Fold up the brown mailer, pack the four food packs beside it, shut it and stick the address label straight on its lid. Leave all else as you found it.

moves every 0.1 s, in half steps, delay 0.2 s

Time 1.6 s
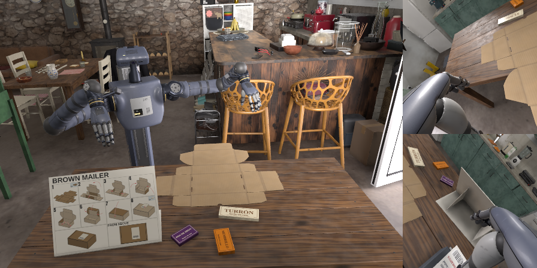C525 R393632533500600500544500410096t515488623i521606624m504606625r487607622l472604602e318631568 L557642637500600500456500590096t515512623i521394624m504394625r487393622l472396602e526635724

hold
Lm500502500
Li498500500m500519499r500511501l500502501
Li496500500m500544485r500542494l502524507
Li495500500m502554462r502563467l506554496
Lm502539457r503549448l507560468
Li498500500m502516471r502521458l505536455
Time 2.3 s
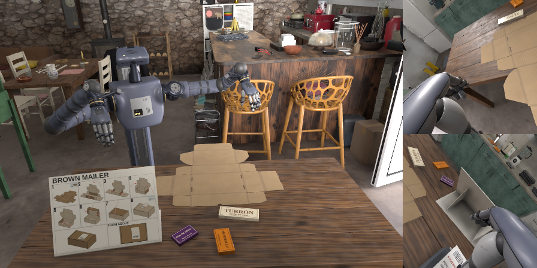C525 R393632533500600500544500410096t515488623i521606624m504606625r487607622l472604602e318631568 L557642637500600500456500590085t515512623i518395624m504430616r487425619l473413608e526635724

Ll501509466
Lm500501494l500499485
Lm500500495r500500498
Rm500498500 Lr500500498
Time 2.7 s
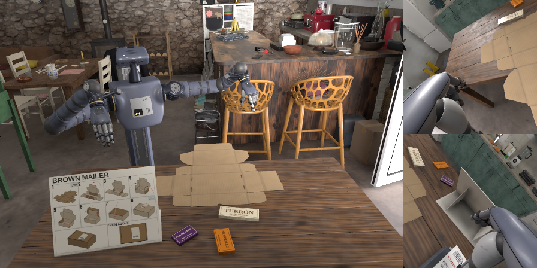C525 R393632533500600500544500410096t515488623i521606624m504606625r487607622l472604602e318631568 L557642637500600500456500590071t515512623i515395624m506457579r490461570l479462563e526635724

Ri498500500m500481499r500489501l500498501 Lr500500498l500500498
Ri496500500m500456485r500458494l502476507 Lr500500498
Ri495500500m502446462r502437467l506446496
Rm502461457r503451448l507440468 Lr500499499
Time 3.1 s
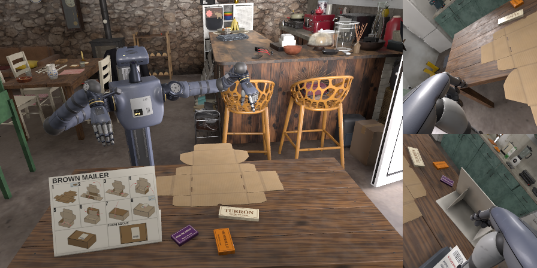C525 R393632533500600500544500410096t515488623i520606624m504592625r487598623l472602604e318631568 L557642637500600500456500590072t515512623i515394624m506457574r490461568l478461560e526635724

Ri498500500m502484471l505464455 Lr500499499
Rl501491466
Rm500499494l500501485
Rm500500495r500501495
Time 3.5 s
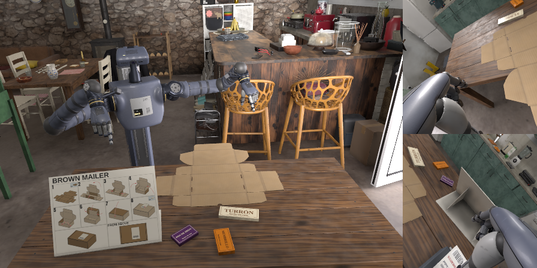C525 R393632533500600500544500410072t515488623i516605624m506544580r490539572l479538569e318631568 L557642637500600500456500590072t515512623i515394624m506457574r490460566l478461559e526635724

R500496500l500500497 L500496500e500496500
R500486500e500486500 L500484500e500486500
R500470500e500472500 L500470500e500470500
R499458501e500460500 L500458500e501464496
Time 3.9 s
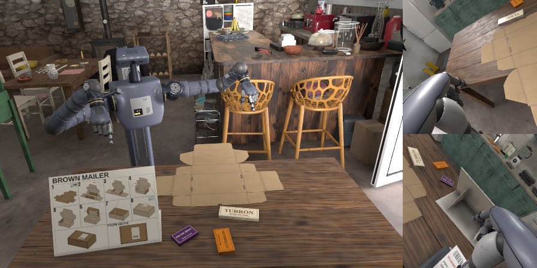C525 R393631533500600500544500410072t515488623i515606624m506544574r490540566l478539560e318630568 L557642637500600500456500590072t515512623i515394624m506457574r490460566l478461559e526634724

R499448501e501452499 L500448500e503466489
R500444500e503448500 L500444500e505468485
R500450500e501452499 L500450500e502462493
R500454500e500454500 L500454500e501456499
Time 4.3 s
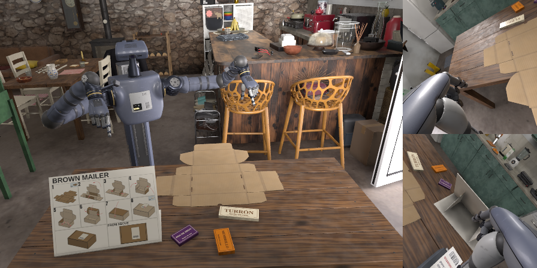C525 R393621533500600500544500410072t515488623i515606624m506544574r490540566l478539559e318622568 L557632637500600500456500590072t515512623i515394624m506457574r490460566l478461559e526628723

R500458500e500458500 L499458499e501460499
R500462500e500464500 L499462501e500464497
R500466500e500466500 L500466500e499464501
R500462500e499460501 L500462500e499456504
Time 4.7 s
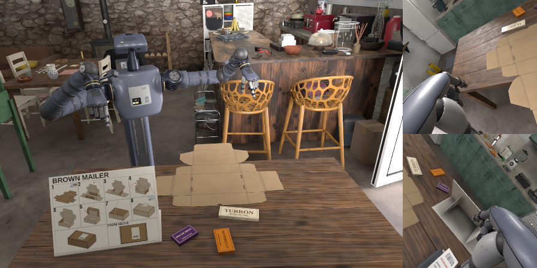C525 R393612533500600500544500410072t515488623i515606624m506544574r490540566l478539559e319612568 L557622637500600500456500590072t515512623i515394624m506457574r490460566l478461559e527619721

R500460500e499458501 L500460500e500456503
R499464501e500464500 L500464500e500464500
R499470501e499470501 L500470500e497464503
R500480500e496474501 L500480500e494452517
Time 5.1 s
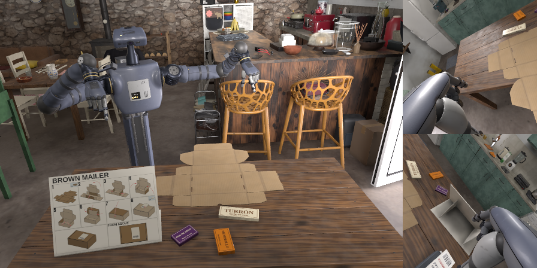C525 R393604533500600500544500410072t515488623i515606624m506544574r490540566l478539559e318604568 L557614637500600500456500590072t515512623i515394624m506457574r490460566l478461559e527611722

Le494466514
hold
hold
hold
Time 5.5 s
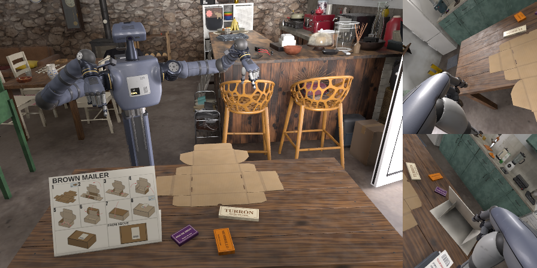C525 R393600533500600500544500410072t515488623i515606624m506544574r490540566l478539559e318599568 L557611637500600501456500590072t515512623i515394624m506457574r490460566l478461559e526603724

hold
B500500501
B500500507
B500500516
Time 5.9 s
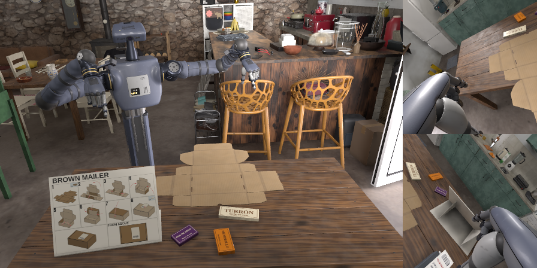C525 R393600533500600500544500410072t515488623i515606624m506544574r490540566l478539559e318599568 L557611637500600500456500590072t515512623i515394624m506457574r490460566l478461559e526603724

B500500526
R504498501 L503500503 B500500534
B500500543
B500500550
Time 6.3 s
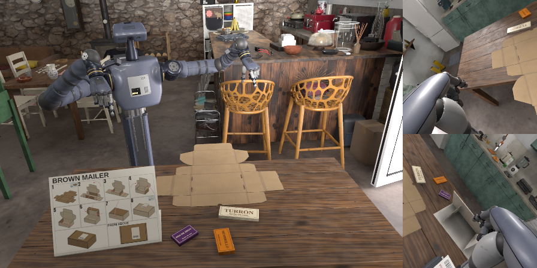C525 R401600533500600500549500413072t515488623i515606624m506544574r490540566l478539559e323599565 L560610646500600500451500587072t515512623i515394624m506457574r490460566l478461559e524603729

R500500500 L500500503 B500500557
B500500564
R501500501 B500500570
B500500574
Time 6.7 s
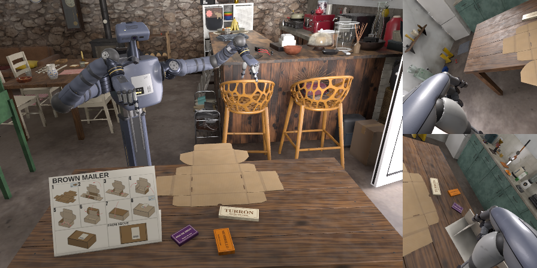C525 R425600537500600500562500421072t515488623i515606624m506544574r490540566l478539559e341599557 L564611674500600500438500579072t515512623i515394624m506457574r490460566l478461559e516602749

L500498503 B500500577
B500500580
B500500582
B500500582
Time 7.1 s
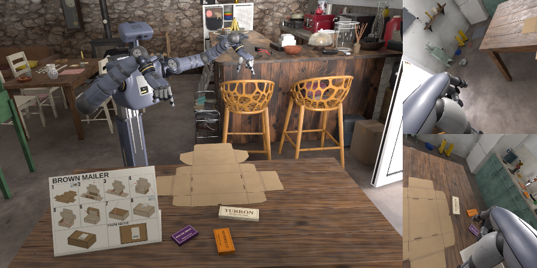C525 R458600549500600500578500437072t515488623i515606624m506544574r490540566l478539559e371599549 L562610713500600500422500563072t515512623i515394624m506457574r490460566l478461559e499601776

B500500581
B500500580
B500500577
B500500573
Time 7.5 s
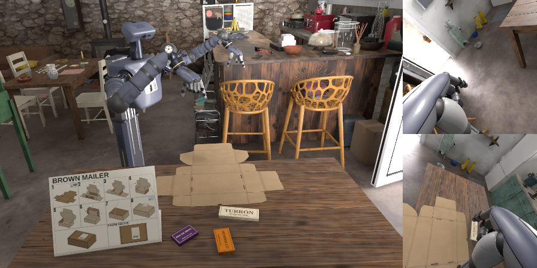C525 R489600569500600500591500458072t515488623i515606624m506544574r490540566l478539559e405599548 L550610754500600500409500542072t515512623i515394624m506457574r490460566l478461559e473601799

B500500568
L499500499 B500500563
B500500556
B500500549
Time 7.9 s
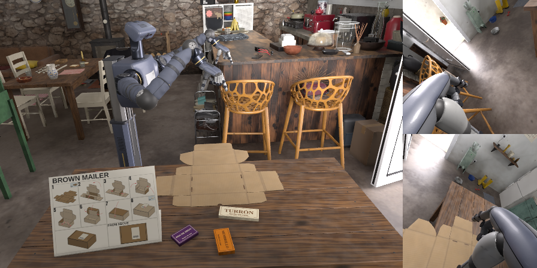C525 R512600593500600500598500479072t515488623i515606624m506544574r490540566l478539559e435599555 L532610787500600500402500522072t515512623i515394624m506457574r490460566l478461559e446601815

L500500497 B500500541
B500500532
R499500496 B500500523
L500498497 B500500514
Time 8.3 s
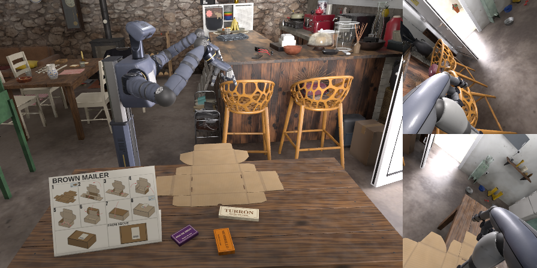C525 R524600611500600500600500493072t515488623i515606624m506544574r490540566l478539559e454599563 L516611806500600500400500508072t515512623i515394624m506457574r490460566l478461559e426601822

R499500496 L501498496 B501500505
B506500500
B514500499
B524500499
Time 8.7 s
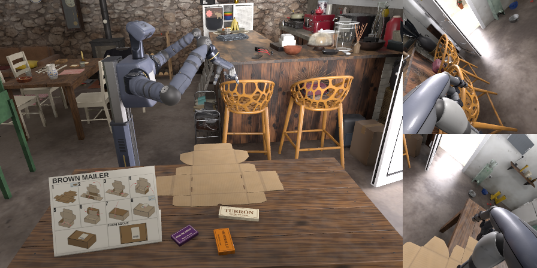C525 R526600615500600500600500496072t515488623i515606624m506544574r490540566l478539559e460599566 L512610810500600500400500504072t515512623i515394624m506457574r490460566l478461559e421602823

B534500499
B543500499
B550500500
B556500500
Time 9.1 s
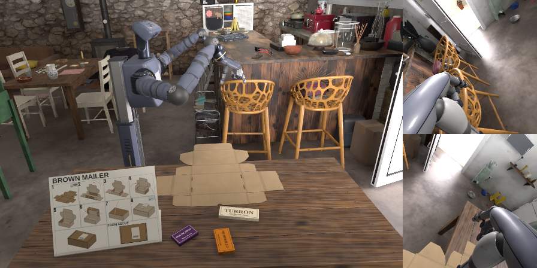C525 R537600615500600500600500496072t515488623i515606624m506544574r490540566l478539559e469599565 L524610809500600500400500504072t515512623i515394624m506457574r490460566l478461559e431603823

B562500499
B566500499
B568500499
B569500499
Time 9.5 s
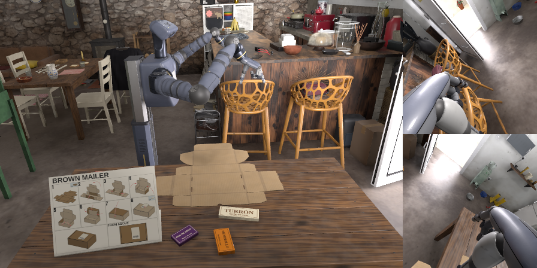C525 R562600613500600500600500496072t515488623i515606624m506544574r490540566l478539559e493599564 L549610808500600500400500504072t515512623i515394624m506457574r490460566l478461559e455603822

B568500499
B566500499
B563500499
B559500499
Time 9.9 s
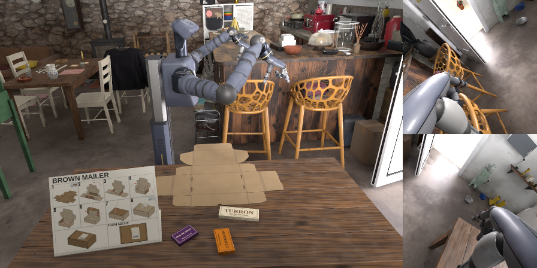C525 R593600612500600500600500496072t515488623i515606624m506544574r490540566l478539559e522599563 L580611806500600500400500505072t515512623i515394624m506457574r490460566l478461559e485603820

B552500499
B545500499
B537500500
B528500500
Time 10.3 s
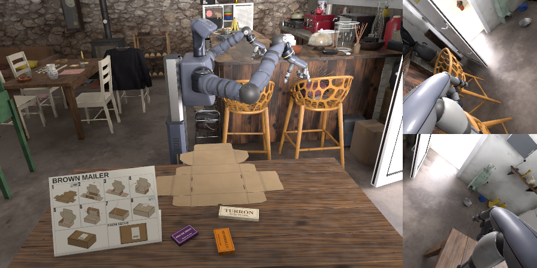C525 R617601610500600500600500495072t515488623i515606624m506544574r490540566l478539559e547599562 L605611805499600500400499505072t515512623i515394624m506457574r490460566l478461559e511603819

B518500500
B508500500
B502500497
B500500492
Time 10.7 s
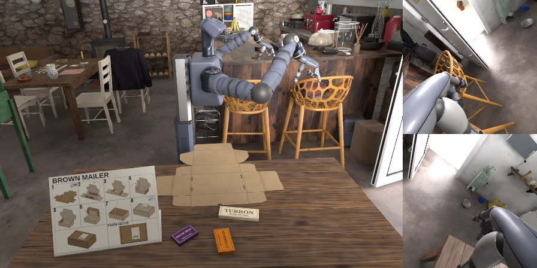C525 R628601610500600500600500495072t515488623i515606624m506544574r490540566l478539559e560599561 L616611804499600500400499505072t515512623i515394624m506457574r490460566l478461559e523603819

B501500484
B502500476
R503502497 L506502497 B503500469
B504500463
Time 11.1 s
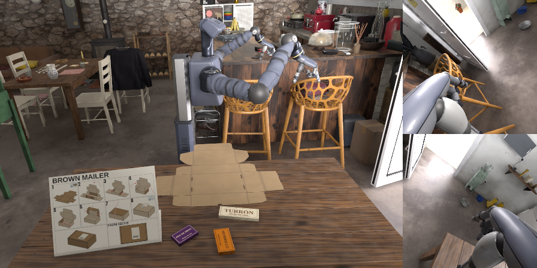C525 R625600606500600500600500492072t515488623i515606624m506544574r490540566l478539559e558599560 L619610800500600500400500508072t515512623i515394624m506457574r490460566l478461559e527603818

R497500497 L500498497 B505500457
B505500451
R500500497 B505500444
B506500439
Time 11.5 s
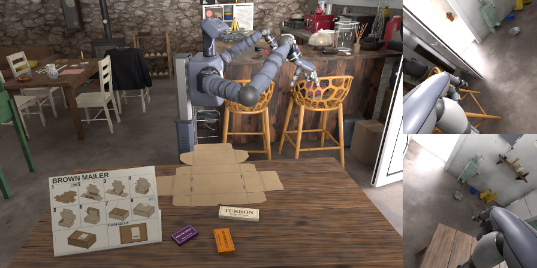C525 R617600590500600500598500480072t515488623i515606624m506544574r490540566l478539559e546599553 L634610784500600500402500520072t515512623i515394624m506457574r490460566l478461559e544604813

L500500497 B507499434
R499500499 B507499430
B508499427
B508499424
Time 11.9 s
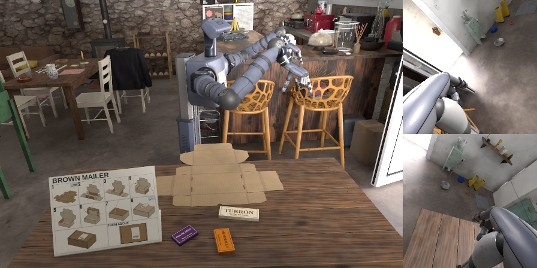C525 R600600568500600500593500462072t515488623i515606624m506544574r490540566l478539559e524599545 L654610755500600500408500538072t515512623i515394624m506457574r490460566l478461559e570604801

B508499420
B508499418
L499498499 B509499417
R497500500 B509499416
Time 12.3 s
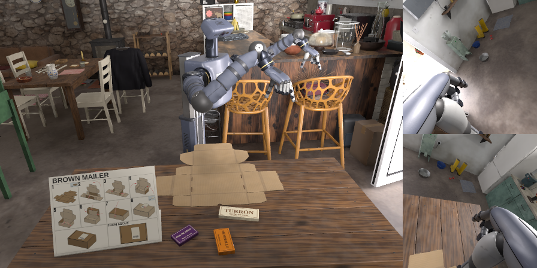C525 R574600545500600500581500442072t515488623i515606624m506544574r490540566l478539559e495599541 L670611715500600500419500559072t515512623i515394624m506457574r490460566l478461559e599604779

B509499416
B508499416
B508499417
B508499419
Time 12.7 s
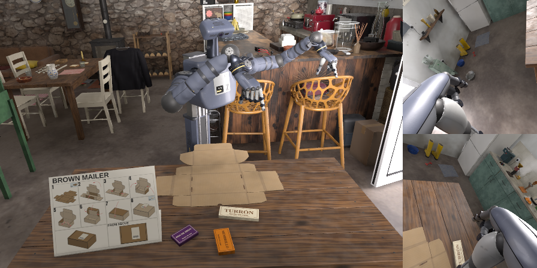C525 R541600528500600500564500423072t515488623i515606624m506544574r490540566l478539559e463599544 L677611668500600500436500577072t515512623i515394624m506457574r490460566l478461559e624605748

B508499421
B508499424
B508499427
R500500500 B507499431
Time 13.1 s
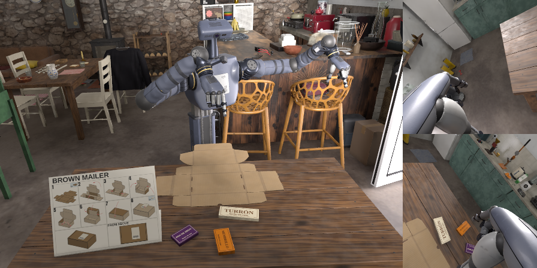C525 R506600520500600500544500410072t515488623i515606624m506544574r490540566l478539559e434599554 L671610623500600500457500590072t515512623i515394624m506457574r490460566l478461559e640604713

B506499436
B506499441
B505499446
L501500501 B505499452
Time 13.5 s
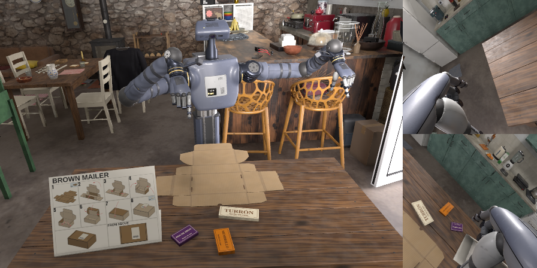C525 R476600520500600500524500403072t515488623i515606624m506544574r490540566l478539559e412599569 L659610587500600500476500597072t515512623i515394624m506457574r490460566l478461559e646604681

R503498500 B504499458
B503499464
L501500501 B503499471
B502499478
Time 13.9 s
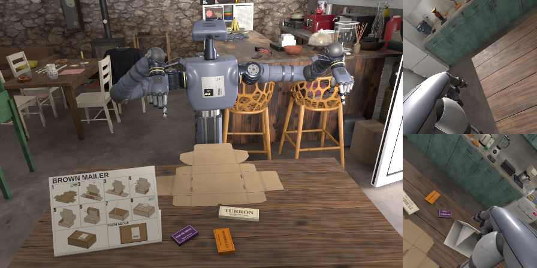C525 R456600524500600500511500401072t515488623i515606624m506544574r490540566l478539559e399599582 L646610565500600500490500599072t515512623i515394624m506457574r490460566l478461559e647604658

R501500501 L501498501 B501499486
R503500500 L503498503 B501499493
hold
hold
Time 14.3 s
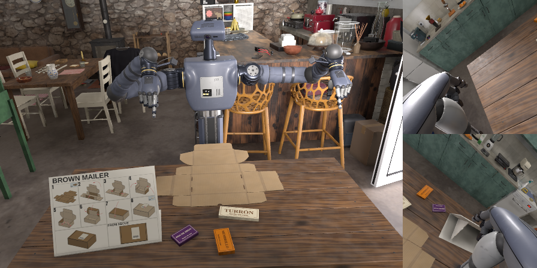C525 R448600526500600500505500400072t515488623i515606624m506544574r490540566l478539559e393599588 L640610556500600500496500600072t515512623i515394624m506457574r490460566l478461559e646604648

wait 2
B500500500
R500500500
R504502501500498497500
R513504502502496493500
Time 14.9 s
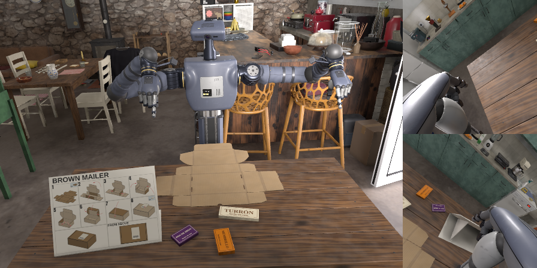C525 R448600526500600500505500400072t515488623i515606624m506544574r490540566l478539559e393599588 L640610556500600500496500600072t515512623i515394624m506457574r490460566l478461559e646603648

R518506502503496486500
R525508503503494480500
R531510506505492476500e493512507
R539510509508490470500e491514508
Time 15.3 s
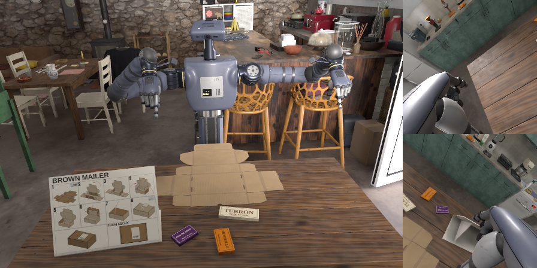C525 R450601526505600501507501400072t515488623i515606624m506544574r490540566l478539559e393600588 L640610556500600500496500600072t515512623i515394624m506457574r490460566l478461559e646603648

R545506512509490463500e491518508
R549502516511490456500e493524510 Le500500500
R552494519512490452500e491526511
R555486522515490447500e490526513
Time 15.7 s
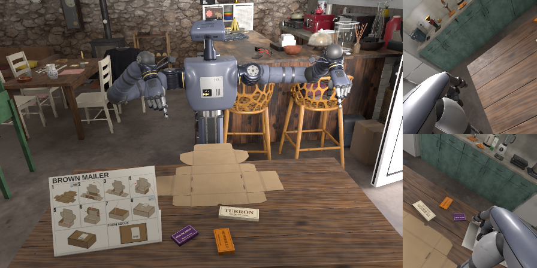C525 R460603529527596507514504401072t515488623i515606624m506544574r490540566l478539559e392603590 L640610556500600500496500600072t515512623i515394624m506457574r490460566l478461559e646604647

R552476525519492440500e490530515 Le500500500
R549464525522494434500e490536518
R541450525525496428500e488534520 Le500494503
R529440525531498426500e487536524
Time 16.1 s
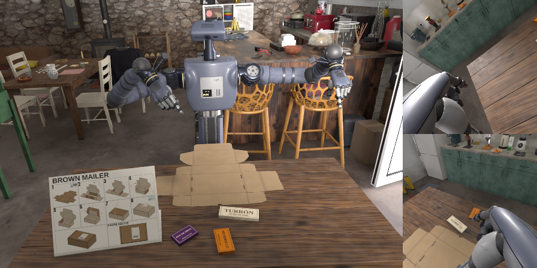C525 R473599534560577520523508403072t515488623i515606624m506544574r490540566l478539559e390609592 L640610556500600500496500600072t515512623i515394624m506457574r490460566l478461559e646604648

R515428519535500421500e488534522 Le497506497
R500420508540502417500e488534525
R483420500545504417500e490538527
R465424489550504416500e492540527
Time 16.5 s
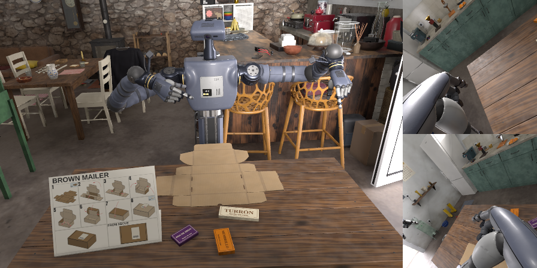C525 R481584539590528533531514406072t515488623i515606624m506544574r490540566l478539559e388616596 L640610556500600500496500600072t515512623i515394624m506457574r490460566l478461559e646602648

R449436479555502413500e495542527
R438454468561502413500e498548530
R431480458565500415500e504554530
R429514449569498416500e508560531
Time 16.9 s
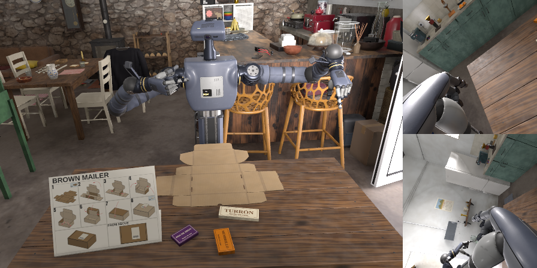C525 R474566537587459528541526412072t515488623i515606624m506544574r490540566l478539559e386624602 L640610556500600500496500600072t515512623i515394624m506457574r490460566l478461559e646603648

R432546444574498421500e511566534
R435576444578496425500e513566540
R443596449579494426500e513562543
R453602460578492431500
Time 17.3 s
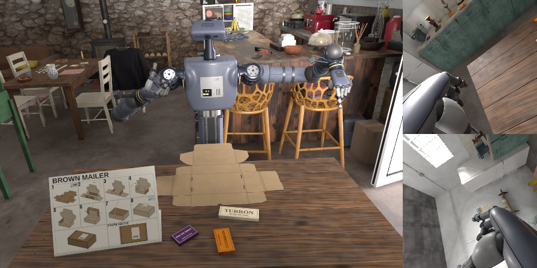C525 R457565525545411492560537429072t515488623i515606624m506544574r490540566l478539559e387636609 L640610556500600500496500600072t515512623i515394624m506457574r490460566l478461559e646603648

R465596472573488438500
R479578484569484442500
R494562494566482447500e492502524
R504552501563478453500e488492517
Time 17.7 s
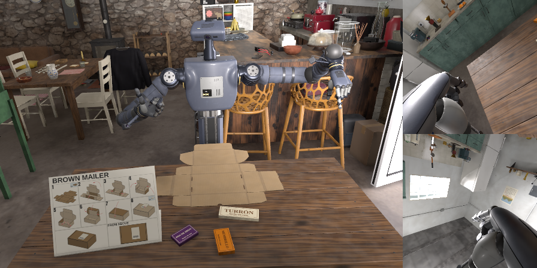C525 R445586514502419441583534456072t515488623i515606624m506544574r490540566l478539559e388646618 L640610556500600500496500600072t515512623i515394624m506457574r490460566l478461559e646604648

R515550507563476456500e484484510
R522554512567478460500e480474505
R525566517571480465500e481476507
R528584526577482470500e481474507
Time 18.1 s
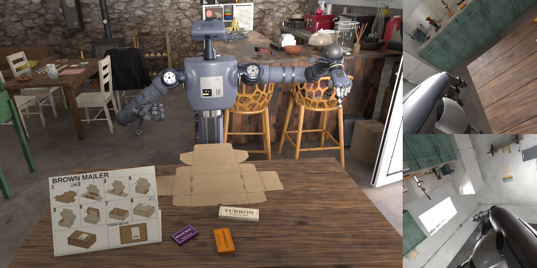C525 R445601513490458410597516482072t515488623i515606624m506544574r490540566l478539559e386645622 L640610556500600500496500600072t515512623i515394624m506457574r490460566l478461559e646603648

R529604539584484475500e483476508
R524618554588486479500e484478510
R521622568588488485500e486482511
R516616579585490490500e490486510
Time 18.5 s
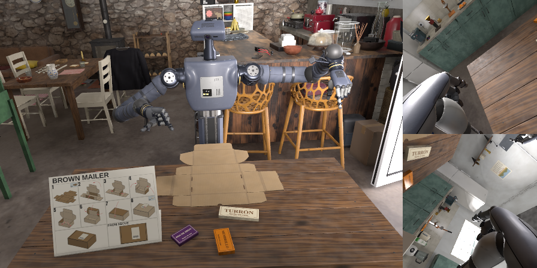C525 R451621518500516401600497499072t515488623i515606624m506544574r490540566l478539559e382640623 L640610556500600500496500600072t515512623i515394624m506457574r490460566l478461559e646603648

R510602585581492494500e491488508
R505588589575492497500e494492508
R501572588569492500500e494492506
R497558583561492503500e496494504
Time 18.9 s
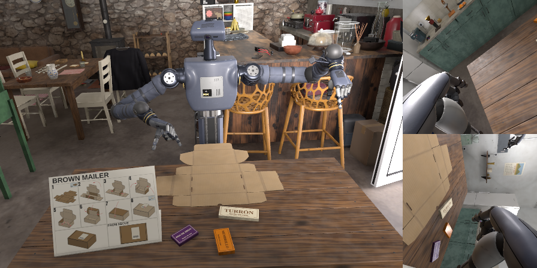C525 R455648536510571430599488502072t515488623i515606624m506544574r490540566l478539559e380637626 L640610556500600500496500600072t515512623i515394624m506457574r490460566l478461559e646604648

R496546576552494502500e497496506
R496536571547494502500e497498506
R495526561541494502500e497498503
R493518551534496503500e499498501
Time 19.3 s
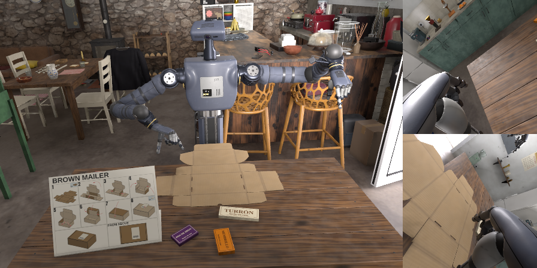C525 R455662556512594469599488501072t515488623i515606624m506544574r490540566l478539559e379635628 L640610556500600500496500600072t515512623i515394624m506457574r490460566l478461559e646603648

R495512541525496503500
R497508531518496502500
R497504520513498502500
hold
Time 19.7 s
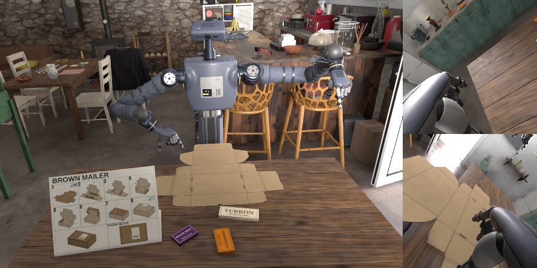C525 R454667568511599494599489502072t515488623i515606624m506544574r490540566l478539559e378635629 L640610556500600500496500600072t515512623i515394624m506457574r490460566l478461559e646603648

hold
hold
Rt500508502i500492502 L479514504500512500500t500492502i500508502e499436545
Rt500512502i500489502 L459530509499524501500t500488502i500511502e496402568
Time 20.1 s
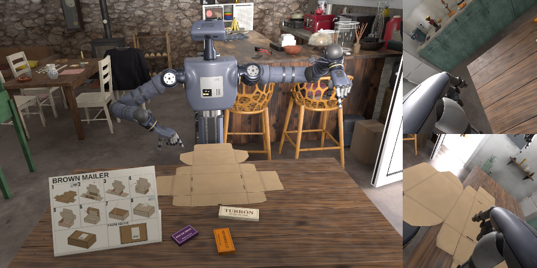C525 R453667571510599500599490502072t515488623i515606624m506544574r490540566l478539559e378634629 L640610556500600500496500600072t515512623i515394624m506457574r490460566l478461559e646603648

R500500503500500497500t500511501i500487501 L437544516497536503500t500489501i500512501e492424558
Rt500509498i500489494 L419558520496548504500t500491498i500511494
Rt500509493i500490489 L406570521497556503500t500491493i500510490
Rt500511487i501489483 L402576522497560503500t500489487i501512483
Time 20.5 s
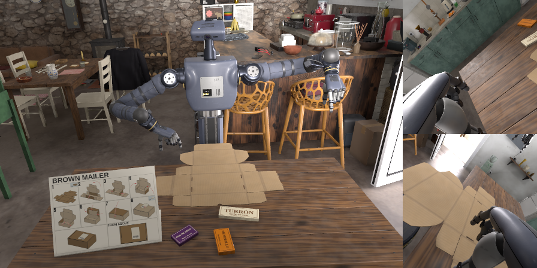C525 R453667571511599500599489502055t515499625i515594626m506544574r490540566l478539559e378634629 L632616558500600500512500599055t515501625i515406626m506457574r490460566l478461559e645590658

Rt501511485i501492488 L402576522497560506500t501489484i501509487
Rt500505491i500497494 L401574524497560506500t500496491i500503493
Ri499501500 L399574522496560504500t499498497i499499500
Rt500506498i501495498m500500499r500500499l501501499 L399576522496560504500t500494498i501504499m500500499r500500499
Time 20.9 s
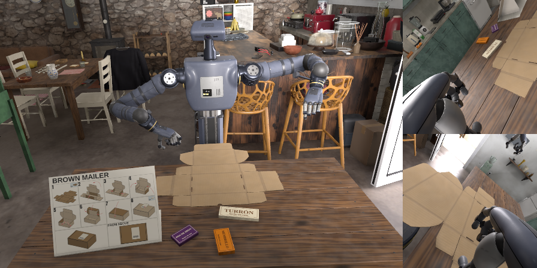C525 R454667571511599500599489502033t516513612i516578609m506544574r490540566l478539559e378634629 L612632563497600498552503585032t516487612i516423609m506457574r490460566l478461559e645589660

Rt500503497i500498499m501500500r499500500l501500500 L399576522499560504500t500497498i500501500m501500500r500500499
Rt501506497i501495498m500500499r500500499 L402574522499560504500t501494497i501506498m500500499
Rt500499499i499502501m500500501r500500501l500500501 L402572522496558504500t500501499i499499500m500500501r500500501
Ri500502501 L402572522496558504500
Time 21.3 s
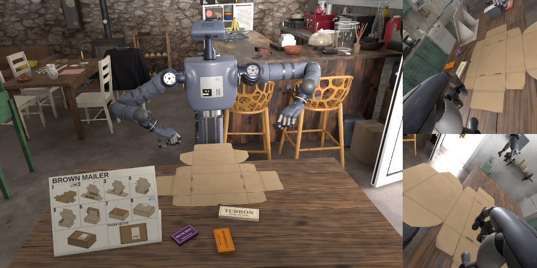C525 R454667571511599500599489502026t516518607i517575607m506544574r490540566l479539559e378634629 L590648568494600498584506554026t516482607i517425607m506457574r490460566l478461559e646600651

L413564520497552503500
L430552514499542501500t500501500i500499500
L456532509499526501500
R500500500 L480512505
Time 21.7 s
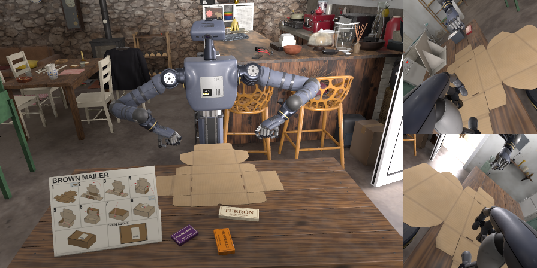C525 R454667571511599500599489502027t516518606i516576608m506544575r490540567l479539560e378634629 L569663572490600499599510514027t516482606i516424607m506457575r490460566l478461559e643619638

L497502503500502500500
hold
hold
R504518499 L496518499
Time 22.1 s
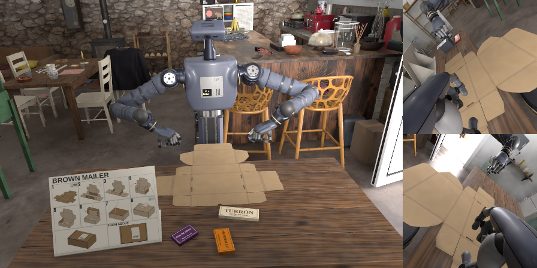C525 R453667571511599500599489502028t516518606i516576608m506544575r490540567l479539560e378634629 L563667573490599500599510502027t516483606i516424607m506457575r490460566l478461559e640625633

R510544499 L489546500
R516568499 L483568500
R521582499 L480580497
R523586498499500501500 L479586498
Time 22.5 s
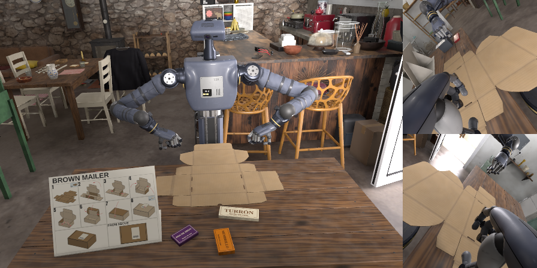C525 R455672571511599500599489502028t516518606i516576608m506544575r490540567l479539560e379637629 L562672573490599500599510502027t516483606i516424607m506457575r490460566l478461559e639627633

R523586498 L479586498
R521580499 L479580498
R518572499 L482572498
R511550500 L489550500
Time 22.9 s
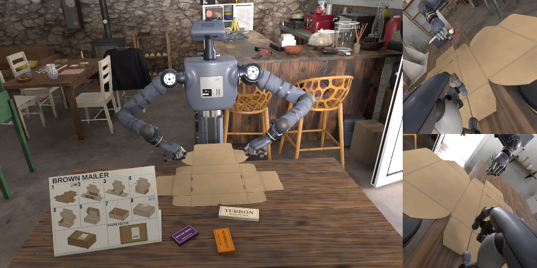C525 R459690570511599500599489502028t516518606i516576608m506544575r490540567l479539560e384646630 L558690573490599500599510502027t516483606i516424607m506457575r490460566l478461559e635636632

R506522500 L496522501
hold
hold
R500498500501500501500
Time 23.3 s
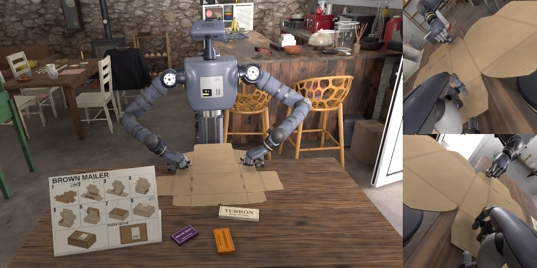C525 R462701570511599500599489502028t516518606i516576608m506544575r490540567l479539560e388651630 L555701573490599500599510502027t516483606i516424607m506457575r490460566l478461559e632642631

hold
R500502500500500500500 L500500500
R499504501 L500504500
R499504501 L500506500501500501500
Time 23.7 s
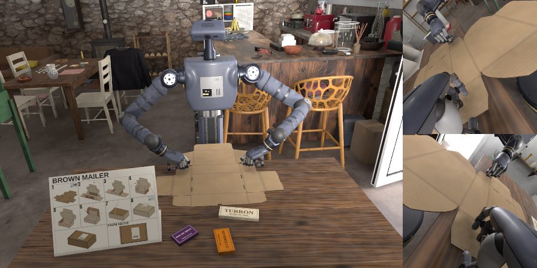C525 R462701570510599501599490502028t516518606i516576608m506544575r490540567l479539560e388651630 L555701573490599500599510502027t516483606i516424607m506457575r490460566l478461559e632642631

R500504500 L500506500
R501506499 L500504500
R500506500 L500504500
R500506500 L500506500
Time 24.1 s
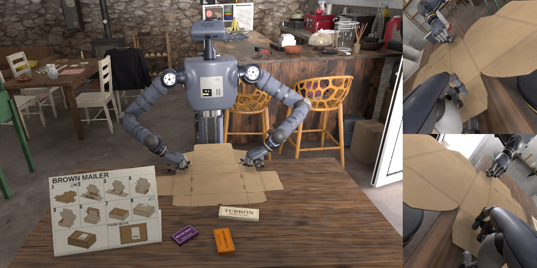C525 R462702570510599500599490502028t516518606i516576608m506544575r490540567l479539560e388651630 L555702573489599500599511502027t516483606i516424607m506457575r490460566l478461559e631642631

R500506500 L500506500
R500506500 L500504500
L500506500
R500506500 L500508500
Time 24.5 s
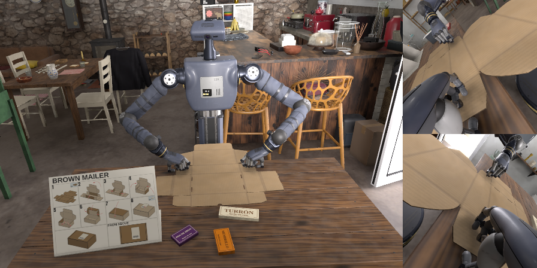C525 R462703570510599500599490502028t516518606i516576608m506544575r490540567l479539560e388652630 L555703573489599500599511502027t516483606i516424607m506457575r490460566l478461559e631643631

R500500500 L500500500
hold
hold
hold
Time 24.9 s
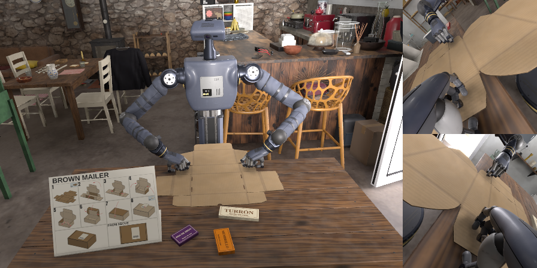C525 R462703570510600500599490502027t516518606i516576608m506544575r490540567l479539560e388652630 L555703573490599500599510502027t516482606i516424607m506457575r490460566l478461559e631643631

hold
hold
R510500499 L489500500
R518500499 L479500498497498500500
R518500499 L480500500
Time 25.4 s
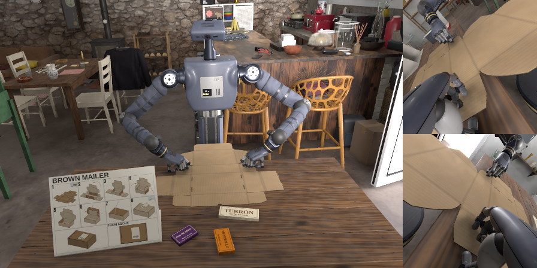C525 R462703570510599500599490502028t516518606i516576608m506544575r490540567l479539560e388652630 L555703573489599500599511502027t516482606i516424607m506457575r490460566l478461559e631643631

R513500502 L486500500
R511496503 L487496501
R510492502 L489492500
R510486502t500504499 L489488500t500496498
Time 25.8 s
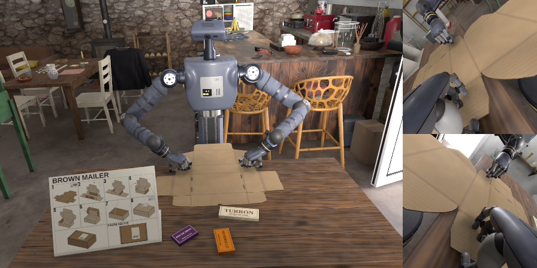C525 R464703570510600500600490502030t516515607i516576608m506544575r490540567l479539560e389653629 L553703572490600499599510503030t516485607i516424607m506457575r490460566l478461559e630644630

R510482502t499505498 L489482500t499495498
R513476502t499506497 L486476503t499494497
R517472503t499507496 L483472503
R521470502 L477470502t499493496
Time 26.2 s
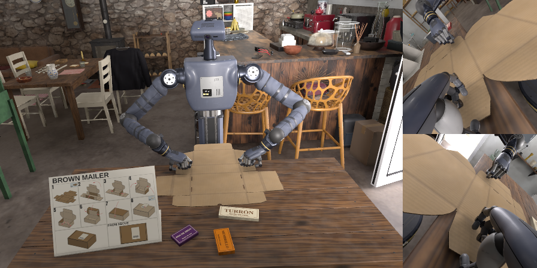C525 R465701570510600500600490502032t517513609i516576608m506544575r490540567l479539560e389652629 L552701572490600499599510503031t517486608i516424607m506457575r490460566l478461559e631643630

R527470502t498508496 L473468501t498492496
R532470502t498509495 L467468501t498491495
R537472503t497509495 L462472501501502504500
R542480504t497509495 L458480502t498492496
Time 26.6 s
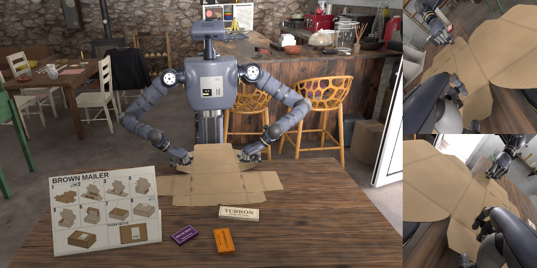C525 R466694570509600500600491502032t518514608i516576608m506544575r490540567l479539560e389651627 L551694572491600499600509503031t517486608i516424607m506457575r490460566l478461559e631642629

R544486502 L456486501
R544494499 L456494498
R542498498 L458498496
R540498498t500496501 L459500498t500503501
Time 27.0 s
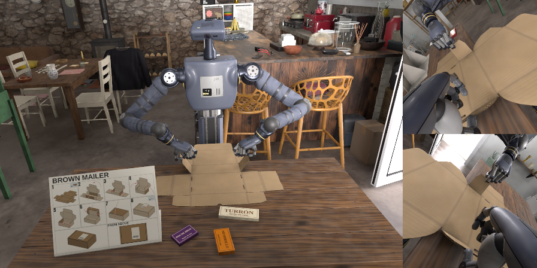C525 R472686571509600499600491502022t515523604i516576608m506544575r490540567l479539560e391651623 L544686573490599498599510503022t515477604i516424607m506457575r490460566l478461559e630642625

R540500498t500495502 L460500496t500505502
R540504498t500493503 L460504496t500507502
R538510499t500493503 L460510496t500507502
R538518499501500496500t500493502 L463518497501500504500t500507502
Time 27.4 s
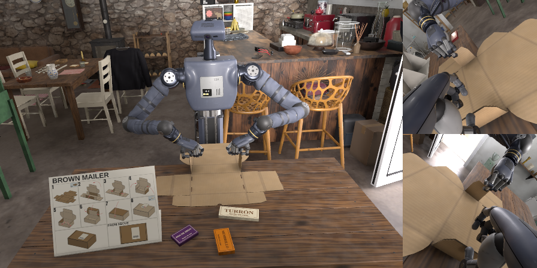C525 R481684571510600500599490502021t515524603i516576608m506544575r490540567l479539560e396655619 L536684572489599499599511503021t515476604i516424607m506457575r490460566l478461559e625645620

R535526499502500490500t500492502 L466526497501500510500t501507502
R531532498502500484500t501491502 L469534497501500516500t500508502
R530528499500500477500t501495501 L469530497500500523500
R524526502499500473500 L475526500500500525500t500502500
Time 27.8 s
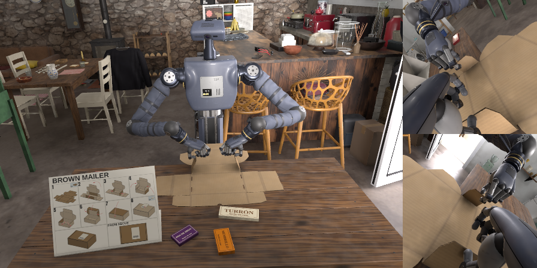C525 R489686571513599500599487502027t515518606i516576608m506544575r490540567l479539560e401659617 L528686572487599499599513503027t515482606i516424607m506457575r490460566l478461559e620649617

R520528503501500472500 L480528502498500527500
R513530502501500472500t501500499 L487530501499500528500t501500499
R507530499501500472500t501501499 L494530500499500528500t501499499
R504528499500500475500t500502499 L497528500498500524500
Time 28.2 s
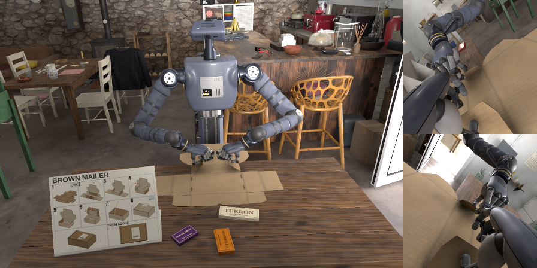C525 R495692571531595501595469502032t516514608i516576608m506544575r490540567l479539560e403663622 L521692572469595499595531502030t516486607i516424607m506457575r490460566l478461559e618655622

R500524500500500480500 L500524500498500518500t500499499
R499514501t500501499 L500514500500500511500
R500508500500500497500t500501499
Lt500500499
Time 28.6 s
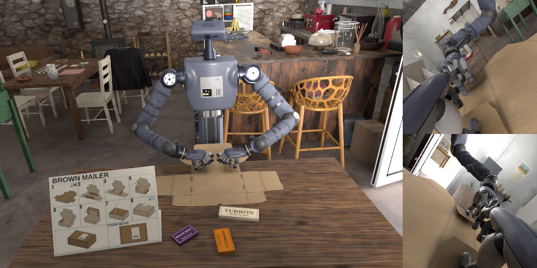C525 R497697571548588501588452502029t516516607i516576608m506544575r490540567l479539560e405667629 L520697572453588498588547502029t516484607i516424607m506457575r490460567l478461559e616660628

hold
Rt500500499
Lt501500499
hold
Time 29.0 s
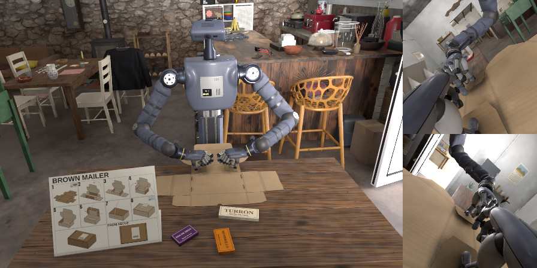C525 R497697571548588501588452502028t516517606i516576608m506544575r490540567l479539560e405667629 L520697572452588498588548502028t516483607i516424607m506457575r490460567l478461559e616660629

R503506500500500500500 L497506500500500500500
R504494501500498511500 L497494500500500489500
R504480501501498524500 L497480500502500476500
R496462499501500530500 L503462500502500470500e518460455
R486454500499500531500 L513454502501500469500t499500500
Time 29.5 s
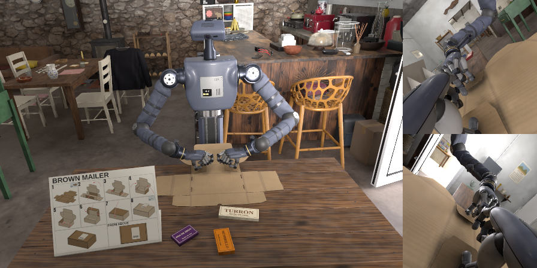C525 R497697571544590501590456503027t516518606i516576608m506544575r490540567l479539560e405666628 L520697572456590498590544502027t517482606i516424607m506457575r490460567l478461559e616659627

R472450499498500530500t500499500 L528450501501500469500
R459450498499500528500 L540450501502500473500
R453454492500500520500 L548454495500500480500
R448462484501500513500 L554462487502500487500
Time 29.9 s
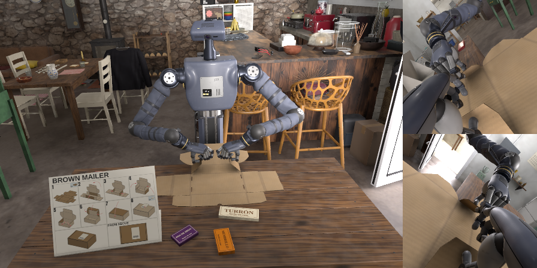C525 R493688571523597500597477503027t516518606i516576608m506544575r490540567l479539560e401660619 L524688572477597499597523502027t516482606i516424607m506457575r490460567l478461559e620651619

R436474468501500507500 L566474470502500493500
R426486455500500506500 L576486458500500494500
R420498446 L583498451
R420506443 L583506448
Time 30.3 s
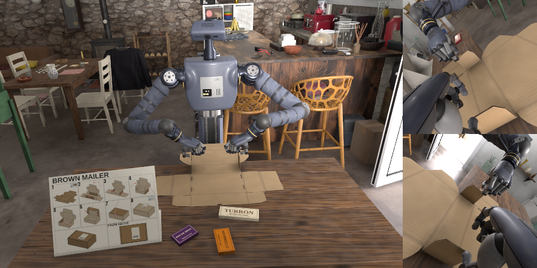C525 R481680567512599501599488503028t516517606i516576608m506544575r490540567l479539560e395653615 L536680569488599499599512503027t516482606i516424607m506457575r490460567l478461559e625643618

R420510443 L583510445
R422510442 L582510446
R420510443 L582510446
R422514445 L580516451
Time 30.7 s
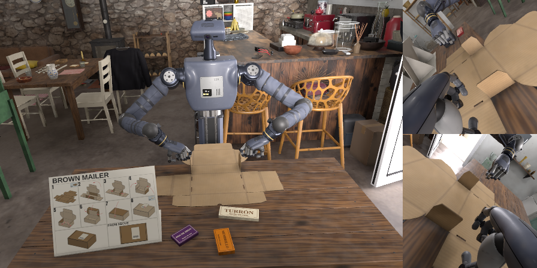C525 R464681555511599500599489503028t516517606i516576608m506544575r490540567l479539560e391648615 L554681557489599499599511503027t516482606i516424607m506457575r490460567l478461559e629639619

R427534456 L574536462
R437556472 L566556476
R452564488 L550564488
R466558497 L534558498
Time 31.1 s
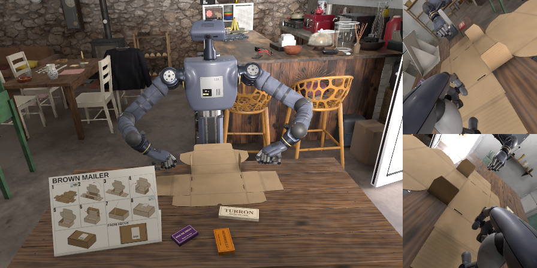C525 R447685544511599501599489503028t516517606i516576608m506544575r490540567l479539560e391646613 L571685547489599499599511503027t516482606i516424607m506457575r490460567l478461559e628638618

R482536501 L518536502
hold
hold
hold
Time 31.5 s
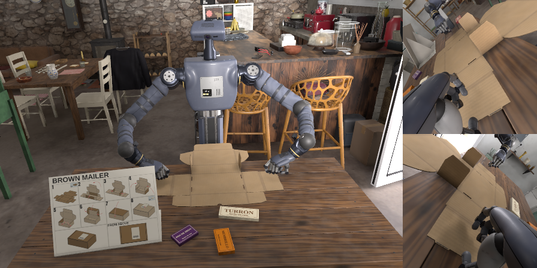C525 R439696542511599501599489503028t516517606i516576608m506544575r490540567l479539560e392648613 L579696546489599499599511503027t516482606i516424607m506457575r490460567l478461559e627641618

R503524500 L494524500501500499500
R507546502 L489546500501502499500e486512491
R510538502 L486538500
R508512500 L490512498
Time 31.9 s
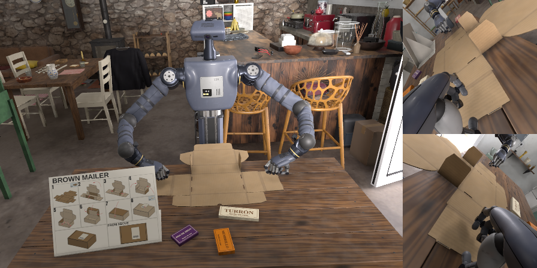C525 R439698542510599500599490503028t516517606i516576608m506544575r490540567l479539560e393649613 L579698546489599500599511503027t516482606i516424607m506457575r490460567l478461559e626642618

R510500502 L490502501
R511498503 L489500503
R511494500 L490494501500500500500
R508488500500500500500t500502499 L490490501
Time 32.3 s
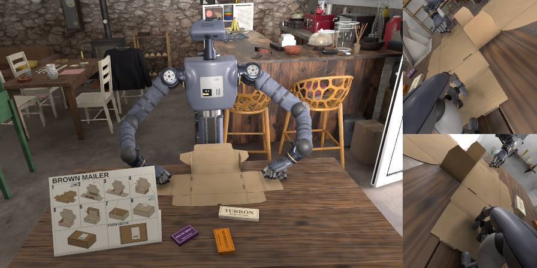C525 R441703542510599500599490502029t516516607i516576608m506544575r490540567l479539560e394650614 L577703545490599500599510502028t516483607i516424607m506457575r490460567l478461559e625643617

R508484500t500503499 L492484500
R510480502t499504498 L490480501t500497498
R513476502 L486474500t500496498
R517470500t498505498 L483470500
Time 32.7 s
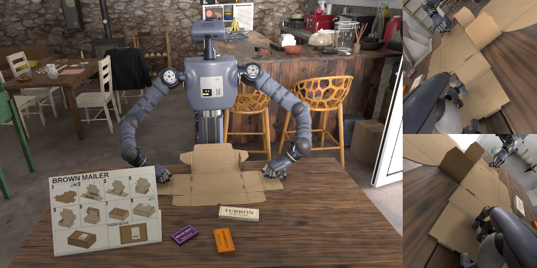C525 R441701542510600500600490502031t517515608i516576608m506544575r490540567l479539560e394650614 L577701546491600500600509502030t517485608i516424607m506457575r490460567l478461559e625643617

R523468500t498506497 L477468500t499495497
R527468502 L473468501t498494497
R532468502 L467468501
R537470501t498507496 L460470499t498493496
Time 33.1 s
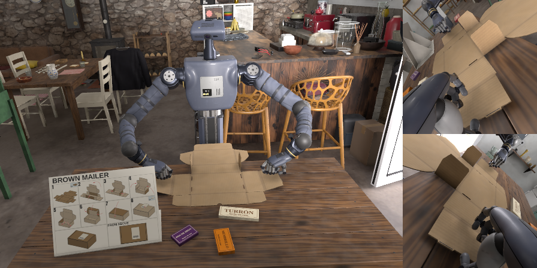C525 R442695542509600500600491502031t517514608i516576608m506544575r490540567l479539560e393648613 L576695545491600500600509503030t517485608i516424607m506457575r490460567l478461559e626641617

R542476501 L456474498
R544482499t498506497 L453480498
R544488499 L453488498t498497498
R544492499t499501499 L453492498
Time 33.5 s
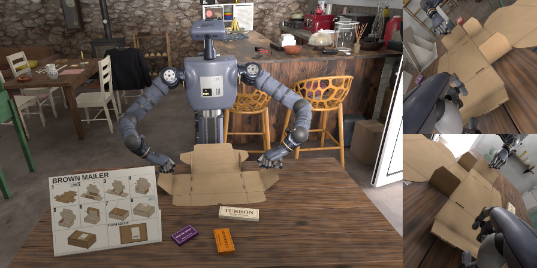C525 R448687543509600499600491502026t516519606i516576608m506544575r490540567l479539560e393647612 L570687546491600499600509503026t517481606i516424607m506457575r490460567l478461559e626639616

R545492498t499498501 L455494496t499501500
R538494496t500497501 L463496497t499503501
R506498497t500496501 L496500499t499504501
R469502497t501497501 L530504499
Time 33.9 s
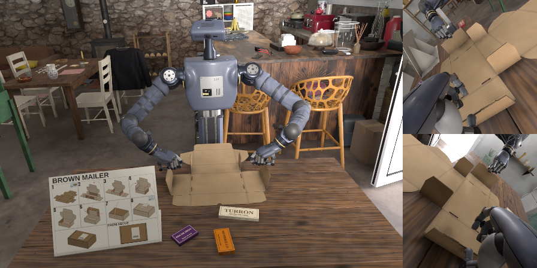C525 R456683543510600500600490502023t515522604i516576608m506544575r490540567l479539560e395648609 L561683545491600499600509502022t516478604i516424607m506457575r490460567l478461559e624640613

R452502491t501497501 L548506492t500503501
R454504478 L544504480t501502501
R478504446 L524504447
R504504418 L499504418e453496434
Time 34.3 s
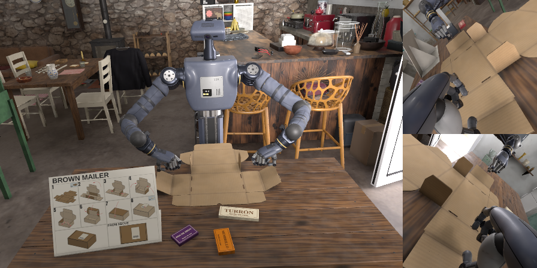C525 R453684542510599500599490502027t516519606i516576608m506544575r490540567l479539560e395647609 L565684544490600500599510502026t515481606i516424607m506457575r490460567l478461559e625639613

R519506404 L486506402e438492418
R523510403 L482510403e428488417
R534524420 L469524419
R544540436 L459542434
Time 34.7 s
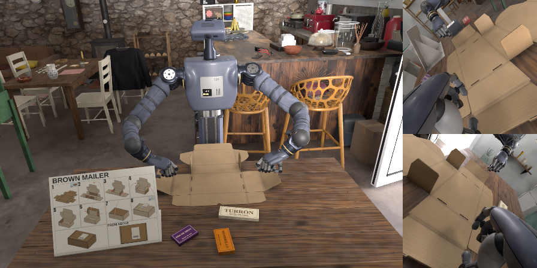C525 R451685526511599501599489502027t516518606i516576608m506544575r490540567l479539560e403646597 L567685529490599500599510502027t516483607i516424607m506457575r490460567l478461559e616639601

R546550456 L456552454
R542548471 L461548471
R524530488 L475530488
hold
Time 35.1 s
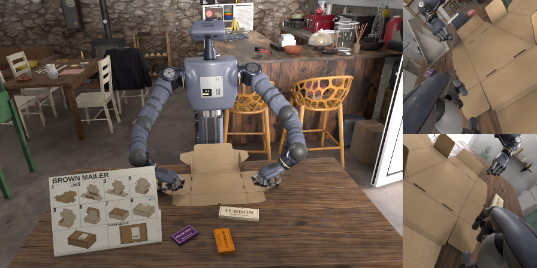C525 R460692512511599501599489503027t516518606i516576608m506544575r490540567l479539560e419643584 L559693514489599501599511502027t516483607i516424607m506457575r490460567l478461559e599638588

hold
L501500501
hold
R501504499
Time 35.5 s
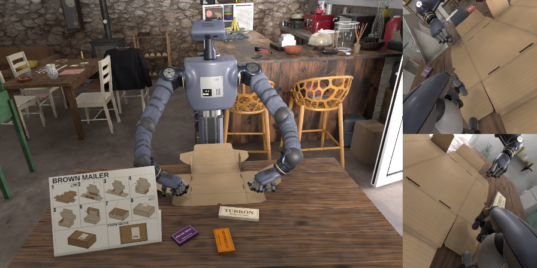C525 R463696511510599500599490503027t516518606i516576608m506544575r490540567l479539560e423644583 L556696513490599500599510502027t516483607i516424607m506457575r490460567l478461559e595638586

R501514499 L500512500
R501524501 L497524500
R503530503 L494532500
R507532502 L492532500
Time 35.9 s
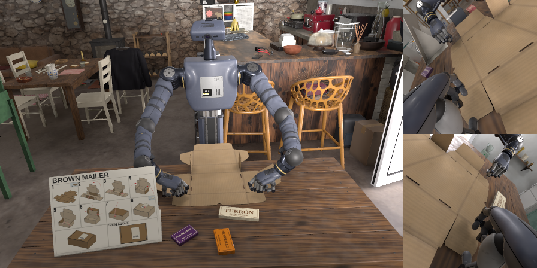C525 R463697510510599500599490502027t516518606i516576608m506544575r490540567l479539560e423644583 L556697513490599500599510502027t516483607i516424607m506457575r490460567l478461559e594639586

R510520502 L490520501
R511506500 L487506501
R511500500 L487504501
R514500500 L487502501501500501500
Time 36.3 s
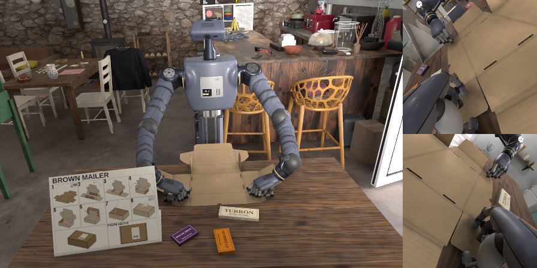C525 R464703511510599500599490502028t516518606i516576608m506544575r490540567l479539560e426645582 L555703512490599500599510502027t516483607i516424607m506457575r490460567l478461559e591640585

R514496500500500497500 L487498501
R511492500 L487494501
R511486500t500503499 L487488501t501497498
R513480502t499504498 L487482501t500496498
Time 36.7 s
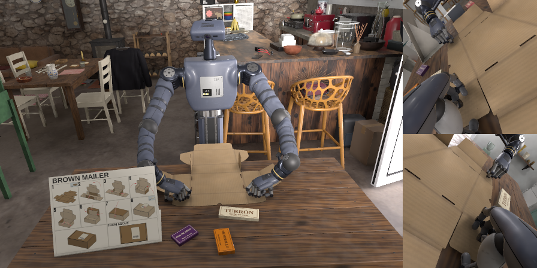C525 R465703511510600500599490502030t516515607i516576608m506544575r490540567l479539560e426646583 L554703513491600500600509503030t516485607i516424607m506457575r490460567l478461559e591640585

R516474502t499505498 L484474501t499495497
R518472502 L479470501
R523468500t499506497 L475468500t499494497
R528468501 L469468499t498493496
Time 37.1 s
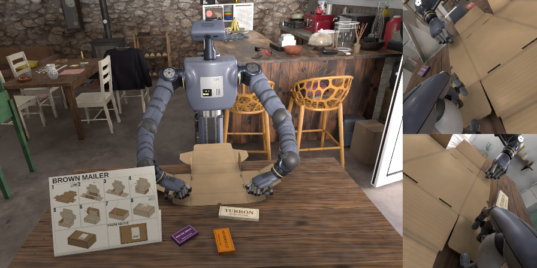C525 R466700511510600500599490502031t517514608i516576608m506544575r490540567l479539560e425645583 L553700513491600500600509503031t517486608i516424607m506457575r490460567l478461559e592640586

R534470501t498507496 L463468499
R540472501t498508496 L458472499t498492496
R542478501 L455478499
R544488499t498506497 L453486498t498494497e493496496
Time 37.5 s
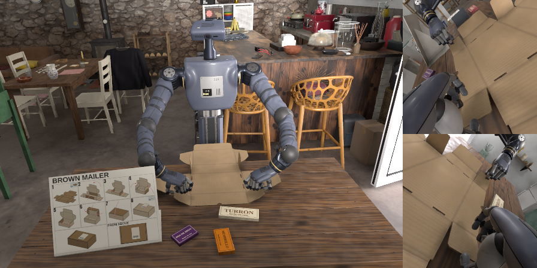C525 R468692511510600499600490501030t517515607i516576608m506544575r490540567l479539560e424644583 L551692513491600500600509503029t517485607i516424607m506457575r490460567l478461559e594638586

R542496498e510498493 L452496496
R542498498t499500500 L455500496
R541500496t499497501 L458502496t499502500
R541502496t500496502 L459504495t499504501
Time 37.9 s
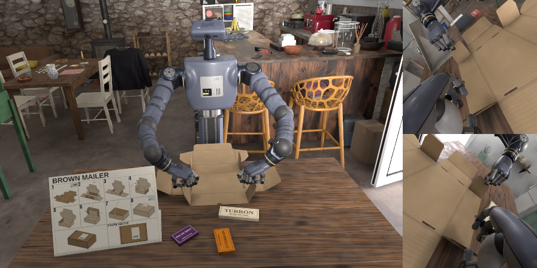C525 R476685511510599499599490502022t515523604i516576608m506544575r490540567l479539560e425643581 L543685513491600499600509503022t516477604i516424607m506457575r490460567l478461559e594636584

R540506498t500495502 L462508495t499505502
R540512498 L462514495500500503500t499506502
R540522498501500496500t500495501 L463520497500500506500t499506502
R537528498503500492500t500495501 L466528497501500510500t499507502
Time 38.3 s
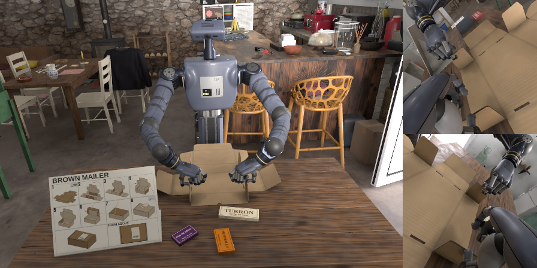C525 R484684511511599499599489502024t515521605i516576608m506544575r490540567l479539560e428643580 L535684513490600500599510502022t516477604i516424607m506457575r490460567l478461559e590637583

R531536498503500486500 L470536495501500516500t499508502
R528536498502500479500t500495501 L468530495501500521500t500505500
R524526502499500473500 L473524501500500525500t500502500
R520526503499500470500 L480526502498500527500
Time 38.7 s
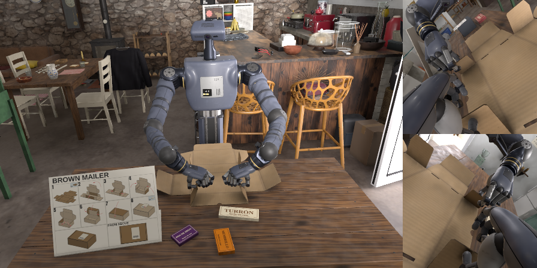C525 R492688511516599501599484502028t515517606i516576608m506544575r490540567l479539560e433645580 L527688512483599500599517502029t515484607i516424607m506457575r490460567l478461559e585640583

R514530503501500472500t501500500 L489530500499500528500t501500499
R508530500502500473500 L493532498499500528500
R501528499500500477500t501501499 L499528499500500523500t501499499
R500522500500500480500 L500522500498500518500
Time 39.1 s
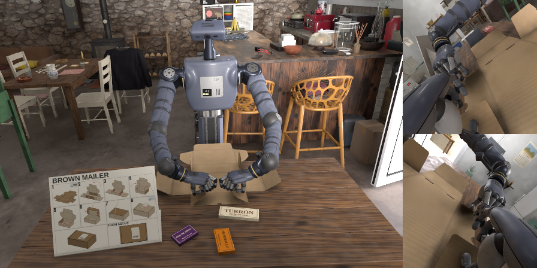C525 R497694511536593501593464502030t515515607i516576608m506544575r490540567l479539560e438649582 L522694512464593500593536502030t515485607i516424607m506457575r490460567l478461559e579644584

R499514501500500489500t500501499 L500512503500500511500
Lt500500499
L497512500501500501500t501500499
hold
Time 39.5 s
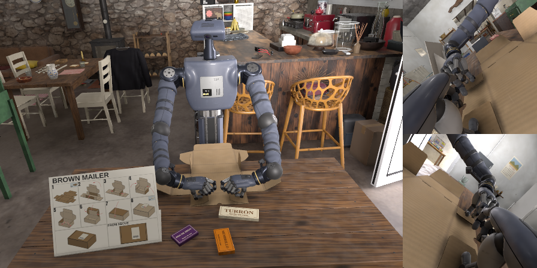C525 R498697511548588501588452502028t516517607i516576608m506544575r490540567l479539560e441649581 L521697512452588499588548502028t515483607i516424607m506457575r490460567l478461559e574644583

R503508500 Lt501500499
hold
L497510503
R503506500500500500500 L497508503500500500500
R503494500500500511500 L496498501500500489500
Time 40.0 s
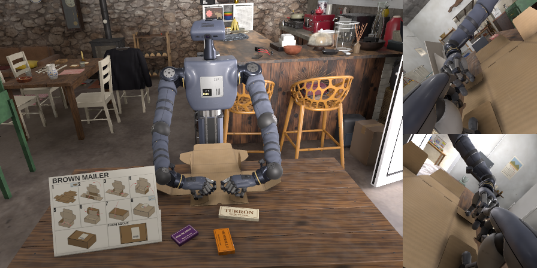C525 R498697511548588501588452502028t516517606i516576608m506544575r490540567l479539560e441649581 L521697512452588499588548502027t516483606i516424607m506457575r490460567l478461559e574643582

R503480500501500524500t500500499 L496482501503500477500
R496462499501500530500 L504464501502500470500
R484454501499500531500 L514452503501500469500e544476497
R472450502498500530500 L527448502499500470500t500501500e545468492
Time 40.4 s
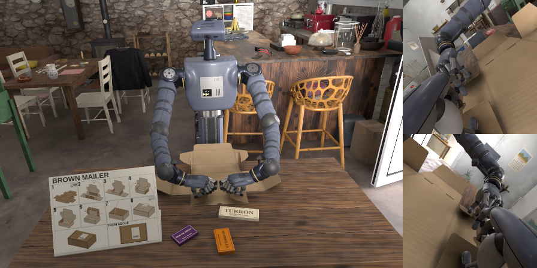C525 R498695511537593501593463502028t516518606i516576608m506544575r490540567l479539560e439650582 L521695512463593500593537502027t516482606i516424607m506457575r490460567l478461559e577645584

R462450501499500528500t500499500 L540450501500500475500e541466494
R456454498500500520500 L548454501500500480500
R455462499503500511500 L545458506500498486500
R455470496511500506500 L523472536502494490500
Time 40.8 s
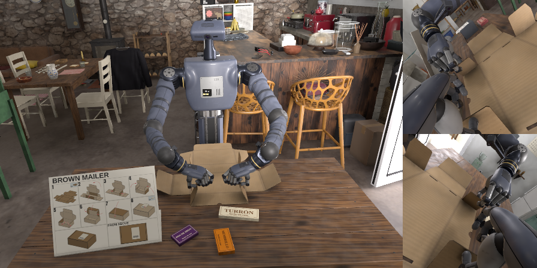C525 R490684511516599500599484502028t516518606i516576608m506544575r490540567l479539560e432645580 L529685512484599499599516502028t516483606i516424607m506457575r490460567l478461559e587639583

R455474491520500503500 L497486566502492493500
R463484491527500499500 L476500584502490493500
R475492491527500496500 L464506590500488494500
R486498494517500497500 L457510591501486496500e540518539
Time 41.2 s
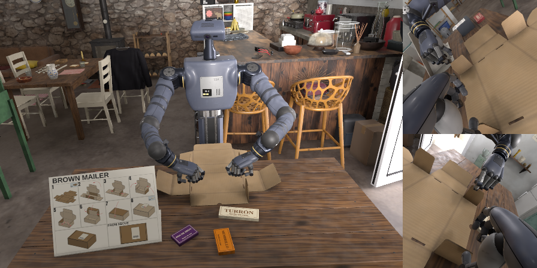C525 R480678510512599510599488501028t516517606i516576608m506544575r490540567l479539560e429639577 L532680522492600499599508507028t516483606i516424607m506457575r490460567l478461559e598638587

L459510590501488496500
L465506579501490496500
R500500503500500500500 L472506563501492499500
L484502535
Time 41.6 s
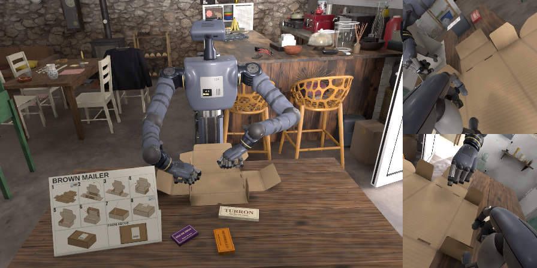C525 R478678510514597521599486499028t516517606i516576608m506544575r490540567l479539560e434633573 L524682541496600499599504516028t516483606i516424607m506457575r490460567l478461559e607642596

L494502511501498499500
hold
hold
R500500500
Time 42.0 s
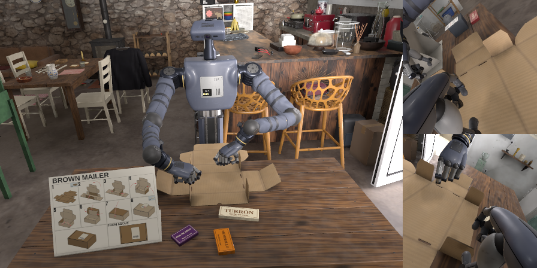C525 R478678510514597521599486499028t516517606i516576608m506544575r490540567l479539560e434633573 L521682547497600499598503520028t516483606i516424607m506457575r490460567l478461559e608644598

Rt501498504i499503506m500500504
Rt503491512i500512514m499501520r500498511l501499504
Rt500482516i502522515m498529543r499508537l501500525
Rt497477511i504523508m498555543r496542553l497524545
Rt498482504i505514502m499551525r498568539l491558538
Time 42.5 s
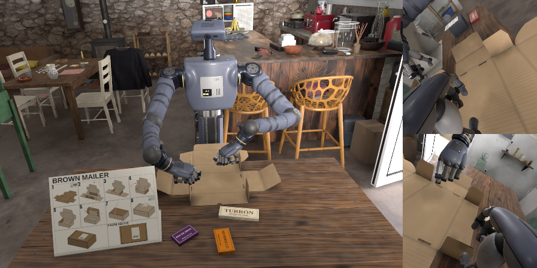C525 R478678510514597521599486499034t518514612i516582616m506543582r490539570l479539561e434633573 L521682547497600499598503520028t516483606i516424607m506457575r490460567l478461559e608644598

Rm500534506l493558516
Rt500496500i502501500m500515500r500526499l496538495
Rt499497500r500507498l500514494
Rl500506497
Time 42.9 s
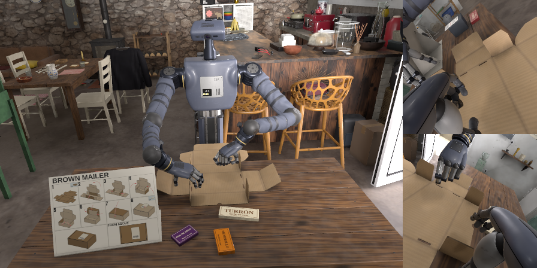C525 R478678510514597521599486499096t516490623i521605624m504599626r487600624l472589609e434633573 L521682547497600499598503520028t516483606i516424607m506457575r490460567l478461559e608644598

hold
hold
hold
hold
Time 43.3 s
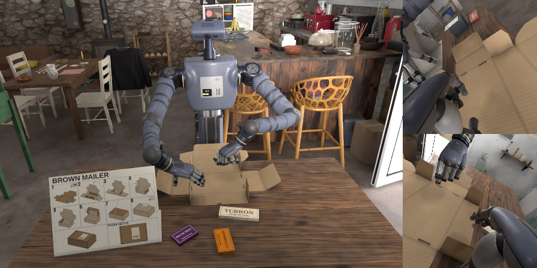C525 R478678510514597521599486499096t515488623i521605624m504606625r487606622l472603603e434633573 L521682547497600499598503520028t516483606i516424607m506457575r490460567l478461559e608644598

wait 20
R500504500t500509501i500493501m500496500r500496500l501497502 L496514501
R499508501497500500500t500510501i500491501m500495500r500495500 L490528504
R500510503496500501500t500508501i500492501m500495500r500495500l500497502 L484540507
R499508501494500500500t500507500i500494500m500495500r500495500l500498501 L481546507
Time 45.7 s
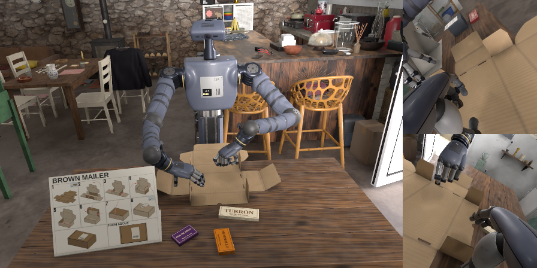C525 R478678510514597520599486499094t515493624i521601625m504604625r487604622l472602603e434633573 L520684547497600500598503520028t516483606i516424607m506457575r490460567l478461559e608644598

R499510501494500500500t500506500i500495500m500495500r500495500l500497502 L483542508
R500510503t500506500i500495500m500495500r500495500l500496502 L487536507500500497500
R501510501496500501500t500507500i500495500m500495500r500495500l500496502 L493528504
R501510501494500500500t500507500i500495500m500495500r500495500 L497520500500500500500
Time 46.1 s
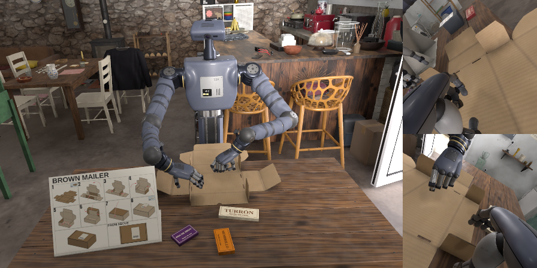C525 R478681510514598517599486500078t515502624i521592625m504597625r487597622l472598606e433636575 L517693549497600500598503520028t516483606i516424607m506457575r490460567l478461559e605649600

R500510503494500500500t500506500i500495500m500495500r500495500l500496502 L500518500
R500510503496500499500t500505500i500495500m500495500r500495500l500496502 L499518501
R501510501496500499500t500504500i500495500m500495500r500495500l500496501 L499516501
R500510500494500500500t500504500i500495500m500495500r500495500l501495501 L500516500
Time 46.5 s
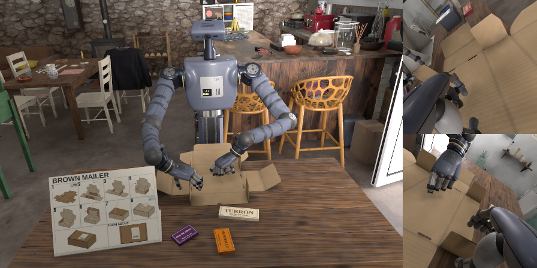C525 R478683510513598513599487500064t515510624i521586625m504591625r487591622l472593608e431638576 L516698549498600500598502520028t516483606i516424607m506457575r490460567l478461559e603650600

R499510501t500504500i500495500m500495500r500495500l500496500 L501518499
R500510503496500501500i500495500m500495500r500495500l500499499 L500518500
R500510503494500500500t500503500i500495500m500495500r500495500l499501499 L499516501
R500510503494500500500t500503500i500495500m500495500r500495500l499503498 L500516500
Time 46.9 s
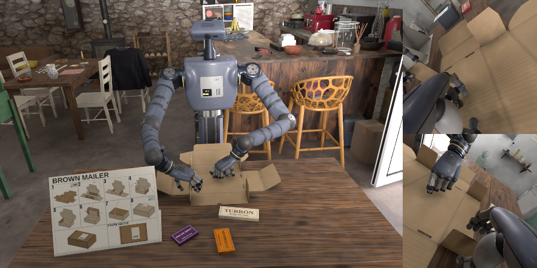C525 R478685510514599510599486501052t515515624i521579625m504584625r488584622l473584611e430640578 L516702549498600500598502520028t516483606i516424607m506457575r490460567l478461559e603652601

R500510503t500503500i500495500m500495500r500495500l499503498e490502504 L501518501
R500510500497500500500t500503500i500495500m500495500r500495500l499504498 L501524501t499500500
Rt500503500i500495500m500495500r500495500l499508498 L500526500
Rt500503500i500495500m500495500r500495500
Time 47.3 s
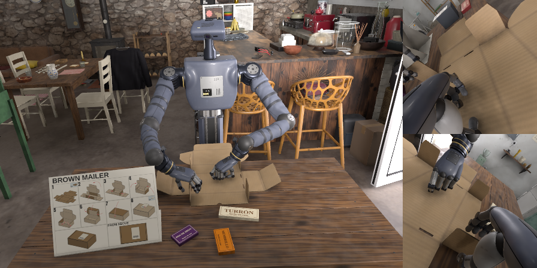C525 R478687511513599507599487501043t515518624i521573625m504578625r488578622l473582611e429642579 L516703549498600499598502520027t516482606i516424607m506457575r490460567l478461559e602652601

Rt500503500i500495500m500495500r500495500
Rt500504500i500495500m500495500r500495500
Ri500495500m500495500r500495500 Lt499501501
Rt500504500i500495500m500495500r500495500
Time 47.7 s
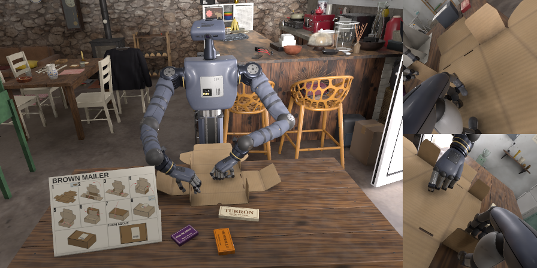C525 R478687511513599506599486501033t515522624i521566625m504571625r488571622l472590609e428642579 L516703549499600499598502520027t517482606i516424607m506457575r490460567l478461559e602652601

Rt500503500i500495500m500495500r500495500 Lt499502501i500499501
Rt500503500i500495500m500495500r500495500
Rt500504500i500495500m500495500r500495500 Lt498502501
Ri500495500m500495500r500495500
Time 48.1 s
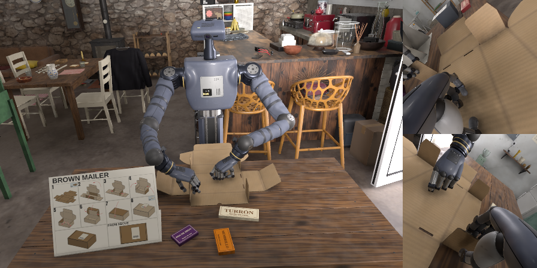C525 R478687511513599506599486501022t515526624i521560625m504565625r488565622l472590609e428642579 L516703549499600499598501520027t517482606i516424607m506457575r490460567l478461559e602652601

Rt499504500i500494500m500495500r500495500
Rt499504500i500494500m500495500r500495500
Rt500504500m500495500r500495500 Li499499500
Rt500504500m500495500r500495500
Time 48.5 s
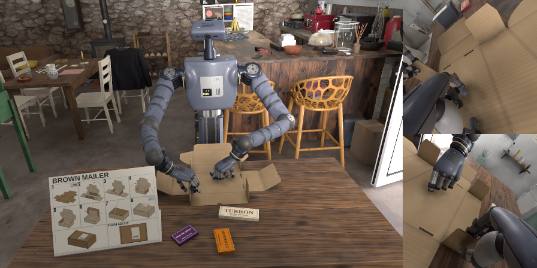C525 R478687511513599506599486501011t515530624i521554626m504559626r488559622l472590609e428642579 L516703549499600499598502520027t517483606i516424608m506457575r490460567l478461559e602652601

Rt500504500m500495500r500495500
Rt500504500m500496500r500496500
R500500500t500500499i500497499m500499499r500496500
R500496506t501513495i499490496m500497498r500495500 Lt498502500
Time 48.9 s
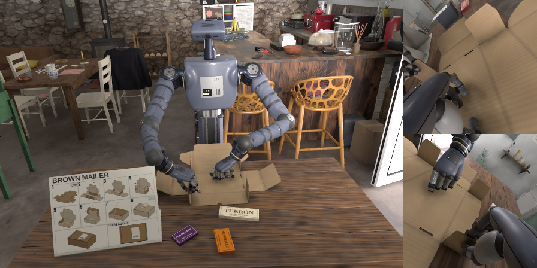C525 R478687511513599506599486501002t515534625i521551626m504552626r488552622l472590609e428642579 L516703549499600499598501520028t517483606i516423607m506457575r490460567l478461559e602652601

R498494510t503527488i498483492m500494496l500499500
R498492516503498500500t505536482i497480490m500492495r501494497 Lt497502501
R498490521t505534483r501493496l500498500
R500490525l500498501
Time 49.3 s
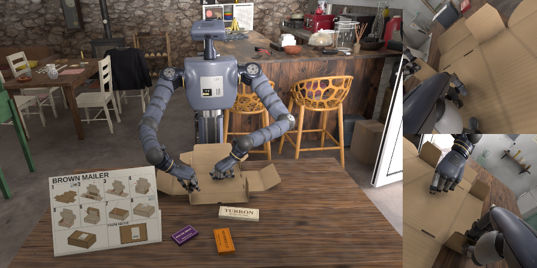C525 R478686513513599506599487502000t514536623i521548625m504550624r487550623l472589609e426643581 L516703549499600499598501520028t516483606i516423607m506457575r490460567l478461559e602652601

R501490530484502498500i497479490m501493497l500497501
R501488533465502498500i497479489l501498500 Li500501500
R501490538453500498500m502494497l501500500
R502496540452498496500 Lt495502501
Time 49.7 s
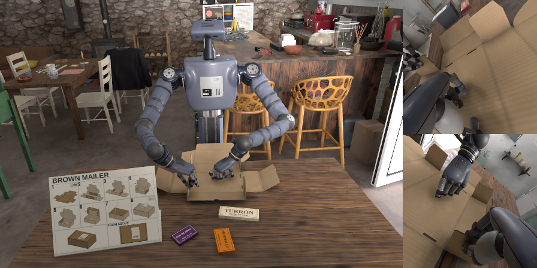C525 R477685519513599498599487502000t514537624i521549625m503549624r487548621l472586610e420647586 L515703549499600499598501520028t518483606i516423608m506457575r490460567l478461559e602653601

R504504538452498496500 Lt494502500
R505510537452500499500
R505514537452500499500 Lt493502501
R504522535453498498500 Lt493502501
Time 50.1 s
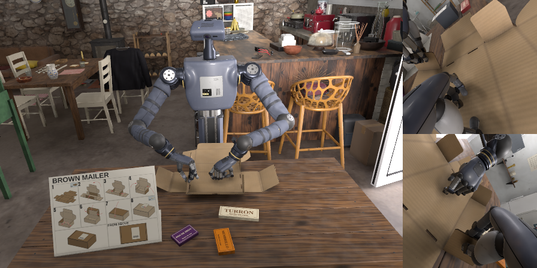C525 R477684526514592463599488507000t515537623i521549625m505549624r487548621l472588610e407654602 L515703549499600500598501520027t518482606i516424607m506457575r490460567l478461559e602653601

R502526531455498496500
R502532528456498498500
R501534524460500499500
R501536518466500499500
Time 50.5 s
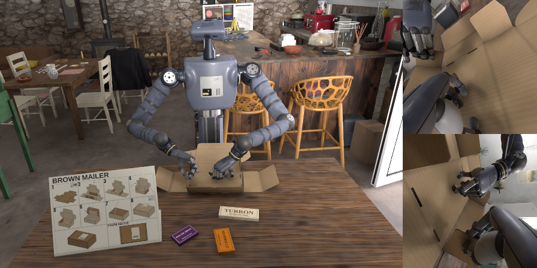C525 R477686532515573433599490512000t515537623i521549625m505549624r487548622l472588610e399659619 L515703550499600499598502520027t517482606i516424607m506457575r490460567l478461559e602653601

R501536513472500499500
R500538508475500500500 L507520493t494503500
R501536504483498500500 L510492493500502506500t494504500
R500532500492500500500 L516458493500504511500
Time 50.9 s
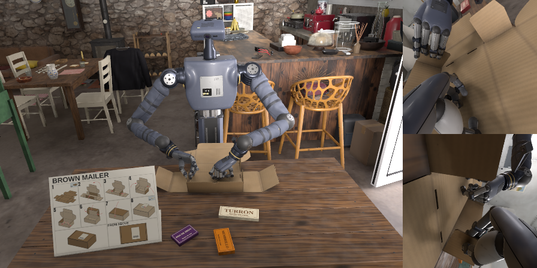C525 R477688537515552416599493514000t514537623i521549625m505549624r487548622l472588610e397661632 L515703550499600499598502520026t516482606i516424607m506457575r490460567l478461559e602653601

R500526497499500501500 L517420495501504518500t501501500
L523402498505504523500t505498500
L541416499519502531500
L559440498533500540500
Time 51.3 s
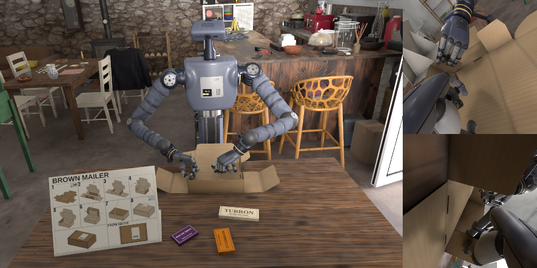C525 R477691537516545412599494515000t513537623i521549625m505550624r487549622l472588610e396661635 L518691549489599500598510518029t512485607i516424607m506457575r490460567l478461559e606650602

L568464498543498545500
L568478498547498546500
L566486500546496545500
L561490500542498540500
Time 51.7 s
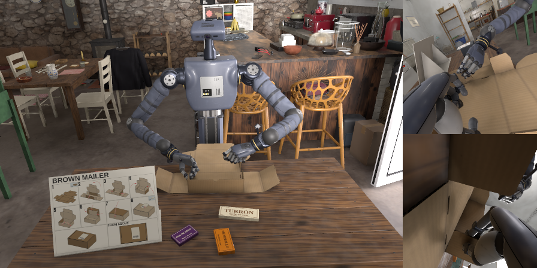C525 R477691537516545412599494515000t513537623i521549625m505550624r487549622l472588610e396661635 L530679551461589522591534524028t516483607i516424607m506457575r490460567l478461559e614648607

L538496499528500526500
hold
L499504499503500500500
hold
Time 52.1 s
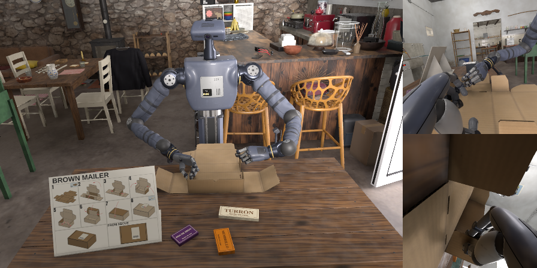C525 R477691537516545412599494515000t513537623i521549625m505550624r487549622l472588610e396661635 L539675552441569541581548535028t516483607i516424607m506457575r490460567l478461559e614652611

L500502497
Lt501500500i500499500
Lt515493503i500491504m500500505r500500501
Lt539474501i501473509m498489531r500502514l501502505
Lt549454490i505450500m497446550r497476546l497493529
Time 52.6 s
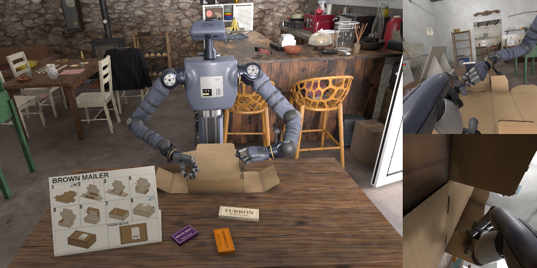C525 R477691537516545412599494515000t513537623i521549625m505550624r487549622l472588610e396661635 L539676552441570541581547536028t517483607i516423608m506457575r490460567l478461559e613652611

Lt536441475i507448486m498403527r493425547l487457544
Lt506441467i508468485m500406492r493397510l478423522
Lt489458473i506486489m502446476l485427494
Lt485477485i504494494l495462484
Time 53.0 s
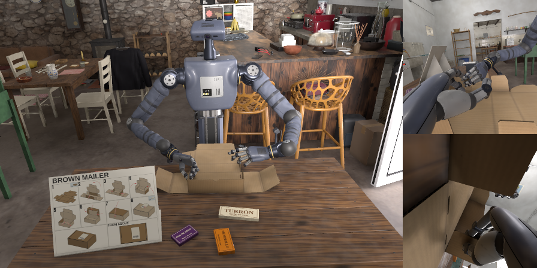C525 R477691537516545412599494515000t513537623i521549625m505550624r487549622l472588610e396661635 L539676552441570541581547536040t573428593i522366605m503380624r485410622l467438602e613652611

Rt507533483m500493496l501500500 Lt492493497m500496495r500492492l501490492
L500506497t494497500r500497497l501495495
L497524494501504499500t496499501e492500491
L494544494501506499500e481506483
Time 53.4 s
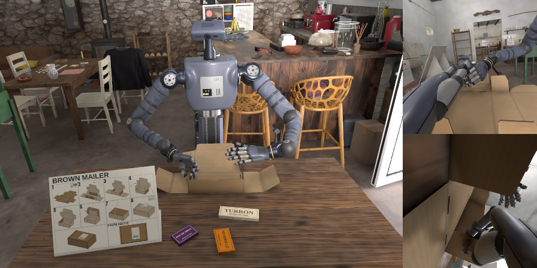C525 R477691537516545412599494515000t513537623i521549625m505550624r487549622l472588610e396661635 L539676552441570541581547535029t559397573i527357597m504347603r483356598l459381589e613652611

L494554491500508500500e472510483
L494556491500508500500
L497546494
L497534497
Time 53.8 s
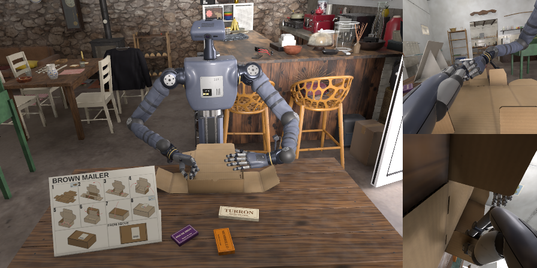C525 R477691537516545412599494515000t514537623i521549625m505550624r487549622l472588610e396661635 L538685551443570544582547532029t555396574i527357597m504347602r482355597l460377585e610653608

L499528499501500499500
L501530499
L503528500l498502502
hold
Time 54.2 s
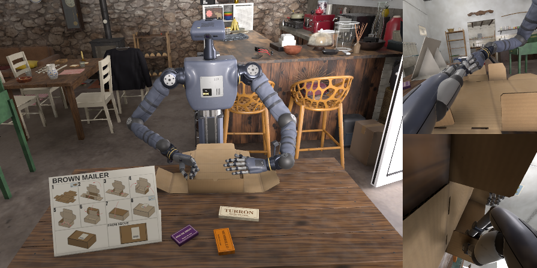C525 R477691538516545412599494515000t514537623i521549625m505550624r487549622l472588610e396661635 L538690550444570544583548530029t555396574i527357597m504347602r482355597l462375583e606655607

hold
hold
R501500496500500500500 Ll496503503
Ll495503503
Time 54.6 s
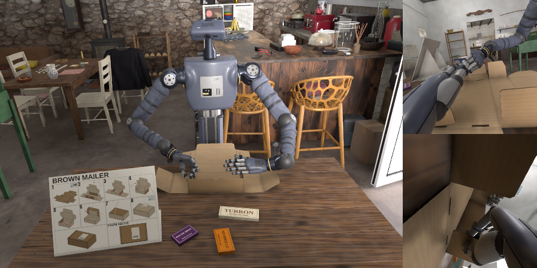C525 R477691538516545412599494515000t514537623i521549625m505550624r487549622l472588610e396661635 L538691550444571541583549528029t555396574i527357597m504347602r482355597l464375583e606655607

hold
Ll494502503
Ll493503503
R500500497500500500500 Ll493505506
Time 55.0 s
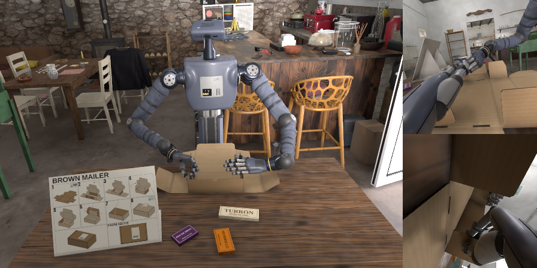C525 R477691538516545412599495515000t514537623i521549625m505550624r487549622l472588610e396661635 L538691550444572541583549528029t555396574i527357597m504347602r482355597l463375582e606655607

Ll494506507
Ll494507507
Ll495508508
R501504496t505525488i498484492m500495497r501495498l501500500
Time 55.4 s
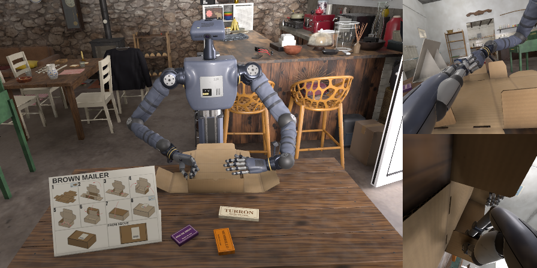C525 R477691538515544412599495515000t514537623i521549625m505550624r487549622l472588610e396661635 L538691550444572541583549528029t555396574i527357597m504347602r482355597l460375583e606655607

Rt502509497i499494498m500498499r500498499l501500500
R501502496t500499500i500501500m500501500r500501500l500501500
Rt500498500i500502500m500502500r500502500l500502499
Rt500498500i500506501m500503500r500504500l500503499 Ll495504503
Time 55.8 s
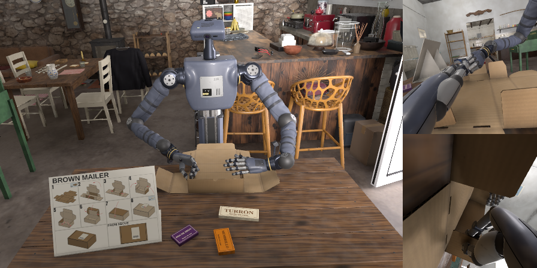C525 R477691538515544412599495515000t514536623i521550626m506550624r486549622l472589609e396661635 L538691550444572541583549528029t555396574i527357597m504347602r482355597l460378586e606655607

Rt500498499i500505500m500505500r500504500 L503522500
Rt500489500i501519500m500513501r499515501l500510496 Ll495503502
Rt501482500i500524499m499517501r499519500l499512494 Ll496503503
Rt501488501i500517499m499515501r500513500l500509496
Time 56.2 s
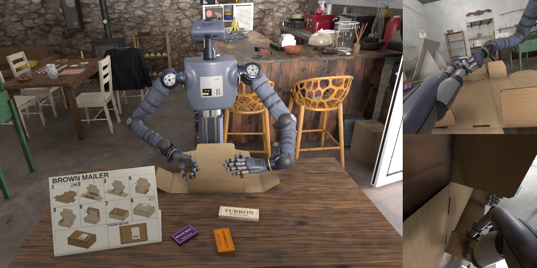C525 R477691538516544412599495515006t514532623i521552626m506555624r487553622l471592609e396661635 L538691550444572541583549528029t555396574i527357597m504347602r482355597l460378586e606655607

Rt500497500i500508499r501504499l502503498
Rt500503500i500501500m499503500r501505500l502500500 Ll495503503
Rt500503500l501498501
Rl501496502
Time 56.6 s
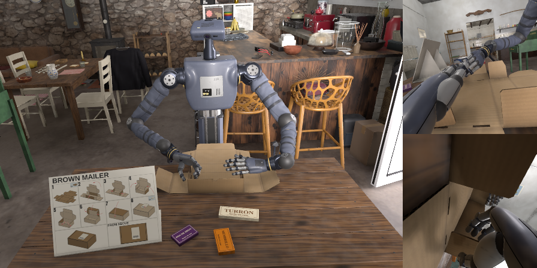C525 R477691538516545412599495515038t515519624i521572625m505572625r487568622l471601604e396661635 L538691550444572541583549528029t555396574i527357597m504347602r482355597l460377585e606655607

Rl500495502 L503526500l495503503
R500502497503500500500l500494503 L503530500
R500492508504500499500l500495502 L503530500l495503503
R501480521504500499500l501494502 Ll495505504
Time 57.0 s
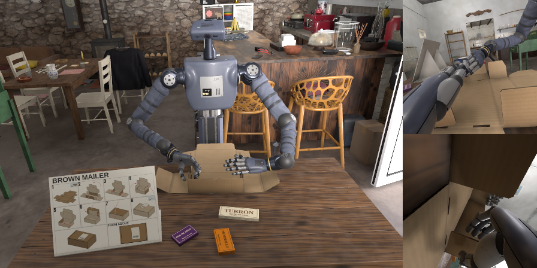C525 R477691538516545412599495515036t515521624i521572625m504572625r487573622l472596607e396661635 L538691550443572540582550527029t555396574i527357597m504347602r482355597l460375583e606655607

R501466533l500496501 Ll494505505
R502458540503500500500l500495501
R503458550504500499500l500494500 Ll494506505
R503464561507500499500l500493500 Ll494507506
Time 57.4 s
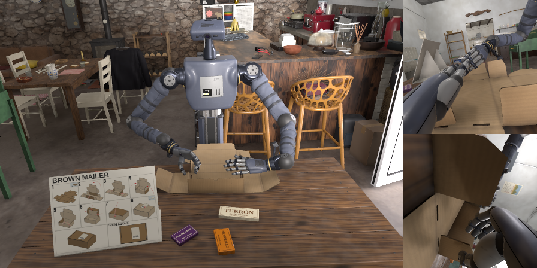C525 R477685544516546413599494515036t515521624i521572625m504572625r487573622l472589609e395660639 L538692550443572540582550527029t555396574i527357597m504347602r482355597l461375583e605655607

R500480572513500499500e490490559 Ll493507505
R500494581517500497500l500494500e489486566
R500500583518500496500l500493500e486478566 Ll493504503
R499502582518500496500e485470565 Ll493503502
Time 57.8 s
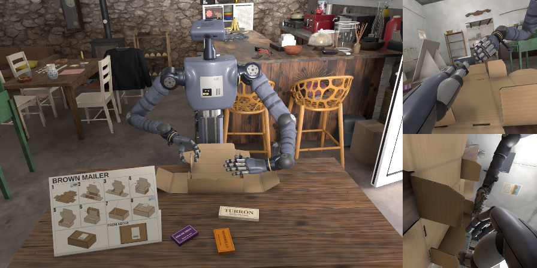C525 R477678560517552416599492514036t515521624i521572625m504572625r487573622l472581609e392659650 L538692550444572540583550527029t555396574i527357597m504347602r482355597l461378586e605655607

R500504572517500497500 Ll493502502
R500504555513500499500
R501502527507500499500
R501502504 Ll494506506
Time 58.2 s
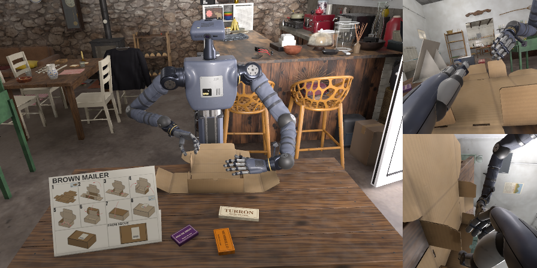C525 R477679578518561423598488513036t515522624i521572625m504572625r487573622l472575609e389653664 L538692550444572540583550527029t555396574i527357597m504347602r482355597l460376583e605655607

L501526499
hold
L503526500l494506506
hold
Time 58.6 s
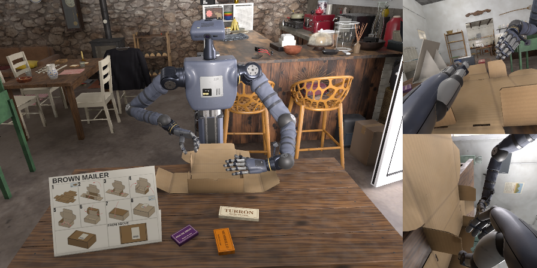C525 R477679581518563424598487513036t515522624i521572625m504572625r487573622l472575609e389651667 L538692550443572539583550527029t555396574i527357597m504347602r482355597l460377584e605655607

R500504492
R502506487 Ll494505504
hold
Ll494505504
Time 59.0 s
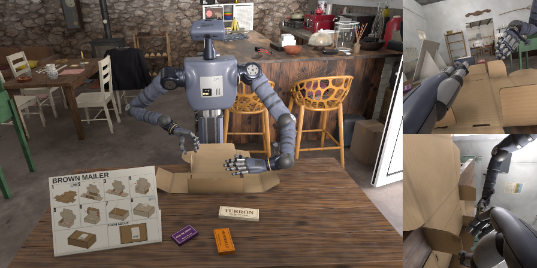C525 R477679581518563424598487513036t515522624i521572625m504572625r487573622l472575609e388651667 L538691550443573539583550527029t555396574i527357597m504347602r482355597l460377586e606655607

hold
hold
R500518494503500500500t500504500i500495500m500496500r500494500l500494500
R500534494 Ll494504503
R500542494503500500500i500495500m500496500r500494500l501495500
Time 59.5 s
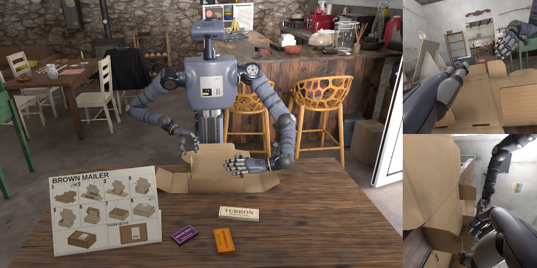C525 R477679580518563424598487513036t515522624i521572625m504572625r487573622l472574609e389651666 L538692550444573539583550527029t555396574i527357597m504347602r482355597l460378586e606656607

R500542494t500503500i500495500m500496500r500494500l501495500
R500542494503500500500t500503500i500495500m500496500r500494500l500495500
R500538494t500503500i500495500m500496500r500494500l500495500
R500522494t500504500i500495500m500496500r500494500l500495500
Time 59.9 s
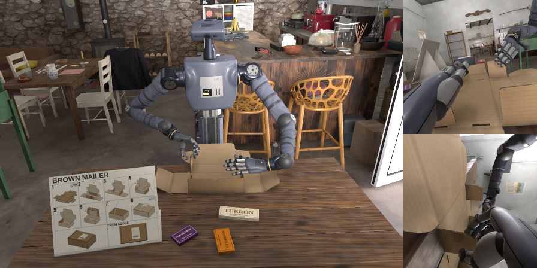C525 R477688580518564425598486513025t515526624i521565625m504566625r487564622l473566609e389651666 L538692550444573539583550527029t555396574i527357597m504347602r482355597l460378586e606656607

R500508494t500504500i500495500m500496500r500494499l500495500
Rt500504500i500495500m500496500r500494499l500495500
Rt500504500i500494500m500496500r500494500l500495500
Rt500504500i500494500m500496500l500495500
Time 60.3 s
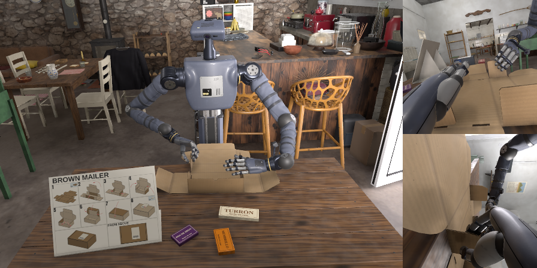C525 R477691580518564425598486513015t515531624i521559626m504561625r487556622l472560609e388651665 L538692550444573539583550527029t555396574i527357597m504347602r482355597l460378586e606656607

Rt500504500i500494499m500496500l500495500
Rt499504500m500495500
Rt499504500i500498500m500495500
Rt500499500i500499500m500495500
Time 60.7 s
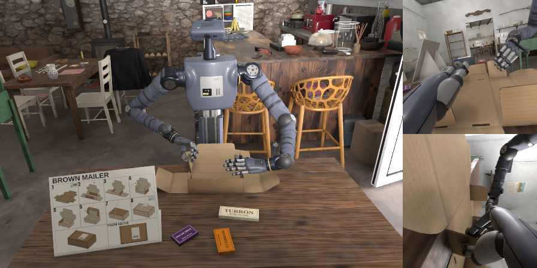C525 R477691580518564425598486513004t516535624i521552625m504556625r487551622l472554609e388651665 L538692550444573539583550527029t555396574i527357597m504347602r482355597l460378586e606656607

R502502493503502500500t501513496i499492497m500498499r500497500l500497500
R502498490508502500500t503526489i498485493m500496497e509510497 Ll495504504
R500494486517500500500t505536481i498480490m501494495e505512485
R500490480524500499500t505533482r502493497e502512468 Ll495504504
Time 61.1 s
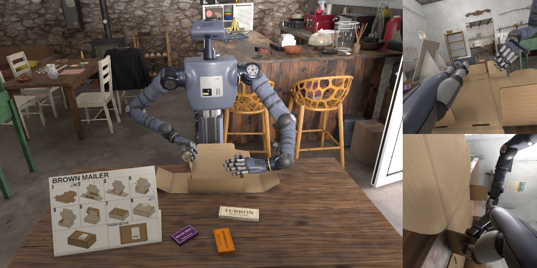C525 R477691580518565426598486512000t515537624i521551625m504551625r487550622l472551609e389652665 L538692550444573539583550527029t555396574i527357597m504347602r482355597l460378585e606656607

R502486476531500498500t505534482i500478489m501492496r502492496l501498499e501512452
R502486470537500498500e501512441
R501488469538500499500r501496498e503512434 Ll495504503
R501488472538500499500t503534482m499494497e505512434
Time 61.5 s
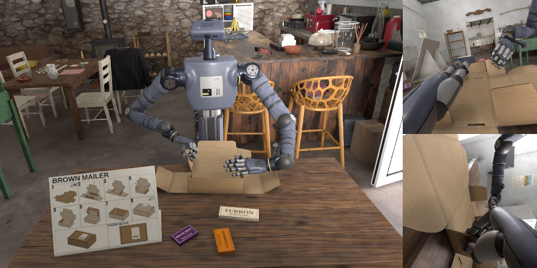C525 R477689577518578440598484509000t516539624i521551626m505550623r488548621l472549609e389654659 L538692550444572540583549527029t555396574i527357597m504347602r482355597l460377586e606656607

R501488472540500498500 Ll495503503
R502490468540500498500
R502492468540502498500
R502494468540502498500 Ll496506505
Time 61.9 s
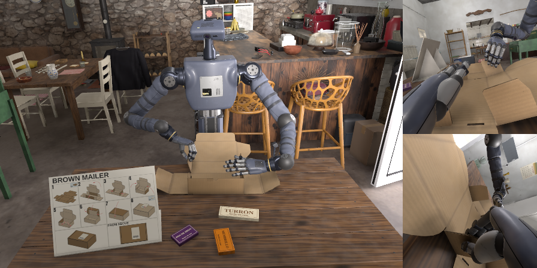C525 R476687573519591464598481504000t516539624i521551625m504550624r488548622l473549608e390656645 L538692550444572540583549528029t555396574i527357597m504347602r482355597l459376584e605655607

R502496465538502496500 Ll496506506
R502498465538500496500 Ll496505504
R503500466540500498500 Ll496503503
R503502466540502498500
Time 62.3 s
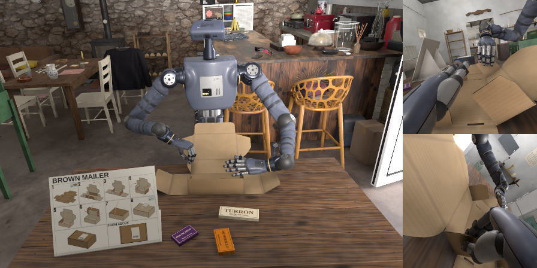C525 R476685568520597489598480499000t516539624i521550625m503550624r488549622l473549609e394658632 L538692550444572541583549528029t555396574i527357597m504347602r482355597l459378586e605655607

R502506465540502498500 Ll497503503
R503510466540502498500 Ll497503503
R503512466541502499500t503534482m501495498l501499500
R503516466541502499500 Ll497503503
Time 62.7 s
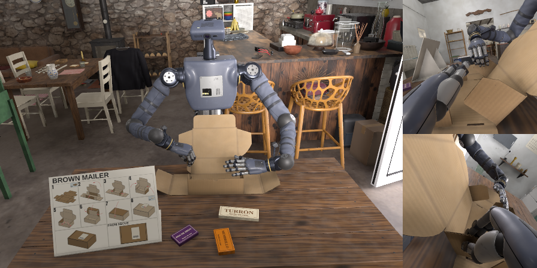C525 R476685563521596516598479493000t516539624i521551625m503550623r488549622l473549609e399658619 L538692550444572541583549528029t555396574i527357597m504347602r482355597l460377585e605655607

R502518468540502501500 Ll497504504
R503522469540500501500 Ll497505504
R503524472538500499500
R502526473538502499500
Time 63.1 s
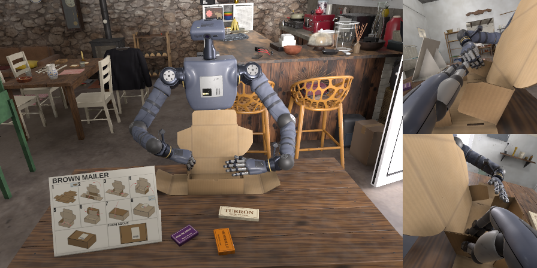C525 R475685558522588543598482488000t516539624i521551625m504550624r488549622l473549609e406658608 L538692550444572541583549528029t555396574i527357597m504347602r482355597l460377585e605655607

R502526476534502501500 Ll496504504
R502528479524502502500
R503526483514502500500t502534482r500496498l496498499
R502522490507502502500
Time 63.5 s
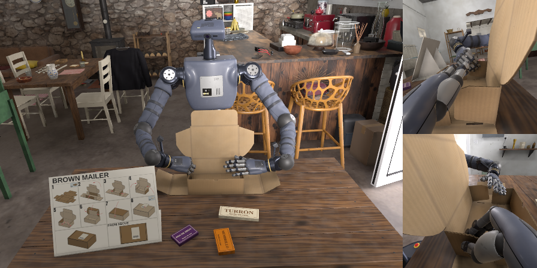C525 R476687554523575562597484484000t516539624i521551625m504550624r488549622l475549609e415657599 L538692550444572541583549528029t555396574i527357597m504347602r482355597l460378585e605655607

hold
Ll496504504
hold
Rm501495498r501494497l500498500 L503522500513498499500
L501526496506498497500l496504504
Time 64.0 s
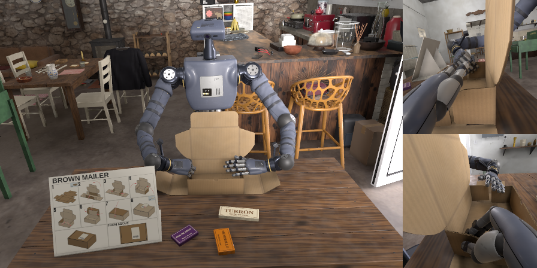C525 R476687553522573565597484484000t516539624i521551625m504550624r487549622l473549609e417656596 L538692550444572541583549528029t555396574i527357597m504347602r482355597l460378586e605655607

L502530490499500499500
L500532486494500500500l496503503
L500532483493498498500
L500532483493498498500
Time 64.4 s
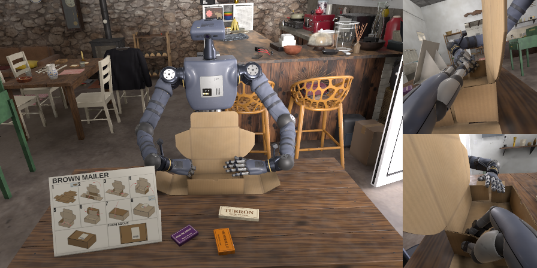C525 R476687553522573565597484484000t516539624i521551625m505550624r487549622l473549609e417656596 L538694549444575535583551523029t555396574i527357597m504347602r482355597l460378586e605656607

L500532483494498500500l496503503
L500532483494498500500
Rt501533483m500496498l501498499 L502534484494500497500
L502536484494500497500
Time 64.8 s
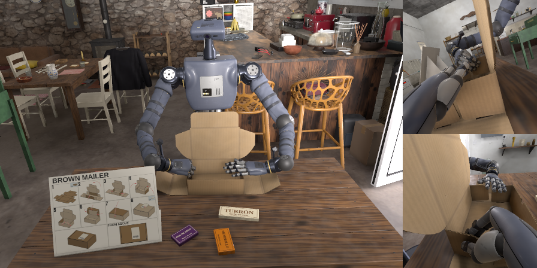C525 R476688553523573565597484483000t516539624i521551625m505550624r487549622l473549609e417656596 L537696545443579523582555516029t555396574i527357597m504347602r482355597l460377585e603657607

L502534484496498499500
L502532490504498499500
hold
L503528497t501501502
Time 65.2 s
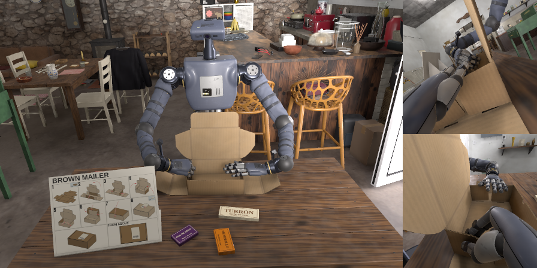C525 R476688552523573565597484483000t516539624i521551625m505550624r487549622l473548609e417656596 L537698542443581512582557508028t555395573i527357597m504347602r482355597l460377585e602658608

hold
R500504494500500500500 Lt500501503
Lt501502502
R503504494
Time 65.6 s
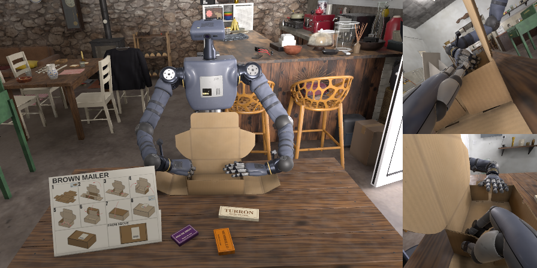C525 R476688552523573565597484483000t516539624i521551625m505551624r487549622l473548609e417656596 L537698541443581512582557508029t556396573i527357597m504347602r482355597l460377585e602658607

Lt498500502l497505505
Lt499500502
Rt500522491i498485494m500497499r501496498 Lt499500501l498505505
Rt500505499i500496499m500499500r500499500l500499500 Lt501501501
Rt500499500i501501500m500501500r500501500l500501500 Lt500501501
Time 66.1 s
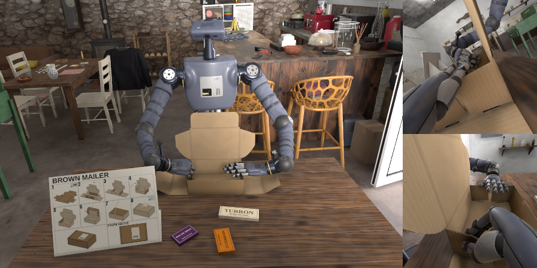C525 R475687552523573565597484483000t516539624i521551625m505551624r487549622l473548609e417656596 L537698541443581512582557508029t555396575i527357597m504347602r482355597l460377585e602658607

Rt501498500i503503500m500503500r500503500l501502500
Rt500498499i501507501m500504500r500503499l499506501
Rt499496500i501507500m500507500r500507500l499506500
Rt499487500i501516500m500513500r500516500l499517500 Lt501501501
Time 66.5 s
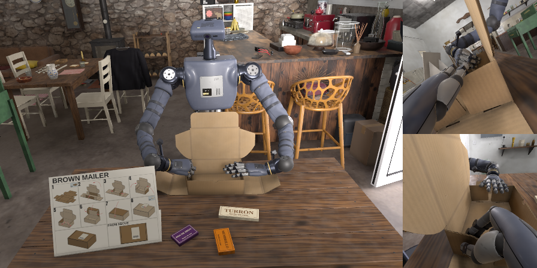C525 R476687552523573564597484483002t517536624i520553626m505553625r486551622l473550609e417656596 L537698541443581512582557508029t554396575i527357597m504347602r482355597l460378586e602658607

Rt499481500i500516499m500517500r499523501l500520500
Rt499486500i500515499m500514500r501518500l501520500 Ll498503504
Rm499510501r501510500
Rl501506500 Ll498504504
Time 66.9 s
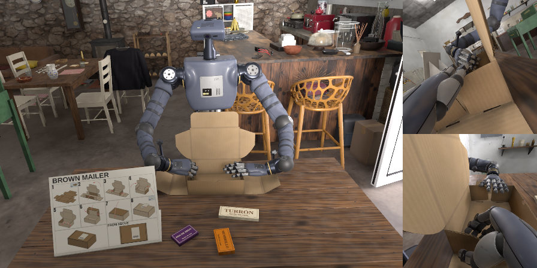C525 R476688552523573564597484483034t515521624i521571626m505569625r486571622l472570610e417656596 L537698541443581512582557508029t554396575i527357597m504347602r482355597l460378586e602658607

R500504494l500503500 Ll497506506
Rm500501500 Ll496508507
Lt501500500l496504503
L503534500514498497500
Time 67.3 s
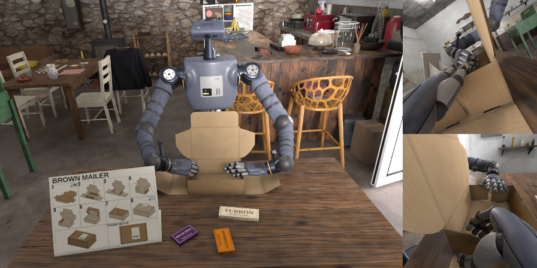C525 R476688552523573564597484483044t515517624i521576625m504576626r487576622l473579610e417656596 L537697541442581512582557507029t554396575i527357597m504347602r482355597l462378586e602658607

Lt502501500l496502500
L504532499t502501501
Ll495501500
R502498493
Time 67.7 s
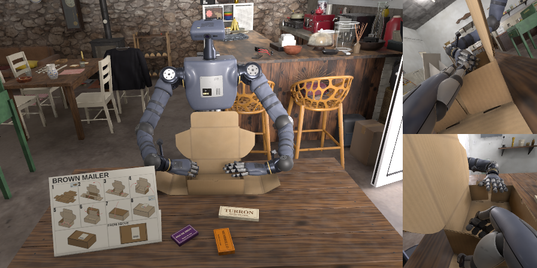C525 R476688552523573564597484483045t515517624i521576625m504576626r487576622l473579609e417656596 L537698541442581511582557507029t555395574i527357597m504347602r482355597l462378587e602658608

R503482492496498504500 Ll495502500
R503464486487498507500 L503532500l495502500
R503450480484496507500
R496444479480496505500 Lt500501502l496502500
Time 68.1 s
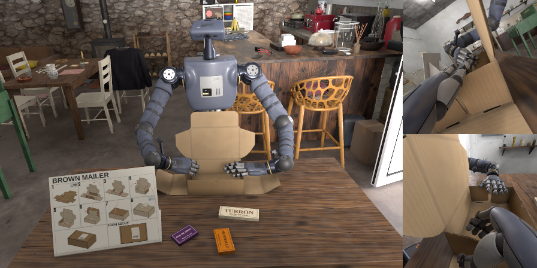C525 R476685552521575562598485484045t515517624i521576625m504576626r487576622l473579609e417655596 L537698541442581511582557507029t557396574i527357597m504347602r482355597l461377586e602658608

R475452477467496504500 Ll496502500
R451468478456498501500 Ll496503500
R427494482449500496500 Lt501501501l496506503
R420520486448500495500 Ll497504501
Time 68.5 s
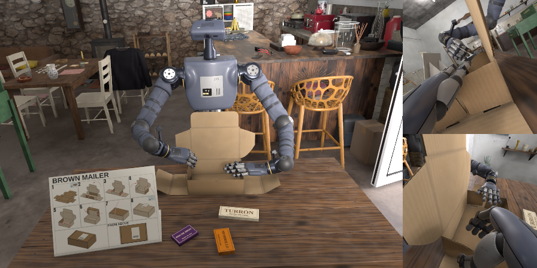C525 R472674548517587545599486490045t515517624i521576625m504576626r487576622l473579609e412651595 L537698541442581511582557507029t556396574i527357597m504347602r482355597l460376585e602658608

R438544490456500495500
R468562492469500497500 Lt502502502l498502501
R499570493484500498500
R520564495 Ll499502503
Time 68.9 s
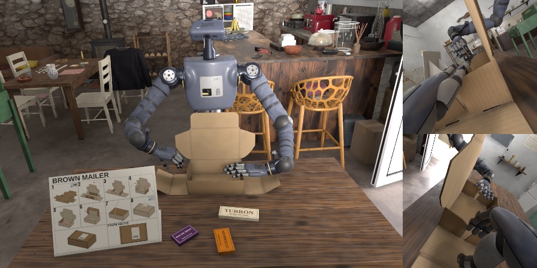C525 R458680544520597513598480496045t515517624i521576625m504576626r487576622l473579609e400651607 L537698541443581513582557509029t555396574i527357597m504347602r482355597l459378582e602658607

R534542495 Ll499502504
R541520494
R545508495
R533500496 Lt502502501l499503505
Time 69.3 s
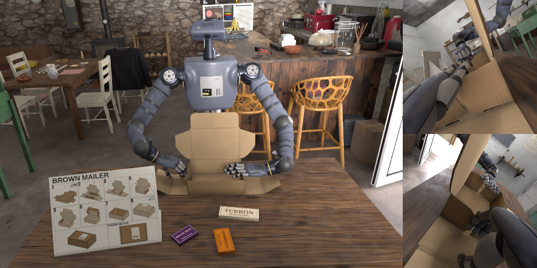C525 R462690543521597508598479497045t515517624i521576625m504576626r487576622l473579609e402656610 L537698541443581513582557509029t556396574i527357597m504347602r483355597l459377582e602658607

R492486497 Ll499504505
R452474499
R426470502 Lt501502502l499504505
R416472506499500499500 Lt504503502l498504505
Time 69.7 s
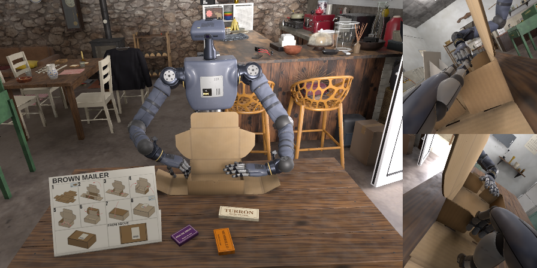C525 R464688544521597508598480497045t515517624i521576625m504576626r487576622l472579609e404657609 L537698541442581513582557509029t555396574i527357597m504347602r483355597l460377583e602658607

R414478508497502497500 Lt505503502l498504506
R418486510499500496500
R428490509499500496500 Lt505503501l498505506
R442492506497500497500 Lt503502501l498505505
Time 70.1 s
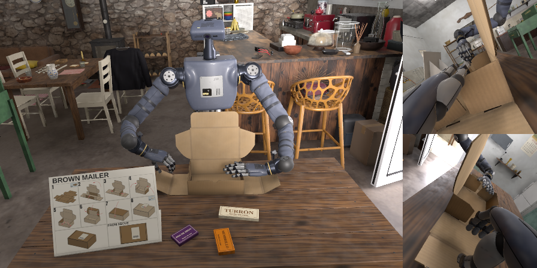C525 R446682546522597506597478496045t515517624i521576625m504576626r487576622l473579609e396652614 L537698541442581513582557509030t557397574i527357597m504347602r483355597l460376584e602658607

R467496501 Ll498505505
Lt501501502
hold
Lt500501502
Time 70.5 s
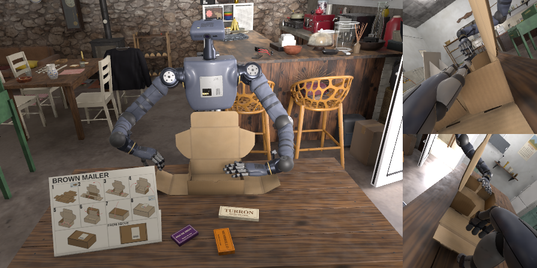C525 R436681548525597504597476497045t515517624i521576625m504576626r487576622l472579609e390649618 L537698541442581513582557509030t558397574i527357597m504347602r483355597l460378586e602658607

Lt498500502
Rt500502500i500499500m500498499r500498500 Lt498500502
R503512494501500499500t500505500i500496500m500495499r500494500l500496500
R507524496500500494500t500505500m500495500 Lt501501501
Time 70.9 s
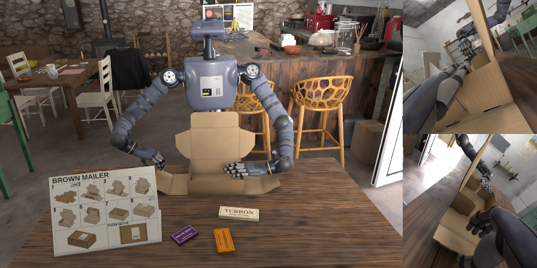C525 R436680548524597505597476497045t515517624i521576625m504576625r487576622l473579609e390648618 L537698541442581512582557508030t556397575i527357597m504347602r483355597l460378586e602658607

R510534496500502492500t500504500i500496500m500496500r500494500l500496500
R510536493502502490500t500504500i500496500m500496500r500494500l500496500
R509536494502500490500t500504500m500496500r500494500l500496500 Ll498503503
R510532496500500492500t500504500i500496500m500496500r500494500l500496500 Lt502501501
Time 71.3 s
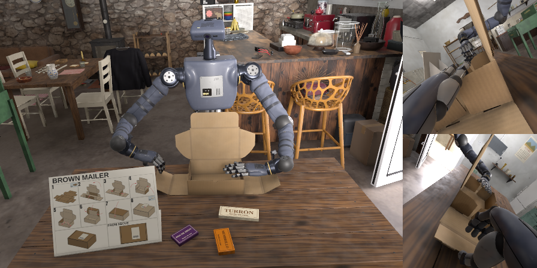C525 R438685547529596504596471496034t515522624i521572625m504570625r487569622l472575609e392650619 L537698541442581512582557508029t555396575i527357597m504347602r483355597l460378586e602658607

R510520496500500494500t500504500i500496500m500496500r500494500l500495500
R510506496t500499500m500496500r500494500l500495500 Lt502501501
R514496495t500501499i500496500m500496500r500494500l500495500e496496499 Lt500501501
R517492495m500496500r500494500l500494500 Lt502502501
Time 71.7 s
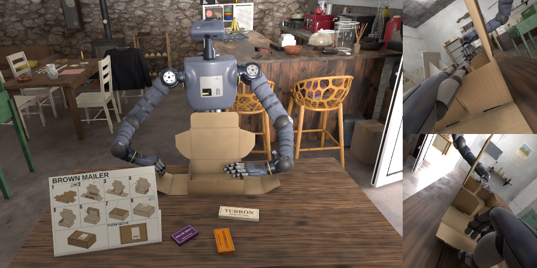C525 R439690547534594504594466496029t515522625i521567625m504565625r487561622l472569610e394653619 L537698541443581512582557508029t556396574i527357597m504347602r483355597l460377585e602658607

R517490495t500504499i500496500m500496500r500494499l500494500 Lt498500501
R517490495500500500500t500503500i500496500m500496500r500494499l500494500 Lt499500501
R517492495i500496500m500496500l500494500
R517492495501500501500i500496500m500496500l500494500 Lt503502500
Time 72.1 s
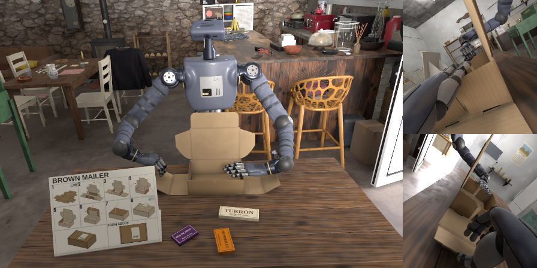C525 R441687547533594504594467496029t515517624i521562625m504560625r487553622l472561610e393653619 L537698541443581512582557508029t556396574i527357597m504347602r483355597l460377585e602658607

R517492495i500496500m500496500l500494500 Lt502502501l497504504
R517494495i500496500m500495500
R528486495500500508500i500496500m500495500 Lt504502501l497504505
R547472494501498521500i500496500 Lt505503501
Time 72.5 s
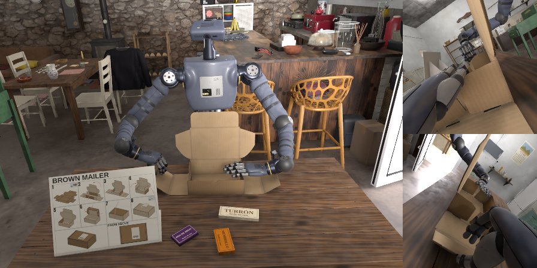C525 R443685547532595504595468496026t515515625i521557625m504555625r487550621l472554610e393652619 L537698541443581512582557508029t554396574i527357597m504347602r483355597l460377585e602658607

R560464493502498528500i500495500
R565460493502500531500t501513498i500498499r500498500l500497500 Lt505503502l497506506
R564458491502500531500t501516498i500497498m500498499r501500500l500500499 Lt500501502l497507507
R562460493502500531500t501515498i500497499m500497499
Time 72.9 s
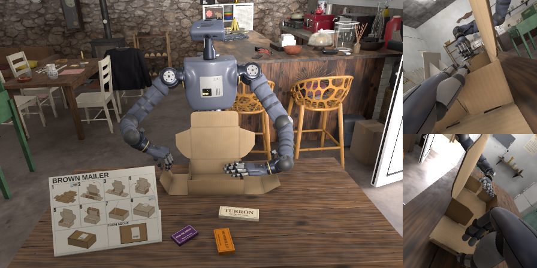C525 R452678547516599505599484496018t515519625i521552625m504551625r487550621l472552610e394650614 L537697541442581512582557508030t556397573i527357597m504347602r483355597l460376585e602658607

R562464493502500528500t500509498i499497499r500501500l500502500 Ll497503503
R564466491501500524500t499498501i500503501m500501501 Lt504502502
R565472490501500518500t499500502i500501501 Ll498503503
R567478491500500514500t499501502m500502501 Lt502501502l498503503
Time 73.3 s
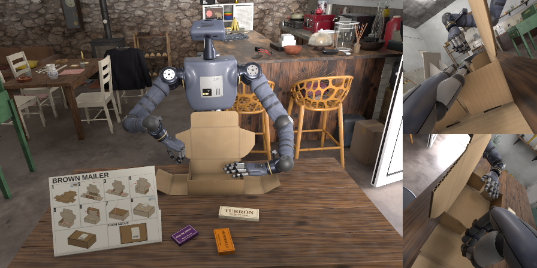C525 R465670546494600506600506496000t516535622i521549624m504548624r488550621l472553609e400647602 L537698541442581512582557508029t555396574i527357597m504347602r483355597l460378586e602658607

R568486493500500511500t500505501 Lt498500502
R565494493501500507500t500506500 Lt499501502l498503503
R545500492501500504500t500506500
R519502493t500506500 Lt501501502
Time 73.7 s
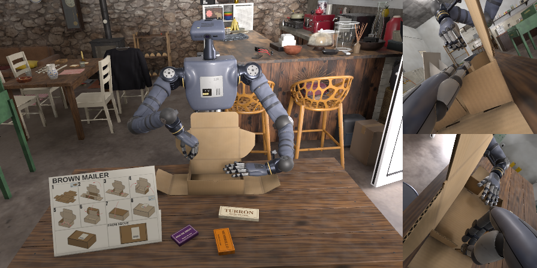C525 R479665546484598506599517496000t515536625i521550625m504550625r487550621l472553609e410645591 L537698541443581512582557508029t556396575i527357597m504347602r483355597l460377585e602658607

R503502494t501514495i499494498m500497498 Ll498504504
Rt503527487i499486494m501493496
Lt502501501
Rt502515494i498490496m500496498 Lt502501501l497504504
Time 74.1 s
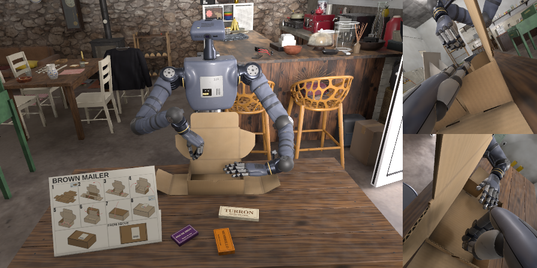C525 R482665546482598506598518496000t515543624i521551626m504549625r487550621l472553609e414645588 L537698541443581512582557508029t555396575i527357597m504347602r483355597l461377585e602658607

Rt501505498i497496498m500498499
R487504496501500496500t500499499i497500499m499503500r500505501l499504501 Lt502502501
R472504497500500489500t500485501i501512501m499516502r499516502l498513502 Lt503502501l497504504
R456504498499500484500t500472502i500526502m499525502r500526501l499524500 Lt503502501
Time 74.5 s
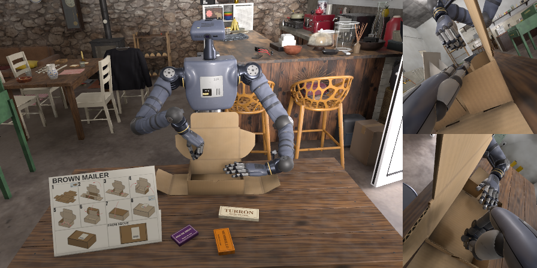C525 R482665546483598506598517496000t514545623i523551625m504550625r487551621l472553609e414645588 L537698541442581512582557508029t555396575i527357597m504347602r483355597l461377585e602658607

R448502498499500482500t500472502i500526501m500525501r501519500l501521499 Lt502501501
R443504496500500480500t500482500i499517499m501514499r501510499 Ll497504504
R442506498500500480500m500506499r500506499l501507499
R442506498500500480500i499502499m500502499 Lt501501501
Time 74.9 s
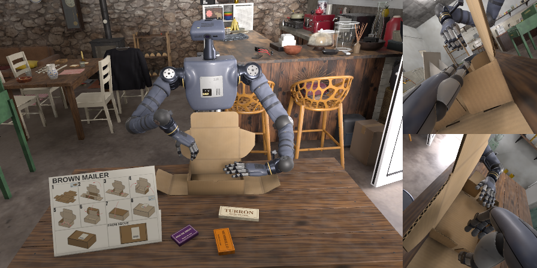C525 R473665546495600505600505496044t514518625i522576627m503576626r488575623l471577610e407646595 L537698541442581512582557508029t556396574i527357597m504347602r483355597l460378585e602658607

R443508496499500482500t501500500 Lt502502501
R445512495500500483500
R446518496500500486500
R449526496500500489500 Lt501501502l498504505
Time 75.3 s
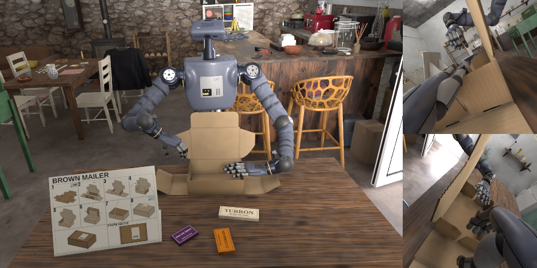C525 R461666546510599504599490496051t515514624i521580625m504579625r487580622l472582609e398647604 L537698541442581512582557508029t555396574i527357597m504347602r483355597l460378585e602658607

R452532499500500492500 Lt501502502
R453534498502500493500 Lt501501502l498504504
R455536496502500493500 Lt502502501l498503503
R458536496 Lt502502502l498503503
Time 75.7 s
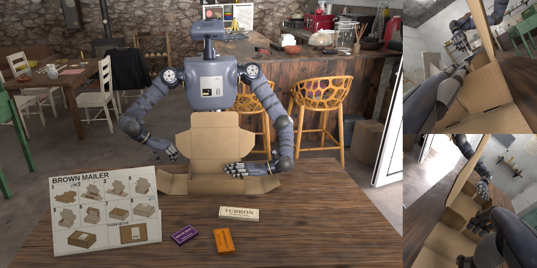C525 R450671547518598504598482496051t515514624i521580625m504580625r487580622l472582609e393647612 L537698541442581512582557508029t555396574i527357597m504347602r483355597l460377585e602658607

R458536496501500496500 Lt503502502l498504504
R460532496500500494500
R466528497500500494500
R479518495 Ll497504504
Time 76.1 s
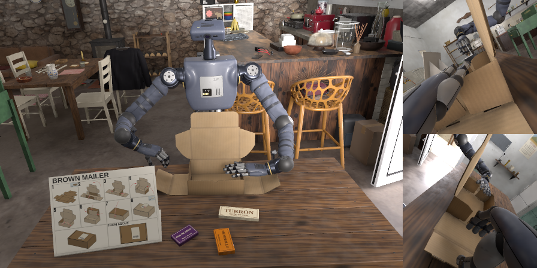C525 R440678547523597505597477496051t515514624i521580625m504580625r487580622l472582609e391648617 L537698541442581512582557508029t556396575i527357597m504347602r483355597l461377585e602658607

R493510496 Lt502502501
hold
Lt502501501
Lt501501501l497503503
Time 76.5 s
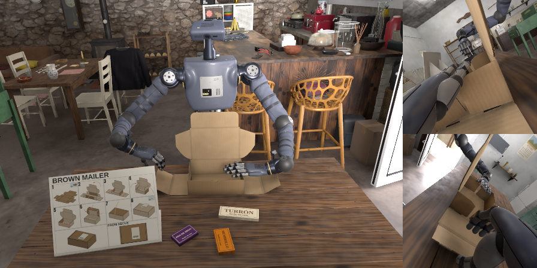C525 R437681547525597504597475496051t515514624i521580625m504580625r487580622l472582609e390648618 L537698541442581512582557508029t555396574i527357597m504347602r483355597l460378586e602658607

Lt501501501
hold
R501508496501500499500 Lt502502502
R501522496502500493500 Lt501502502
R504536496500500489500
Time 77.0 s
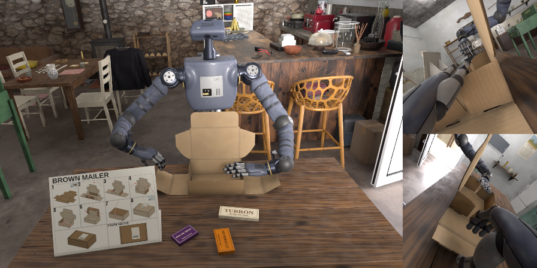C525 R437681547525597504597475496051t515514624i521580625m504580625r487580622l472582609e390648618 L537698541443581512582557508029t555396574i527357597m504347602r483355597l460377585e602658607

R506542497499500487500 Lt503502502
R506544497500500486500 Lt505502501
R506544497500500486500
R506538497500500489500 Lt502502501
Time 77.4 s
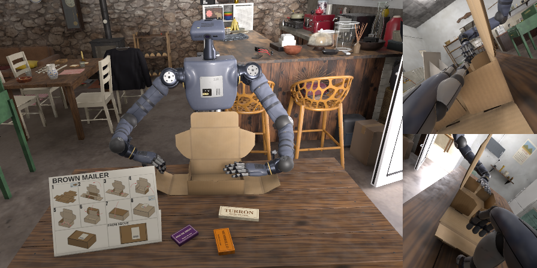C525 R437687547532595504595469496051t515514624i521580625m504580625r487580622l472582609e392651619 L537698541443581512582557508029t554396574i527357597m504347602r483355597l460377585e602658607

R503522497
Lt501502502l498504504
Lt504502502
hold
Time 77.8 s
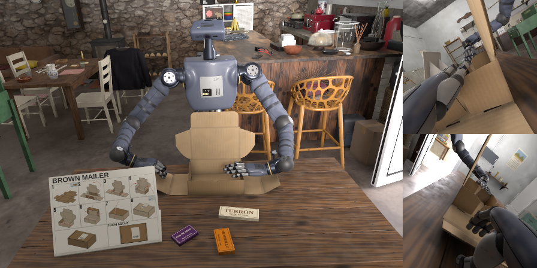C525 R438693548539592504592461496051t515514624i521580625m504580625r487580622l472582609e395655620 L537698541442581512582557508029t555396574i527357597m504347602r483355597l460377585e602658607

Lt502502502l498504504
Lt500501502l498504505
Ll498504504
R500502497
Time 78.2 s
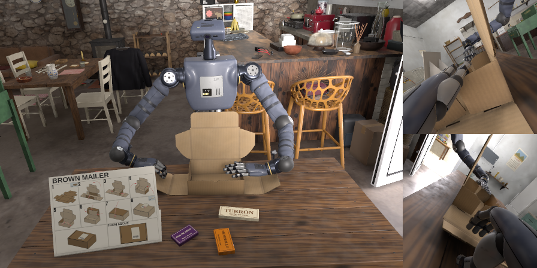C525 R438693548539592504592461496051t515514624i521580625m504580625r487580622l472582609e395655620 L537698541443581512582557508030t557396574i527357597m504347602r483355597l460378585e602658607

hold
R501502496 Lt502502501
Ll498504504
Lt502502501
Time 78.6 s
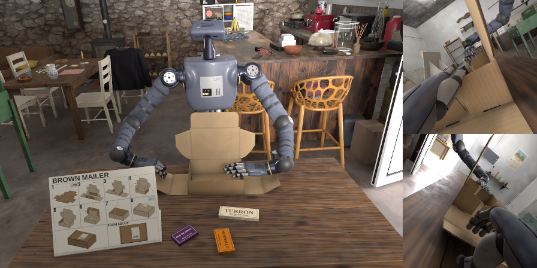C525 R438693548539592504592461496051t515514624i521580625m504580625r487580622l472582609e395655620 L537698541443581512582557508029t556396575i527357597m504347602r483355597l460378586e602658607

Lt501502502l498504505
Rt500501500i500499500m500499500r500499500l500499500 Lt504502501
Rt500505500i500495500m500495500r500495500l500495500
Rt500505500 Lt504502501
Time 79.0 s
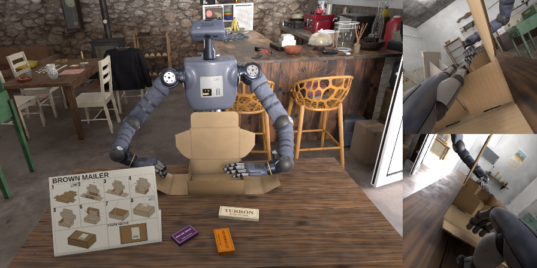C525 R438693548539592504592461496051t515514624i521580625m504580625r487580622l472582609e395655620 L537698541442581512582557508029t554396574i527357597m504347602r483355597l460378586e602658607

Rt500505500i500495500m500495500r500495500l500495500 Lt503502501
Rt500504500i500495500m500495500r500495500l500495500
Rt500503500i500495500m500495500r500495500l500495500 Ll497505504
Rt500503500i500495500m500495500r500495500l500495500
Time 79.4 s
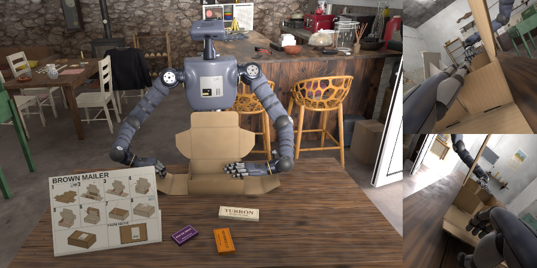C525 R438693548539592504592461496041t515519624i521575625m504574625r487575622l472577609e395655620 L537698541442581512582557508030t556397574i527357597m504347602r483355597l461378586e602658607

Rt500504500i500495500m500495500r500495500l500495500 Lt502502502l497503503
Rt500504500i500495500m500495500r500495500l500495500 Lt501502502
Rt500504500i500495500m500495500r500494500l501495500 Lt500502502
Rt500504500i500495500m500495500r500494500l501494500 Lt500501502
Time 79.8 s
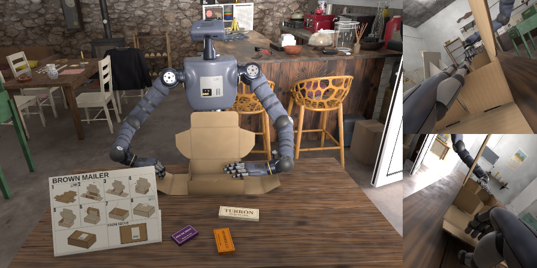C525 R438693548539592504592461496030t515523624i521568625m504568625r487568622l472570609e395655620 L537698541442581513582557508030t556397574i527357597m504347602r483355597l460378586e602658607

Rt500504500i500495500m500495500r500494500l500495500
Rt500504500i500495500m500495500r500494500l500495500 Lt496500503
Rt500505500i500495500m500495500r500494500l500495500 Lt499501502l498504504
Rt500505500i500494500m500495500r500494500l500495500 Lt499501502
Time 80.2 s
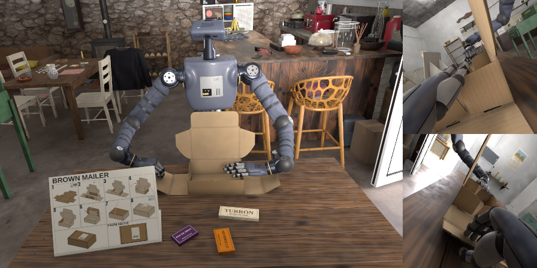C525 R438693548539592504592461496019t515528624i521562626m504561625r487561622l473563609e395655620 L537698541442581512582557508029t555396574i527357597m504347602r483355597l460377585e602658607

Rt500505500i500494500m500495500r500494500l500495500 Lt499501502
Rt499500500i500494500m500499500l500495500 Ll498504504
Rt500509497i499496498m500497498r500498499l500495500 Lt500501501
Rt502524491i499490495m501494497r501495498 Lt501500501
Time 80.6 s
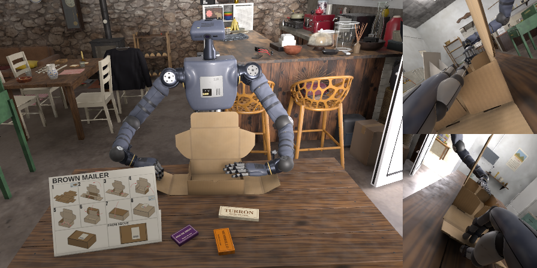C525 R438693548539592504592461496010t515531625i521555626m504557626r487554622l472557609e395655620 L537698541442581512582557508029t551396575i527357597m504347602r483355597l460378586e602658607

Rt504536483i499484491m501491495r501494497
Rt505536483i499483492m501489495r501493497 Lt501500500l498503503
Rm501488494r501492496 Lt499500500
Ri496483492
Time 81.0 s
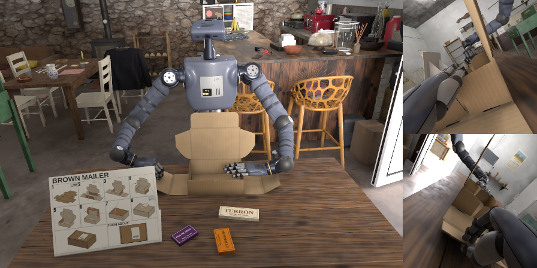C525 R439693548540592503592460497005t515535623i523552625m504556625r487554622l472552609e395655620 L537698541443581512582557508028t551395576i527357597m504347602r483355597l460378586e602658607

Rr502491496 Lt503502500
Rt504532484 Lt503502500
R500508494 Lt503501501l498504504
R504502496503502506500 Lt502501501
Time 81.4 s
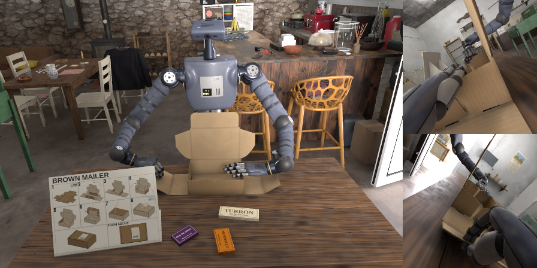C525 R439692548541591503591459497003t515537623i519553625m505556625r487554622l472552609e395655620 L537698541442581512582557508027t549394574i527357597m504347602r483355597l460377585e602658607

R507498496503502509500 Lt500501501l498504505
R507496496 Lt501501501l498504505
R507494493501502507500t504530485i500482491 Ll498504505
R507494493 Ll498504504
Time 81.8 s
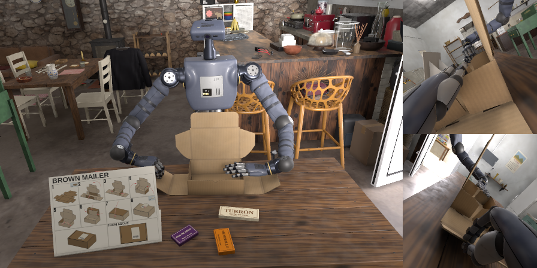C525 R440691548539592503592461497001t515538623i520553625m505555625r487553622l472552609e395655620 L537698541442581512582557508027t550394574i527357597m504347602r483355597l460377585e602658607

R510492493503502506500
R510490493503502506500 Ll497505505
R511490495t504528486r501491496 Lt500501501
R513490493501500504500
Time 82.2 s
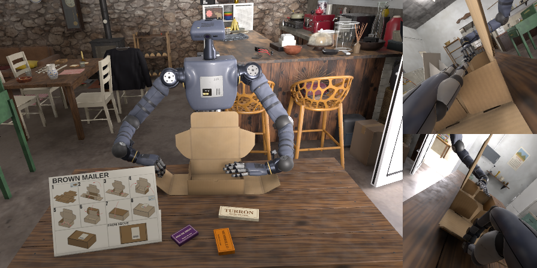C525 R442689548537593504593463497000t515539622i519552624m505554625r487553622l472552609e394654620 L537698541442581511582557507028t552395574i527357597m504347602r483355597l462377586e602658607

R513490493500500506500
R514490492 Lt500501502l495503502
R524482493501502510500t505528486r502491495
R540470492502502520500
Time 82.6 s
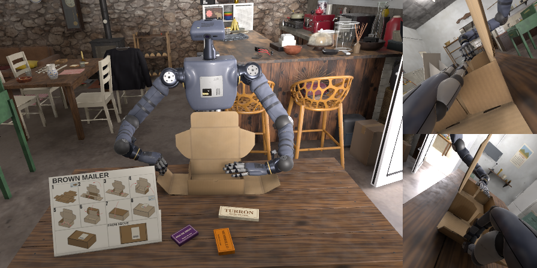C525 R444686548534594504594466497000t515539622i519552624m505553624r487552622l472552609e394653619 L537698541442581511582557507028t551395574i527357597m504347602r483355597l462378587e602658607

R552462491502502528500 Lt501501501l495502501
R560458490501502533500t505527487r503490495l501498499
R562458490502502534500
R562460490502502531500 Ll496502501
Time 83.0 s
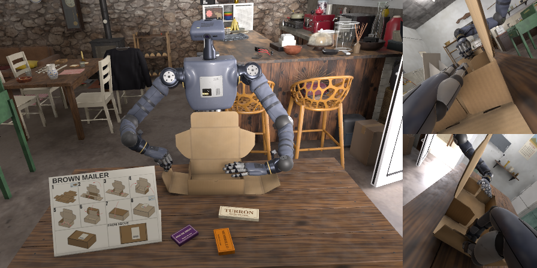C525 R451680547521598504598479496000t515540622i519552624m505553624r486552622l472552610e394651615 L537698541442581511582557507028t550395575i527357597m504347602r483355597l461378587e602658607

R565462490501502527500m499492496r501491495 Ll496502500
R567466491501502524500 Lt501500500l496502500
R568472490501502518500 Ll496502500
R570480489500502514500m501494496l501496498 Ll496502500
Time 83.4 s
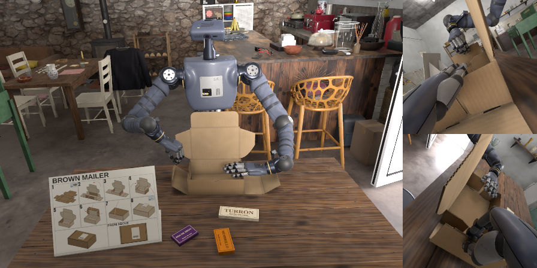C525 R463670547497600505600503496000t515540622i519552624m505552624r488552622l473553610e399647603 L537698541442581511582557507028t550395575i527357597m504347602r483355597l461378586e602658607

R570488489500502511500 Ll496502500
R568494490501502507500 Ll496502499
R550500491500502503500t504526488 Lt501501501l496501499
R523502492 Ll497501498
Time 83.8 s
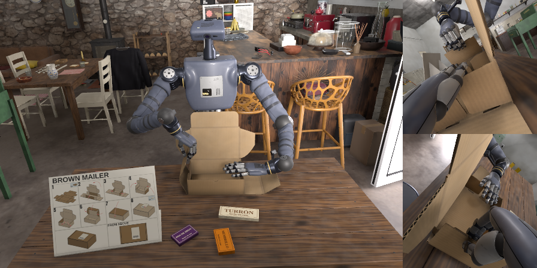C525 R476665546484599506599516496000t515540622i519552624m504552624r488552622l472554610e410645591 L537698541443581511582557507027t551394574i527357597m504347602r483355597l460377585e602658608

R504504493 Ll498502501
Lt502502502
Ll499504504
Ll499503505
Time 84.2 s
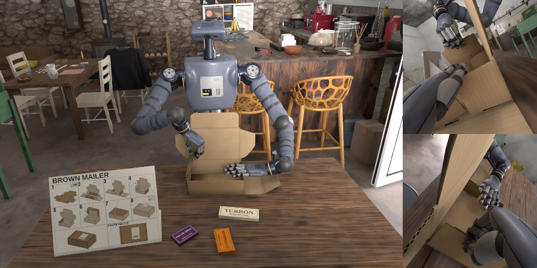C525 R483664546482598507598518497000t515540622i519552624m505552624r488552622l472555610e415645588 L537698541443581513582557509027t549394574i527357597m504347602r483355597l459375581e602658607

Rt503524490r501492496l500496499 Lt502502502l499503505
R482502493499502493500t502512496i500492497m500497499r501496498l500498499
R453498492499502482500t500500499i500501500m500501500r500501500l501500500 Ll499504505
R432498493498502474500t500498500i500501500m500502500r500501500l500502500 Lt501501501l499504505
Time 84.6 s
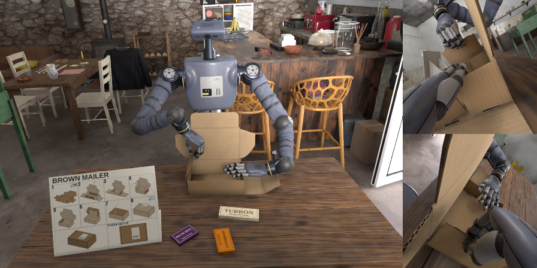C525 R483664546482598506598518497000t515540622i519552624m505552624r488552622l472555610e415645588 L537698541443581513582557509028t550395574i527357597m504347602r483355597l459375582e602658607

R422500494496502470500t500497500i500502500m500503500r500502500l500502500 Ll499505506
R422500497498500469500t500497500i500503500m500504500r500504500l499504500
R425500497501500472500t500491501i500511500m500510500r500514500l500510499
R425500497500500475500t500482502i501518501m500513500r500517500l498519500 Ll498504505
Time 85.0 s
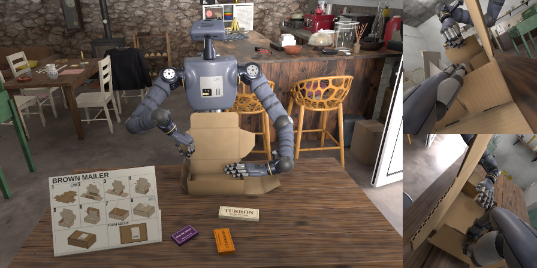C525 R471663546499600505600502496003t516537622i519554625m505555624r488554622l473557610e404647597 L537698541443581513582557509028t549395574i527357597m504347602r483355597l460376583e602658607

R425500497499500479500t499483502i501518501m500517501r500512499l500517500 Ll498502503
R421502493500500483500i501511500r500510499l500511500 Ll498503504
R417504486502500484500t500496500i501505500 Ll498505505
R421518484500500486500 Ll498506506
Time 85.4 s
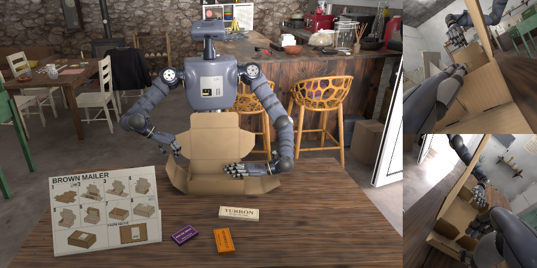C525 R455662546518598504598482496034t515521624i520571626m504569625r488570622l472575610e394647609 L537698541442581512582557508028t549395574i527357597m504347602r483355597l460376583e602658607

R431538492500500486500 Ll498505506
R458556496502500484500 Ll498506506
R496568496500500483500 Ll498505506
R527560493499500484500 Ll498505505
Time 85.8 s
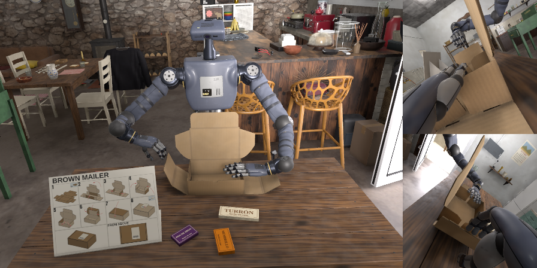C525 R439666545530595504595470496044t515517624i521576625m504576625r487576621l472578610e390646614 L537698541442581512582557508028t549395574i527357597m504347602r483355597l460377585e602658607

R547540494500500486500 L504532501l498504504
R554518492500500486500 L506534500l498504504
R557506493500500486500 L504536499
R555496494502498484500
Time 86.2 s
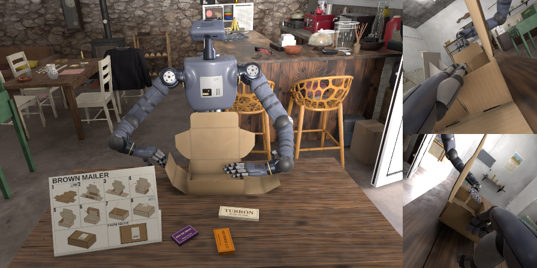C525 R442677545542591503591458496044t515517624i521576625m504576625r487576621l472578610e395653617 L537698541442581512582557508028t549395574i527357597m504347602r483355597l460378586e602658607

R554492492502498484500m499501500 Ll497504504
R554490492502498484500
R555492494503500483500 Ll497504504
R557496493503500483500
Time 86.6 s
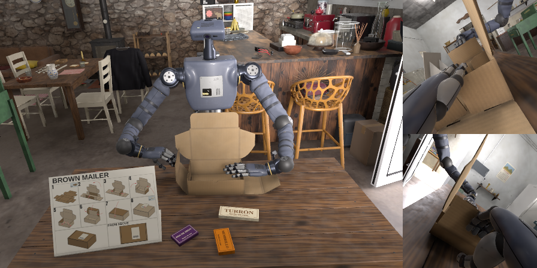C525 R454676544552585504586448497044t515517624i521576625m504576625r487576621l472578610e400657615 L537698541442581511582557507028t549395574i527357597m504347602r483355597l461377585e602658607

R554502492503498483500
R550506494503496486500 Lt502501501
R545510495503496492500 Ll496505505
R540514495504496499500m501501500
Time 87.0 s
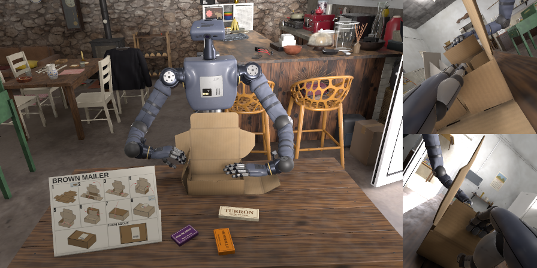C525 R466674544562578506578438497044t515517624i521576625m504576625r487576621l472578610e406662614 L537698540442581511582557508028t549394574i527357597m504347602r483355597l461377585e602658607

R535518496507496504500
R533522496510496513500m501501500
R530528499511494523500m500502501 Ll497505506
R525532500514492531500
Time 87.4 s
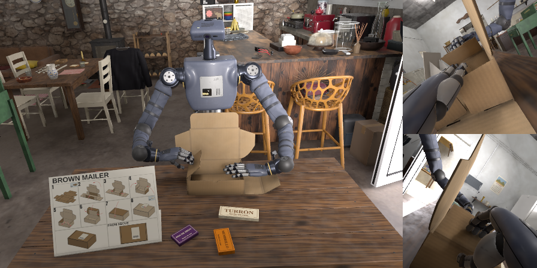C525 R475676545564576510577436497044t515517624i521576625m504576625r487576621l472578610e411664612 L537698540442581511582557507027t549394574i527357597m504347602r483355597l460377585e602658607

R520536500515492538500 Ll497506506
R514538500516494543500 Ll497505505
R511538500516494543500 L504536501
R510538502518496544500m500499500 Ll497505505
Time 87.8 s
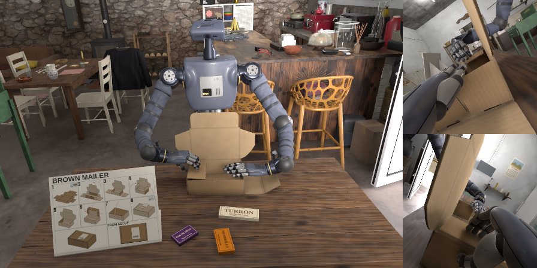C525 R479682546545587520589454497045t515517624i521576625m504578625r487577621l472578610e412661607 L537698541442581511582557507027t549394574i527357597m504347602r483355597l460377585e602658607

R511538500519498546500r500500501
R508530500514498534500m500499500
Rm500499500
R501506496501500504500r500499500
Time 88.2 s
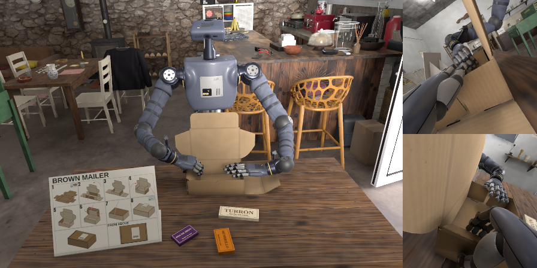C525 R480690548514593533599486496045t515517624i521576625m504578626r487577621l472578610e415657599 L537698541442581511582557507027t549394574i527357597m504347602r483355597l460377585e602658607

Rr500498500
hold
Ri500499500
R500504494503498500500t500505500i500495500r500499500l500496500
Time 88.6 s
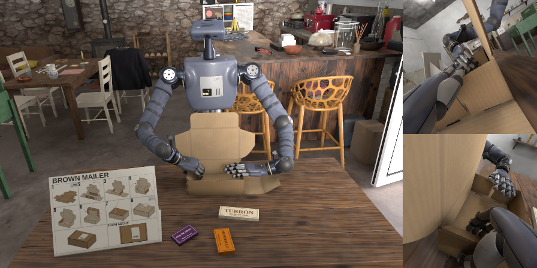C525 R481691549508593535600493496045t515517624i521576625m504577626r487578622l472578610e416656597 L537698541442581511582557507027t549394574i527357597m504347602r483355597l460377585e602658607

R497506494
R494508494504498501500t499500500i500495500l500496500
R493508496506500503500t500501500i500499500l500495500
R492508494506500503500t500507499i500496499m500497499r500498499
R489508494506500503500l500500499 Lt501501502
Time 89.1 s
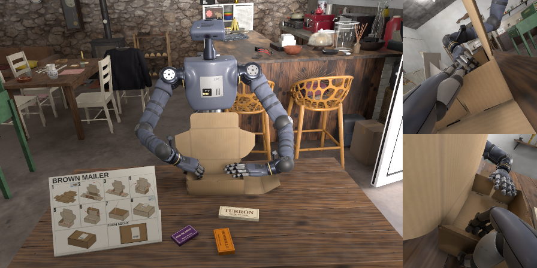C525 R480692549507593536600494497041t515519624i521572626m504577626r487578622l472574609e416656597 L537698541442581511582557507027t549394574i527357597m504347602r483355597l460377585e602658607

R489508494504500504500t500506499i500495499m500497499l500499500
R489508494504500504500t500503500m500497500
R489508494504500504500i500495499l500499500 Lt501502501
Rt500502500i500494499 Ll497506506
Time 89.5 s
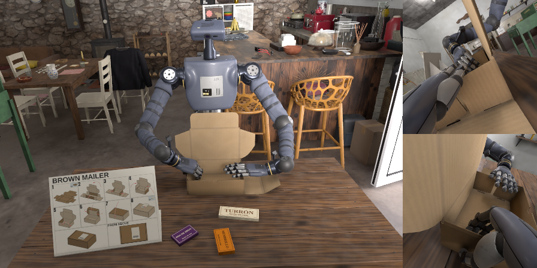C525 R478692549505592539600496497033t515526623i521572625m504575625r487576621l472573609e417656596 L537698541442581511582557507027t550394574i527357597m504347602r483355597l460377585e602658607

Rt500503499i500493499
Rt500504499m500496499
Rt500504499i500492499 Lt504501502
Rt501505499i500490498m500494499 Lt505502502
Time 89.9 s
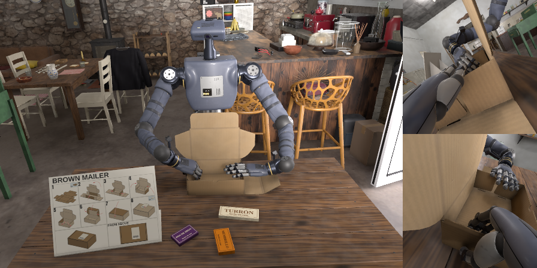C525 R477693549504591541600497497030t515529623i521572626m504575625r487576621l472573609e417655596 L537698540442581511582557508028t547395574i527357597m504347602r483355597l460378586e602658607

Rt501506499i500489498 L501534501511500497500t502501502
R493506496503500500500t501507499i500488498m500494499r500499500 L500530500509500497500t501501501
Rt500507498m500494499r500498500l500498500 L500528497506498497500l497504504
Rt500507497i499488497m500494498 L499524496506498497500
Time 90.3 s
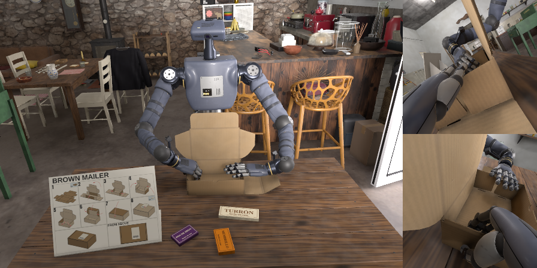C525 R477693549504591541600497497025t516532623i521571626m504574625r487576621l472573609e417655596 L537698540442581511582557507027t550394574i527357597m504347602r483355597l460378586e602658607

Rt500509497i499486496m500492498r500498500 L499522496504498499500
Rt500510497i499485496m500492498r500498500l500498500 L499518496501500499500l498502502
Rt501511497r500498500 L499516496499500499500
Rt501512496i500485496m500493498r500498500 L499512496499498499500t501502502
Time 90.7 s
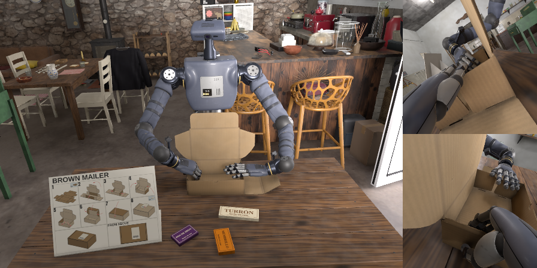C525 R477693549504591542600497497022t516534622i521569625m504572625r487574621l472572609e417655596 L537698539442581508582557506027t550394574i527357597m504347602r483355597l459379587e602658607

R497502497t501513496m500493498r500498500 L499510499500498500500l500501501
Rt501514495i499485496m500493498r500497500l500498500
Rt501515495i499484496m501492498 Lt501501502l501500500
Rt501516494i499483495r500497500 Lt502501502
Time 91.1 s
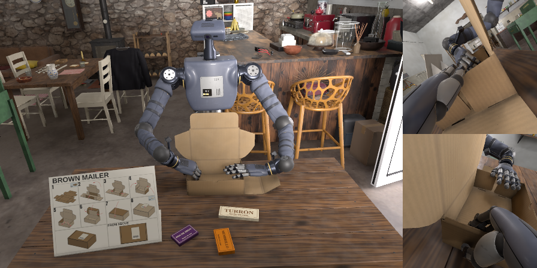C525 R477693549503591542600497497020t516534622i521568625m504570625r487572621l472571609e417655596 L537698538442582505582557504028t549395574i527357597m504347602r483355597l459380588e602658608

Rt501518494i500483495m500492498l501498500 Lt501501502l501499499
Rt501519493i500482495m500492498r500497499
Rt501520492i499482494m500492497r500496499l500498500 Lt502501501l500499499
R501500499t501521492i499481494m500491497
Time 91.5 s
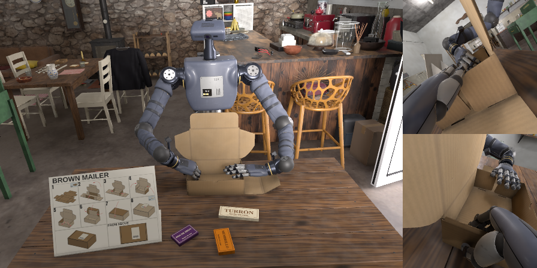C525 R477693549503591542600498497018t516535622i521566626m504569625r487570622l473569609e417655596 L537699538442582505582557505028t549395575i527357597m504347602r483355597l461379587e602658607

Rt501522491i499480493m500491497
Rt501524490l500498500 Lt500501501
Rt502525489i499480493m501491497 Lt501501501
Rt502526488i499479493r501497500l500498500 Lt501501501
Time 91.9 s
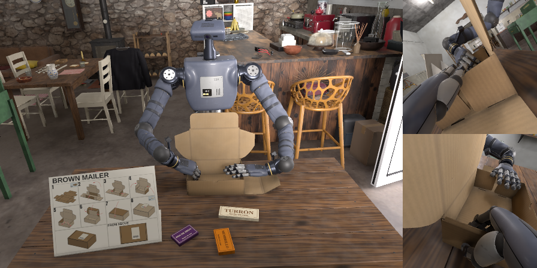C525 R477693549503591542600498498016t516535622i521565626m504567625r487568621l472567609e417655596 L537699538442582505582557505028t551395575i527357597m504347602r483355597l461378586e602658607

Rt502527488l500498500 Lt503502501l500499500
Rt502528487i499479492m500491497l500498500
Rr500497499l501498500
Lt503501501
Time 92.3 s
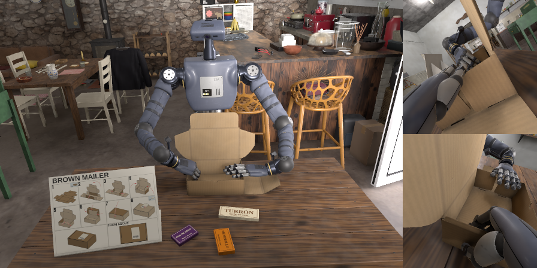C525 R477693549503591542600498497014t516536622i521564626m504566625r488567621l472566609e417655596 L537698538442582505582557505028t549395575i527357597m504347602r483355597l461377585e602658607

Lt502501501l499501501
R503500500499502499500i500479492l500498499 Lt501501500
R504498501 Lt501501500
Lt502500500
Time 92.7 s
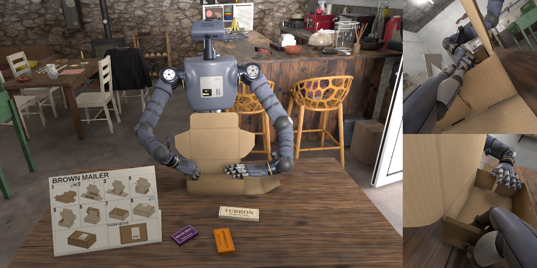C525 R477693549503591542600498498013t516536622i520563626m504565625r488566621l473565609e417655596 L537698538442582505582557505028t550395575i527357597m504347602r483355597l461377585e602658607

Lt502500501l499500500
Lt502501501
hold
Lt502501501
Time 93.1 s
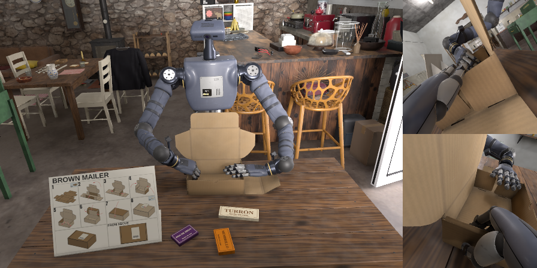C525 R477693549504591541600497497013t516536622i520563626m504565625r488566621l472564609e416655596 L537699538442582505582557505027t550394574i527357597m504347602r483355597l460376584e602658607

hold
Lt503502501l499502501
R504500499 Lt500501500
Lt502502500
Lt502501501
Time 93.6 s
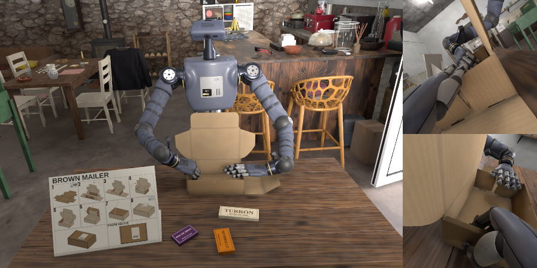C525 R477693549504591541600497497013t516536622i520563626m504565625r488566621l472564609e416656596 L537699538442582505582557505027t550394574i527357597m504347602r483355597l460377585e602658608

Ll500499500
Lt501501502l501499499
Ll501501501
R504504499t500522490i500482493m500494497r500499500l500499500
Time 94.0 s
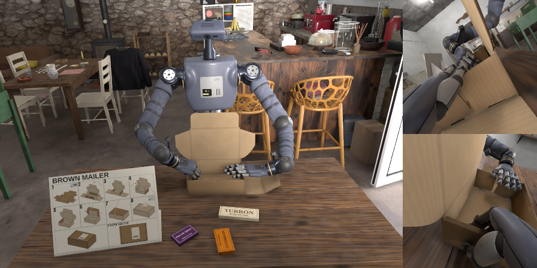C525 R477693549504591541600497497013t516536622i520563626m504565625r488566621l472564609e416656596 L537699538442582506582557505027t550394574i527357597m504347602r483355597l459376584e602658607

R504512499504500499500t499519492i500484494m500495498 Ll500501502
R506522500507500499500t499517494i500486495m500496499 Lt500501501l500501502
R506530500508500500500t498515495m501497499
R504538501508500500500t501516495i499488496m500496499r500499500 Ll500501501
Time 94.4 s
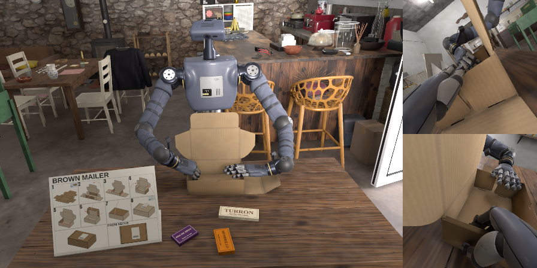C525 R477694549504591542600497497013t516536622i521562626m504564625r488566621l472564609e417656596 L537699538443582506582557505027t549394574i527357597m504347602r483355597l460377585e602658607

R503542500511502500500t501516494r500499500
R501546501t500516494i499492497m500499499 Ll501500500
R500550503516502502500t499516495r500499500 Lt502500501
R500548503m500501500
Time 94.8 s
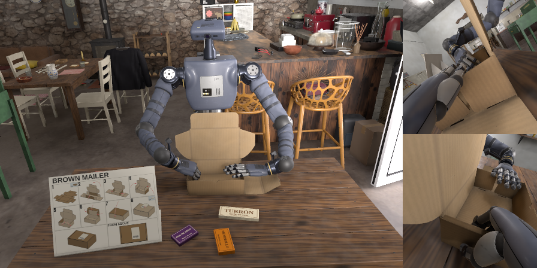C525 R478695548504591541600497498011t518533623i521557624m504560624r488564621l472563609e418655595 L537698539442582506582557505027t547394575i527357597m504347602r483355597l460378586e601658607

Rt498516495r500499500
Ri500499500 Lt500501500
Rt498516495r500499500 L500510494t501501500
R500540506523504498500
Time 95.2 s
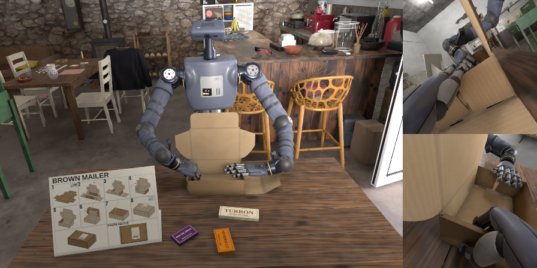C525 R478696548503592539600498499010t519533623i521553622m504561623r488563621l472563609e418656595 L537699539442582505582557505027t549394575i527357597m504347602r483355597l460377585e601658607

Lt506502500
Rr500499500 Lt507502501
Rt498516495 Ll500499500
R499540504521504499500 Lt505502501
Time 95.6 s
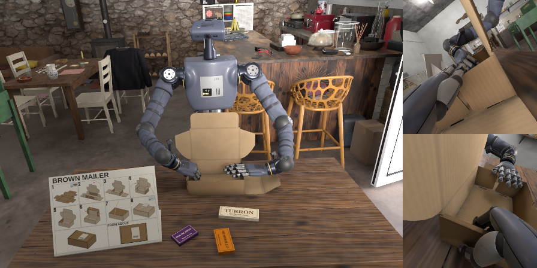C525 R478696548503592540600497499010t519532623i521553623m504561623r488563621l472563609e418656595 L537698539442582505582557505027t548394574i527357597m504347602r483355597l461377585e601658607

R500526503513502499500r500499500e504500499 L499508501507500499500t503502500
R503508500503502500500 L496502507516500499500t503502500
R506502500503502497500 L496488510518500499500t506503500l499501501
Rt498514495r500499500 L498472510516500499500t503501501l499501501
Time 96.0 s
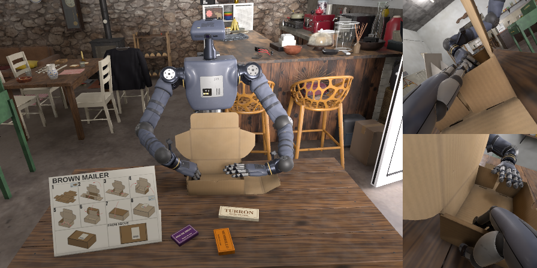C525 R477696548502593538600498500009t519534623i521554623m504561623r488561621l472563609e418655595 L537698539443582508582557507028t552395574i527357597m504347602r483355597l461376584e601658607

R504502501506496497500t498514495i499494498m500498500 L508444509506502492500t501500500
R501502501504488499500t498511496i499490497 L521418507496504482500
R500502500503488500500m500498500 L530404508493506473500e558442494
R500502500t498512496r500499500 L534398509491508467500
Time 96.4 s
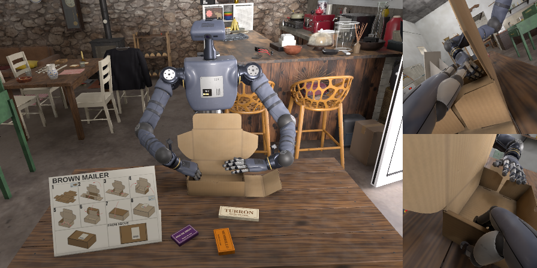C525 R478696548502592538600497502007t519537622i520557624m504560623r488560621l472563609e417655595 L538690541447584514585552510030t556397575i527357597m504347602r483355597l460377585e605656608

Ri500489496m500499500 L534406509491508470500
Rm500499500 L528420509492506474500
L518450505495504483500
L507480502
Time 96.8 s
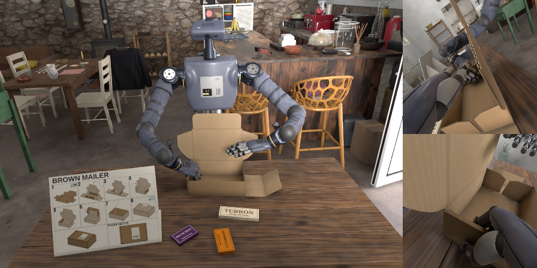C525 R478696548501592539600497506006t519537623i520557624m504559623r488559621l472563609e419654594 L545669543467594510595532502029t555396574i527357597m504347602r483355597l460377585e616643606

hold
hold
Lt501500500i500500501
Lt514512507i499506507m500503504r500501501
Lt523538524i497519518m500515513r501508508l501502502
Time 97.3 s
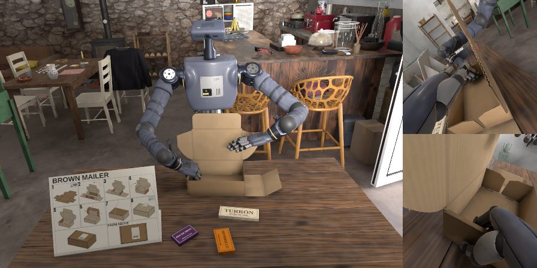C525 R478696548500592539600497506006t519537623i521556624m504558623r488559621l472563609e419654594 L547665544473596509596527501029t555396574i527357597m504347602r483355597l460377585e618639605

Lt508567540i495528521m500530518r503520517l504505506
Lt470586543i496526517m500533516r504526518l508510511
Lt441579525i498517509m500530510r504527515l510517515
Lt450548508i499510505l507513510
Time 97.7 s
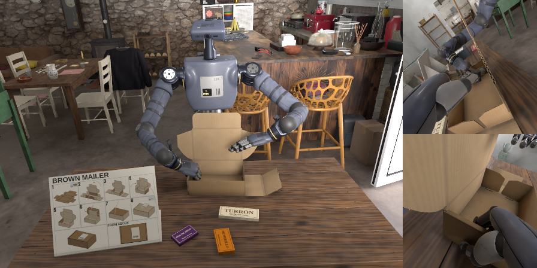C525 R478696548500592539600497506006t519537623i521556624m504558623r488559621l472563609e419654594 L547665544473596509596527501048t576432599i524375614m504364616r484365607l462379588e618639605

Lt473523497r501510504l504507505
Lt491508497m500502500r500504501
Rt499513496i499488496m500499500r500499500
hold
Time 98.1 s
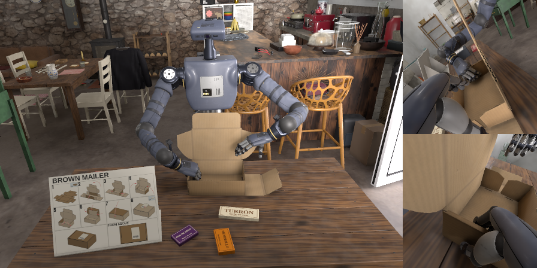C525 R478696548500592539600497506006t519537623i521556624m504558623r488559621l472563609e419654594 L547665544473596509596527501096t519509624i521393624m504393626r488391621l471397603e618639605

Lt499501500
hold
Rt499514495i500487495m500499500
hold
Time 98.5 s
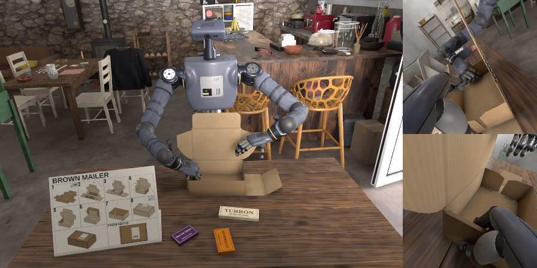C525 R478696548500592539600497506005t519536623i520556625m504557623r488558621l472563609e419654594 L547665544473596509596528501096t515513623i521394624m504394625r488393622l472396602e618639605

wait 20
Lt500491501i500508501m500504500r500504500l500503502
Lt500483501i500515501m500512500r500512500l500509505
Rt498514496i500486494 Lt500485501i500514501m500512500r500512500l500509505
Lt500487500i500512500m500512500r500511500l500509504
Lt500487500i500512500m500512500r500512500l500511503
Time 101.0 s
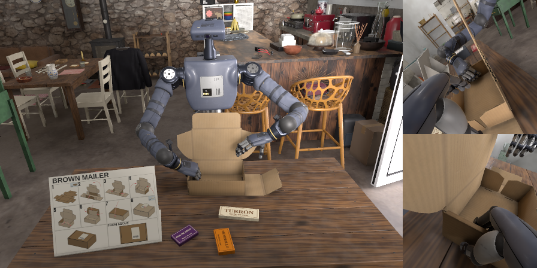C525 R478696548500592539600497506005t519536623i520556625m504556623r488558621l472563609e419654594 L547665544473596509596528501087t515503624i521403625m504399625r488399622l472400605e618639605

Lt500488500i500511500m500512500r500512500l500512501
Lt500495500i500505500m500512500r500512500l500511500
Lt500497500i500504500m500505500r500505500
Lt500502500i500501500r500504500
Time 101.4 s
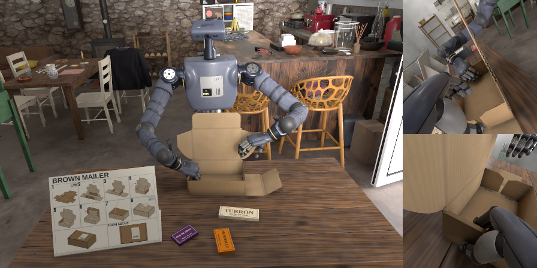C525 R478696548500592539600497506005t518536624i520556625m504556623r488558621l472563609e419654594 L547665544473596509596528501054t515486624i521419626m504416625r488415622l473416611e618639605

Lt500496500i500504500m500500499
Lt500498500i500501500m500503500
Lt500494500i500504500m500502500
Lt499500500i500499500
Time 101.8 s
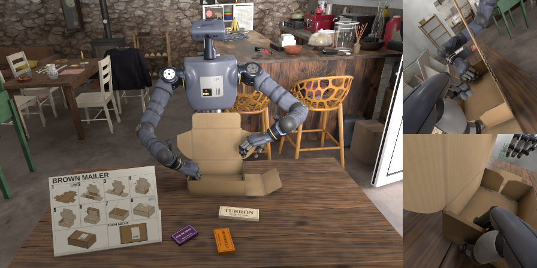C525 R478696548500592539600497506005t518536624i520556625m504556623r488558621l472563609e419654594 L547665544473596509596528501047t515484624i521423626m504421625r488422622l473422609e618639605

Lt500501500i500499500m500501500
hold
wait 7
L503504497
L524518488499502496500
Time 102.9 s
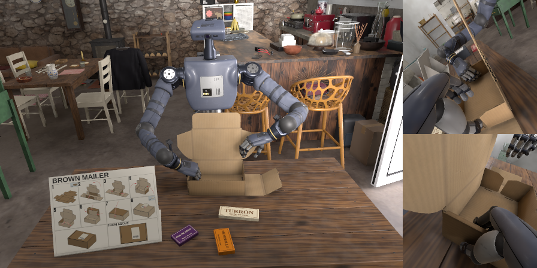C525 R478696548500592539600497506005t518536624i520556625m504556623r488558621l472563609e419654594 L547665544473596509596528501044t515483624i521424626m504424625r488423622l473422609e618639605

L544538480499504493500
L556556474500506492500
L550570474500506492500
L523576483499504493500
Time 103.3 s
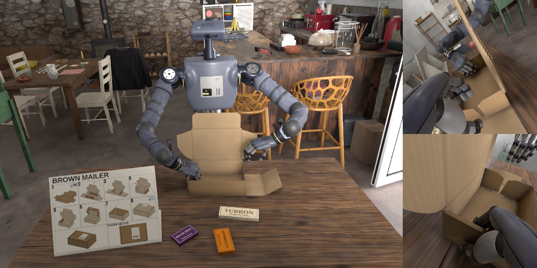C525 R478696548500592539600497506005t518536624i520556625m504556623r488558621l472563609e419654594 L554671541476597509597524499044t515483624i521424626m504424625r488423622l473422609e618639604

L496576496
L475560500e483518497
L465538501
L456518501
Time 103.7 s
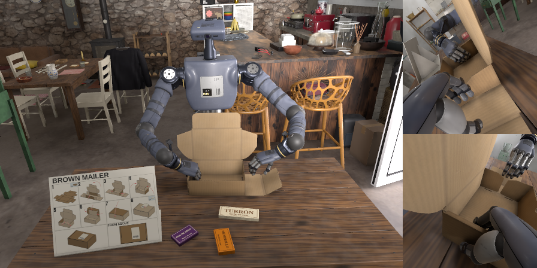C525 R478696548500592539600497506005t518536624i520556625m504556623r488558621l472563609e419654594 L557687538480597510598521496044t515483624i521424626m504424625r488423622l473422609e614643603

L460506502
L486492500
L520480500
L558468500499500501500
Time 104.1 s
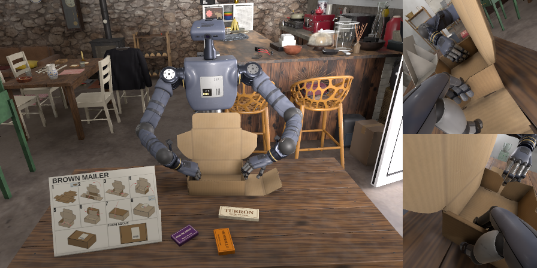C525 R478696548500592539600497506005t519536624i520556625m504556623r488558621l472563609e419654594 L549690538480597510598521496044t515483624i521424626m504424625r488423622l473422609e611645602

L583466500
L592472503497500503500
L590480507497500503500
L583486509499500504500
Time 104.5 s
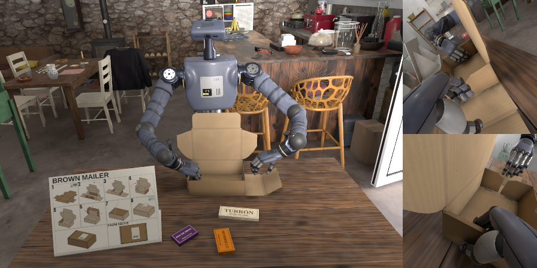C525 R478696548500592539600497506005t518536624i520556625m504556623r488558621l472563609e419654594 L563684538479597508598521496044t515483624i521424626m504424625r488423622l473422609e616642604

L571488507499498504500e527480519
L542492504
hold
hold
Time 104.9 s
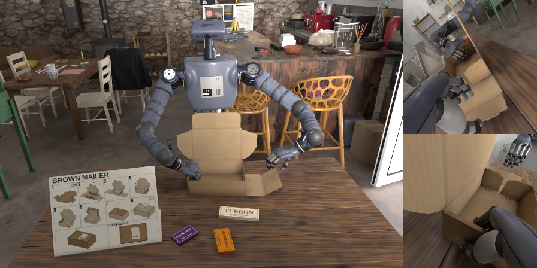C525 R478696548500592539600497506005t518536624i520556625m504556623r488558621l472563609e419654594 L579681540476597506597524496044t515483624i521424626m504424625r488423622l473422609e623638609

hold
hold
L472486494504502496500t500501500i500499500m500499500r500499500l500499500
L439472489507506493500
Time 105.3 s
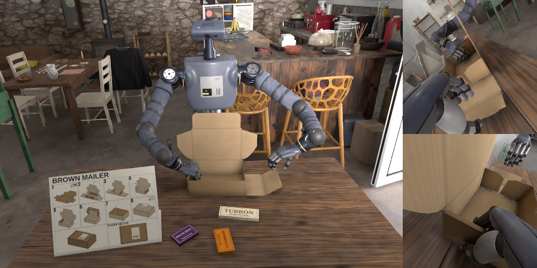C525 R478696548500592539600497506005t518536624i520556625m504556623r488558621l472563609e419654594 L580680540476597506597524496044t515483624i521424626m504424625r488423622l473422609e623637609

L414468486510506490500l500499500
L400470488510504490500
Rt498513496i499485494 L395482495506504494500
L397498502503502497500
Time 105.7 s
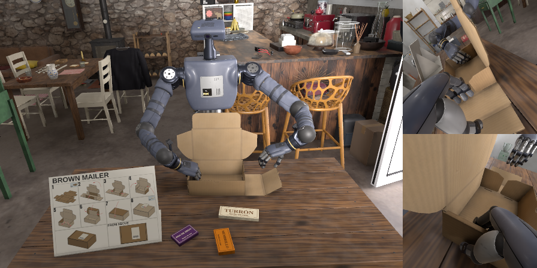C525 R478696548500592539600497506005t518536624i520556625m504556623r488558621l472563609e419654594 L566675538482597513598519494045t515483624i521423626m504423625r488422622l472421609e619637603

L405516505e468516481
L418528504e471518487
L452546502e477522497
L484558501e486522505
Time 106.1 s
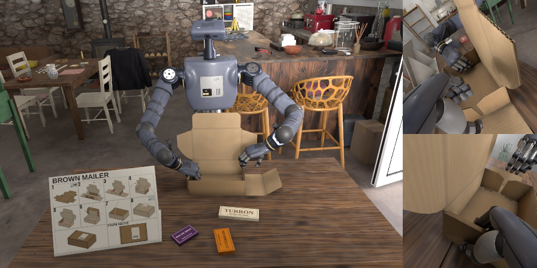C525 R478696548500592539600497506005t518536624i519556625m504556623r488558621l472563609e419654594 L545676538484598515598517493045t515483624i521423626m504423625r488422622l472421609e610639597

L508550500
L517532497
L523516498
L524504499
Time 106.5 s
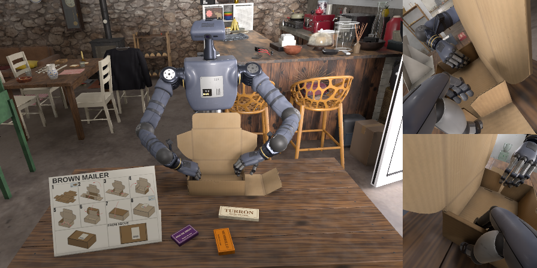C525 R478696548500592539600497506005t518536624i519555625m504556623r488558621l472563609e419655594 L542686539484598515598517493045t515483624i521423626m504423625r488422622l472421609e607643596

L514486497
L504468499
L504448499
L518442499500500500500
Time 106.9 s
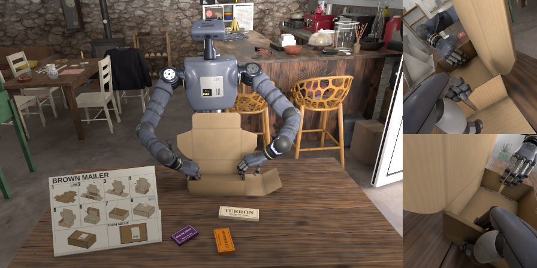C525 R478696548500592539600497506005t518536624i519555625m504556623r488558621l472563609e419655594 L546685538484598515598517494045t515483624i521423626m504423625r488422622l472421609e608643598

L547456499497500503500
L574480501496500504500
L589504503494498506500
L596518502494498506500
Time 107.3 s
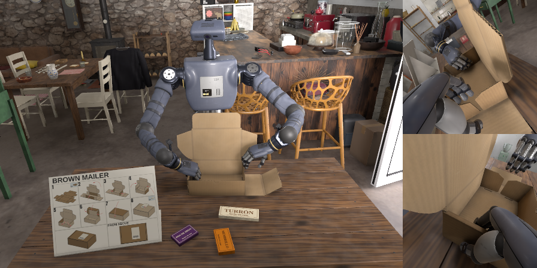C525 R478696548501592539600497506005t518536624i519556625m504556623r488558621l472563609e419655594 L553675538483598513598518493045t515483624i521423626m504423625r488422622l472421609e612639598

L596526502493498507500e533492532
L589530503494498508500
L561542503497500514500
L528554501498500518500
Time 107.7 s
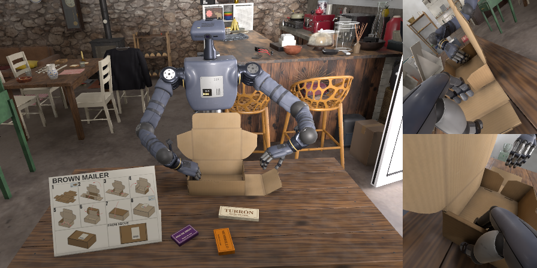C525 R478696548500592539600497506005t518536624i519556625m504556623r488558621l472563609e419654594 L573679539478597508597523494045t515483624i521423626m504423625r488422622l472421609e620638605

L506560500501500518500
L497554500503500517500
L494532500500500511500
L497510500
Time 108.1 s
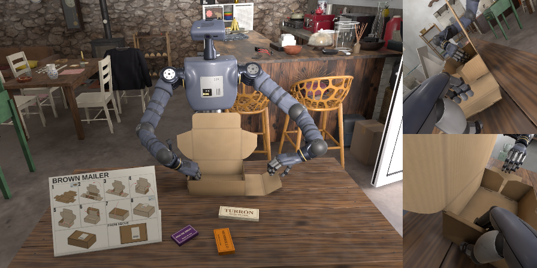C525 R478696548500592539600497506005t518536624i519556625m504556623r488558621l472563609e419654594 L579690539465593507593536494045t515483624i521423626m504423625r488422622l472421609e619642607

Rt497513495 L500500500500500500500
hold
L499500499
hold
hold
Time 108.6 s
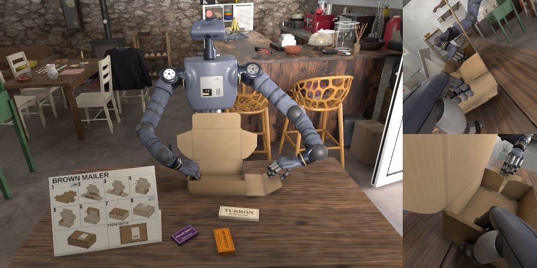C525 R478696548500592539600497506005t518536624i519555625m504556623r488558621l472563609e419654594 L578693539461592507592539494045t515483624i521423626m504423625r488422622l472421609e616644607

hold
L500500497
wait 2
L499500499
hold
Rt499523490i501480490m500497498r500498500 Lt500495500i500505500m500505500r500505500l500505500
Rt500529486i500477488m500495498r500497499l500499500
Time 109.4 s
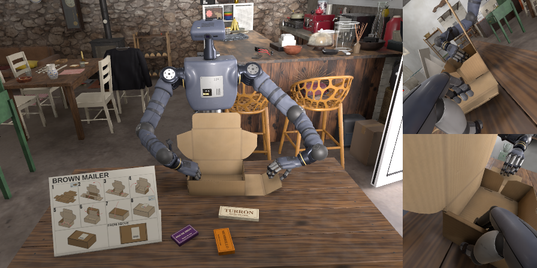C525 R478696548500592539600497506005t518536624i519555625m504556623r488558621l472563609e419654594 L578692539461592507592539494045t515483624i521423626m504423625r488422622l472421609e616644606

Rt500531485i501475487m500494498 Lt500495500i500506500m500505500r500505500l500505500
Ri500475487r500498499 Lt500496500i500506500m500505500r500505500l500505500
Rl500499500 Lt500496500i500506500m500505500r500505500l500505500
Rm501496498 Lt500496500i500506500m500505500r500505500l500505500
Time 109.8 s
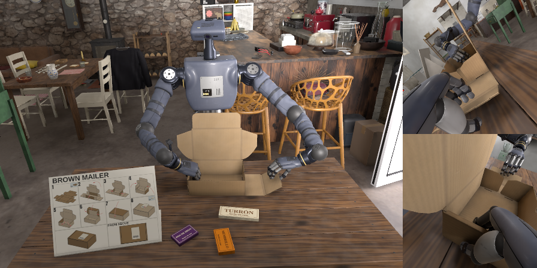C525 R478696548500592539600497506003t518537624i520555625m504555623r488556620l472563609e419654594 L578693539461592507592539494034t515478624i521429626m504429625r488427622l472426609e616644606

Lt500496500i500506500m500505500r500505500l500505500
Lt500495500i500506500m500505500r500505500l500505500
Lt500495500i500506500m500505500r500505500l500505500
Lt500495500i500506500m500505500r500506500l500505500
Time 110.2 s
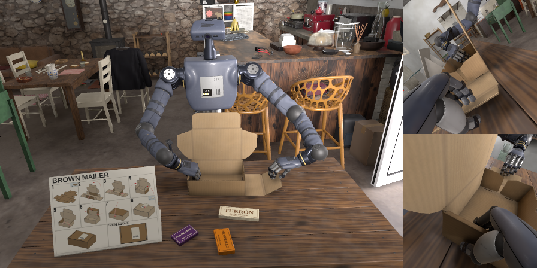C525 R478696548500592539600497506003t518537624i520555625m504555623r488555620l472562609e419654594 L578693539461592507592539494022t515473625i521437626m504435625r488434622l472433609e616644606

Lt500495500i500506500m500505500r500506500l500505500
Lt500495500i500506500m500505500r500506500l500505500
Lt500495500i500507499m500505500r500506500l501505500
Lt499500500i500502499m500505500r500506500l501505500
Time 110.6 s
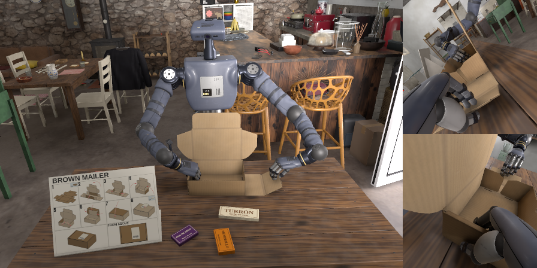C525 R478696548500592539600497506003t518537624i520555625m505555623r488555620l472562609e419654594 L578693539461592507592539494010t515467625i521444626m504442625r488441622l472440609e616644606

Lt500492498i499506498m500502499r500507500l500507500
Lt502476491i499513495m500505497
Rt501530485i499474486m500497499l501499500 Lt504464483i499518492m500508495r501506497
Lt505461480i498519491m500508496r501508496
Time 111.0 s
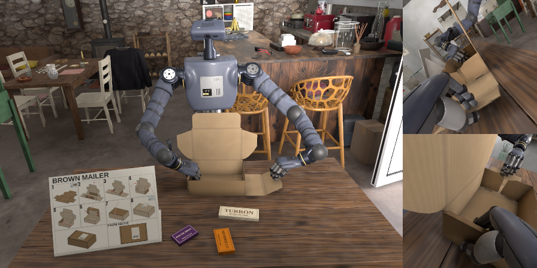C525 R478696548500592539600497506003t518537624i520555625m505555623r488555620l472562609e419654594 L578692539461592507592539494007t515468625i521447626m504445625r487447623l472447609e616644606

Li500520490m500510495r501509496l501501500
Lt505466483i501521490r502509496
L503508500r502510495
L499504501502498493500t504467483
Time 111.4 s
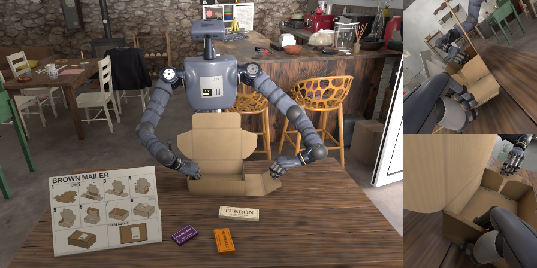C525 R478696548501592539600497505003t519537624i521555625m504555623r488555620l473561609e419654594 L577691539460591507591541493002t515462623i521447626m504445625r487447623l472449609e616644606

L496500501503498492500
L494496503503498492500
L494496503
L494494503502498493500
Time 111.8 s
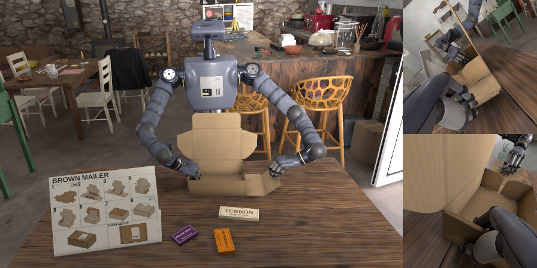C525 R478696548501592539600497505003t519537624i521555625m504555623r488555620l473561609e419654594 L576690539461592507592539493000t516462623i522448626m503445625r487447622l473450609e616644606

L493492501502498493500
L492490500500500494500
L490488501500500494500
L489486500
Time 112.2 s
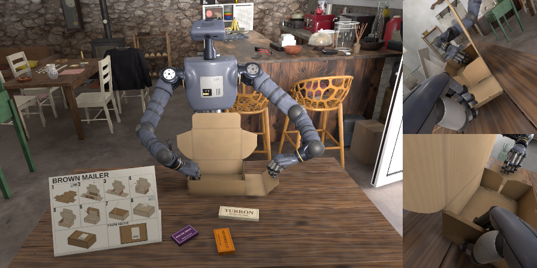C525 R478696548501592539600497506003t519537624i521555625m504555623r488555620l473561609e419655594 L575688539464593508593536494000t516461623i522448625m503447624r488448622l473450609e618643607

L486488500501498496500
L486488500t503469484
L479480501499500490500
L465466501498500480500
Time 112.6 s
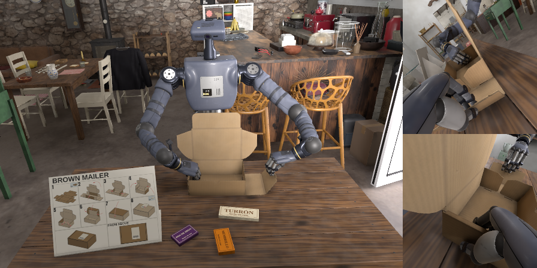C525 R478696548500592539600497506003t519537624i521555625m504555623r488555620l473561609e419654594 L572686539467594508594533494000t516461623i522449625m503448624r488448622l473450609e618643608

L449458502498500472500t502470485l500502499e509474489
L442456503498498469500e503470477
Rt501530486m500498500 L439456503498498469500
L438456502498498469500
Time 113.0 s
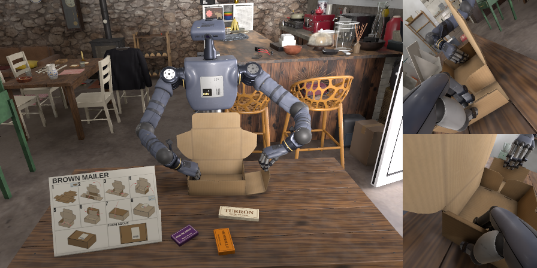C525 R478696548500592539600497506003t519537624i521555625m504555623r488555620l473561609e419654594 L565679540483598507598517493000t516461623i522449625m503448624r488449622l472449610e620639606

L435458502498498472500m501506497l502504498
L433462503499498476500
L432468504499498482500
L431476503497498486500
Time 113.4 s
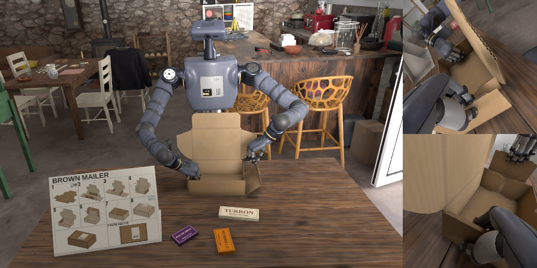C525 R478696548500592539600497506003t519537624i521555625m504555624r488555620l473561609e419654594 L553670541506600505600494493000t516460623i522449625m504448624r488449622l472447610e617634599

L431484503499498490500
L433490503499498493500
L449496502t501471486m501505497r501509495l503506498
L475500500
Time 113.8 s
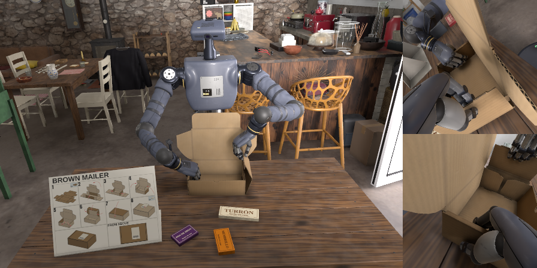C525 R478696548500592539600497506003t519537624i521555625m504555624r488555620l473561609e419654594 L539665542517598505598483493000t516460623i522449625m504448624r488449622l472446610e608631590

L494502500499498501500
L501502499
hold
hold
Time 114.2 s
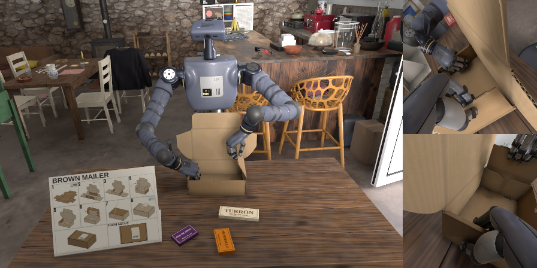C525 R478696548500592539600497506003t519537624i521555625m504555624r488555620l473561609e419654594 L534664542519598505598482493000t516460623i522449625m504448624r486449622l473446610e603631587

L530498496500498511500t500485495i498510496m500503499r501505498l501503499
L558494494500498523500t500499500i500501500m500501500r500501500l500499500
L574494493499496528500t500502500i500499500m500499500r500498500l500498500
L576496496501498530500t500502499i501498499m500497499r500497500l500498500
L575498494501498530500t500503499i500496499m500496499r500497499l500496500e549506548
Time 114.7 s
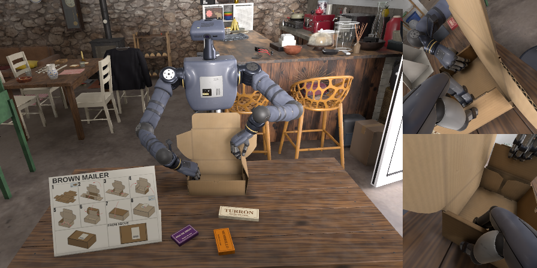C525 R478696548501592539600497506003t519537624i521555625m504555624r488555620l473561609e419654594 L539663541511599505599489493000t516461623i521448626m504447625r486448622l473446610e608632591

L575498494502500528500t500508500i500487500m500491500r500489500l500491500e540502542
L577498493501500524500t499517501i500482500m500483501r500480500l499483500
L578498492501500521500t499518501i500482500r501484500l500482499
L581500486503500517500t499511501m500488501r501490499l500488499
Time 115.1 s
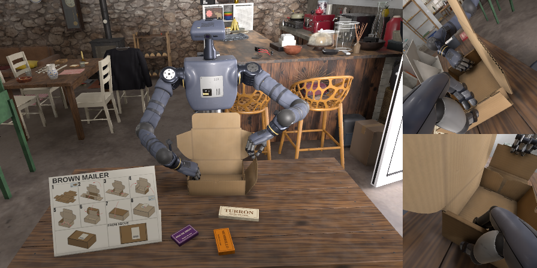C525 R478696548500592539600497506003t519537624i521555625m504555624r488555620l473561609e419654594 L555663540489599506599511494009t516466623i522442625m504442624r486443622l473441610e618634600

L581504480503500514500t500504501m500493501r501494500l500493499
L575522486501500513500
L562544493501500516500i499499500
L528560498501500516500
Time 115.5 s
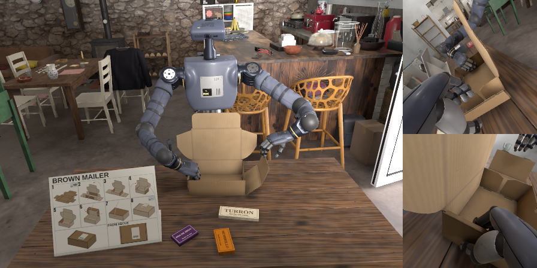C525 R478696548500592539600497506003t519537624i521555625m504555624r488555620l473561609e419654594 L571663537475597507597525494043t515483624i522424625m504425625r487425622l473423609e622633604

L492564500501500516500
L463550502501500516500
L450530503501500516500e483524500
L446510505503500514500e489518500
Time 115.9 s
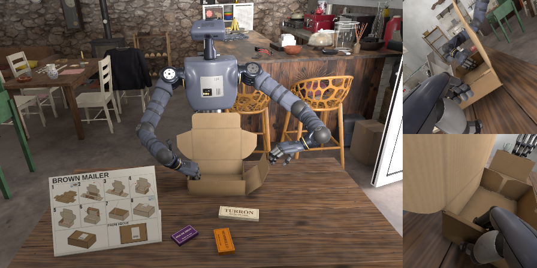C525 R478696548500592539600497506003t519537624i521555625m504555624r488555620l473561609e419654594 L578674537463593507593537494044t515483624i521424625m504424626r487423622l472421609e620638606

L445500503503500514500
L446492502501500516500
L448486503501502516500
L448488506503502517500
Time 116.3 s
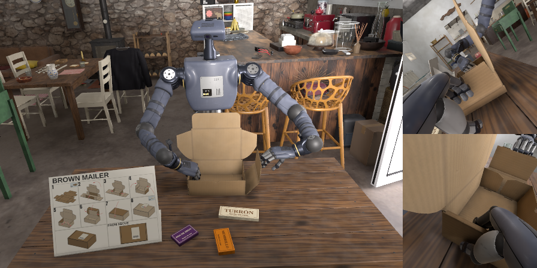C525 R478696548500592539600497506003t519537624i521555625m504555624r488555620l473561609e419655594 L566677538453588509588547495044t515483624i521424625m504424626r487423622l472421609e616643606

L446490505504502518500m500500499
L446496505504502516500
L449500505504502513500
L453504506504502510500
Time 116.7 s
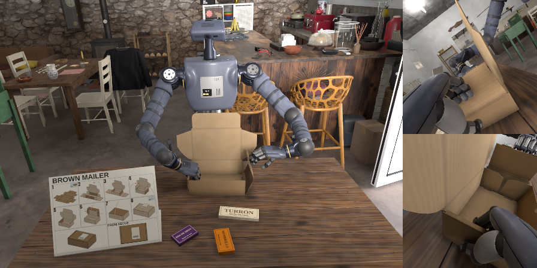C525 R478696548500592539600497506003t519537624i521555625m504555624r488555620l473561609e419655594 L554674539442581511581558495044t515483624i521424625m504424625r487423622l472421609e612647605

L459508504504502507500m500499501
L463514505506504500500e485504490
L465518506507506493500
L470520507506506483500
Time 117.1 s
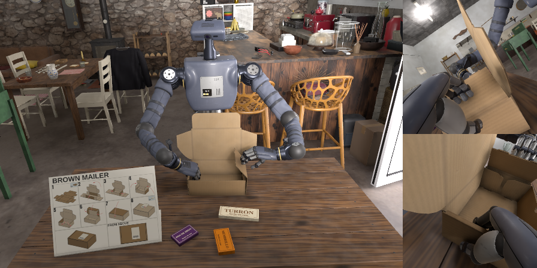C525 R478696548500592539600497506003t519537624i521555625m504555624r488555620l473561609e419655594 L544675540436576514576565495043t515483624i521424625m504424625r487423622l472421609e607651604

L474524508508506473500
L480530508509508463500m499499501
L484534507511508459500
L487534507511506456500
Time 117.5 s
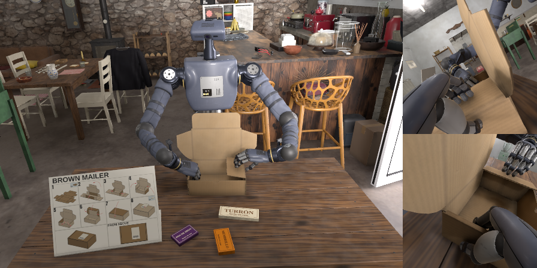C525 R478696548500592539600497506003t519537624i521555625m504555624r488555620l473561609e419655594 L538679541446582521583556495044t515483624i521424625m504424625r487423622l472421609e605650601

L490536510512506455500m500501500
L490536510512504455500
L491532508512502455500
Rt502529486m500499499 L496520504508502470500r500501499
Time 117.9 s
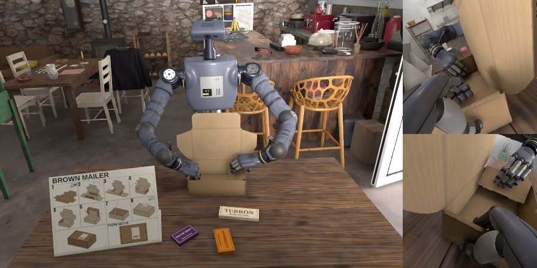C525 R478696548500592539600497506003t519537624i521555625m504555624r488555620l473561609e419655594 L536687544476592531596527494045t515483624i521424625m503422626r487422622l472421609e602646595

hold
Lm501501499
Lr500501500
hold
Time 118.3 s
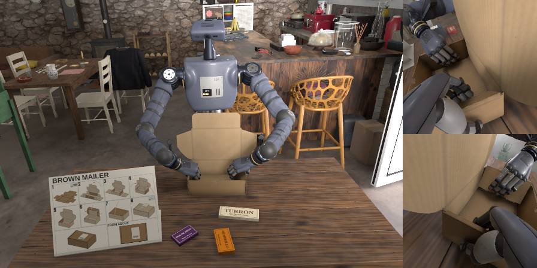C525 R478696548500592539600497506004t519537624i521555625m504555624r488555620l473561609e419655594 L536691545496593537600506494045t515484625i521424625m503423626r487423621l472421609e598644591

Lt500498500m500501500
hold
L500502500
hold
Lm500501500r500502501
hold
Lt500498499
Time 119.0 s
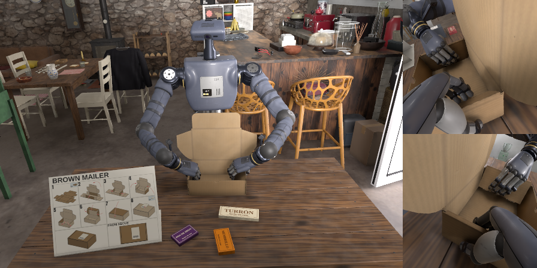C525 R478696548500592539600497506004t519537624i521555625m504555624r488555620l473561609e419655594 L536691545496593536600507494044t515483625i521424625m504423625r487423621l472421609e598644591

hold
Rm500499500
L501500504t500499500i500504500m500505500l500506500
L503500509501496499500t500500501
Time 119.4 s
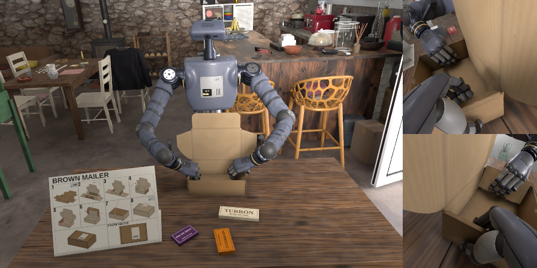C525 R478696548500592539600497506004t519537624i521555625m504555624r488555620l473561609e419655594 L536691545496593536600507494044t515483624i521424625m504424625r487424622l472421609e598644591

L506502509i500504500m499500500l500506500e513496504
L508504503503498497500i500504500l500505500
L508504500504500496500m500499500l500505500
L510506499504500496500i500504501r500501499l500501500
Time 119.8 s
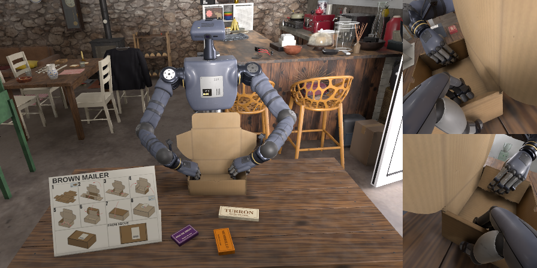C525 R478696548500592539600497506004t519537624i521555625m504556624r488555620l473561609e419655594 L537692546496593537600506495041t515483625i521428625m504425626r487424622l473428609e600644592

L510506499504500496500t500492499i500502500m501502500r500502499
L511506500504500496500t502477494i500509497m500506498r500503499l500501500
L510506499t503465489i500517495m500510497r500504499l500502500
Lt503470488i500518494m500510497r500505499
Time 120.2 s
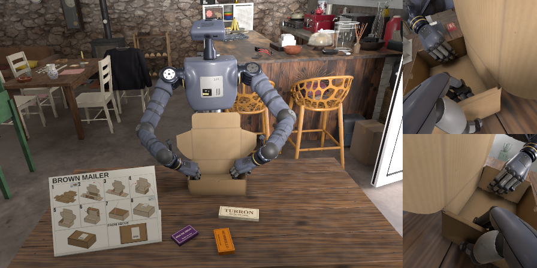C525 R478696548500592539600497506004t519537624i521555625m504556624r488555620l473561609e419654594 L539692546498592540600504495035t515478624i521429626m504426626r487425621l472428609e600643591

L503500500t502473490i499521494m500512497r500505499l500503500
Li499521493m500511497r501505500l500504500
Lt502476490i499521493m501511497l500502500
Lt502474489i500521493m501511497r500504500l500502500
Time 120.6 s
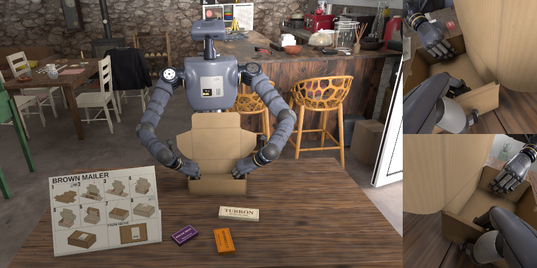C525 R478696548500592539600497506004t519537624i521555625m504556624r488555620l473561609e419654594 L540693546499591540600503495017t516465622i521434625m504431624r487430621l472431609e600643591

Li500521493r500504499l500502500
Lr500504499
L496498499503500500500
Lt501474488l500502500
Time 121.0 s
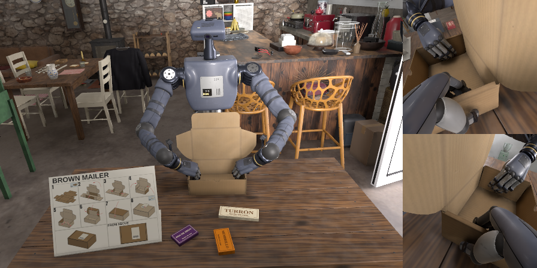C525 R478696548500592539600497506004t519537624i521555625m504556624r488555620l473561609e419654594 L540693546500591540600502495014t517464622i522436625m504435625r488433621l472434609e600643591

L497500497
hold
Lr500502500l500502500
hold
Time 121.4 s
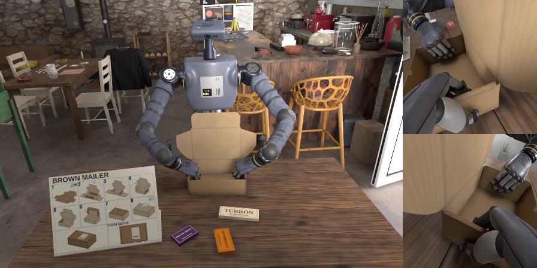C525 R478696548500592539600497506004t519537624i521555625m504556624r488555620l473561609e419654594 L540693546500591541600502495013t517465622i522437625m504435624r488434620l472435609e599642591

hold
Lt501473488r500503500l501502499
hold
L497498500500500503500
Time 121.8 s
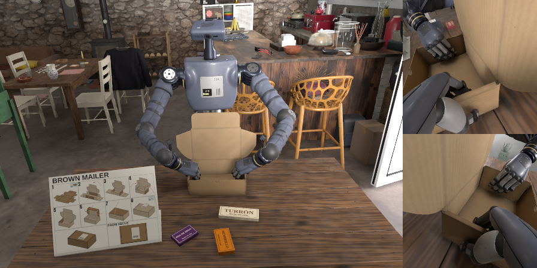C525 R478696548500592539600497506004t519537624i521555625m504556624r488555620l473561609e419654594 L540693546500591541600502495013t517465622i522438625m504436624r488435621l472436609e599642591

Lm500506498r500504499l501501500
hold
hold
Rt500525490i498477489m500501501 L499512499503498500500t500478491i498515494m500505498
Rt500522491i498480490m499502501r500500501 L499524499506498500500t499481493i498514495m500504499r500502499
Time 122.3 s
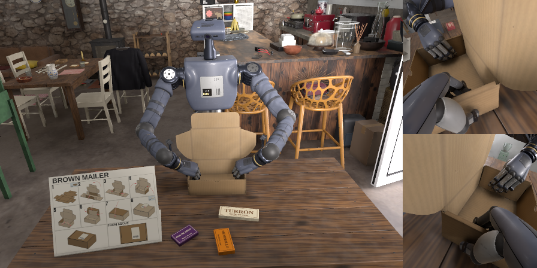C525 R478696548500592539600497506004t519537624i521555625m504556624r488555620l473561609e419654594 L540693546499591541600503495013t517465622i522438625m504436624r487436621l473437609e599642591

Rt500520492i498481491r500501501 L499530499507500499500t498484494i499512496m500503499
Rt499518493i498483492m500497497 L499538499509498497500t501484494i500509497l499500500
Rt498518494i495484493r500499500 L500544500510498499500t500485495r500501500
Ri494485493m501498498 L501550501513498499500t499485495i500507497m500501499
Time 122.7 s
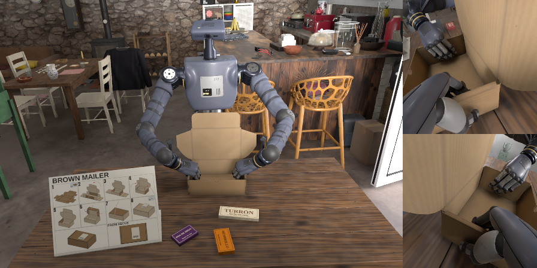C525 R478696548500592538600497505005t520536624i524555625m504557625r488555620l473561609e419654594 L540694546499590543600503494012t517465622i520439624m504437624r487437621l474437609e597643590

Rt498518494 L503552503516496499500t498486495i500505498
Rt500517494m500500501 L503552503m500499500
L504550504521496499500t497486495i500501500
Rt500516494
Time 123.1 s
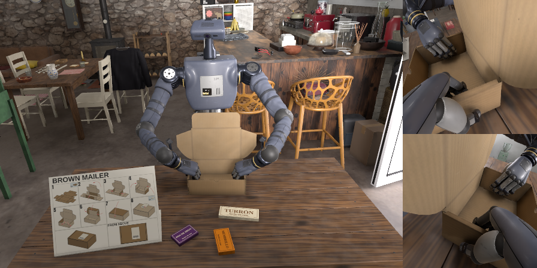C525 R478695549500592538600497505004t518536625i522555625m504555623r488554620l473561609e419654594 L539695545500592540600503493010t520467623i521445622m504439623r487438621l472437609e596643590

Lt497486496
hold
hold
Rt501526489i497480490m500497498r500499500 L504530507521494499500t497488496i500499500m500499500
Rt502532485i497477488m500495497r500498499 L504512507516494499500t496490497i500498501m500499501
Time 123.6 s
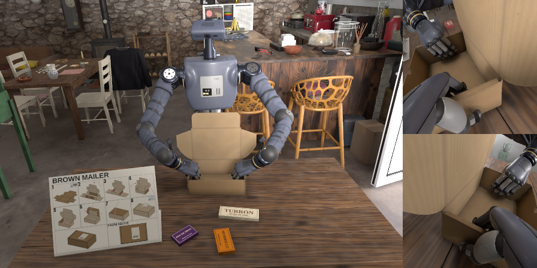C525 R478696549500592538600497505005t519536624i522555625m504555624r488554620l473561609e419655594 L539695545500592538600503493011t520468623i521445622m504438623r488438621l472437609e596643590

Rt502533484i497475487m500494497 L504498507511496500500t497491498i500498501m500498501
Rm501495498 L503484506507496502500t498489497i500501500m500501500
L501484504t499491498m500502500
L500492500504498501500t500493498r500499501
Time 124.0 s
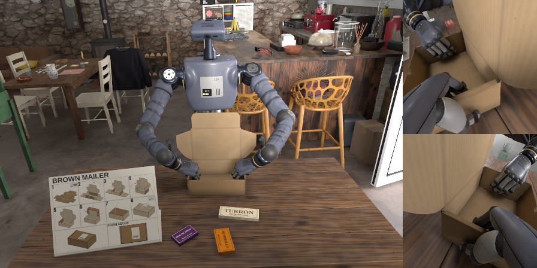C525 R478696548500592539600497506003t520536624i521554625m504554623r488553620l473561609e418655594 L539695546501592539600502494012t517467623i521442624m504437624r488438621l472437609e599643591

L501498499t500494499
Lt500496499i500501500
L501500499t501494499i500502500r500501500
Rt502533484i499474486m500495498 L501500499504498501500t502483494i499508497m500503499r500502499
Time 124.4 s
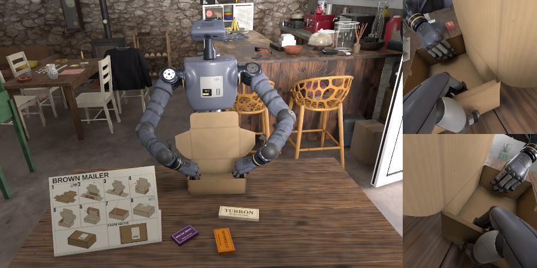C525 R478696548500592539600497506003t519536624i520555625m505554623r488554620l473561609e419654594 L540693546500592540600502495011t516467624i521442624m504439624r487437621l472437609e599643591

L503500500t504472488i499516494m500506498r500504499l500501500
L501500499t505469485i499517493m500507498r500504499
Lt505468484m500506498
Li500517493r500502500l500501500
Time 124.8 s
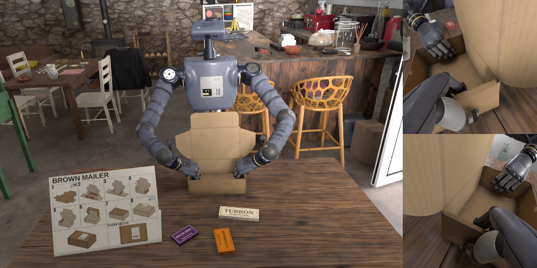C525 R478696548500592539600497506003t519536624i520554625m505554623r488553620l473561609e419654594 L540693546500591541600502495005t516464623i520445624m504443623r487440621l472438609e599643591

Rm500496499r500499500 Lt505468484m501505498r500502500
L500500500i497518492
Lt502470485i493516492m500503499r500502500l500501500
Rt502531486i499476488m500497499 L501504501504498501500t500477490i491512494m499500500r500501500
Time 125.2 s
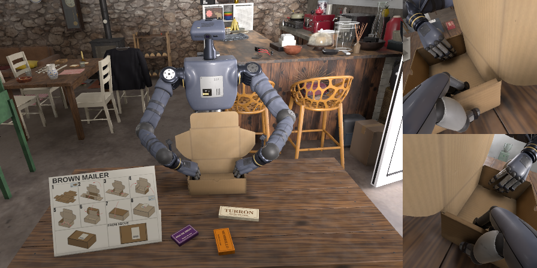C525 R478696548500592539600497506003t519536624i520554625m505554624r488554620l473561609e419654594 L540693546500592540600502495003t520464623i528446624m504445623r487443620l472439609e599643591

Rt502527488i499478489m500498499 L501512501508498503500
Rt501524490i499480490m500499499 L499522501513498502500t503477490r500501500
Rt501522491i499481491m500499500r500500501 L497528500511498500500t504478491i500512496m501502500l501501500
Rt501521492i499482492m500499500 L500536500511498500500t501479492i501509497
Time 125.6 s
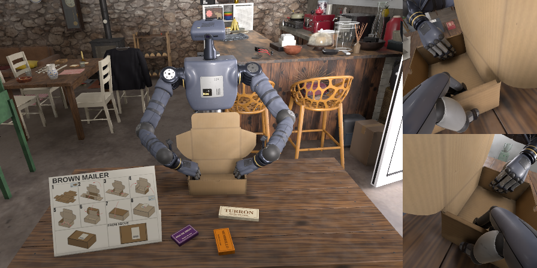C525 R478696548500592539600497506004t519536624i521555625m505555624r487554620l473561609e419654594 L540694546499591543600503496004t517464623i520445624m504444623r487444620l472440609e599643591

Rt501520493i499483492m500499500 L501544501514498500500t500479492i500508497m500501500
Rt501519493i498484493r500498500 L500548503518498499500t499480493i499507497
R499506499503500500500t501519493m499500500r500498499 L501552504t499481493
Rm500501500r500498499 L500556503520496498500t498481493
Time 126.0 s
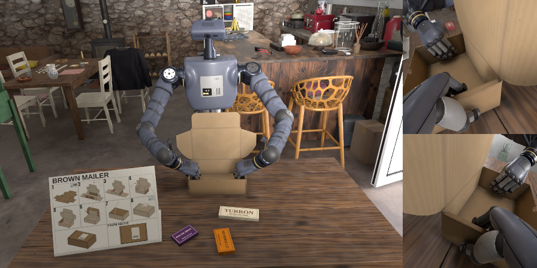C525 R478695548501592538600497505004t519535625i525554625m504555624r487554621l473561609e419654594 L540695546499590543600504494004t519465624i521446624m504445623r487445620l472441609e596643590

Rt503518494i500483493r501497499 L501554504
R502506493 L503552506
L503550506524494499500t497481493i500506498m500499500
Rt505518494i501484493m500497499r500498499
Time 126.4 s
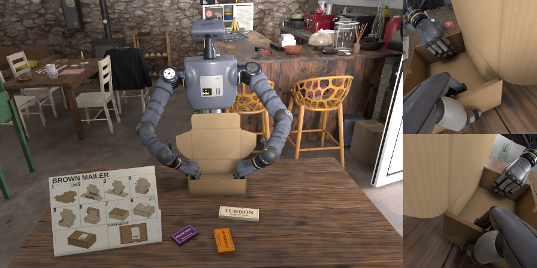C525 R478695549501592539600497505005t516536624i519555625m504556624r488553621l473561609e419654594 L540695545500591541600503494005t520466624i521447624m504445623r487445620l472441609e595643590

hold
hold
R500508497t504528487i498479489m500496498 L503526503516496499500t498490497i500503499e492502497
R501508501500500500500t505535483i497476487m500495498r500497499 L503506503507498502500t499500500i499500500
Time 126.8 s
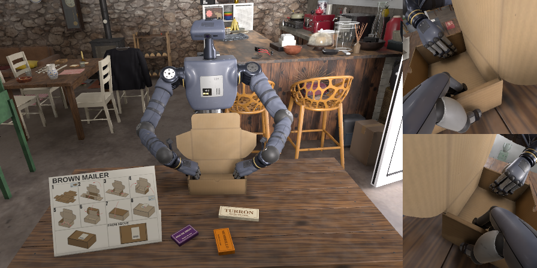C525 R478695548501592539600497505005t518535625i522554625m504555624r488553621l473561609e419654594 L540696545499591541600503494006t521466624i521447624m504444623r487445620l472441609e596644590

Rt505536482i498474486m500494497 L501498501508498503500t500502500i500499500m500499500r500498500l500498500
Ri499474486 L499494501t500503500i500498500m500497500r500497500l500497500
Rm500495498 L499488501t500503500i500497500m500495500r500495500l500495500
L501482499t499507500i500490500m500491501r500490500l500491500
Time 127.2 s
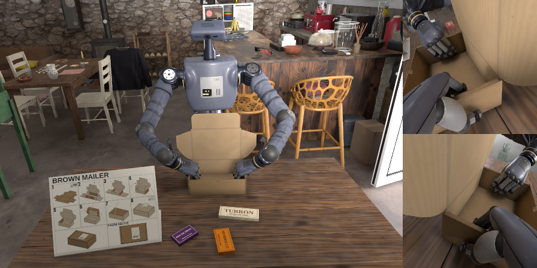C525 R478696548501592539600497505003t518536625i520554625m504554624r487553621l473561609e418655594 L540695545499592540600503494009t520469624i521445624m504444623r487444620l472440609e599643591

L503464494t497515500i500481501m500485502r500482501l499484500
L502444490t496514500i500481501m500484502r500484501l500485501
L500430486t496509500i500487501m500488501r500488501l500489500
L506426483500498500500i500494500m500493500
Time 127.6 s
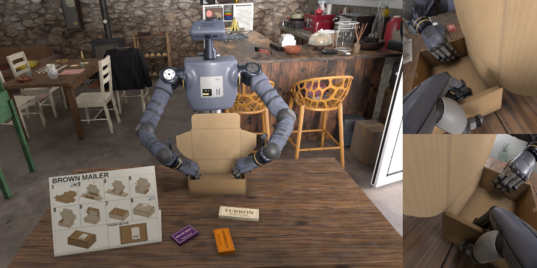C525 R479696548501592539600497506003t519536625i521554625m504554624r487552621l473561609e418655594 L540689545498591542600504495034t519480624i521430625m504430625r487429621l472426609e599642590

L527428482496490501500
L553434483490482504500e556472521
L579450484483472505500e580476542
R501508504500504500500 L598462486480464505500
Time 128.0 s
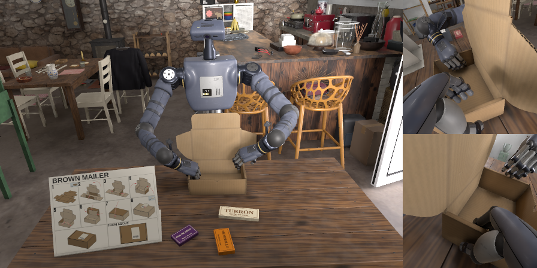C525 R478696548501592539600497506003t519536625i521554625m504554624r487552621l473561609e418655594 L544673541496592540600505500050t516485624i521421625m504421625r487421622l472418609e602636589

R497506523500512500500i498473485m501496498 L606472495480458505500
R494504545500522500500 L603476503480452502500
R490502556500532500500 L592486523484446498500
R492502561500536500500 L577494545487442493500
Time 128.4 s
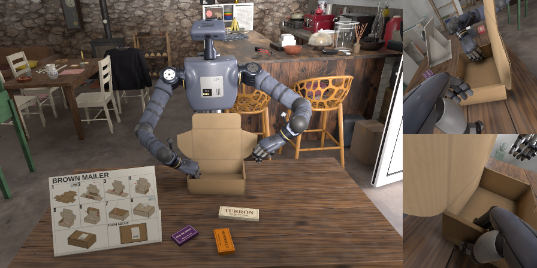C525 R479696551503592538600497500003t519536625i521554625m504554624r487552621l473561609e416656597 L564665538483596523596510527050t515486624i521421625m504421625r487421622l472418609e620632601

R493500559501540501500 L567504558492440489500
R496500559503546500500 L561508561495438489500
R500500558500550500500t505533484i498474486m500497499r501498500 L558508560496438490500
R505500557500552500500t504526489i498479489m499500500r500499500 L555508560495440489500
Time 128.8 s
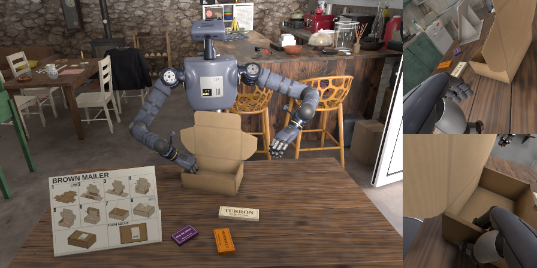C525 R477695564513592537596498472003t519536625i521554625m505554624r487553621l473561609e405659612 L581665547483598507576508565050t515486624i521421625m504421625r487421622l472418609e638625627

R509500552500554500500t504528488i498477489m500499500 L554508562496440487500
R515500547500556500500t504526489i498478490 L553508560497442489500
R519500540500560500500 L550508555496444490500
R522500534501562499500e524528591 L546508548496450490500
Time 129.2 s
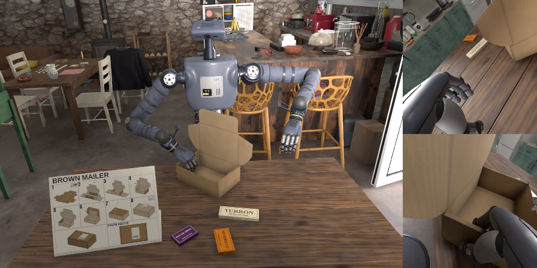C525 R479695575526592528578498437004t519536625i521554625m504555625r487553622l473561609e395659631 L593666560492600497540506591050t515486624i521421625m504421625r487421622l472418609e646605649

R526500527501564499500t504529487i497477488r501497499e555548594 L528504529497468494500e495468527
R529502519500566500500t504532485i497476487m500497499e583558595 L511500509
R531502506500568500500t505535482i497474485m500496498e612562590
R530500493501568501500t505537481i497473484
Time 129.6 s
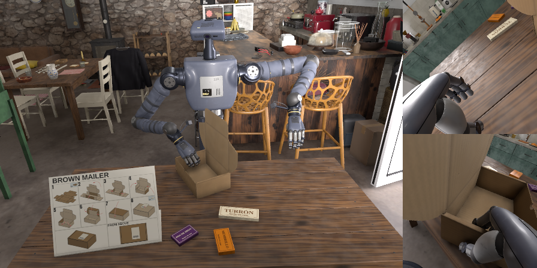C525 R485695581537592514542497409004t519536625i522554626m505555625r487553622l473561609e399664651 L601667569498600493512507599050t515486624i521421625m504421625r487421622l472418609e645590658

R527500485501568501500 L500502500
R526502478501570501500e642534544
R523504466501568501500e613524505
R519502456501566501500e583522465
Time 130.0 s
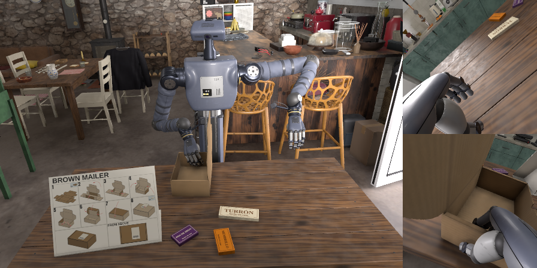C525 R491695579539592494492497400003t519536625i521554625m505554624r487553622l473561609e425676668 L601667569498600493512507599050t515486624i521421625m504421625r487421622l472418609e645590659

R512502446501566501500t505534483i498474485m500498499e563522436
R505500442500564500500t505535482e552520419
R498500438500562500500t505529487i498477488m500499500r500498499e543514406
R493500435500560500500t504526489i499479490m500500501r500498500e546506406
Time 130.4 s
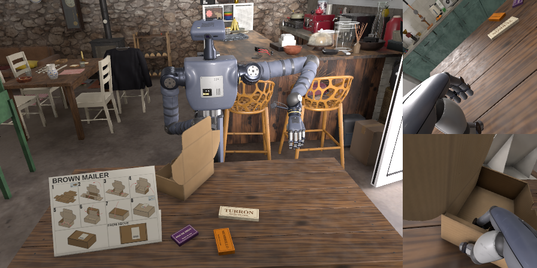C525 R493695569531592477445498416004t519536625i521554625m504555624r487553622l473561609e445681663 L601667569498600493512507599050t515486624i521421625m504421625r487421622l472418609e645590659

R487500432500558500500e554498418
R483500433500554500500t505528487i499477488m500499499e547494416
R477502436501550501500t505526489i500478489r500497499e527490410
R473502437501548501500e512484408
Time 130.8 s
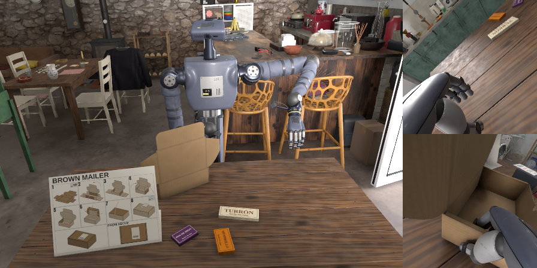C525 R491695554518592466415498448004t518536624i520555625m504556626r487553623l473561609e455683644 L601667569498600493512507599050t515486624i521421625m504421625r487421622l472418609e645590659

R471504439500544500500m500499500e502480412
R470506440500538500500t505528488i500477489e496476418
R470506443501532499500e490474423
R473508449501528499500t505532485i500475487m500498499e497476436
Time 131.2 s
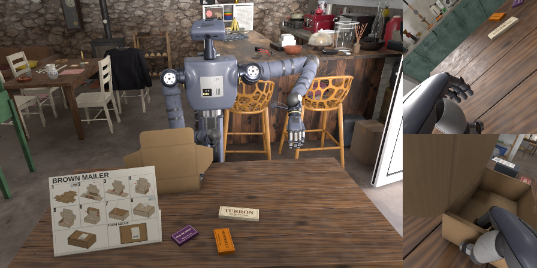C525 R485695540505592461402497480004t519536625i519554625m504555625r487552623l473561609e459679625 L601667569498600493512507599050t515486624i521421625m504421625r487421622l472418609e645590659

R482508467t505535483i499473486m500497499e502486465
R495506489503504500500t505536481i499472484r501497499e502494490
hold
R499508499500500500500
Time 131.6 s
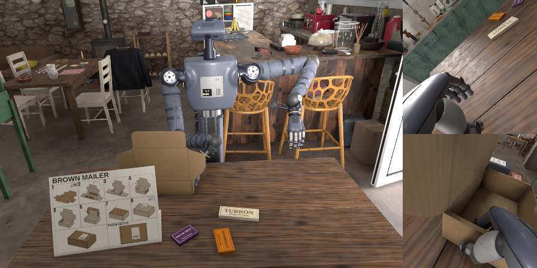C525 R480696532499592461400497496003t519536625i520554625m504555625r487552622l473561609e458675612 L601667569498600493512507599050t515486624i521421625m504421625r487421622l472418609e645590659

hold
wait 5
L497500497
hold
hold
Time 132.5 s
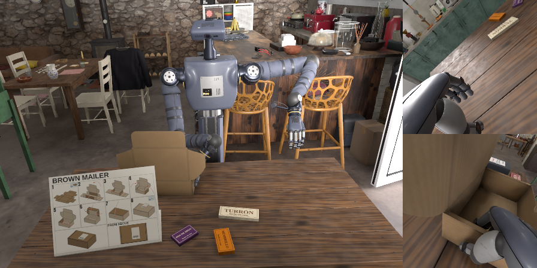C525 R480696531498592461400497497003t519536624i520554625m504554625r487552623l473561609e458674611 L601667569498600493512507599050t515486624i521421625m504421625r487421622l472418609e645590659

hold
R500506500t502521492i499484493m500499500r500499500 L519508488503484500500
R501504499500500500500t500502500i500498500m500499500r500499500e493498493 L540518475504466501500
R501500499501498499500t500499500i501501500m500501500r500501500l500501500e489498494 L557528464506452500500
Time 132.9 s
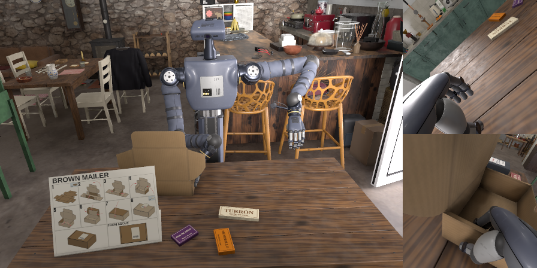C525 R480696531498592461400497497003t519536624i520554625m504554625r487552623l473561609e458674611 L602668568498600494511507599050t515486624i521421625m504421625r487421622l472418609e645590658

R500496500501494499500t501498500i501502500m500503500r500503500l500503500e489502500 L564532460507446499500
R500490500500490497500t501497499i500503499m500504499r500504500l500505500 L559528463507450499500
R500480503501488496500t499495499i500507499m500507500r500511500l500508500 L547522471506460500500
R498462507502480493500t498487499i501516499m500513500r501515500l500513501 L527512485501476499500
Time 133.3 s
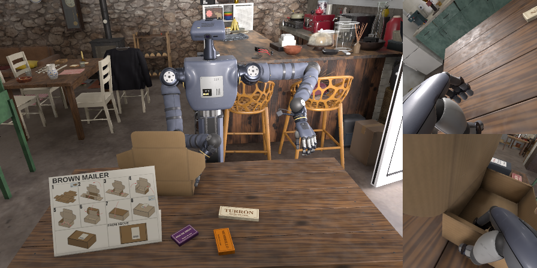C525 R480695531500592461400497495009t519533625i520557626m504557625r487554623l473563609e457674610 L614674561499600498475502597050t515486624i521421625m504421625r487421622l472418609e646598654

R497444511502472490500t497482500i501521500m500516500r501518499l500517501
R496430513502466490500t497486500i500515500m500515500r501511499l500511500
R491426514503462492500t498493500i500507500m500510500r500510499
R470434521504454496500
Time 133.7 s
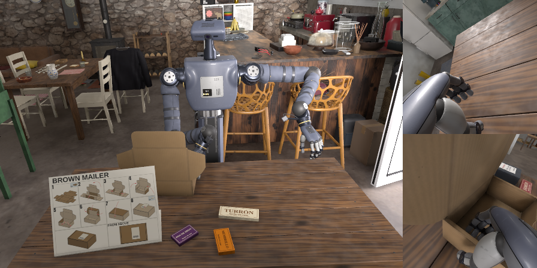C525 R481685533512592463403504478041t517518624i521576625m504572625r488572622l472580610e452674611 L619676558500600500462500592050t515486624i521421625m504421625r487421622l472418609e646604650

R443446527504442504500
R419466534503436514500
R403484538501434521500e355480551
R396492539502432523500
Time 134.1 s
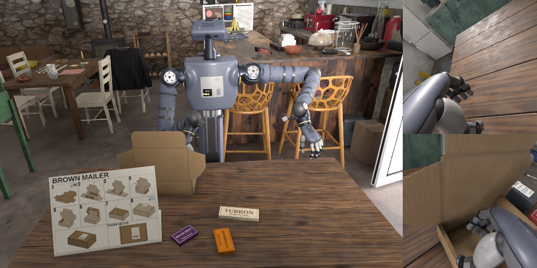C525 R472672538523593473418504443051t516514624i521579625m504579625r488580622l472582609e439674611 L619676558500600500462500592050t515486624i521421625m504421625r487421622l472418609e646604650

R397492541502432523500
R400490541500432523500
R400490541500434523500
R400492541501436524500
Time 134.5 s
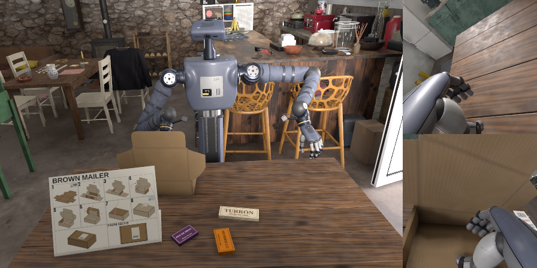C525 R450670547517597485456494410051t516514624i521579625m504580625r488580622l472582609e407667625 L619676558500600500462500592050t515486624i521421625m504421625r487421622l472418609e646604650

R405492539502436523500e403384599
R419492534501444518500e440408585
R434492527500454514500e469438566
R459496515500472508500e487468538
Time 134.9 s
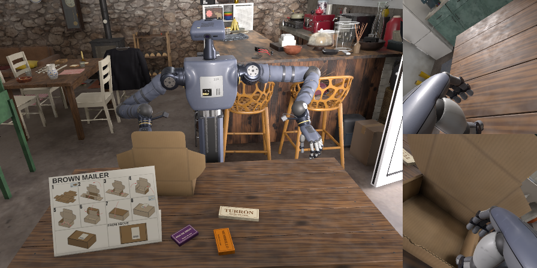C525 R429668556506599491504491400051t516514624i521579625m504580625r488580622l472582609e381644646 L619676558500600499462501592050t515486624i521421625m504421625r487421622l472418609e646604650

hold
hold
hold
hold
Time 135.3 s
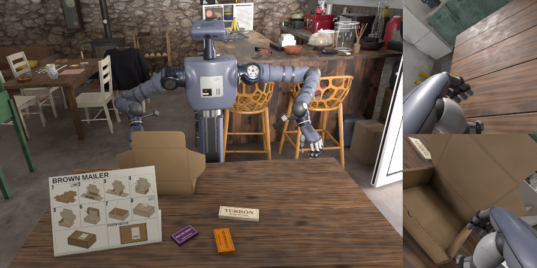C525 R422668558503600492522491403051t516514624i521579625m504580625r488580622l472582609e377635655 L619676558500600499462501592050t515486624i521421625m504421625r487421622l472418609e646604650

hold
R500500503
R499498504 L501500501
R499498504
hold
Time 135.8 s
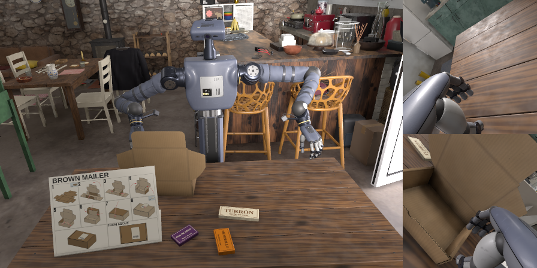C525 R422668559503600492521491403051t516514624i521579625m504580625r488580622l472582609e377636655 L619676558500600499462501592050t515486624i521421625m504421625r487421622l472418609e646604650

hold
hold
B501500498
B503500490
B507500477
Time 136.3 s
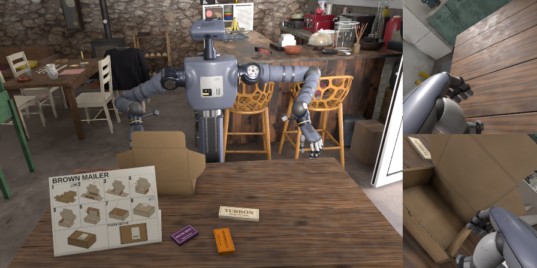C525 R422667559503600492521491403051t516514624i521579625m504580625r488580622l472582609e377636656 L619676558500600500462501592050t515486624i521421625m504421625r487421622l472418609e646604650

R497502500 B511500464
R497502500 L496500496 B515499452
B518499442
B521499435
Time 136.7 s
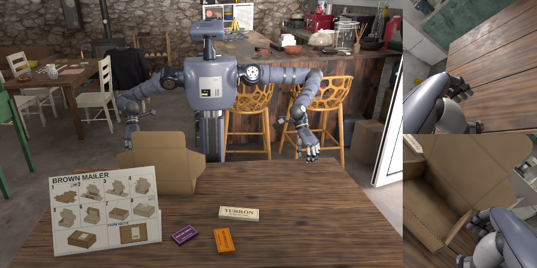C525 R413667563502600491513491401051t516514624i521579625m504580625r488580622l472582609e377636661 L610676547500600499469501595050t515486624i521421625m504421625r487421622l472418609e645604639

R497500500 L499500499 B523499429
B524498425
B524498423
R499502501 B523498426
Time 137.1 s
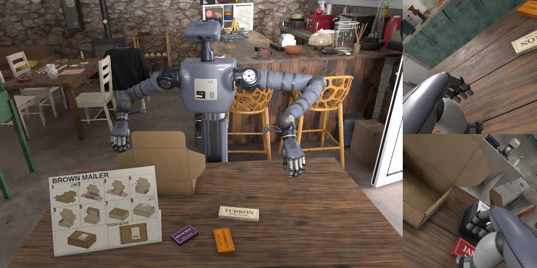C525 R394667575500600491493491401051t516514624i521579625m504580625r488580622l472582609e378636678 L583676519500600499489501599050t515486624i521421625m504421625r487421622l472418609e636604604

B522498431
B520499438
B518499447
R501498499501500501500 B514499456
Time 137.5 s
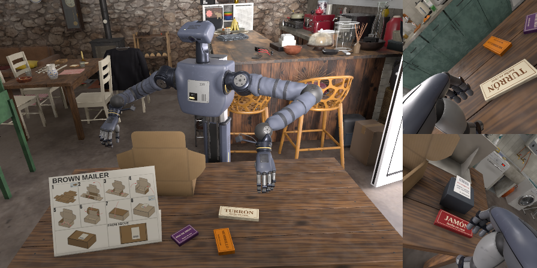C525 R375668592498600492471491405051t516514624i521579625m504580625r488580622l472582609e383636696 L547676495500600500511500599050t515486624i521421625m504421625r487421622l472418609e618604566

B510499466
L504498501 B506500480
L506498503
R504498499
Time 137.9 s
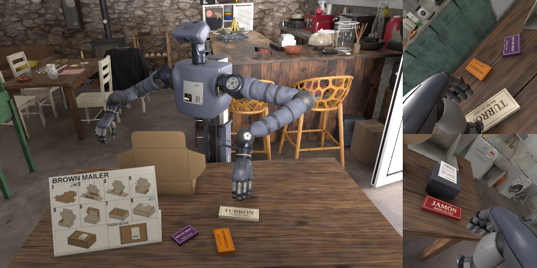C525 R367668602497600493460492409051t516514624i521579625m504580625r488580622l472582609e387636706 L526676486500600500523500597050t515486624i521421625m504421625r487421622l472418609e603604546

hold
hold
L500500500
hold
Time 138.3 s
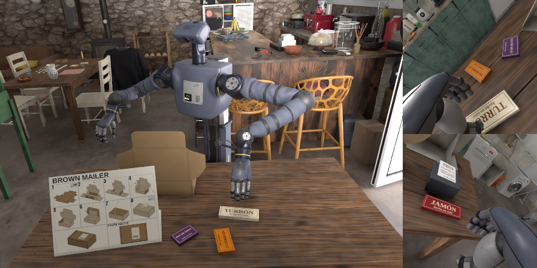C525 R367667603497600492460492409051t516514624i521579625m504580625r488580622l472582609e388636707 L526676486500600499523501597050t515486624i521421625m504421625r487421622l472418609e602604544

hold
hold
hold
hold
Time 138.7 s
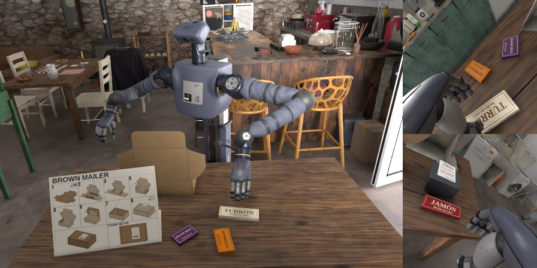C525 R367667603497600492460492409051t516514624i521579625m504580625r488580622l472582609e388636707 L526676486500600499523501597050t515486624i521421625m504421625r487421622l472418609e602604544

Lt499502500i500498500
Lt499508501i501490501m500494501r500509497l501503500
Lt500517500i501484501m501485501r501525485l504522496
Lt500522499i502479499m502478500r502537462l506538480
Lt500518498i502487499m502480499r502526455l506536459
Lt500510498i501491498r502511464l504517460
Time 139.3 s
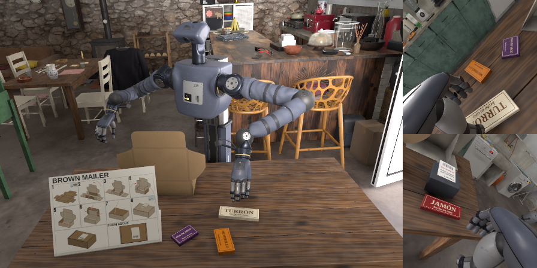C525 R367667603497600492460492409051t516514624i521579625m504580625r488580622l472582609e388636707 L526676486500600500523501597067t515494625i522410627m504413626r488433616l474426609e602604544

Ll501503474
Ll500500490
Lt500496501i500502500m500502500r500500498l500500496
L503516500500498500500t500490501i500510501m500510500
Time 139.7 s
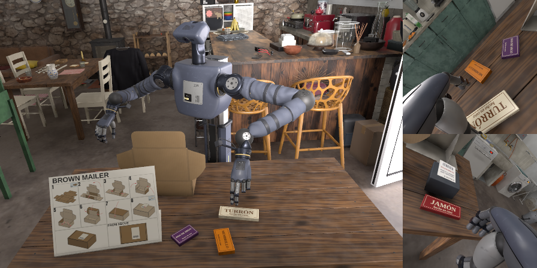C525 R367667603497600493460492409051t516514624i521579625m504580625r488580622l472582609e388636707 L526676486500600499523501597096t515512623i523395625m506394625r490460568l479461564e602604544

L506538497500496500500t500491501i500511500m500512500
L507556496500494500500t500494500i500504499m500505500
L510566496500494500500t500498500i500499499m500501500
L510568496500494500500t500489501i500503501m500505500r500500499l500500499
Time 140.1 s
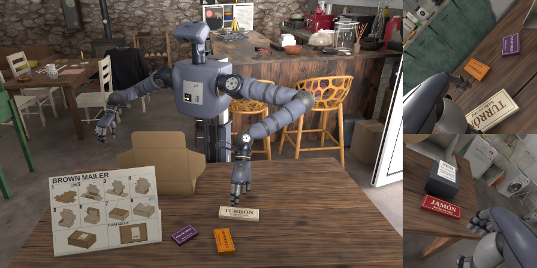C525 R367667603497600492460492409051t516514624i521579625m504580625r488580622l472582609e388636707 L527680486500600500522500598085t515503624i523405626m506403625r490460566l479461560e601605544

L509562497500494500500t500498500i500502500m500503500r499500500l501500500
L504550499t500501500l501500500
L500538500500498500500l500500501
L500522500
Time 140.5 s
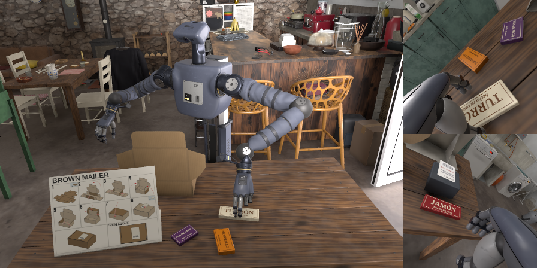C525 R367667603497600493460492409051t516514624i521579625m504580625r488580622l472582609e388636707 L529694485500600500518500598074t515496625i523407626m506407625r490460566l479461559e599612542

hold
Lr501500500
hold
Lt500499500i500503500m500502500l500500499
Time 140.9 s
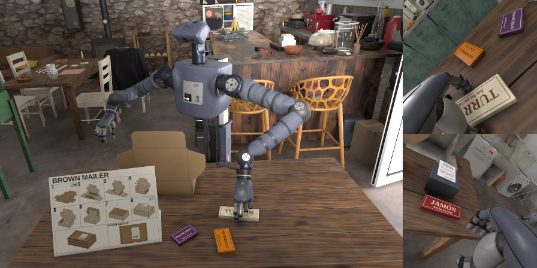C525 R367667603497600493460492409051t516514624i521579625m504580625r488580622l472582609e388636707 L529699485500600500517500599078t515500624i523406625m506407625r490460566l478461560e598615542

L500500500t500490500i500511500m500510500
Lt500489500i500513500m500512500
Lt500489500i500513500m500512500
Lt500490500i500501500m500505500
Lt500501500i500501500m500501500
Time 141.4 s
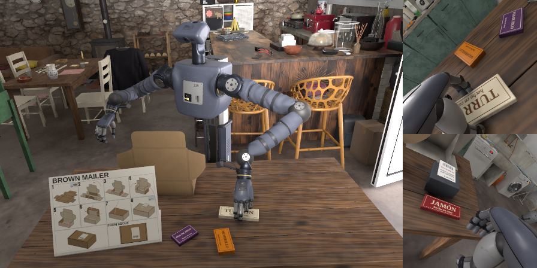C525 R367667603497600493460492409051t516514624i521579625m504580625r488580622l472582609e388636707 L529699485500600500517500599058t515491625i523418625m506417625r491460566l478461559e598615542

Lt501485498i500508499m500507498r500500498l501500499
Lt502471494i499517498m500515496r500500497l501500497
Lt503462491i498520497m500519495
Lr500500497l501500497
Lt503461490i498522496m500520495r500500497
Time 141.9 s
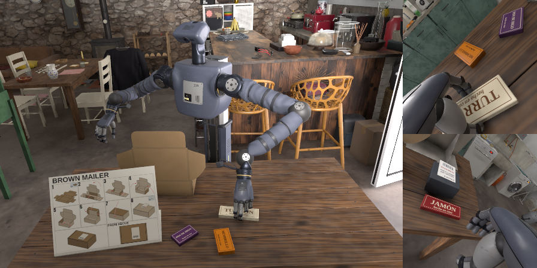C525 R367667603497600493460492409051t516514624i521579625m504580625r488580622l472582609e388636707 L529699485500600500517500599052t515488624i524421625m506420625r491460564l479461557e598615542

L500482500i499521496l500500498
L500460500t503462490i499520496m499519495r499500497l500500498
L500432500t503465492i498518497m499517496l500500498
L500412500t503469493i498516497m499515496r500499497l500499498
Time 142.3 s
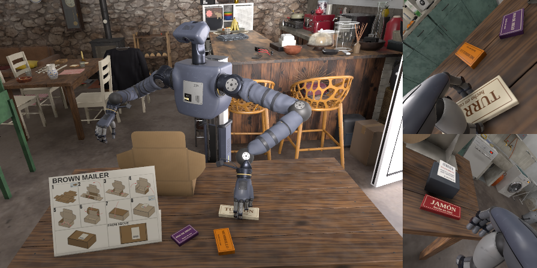C525 R367667602497600493460492409051t516514624i521579625m504580625r488580622l472582609e388636707 L529697485500600500517500599052t515488625i524422625m507421625r491460561l479461555e599614542

L499408499t502472495i499515498m500514497
L500420500t502474495i499513498m500513497l500499499
L500448500t502475496m500512497r499499499l500499499
L500478500t501476496
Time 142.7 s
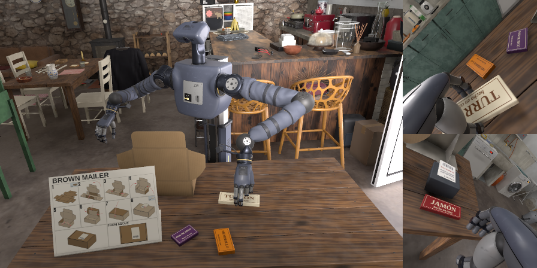C525 R367667603497600493460492409051t516514624i521579625m504580625r488580622l472582609e388636707 L529679485500600500517500599052t515488625i524421625m506421625r491459558l479460552e601606544

Lt501475496r500499499l500499499
Lt502473495i499514498m500513497r500499499
L500498500t502468493i499516497m499515496r500498499
L489480505t502467493i499517497m499516496
L476452512500498500500
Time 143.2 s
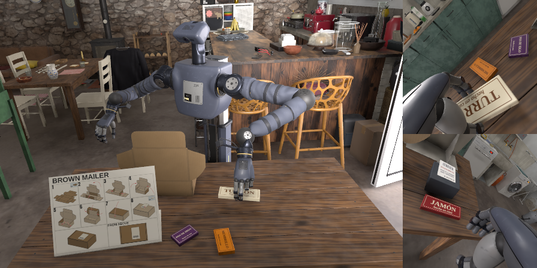C525 R367667603497600493460492409051t516514624i521579625m504580625r488580622l472582609e388636707 L529675485500600500517500599052t515488625i524421625m506421625r490458556l478458551e602603545

L460422519
L449402525
L443392530501498499500
L443390530t502469493i498516497m500515496
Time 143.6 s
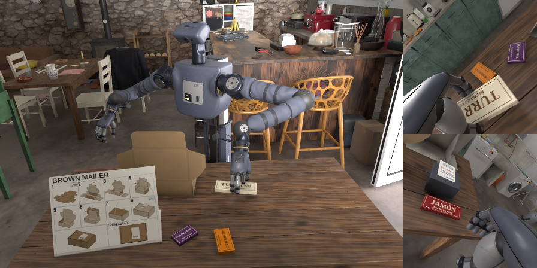C525 R367667603497600493460492409051t516514624i521579625m504580625r488580622l472582609e388636707 L524665487500600500516500599052t515488625i524421625m506421625r490457556l478458551e602603544

L441390529500498500500e442538445
L441390529e425530436
L440390530e411518430
L439392531503498500500t502471494i499515497m500514496e402488430
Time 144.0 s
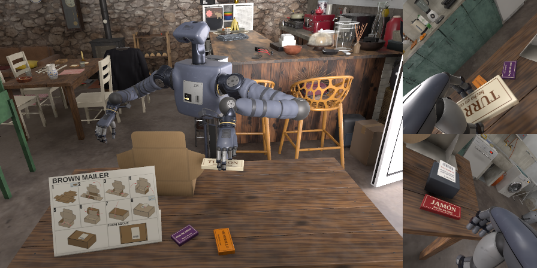C525 R367667603497600493460492409051t516514624i521579625m504580625r488580622l472582609e388636707 L512642493500600500514500599052t515488624i524421625m506421625r490457556l478458551e593611535

L433404537e406456437
L427418545500498500500t502472495i499515498e412428449
Re501502499 L420436558i499514498e419408462
L411456569500498500500e416400473
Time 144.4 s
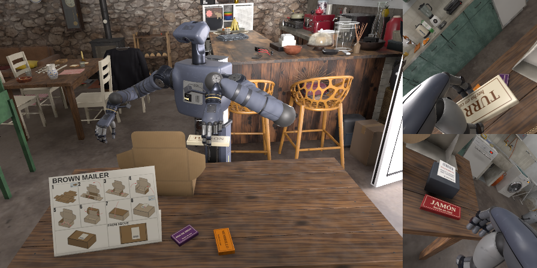C525 R367667602497600493460492409051t516514624i521579625m504580625r488580622l472582609e387636707 L499620500500600500513500599052t515488624i524422625m506421625r490457556l478458551e574608521

L407476579e407408481
L404490582500498500500e397414491
L402496583e395410504
L404498585501498501500e396402519
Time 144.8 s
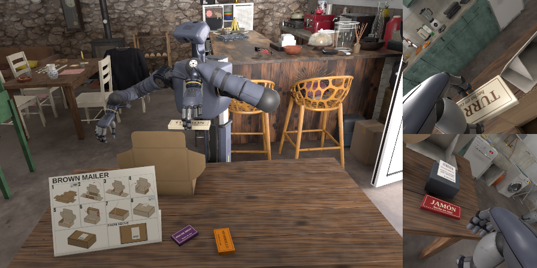C525 R367667603497600493460492409051t516514624i521579625m504580625r488580622l472582609e388636707 L480610514500600500512500599052t515489624i524422625m507421625r490457556l478458551e555589515

L408508583e400400535
L412526579501498501500e402406548
L428556564e414426549
L455592537501498501500e433472528
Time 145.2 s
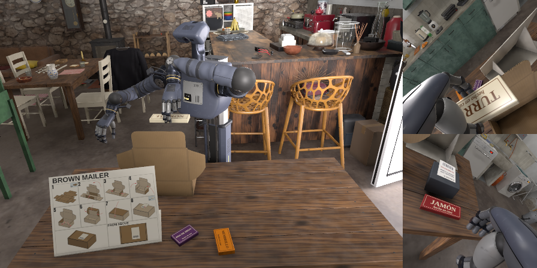C525 R367667603497600493460492409051t516514624i521579625m504580625r488580622l472582609e388636707 L459611532500600500510500599052t515489624i524422625m507421625r490457556l478458551e532568518

L481616515e450522501
L500624500501498501500e462552484
L509626494e468564478
L510624496e471566481
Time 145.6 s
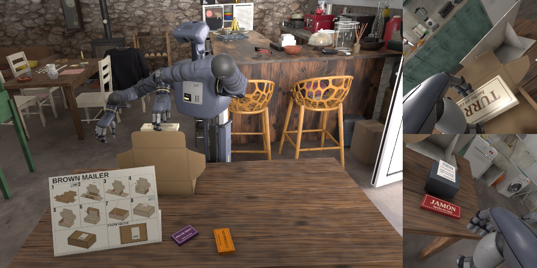C525 R367668603497600492460492409051t516514624i521579625m504580625r488580622l472582609e388636707 L448629542500600500508500600052t515489624i524422625m507421625r490457556l478458551e516561524

L507624499e474582478
L506622497500498500500
L507614496
L506602497
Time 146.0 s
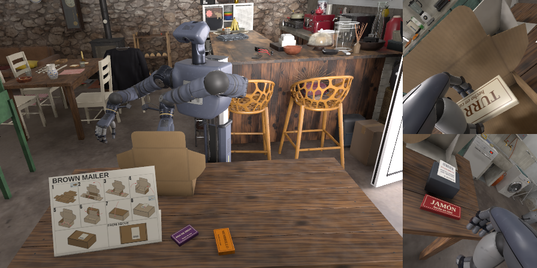C525 R367667603497600492460492409051t516514624i521579625m504580625r488580622l472582609e388636707 L450656541500600500508500600052t515489624i524422625m507421625r490457556l478458551e509576520

L503592500e480562500
L500588500e486568500
Re500500500 L500582500e497580497
L501574501e503578500
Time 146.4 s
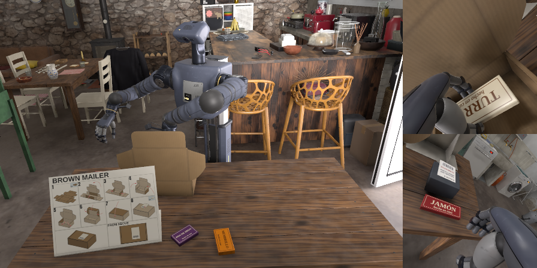C525 R367668603497600493460492409051t516514624i521579625m504580625r488580622l472582609e388636707 L451679540500600500507500600052t515489624i524422625m507421625r490457556l478458551e504592519

L501560501e503562503
L500540500e507546502
L501522501e508530500
L501508501
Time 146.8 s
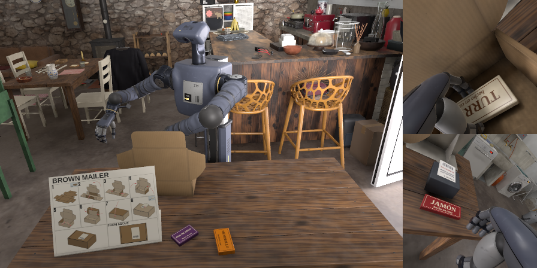C525 R367667602497600493460492409051t516514624i521579625m504580625r488580622l472582609e388636707 L451696540500600500507500600052t515489624i524422625m507421625r490457556l478458551e504608519

hold
Lt503472495m499513497
hold
R502504484500496500500 L500502500t502485499i499507499m500507499
R502508456501488499500 L500500497t499500500i500501500m501500500
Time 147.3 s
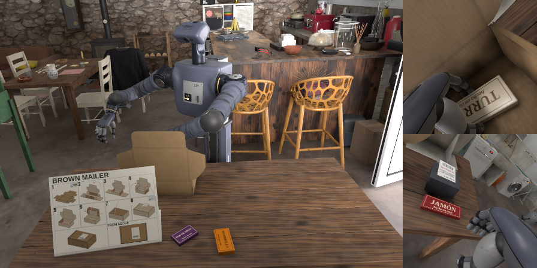C525 R367667603497600492460492409051t516514624i521579625m504580625r488580622l472582609e388636707 L451698540500600500507500600052t515489624i524422625m506421625r490457556l478458551e505612519

R503512436504484499500 L499490496t500501500i500499500m500499500
R500516431504484499500 L497472497t500502500i500497500m500497500
R501516429504482499500e476542423 L499456499t500503500i500496500m500496500
R503516419504478499500e492578405 L501442501t500506500i500492500m500493500r500501502l500501501
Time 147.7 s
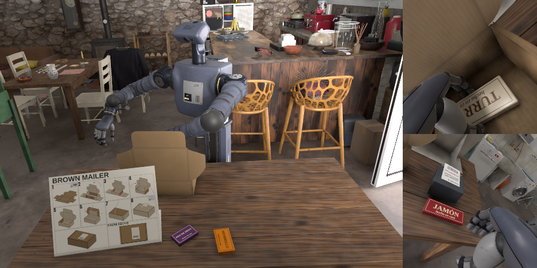C525 R368669595498600494467494406051t516514624i521579625m504580625r488580622l472582609e380632700 L451698540500600500507500600056t515491625i524421625m507420625r490457556l478458551e505612519

R506520403504474499500e494574384 L501428501t500509500i500489500m500489500r500500504l501503503
R506520397504474499500 L500416503t500506500r500501504l501502505
R506516411503478500500e495524438 L498408507500502500500t500502500r500502506e506442497
R505512439503484500500e500518434 L495410530500506500500r500502505l500500502e493442504
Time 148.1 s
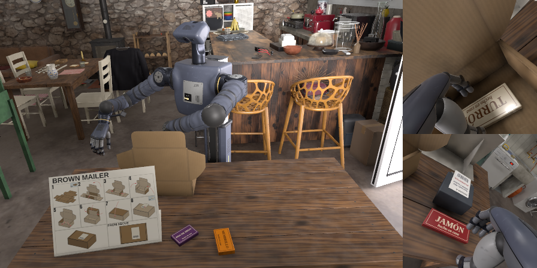C525 R368673578500600498482498402051t516514624i521579625m504580625r488580622l472582609e376643680 L450685540500600500507500600070t515497625i524412626m507412626r490458558l478460552e507604517

R502504473e503516463 L490418565500512500500r500501504l500500502e471452514
Re502510490 L488422589501520499500
L490420593500524500500r500500502l500500502
L500414566499526499500
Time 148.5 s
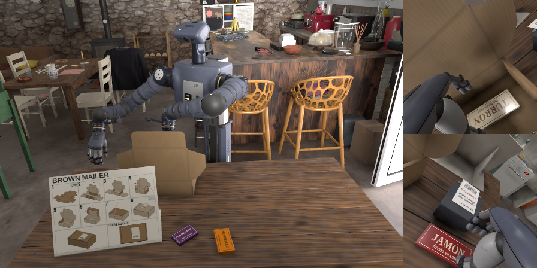C525 R369676564500600501494501400051t516514624i521579625m504580625r488580622l472582609e376648664 L449667546500600500511500599077t515499625i524408625m507407625r490460564l478461556e505593518

L517404517501528499500l500500502e538416502
L533400471501528499500e595404486
L545406440500526500500l501500501e633432477
L547414424500524500500e650466477
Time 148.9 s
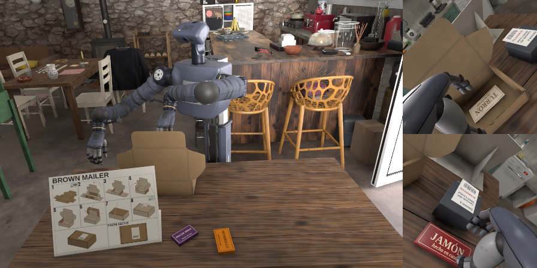C525 R368676564500600500494500400051t516514624i521579625m504580625r488580622l472582609e376648664 L449648560500600499530500595077t515499625i524408625m507407625r490460566l478461559e503580521

L545416420500522500500e654484484
L544418419500522500500e646508493
L547424416500524500500e637524501
L551444409500526500500
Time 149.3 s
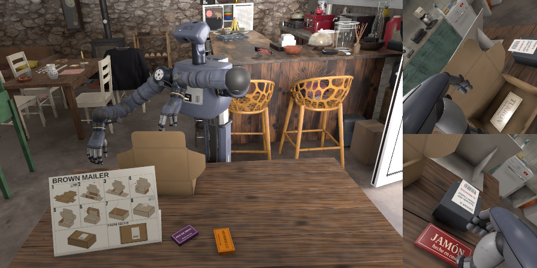C525 R369676564500600500494500400051t516514624i521579625m504580625r488580622l472582609e376648664 L459628545500600500547500588077t515499625i524408625m507407625r490460566l479461560e534570518

L556476402500530500500
L556512399499530499500
L553542402499528499500
L548564406499526499500
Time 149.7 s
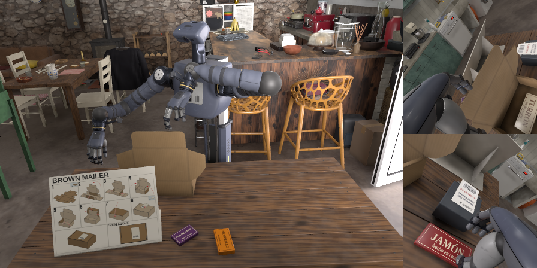C525 R369676564500600500494500400051t516514624i521579625m504580625r488580622l472582609e376648664 L470617526500600501564500577077t515499625i524408625m507407625r490460566l479461560e562578519

L547572410500526500500
L547572413499526501500
L547572413499526501500
L547574413499526499500e528522517
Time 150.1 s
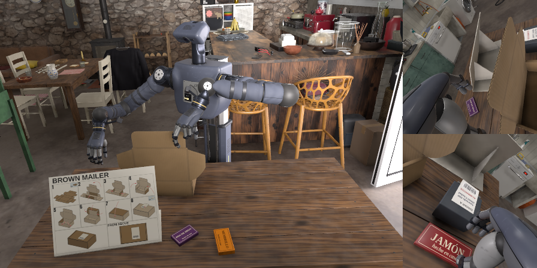C525 R369676564500600500494500400051t516514624i521579625m504580625r488580622l472582609e376648664 L480628506500600501578499563077t515499625i524408625m507407625r490460566l479461560e579591525

L545574412499524499500e514516509
L545572412499524501500
L547572413499526501500
L548572412497526500500
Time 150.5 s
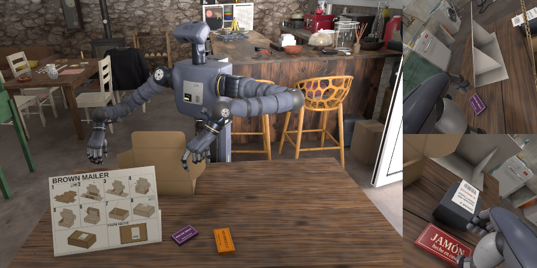C525 R369676564500600500494500400051t516514624i521579625m504580625r488580622l472582609e376648664 L491644487501600501588499547077t515499625i524408625m507407625r490460566l479461560e585597528

L545572412499526499500
L544572413500526500500
L544572413499526501500
L542566420497522500500
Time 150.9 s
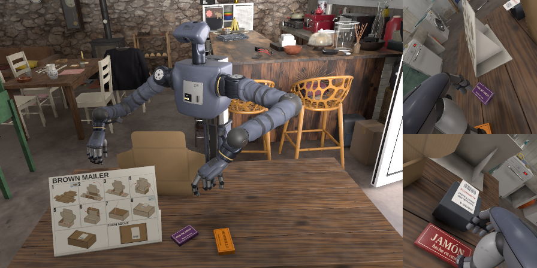C525 R369676564500600500494500400051t516514624i521579625m504580625r488580622l472582609e376648664 L501660467500600501596499529077t515499625i524408625m507407625r490460566l479461560e581602525

L537554431499518499500
L526538452499514499500
hold
L504502496
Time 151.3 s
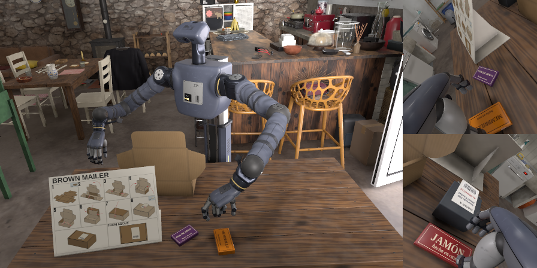C525 R369676564500600500494500400051t516514624i521579625m504580625r488580622l472582609e376648664 L510674450500600501599500513077t515499625i524408625m507407625r490460566l479461560e568610519

hold
hold
hold
hold
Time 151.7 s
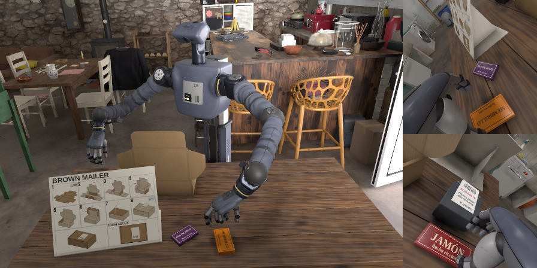C525 R369676564500600500494500400051t516514624i521579625m504580625r488580622l472582609e376648664 L511676448500600501600500510077t515499625i524408625m507407625r490460566l479461560e564612517

R499500499
hold
hold
hold
Rt499498500i500503501m500501500r500499500
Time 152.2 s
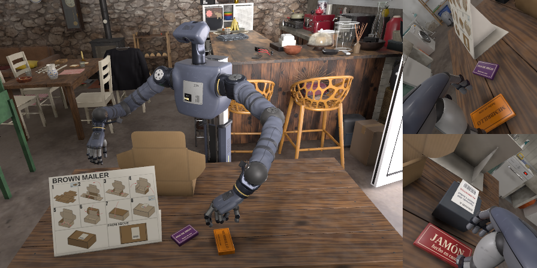C525 R369676564500600500494500400051t516514624i521579625m504580625r488580622l472582609e376648664 L511676448500600501599500510077t515499625i524408625m507407625r490460566l479461560e564612518

Rt499490501i501511502m500507501r500488496l501495500
Rt500481500i502516501m501517501r501470481l503477494
Rt500478499i503521498m502522500r502465461l506460475
Rt500484498m502518499r502476453l505466456
Rm501510499r501492467l503484462
Rl500499480
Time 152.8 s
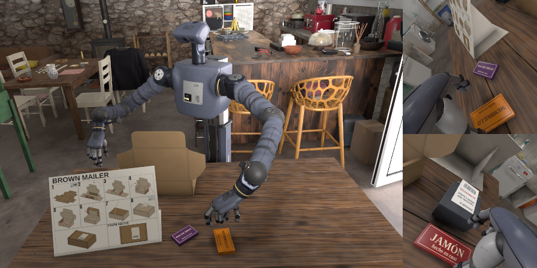C525 R369676564500600500494500400087t515495625i523598626m505596626r489548600l477554600e376648664 L511676448500600501599500510077t515499625i524408625m507407625r490460566l479461560e564612518

Rl500500495
R500504500t500503501i500495501m500497500r500500499l500501496
R500520503t500511501i500493501m500489500
R500542503i500494500
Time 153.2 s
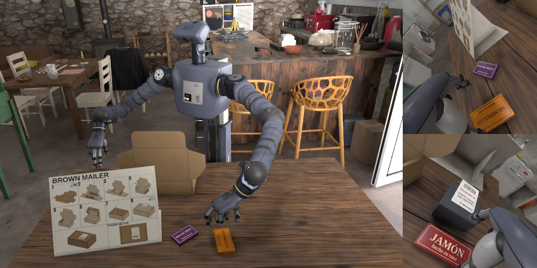C525 R369676564500600500494500400096t515488623i524605624m506606625r490540567l478539563e376648664 L511676448500600501599500510077t515499625i524408625m507407625r490460566l479461560e564612518

R503560503t500505500i500495500m500495500
R503566503t500502500i500498500m500498500
R503566503499498501500i500498500
R503560503t500501500
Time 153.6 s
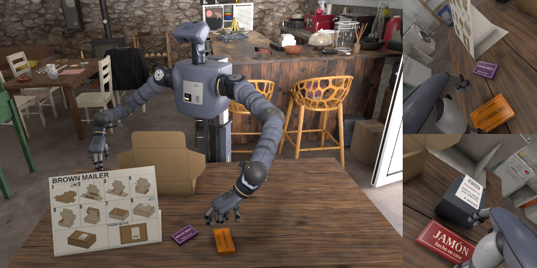C525 R369684564500600500494500400083t515498624i524597625m506596625r490540566l478539560e378650665 L511676448500600501599500510077t515499625i524408625m507407625r490460566l479461560e564612518

R501548501i500499500
R501546499
R499522496
hold
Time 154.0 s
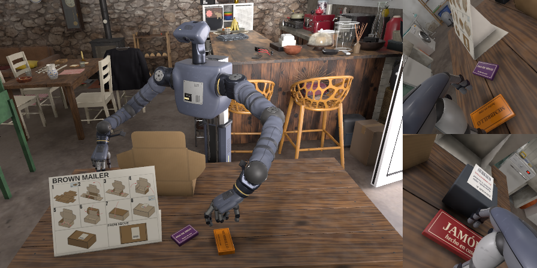C525 R369696565500600499494499400081t515499624i524595625m506595625r490540566l478539560e381654668 L511676448500600500599500510077t515499625i524408625m507407625r490460566l479461560e564612518

hold
hold
Rt500508500i500492500m500493500
Rt500512500i500488500m500488500
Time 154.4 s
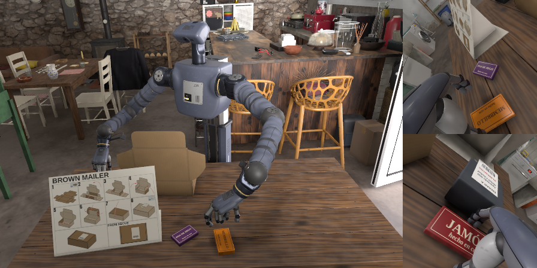C525 R369699565500600499494499400080t515499624i524595625m506594625r490540566l478539560e382655667 L511676448500600500599500510077t515499625i524408625m507407625r490460566l479461560e564612518

Rt500512500i500488500m500488500
Rt500510500i500490500m500490500
Rt500507500i500496500m500497499r500500499
Rt501520497i499491499m500492498r500500497l501500498
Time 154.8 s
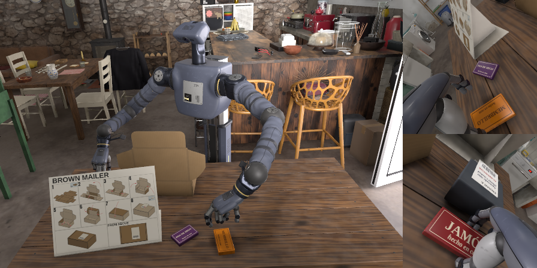C525 R369699564500600500494500400057t515511624i524582625m506582626r490540566l478539560e381655667 L511676448500600501599500510077t515499625i524408625m507407625r490460566l479461560e564612518

Rt503535492i499485498m500486496
Rt503537490i498483497m500483495r500500497l501500497
Rt503538489i498478496m500479494r500500497
Rr500500497l500500498
R500488500t503535491i499480497m499481495r500500497l500500498
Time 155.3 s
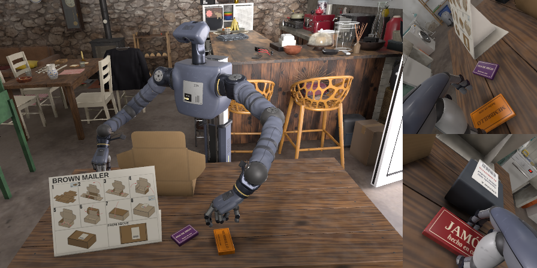C525 R369699565500600500494500400052t515514624i524581625m506581625r490540563l479540557e381655667 L511676448500600501599500510077t515499625i524408625m507407625r490460566l479461560e564612518

R499466499501502499500t502530493i499483497m499484496r500500497l500500498
R500440497t502525495i499486498m499486497r500501497l500501498
R500416497t501521497i499488499m500489498r500501497l500501498
R499408499t501517497i499490499m500491498l500501498
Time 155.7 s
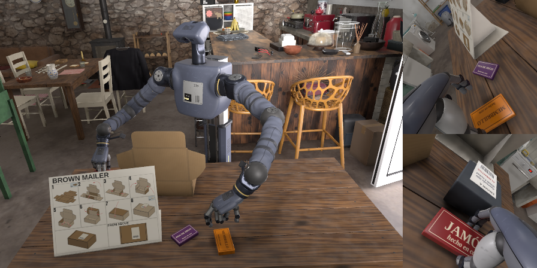C525 R369696564500600500494500400052t515514624i524581625m506581625r490540560l479540554e381654667 L511676448500600501599500510077t515499625i524408625m507407625r490460566l479461560e564612518

R500414500t501516498i499491499m500492499r500501498l500501498
R500438500t501518498m500491499
R500468500t502525496i499487499m500488498r500502499
Rt503531493i499484498m499485496
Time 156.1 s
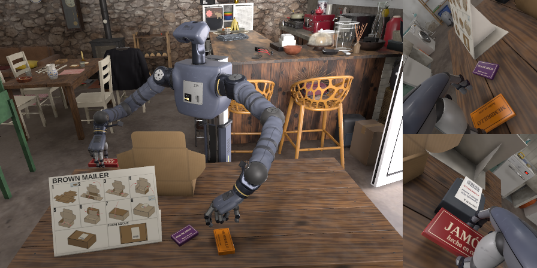C525 R369678564500600500494500400053t515513624i524581625m506581625r490541557l478541552e376649665 L511676448500600501599500510077t515499625i524408625m507407625r490460566l479461560e564612518

Rt503532493
Rt503531493
R513498496t502529494i498485498m500486497
R541494488
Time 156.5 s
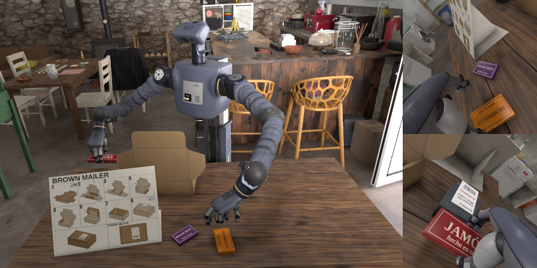C525 R369675564500600500493500400052t515513624i524580626m506580625r490543556l478542551e375647664 L511676448500600501599500510077t515499625i524408625m507407625r490460566l479461560e564612518

R574492479t502526495i499487498m500487497
R601488472t502525495m500488497
R615486467t502524496i499488499
R619486465t502523496m500489498
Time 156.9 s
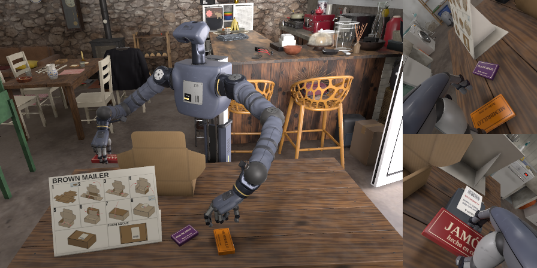C525 R377674562500600500493500400053t515513625i523580626m506580625r490543556l478542551e376650661 L511676448500600501599500510077t515499625i524408625m507407625r490460566l479461560e564612518

R621488467
R619490468i499488498
R618490467
R619492465t502526495i499486498m499487497
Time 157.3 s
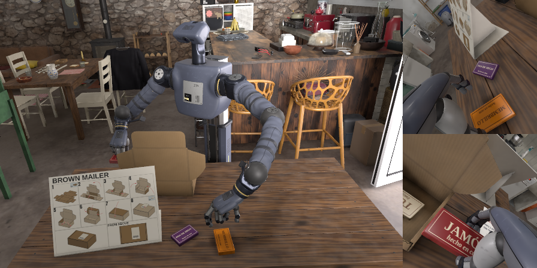C525 R403671554500600500493500400053t515513624i524581626m506580626r490543556l478542551e382656648 L511676448500600501599500510077t515499625i524408625m507407625r490460566l479461560e564612518

R619494465
R619498465
R612506467
R600522471e545502446
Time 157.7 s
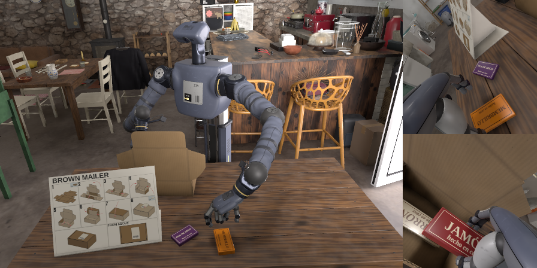C525 R429670547500600500493500400053t515513624i524580626m506580626r490543556l478542551e393661631 L511676448500600501599500510077t515499625i524408625m507407625r490460566l479461560e564612518

R574544479e525500474
R536566491e513512507
R508578500e506522533
R497576503e506524538
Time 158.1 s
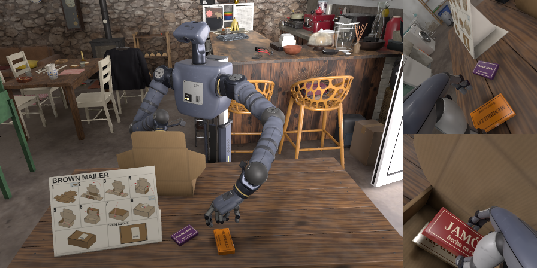C525 R450675541500600501493501400053t515513624i524580626m506580626r490543556l478542551e403663619 L511676448500600501599500510077t515499625i524408625m507407625r490460566l479461560e564612518

R497562503e514524534
R499542501t501525495i499487498m500488497
R500524500
R500510500
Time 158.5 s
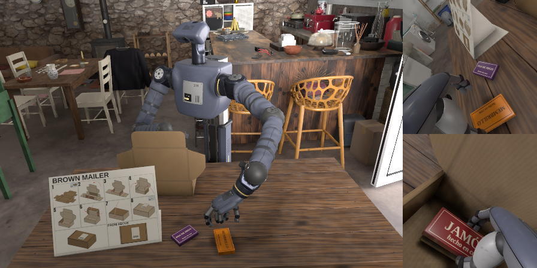C525 R451691541500600501494501400053t515513624i524580626m506580626r490543556l478542551e406668626 L511676448500600501599500510077t515499625i524408625m507407625r490460566l479461560e564612518

hold
hold
hold
hold
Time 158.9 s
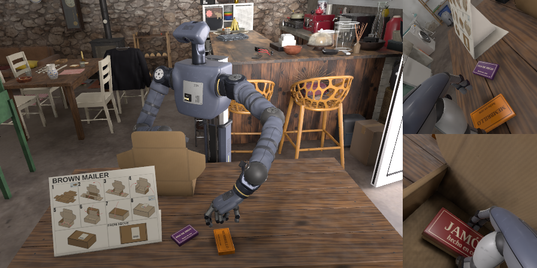C525 R451694541500600500494500400053t515513624i524580625m506580625r490543556l478542551e406669627 L511676448500600501599500510077t515499625i524408625m507407625r490460566l479461560e564612518

hold
R501496501
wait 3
R500500500t501514499i500493500m500493499
Rt500501500i500499500m500499500
Rt500499500i500501500m500501500
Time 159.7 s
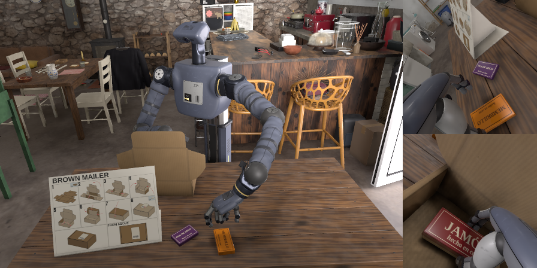C525 R451694541500600500494500400053t515513624i524580625m506580625r490543556l478542551e406669627 L511676448500600501599500510077t515499625i524408625m507407625r490460566l479461560e564612518

Rt500498500i500503500m500503500
Rt500497500i500504500m500504500
Rt500494500i500507500m500507500r500499502l500499501
Rt500489500i500510500m500511500r500499504l501498503
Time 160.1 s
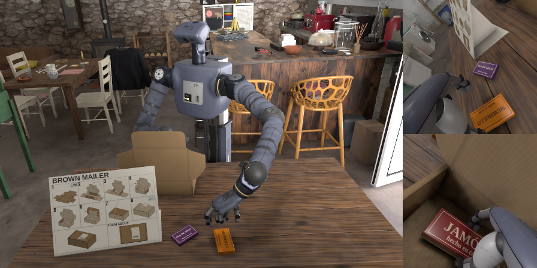C525 R451694541500600500494500400058t515510625i524583626m506583626r490543556l478542551e406669627 L511676448500600501599500510077t515499625i524408625m507407625r490460566l479461560e564612518

Rt500492500m500508500l501498505
Rr500499506
hold
R499486501r500499505l500500502
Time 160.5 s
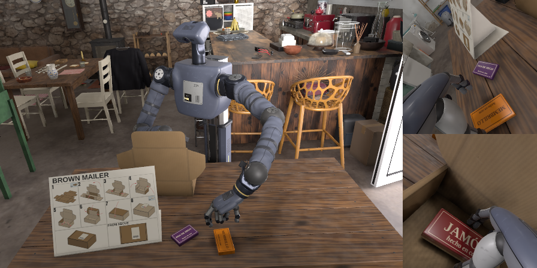C525 R451694541501600500494500400078t515500625i524593626m506593626r490542560l479539555e406669627 L511676448500600501599500510077t515499625i524408625m507407625r490460566l479461560e564612518

R499460501r500500502
R500434500r500500502l500500502
R500420500t500501500
R491420508499502501500l500500502
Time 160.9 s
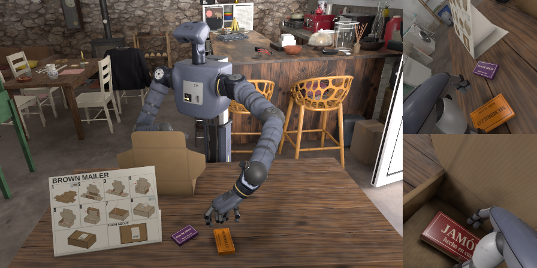C525 R451688541501600500493500400079t515499625i524593626m506593626r491540565l478539558e406668626 L511676448500600501599500510077t515499625i524408625m507407625r490460566l479461560e564612518

R466430525499504501500
R440450544499508501500
R418474559499510501500
R408492569499510501500
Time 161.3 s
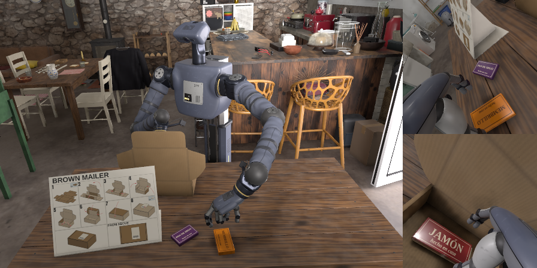C525 R446672544500600499491499400078t515500625i524593626m506593626r490541566l478539560e404664622 L511676448500600501599500510077t515499625i524408625m507407625r490460566l479461560e564612518

R404496570499510501500e437486596
R404496570499512501500
R404496570497512500500
R404496570497510500500
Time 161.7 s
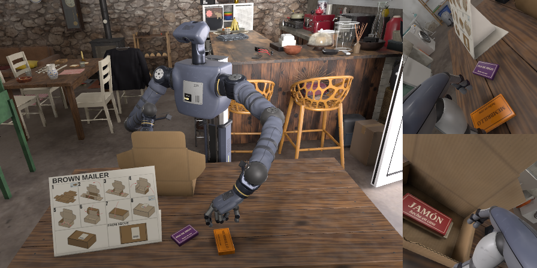C525 R426670559499600497483497401078t515500625i524593626m506593626r490541566l478539560e392663638 L511676448500600501599500510077t515499625i524408625m507407625r490460566l479461560e564612518

R404496570499510501500
R405496569499512501500
R405496569497512500500
R404496570497512500500
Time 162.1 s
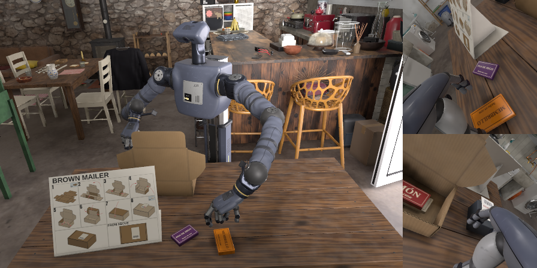C525 R405669574498600495475495403078t515500625i524593626m506593626r490541566l478539560e381655663 L511676448500600501599500510077t515499625i524408625m507407625r490460566l479461560e564612518

R403496572499512501500
R411496566499510501500
R430496551499508501500e496394576
R444496540499506501500e515450553
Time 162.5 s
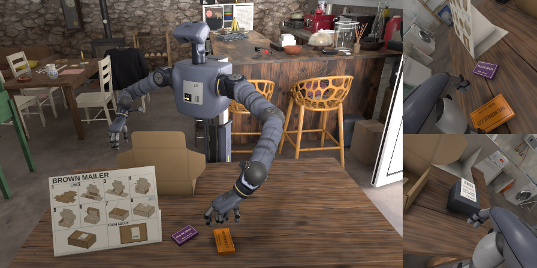C525 R385668589497600494467493406078t515500625i524593626m506593626r490541566l478539560e376636690 L511676448500600501599500510077t515499625i524408625m507407625r490460566l479461560e564612518

R447498537499506501500e536514543
R446498541499508501500e547544540
R447498540499508501500e543538533
R467498526
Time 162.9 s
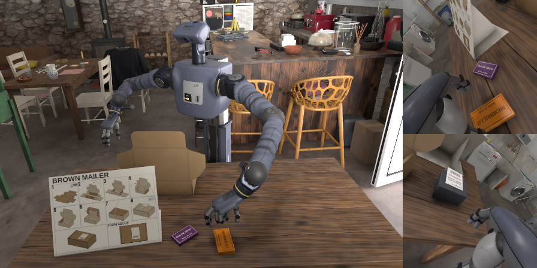C525 R372667598497600492463491408078t515500625i524593626m506593626r490541566l478539560e379624704 L511676448500600501599500510077t515499625i524408625m507407625r490460566l479461560e564612518

R487500510
hold
hold
hold
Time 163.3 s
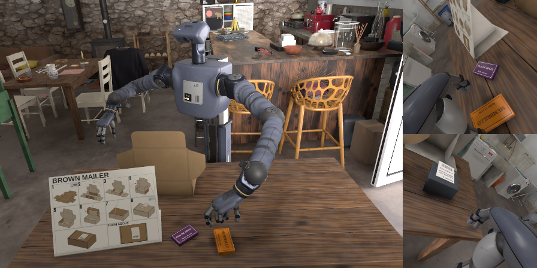C525 R366667602496600491460491409078t515500625i524593626m506593626r490541566l478539560e385629708 L511676448500600500599500510077t515499625i524408625m507407625r490460566l479461560e564612518

R501500501
R503500500
hold
hold
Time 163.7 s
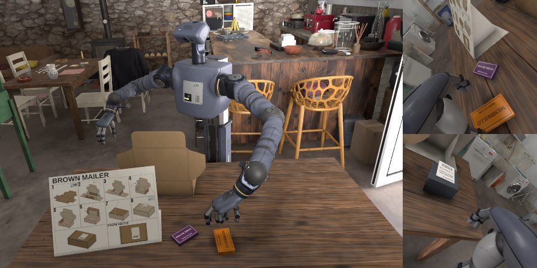C525 R366667602496600492460491409078t515500625i524593626m506593626r490541566l478539560e385629708 L511676448500600501599500510077t515499625i524408625m507407625r490460566l479461560e564612518

hold
L500522500t500502500i500498500m500498500
L500546500e487514498
L500562503
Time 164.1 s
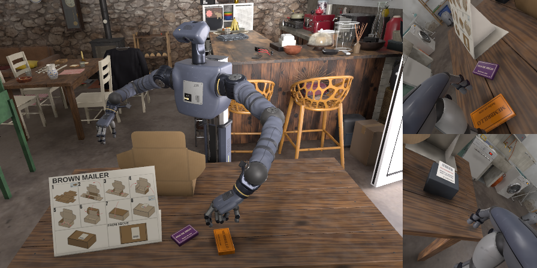C525 R367667602496600492460491409078t515500625i524593626m506593626r490541566l478539560e385629708 L511676448500600500599500510077t515499625i524407625m507407625r490460566l479461560e564612518

L500564500499498501500
L501564501
L501558501
L499546501
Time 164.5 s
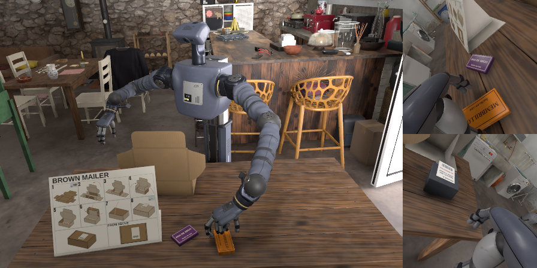C525 R366667602496600492460491409078t515500625i524593626m506593626r490541566l478539560e385629708 L511690448500600500599500511081t515501625i524406625m507405625r490460566l479461560e561617517

L500534500
L500518500
hold
hold
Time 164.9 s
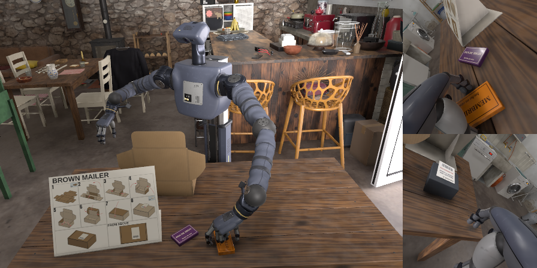C525 R366667602496600492460491409078t515500625i524593626m506593626r490541566l478539560e385629708 L511699448500600500599500511081t515501625i524406625m507405625r490460566l479461560e557623517

Lt500497500i500504500m500504500
Lt500489500i500512500m500512500
Lt500489500i500512500
Lt500489500i500512500m500512500
Lt500491500i500505500m500505500
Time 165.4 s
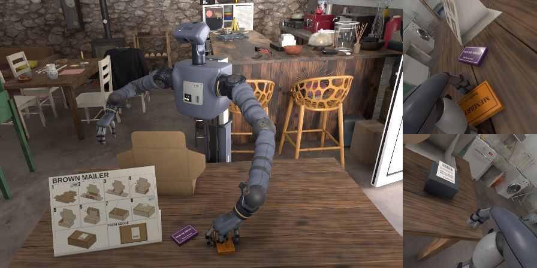C525 R366667602496600492460491409078t515500625i524593626m506593626r490541566l478539560e385629708 L511699448499600500599501511072t515497625i524411625m507410625r490460566l479461560e556623517

Lt500502500i500499500m500505500
Lt500494499i499504499m500503499r500500499
Lt501479497i499512499m499510498r500500497l500500498
Lt503464492i498518497m499516496
Lt503462491i498519497m499517495r500500497l501500497
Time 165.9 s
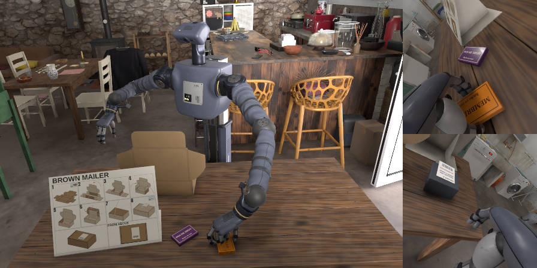C525 R366667602496600492460491409078t515500625i524593626m506593626r490541566l478539560e385629708 L511699448500600500599500511054t515489624i524420625m507420625r490460566l479461559e556623517

Lt503460490i498521496m499520495r500500497
Lt503462490m500519495r500500497l501499497
L500496500t503465492i499519497m500517496r500500497
L500476500499498499500t502470493i499516497m500515496r500500497l500500498
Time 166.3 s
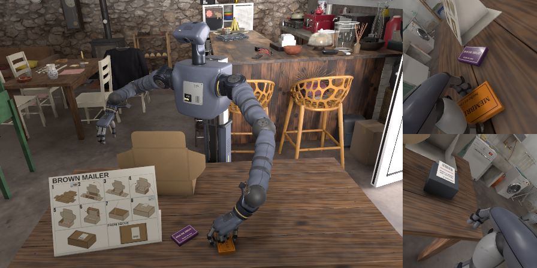C525 R366667602496600492460491409078t515500625i524593626m506593626r490541566l478539560e385629708 L511699448500600500599500511052t515488624i523421625m506421625r490460562l479461556e556623517

L500450500t502474495i499514498m499513497l500500498
L500424500t501478497i499512499m500511498r500499497l500500498e533454499
L500408500t501481498i499510499m500509498l500499498e531448501
L500412500t501483498i499509499m500508498e527454502
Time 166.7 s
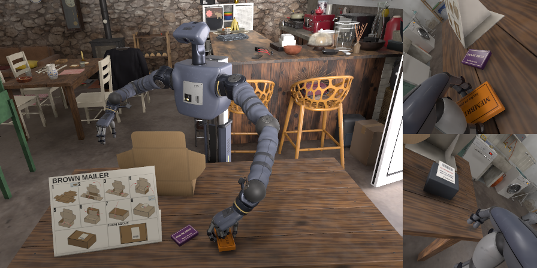C525 R367667602496600492460491409078t515500625i524593626m506593626r490541566l478539560e385629708 L511692448500600499599500512052t515488624i524421625m506421625r491460559l479460553e560620518

L501428501t501484498r499499499l500499499
L500458500t502478497i499511499m499510498l500499499
L500484500t502473495i499513498m499512497r499498499
Lt502471495i499515498m500513497
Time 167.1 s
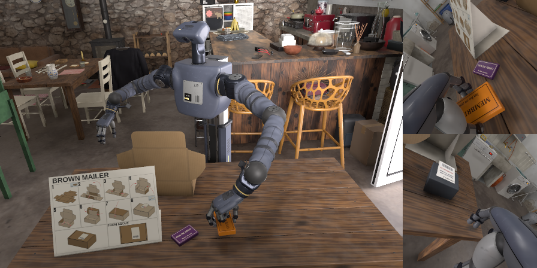C525 R366667602496600492460491409078t515500625i524593626m506593626r490541566l478539560e385629708 L511675448500600499599500512053t515489624i524421626m507421625r490459557l479459551e566611518

hold
L496496501t502472495
L480478511500494500500t502473495i498514498m499513497
L460456522500488500500t502474496i498513498m499512497
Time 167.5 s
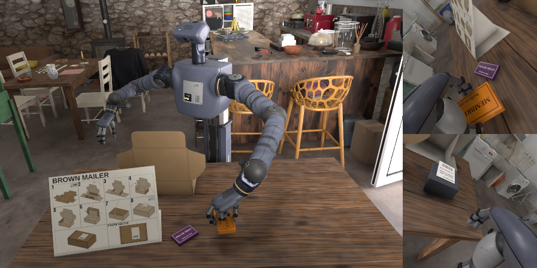C525 R366667602496600492460491409078t515500625i524593626m506593626r490541566l478539560e385629708 L511675448500600500599500512052t515488624i524421626m507421625r490457556l478458551e566610518

L444432532500484500500t502475496
L431418538500480500500
L424414542500478500500t502474496e510456502
L423414544500478500500e500454500
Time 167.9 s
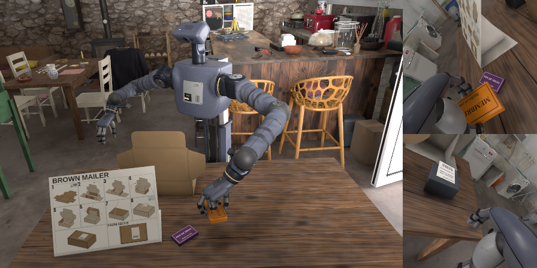C525 R367667602496600492460491409078t515500625i524593626m506593626r490541566l478539560e385629708 L502664453501600500598500521052t515489624i524421626m506421625r490457556l478458551e570606519

L424412542501478501500e493458498
L424412542501478501500e480456494
L423412544501478501500
L423412544500476500500
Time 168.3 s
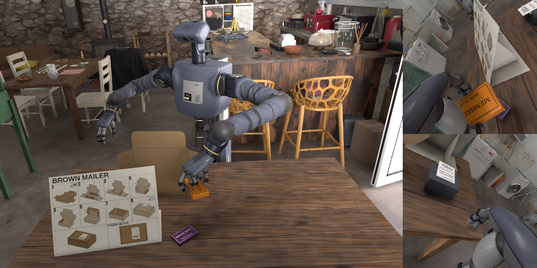C525 R366667602496600492460491409078t515500625i524593626m506593626r490541566l478539560e385629708 L485646462500600500593500537052t515488624i524421626m506421625r490457556l478458551e570596519

L423414544500476500500
L423414544500478500500
L426416550501478501500e446442496
L430422560501476501500e448442500
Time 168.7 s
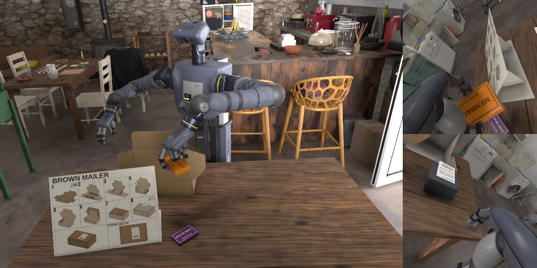C525 R366667602496600492460491409078t515500625i524593626m506593626r490541566l478539560e385629708 L469627472501600500585500552052t515488624i524421626m506421625r490457556l478458551e563587517

L439436581500474500500e455448505
L450454598500474500500e463452508
L465472611500476500500e472456511
L478488618500478500500e474462511
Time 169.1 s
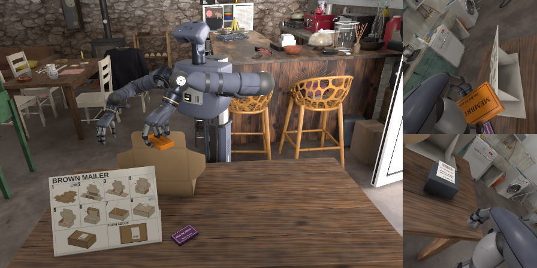C525 R366667602496600492460491409078t515500625i524593626m506593626r490541566l478539560e385629708 L454612486500600500574500567052t515488624i524421626m506421625r490457556l478458551e552575517

L485496620501478501500e470462512
L485498620503478500500e462458515
L484502621501478499500e447456517
L482506620501476499500e435456521
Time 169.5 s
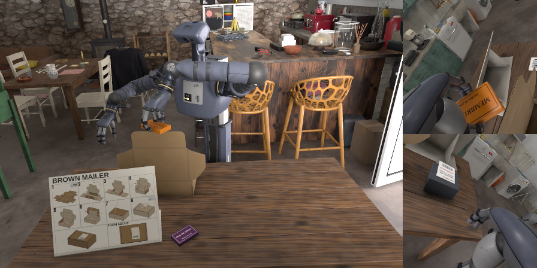C525 R367667602496600492460491409078t515500625i524593626m506593626r490541566l478539560e385629708 L449609512500600499562501579052t515488624i524421626m506421625r490457556l478458551e546566520

L482528611503474500500e423464521
L481556596503472500500e413478520
L483586561501472499500e412502510
L485608528500474500500e415528501
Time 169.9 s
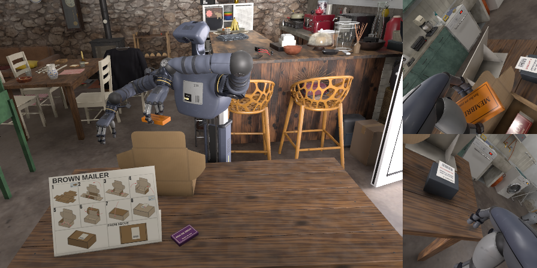C525 R366667602496600492460491409078t515500625i524593626m506593626r490541566l478539560e385629708 L446614537500600500546500589052t515488624i524421626m506421625r490457556l478458551e533557524

L486620508501474501500e425544494
L487622498503476500500e429554493
L489620497503478500500e434562495
L489618497500478500500e438566496
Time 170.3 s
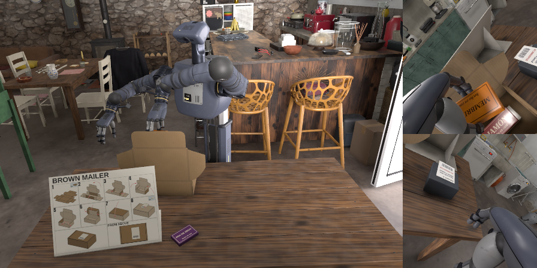C525 R366667602496600492460491409078t515500625i524593626m506593626r490541566l478539560e385629708 L442638542500600500528500596052t515488624i524421626m506421625r490457556l478458551e515561525

L489618497499478501500
L489614497499480501500e453600492
L494602497500488500500e478614485
L500590500500494500500e492602489
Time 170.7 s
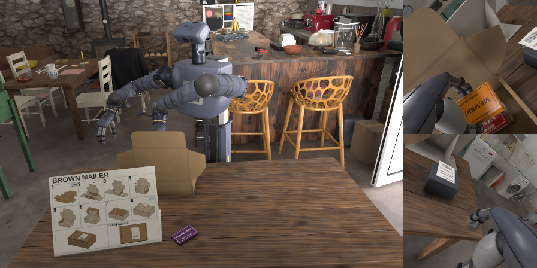C525 R366667602496600492460491409078t515500625i524593626m506593626r490541566l478539560e385629708 L439664541500600500512500599052t515488624i524421626m506421625r490457556l478458551e501576524

L501578501e494584494
L501564501e499572499
L500548500e504554499
L500532500e503534500
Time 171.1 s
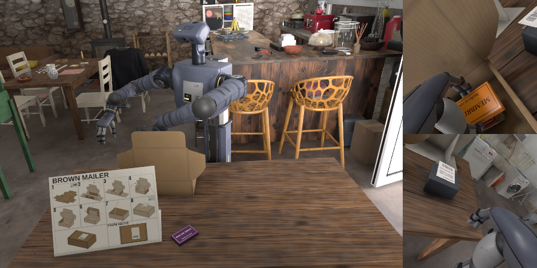C525 R366667602496600492460491409078t515500625i524593626m506593626r490541566l478539560e385629708 L439682541500600500507500600052t515488624i524421626m506421625r490457556l478458551e497598522

L499512499e499506501
hold
hold
hold
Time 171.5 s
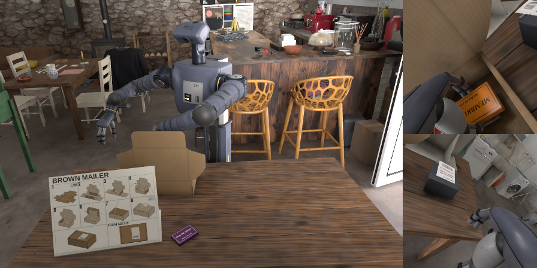C525 R366667602496600492460491409078t515500625i524593626m506593626r490541566l478539560e385629708 L439689541500600500507500600052t515488624i524421626m506421625r490457556l478458551e497606522

Lt501480497i500510498m500509498
Lt500493500i500503500m500503500
Lt500501500i500499500m500499500
Lt500502500i499498500m500498500
Lt500503500i500497500m500497500
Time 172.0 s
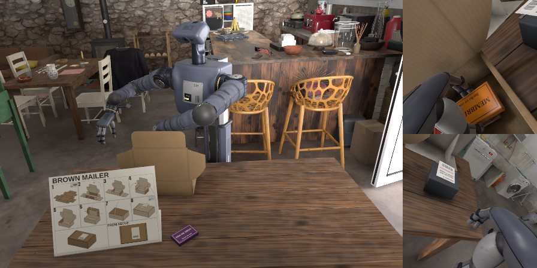C525 R366667602496600492460491409078t515500625i524593626m506593626r490541566l478539560e385629708 L439689541500600500508500600053t515489624i524421625m506421626r490457556l478458551e497606522

Lt500504500i500496500m500496500
Lt500510500i500489500m500489500r500502504l500501504
Lt500508500i500489500m500489500r500501504l500501503
Lr500502507l501502505
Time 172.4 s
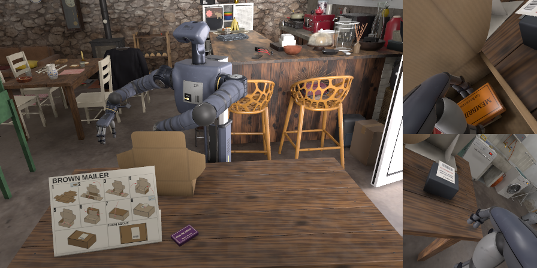C525 R366667602496600492460491409078t515500625i524593626m506593626r490541566l478539560e385629708 L439688541500600500508500600061t515493625i524417626m506417626r490457556l478458551e497606522

Ll500500503
L501496501r500501505l500500503
L500470500t500499500r500500502l500500502
L501440499r500500502
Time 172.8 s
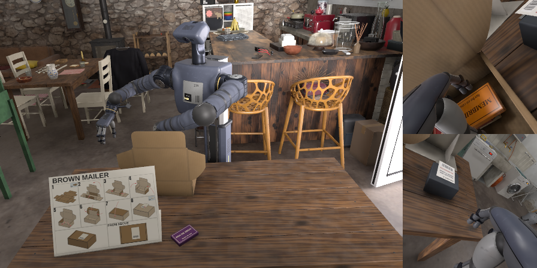C525 R366667602496600492460491409078t515500625i524593626m506593626r490541566l478539560e385629708 L439688541500600500508500600079t515501625i524406626m507406626r490460563l478460556e497606522

L511422500500508500500l501500501
L523420503500520500500l501500501e537440484
L544446505500540500500e563444476
L565476510500560500500l500501501e588458470
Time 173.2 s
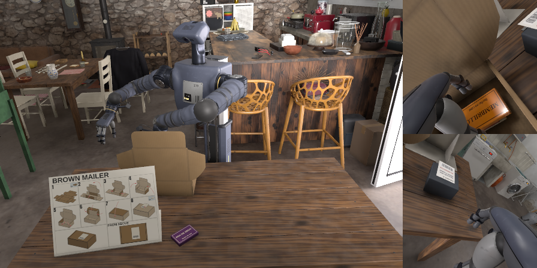C525 R366667602496600492460491409078t515500625i524593626m506593626r490540566l478539560e385629708 L440678541500600500510500600079t515500625i524406626m507406626r490460566l478460558e500599520

L578492508500570500500e609468472
L580496509500572500500e625474477
L582498507501572499500e642480486
L582496504503572500500e666496499
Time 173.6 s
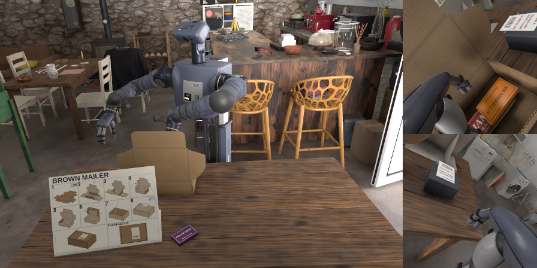C525 R366667602496600492460491409078t515500625i524593626m506593626r490541566l478539560e385629708 L452670543500600500548500588078t515500625i524406626m507406626r490460566l478461559e518589515

L586498497501570501500e686518518
L589500492500570500500e687520539
L585502487500562500500
L578502489500552500500
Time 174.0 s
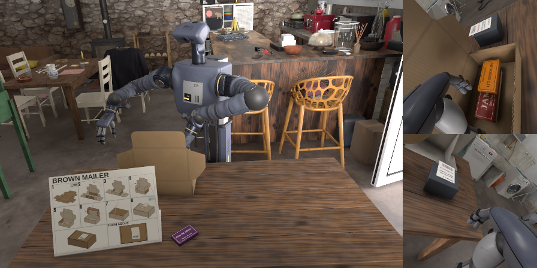C525 R366667602496600492460491409078t515500625i524593626m506593626r490541566l478539560e385629708 L470670544500600500586500551078t515500625i524406626m507406626r490460566l478461559e553589514

R499502501 L572502489500546500500
L570500486500536500500e599516568
L570502483500528500500e598550575
L571504484500526497500e591568579
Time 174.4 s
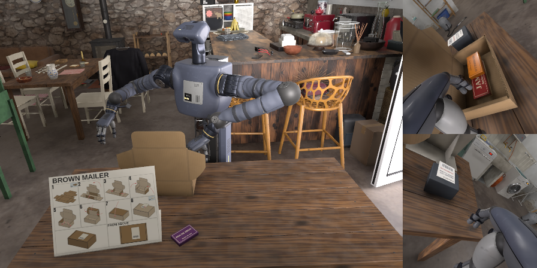C525 R367667602496600492460491409078t515500625i524593626m506593626r490541566l478539560e385629708 L487670542500600500599500512078t515500625i524406626m507406626r490460566l478461559e582588527

L577504479500528497500e579574588
L590506472500530497500e569566592
L593504458500532500500e550536577
L589506434500532497500e522500534
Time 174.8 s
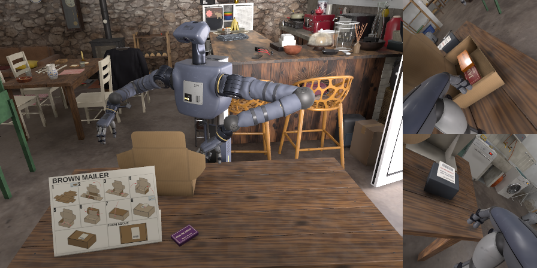C525 R367667602496600492460491409078t515500625i524593626m506593626r490541566l478539560e385629708 L503670538500600500600500492078t515500625i524406626m507406626r490460566l478461559e602602545

L572508408500532497500e495480486
L550508388500530497500
L525508379500530497500
L502510378500528497500
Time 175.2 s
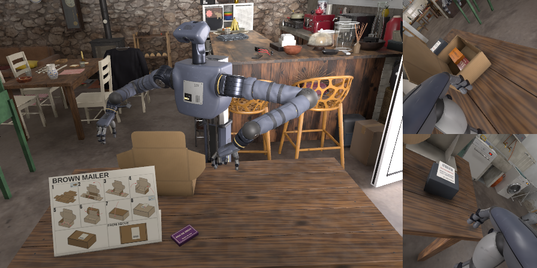C525 R367667602496600492460491409078t515500625i524593626m506593626r490541566l478539560e385629708 L521671525499600500595501469079t515500625i524406626m507406626r490460566l478461559e608605554

L481512382499528499500
L462512386499526499500
L448512389499524499500
L440510394499520499500
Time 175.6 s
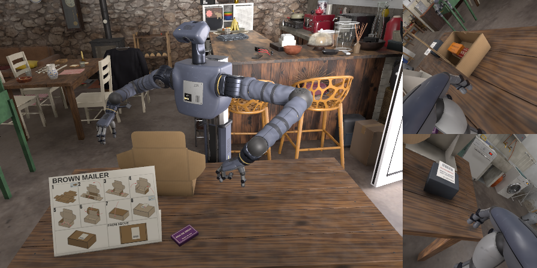C525 R367667602496600492460491409078t515500625i524593626m506593626r490541566l478539560e385629708 L523673499499600501587501450079t515500625i524406626m507406626r490460566l478461559e594599535

L441510404499518499500
L448506420499514499500
L460504444497508500500
L482502473
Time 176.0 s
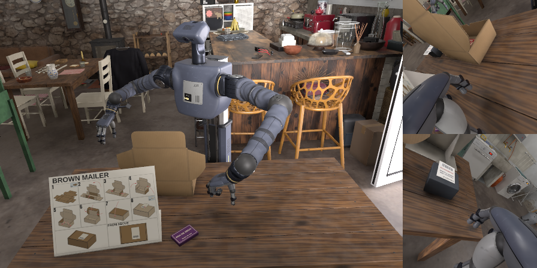C525 R367667602496600492460491409078t515500625i524593626m506593626r490541566l478539560e385629708 L511676477500600501578501437079t515500625i524406626m507406626r490460566l478461559e568600518

L499500493
hold
hold
hold
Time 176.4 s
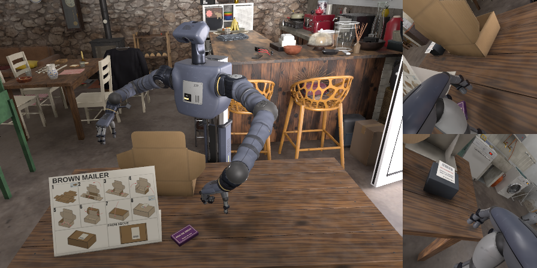C525 R366667602496600492460491409078t515500625i524593626m506593626r490541566l478539560e385629708 L505676469500600501575501434079t515500625i524406626m507406626r490460566l478461559e557603514

hold
L500500500 B507500492
B521500477
L494502497 B534499462
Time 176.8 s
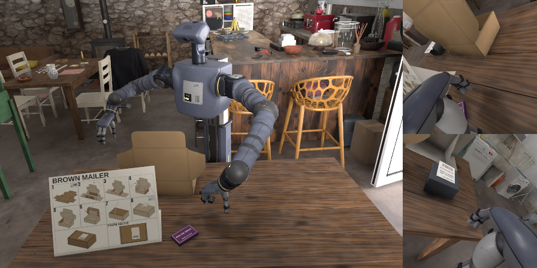C525 R366667602496600492460491409078t515500625i524593626m506593626r490541566l478539560e385629708 L505676469500600500575500434079t515500625i524406626m507406626r490460566l478461559e557603514

R492506494 L487506493501502499500 B537498457
R492506497 B530499465
B515500484
R510492507 L515492507
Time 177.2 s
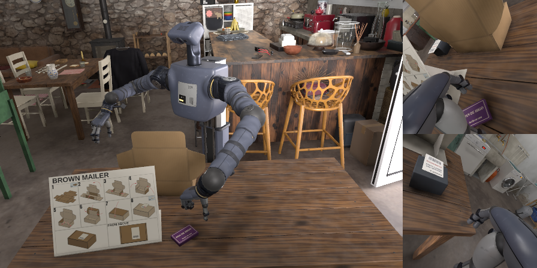C525 R357667604495600492452491413078t515500625i524593626m506593626r490541566l478539560e385629709 L482676459499600500569501427079t515500625i524406626m507406626r490460566l478461559e538603500

hold
hold
hold
hold
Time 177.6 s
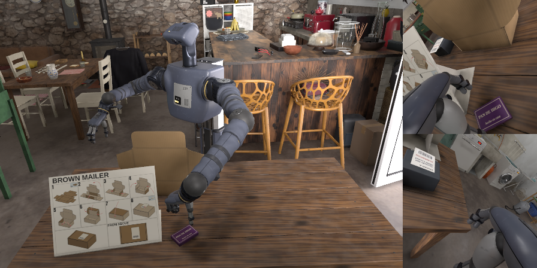C525 R354667606495600492450491414078t515500625i524593626m506593626r490541566l478539560e385629709 L476676457500600500566500425079t515500625i524406626m507406626r490460566l478461559e531603496

hold
hold
hold
hold
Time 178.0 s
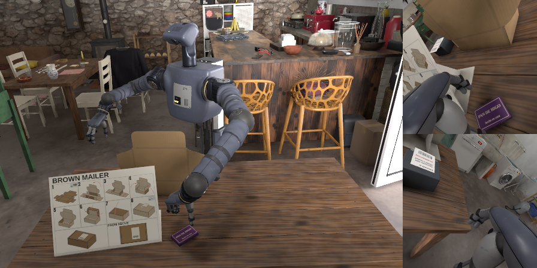C525 R353667605495600492450491414078t515500625i524593626m506593626r490541566l478539560e384629709 L475676457500600500566500425078t515500625i524406626m507406626r490460566l478461559e532603496

L497524500
L497546500500502500500
L499560501500504500500
L500566500500504500500
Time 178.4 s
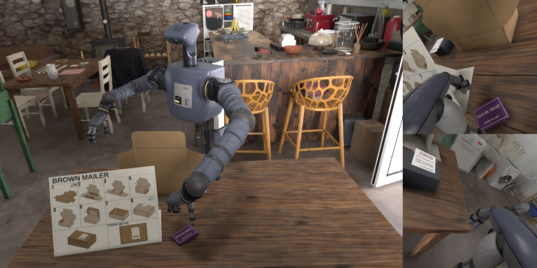C525 R353667606495600492450491414078t515500625i524593626m506593626r490541566l478539560e384629709 L476678457500600500566500425079t515500625i524406626m507406626r490460566l478461559e532604496

L500566503500504500500
L499558501
L500544500
L500532500e490532507
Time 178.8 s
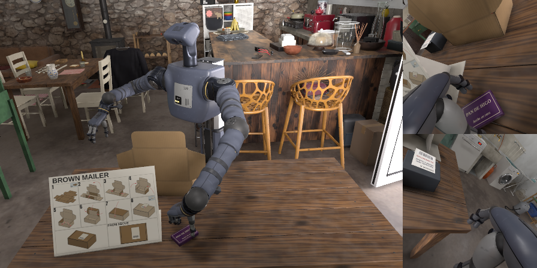C525 R354667606495600492450491414078t515500625i524593626m506593626r490541566l478539560e385629709 L475692457500600501564501423078t515500625i524406626m507406626r490460566l478461559e526613496

L500518500
hold
hold
hold
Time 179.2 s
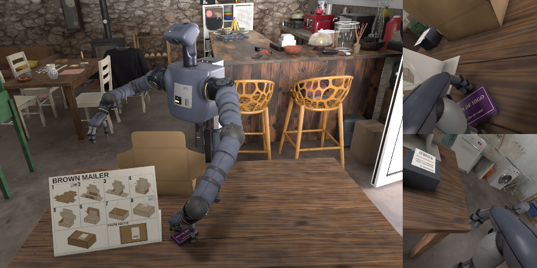C525 R354667606495600492450491414078t515500625i524593626m506593626r490541566l478539560e385629709 L475699457500600501564501423079t515500625i524406626m507406626r490460566l478461559e523619497

Lt500493500i500507500m500508500
Lt500489500i500511500m500512500
Lt500489500i500511500m500512500
Lt500490500i500511500m500512500
Lt501495500i500502500m500504500
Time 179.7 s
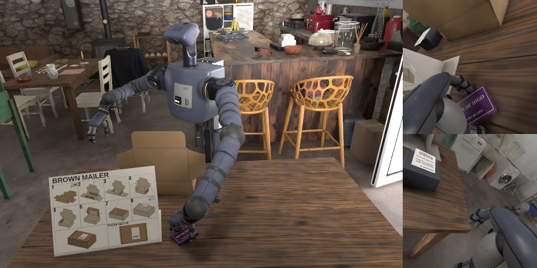C525 R354667606495600492450491414078t515500625i524593626m506593626r490541566l478539560e384629709 L475699457499600501564501423062t515492625i524415626m507414625r490460566l478461559e523619497

Lt502480497i499508499m500509498r500500497l501499498
Lt503465492i498515498m499515496
Lt503463490i498518497m499517495r500500497l501500497
Lt503461489i499522496m499521494r500500497l501500498
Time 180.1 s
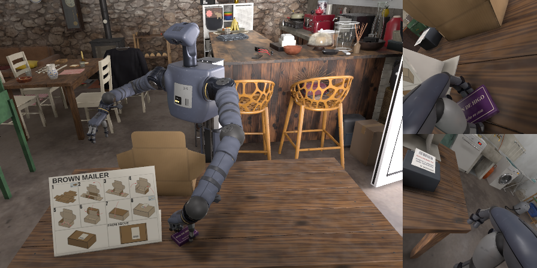C525 R354667606495600492450491414078t515500625i524593626m506593626r490541566l478539560e384629709 L475699457500600500564500423053t515487625i524419626m507419625r490460565l479461558e523619497

Lr500500497l500500498
L500488500499502499500r500500497l500500498
L501466501t502465490i498520496m500520495r500500497l500500498
L500438500t501468492i498518497m500518496r500499497l500499498
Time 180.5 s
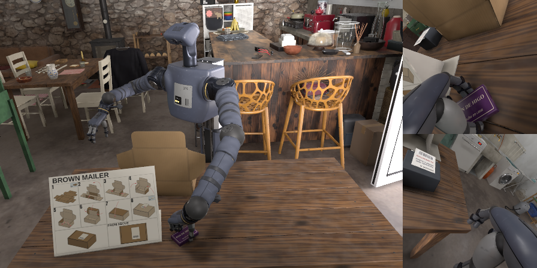C525 R353667606495600492450491414078t515500625i524593626m506593626r490541566l478539560e384629709 L475699457500600500564500423052t515486625i524419626m506419625r490460561l479460555e523619497

L500416500t501471493i499516497m499516496l500499498
L500408500t501473495i499514498m499514497r500499498l500499498
L501418501t502475495i499513498m499513497r500499498e527452499
L500442500t502476495i499512498l500499499
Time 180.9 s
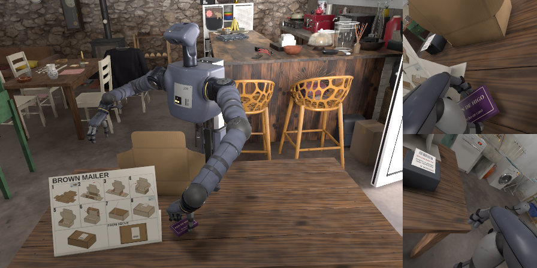C525 R354667606495600492450491414078t515500625i524593626m506593626r490541566l478539560e384629709 L475685457500600499563499423052t514487624i524420625m506420625r490459558l478459553e529612496

L500474500t502476496i499512499m500512497r500499499
Lt502473495i499513498m500514497r500498499
L500500500t502468493i499516498m500516496
Lt503467492i499517497
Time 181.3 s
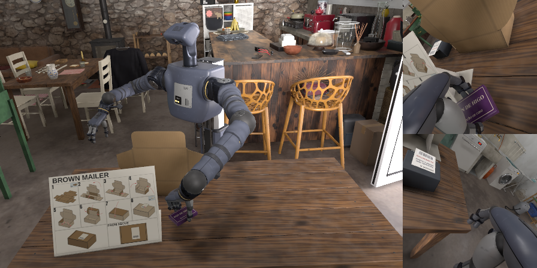C525 R354667606495600492450491414078t515500625i524593626m506593626r490541566l478539560e384629709 L475675458500600500563499423052t514487624i524420625m507420625r490458556l478458551e532605496

Lm499517495 B498500503
Lm499517496 B492500513
Lt503468493i498516498m499516496 B483500529
R504496501 L507498502 B473499545
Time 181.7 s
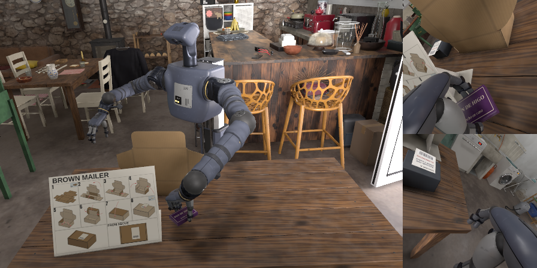C525 R354667605495600492450491414078t515500625i524593626m506593626r490541566l478539560e385629709 L476675458501600500564500423052t514487624i524420625m507420625r490457556l478458551e533606496

R507496502 Lt503469494i498515498 B466498558
L510496504t503471494m499515497 B460497567
R503498500 Li499514498m499514497 B456497572
Lt502472495 B454496575
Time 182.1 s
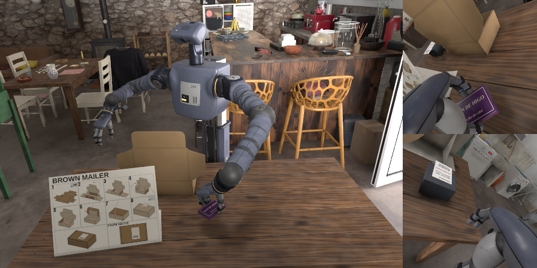C525 R366667597496600492462491408078t515500625i524593626m506593626r490541566l478539560e382629705 L507675467501600500573500432052t515487624i523420625m506420625r490457556l478458551e553606510

R499500501 B454496575
B456497571
B459497563
B465498555
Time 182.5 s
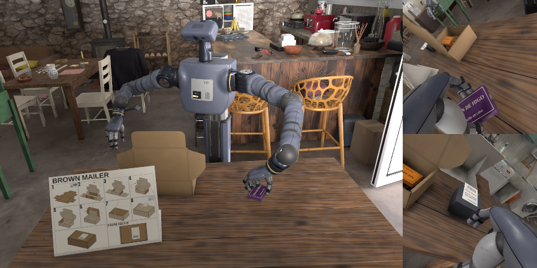C525 R387667586498600491483491402078t515500625i524593626m506593626r490541566l478539560e379628695 L554675492500600500587500450052t515487624i523420625m506420625r490457556l478458551e589606543

R497502500 Lt502470494i499515498 B473498543
R497502500 L494500497t502469493m500515496 B482499528
R496502499 L494502494 B491499513
R496502499 L494502494
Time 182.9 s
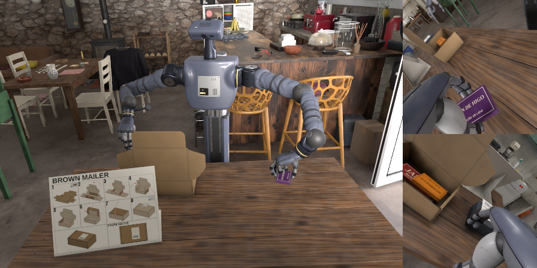C525 R403667583499600491499491400078t515500625i524593626m506593626r490541566l478539560e378628687 L582674515500600500593500464052t515487624i523420626m506420625r490457556l478458551e611606573

Lt501468493i499516498m500516496
L499500499
hold
Lt502470493i499515497m499515496
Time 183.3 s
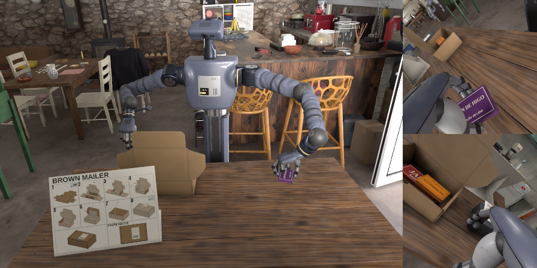C525 R403667582499600491500491400078t515500625i524593626m506593626r490541566l478539560e378629687 L583675516500600500594500465052t514487624i524420626m507420625r490457556l478458551e613606578

hold
Lt503471494i499514498
hold
hold
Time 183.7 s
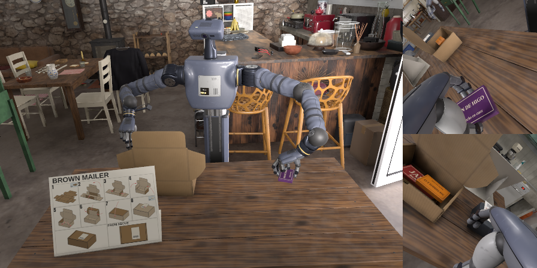C525 R403667583499600491500491400078t515500625i524593626m506593626r490541566l478539560e378629687 L583675516500600500594500465052t514487624i524420625m506420625r490457556l478458551e613606578

L472498508500486500500 B500500500
L436496517500472500500
L406492524500460500500
L388490528499452501500e529478525
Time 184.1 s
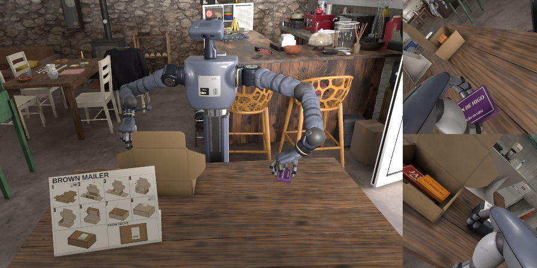C525 R403667583499600491500491400078t515500625i524593626m506593626r490541566l478539560e378629687 L579675517501600500596499472052t514487624i524420625m506420625r490457556l478458551e614605579

L379490530499448501500e519474517
L378490532499448501500e506474503
L379490530499448501500e489466491
L382492530499448501500e472452477
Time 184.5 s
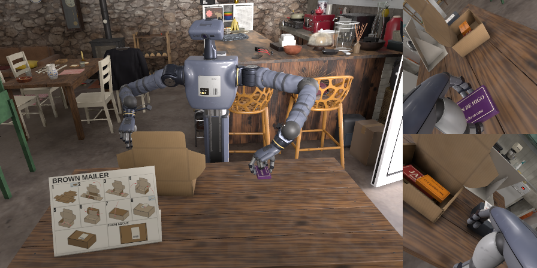C525 R403667583499600491500491400078t515500625i524593626m506593626r490541566l478539560e378629687 L555673523501600500600499506052t514487624i524420625m506420625r490457556l478458551e619601583

L399492525500456503500e457440470
L416492520500466503500e450438468
L432496519500470500500e447448471
L432494519500470500500e451472472
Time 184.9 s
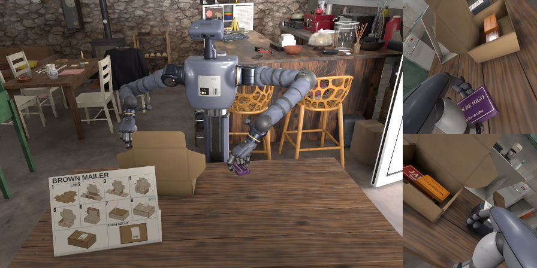C525 R403667583499600491500491400078t515500625i524593626m506593626r490541566l478539560e378629687 L532672528501600501592499540052t515487624i524420625m506420625r490457556l478458551e614591579

L430496520500468500500e462506475
L426496518499468501500e471538475
L423494518499466501500e462552472
L406492521499458501500
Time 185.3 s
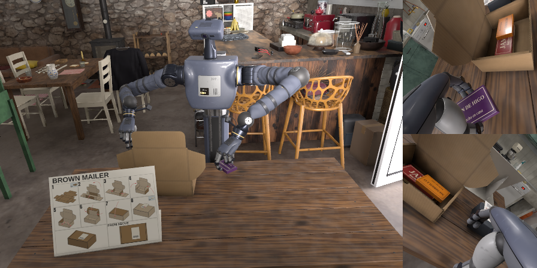C525 R403667583499600491500491400078t515500625i524593626m506593626r490541566l478539560e378629687 L517671532501600501581499559052t515487624i524420625m506420625r490457556l478458551e604586573

L388492525499448501500
L375492523499444501500
L372494520500442500500e349520465
Re501500501 L375498512500440500500e333514480
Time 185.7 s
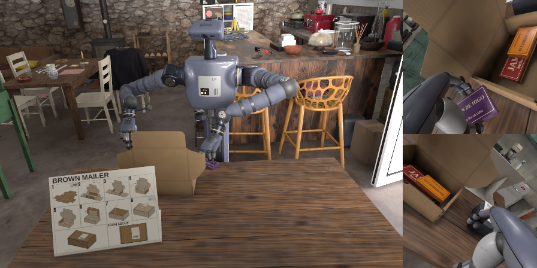C525 R403667583499600491500491400078t515500625i524593626m506593626r490541566l478539560e378629687 L495670537500600500557500582052t515487624i524420625m506420625r490457556l478458551e589595565

L381506504500440500500e336520497
L412534501500454500500e375536509
L445558500499472501500e416546514
L479572498499486501500e460546511
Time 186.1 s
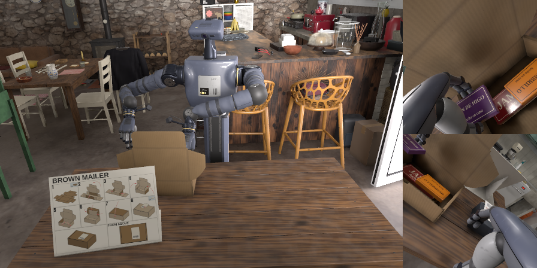C525 R403667583499600491500491400078t515500625i524593626m506593626r490541566l478539560e378629687 L469671539500600501517499598052t515487624i524420625m506420625r490457556l478458551e556600560

L499568499e477538508
L506554500500500500500
L500532500
L499518501
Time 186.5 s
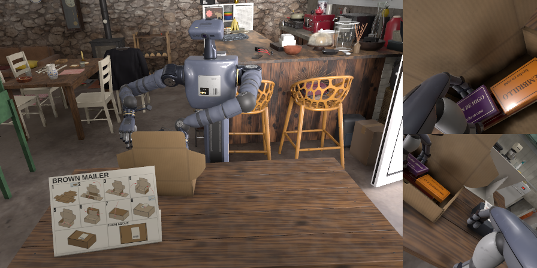C525 R403667583499600491500491400078t515500625i524593626m506593626r490541566l478539560e378629687 L465685539500600500508500600052t515487624i524420625m506420625r490457556l478458551e544609563

hold
hold
hold
hold
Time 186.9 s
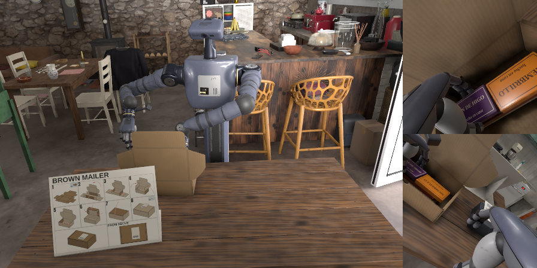C525 R403667583500600491500491400078t515500625i524593626m506593626r490541566l478539560e378628687 L465689539500600500508500600052t515487624i524420625m506420625r490457556l478458551e543612563

R493494476499504490500t500503500i500497500m500496500 Lt502478497i499511499m500511498
R485488450498508477500t500511500i500489500m500488500 L500494500t501492500i500504500m500504500
R479482429496510467500t500511500 L501474499t500501500i500499500m500499500
R477480419496512462500t500510500i500491500m500495500e471454439 L501454499t500502500i500498500m500498500
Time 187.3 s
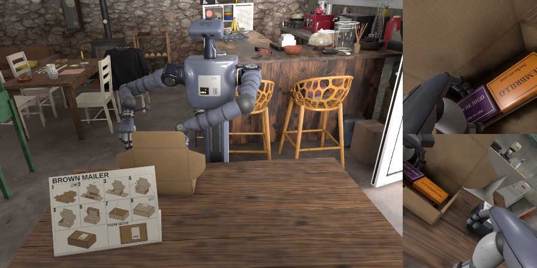C525 R402666579504599490497490401074t515502625i524591626m506591626r490541566l478539560e377628686 L465688539500600500508500600053t515488624i524420626m507420626r490457556l478458551e543612563

R475478419495516463500t500503500m500496500e483484442 L504440501t500502500i500497500m500497500
R474478425495516466500t500503500e505544445 L508436500500498503500t500503500i500496500m500496500
R480482428495512466500t500504499i499497499m500496499l501500499 L514436500500498506500t500510500i500489500m500489500r500502504l501502502
R479482418494514462500t500499500i500499500m500499500l501500500 L542438501500494520500i500491500m500491500r500501504l500501503e570466489
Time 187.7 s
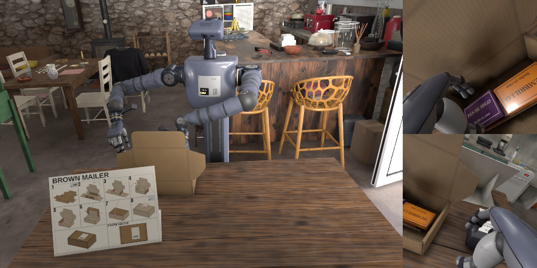C525 R398662562529595486485490402053t515513625i524580626m506581626r490541566l478539560e372621673 L465678539499600500508500600058t515491625i524417626m507417626r490457556l478458551e545607562

R475480402494516456500t500499500 L581438497498488535500t500506500r500502507l501502506e628474488
R476476398494516453500t500499500i500501500m500501500 L608440496498486547500t500501500r500501504e664488500
R478476399494516453500 L617444498498484552500r500500503l500500503
R479480412495516460500 L616448488498484555500r500500502l500500502
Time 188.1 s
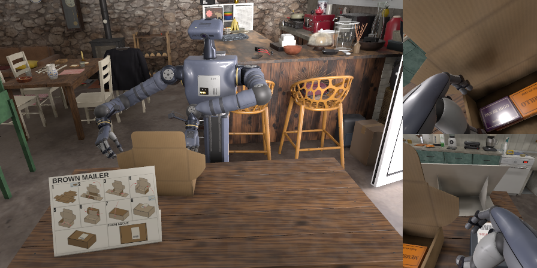C525 R393657543555581479472494404051t515514624i524579626m506579626r491540566l479539560e377636658 L476665539481598497502503600077t515500625i524408626m507408626r490459562l479461556e561600560

R481486432496514470500 L609456472498482555500l500500502e669528562
R488492459496510482500 L590470444498482555500r500500502e630530566
R495498486499504493500 L568488415496484551500r500500502e587536555
R497500497 L548502409498488541500e550534538
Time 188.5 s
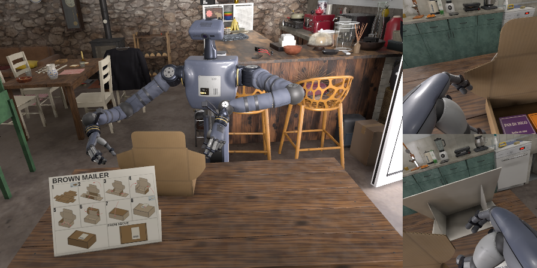C525 R390653526572563471462500407051t515514624i524579625m506580625r491541566l479539560e384642639 L499653534444582490487503599077t515499625i524408626m507408626r490459565l479461559e598603569

L534504420498490532500e529530525
L519502448498492521500
L507502479
hold
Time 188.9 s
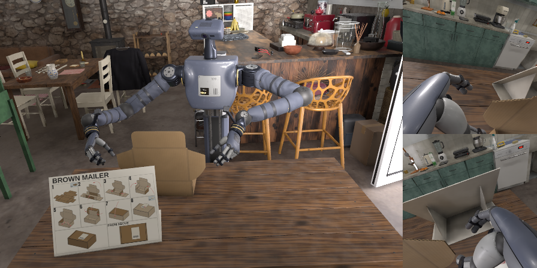C525 R390653524573562470461500408051t515514624i524579625m506580625r491541566l479539560e385642637 L508652516424563483478500598077t515499625i524408626m507407626r490459566l479461559e612610578

hold
hold
hold
hold
R499500501
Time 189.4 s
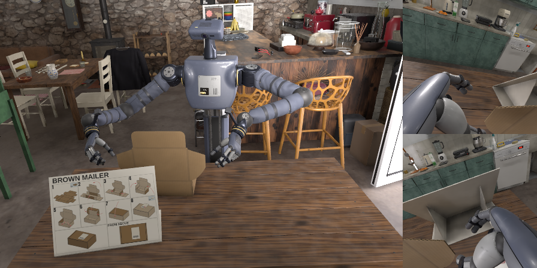C525 R390653525573562470461500408051t515514624i524579625m506580625r491541566l479539560e385642637 L508652515423562482477500597077t515499625i524408626m507407626r490459566l479461559e612612578

R497500500
hold
hold
R518498499t500502500i500498500m500498500 L484500501m500501500
R537498498t500505500i500495500m500495500 L466500502t500497500i500504500m500504500
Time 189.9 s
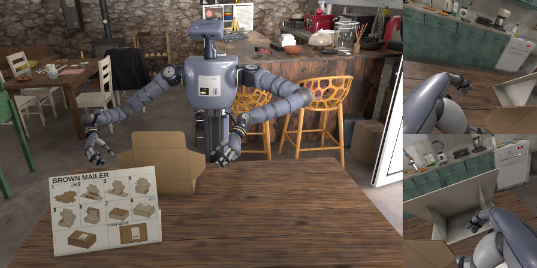C525 R390653525573562470461500408051t515514624i524579625m506580625r491541566l479539560e385642637 L508652515424562482477500597077t515499625i524408626m507407626r490459566l479461559e612612578

R544500497t500505500m500495500 L459500504
R543500495499500499500t500504500i500495500m500495500 L459500504t500497500i500504500m500505500
R541500496t500504500i500495500m500495500 L459500504t500497500i500504500m500505500e466504480
R540500498t500504500i500495500m500495500 L462500504500500503500t500497500i500504500m500505500e468500481
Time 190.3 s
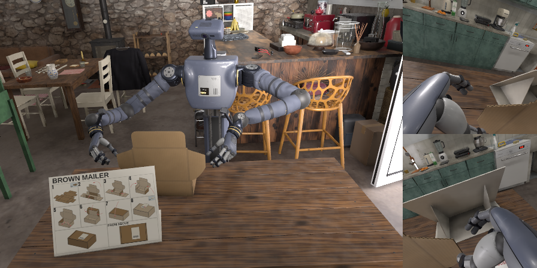C525 R396652524573562470461500408043t515518624i523575625m506575625r491541566l479539560e386643637 L502652515424562482477500597071t515497625i524411626m507411626r490459566l479461559e608613575

R524500499t500504500i500495500m500495500 L477500502t500497500i500504500m500505500e482502490
Rt500504500i500495500m500495500 L493500501500500500500t500497500i500504500m500506500e494502497
Rt500504500i500495500m500495500 L501500501t500497500i500504500m500506500
R500498500t500504500i500495500m500495500 Lt500496500i500505500m500506500
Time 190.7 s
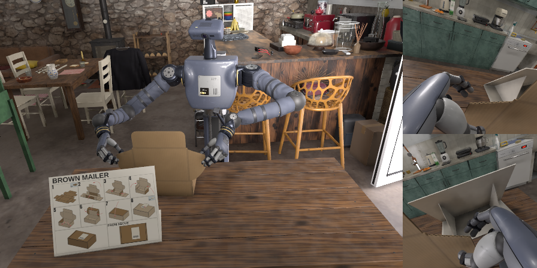C525 R403652523573561469461500408032t515522624i523569625m506569625r491541566l479539560e386645638 L495652516423561482477500597063t515494625i524416626m507417626r490459566l479461559e602614572

Rt499504500i500495500m500495500 Lt500496500i500505500m500506500
Rt499504500i500495500m500495500 Lt500496500i500505500m500506500
Rt500505500i500495500m500495500 Lt500496500i500506500m500506500
Rt500505500i500495500m500495500 Lt500496500i500506500m500506500
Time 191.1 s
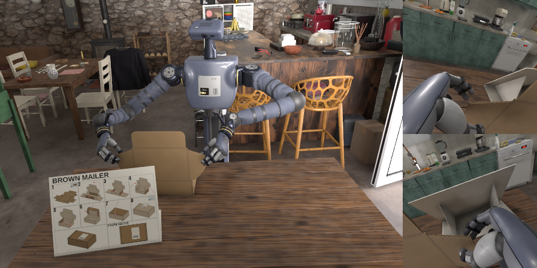C525 R403652523573561469461500408021t515527624i524563625m506563625r491541566l479539560e386645638 L495652516423561482477500597052t515490625i524421626m507425626r490459566l479461559e602614572

Rt500505500i500495500m500495500 Lt500495500i500506500m500506500
Rt500505500i500494500m500495500 Lt500495500i500506500m500506500
Rt500505500i500494500m500495500 Lt500494500i500506500m500506500
Rt500505500m500496500 Lt500494500i500506500m500506500
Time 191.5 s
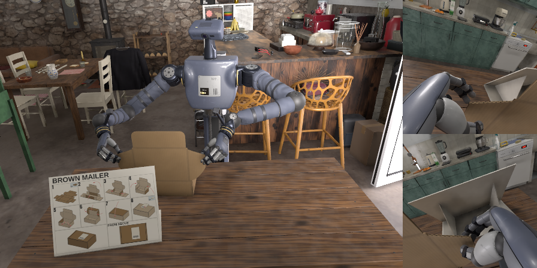C525 R403652523573561469461500408009t515533624i524556626m506556626r491541566l479539560e386645638 L495653516423561482477500597039t515485625i524429626m507432626r490459566l479461559e602614572

Rt500502499i500498499m500499499 Lt500494500i500506500m500506500
Rt501506497i499498498m500497497r500500499l500500499 Lt500494500i500506500m500507500
Rt501510496i499496498m500495496r500500497l500500497 Lt500494500i500507500m500507500
Rt501511496m500494497 Lt500493499i500507499m500507499
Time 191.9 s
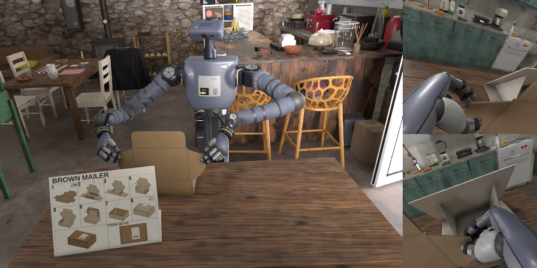C525 R403652523573561469461500408001t515536625i524551626m506554626r491541566l479539560e386645638 L495653516423561482477500597024t515478625i524436626m507440626r490459566l479461559e602614572

Rt501510497r499500497l501500497 Lt500493499i500507499
Rr499500497 Lt500494500i500506500
Rr500500497l501501498
Rr500500497l500500498 Lt500496500i499503500
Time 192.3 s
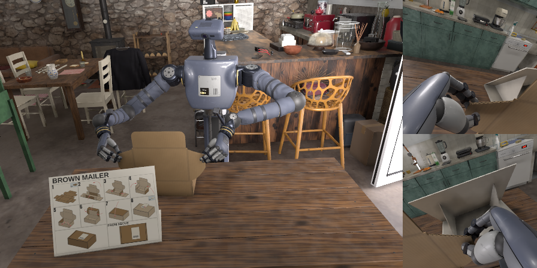C525 R403652523573561469461500408000t515537624i524550625m507553625r490540563l479539556e387645638 L495653516423561482477500597008t515470624i524445625m507448626r490459566l479461559e602614572

Lt500494500
Rr500501497l500500498 Lt500496499i499502499m499503499r500500499
Lt501493497i499504498m499505497r500500497l500500498
Lt501490496i499505498m499508496l501500497
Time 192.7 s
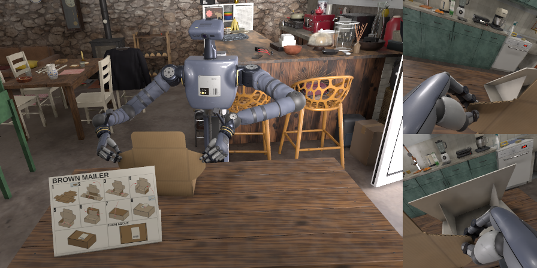C525 R403652523573561469461500408000t515537624i524550625m507553625r490540560l479539554e387645638 L495653516423561482477500597002t515465625i524449626m507448626r490459566l479461559e602614572

Rm499494497r500501498l500501499 Lr500500497
R500500503500504500500 L501500501500498500500t501490497r500500497l501499498
R500500508499516496500 L500500508500486503500l500500498
R501502516497528494500t502510497r499501499l500501499 L498500516497472506500r499500497l500500498
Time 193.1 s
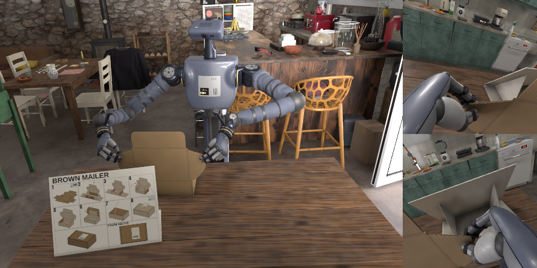C525 R403652523573561469461500408000t515537624i524550625m507553625r490541557l479540552e387645638 L495653516423561482477500597000t515464624i523451625m506449625r490459563l479461557e602614572

R502502520496534493500 L497500520496466507500l500500498
R505502520496534493500 L495500521496464510500r500499497l500499498
R508502520494534491500 L493500521496464510500
R512502519493534493500 L491500520494466508500r500499498l500499498e453554498
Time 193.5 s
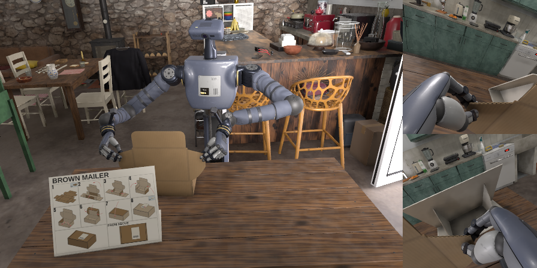C525 R404653525568558456446500416000t515537624i524550625m507554625r490542556l478541551e385647645 L495653518425559468461501592000t515464624i523452625m506449625r490460560l479460554e599619571

R515500519493534493500 L488500522494466508500e445568503
R517500520493534493500 L485500525494464508500e438572507
R519502520493534493500m499491496r500501500 L483500525494464508500t504491498m499509496r500499499l500499499e431566509
R522502520492534494500 L483502525491466508500e425564514
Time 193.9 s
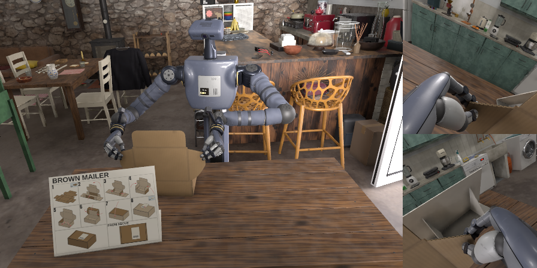C525 R405653529557553437426499433000t514538624i524551625m507555626r490543556l478542551e390654652 L494653521433553448439501579000t513464624i523451625m506448626r490458557l478459552e590630571

R524502522492534494500 L481502527491466508500e423562518
R526504522492534494500 L480502528493464507500e416558523
R532504522493534496500 L474504528494466506500e412552527
R538504522496530496500 L468504531497468503500e409544529
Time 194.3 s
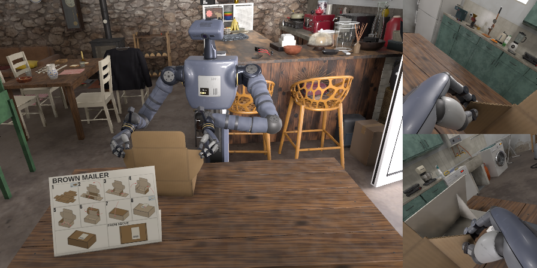C525 R407653533541546421411499453000t514539624i524551625m507554625r490543556l478542551e403667655 L492653526446546429421501561000t514463624i524451625m506448626r490458556l478458551e576644574

R542504521499522499500t504508498 L466504530499476501500e419538531
R542504518500514500500 L463504528499486501500e431544544
R542506515 L461506523e447542546
R545508512500498497500t503509497i498495498m499496498 L461508521500502500500t502490497i498506498m500506497r499499499e458532540
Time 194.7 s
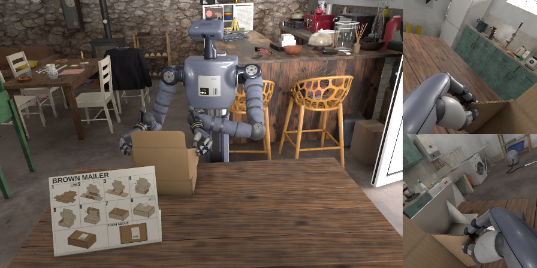C525 R413653538523542412403499474000t515538624i524551625m507552625r490543556l478542551e421676655 L487653532462543418409500542000t515464624i524450625m506450625r490458556l478458551e558653580

R545508509501492499500 L461508518499506499500e467526535
R541510505500492500500 L463510513499508499500e473522532
R527508502500494500500t501511496m500498499 L474508508m499504498
hold
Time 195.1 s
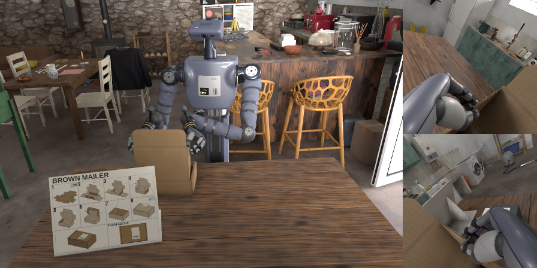C525 R421654541522542412403500475000t517537624i524553626m506551624r490543556l478542551e427679657 L480654536463542417409500541000t516465625i524449626m506451625r490457556l478458551e548661589

R510504496t498511496
Lt498487495
R510506499 L491506503
R510518513t497510497i499492497 L494518514501508501500t497489496i498508497m500504498e507518521
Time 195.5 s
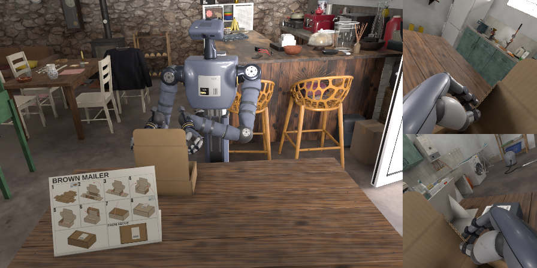C525 R424655542523542412403499474003t518536624i524555626m506553625r490543556l478542551e428679658 L477655537463542417409501541003t518466625i524447626m506450625r489457556l478458551e546662591

R509532527t497509497 L498532527501510501500m500503498e513534540
R508542534499494499500m499497499 L504542533500510500500t497489497e520540550
R504546530499492499500m499498499 L504546530497510500500e526540553
R501550524499490499500 L504550524499512501500m500502499e529536553
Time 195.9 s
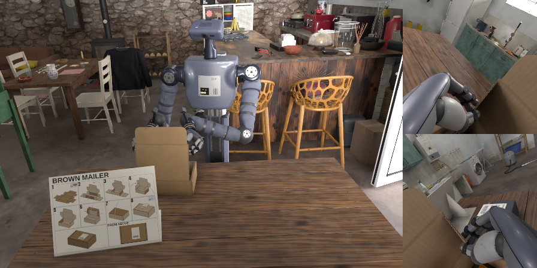C525 R424658546523541412403499474004t517536625i525556626m506552625r490543556l478542551e429679663 L478658541460541418410500544003t516467625i524447626m506450625r489457556l478458551e547666595

R498554521500488497500m501500500 L505552520499512501500t499490497e532532550
R497556520500488497500t499507498m500498499 L508552517499510501500m500501500e535524539
R497554514499490499500t500507498 L507550513500510500500
R497536506 L503532506m500503499
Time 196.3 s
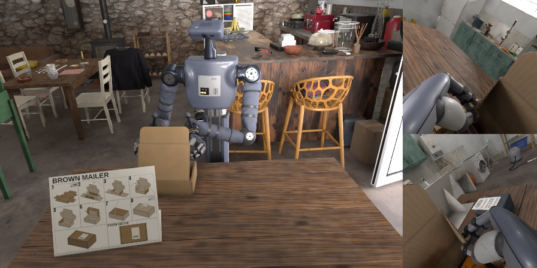C525 R424667553529538412405500469002t515536624i525556626m506551624r490543556l478542551e428678676 L480668547455538419413500549003t515467625i524447626m506450625r489457556l478458551e553674606

R501518499
hold
hold
Lt502491498m499504498
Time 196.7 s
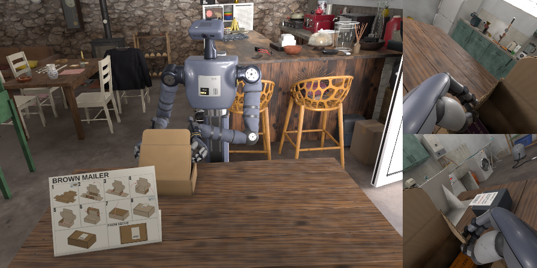C525 R423672554531537412406499466003t515536624i525555626m506551624r490543556l478542551e428677682 L481673549452538421414500551003t514467624i524447626m507450625r489457556l478458551e557676610

Rt500506498i498494498m500499499 Lt503489497i498510496m499505497
R503502497t500502500i499498500m500499500 Lt504483495i497512495m499507496
R501500499500500500500t500499500i500501500m500501500 Lt504482494i496513495m499507496
R500500500t500498500i500502500m500502500 Lt503482494
R499500501t500497500i500503500m500504500
R494496517504488501500t500496499i500504499m500505500
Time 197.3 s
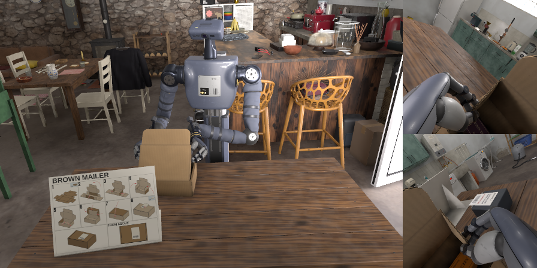C525 R423672555531537412406499466005t515535625i525556627m506551624r490543556l478542551e428677682 L481673549452538421414500551001t515466624i524448626m506451625r489457556l478458551e557676610

R485492537507476502500t500489500i500513499m500514501r500498503l500499504
R461486540511464506500t500482500i500522498m500520501r500499503l500499503e358410548
R439482531517456512500t500478500i498526497m500525500r500498506l501498506e330372531 L494504500
R428472511520456514500t500486500i498514499m500518500r500499504l501499503e330346500
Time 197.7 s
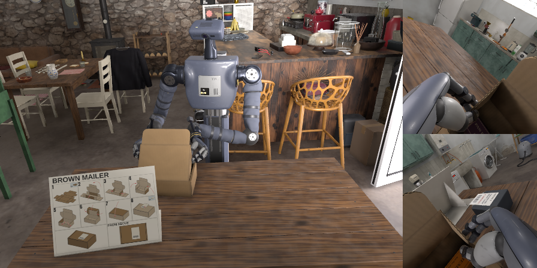C525 R422671559538539416409499459018t515529624i525564626m506559625r490543557l478541552e419672687 L481673548453538420414500551000t515465624i523448626m505451625r489457556l478458551e557676610

R429464493521458516500i499504501l500500503e351330475
R442448478521464519500t500499500i500498501r500500502l500500502e381332448
R468428458519470523500r500500502e408340425
R487420449515476524500r500500502e436358417
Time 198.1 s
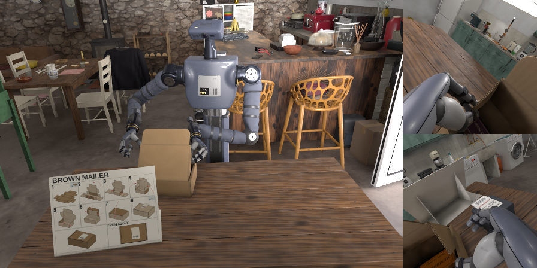C525 R409666563557554438427499432061t515509625i524586625m506584625r490541562l478540557e385641688 L481673548453538420414500551001t515465624i523448626m505451625r489457556l478458551e557675610

R492434457511484520500r500500502l501500501e469412436
R492448469510490516500e489476463
R495456472508492514500e501524463 Lt501484494
R501454469508490514500e508554451
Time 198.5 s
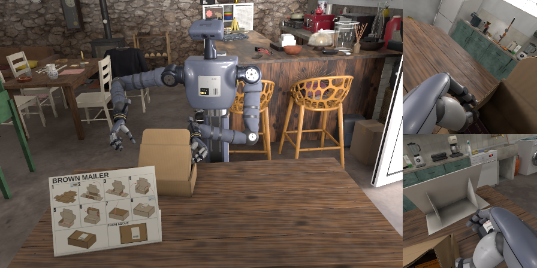C525 R404652554556570455441496420061t515509625i524585625m506585625r490541565l478539559e371613673 L481673548453538421414500551001t515465624i523448626m505451625r489457556l478458551e557676610

R513448462511484520500e517576425
R528440457515480527500e525576393
R552444458518476533500e529550372
R581458469521472536500r500499501e534520365
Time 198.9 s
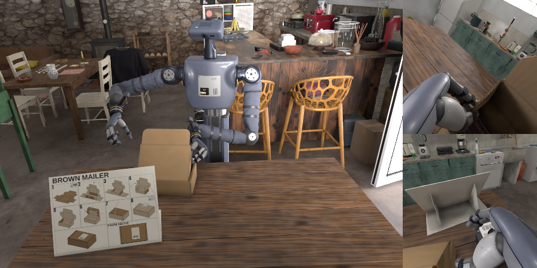C525 R404642548550579465448496415061t515509625i524585625m506585625r490541565l479539559e372623662 L481673548453538420414500551001t515465624i523448626m505451625r489457556l478458551e557675610

R601476481522472537500
R608494491519474537500
R609504498518476533500e541482402
R610510499518476533500e547480405
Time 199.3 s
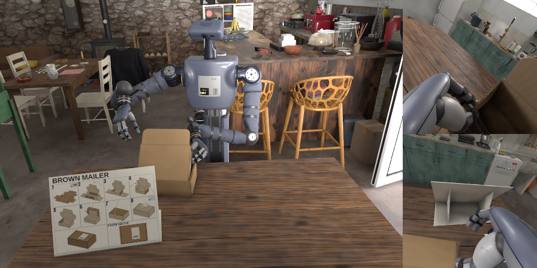C525 R420634542533593487467498406061t515509625i524585625m506585625r490540566l479539559e379629635 L481673548453538420414500551001t515466624i523448626m505451625r489457556l478458551e557676610

R605512502518478530500
R595516506515480527500
R568522515510486519500
R533530529503492509500
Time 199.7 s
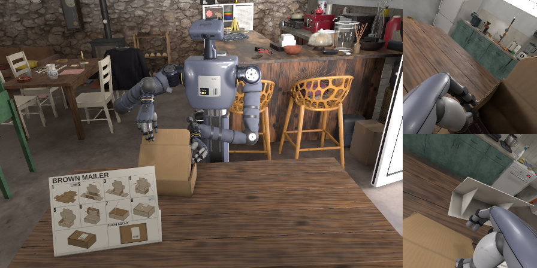C525 R443636543510599503484505401061t515509625i524585625m506585625r490540566l479539559e390626614 L481673548453538420414500551001t515466624i523448626m505451625r489457556l478458551e557676610

R508536537491498503500
R499538540479500501500
R501544535469500502500
R504550530460500502500
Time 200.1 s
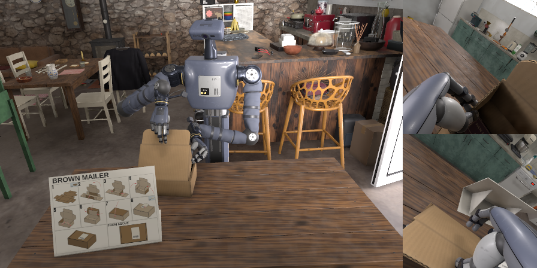C525 R452641548500600505490505401060t515510624i524585625m506585625r490540566l479539559e394628610 L481673548453538421414500551001t514465624i523449626m505451625r489457556l478458551e557676610

R504556521456500503500t500498500e477552577
R501558507455500505500t501498500
R501548499465500504500
R500528497482500501500t502497500 Lt505484495i498511495
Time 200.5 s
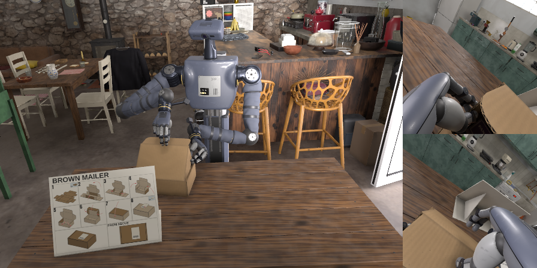C525 R452650553498598478490478403059t514511624i524585625m506585625r490540566l479539559e388637624 L480674548452539421415500552000t512466624i522450626m505452624r489457556l478458551e557676610

L500498503500502500500
R499504499
hold
Lt503485496m500505497
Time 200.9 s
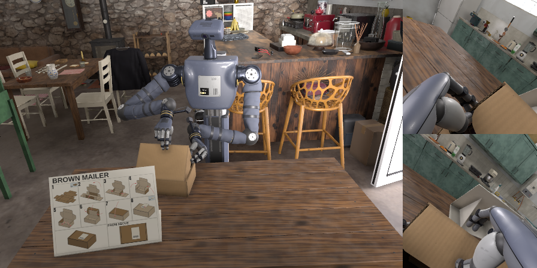C525 R452656552496593463491463408062t514508624i524585625m506585625r490540566l479539559e387641631 L480673548452538421415500552000t514466624i523450625m505452624r489457556l478458551e557676610

Lt501493498i499505498m500503499
Rt502500501 Lt500501500i500499500m499500500
Lt500502500i500499500m500498500
Rt502501501 Lt500503500i500498500m500497500
L500502500t500503500i500496500m500496500
Lt501508500i501487500m500488500r500502502l500501502
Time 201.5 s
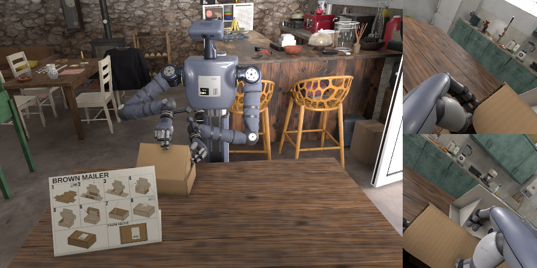C525 R452655552496593463491463408062t515508625i524585625m506585625r490540566l479539559e387641631 L480673549452538421415500552003t513467624i523448626m505450625r489457556l478458551e557676610

Rt501502500 Lt501506500i500484500m500486500r500501504l500501503
Lt501502500i500490500m501489501r501503504l501502505
Li500497500r500501505l501501503
Rt501503499 Lr500500504l501502503
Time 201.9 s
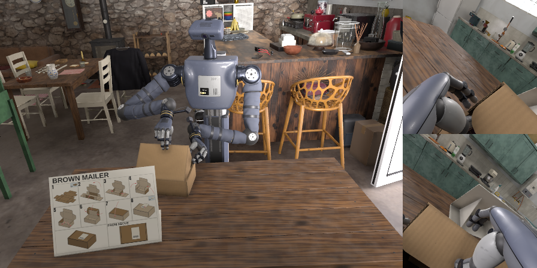C525 R452656553496593463491463408062t515508625i524585625m506585625r490540566l479539559e387641631 L480673549451538421415500553021t514474624i524436626m505439624r490458558l478459553e557676610

Lr500500504l501501503
Lr500500502
L504494510501512499500r500500502l500500502
Rt501504500 L508486528503530497500r500500502
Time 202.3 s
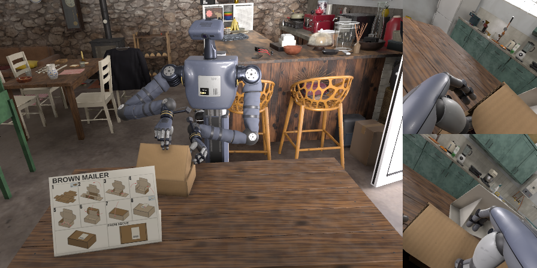C525 R452656553496593463491463408062t515508624i524585625m506585625r490540566l479539559e387641631 L480673549451538421415500553024t515473624i524433626m506434625r490459563l479461557e558676610

L529482530506544494500e598488486
Rt500504501 L556478515512552489500e635468470
L572476489512558480500e656440455
Rt500504501 L570478463506562475500e658412445
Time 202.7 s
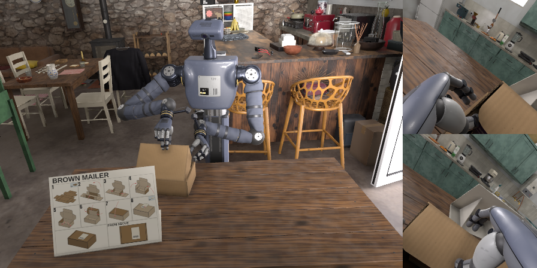C525 R452656553496593463491463408062t516508624i524585625m506585625r490540566l479539559e387641631 L482671554438541433426501568024t515473624i524433626m506434625r490460566l478461559e569675608

Rt501504500 L542486443495560472500e624402444
L503494425481558471500e573412446
Rt502504500 L476500415472558474500e535424444
Rt502504500 L466504410468556475500e511430442
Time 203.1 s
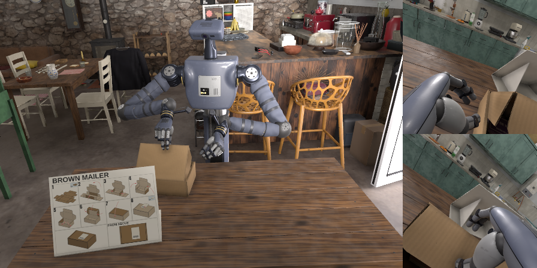C525 R452656553496593463491463408061t514509625i524585625m506585625r490540566l479539559e387641631 L495667549425556465463508593024t515473624i524433626m506434625r490460566l478461559e599659598

Rt501504500 L463506410466556477500e493430438
L463506410466556477500
L462506412468556475500
L459506414468556475500
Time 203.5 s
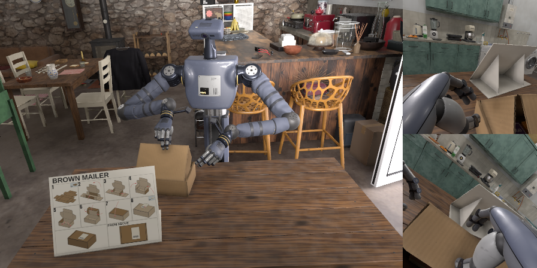C525 R452656553496593463491463408061t515509624i524585625m506585625r490540566l479539559e387641631 L488668531425565484507532594024t515473624i524433626m506434625r490460566l478461559e603643585

L456508426465556475500
L453516440465556475500
L448524458467556474500
L442532475467556474500
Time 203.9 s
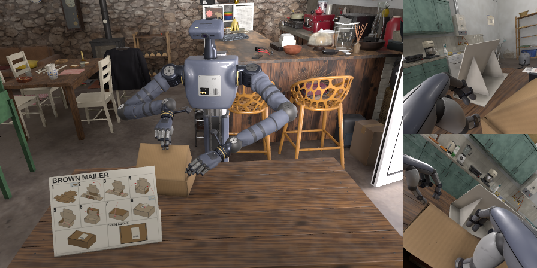C525 R452656553496593463491463408060t515509624i524585625m506585625r490540566l479539559e387641631 L480670515434575497550548572024t515473624i524433626m506434625r490460566l478461559e591624569

R497508500499502501500 L436540492468554475500e380500485
R494516506497506500500 L435544502468554475500
R493524510496510499500 L442546509472546480500
R490526513494510500500t500502500 L450540515480534486500
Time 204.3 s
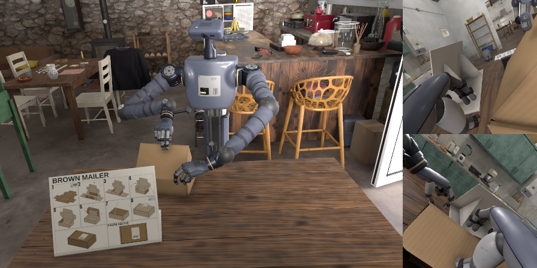C525 R452656553496593463490463408060t515510624i524585625m506585625r490540566l479539559e387642631 L468677509449586501582549531024t515473624i524433626m506434625r490460566l478461559e566617562

R490528510493510501500t499501500 L466536519489518491500
R493530504490508504500t498500500 L477530519494506497500
R493530496486506505500t497499500 L488522514
R492528489482504504500t496499500 L496508504500500500500
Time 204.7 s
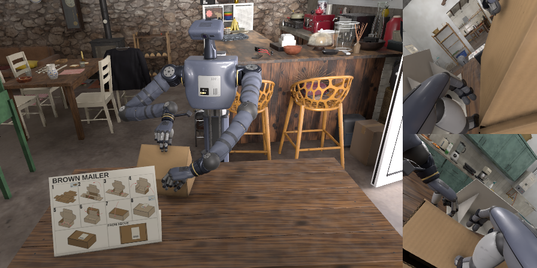C525 R451661555493591460484459410058t518512624i524585625m506585625r490540566l479539559e388645635 L458686512459591500591541501024t515473624i524433626m506434625r490460566l478461559e545622565

R492526486477502505500 L499502499
R493522484473500507500t496501500
R496520493473500507500
R499524504476500504500
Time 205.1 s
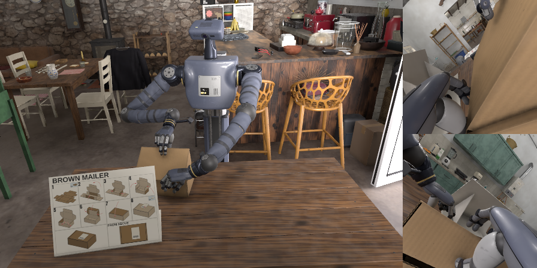C525 R450666554489585449483448416061t514509624i524585625m506585625r490540566l479539559e389649639 L457689513459591500591541500024t514473624i524433626m506434625r490460566l478461559e544624566

R501528510t500502500 Lt502499501
R504528510503500500500t501502501
R504524507517500497500t502502501e499496493 Lt502499500
R504516507527500493500e496488482
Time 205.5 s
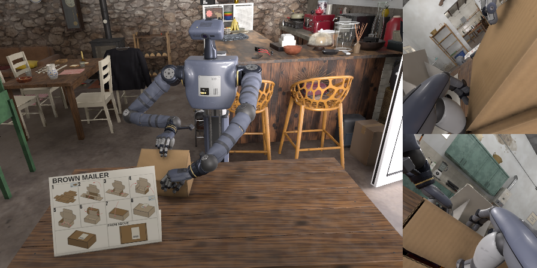C525 R450670554487576437484435425061t512509624i524585625m506585625r490540566l479539559e390652645 L457689514459591500591541500024t514473624i524433626m506434625r490460566l478461559e544624566

R503510506533500494500t503502500r500501500
R503508509535500494500t502503500i500496501m500497500r500501499
R503508511535500494500t501505500i500495501m500495500r500500498l500500498
R501510513534500492500t500498499i500499500m501498500r500499500l500500501
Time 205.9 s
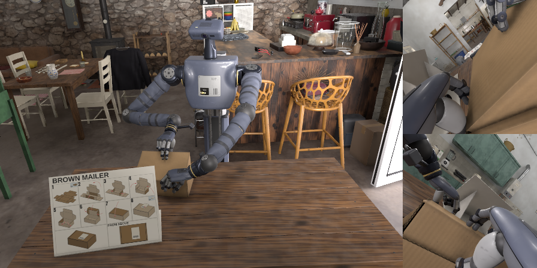C525 R451673557490586451482450415060t514510625i524585625m506586625r490540566l479539559e389651642 L456689514459591500591541500024t515472624i524433626m506434625r490460566l478461559e544624566

R504514516531500492500m501498500r500500501l500500501
R504518518526498495500t500496500
R503524514521500496500m500497500
R501528510514500497500m500496500
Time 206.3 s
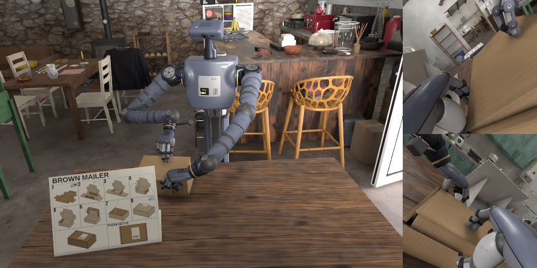C525 R451676560495596473480473406060t515511624i524584625m506587625r490540566l479539559e390649638 L456689513459591500591541500024t515472624i524433626m506434625r490460566l478461559e544624566

R501522507509500497500 Lt501501500
Rm500496500
R500506503503500500500
Rm499495500
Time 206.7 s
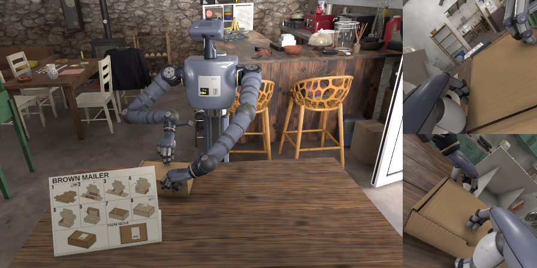C525 R452680563497599483481483403061t515509625i524584625m507586625r490540566l479539560e390649638 L456689513459591500591541500024t515472624i524433626m506434625r490460566l478461559e544624566

hold
Rm499494500
hold
R497494503 L500492489500498500500
R497474503m500493500e495486489 L501480472t500501500
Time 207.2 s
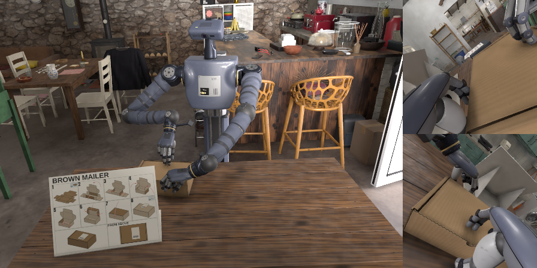C525 R452680563497599484481483403061t515509625i524584625m506586625r490540566l479539560e390649637 L457689514459591500591541500024t515473624i524433626m506434625r490460566l478461559e544624566

R489460500500498500500m500497500 L513470471501494499500t499500500
R473460498500494500500m500503500 L531464484506488497500e560468478
R463464499500492500500 L547460494509484497500
R453466501500488500500m500503500 L554454501509482497500
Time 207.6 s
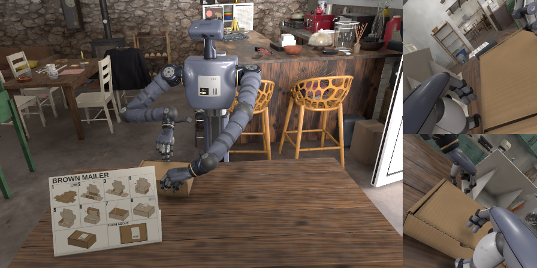C525 R450675563497599485482484403058t515509625i524584625m506580625r490540566l479539560e389647636 L458685509460592500592540504025t515473624i524433626m506434625r490460566l478461559e542622566

R434464500501484499500 L565448504510480496500
R418462501501480499500 L573442504513476496500
R414460503501480499500 L576440504513474496500
R421462501500482500500 L579444510513472493500
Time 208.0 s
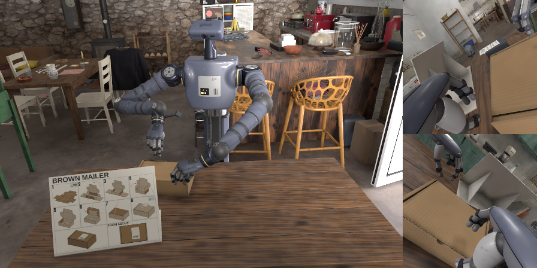C525 R438667563499599485492485401060t515509625i524584625m506584625r490540566l479539560e379636644 L471674509463593501591536520024t515473624i524433626m506434625r490460566l478461559e562611561

R434468500500484500500 L580452523510466490500
R453478501500488500500 L579464535506458486500
R477490500 L574478551503454483500
L567488552500454483500
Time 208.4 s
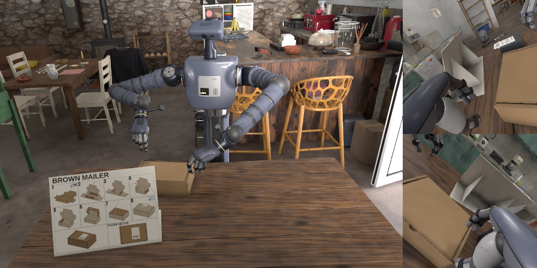C525 R422660563501599486505486401060t515509625i524584625m506584625r490540566l479539560e371619657 L489663512467595499584529545024t515473624i524433626m506434625r490460566l478461559e580591563

L553494541500462486500e494418528
L542498532500470486500e505456520
L539502529500474486500e508474514
L542500532500474486500e512476516
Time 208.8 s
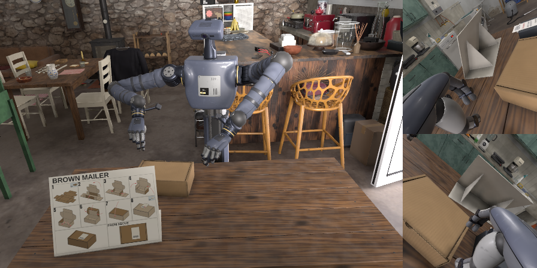C525 R420659563501599486506485401060t515509625i524584625m506584625r490540566l479539560e370616659 L502660522479597491569522569024t515473624i524433626m506434625r490460566l478461559e583568569

L543494536500470486500e518482516
L536496535500472489500e517490512
L518498519e507496504
R500500500 L503500503500496497500e499498499
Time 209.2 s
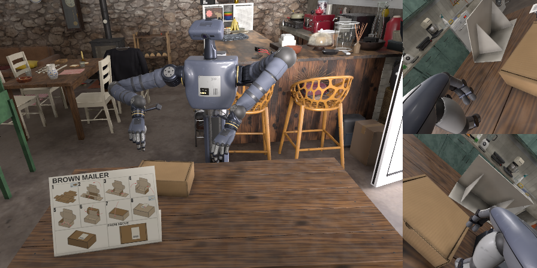C525 R421660563501599486506486401060t515509625i524584625m506584625r490540566l479539560e370616659 L512660529490599488554515583024t515473624i524433626m506434625r490460566l478461559e587563573

Le496498499
hold
hold
hold
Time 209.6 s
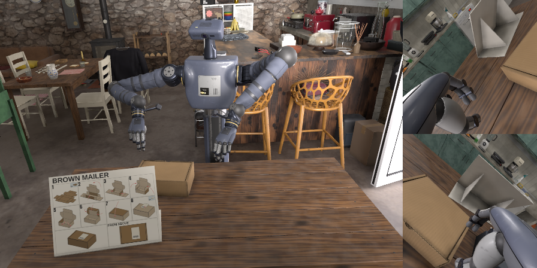C525 R421660563501599486506486401060t515509625i524584625m506584625r490540566l479539560e370616659 L513660530493599488551514585024t515473624i524433626m506434625r490460566l478461559e588563573

R501498501
L500500500
hold
R499500501
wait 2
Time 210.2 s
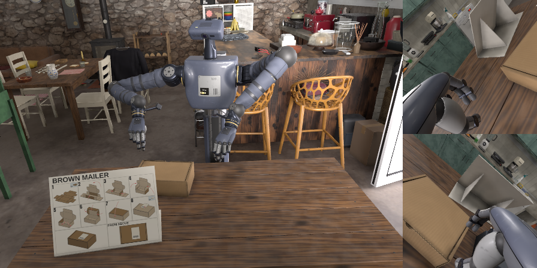C525 R421659563501599486506486401060t515509625i524584625m506584625r490540566l479539560e370616659 L513660530493599487551514585024t515473624i524433626m506434625r490460566l478461559e588563573

Rt500498500i499503501m500497499
Rt500492500i497510501m499480490
Rt500486500i495513500m499465472
Rt500484499i494516498m500467457
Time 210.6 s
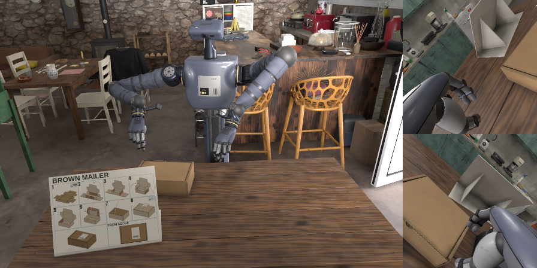C525 R421659564501599486506486401061t515508625i523587626m506581624r490540566l479539560e370616660 L513660530493599487551514585024t515473624i524433626m506434625r490460566l478461559e588563573

Rt500488499i494511498m501482466
Rt500493498i497506498
Rm501499493
Rm500500495
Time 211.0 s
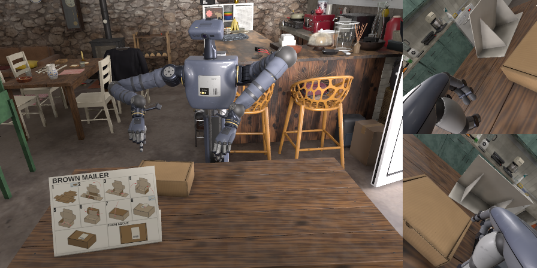C525 R421659564501599486506486401069t515490624i516604624m506543580r490540566l479539560e370616660 L513660530493599487551514585024t515473624i524433626m506434625r490460566l478461559e588563573

Rt500499500
hold
B500500498
B500500492
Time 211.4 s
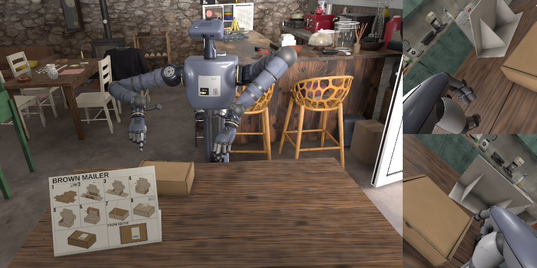C525 R421659564501599486506486401072t515488623i516606624m506543574r490540566l479539560e370616660 L513660530493599487551514585024t515473624i524433626m506434625r490460566l478461559e588563573

B500500484
B500500475
R499500501 B500500467
L497500500 B500500459
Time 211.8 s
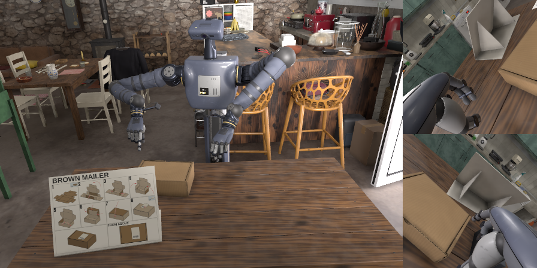C525 R417659566500599486503486401072t515488623i516606624m506543574r490540566l479539560e370616663 L509660530492599488553515583024t515473624i524433626m506434625r490460566l478461559e586563572

R499500501 B500500451
L499500501 B500500445
B500500439
R500500503 L499498501500502500500 B500500433
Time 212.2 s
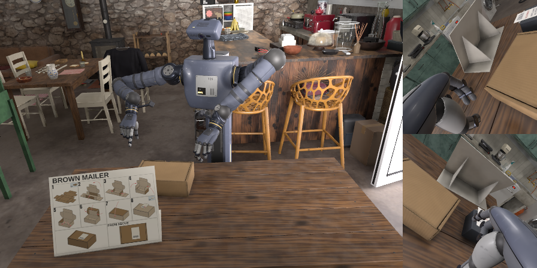C525 R405659579498599486490486402072t515488623i516606624m506543574r490540566l479539560e370616679 L490660531491599489564514576024t515473624i524433626m506434625r490460566l478461559e573563563

R500500503 L499498501 B500500428
B500500425
L499500501 B500500422
B500500419
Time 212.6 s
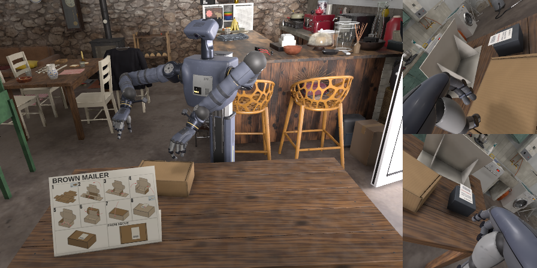C525 R388660603496599486470486406072t515488623i516606624m506543574r490540566l479539560e375615707 L462660538489599491578514560024t515473624i524433626m506434625r490460566l478461559e551563553

B500500417
B500500417
B500500417
B500500418
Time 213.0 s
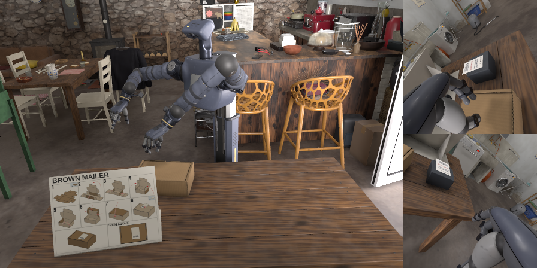C525 R376660635492599488448486416072t515488623i516606624m506543574r490540566l479539560e388615738 L431660554487599494591514539024t515473624i524433626m506434625r490460566l478461559e521563547

B500500420
B500500424
B500500428
B500500432
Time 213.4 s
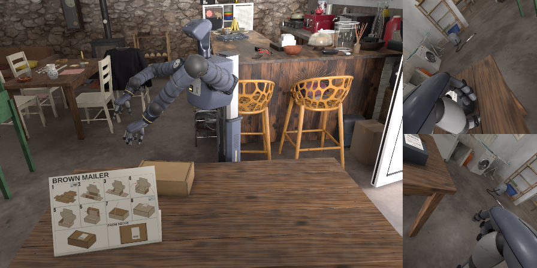C525 R371660668490599490429486431072t515488623i516606624m506543574r490540566l479539560e408615766 L406660576486599497598514516024t515473624i524433626m506434625r490460566l478461559e491563547

B500500438
L501500499 B500500444
B500500451
B500500457
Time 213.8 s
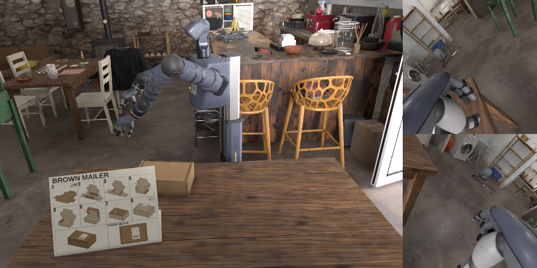C525 R373660695488599492417486446072t515488623i516606624m506543574r490540566l479539560e430615785 L389660599486599500599514497024t515473624i524433626m506434625r490460566l478461559e466563554

L501500499 B500500465
R500500497 B500500473
L500500497 B500500482
L501500496500498500500 B500500491
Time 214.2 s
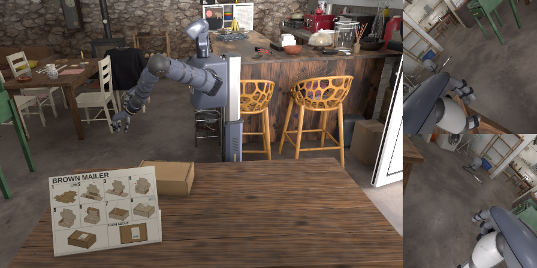C525 R378660712487599494411486457072t515488623i516606624m506543574r490540566l479539560e446615794 L382660614486599502598514485024t515473624i524433626m506434625r490460566l478461559e451563560

B502500498
R500498497 B510500503
B521500507
B532500511
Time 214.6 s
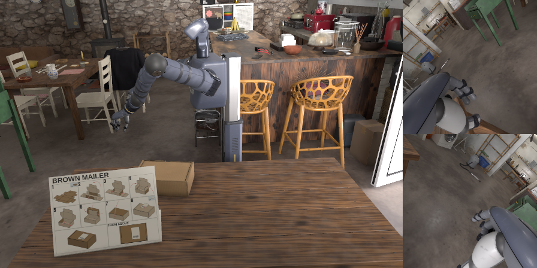C525 R378659715487599494410485459072t515488623i516606624m506543574r490540566l479539560e450616796 L380660616486599502598514483024t515473624i524433626m506434625r490460566l478461559e447563562

R490506498 B542500514
B551501517
R499502499501500499500 B557501519
B562501519
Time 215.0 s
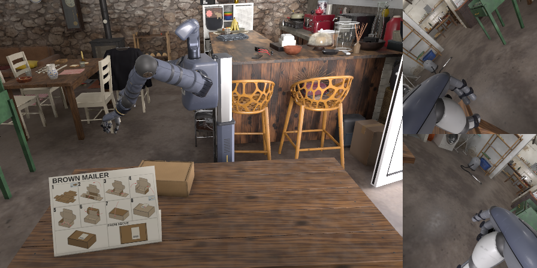C525 R362659707487599493411485456072t515488623i516606624m506543574r490540566l479539560e434616792 L367660609486599502598515486024t515473624i524433626m506434625r490460566l478461559e438563558

R499500499 L499500499 B565501519
L499500499 B567501521
R499500499 B566501521
B564501520
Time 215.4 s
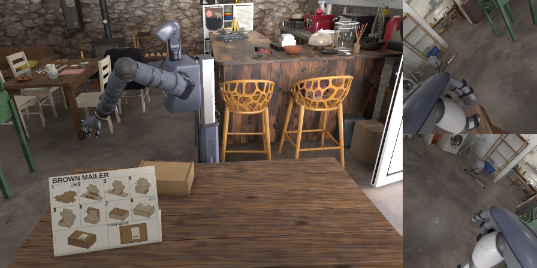C525 R333660693488599493414486451072t515488623i516606624m506543574r490540566l479539560e401616782 L344660595486599501599514492024t515473624i524433626m506434625r490460566l478461559e419563549

B559501518
B552501516
B544501513
B535500510
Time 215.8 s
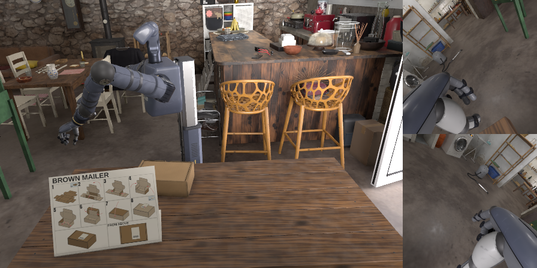C525 R306660676488599493417486446072t515488623i516606624m506543574r490540566l479539560e368616769 L322660579486599500599514498024t515473624i524433626m506434625r490460566l478461559e399563537

B524500506
B513500504
L506496503 B504500503
R506496503 B499500507
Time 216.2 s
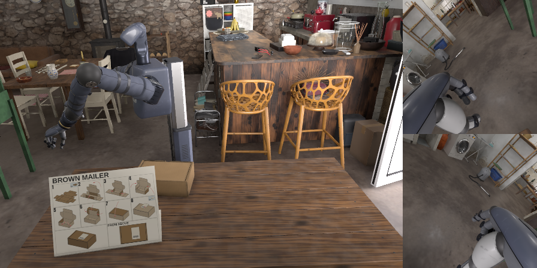C525 R292660668489599492419486444072t515488623i516606624m506543574r490540566l479539560e350616761 L311660571486599500599514501024t515473624i524433626m506434625r490460566l478461559e388563531

B498500514
B498500522
B497500530
R499500496 L500502497 B497500537
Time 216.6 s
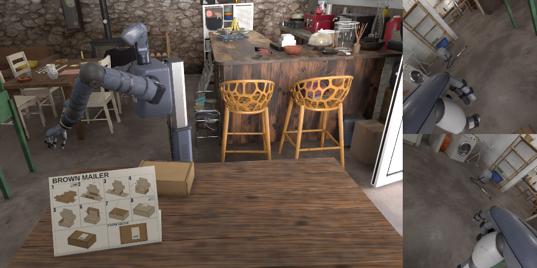C525 R293659664488599492420486441072t515488623i516606624m506543574r490540566l479539560e346616759 L315659568486599499599514503024t515473624i524433626m506434625r490460566l478461559e390563529

B496500544
B496500551
R501500499 L501498499 B495500557
B495500562
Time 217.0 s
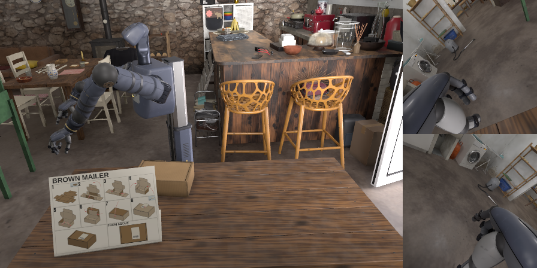C525 R292660648490599491428486432072t515488623i516606624m506543574r490540566l479539560e336616750 L326660555486599497598514515024t515473624i524433626m506434625r490460566l478461559e404563526

L501500499 B494500567
B494500572
L503500500 B494500575
B494500578
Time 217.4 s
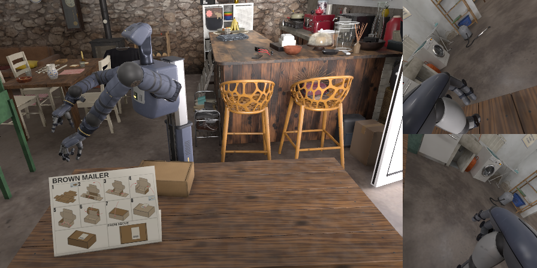C525 R297660622492599489442486420072t515488623i516606624m506543574r490540566l479539560e320616731 L348660538487599495593514534024t515473624i524433626m506434625r490460566l478461559e429563525

B493500581
B493500584
B493500585
R501498499 B493500585
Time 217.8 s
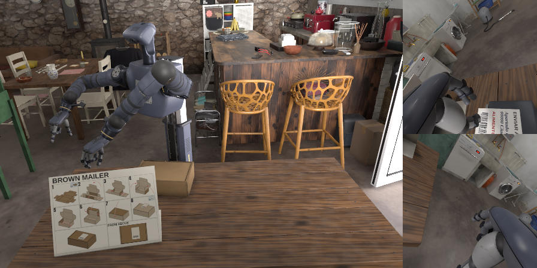C525 R309660593495599487463486408072t515488623i516606624m506543574r490540566l479539560e306616705 L378660523488599492583514555024t515473624i524433626m506434625r490460566l478461559e460563529

B493500584
B494500583
B494499582
B493500579
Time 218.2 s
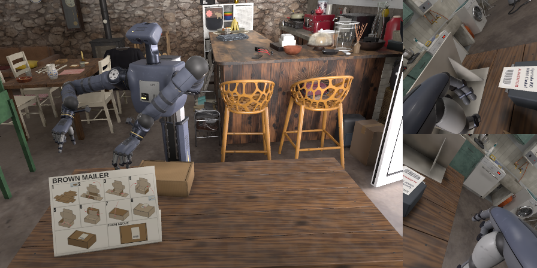C525 R329659566498599486487486402072t515488623i516606624m506543574r490540566l479539560e298617673 L413660515491599489566514574024t515473624i524433626m506434625r490460566l478461559e491563542

B493500575
R500500503 B494500571
B495500568
R499500501 B495500562
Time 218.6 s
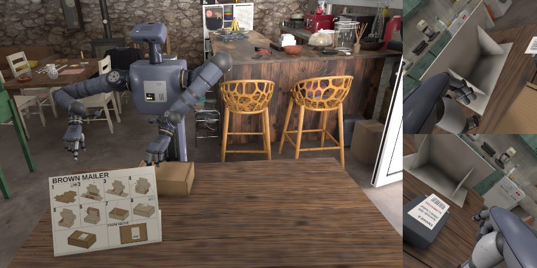C525 R353659546501599486510486401072t515488623i516606624m506543574r490540566l479539560e298617643 L447660516493599487547514587024t515473624i524433626m506434625r490460566l478461559e517563560

B495500556
B495500549
L499498501 B496500543
R499500501 B497500536
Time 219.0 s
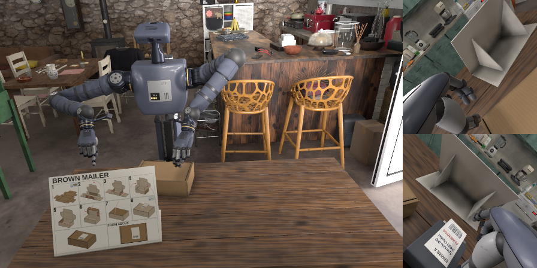C525 R374660535503599487528486405072t515488623i516606624m506543574r490540566l479539560e303617619 L472660522496599486531514594024t515473624i524433626m506434625r490460566l478461559e533563579

B498500528
L497500497 B498500520
R497500500 B499500513
R496500501 L497500500 B499500506
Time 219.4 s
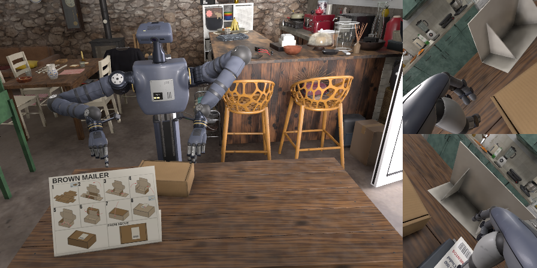C525 R387659530505599487537486408072t515488623i516606624m506543574r490540566l479539560e308616606 L485660528497599486521514597024t515473624i524433626m506434625r490460566l478461559e541563592

hold
hold
hold
hold
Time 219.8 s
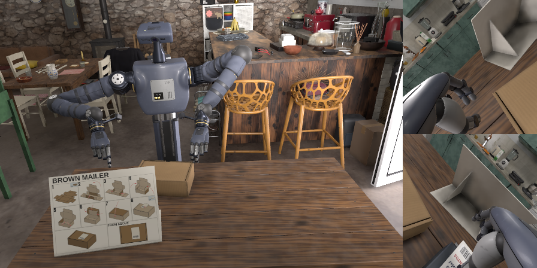C525 R388660530505599487539486409072t515488623i516606624m506543574r490540566l479539560e309616603 L487660529497599486520514597024t515473624i524433626m506434625r490460566l478461559e543563595

hold
hold
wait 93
R509504489514490517500t500502501i499494502
R516506479529478536500t500510501i499483502
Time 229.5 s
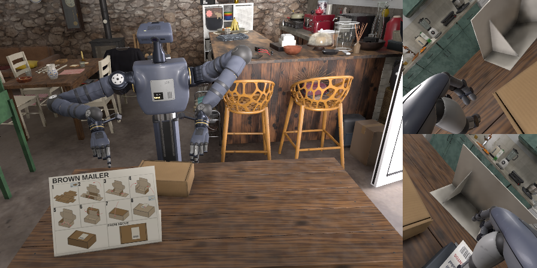C525 R388660530505599487539486409072t515488623i516606624m506543574r490540566l479539560e309616603 L487660529497599486520514597024t515473624i524433626m506434625r490460566l478461559e543563595

R520508475535472544500t500511501i500484501
R520510475535472544500t500513500i500489499
R520508478535474544500t500512500i500490500
R517506481533474543500t500513500i500487500
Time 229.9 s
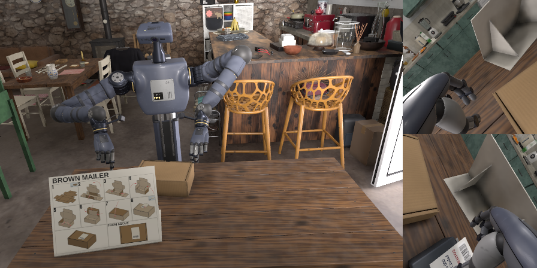C525 R390661526481598506552515416053t515498624i515589625m506543574r490540566l479539560e318623590 L487660529498599486520514597024t515473624i524433626m506434625r490460566l478461559e543563595

R517508481533474543500t500513500i500487500
R519512479533474543500t500511500i500489500
R519514479533474543500t500510500i500495500e587476435
R517514481533474543500t500505500i500499500e583452439
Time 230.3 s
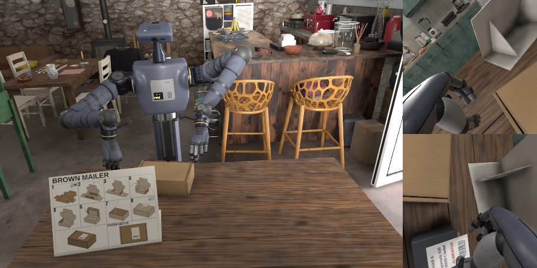C525 R393663522448583522556552436030t515514624i515574625m506543574r490540566l479539560e336625571 L487660529498599486520514597024t515473624i524433626m506434625r490460566l478461559e543563595

R516512482533474543500i500494499r500500499l500500499e586444445
R516512482533474543500t500501500i500498500r500500499l500499500e596448452
R516514482533474543500t500503500i500497500e604452461
R514518483532474542500t501510498i501491498m500501498r500500498l501500498e608462471
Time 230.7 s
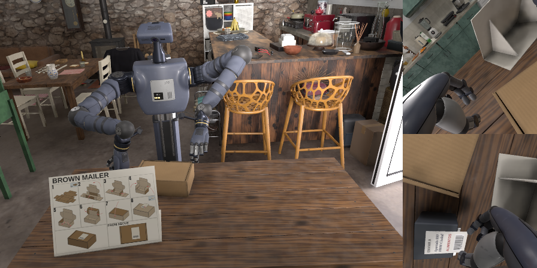C525 R395665518421554527544582463020t515521624i515569625m506543574r490540566l478539559e355617558 L487660529498599486520514597024t515473624i524433626m506434625r490460566l478461559e543563595

R512526483530474540500t500502500i500498500m500501500r500500501l501500500e611482482
R510536485528476537500i500503500m500500501r500500501e606508495
R507546487517484523500i499506501l500500501e578524503
R503554492506494509500e544532508
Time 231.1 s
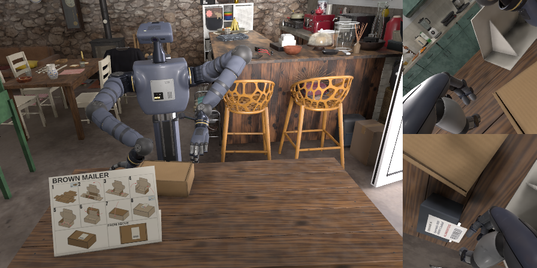C525 R397668514404520519519598492013t515526624i516565625m506544573r490540565l479539559e379609551 L487660529497599486520514597024t515473624i524433626m506434625r490460566l478461559e543563594

R499556496501498501500e530532508
R499550499e523532506
R501530499
hold
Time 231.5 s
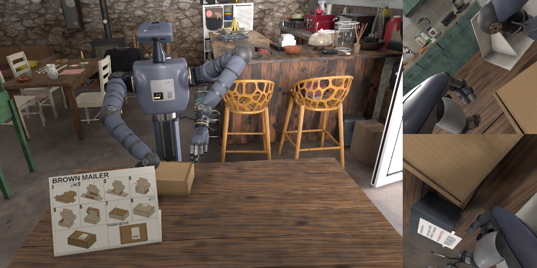C525 R398679512402512516512599498017t515524624i515569625m506543574r490540566l479539559e392616552 L487660529497599486520514597024t515473624i524433626m506434625r490460566l478461559e543563594

R500500500
hold
hold
hold
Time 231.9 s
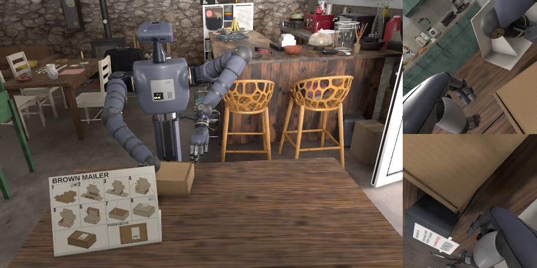C525 R398682512402512515512599498017t515524624i515569625m506543574r490540566l479539559e393618553 L487660529497599486520514597024t515473624i524433626m506434625r490460566l478461559e543563595

R500500497
hold
hold
hold
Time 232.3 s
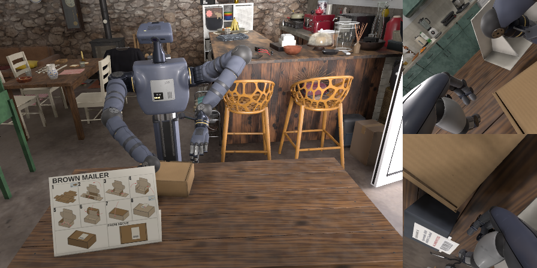C525 R398682512402512516512599498017t515524624i515569625m506543574r490540566l479539559e393618553 L487660529497599486520514597024t515473624i524433626m506434625r490460566l478461559e543563595

R480502505
R462504509
R450506509
R453506509
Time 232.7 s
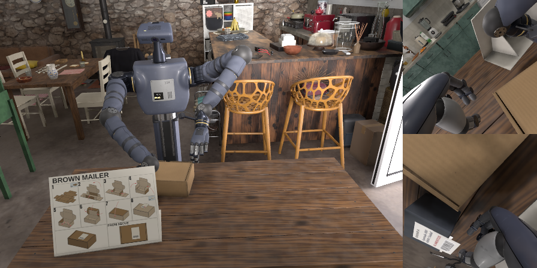C525 R395682513402512515512599498017t515524624i515569625m506543574r490540566l479539559e392618553 L487660529497599486520514597024t515473624i524433626m506434625r490460566l478461559e543563595

R463504508
R472502505
R474502505
R474502505
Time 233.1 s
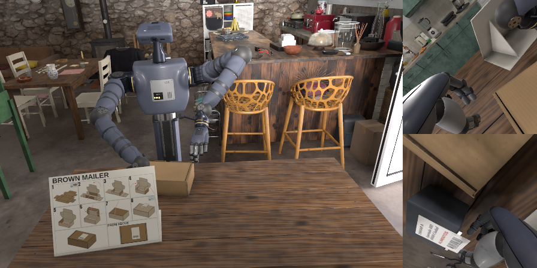C525 R386683514402512515512599498017t515524624i515569625m506543574r490540566l479539559e381617552 L487660529497599486520514597024t515473624i524433626m506434625r490460566l478461559e543563595

R483502503
hold
hold
hold
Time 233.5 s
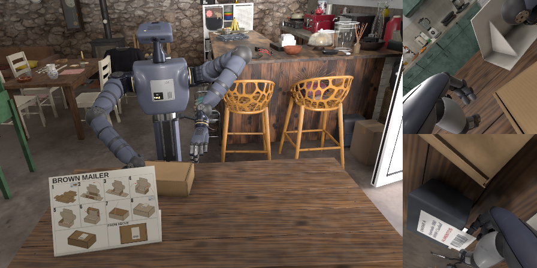C525 R382683515402512515512599498017t515524624i515569625m506543574r490540566l479539559e376617553 L487660529497599486520514597024t515473624i524433626m506434625r490460566l478461559e543563595

hold
Rt500505500i500496500
Rt500506500i500495500
Ri500495500
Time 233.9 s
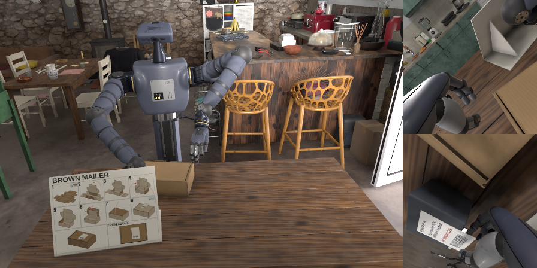C525 R382683515402512515512599498017t515524624i515569625m506543574r490540566l479539559e376617553 L487660529497599486520514597024t515473624i524433626m506434625r490460566l478461559e543563595

Rt500504500i500495500
Rt500504500i500495500
Rt500504500i501495500
Rt500504500i501495500
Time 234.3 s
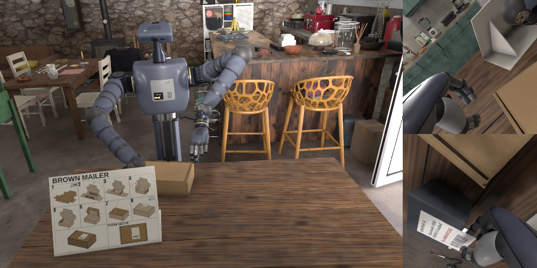C525 R382683515402512515512599498007t515531624i515563626m506543574r490540566l479539559e377617553 L487660529497599486520514597024t515473624i524433626m506434625r490460566l478461559e543563595

Rt500504500i501495500
Rt500505500i500495500
Rt499505500i500495500
Rt499505500i500495500
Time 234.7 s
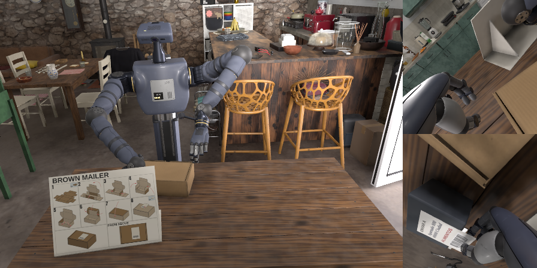C525 R382684515402512515512599498000t515536624i516557626m506543574r490540566l479539559e377617553 L487660529497599486520514597024t515473624i524433626m506434625r490460566l478461559e543563595

Rt500505500
Rt501504498i501495498
Rt501508497i502491497m500500498r500500498l500501498
Rt501512495i502488495m500500497r500500497l501500497
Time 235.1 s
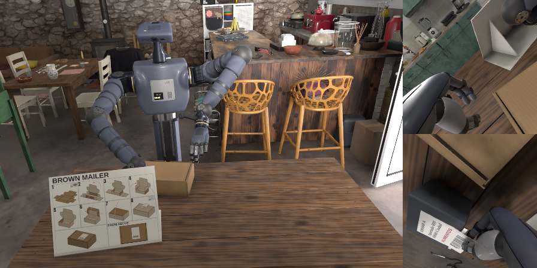C525 R383683515402512515512599498000t515540625i516553626m506543574r490540566l479539559e377617553 L487660529497599486520514597024t515473624i524433626m506434625r490460566l478461559e543563595

Rt501514495i501490496m500500497r500500497l501500497
Rt501513495m500500497r500500497l501500497
Ri502492497m500500497r500500497
Rm500500497r500500497l500500498 Le521522505
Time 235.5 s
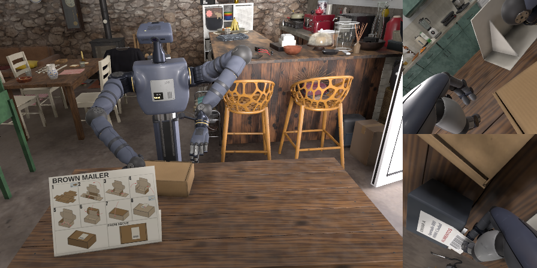C525 R382684515402512515512599498000t515539625i517549625m506543571r490540563l479539556e377617553 L487660529497599486520514597024t515473624i524433626m506434625r490460566l478461559e543563595

Rt501513496m500500497r500500497l500500498 Le541546508
Le545558509
Ri500493497m500500497r500501498l500501498 Le545562512
Le544564514
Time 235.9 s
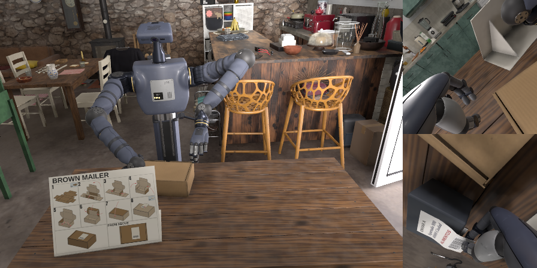C525 R382683515402512515512599498000t515539624i518549625m506543567r490540559l479539553e377617553 L487660529498599486520514597024t515473624i524433626m506434625r490460566l478461559e547568595

Rm500501497r500501498 Le537566512
Le531566512
Ri501494497r499501499l500501499 L500500500e525566512
Le524566513
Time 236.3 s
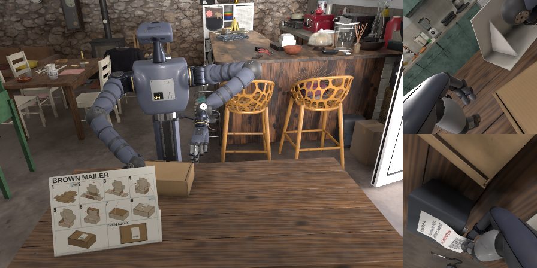C525 R382683515402512515512599498000t515539625i517549625m506544564r491541557l479540552e376617553 L487660529498599486520514597024t515473624i524433626m506434625r490460566l478461559e555581598

Le517570512
Rt502513495m500501499r500502499e506496497 L501500499e514566512
Le508568511
Le507566513
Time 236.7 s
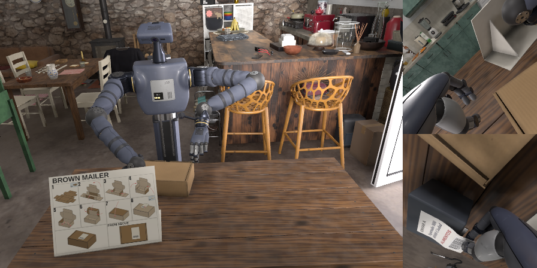C525 R382684515402512515512599498000t515539625i517549625m506544563r490542556l478541551e376617553 L487660529498599486520514597024t515473624i524433626m506434625r490460566l478461559e560596600

Le503564511
Le500562511
Le493566510
Le491566511
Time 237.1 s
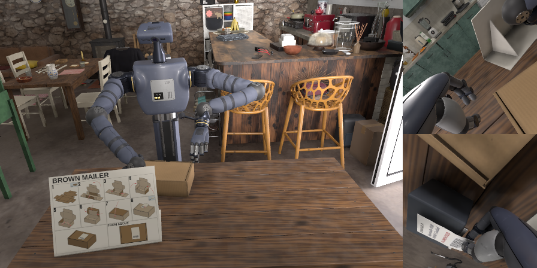C525 R382683515402512515512599498000t515539624i517549625m506545562r490543556l478541551e377616553 L487660529497599486520514597024t515473624i524433626m506434625r490460566l478461559e561610603

Le486568511
Le483566511
L501500499t500497500i500504500m500503500e481564512
R500490497 L503508486499520501500t500495500i500506500m500505500e491538514
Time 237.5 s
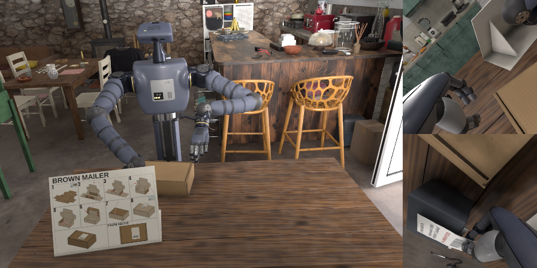C525 R382683515402512515512599498000t515539624i517549625m506545562r490543556l478541551e377616553 L487660529497599486520514597024t515473624i524433626m506434625r490460566l478461559e559624605

R500474494 L505518470499546501500t500495500i500506500m500506500
R502456490 L505518462497558503500t500496500i500507500m500506500
R502442487501498501500 L502516465496560504500t500496500i500507500m500506500
R497432486501490501500 L493512479496562504500t500496500i500507500m500506500
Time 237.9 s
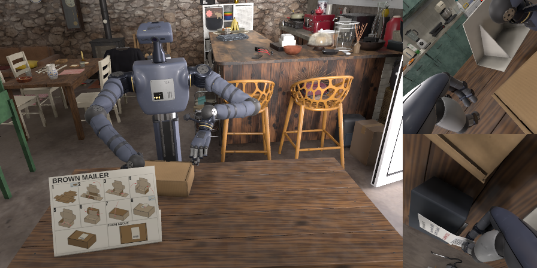C525 R382680514402512515512599498000t515539624i517549625m506545562r490543556l478541551e376615552 L487662525494599487541514590014t515468624i524440626m506439626r490460566l478461559e558632608

R492430489500480500500 L485508495496562504500t500496500i500507499m500506499
R485450495500462500500 L477502511494562503500t500495500m500505499
R479478504500446500500 L470500524496562501500t500495500
R480496508500436500500e438466513 L467500526497562503500t500495500m500502500
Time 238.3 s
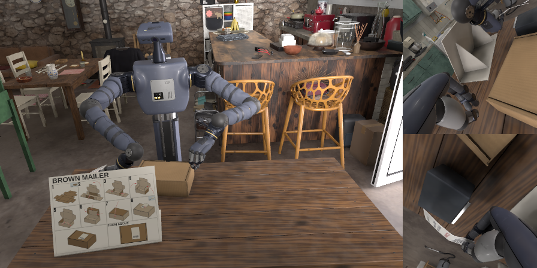C525 R382666511401512504512599499000t515539624i517549625m506545562r490543556l478541551e372607552 L485665521485598490576518563001t515464624i524449626m506447625r490460566l478461559e557630605

R487500507501434501500e443466516 L467500526497560503500t500498499m501500500
R501500507501436501500 L478500518497542503500t500493498i499503499m500503499r500500499l501500499
R513500507501436499500 L491500508t501487495i498506498m499506497r500500497l501500497
R522498509501436499500t503514496i501495498 Lt501485494i498507497m499507496
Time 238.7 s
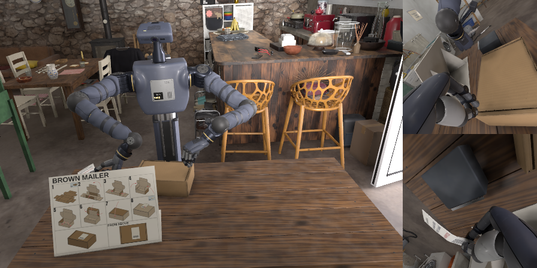C525 R379665510410512458510599505000t515539624i517549625m506545562r490543556l478541551e359599554 L478665527480598495595521524000t515460624i524450625m507449625r490460566l478461559e552631600

R531498512500436500500 Lt501495498i499503499m500503499r500500497l501499497
R539498515500436500500 Lt500498500i499501500m500501500r500500497l501500498
R548500515500434500500 Lr500500497l500500498
R556500518500434500500e469500516 Lt500497499i499502499r500499498l500499499
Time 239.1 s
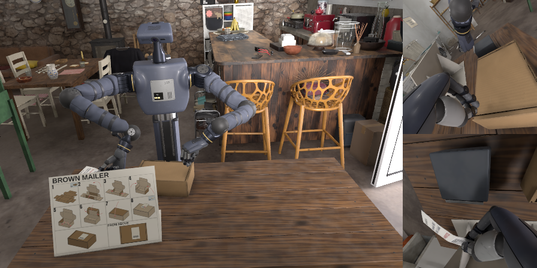C525 R385664511440512421507599510000t515539625i517549625m506545562r490543556l478541551e350595558 L477665528479598495596521521000t515458624i524450625m506450625r490460562l479460556e551632599

R560500522500434500500e467506518
R566500528501436499500e469500516 Lr500499500
R570500532501434499500e469512519 Lt500496499
R571498537500434500500e469514519
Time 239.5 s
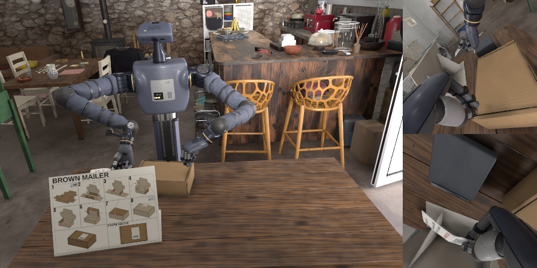C525 R400664515485512402502599512000t515539625i517549625m506545562r490543556l478541551e343594562 L478665528479598495595521521000t515459624i523450625m506450625r490459560l479460554e551632599

R571500542500434500500e474506517
R571500548500434500500e473510518
R570500555500434500500e476512518
R565498562500434500500
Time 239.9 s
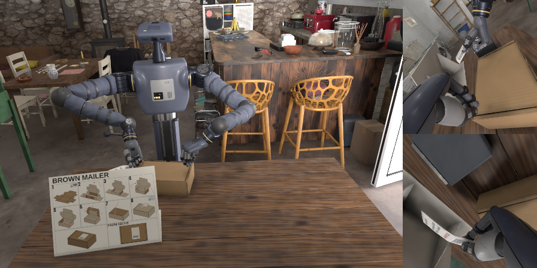C525 R417664523533513406496599512000t515539625i517549625m506545562r490543556l478541551e338596565 L478665528479598495595521521000t515458624i523450625m506450625r490459561l479460554e551632599

R561498566500434500500e484494512
R555500572501434499500e483496514
R548500576501434499500e490488510
R540500570500440500500e500484503 L500500500
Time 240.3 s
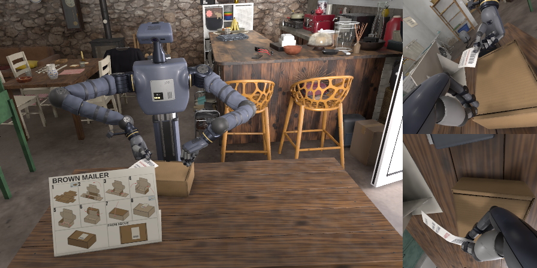C525 R433664538573513433490599508000t515539625i517549625m506545562r490543556l478541551e333597568 L478665527479598495595521521000t515458624i523450625m506450625r490459561l479460554e551632599

R534500561500450500500e507484496
R521500539500468500500e507486496
R508500514
hold
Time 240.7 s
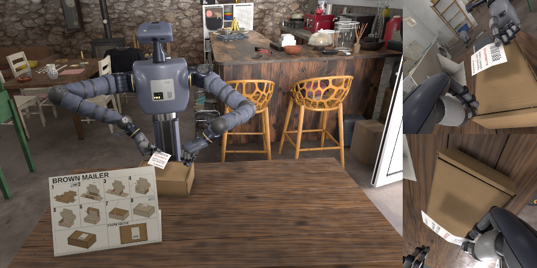C525 R442664554594512467488599504000t515539625i517549625m506545562r490543556l478541551e333594569 L478665527479598495595521521000t515458624i523450625m506450625r490459561l479460554e551632599

hold
R499510493511502497500t504514495 L472502505502508493500
R499520487521506496500 L443508507502516487500t500501499i500498500m500497500r500500501l500500501
R497524483524506496500 L422510508502520484500t500510500i501488501m500488501r500500502l501501502
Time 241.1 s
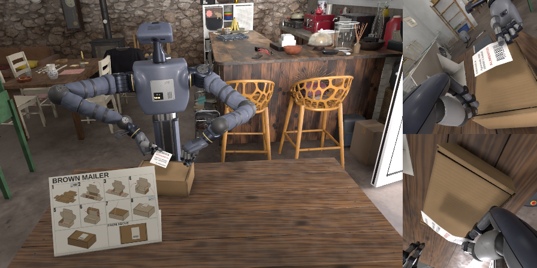C525 R442664555595512470488599505000t515539625i517549625m506545562r490543556l478541551e333594569 L477665528480598495596521520000t515458624i523450625m506450625r490459561l479460554e551632599

R497526483524506496500 L415512510500522483500t500518501i501481501m500485500r500501505l500501504
R499522487521506496500 L412510513500524483500t500518501i500483500m500482500l500501504
R500520492517504497500 L413510514500524483500t500511500i499489499l500500502
R500518497 L421508513502520484500l500500501
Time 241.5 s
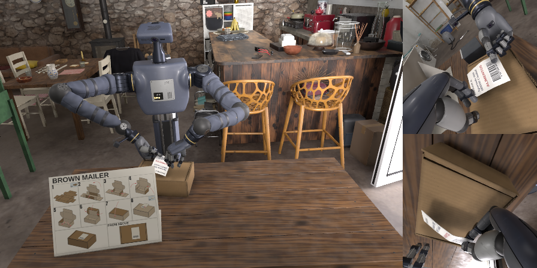C525 R442669551594515468492597523000t515539625i517549625m506545562r490543556l478541551e336591567 L461667530491600499599509505020t515471625i524435626m506437625r490460564l479461558e541631590

R499516499 L433508512502518487500i500498500e441484465
R500510500 L462504506
L487500501500504497500
hold
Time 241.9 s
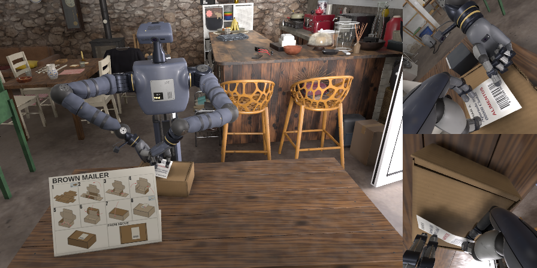C525 R442673551593516468493596528000t515539625i517549625m506545562r490543556l478541551e338592565 L445669532502600500600498490035t515478624i523428625m506428625r490460566l479461559e526629580

L503502500
L501520501
L500536500
L501536501
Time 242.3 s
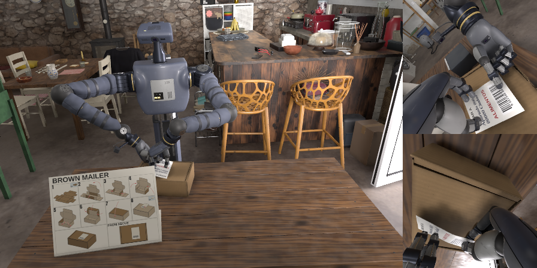C525 R442673551593516468493596528000t515539625i517549625m506545562r490543556l478541551e338592565 L445670532502600500599498490036t515478624i524428625m506428625r490460566l479461559e525628579

L501528501
L500524503
L500520503
L500518503
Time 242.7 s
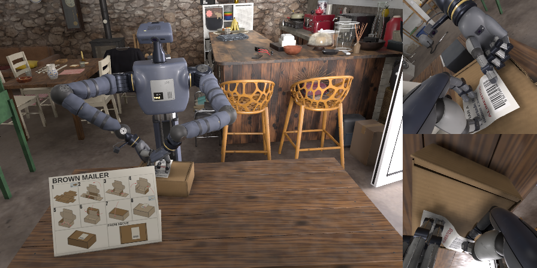C525 R442673551593516468493596528000t515539625i517549625m506545562r490543556l478541551e338592565 L445677532502600501599498490036t515478624i524428625m506428625r490460566l479461559e524631581

L501522501
L503522500
Li500498500m500498501
Li500498501
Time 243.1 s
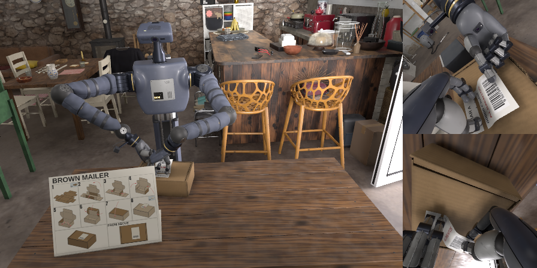C525 R442673551593516468493596528000t516539625i517550625m506545562r490543556l478541551e338592565 L445678533501600500599499490035t515479624i523429625m506429624r490460566l479461559e524633581

Li500497501m501497502
hold
Li501497501m501496502
hold
R500500494 Li500496501
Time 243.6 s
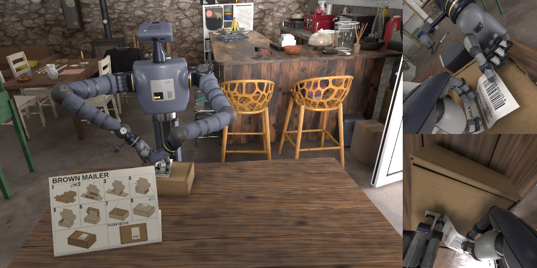C525 R442673551593516468493596528000t516539625i517550625m506545562r490543556l478541551e338592565 L445678533501600500599499490035t515479624i524429625m506429625r490460566l479461559e524633581

Li500496501m500495502
hold
Li500495501
Lm500495502
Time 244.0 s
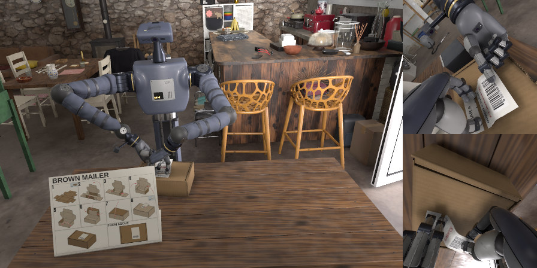C525 R442673551593516468493596528000t516539625i517550625m506545562r490543556l478541551e338592565 L445678533501600500599499490035t515479624i524429625m506429625r490460566l479461559e524633581

Rt501507498i500497499 Lm500494503
Rt500499500i500501500
Rt500498500i500502501
Rt501498500i500503501 L501522501i501494501
Rt500497499i499505501 Lm501493503
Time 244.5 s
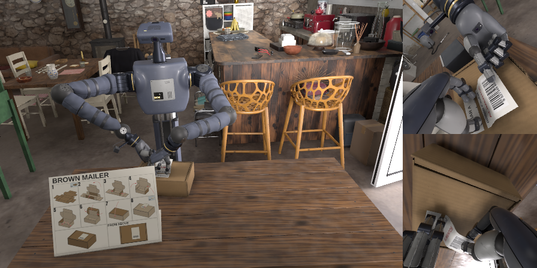C525 R442673551593516468493596528000t515538625i517550625m506545562r490543556l478541551e338592565 L445678533501600500599499490035t515478624i523429625m506429625r490460566l479461559e524633581

Rt500493500i498512501m500499503r500499502l500499501
Rt499493500i497520501m500498507r500496503l501497503
Rt500497500i498518498m500498507r500499505l501498505
Ri499514496m500500506r500499504 Lm501492503
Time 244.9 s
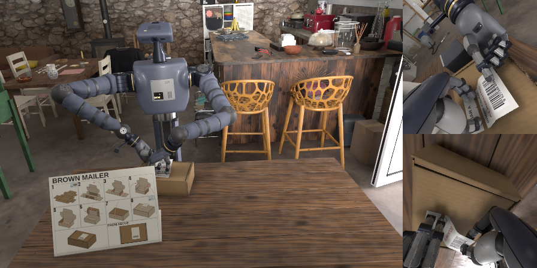C525 R442673551593516468493596528002t516532625i516555626m506545564r490542557l478541552e338592565 L445678533501600499599499490035t515478624i524429625m506429625r490460566l479461559e524633581

Rt500501500i499508497m500500505r500501505l500500502 Lt500501500i500494501
Ri499505499m500500502l500500502
R494508500i499504501m500500502r500500502
R494508508503502500500i499502501r500500502l500500502
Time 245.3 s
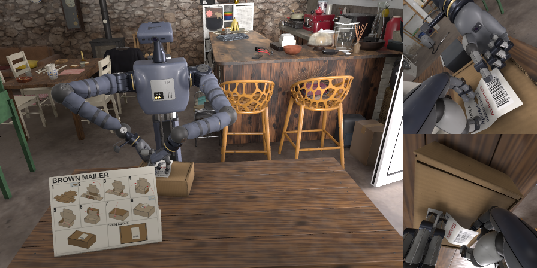C525 R443672550593516468493596527010t515531625i515568623m506543572r490541563l479539556e339591565 L445678533501600499599499490035t515478624i524427626m506428625r490460566l479461559e524633581

R495506524m500500502 Lm500492503
R498502532i500500501r500499501l501500502 Lt500502501
R499500537i500499501r500499501
R501500527i500496501 Li501495500
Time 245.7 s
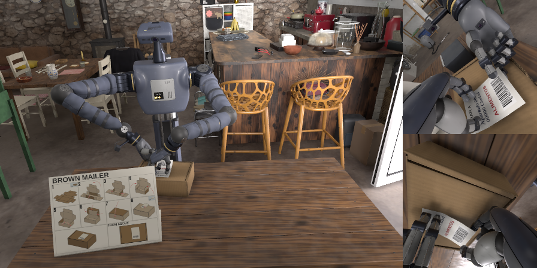C525 R443673554593517468493596528010t515531625i515568624m506543574r490541565l478539558e338593565 L445678533501600499599499490035t515478624i524427626m506428625r490460566l479461559e524633581

R498500510i501494500 Li501496500
Lt500501500m501491503
R500502497i500497500
Li500499500
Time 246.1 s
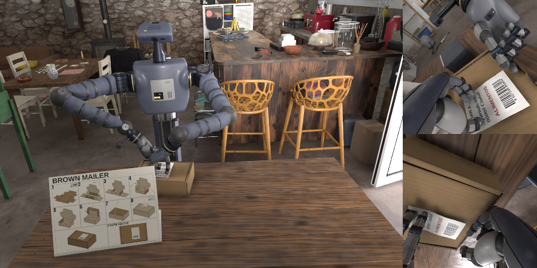C525 R442672559593516467493596528008t515531625i515565625m506543574r490540566l479539560e335597567 L445678533501600499599499490037t515479625i524425626m506428625r490460566l479461559e524633581

Li500499500
Ri500499500 Li500501500m501490503
hold
Lt499500499
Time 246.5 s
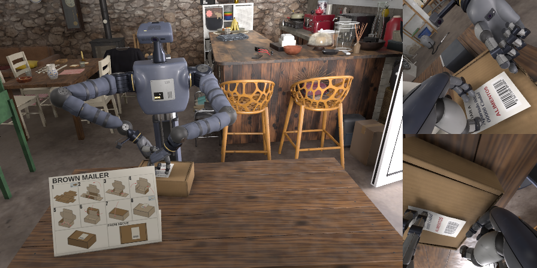C525 R443672559593516467493596528007t515531625i515563626m506543574r490540566l479539560e335597567 L445678533501600499599499490037t515479625i524425625m506428625r490460566l479461559e524633581

R497498497 L503522503i499502500
R480486505 L504516507
R460472511500502500500 L504508516i499503500m501489503
R443464499497508500500e440476555 L504506527501500496500i500504500
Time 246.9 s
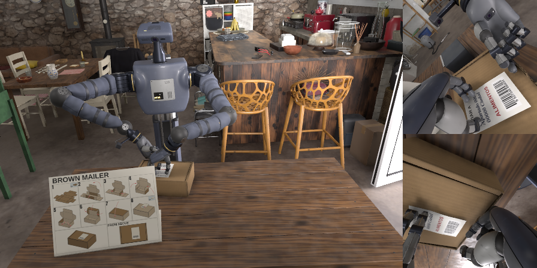C525 R442672559593516467493596528007t515531625i515562626m506543574r490540566l479539560e335596567 L445678533501600499599499490037t515479624i524425625m506428625r490460566l479461559e524633582

R434466480494516503500e434486567 L504506535t501500501i500502500
R427472459494524506500e438498571 L506508538m501495502
R427478442496528507500e445514570 L506510535i500499500m501497501
R430482434494530506500e451530567 L505516526m501500501
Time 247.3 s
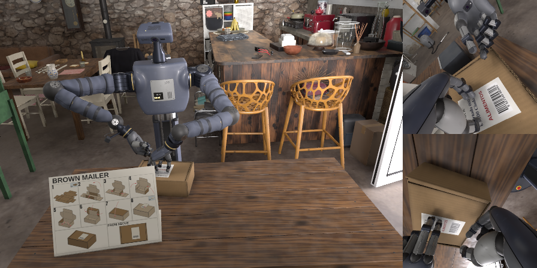C525 R429665557590517459494596526007t515531625i515562626m506543574r490540566l479539560e324591578 L446678538501600499600498490039t515479624i524428625m506421627r490460566l479461559e528634583

R430484434493532507500e456534561 L504522516m501501501
R428482434493532507500e465530556 Lm501502501
R428482434494532508500e475522543 L506518509m501503501
R430482434494532508500e481510532 L507512513m501503501
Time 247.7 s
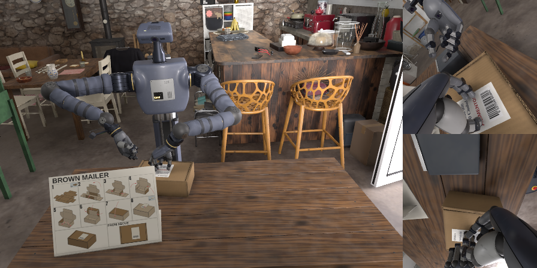C525 R413661542577519439495597523007t515531625i515562626m506543574r490540566l479539560e313596592 L446678542500600498600500491039t515479625i524427625m506423626r490460566l479461559e531634585

R433482434494532506500e488504522 L510506519m501503501
R440484441494528506500e494498514 L509506524m501502501
R449488452494524506500e500496506 L508506531
R471492473 L505506534m501500501
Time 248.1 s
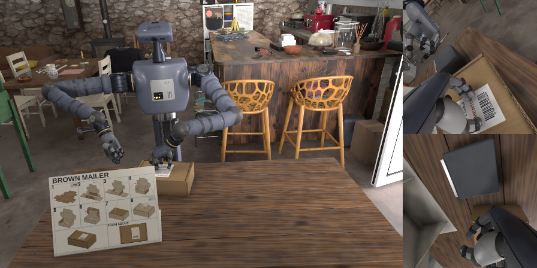C525 R397657527560519423495598521007t515531625i515562626m506543574r490540566l479539560e309599600 L447678544501600499600499490037t515479625i524427625m507427626r490460566l479461559e532635586

R492496491499506501500 L505508531
L504514524m500499501
R500500500500500500500 L504518516m500498501
L503518509
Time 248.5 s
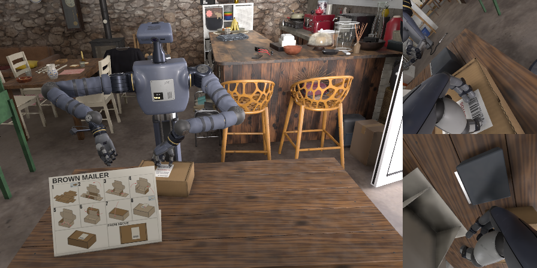C525 R392655522553519417495598519007t515531625i515562626m506543574r490540566l479539560e308598601 L447678550502600499600498490036t515479625i524427625m507429625r490460566l479461559e535636588

R500502500 Lm500496501
hold
Lt500499499
Lm501495502
Lt501499500m501494502
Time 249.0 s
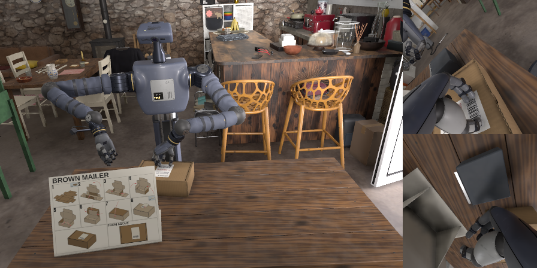C525 R392655522553519417495598519007t515531625i515562626m506543574r490540566l479539560e308598601 L447679551501600499600499490035t514479624i523428625m506430625r490460566l479461559e536636589

L504516504i501500500
Lm501493502
Li501500501
Lt500501500i501500501m501493502
hold
Lm500493502
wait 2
Rt500492500i500508500 L504492504t500509500i502490500m500484502
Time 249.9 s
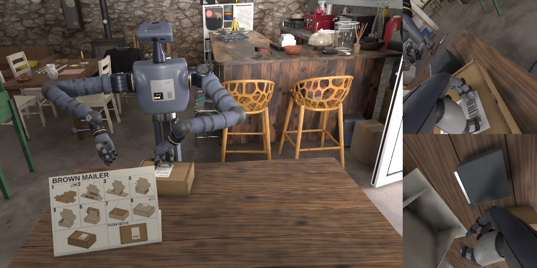C525 R392655522553519417495598519007t515531625i515562626m506543574r490540566l479539560e308598601 L447679551501600499600499491036t515479624i523428625m507428625r490460566l479461559e536636589

Rt500484500i500516500 L511466503501500499500t500512500i502484500m500479501e511476495
R500500500t500480500i500520500 L536444491500492503500i500488500
L564436483500484506500i499496500m500500499
L582436479500478508500i499501500m500507499
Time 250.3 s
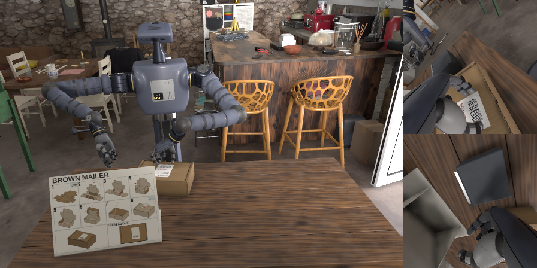C525 R392656522553519417495598519024t515520625i515574626m506543575r490540566l479539560e308598601 L449674551501600500600499491060t515488624i525416626m506410626r490460566l479461559e537634589

L588438476500478511500
L590438475498478513500i499501500
L587440475500478511500m500501500
L577448479501480510500
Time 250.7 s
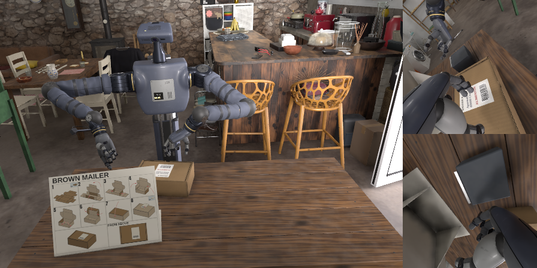C525 R392655522553519417495598519039t515510625i515584626m506543575r490540566l479539560e308598601 L467660547494600499600506507061t515491624i524415626m506415625r490460566l479461559e550628596

L561460483500484508500
L536478491500490503500
hold
L500500500500500500500
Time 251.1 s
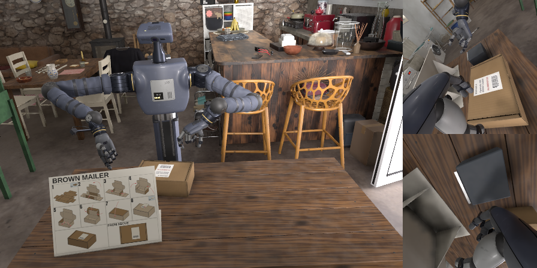C525 R392655522553519417495598519039t515510625i515584626m506543575r490540566l479539560e308598601 L481650542487599497597514520061t515491624i523415626m506415625r490460566l479461559e559624605

hold
L500500500
hold
hold
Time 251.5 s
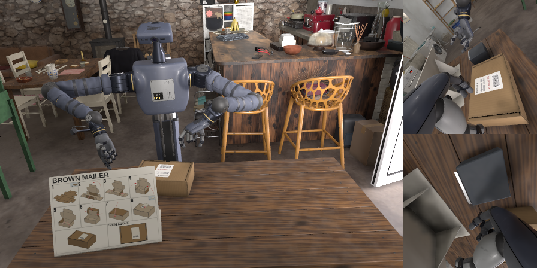C525 R392655522553519417495598519039t515510625i515584626m506543575r490540566l479539560e308598601 L482649542487599497597514521061t515491624i523415626m506415625r490460566l479461559e560624606

hold
hold
hold
hold
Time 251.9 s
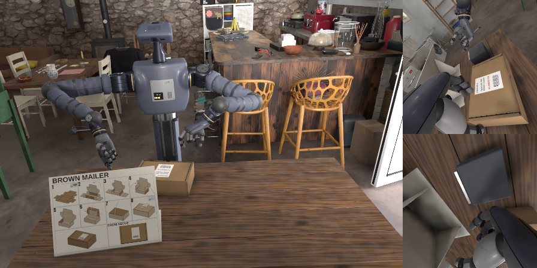C525 R392655522553519417495598519039t515510625i515584626m506543575r490540566l479539560e308598601 L482649542487599497597514521061t515491624i523415626m506415625r490460566l479461559e560624606

hold
hold
hold
hold
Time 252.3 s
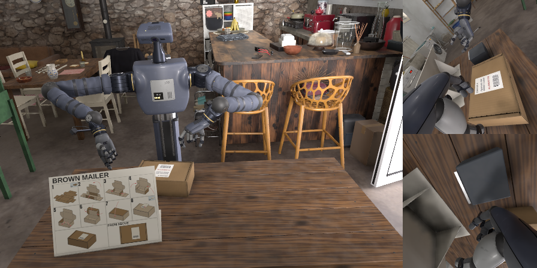C525 R392655522553519417495598519039t515510625i515584626m506543575r490540566l479539560e308598601 L482649542487599497597514521061t515491624i523415626m506415625r490460566l479461559e560624605

done
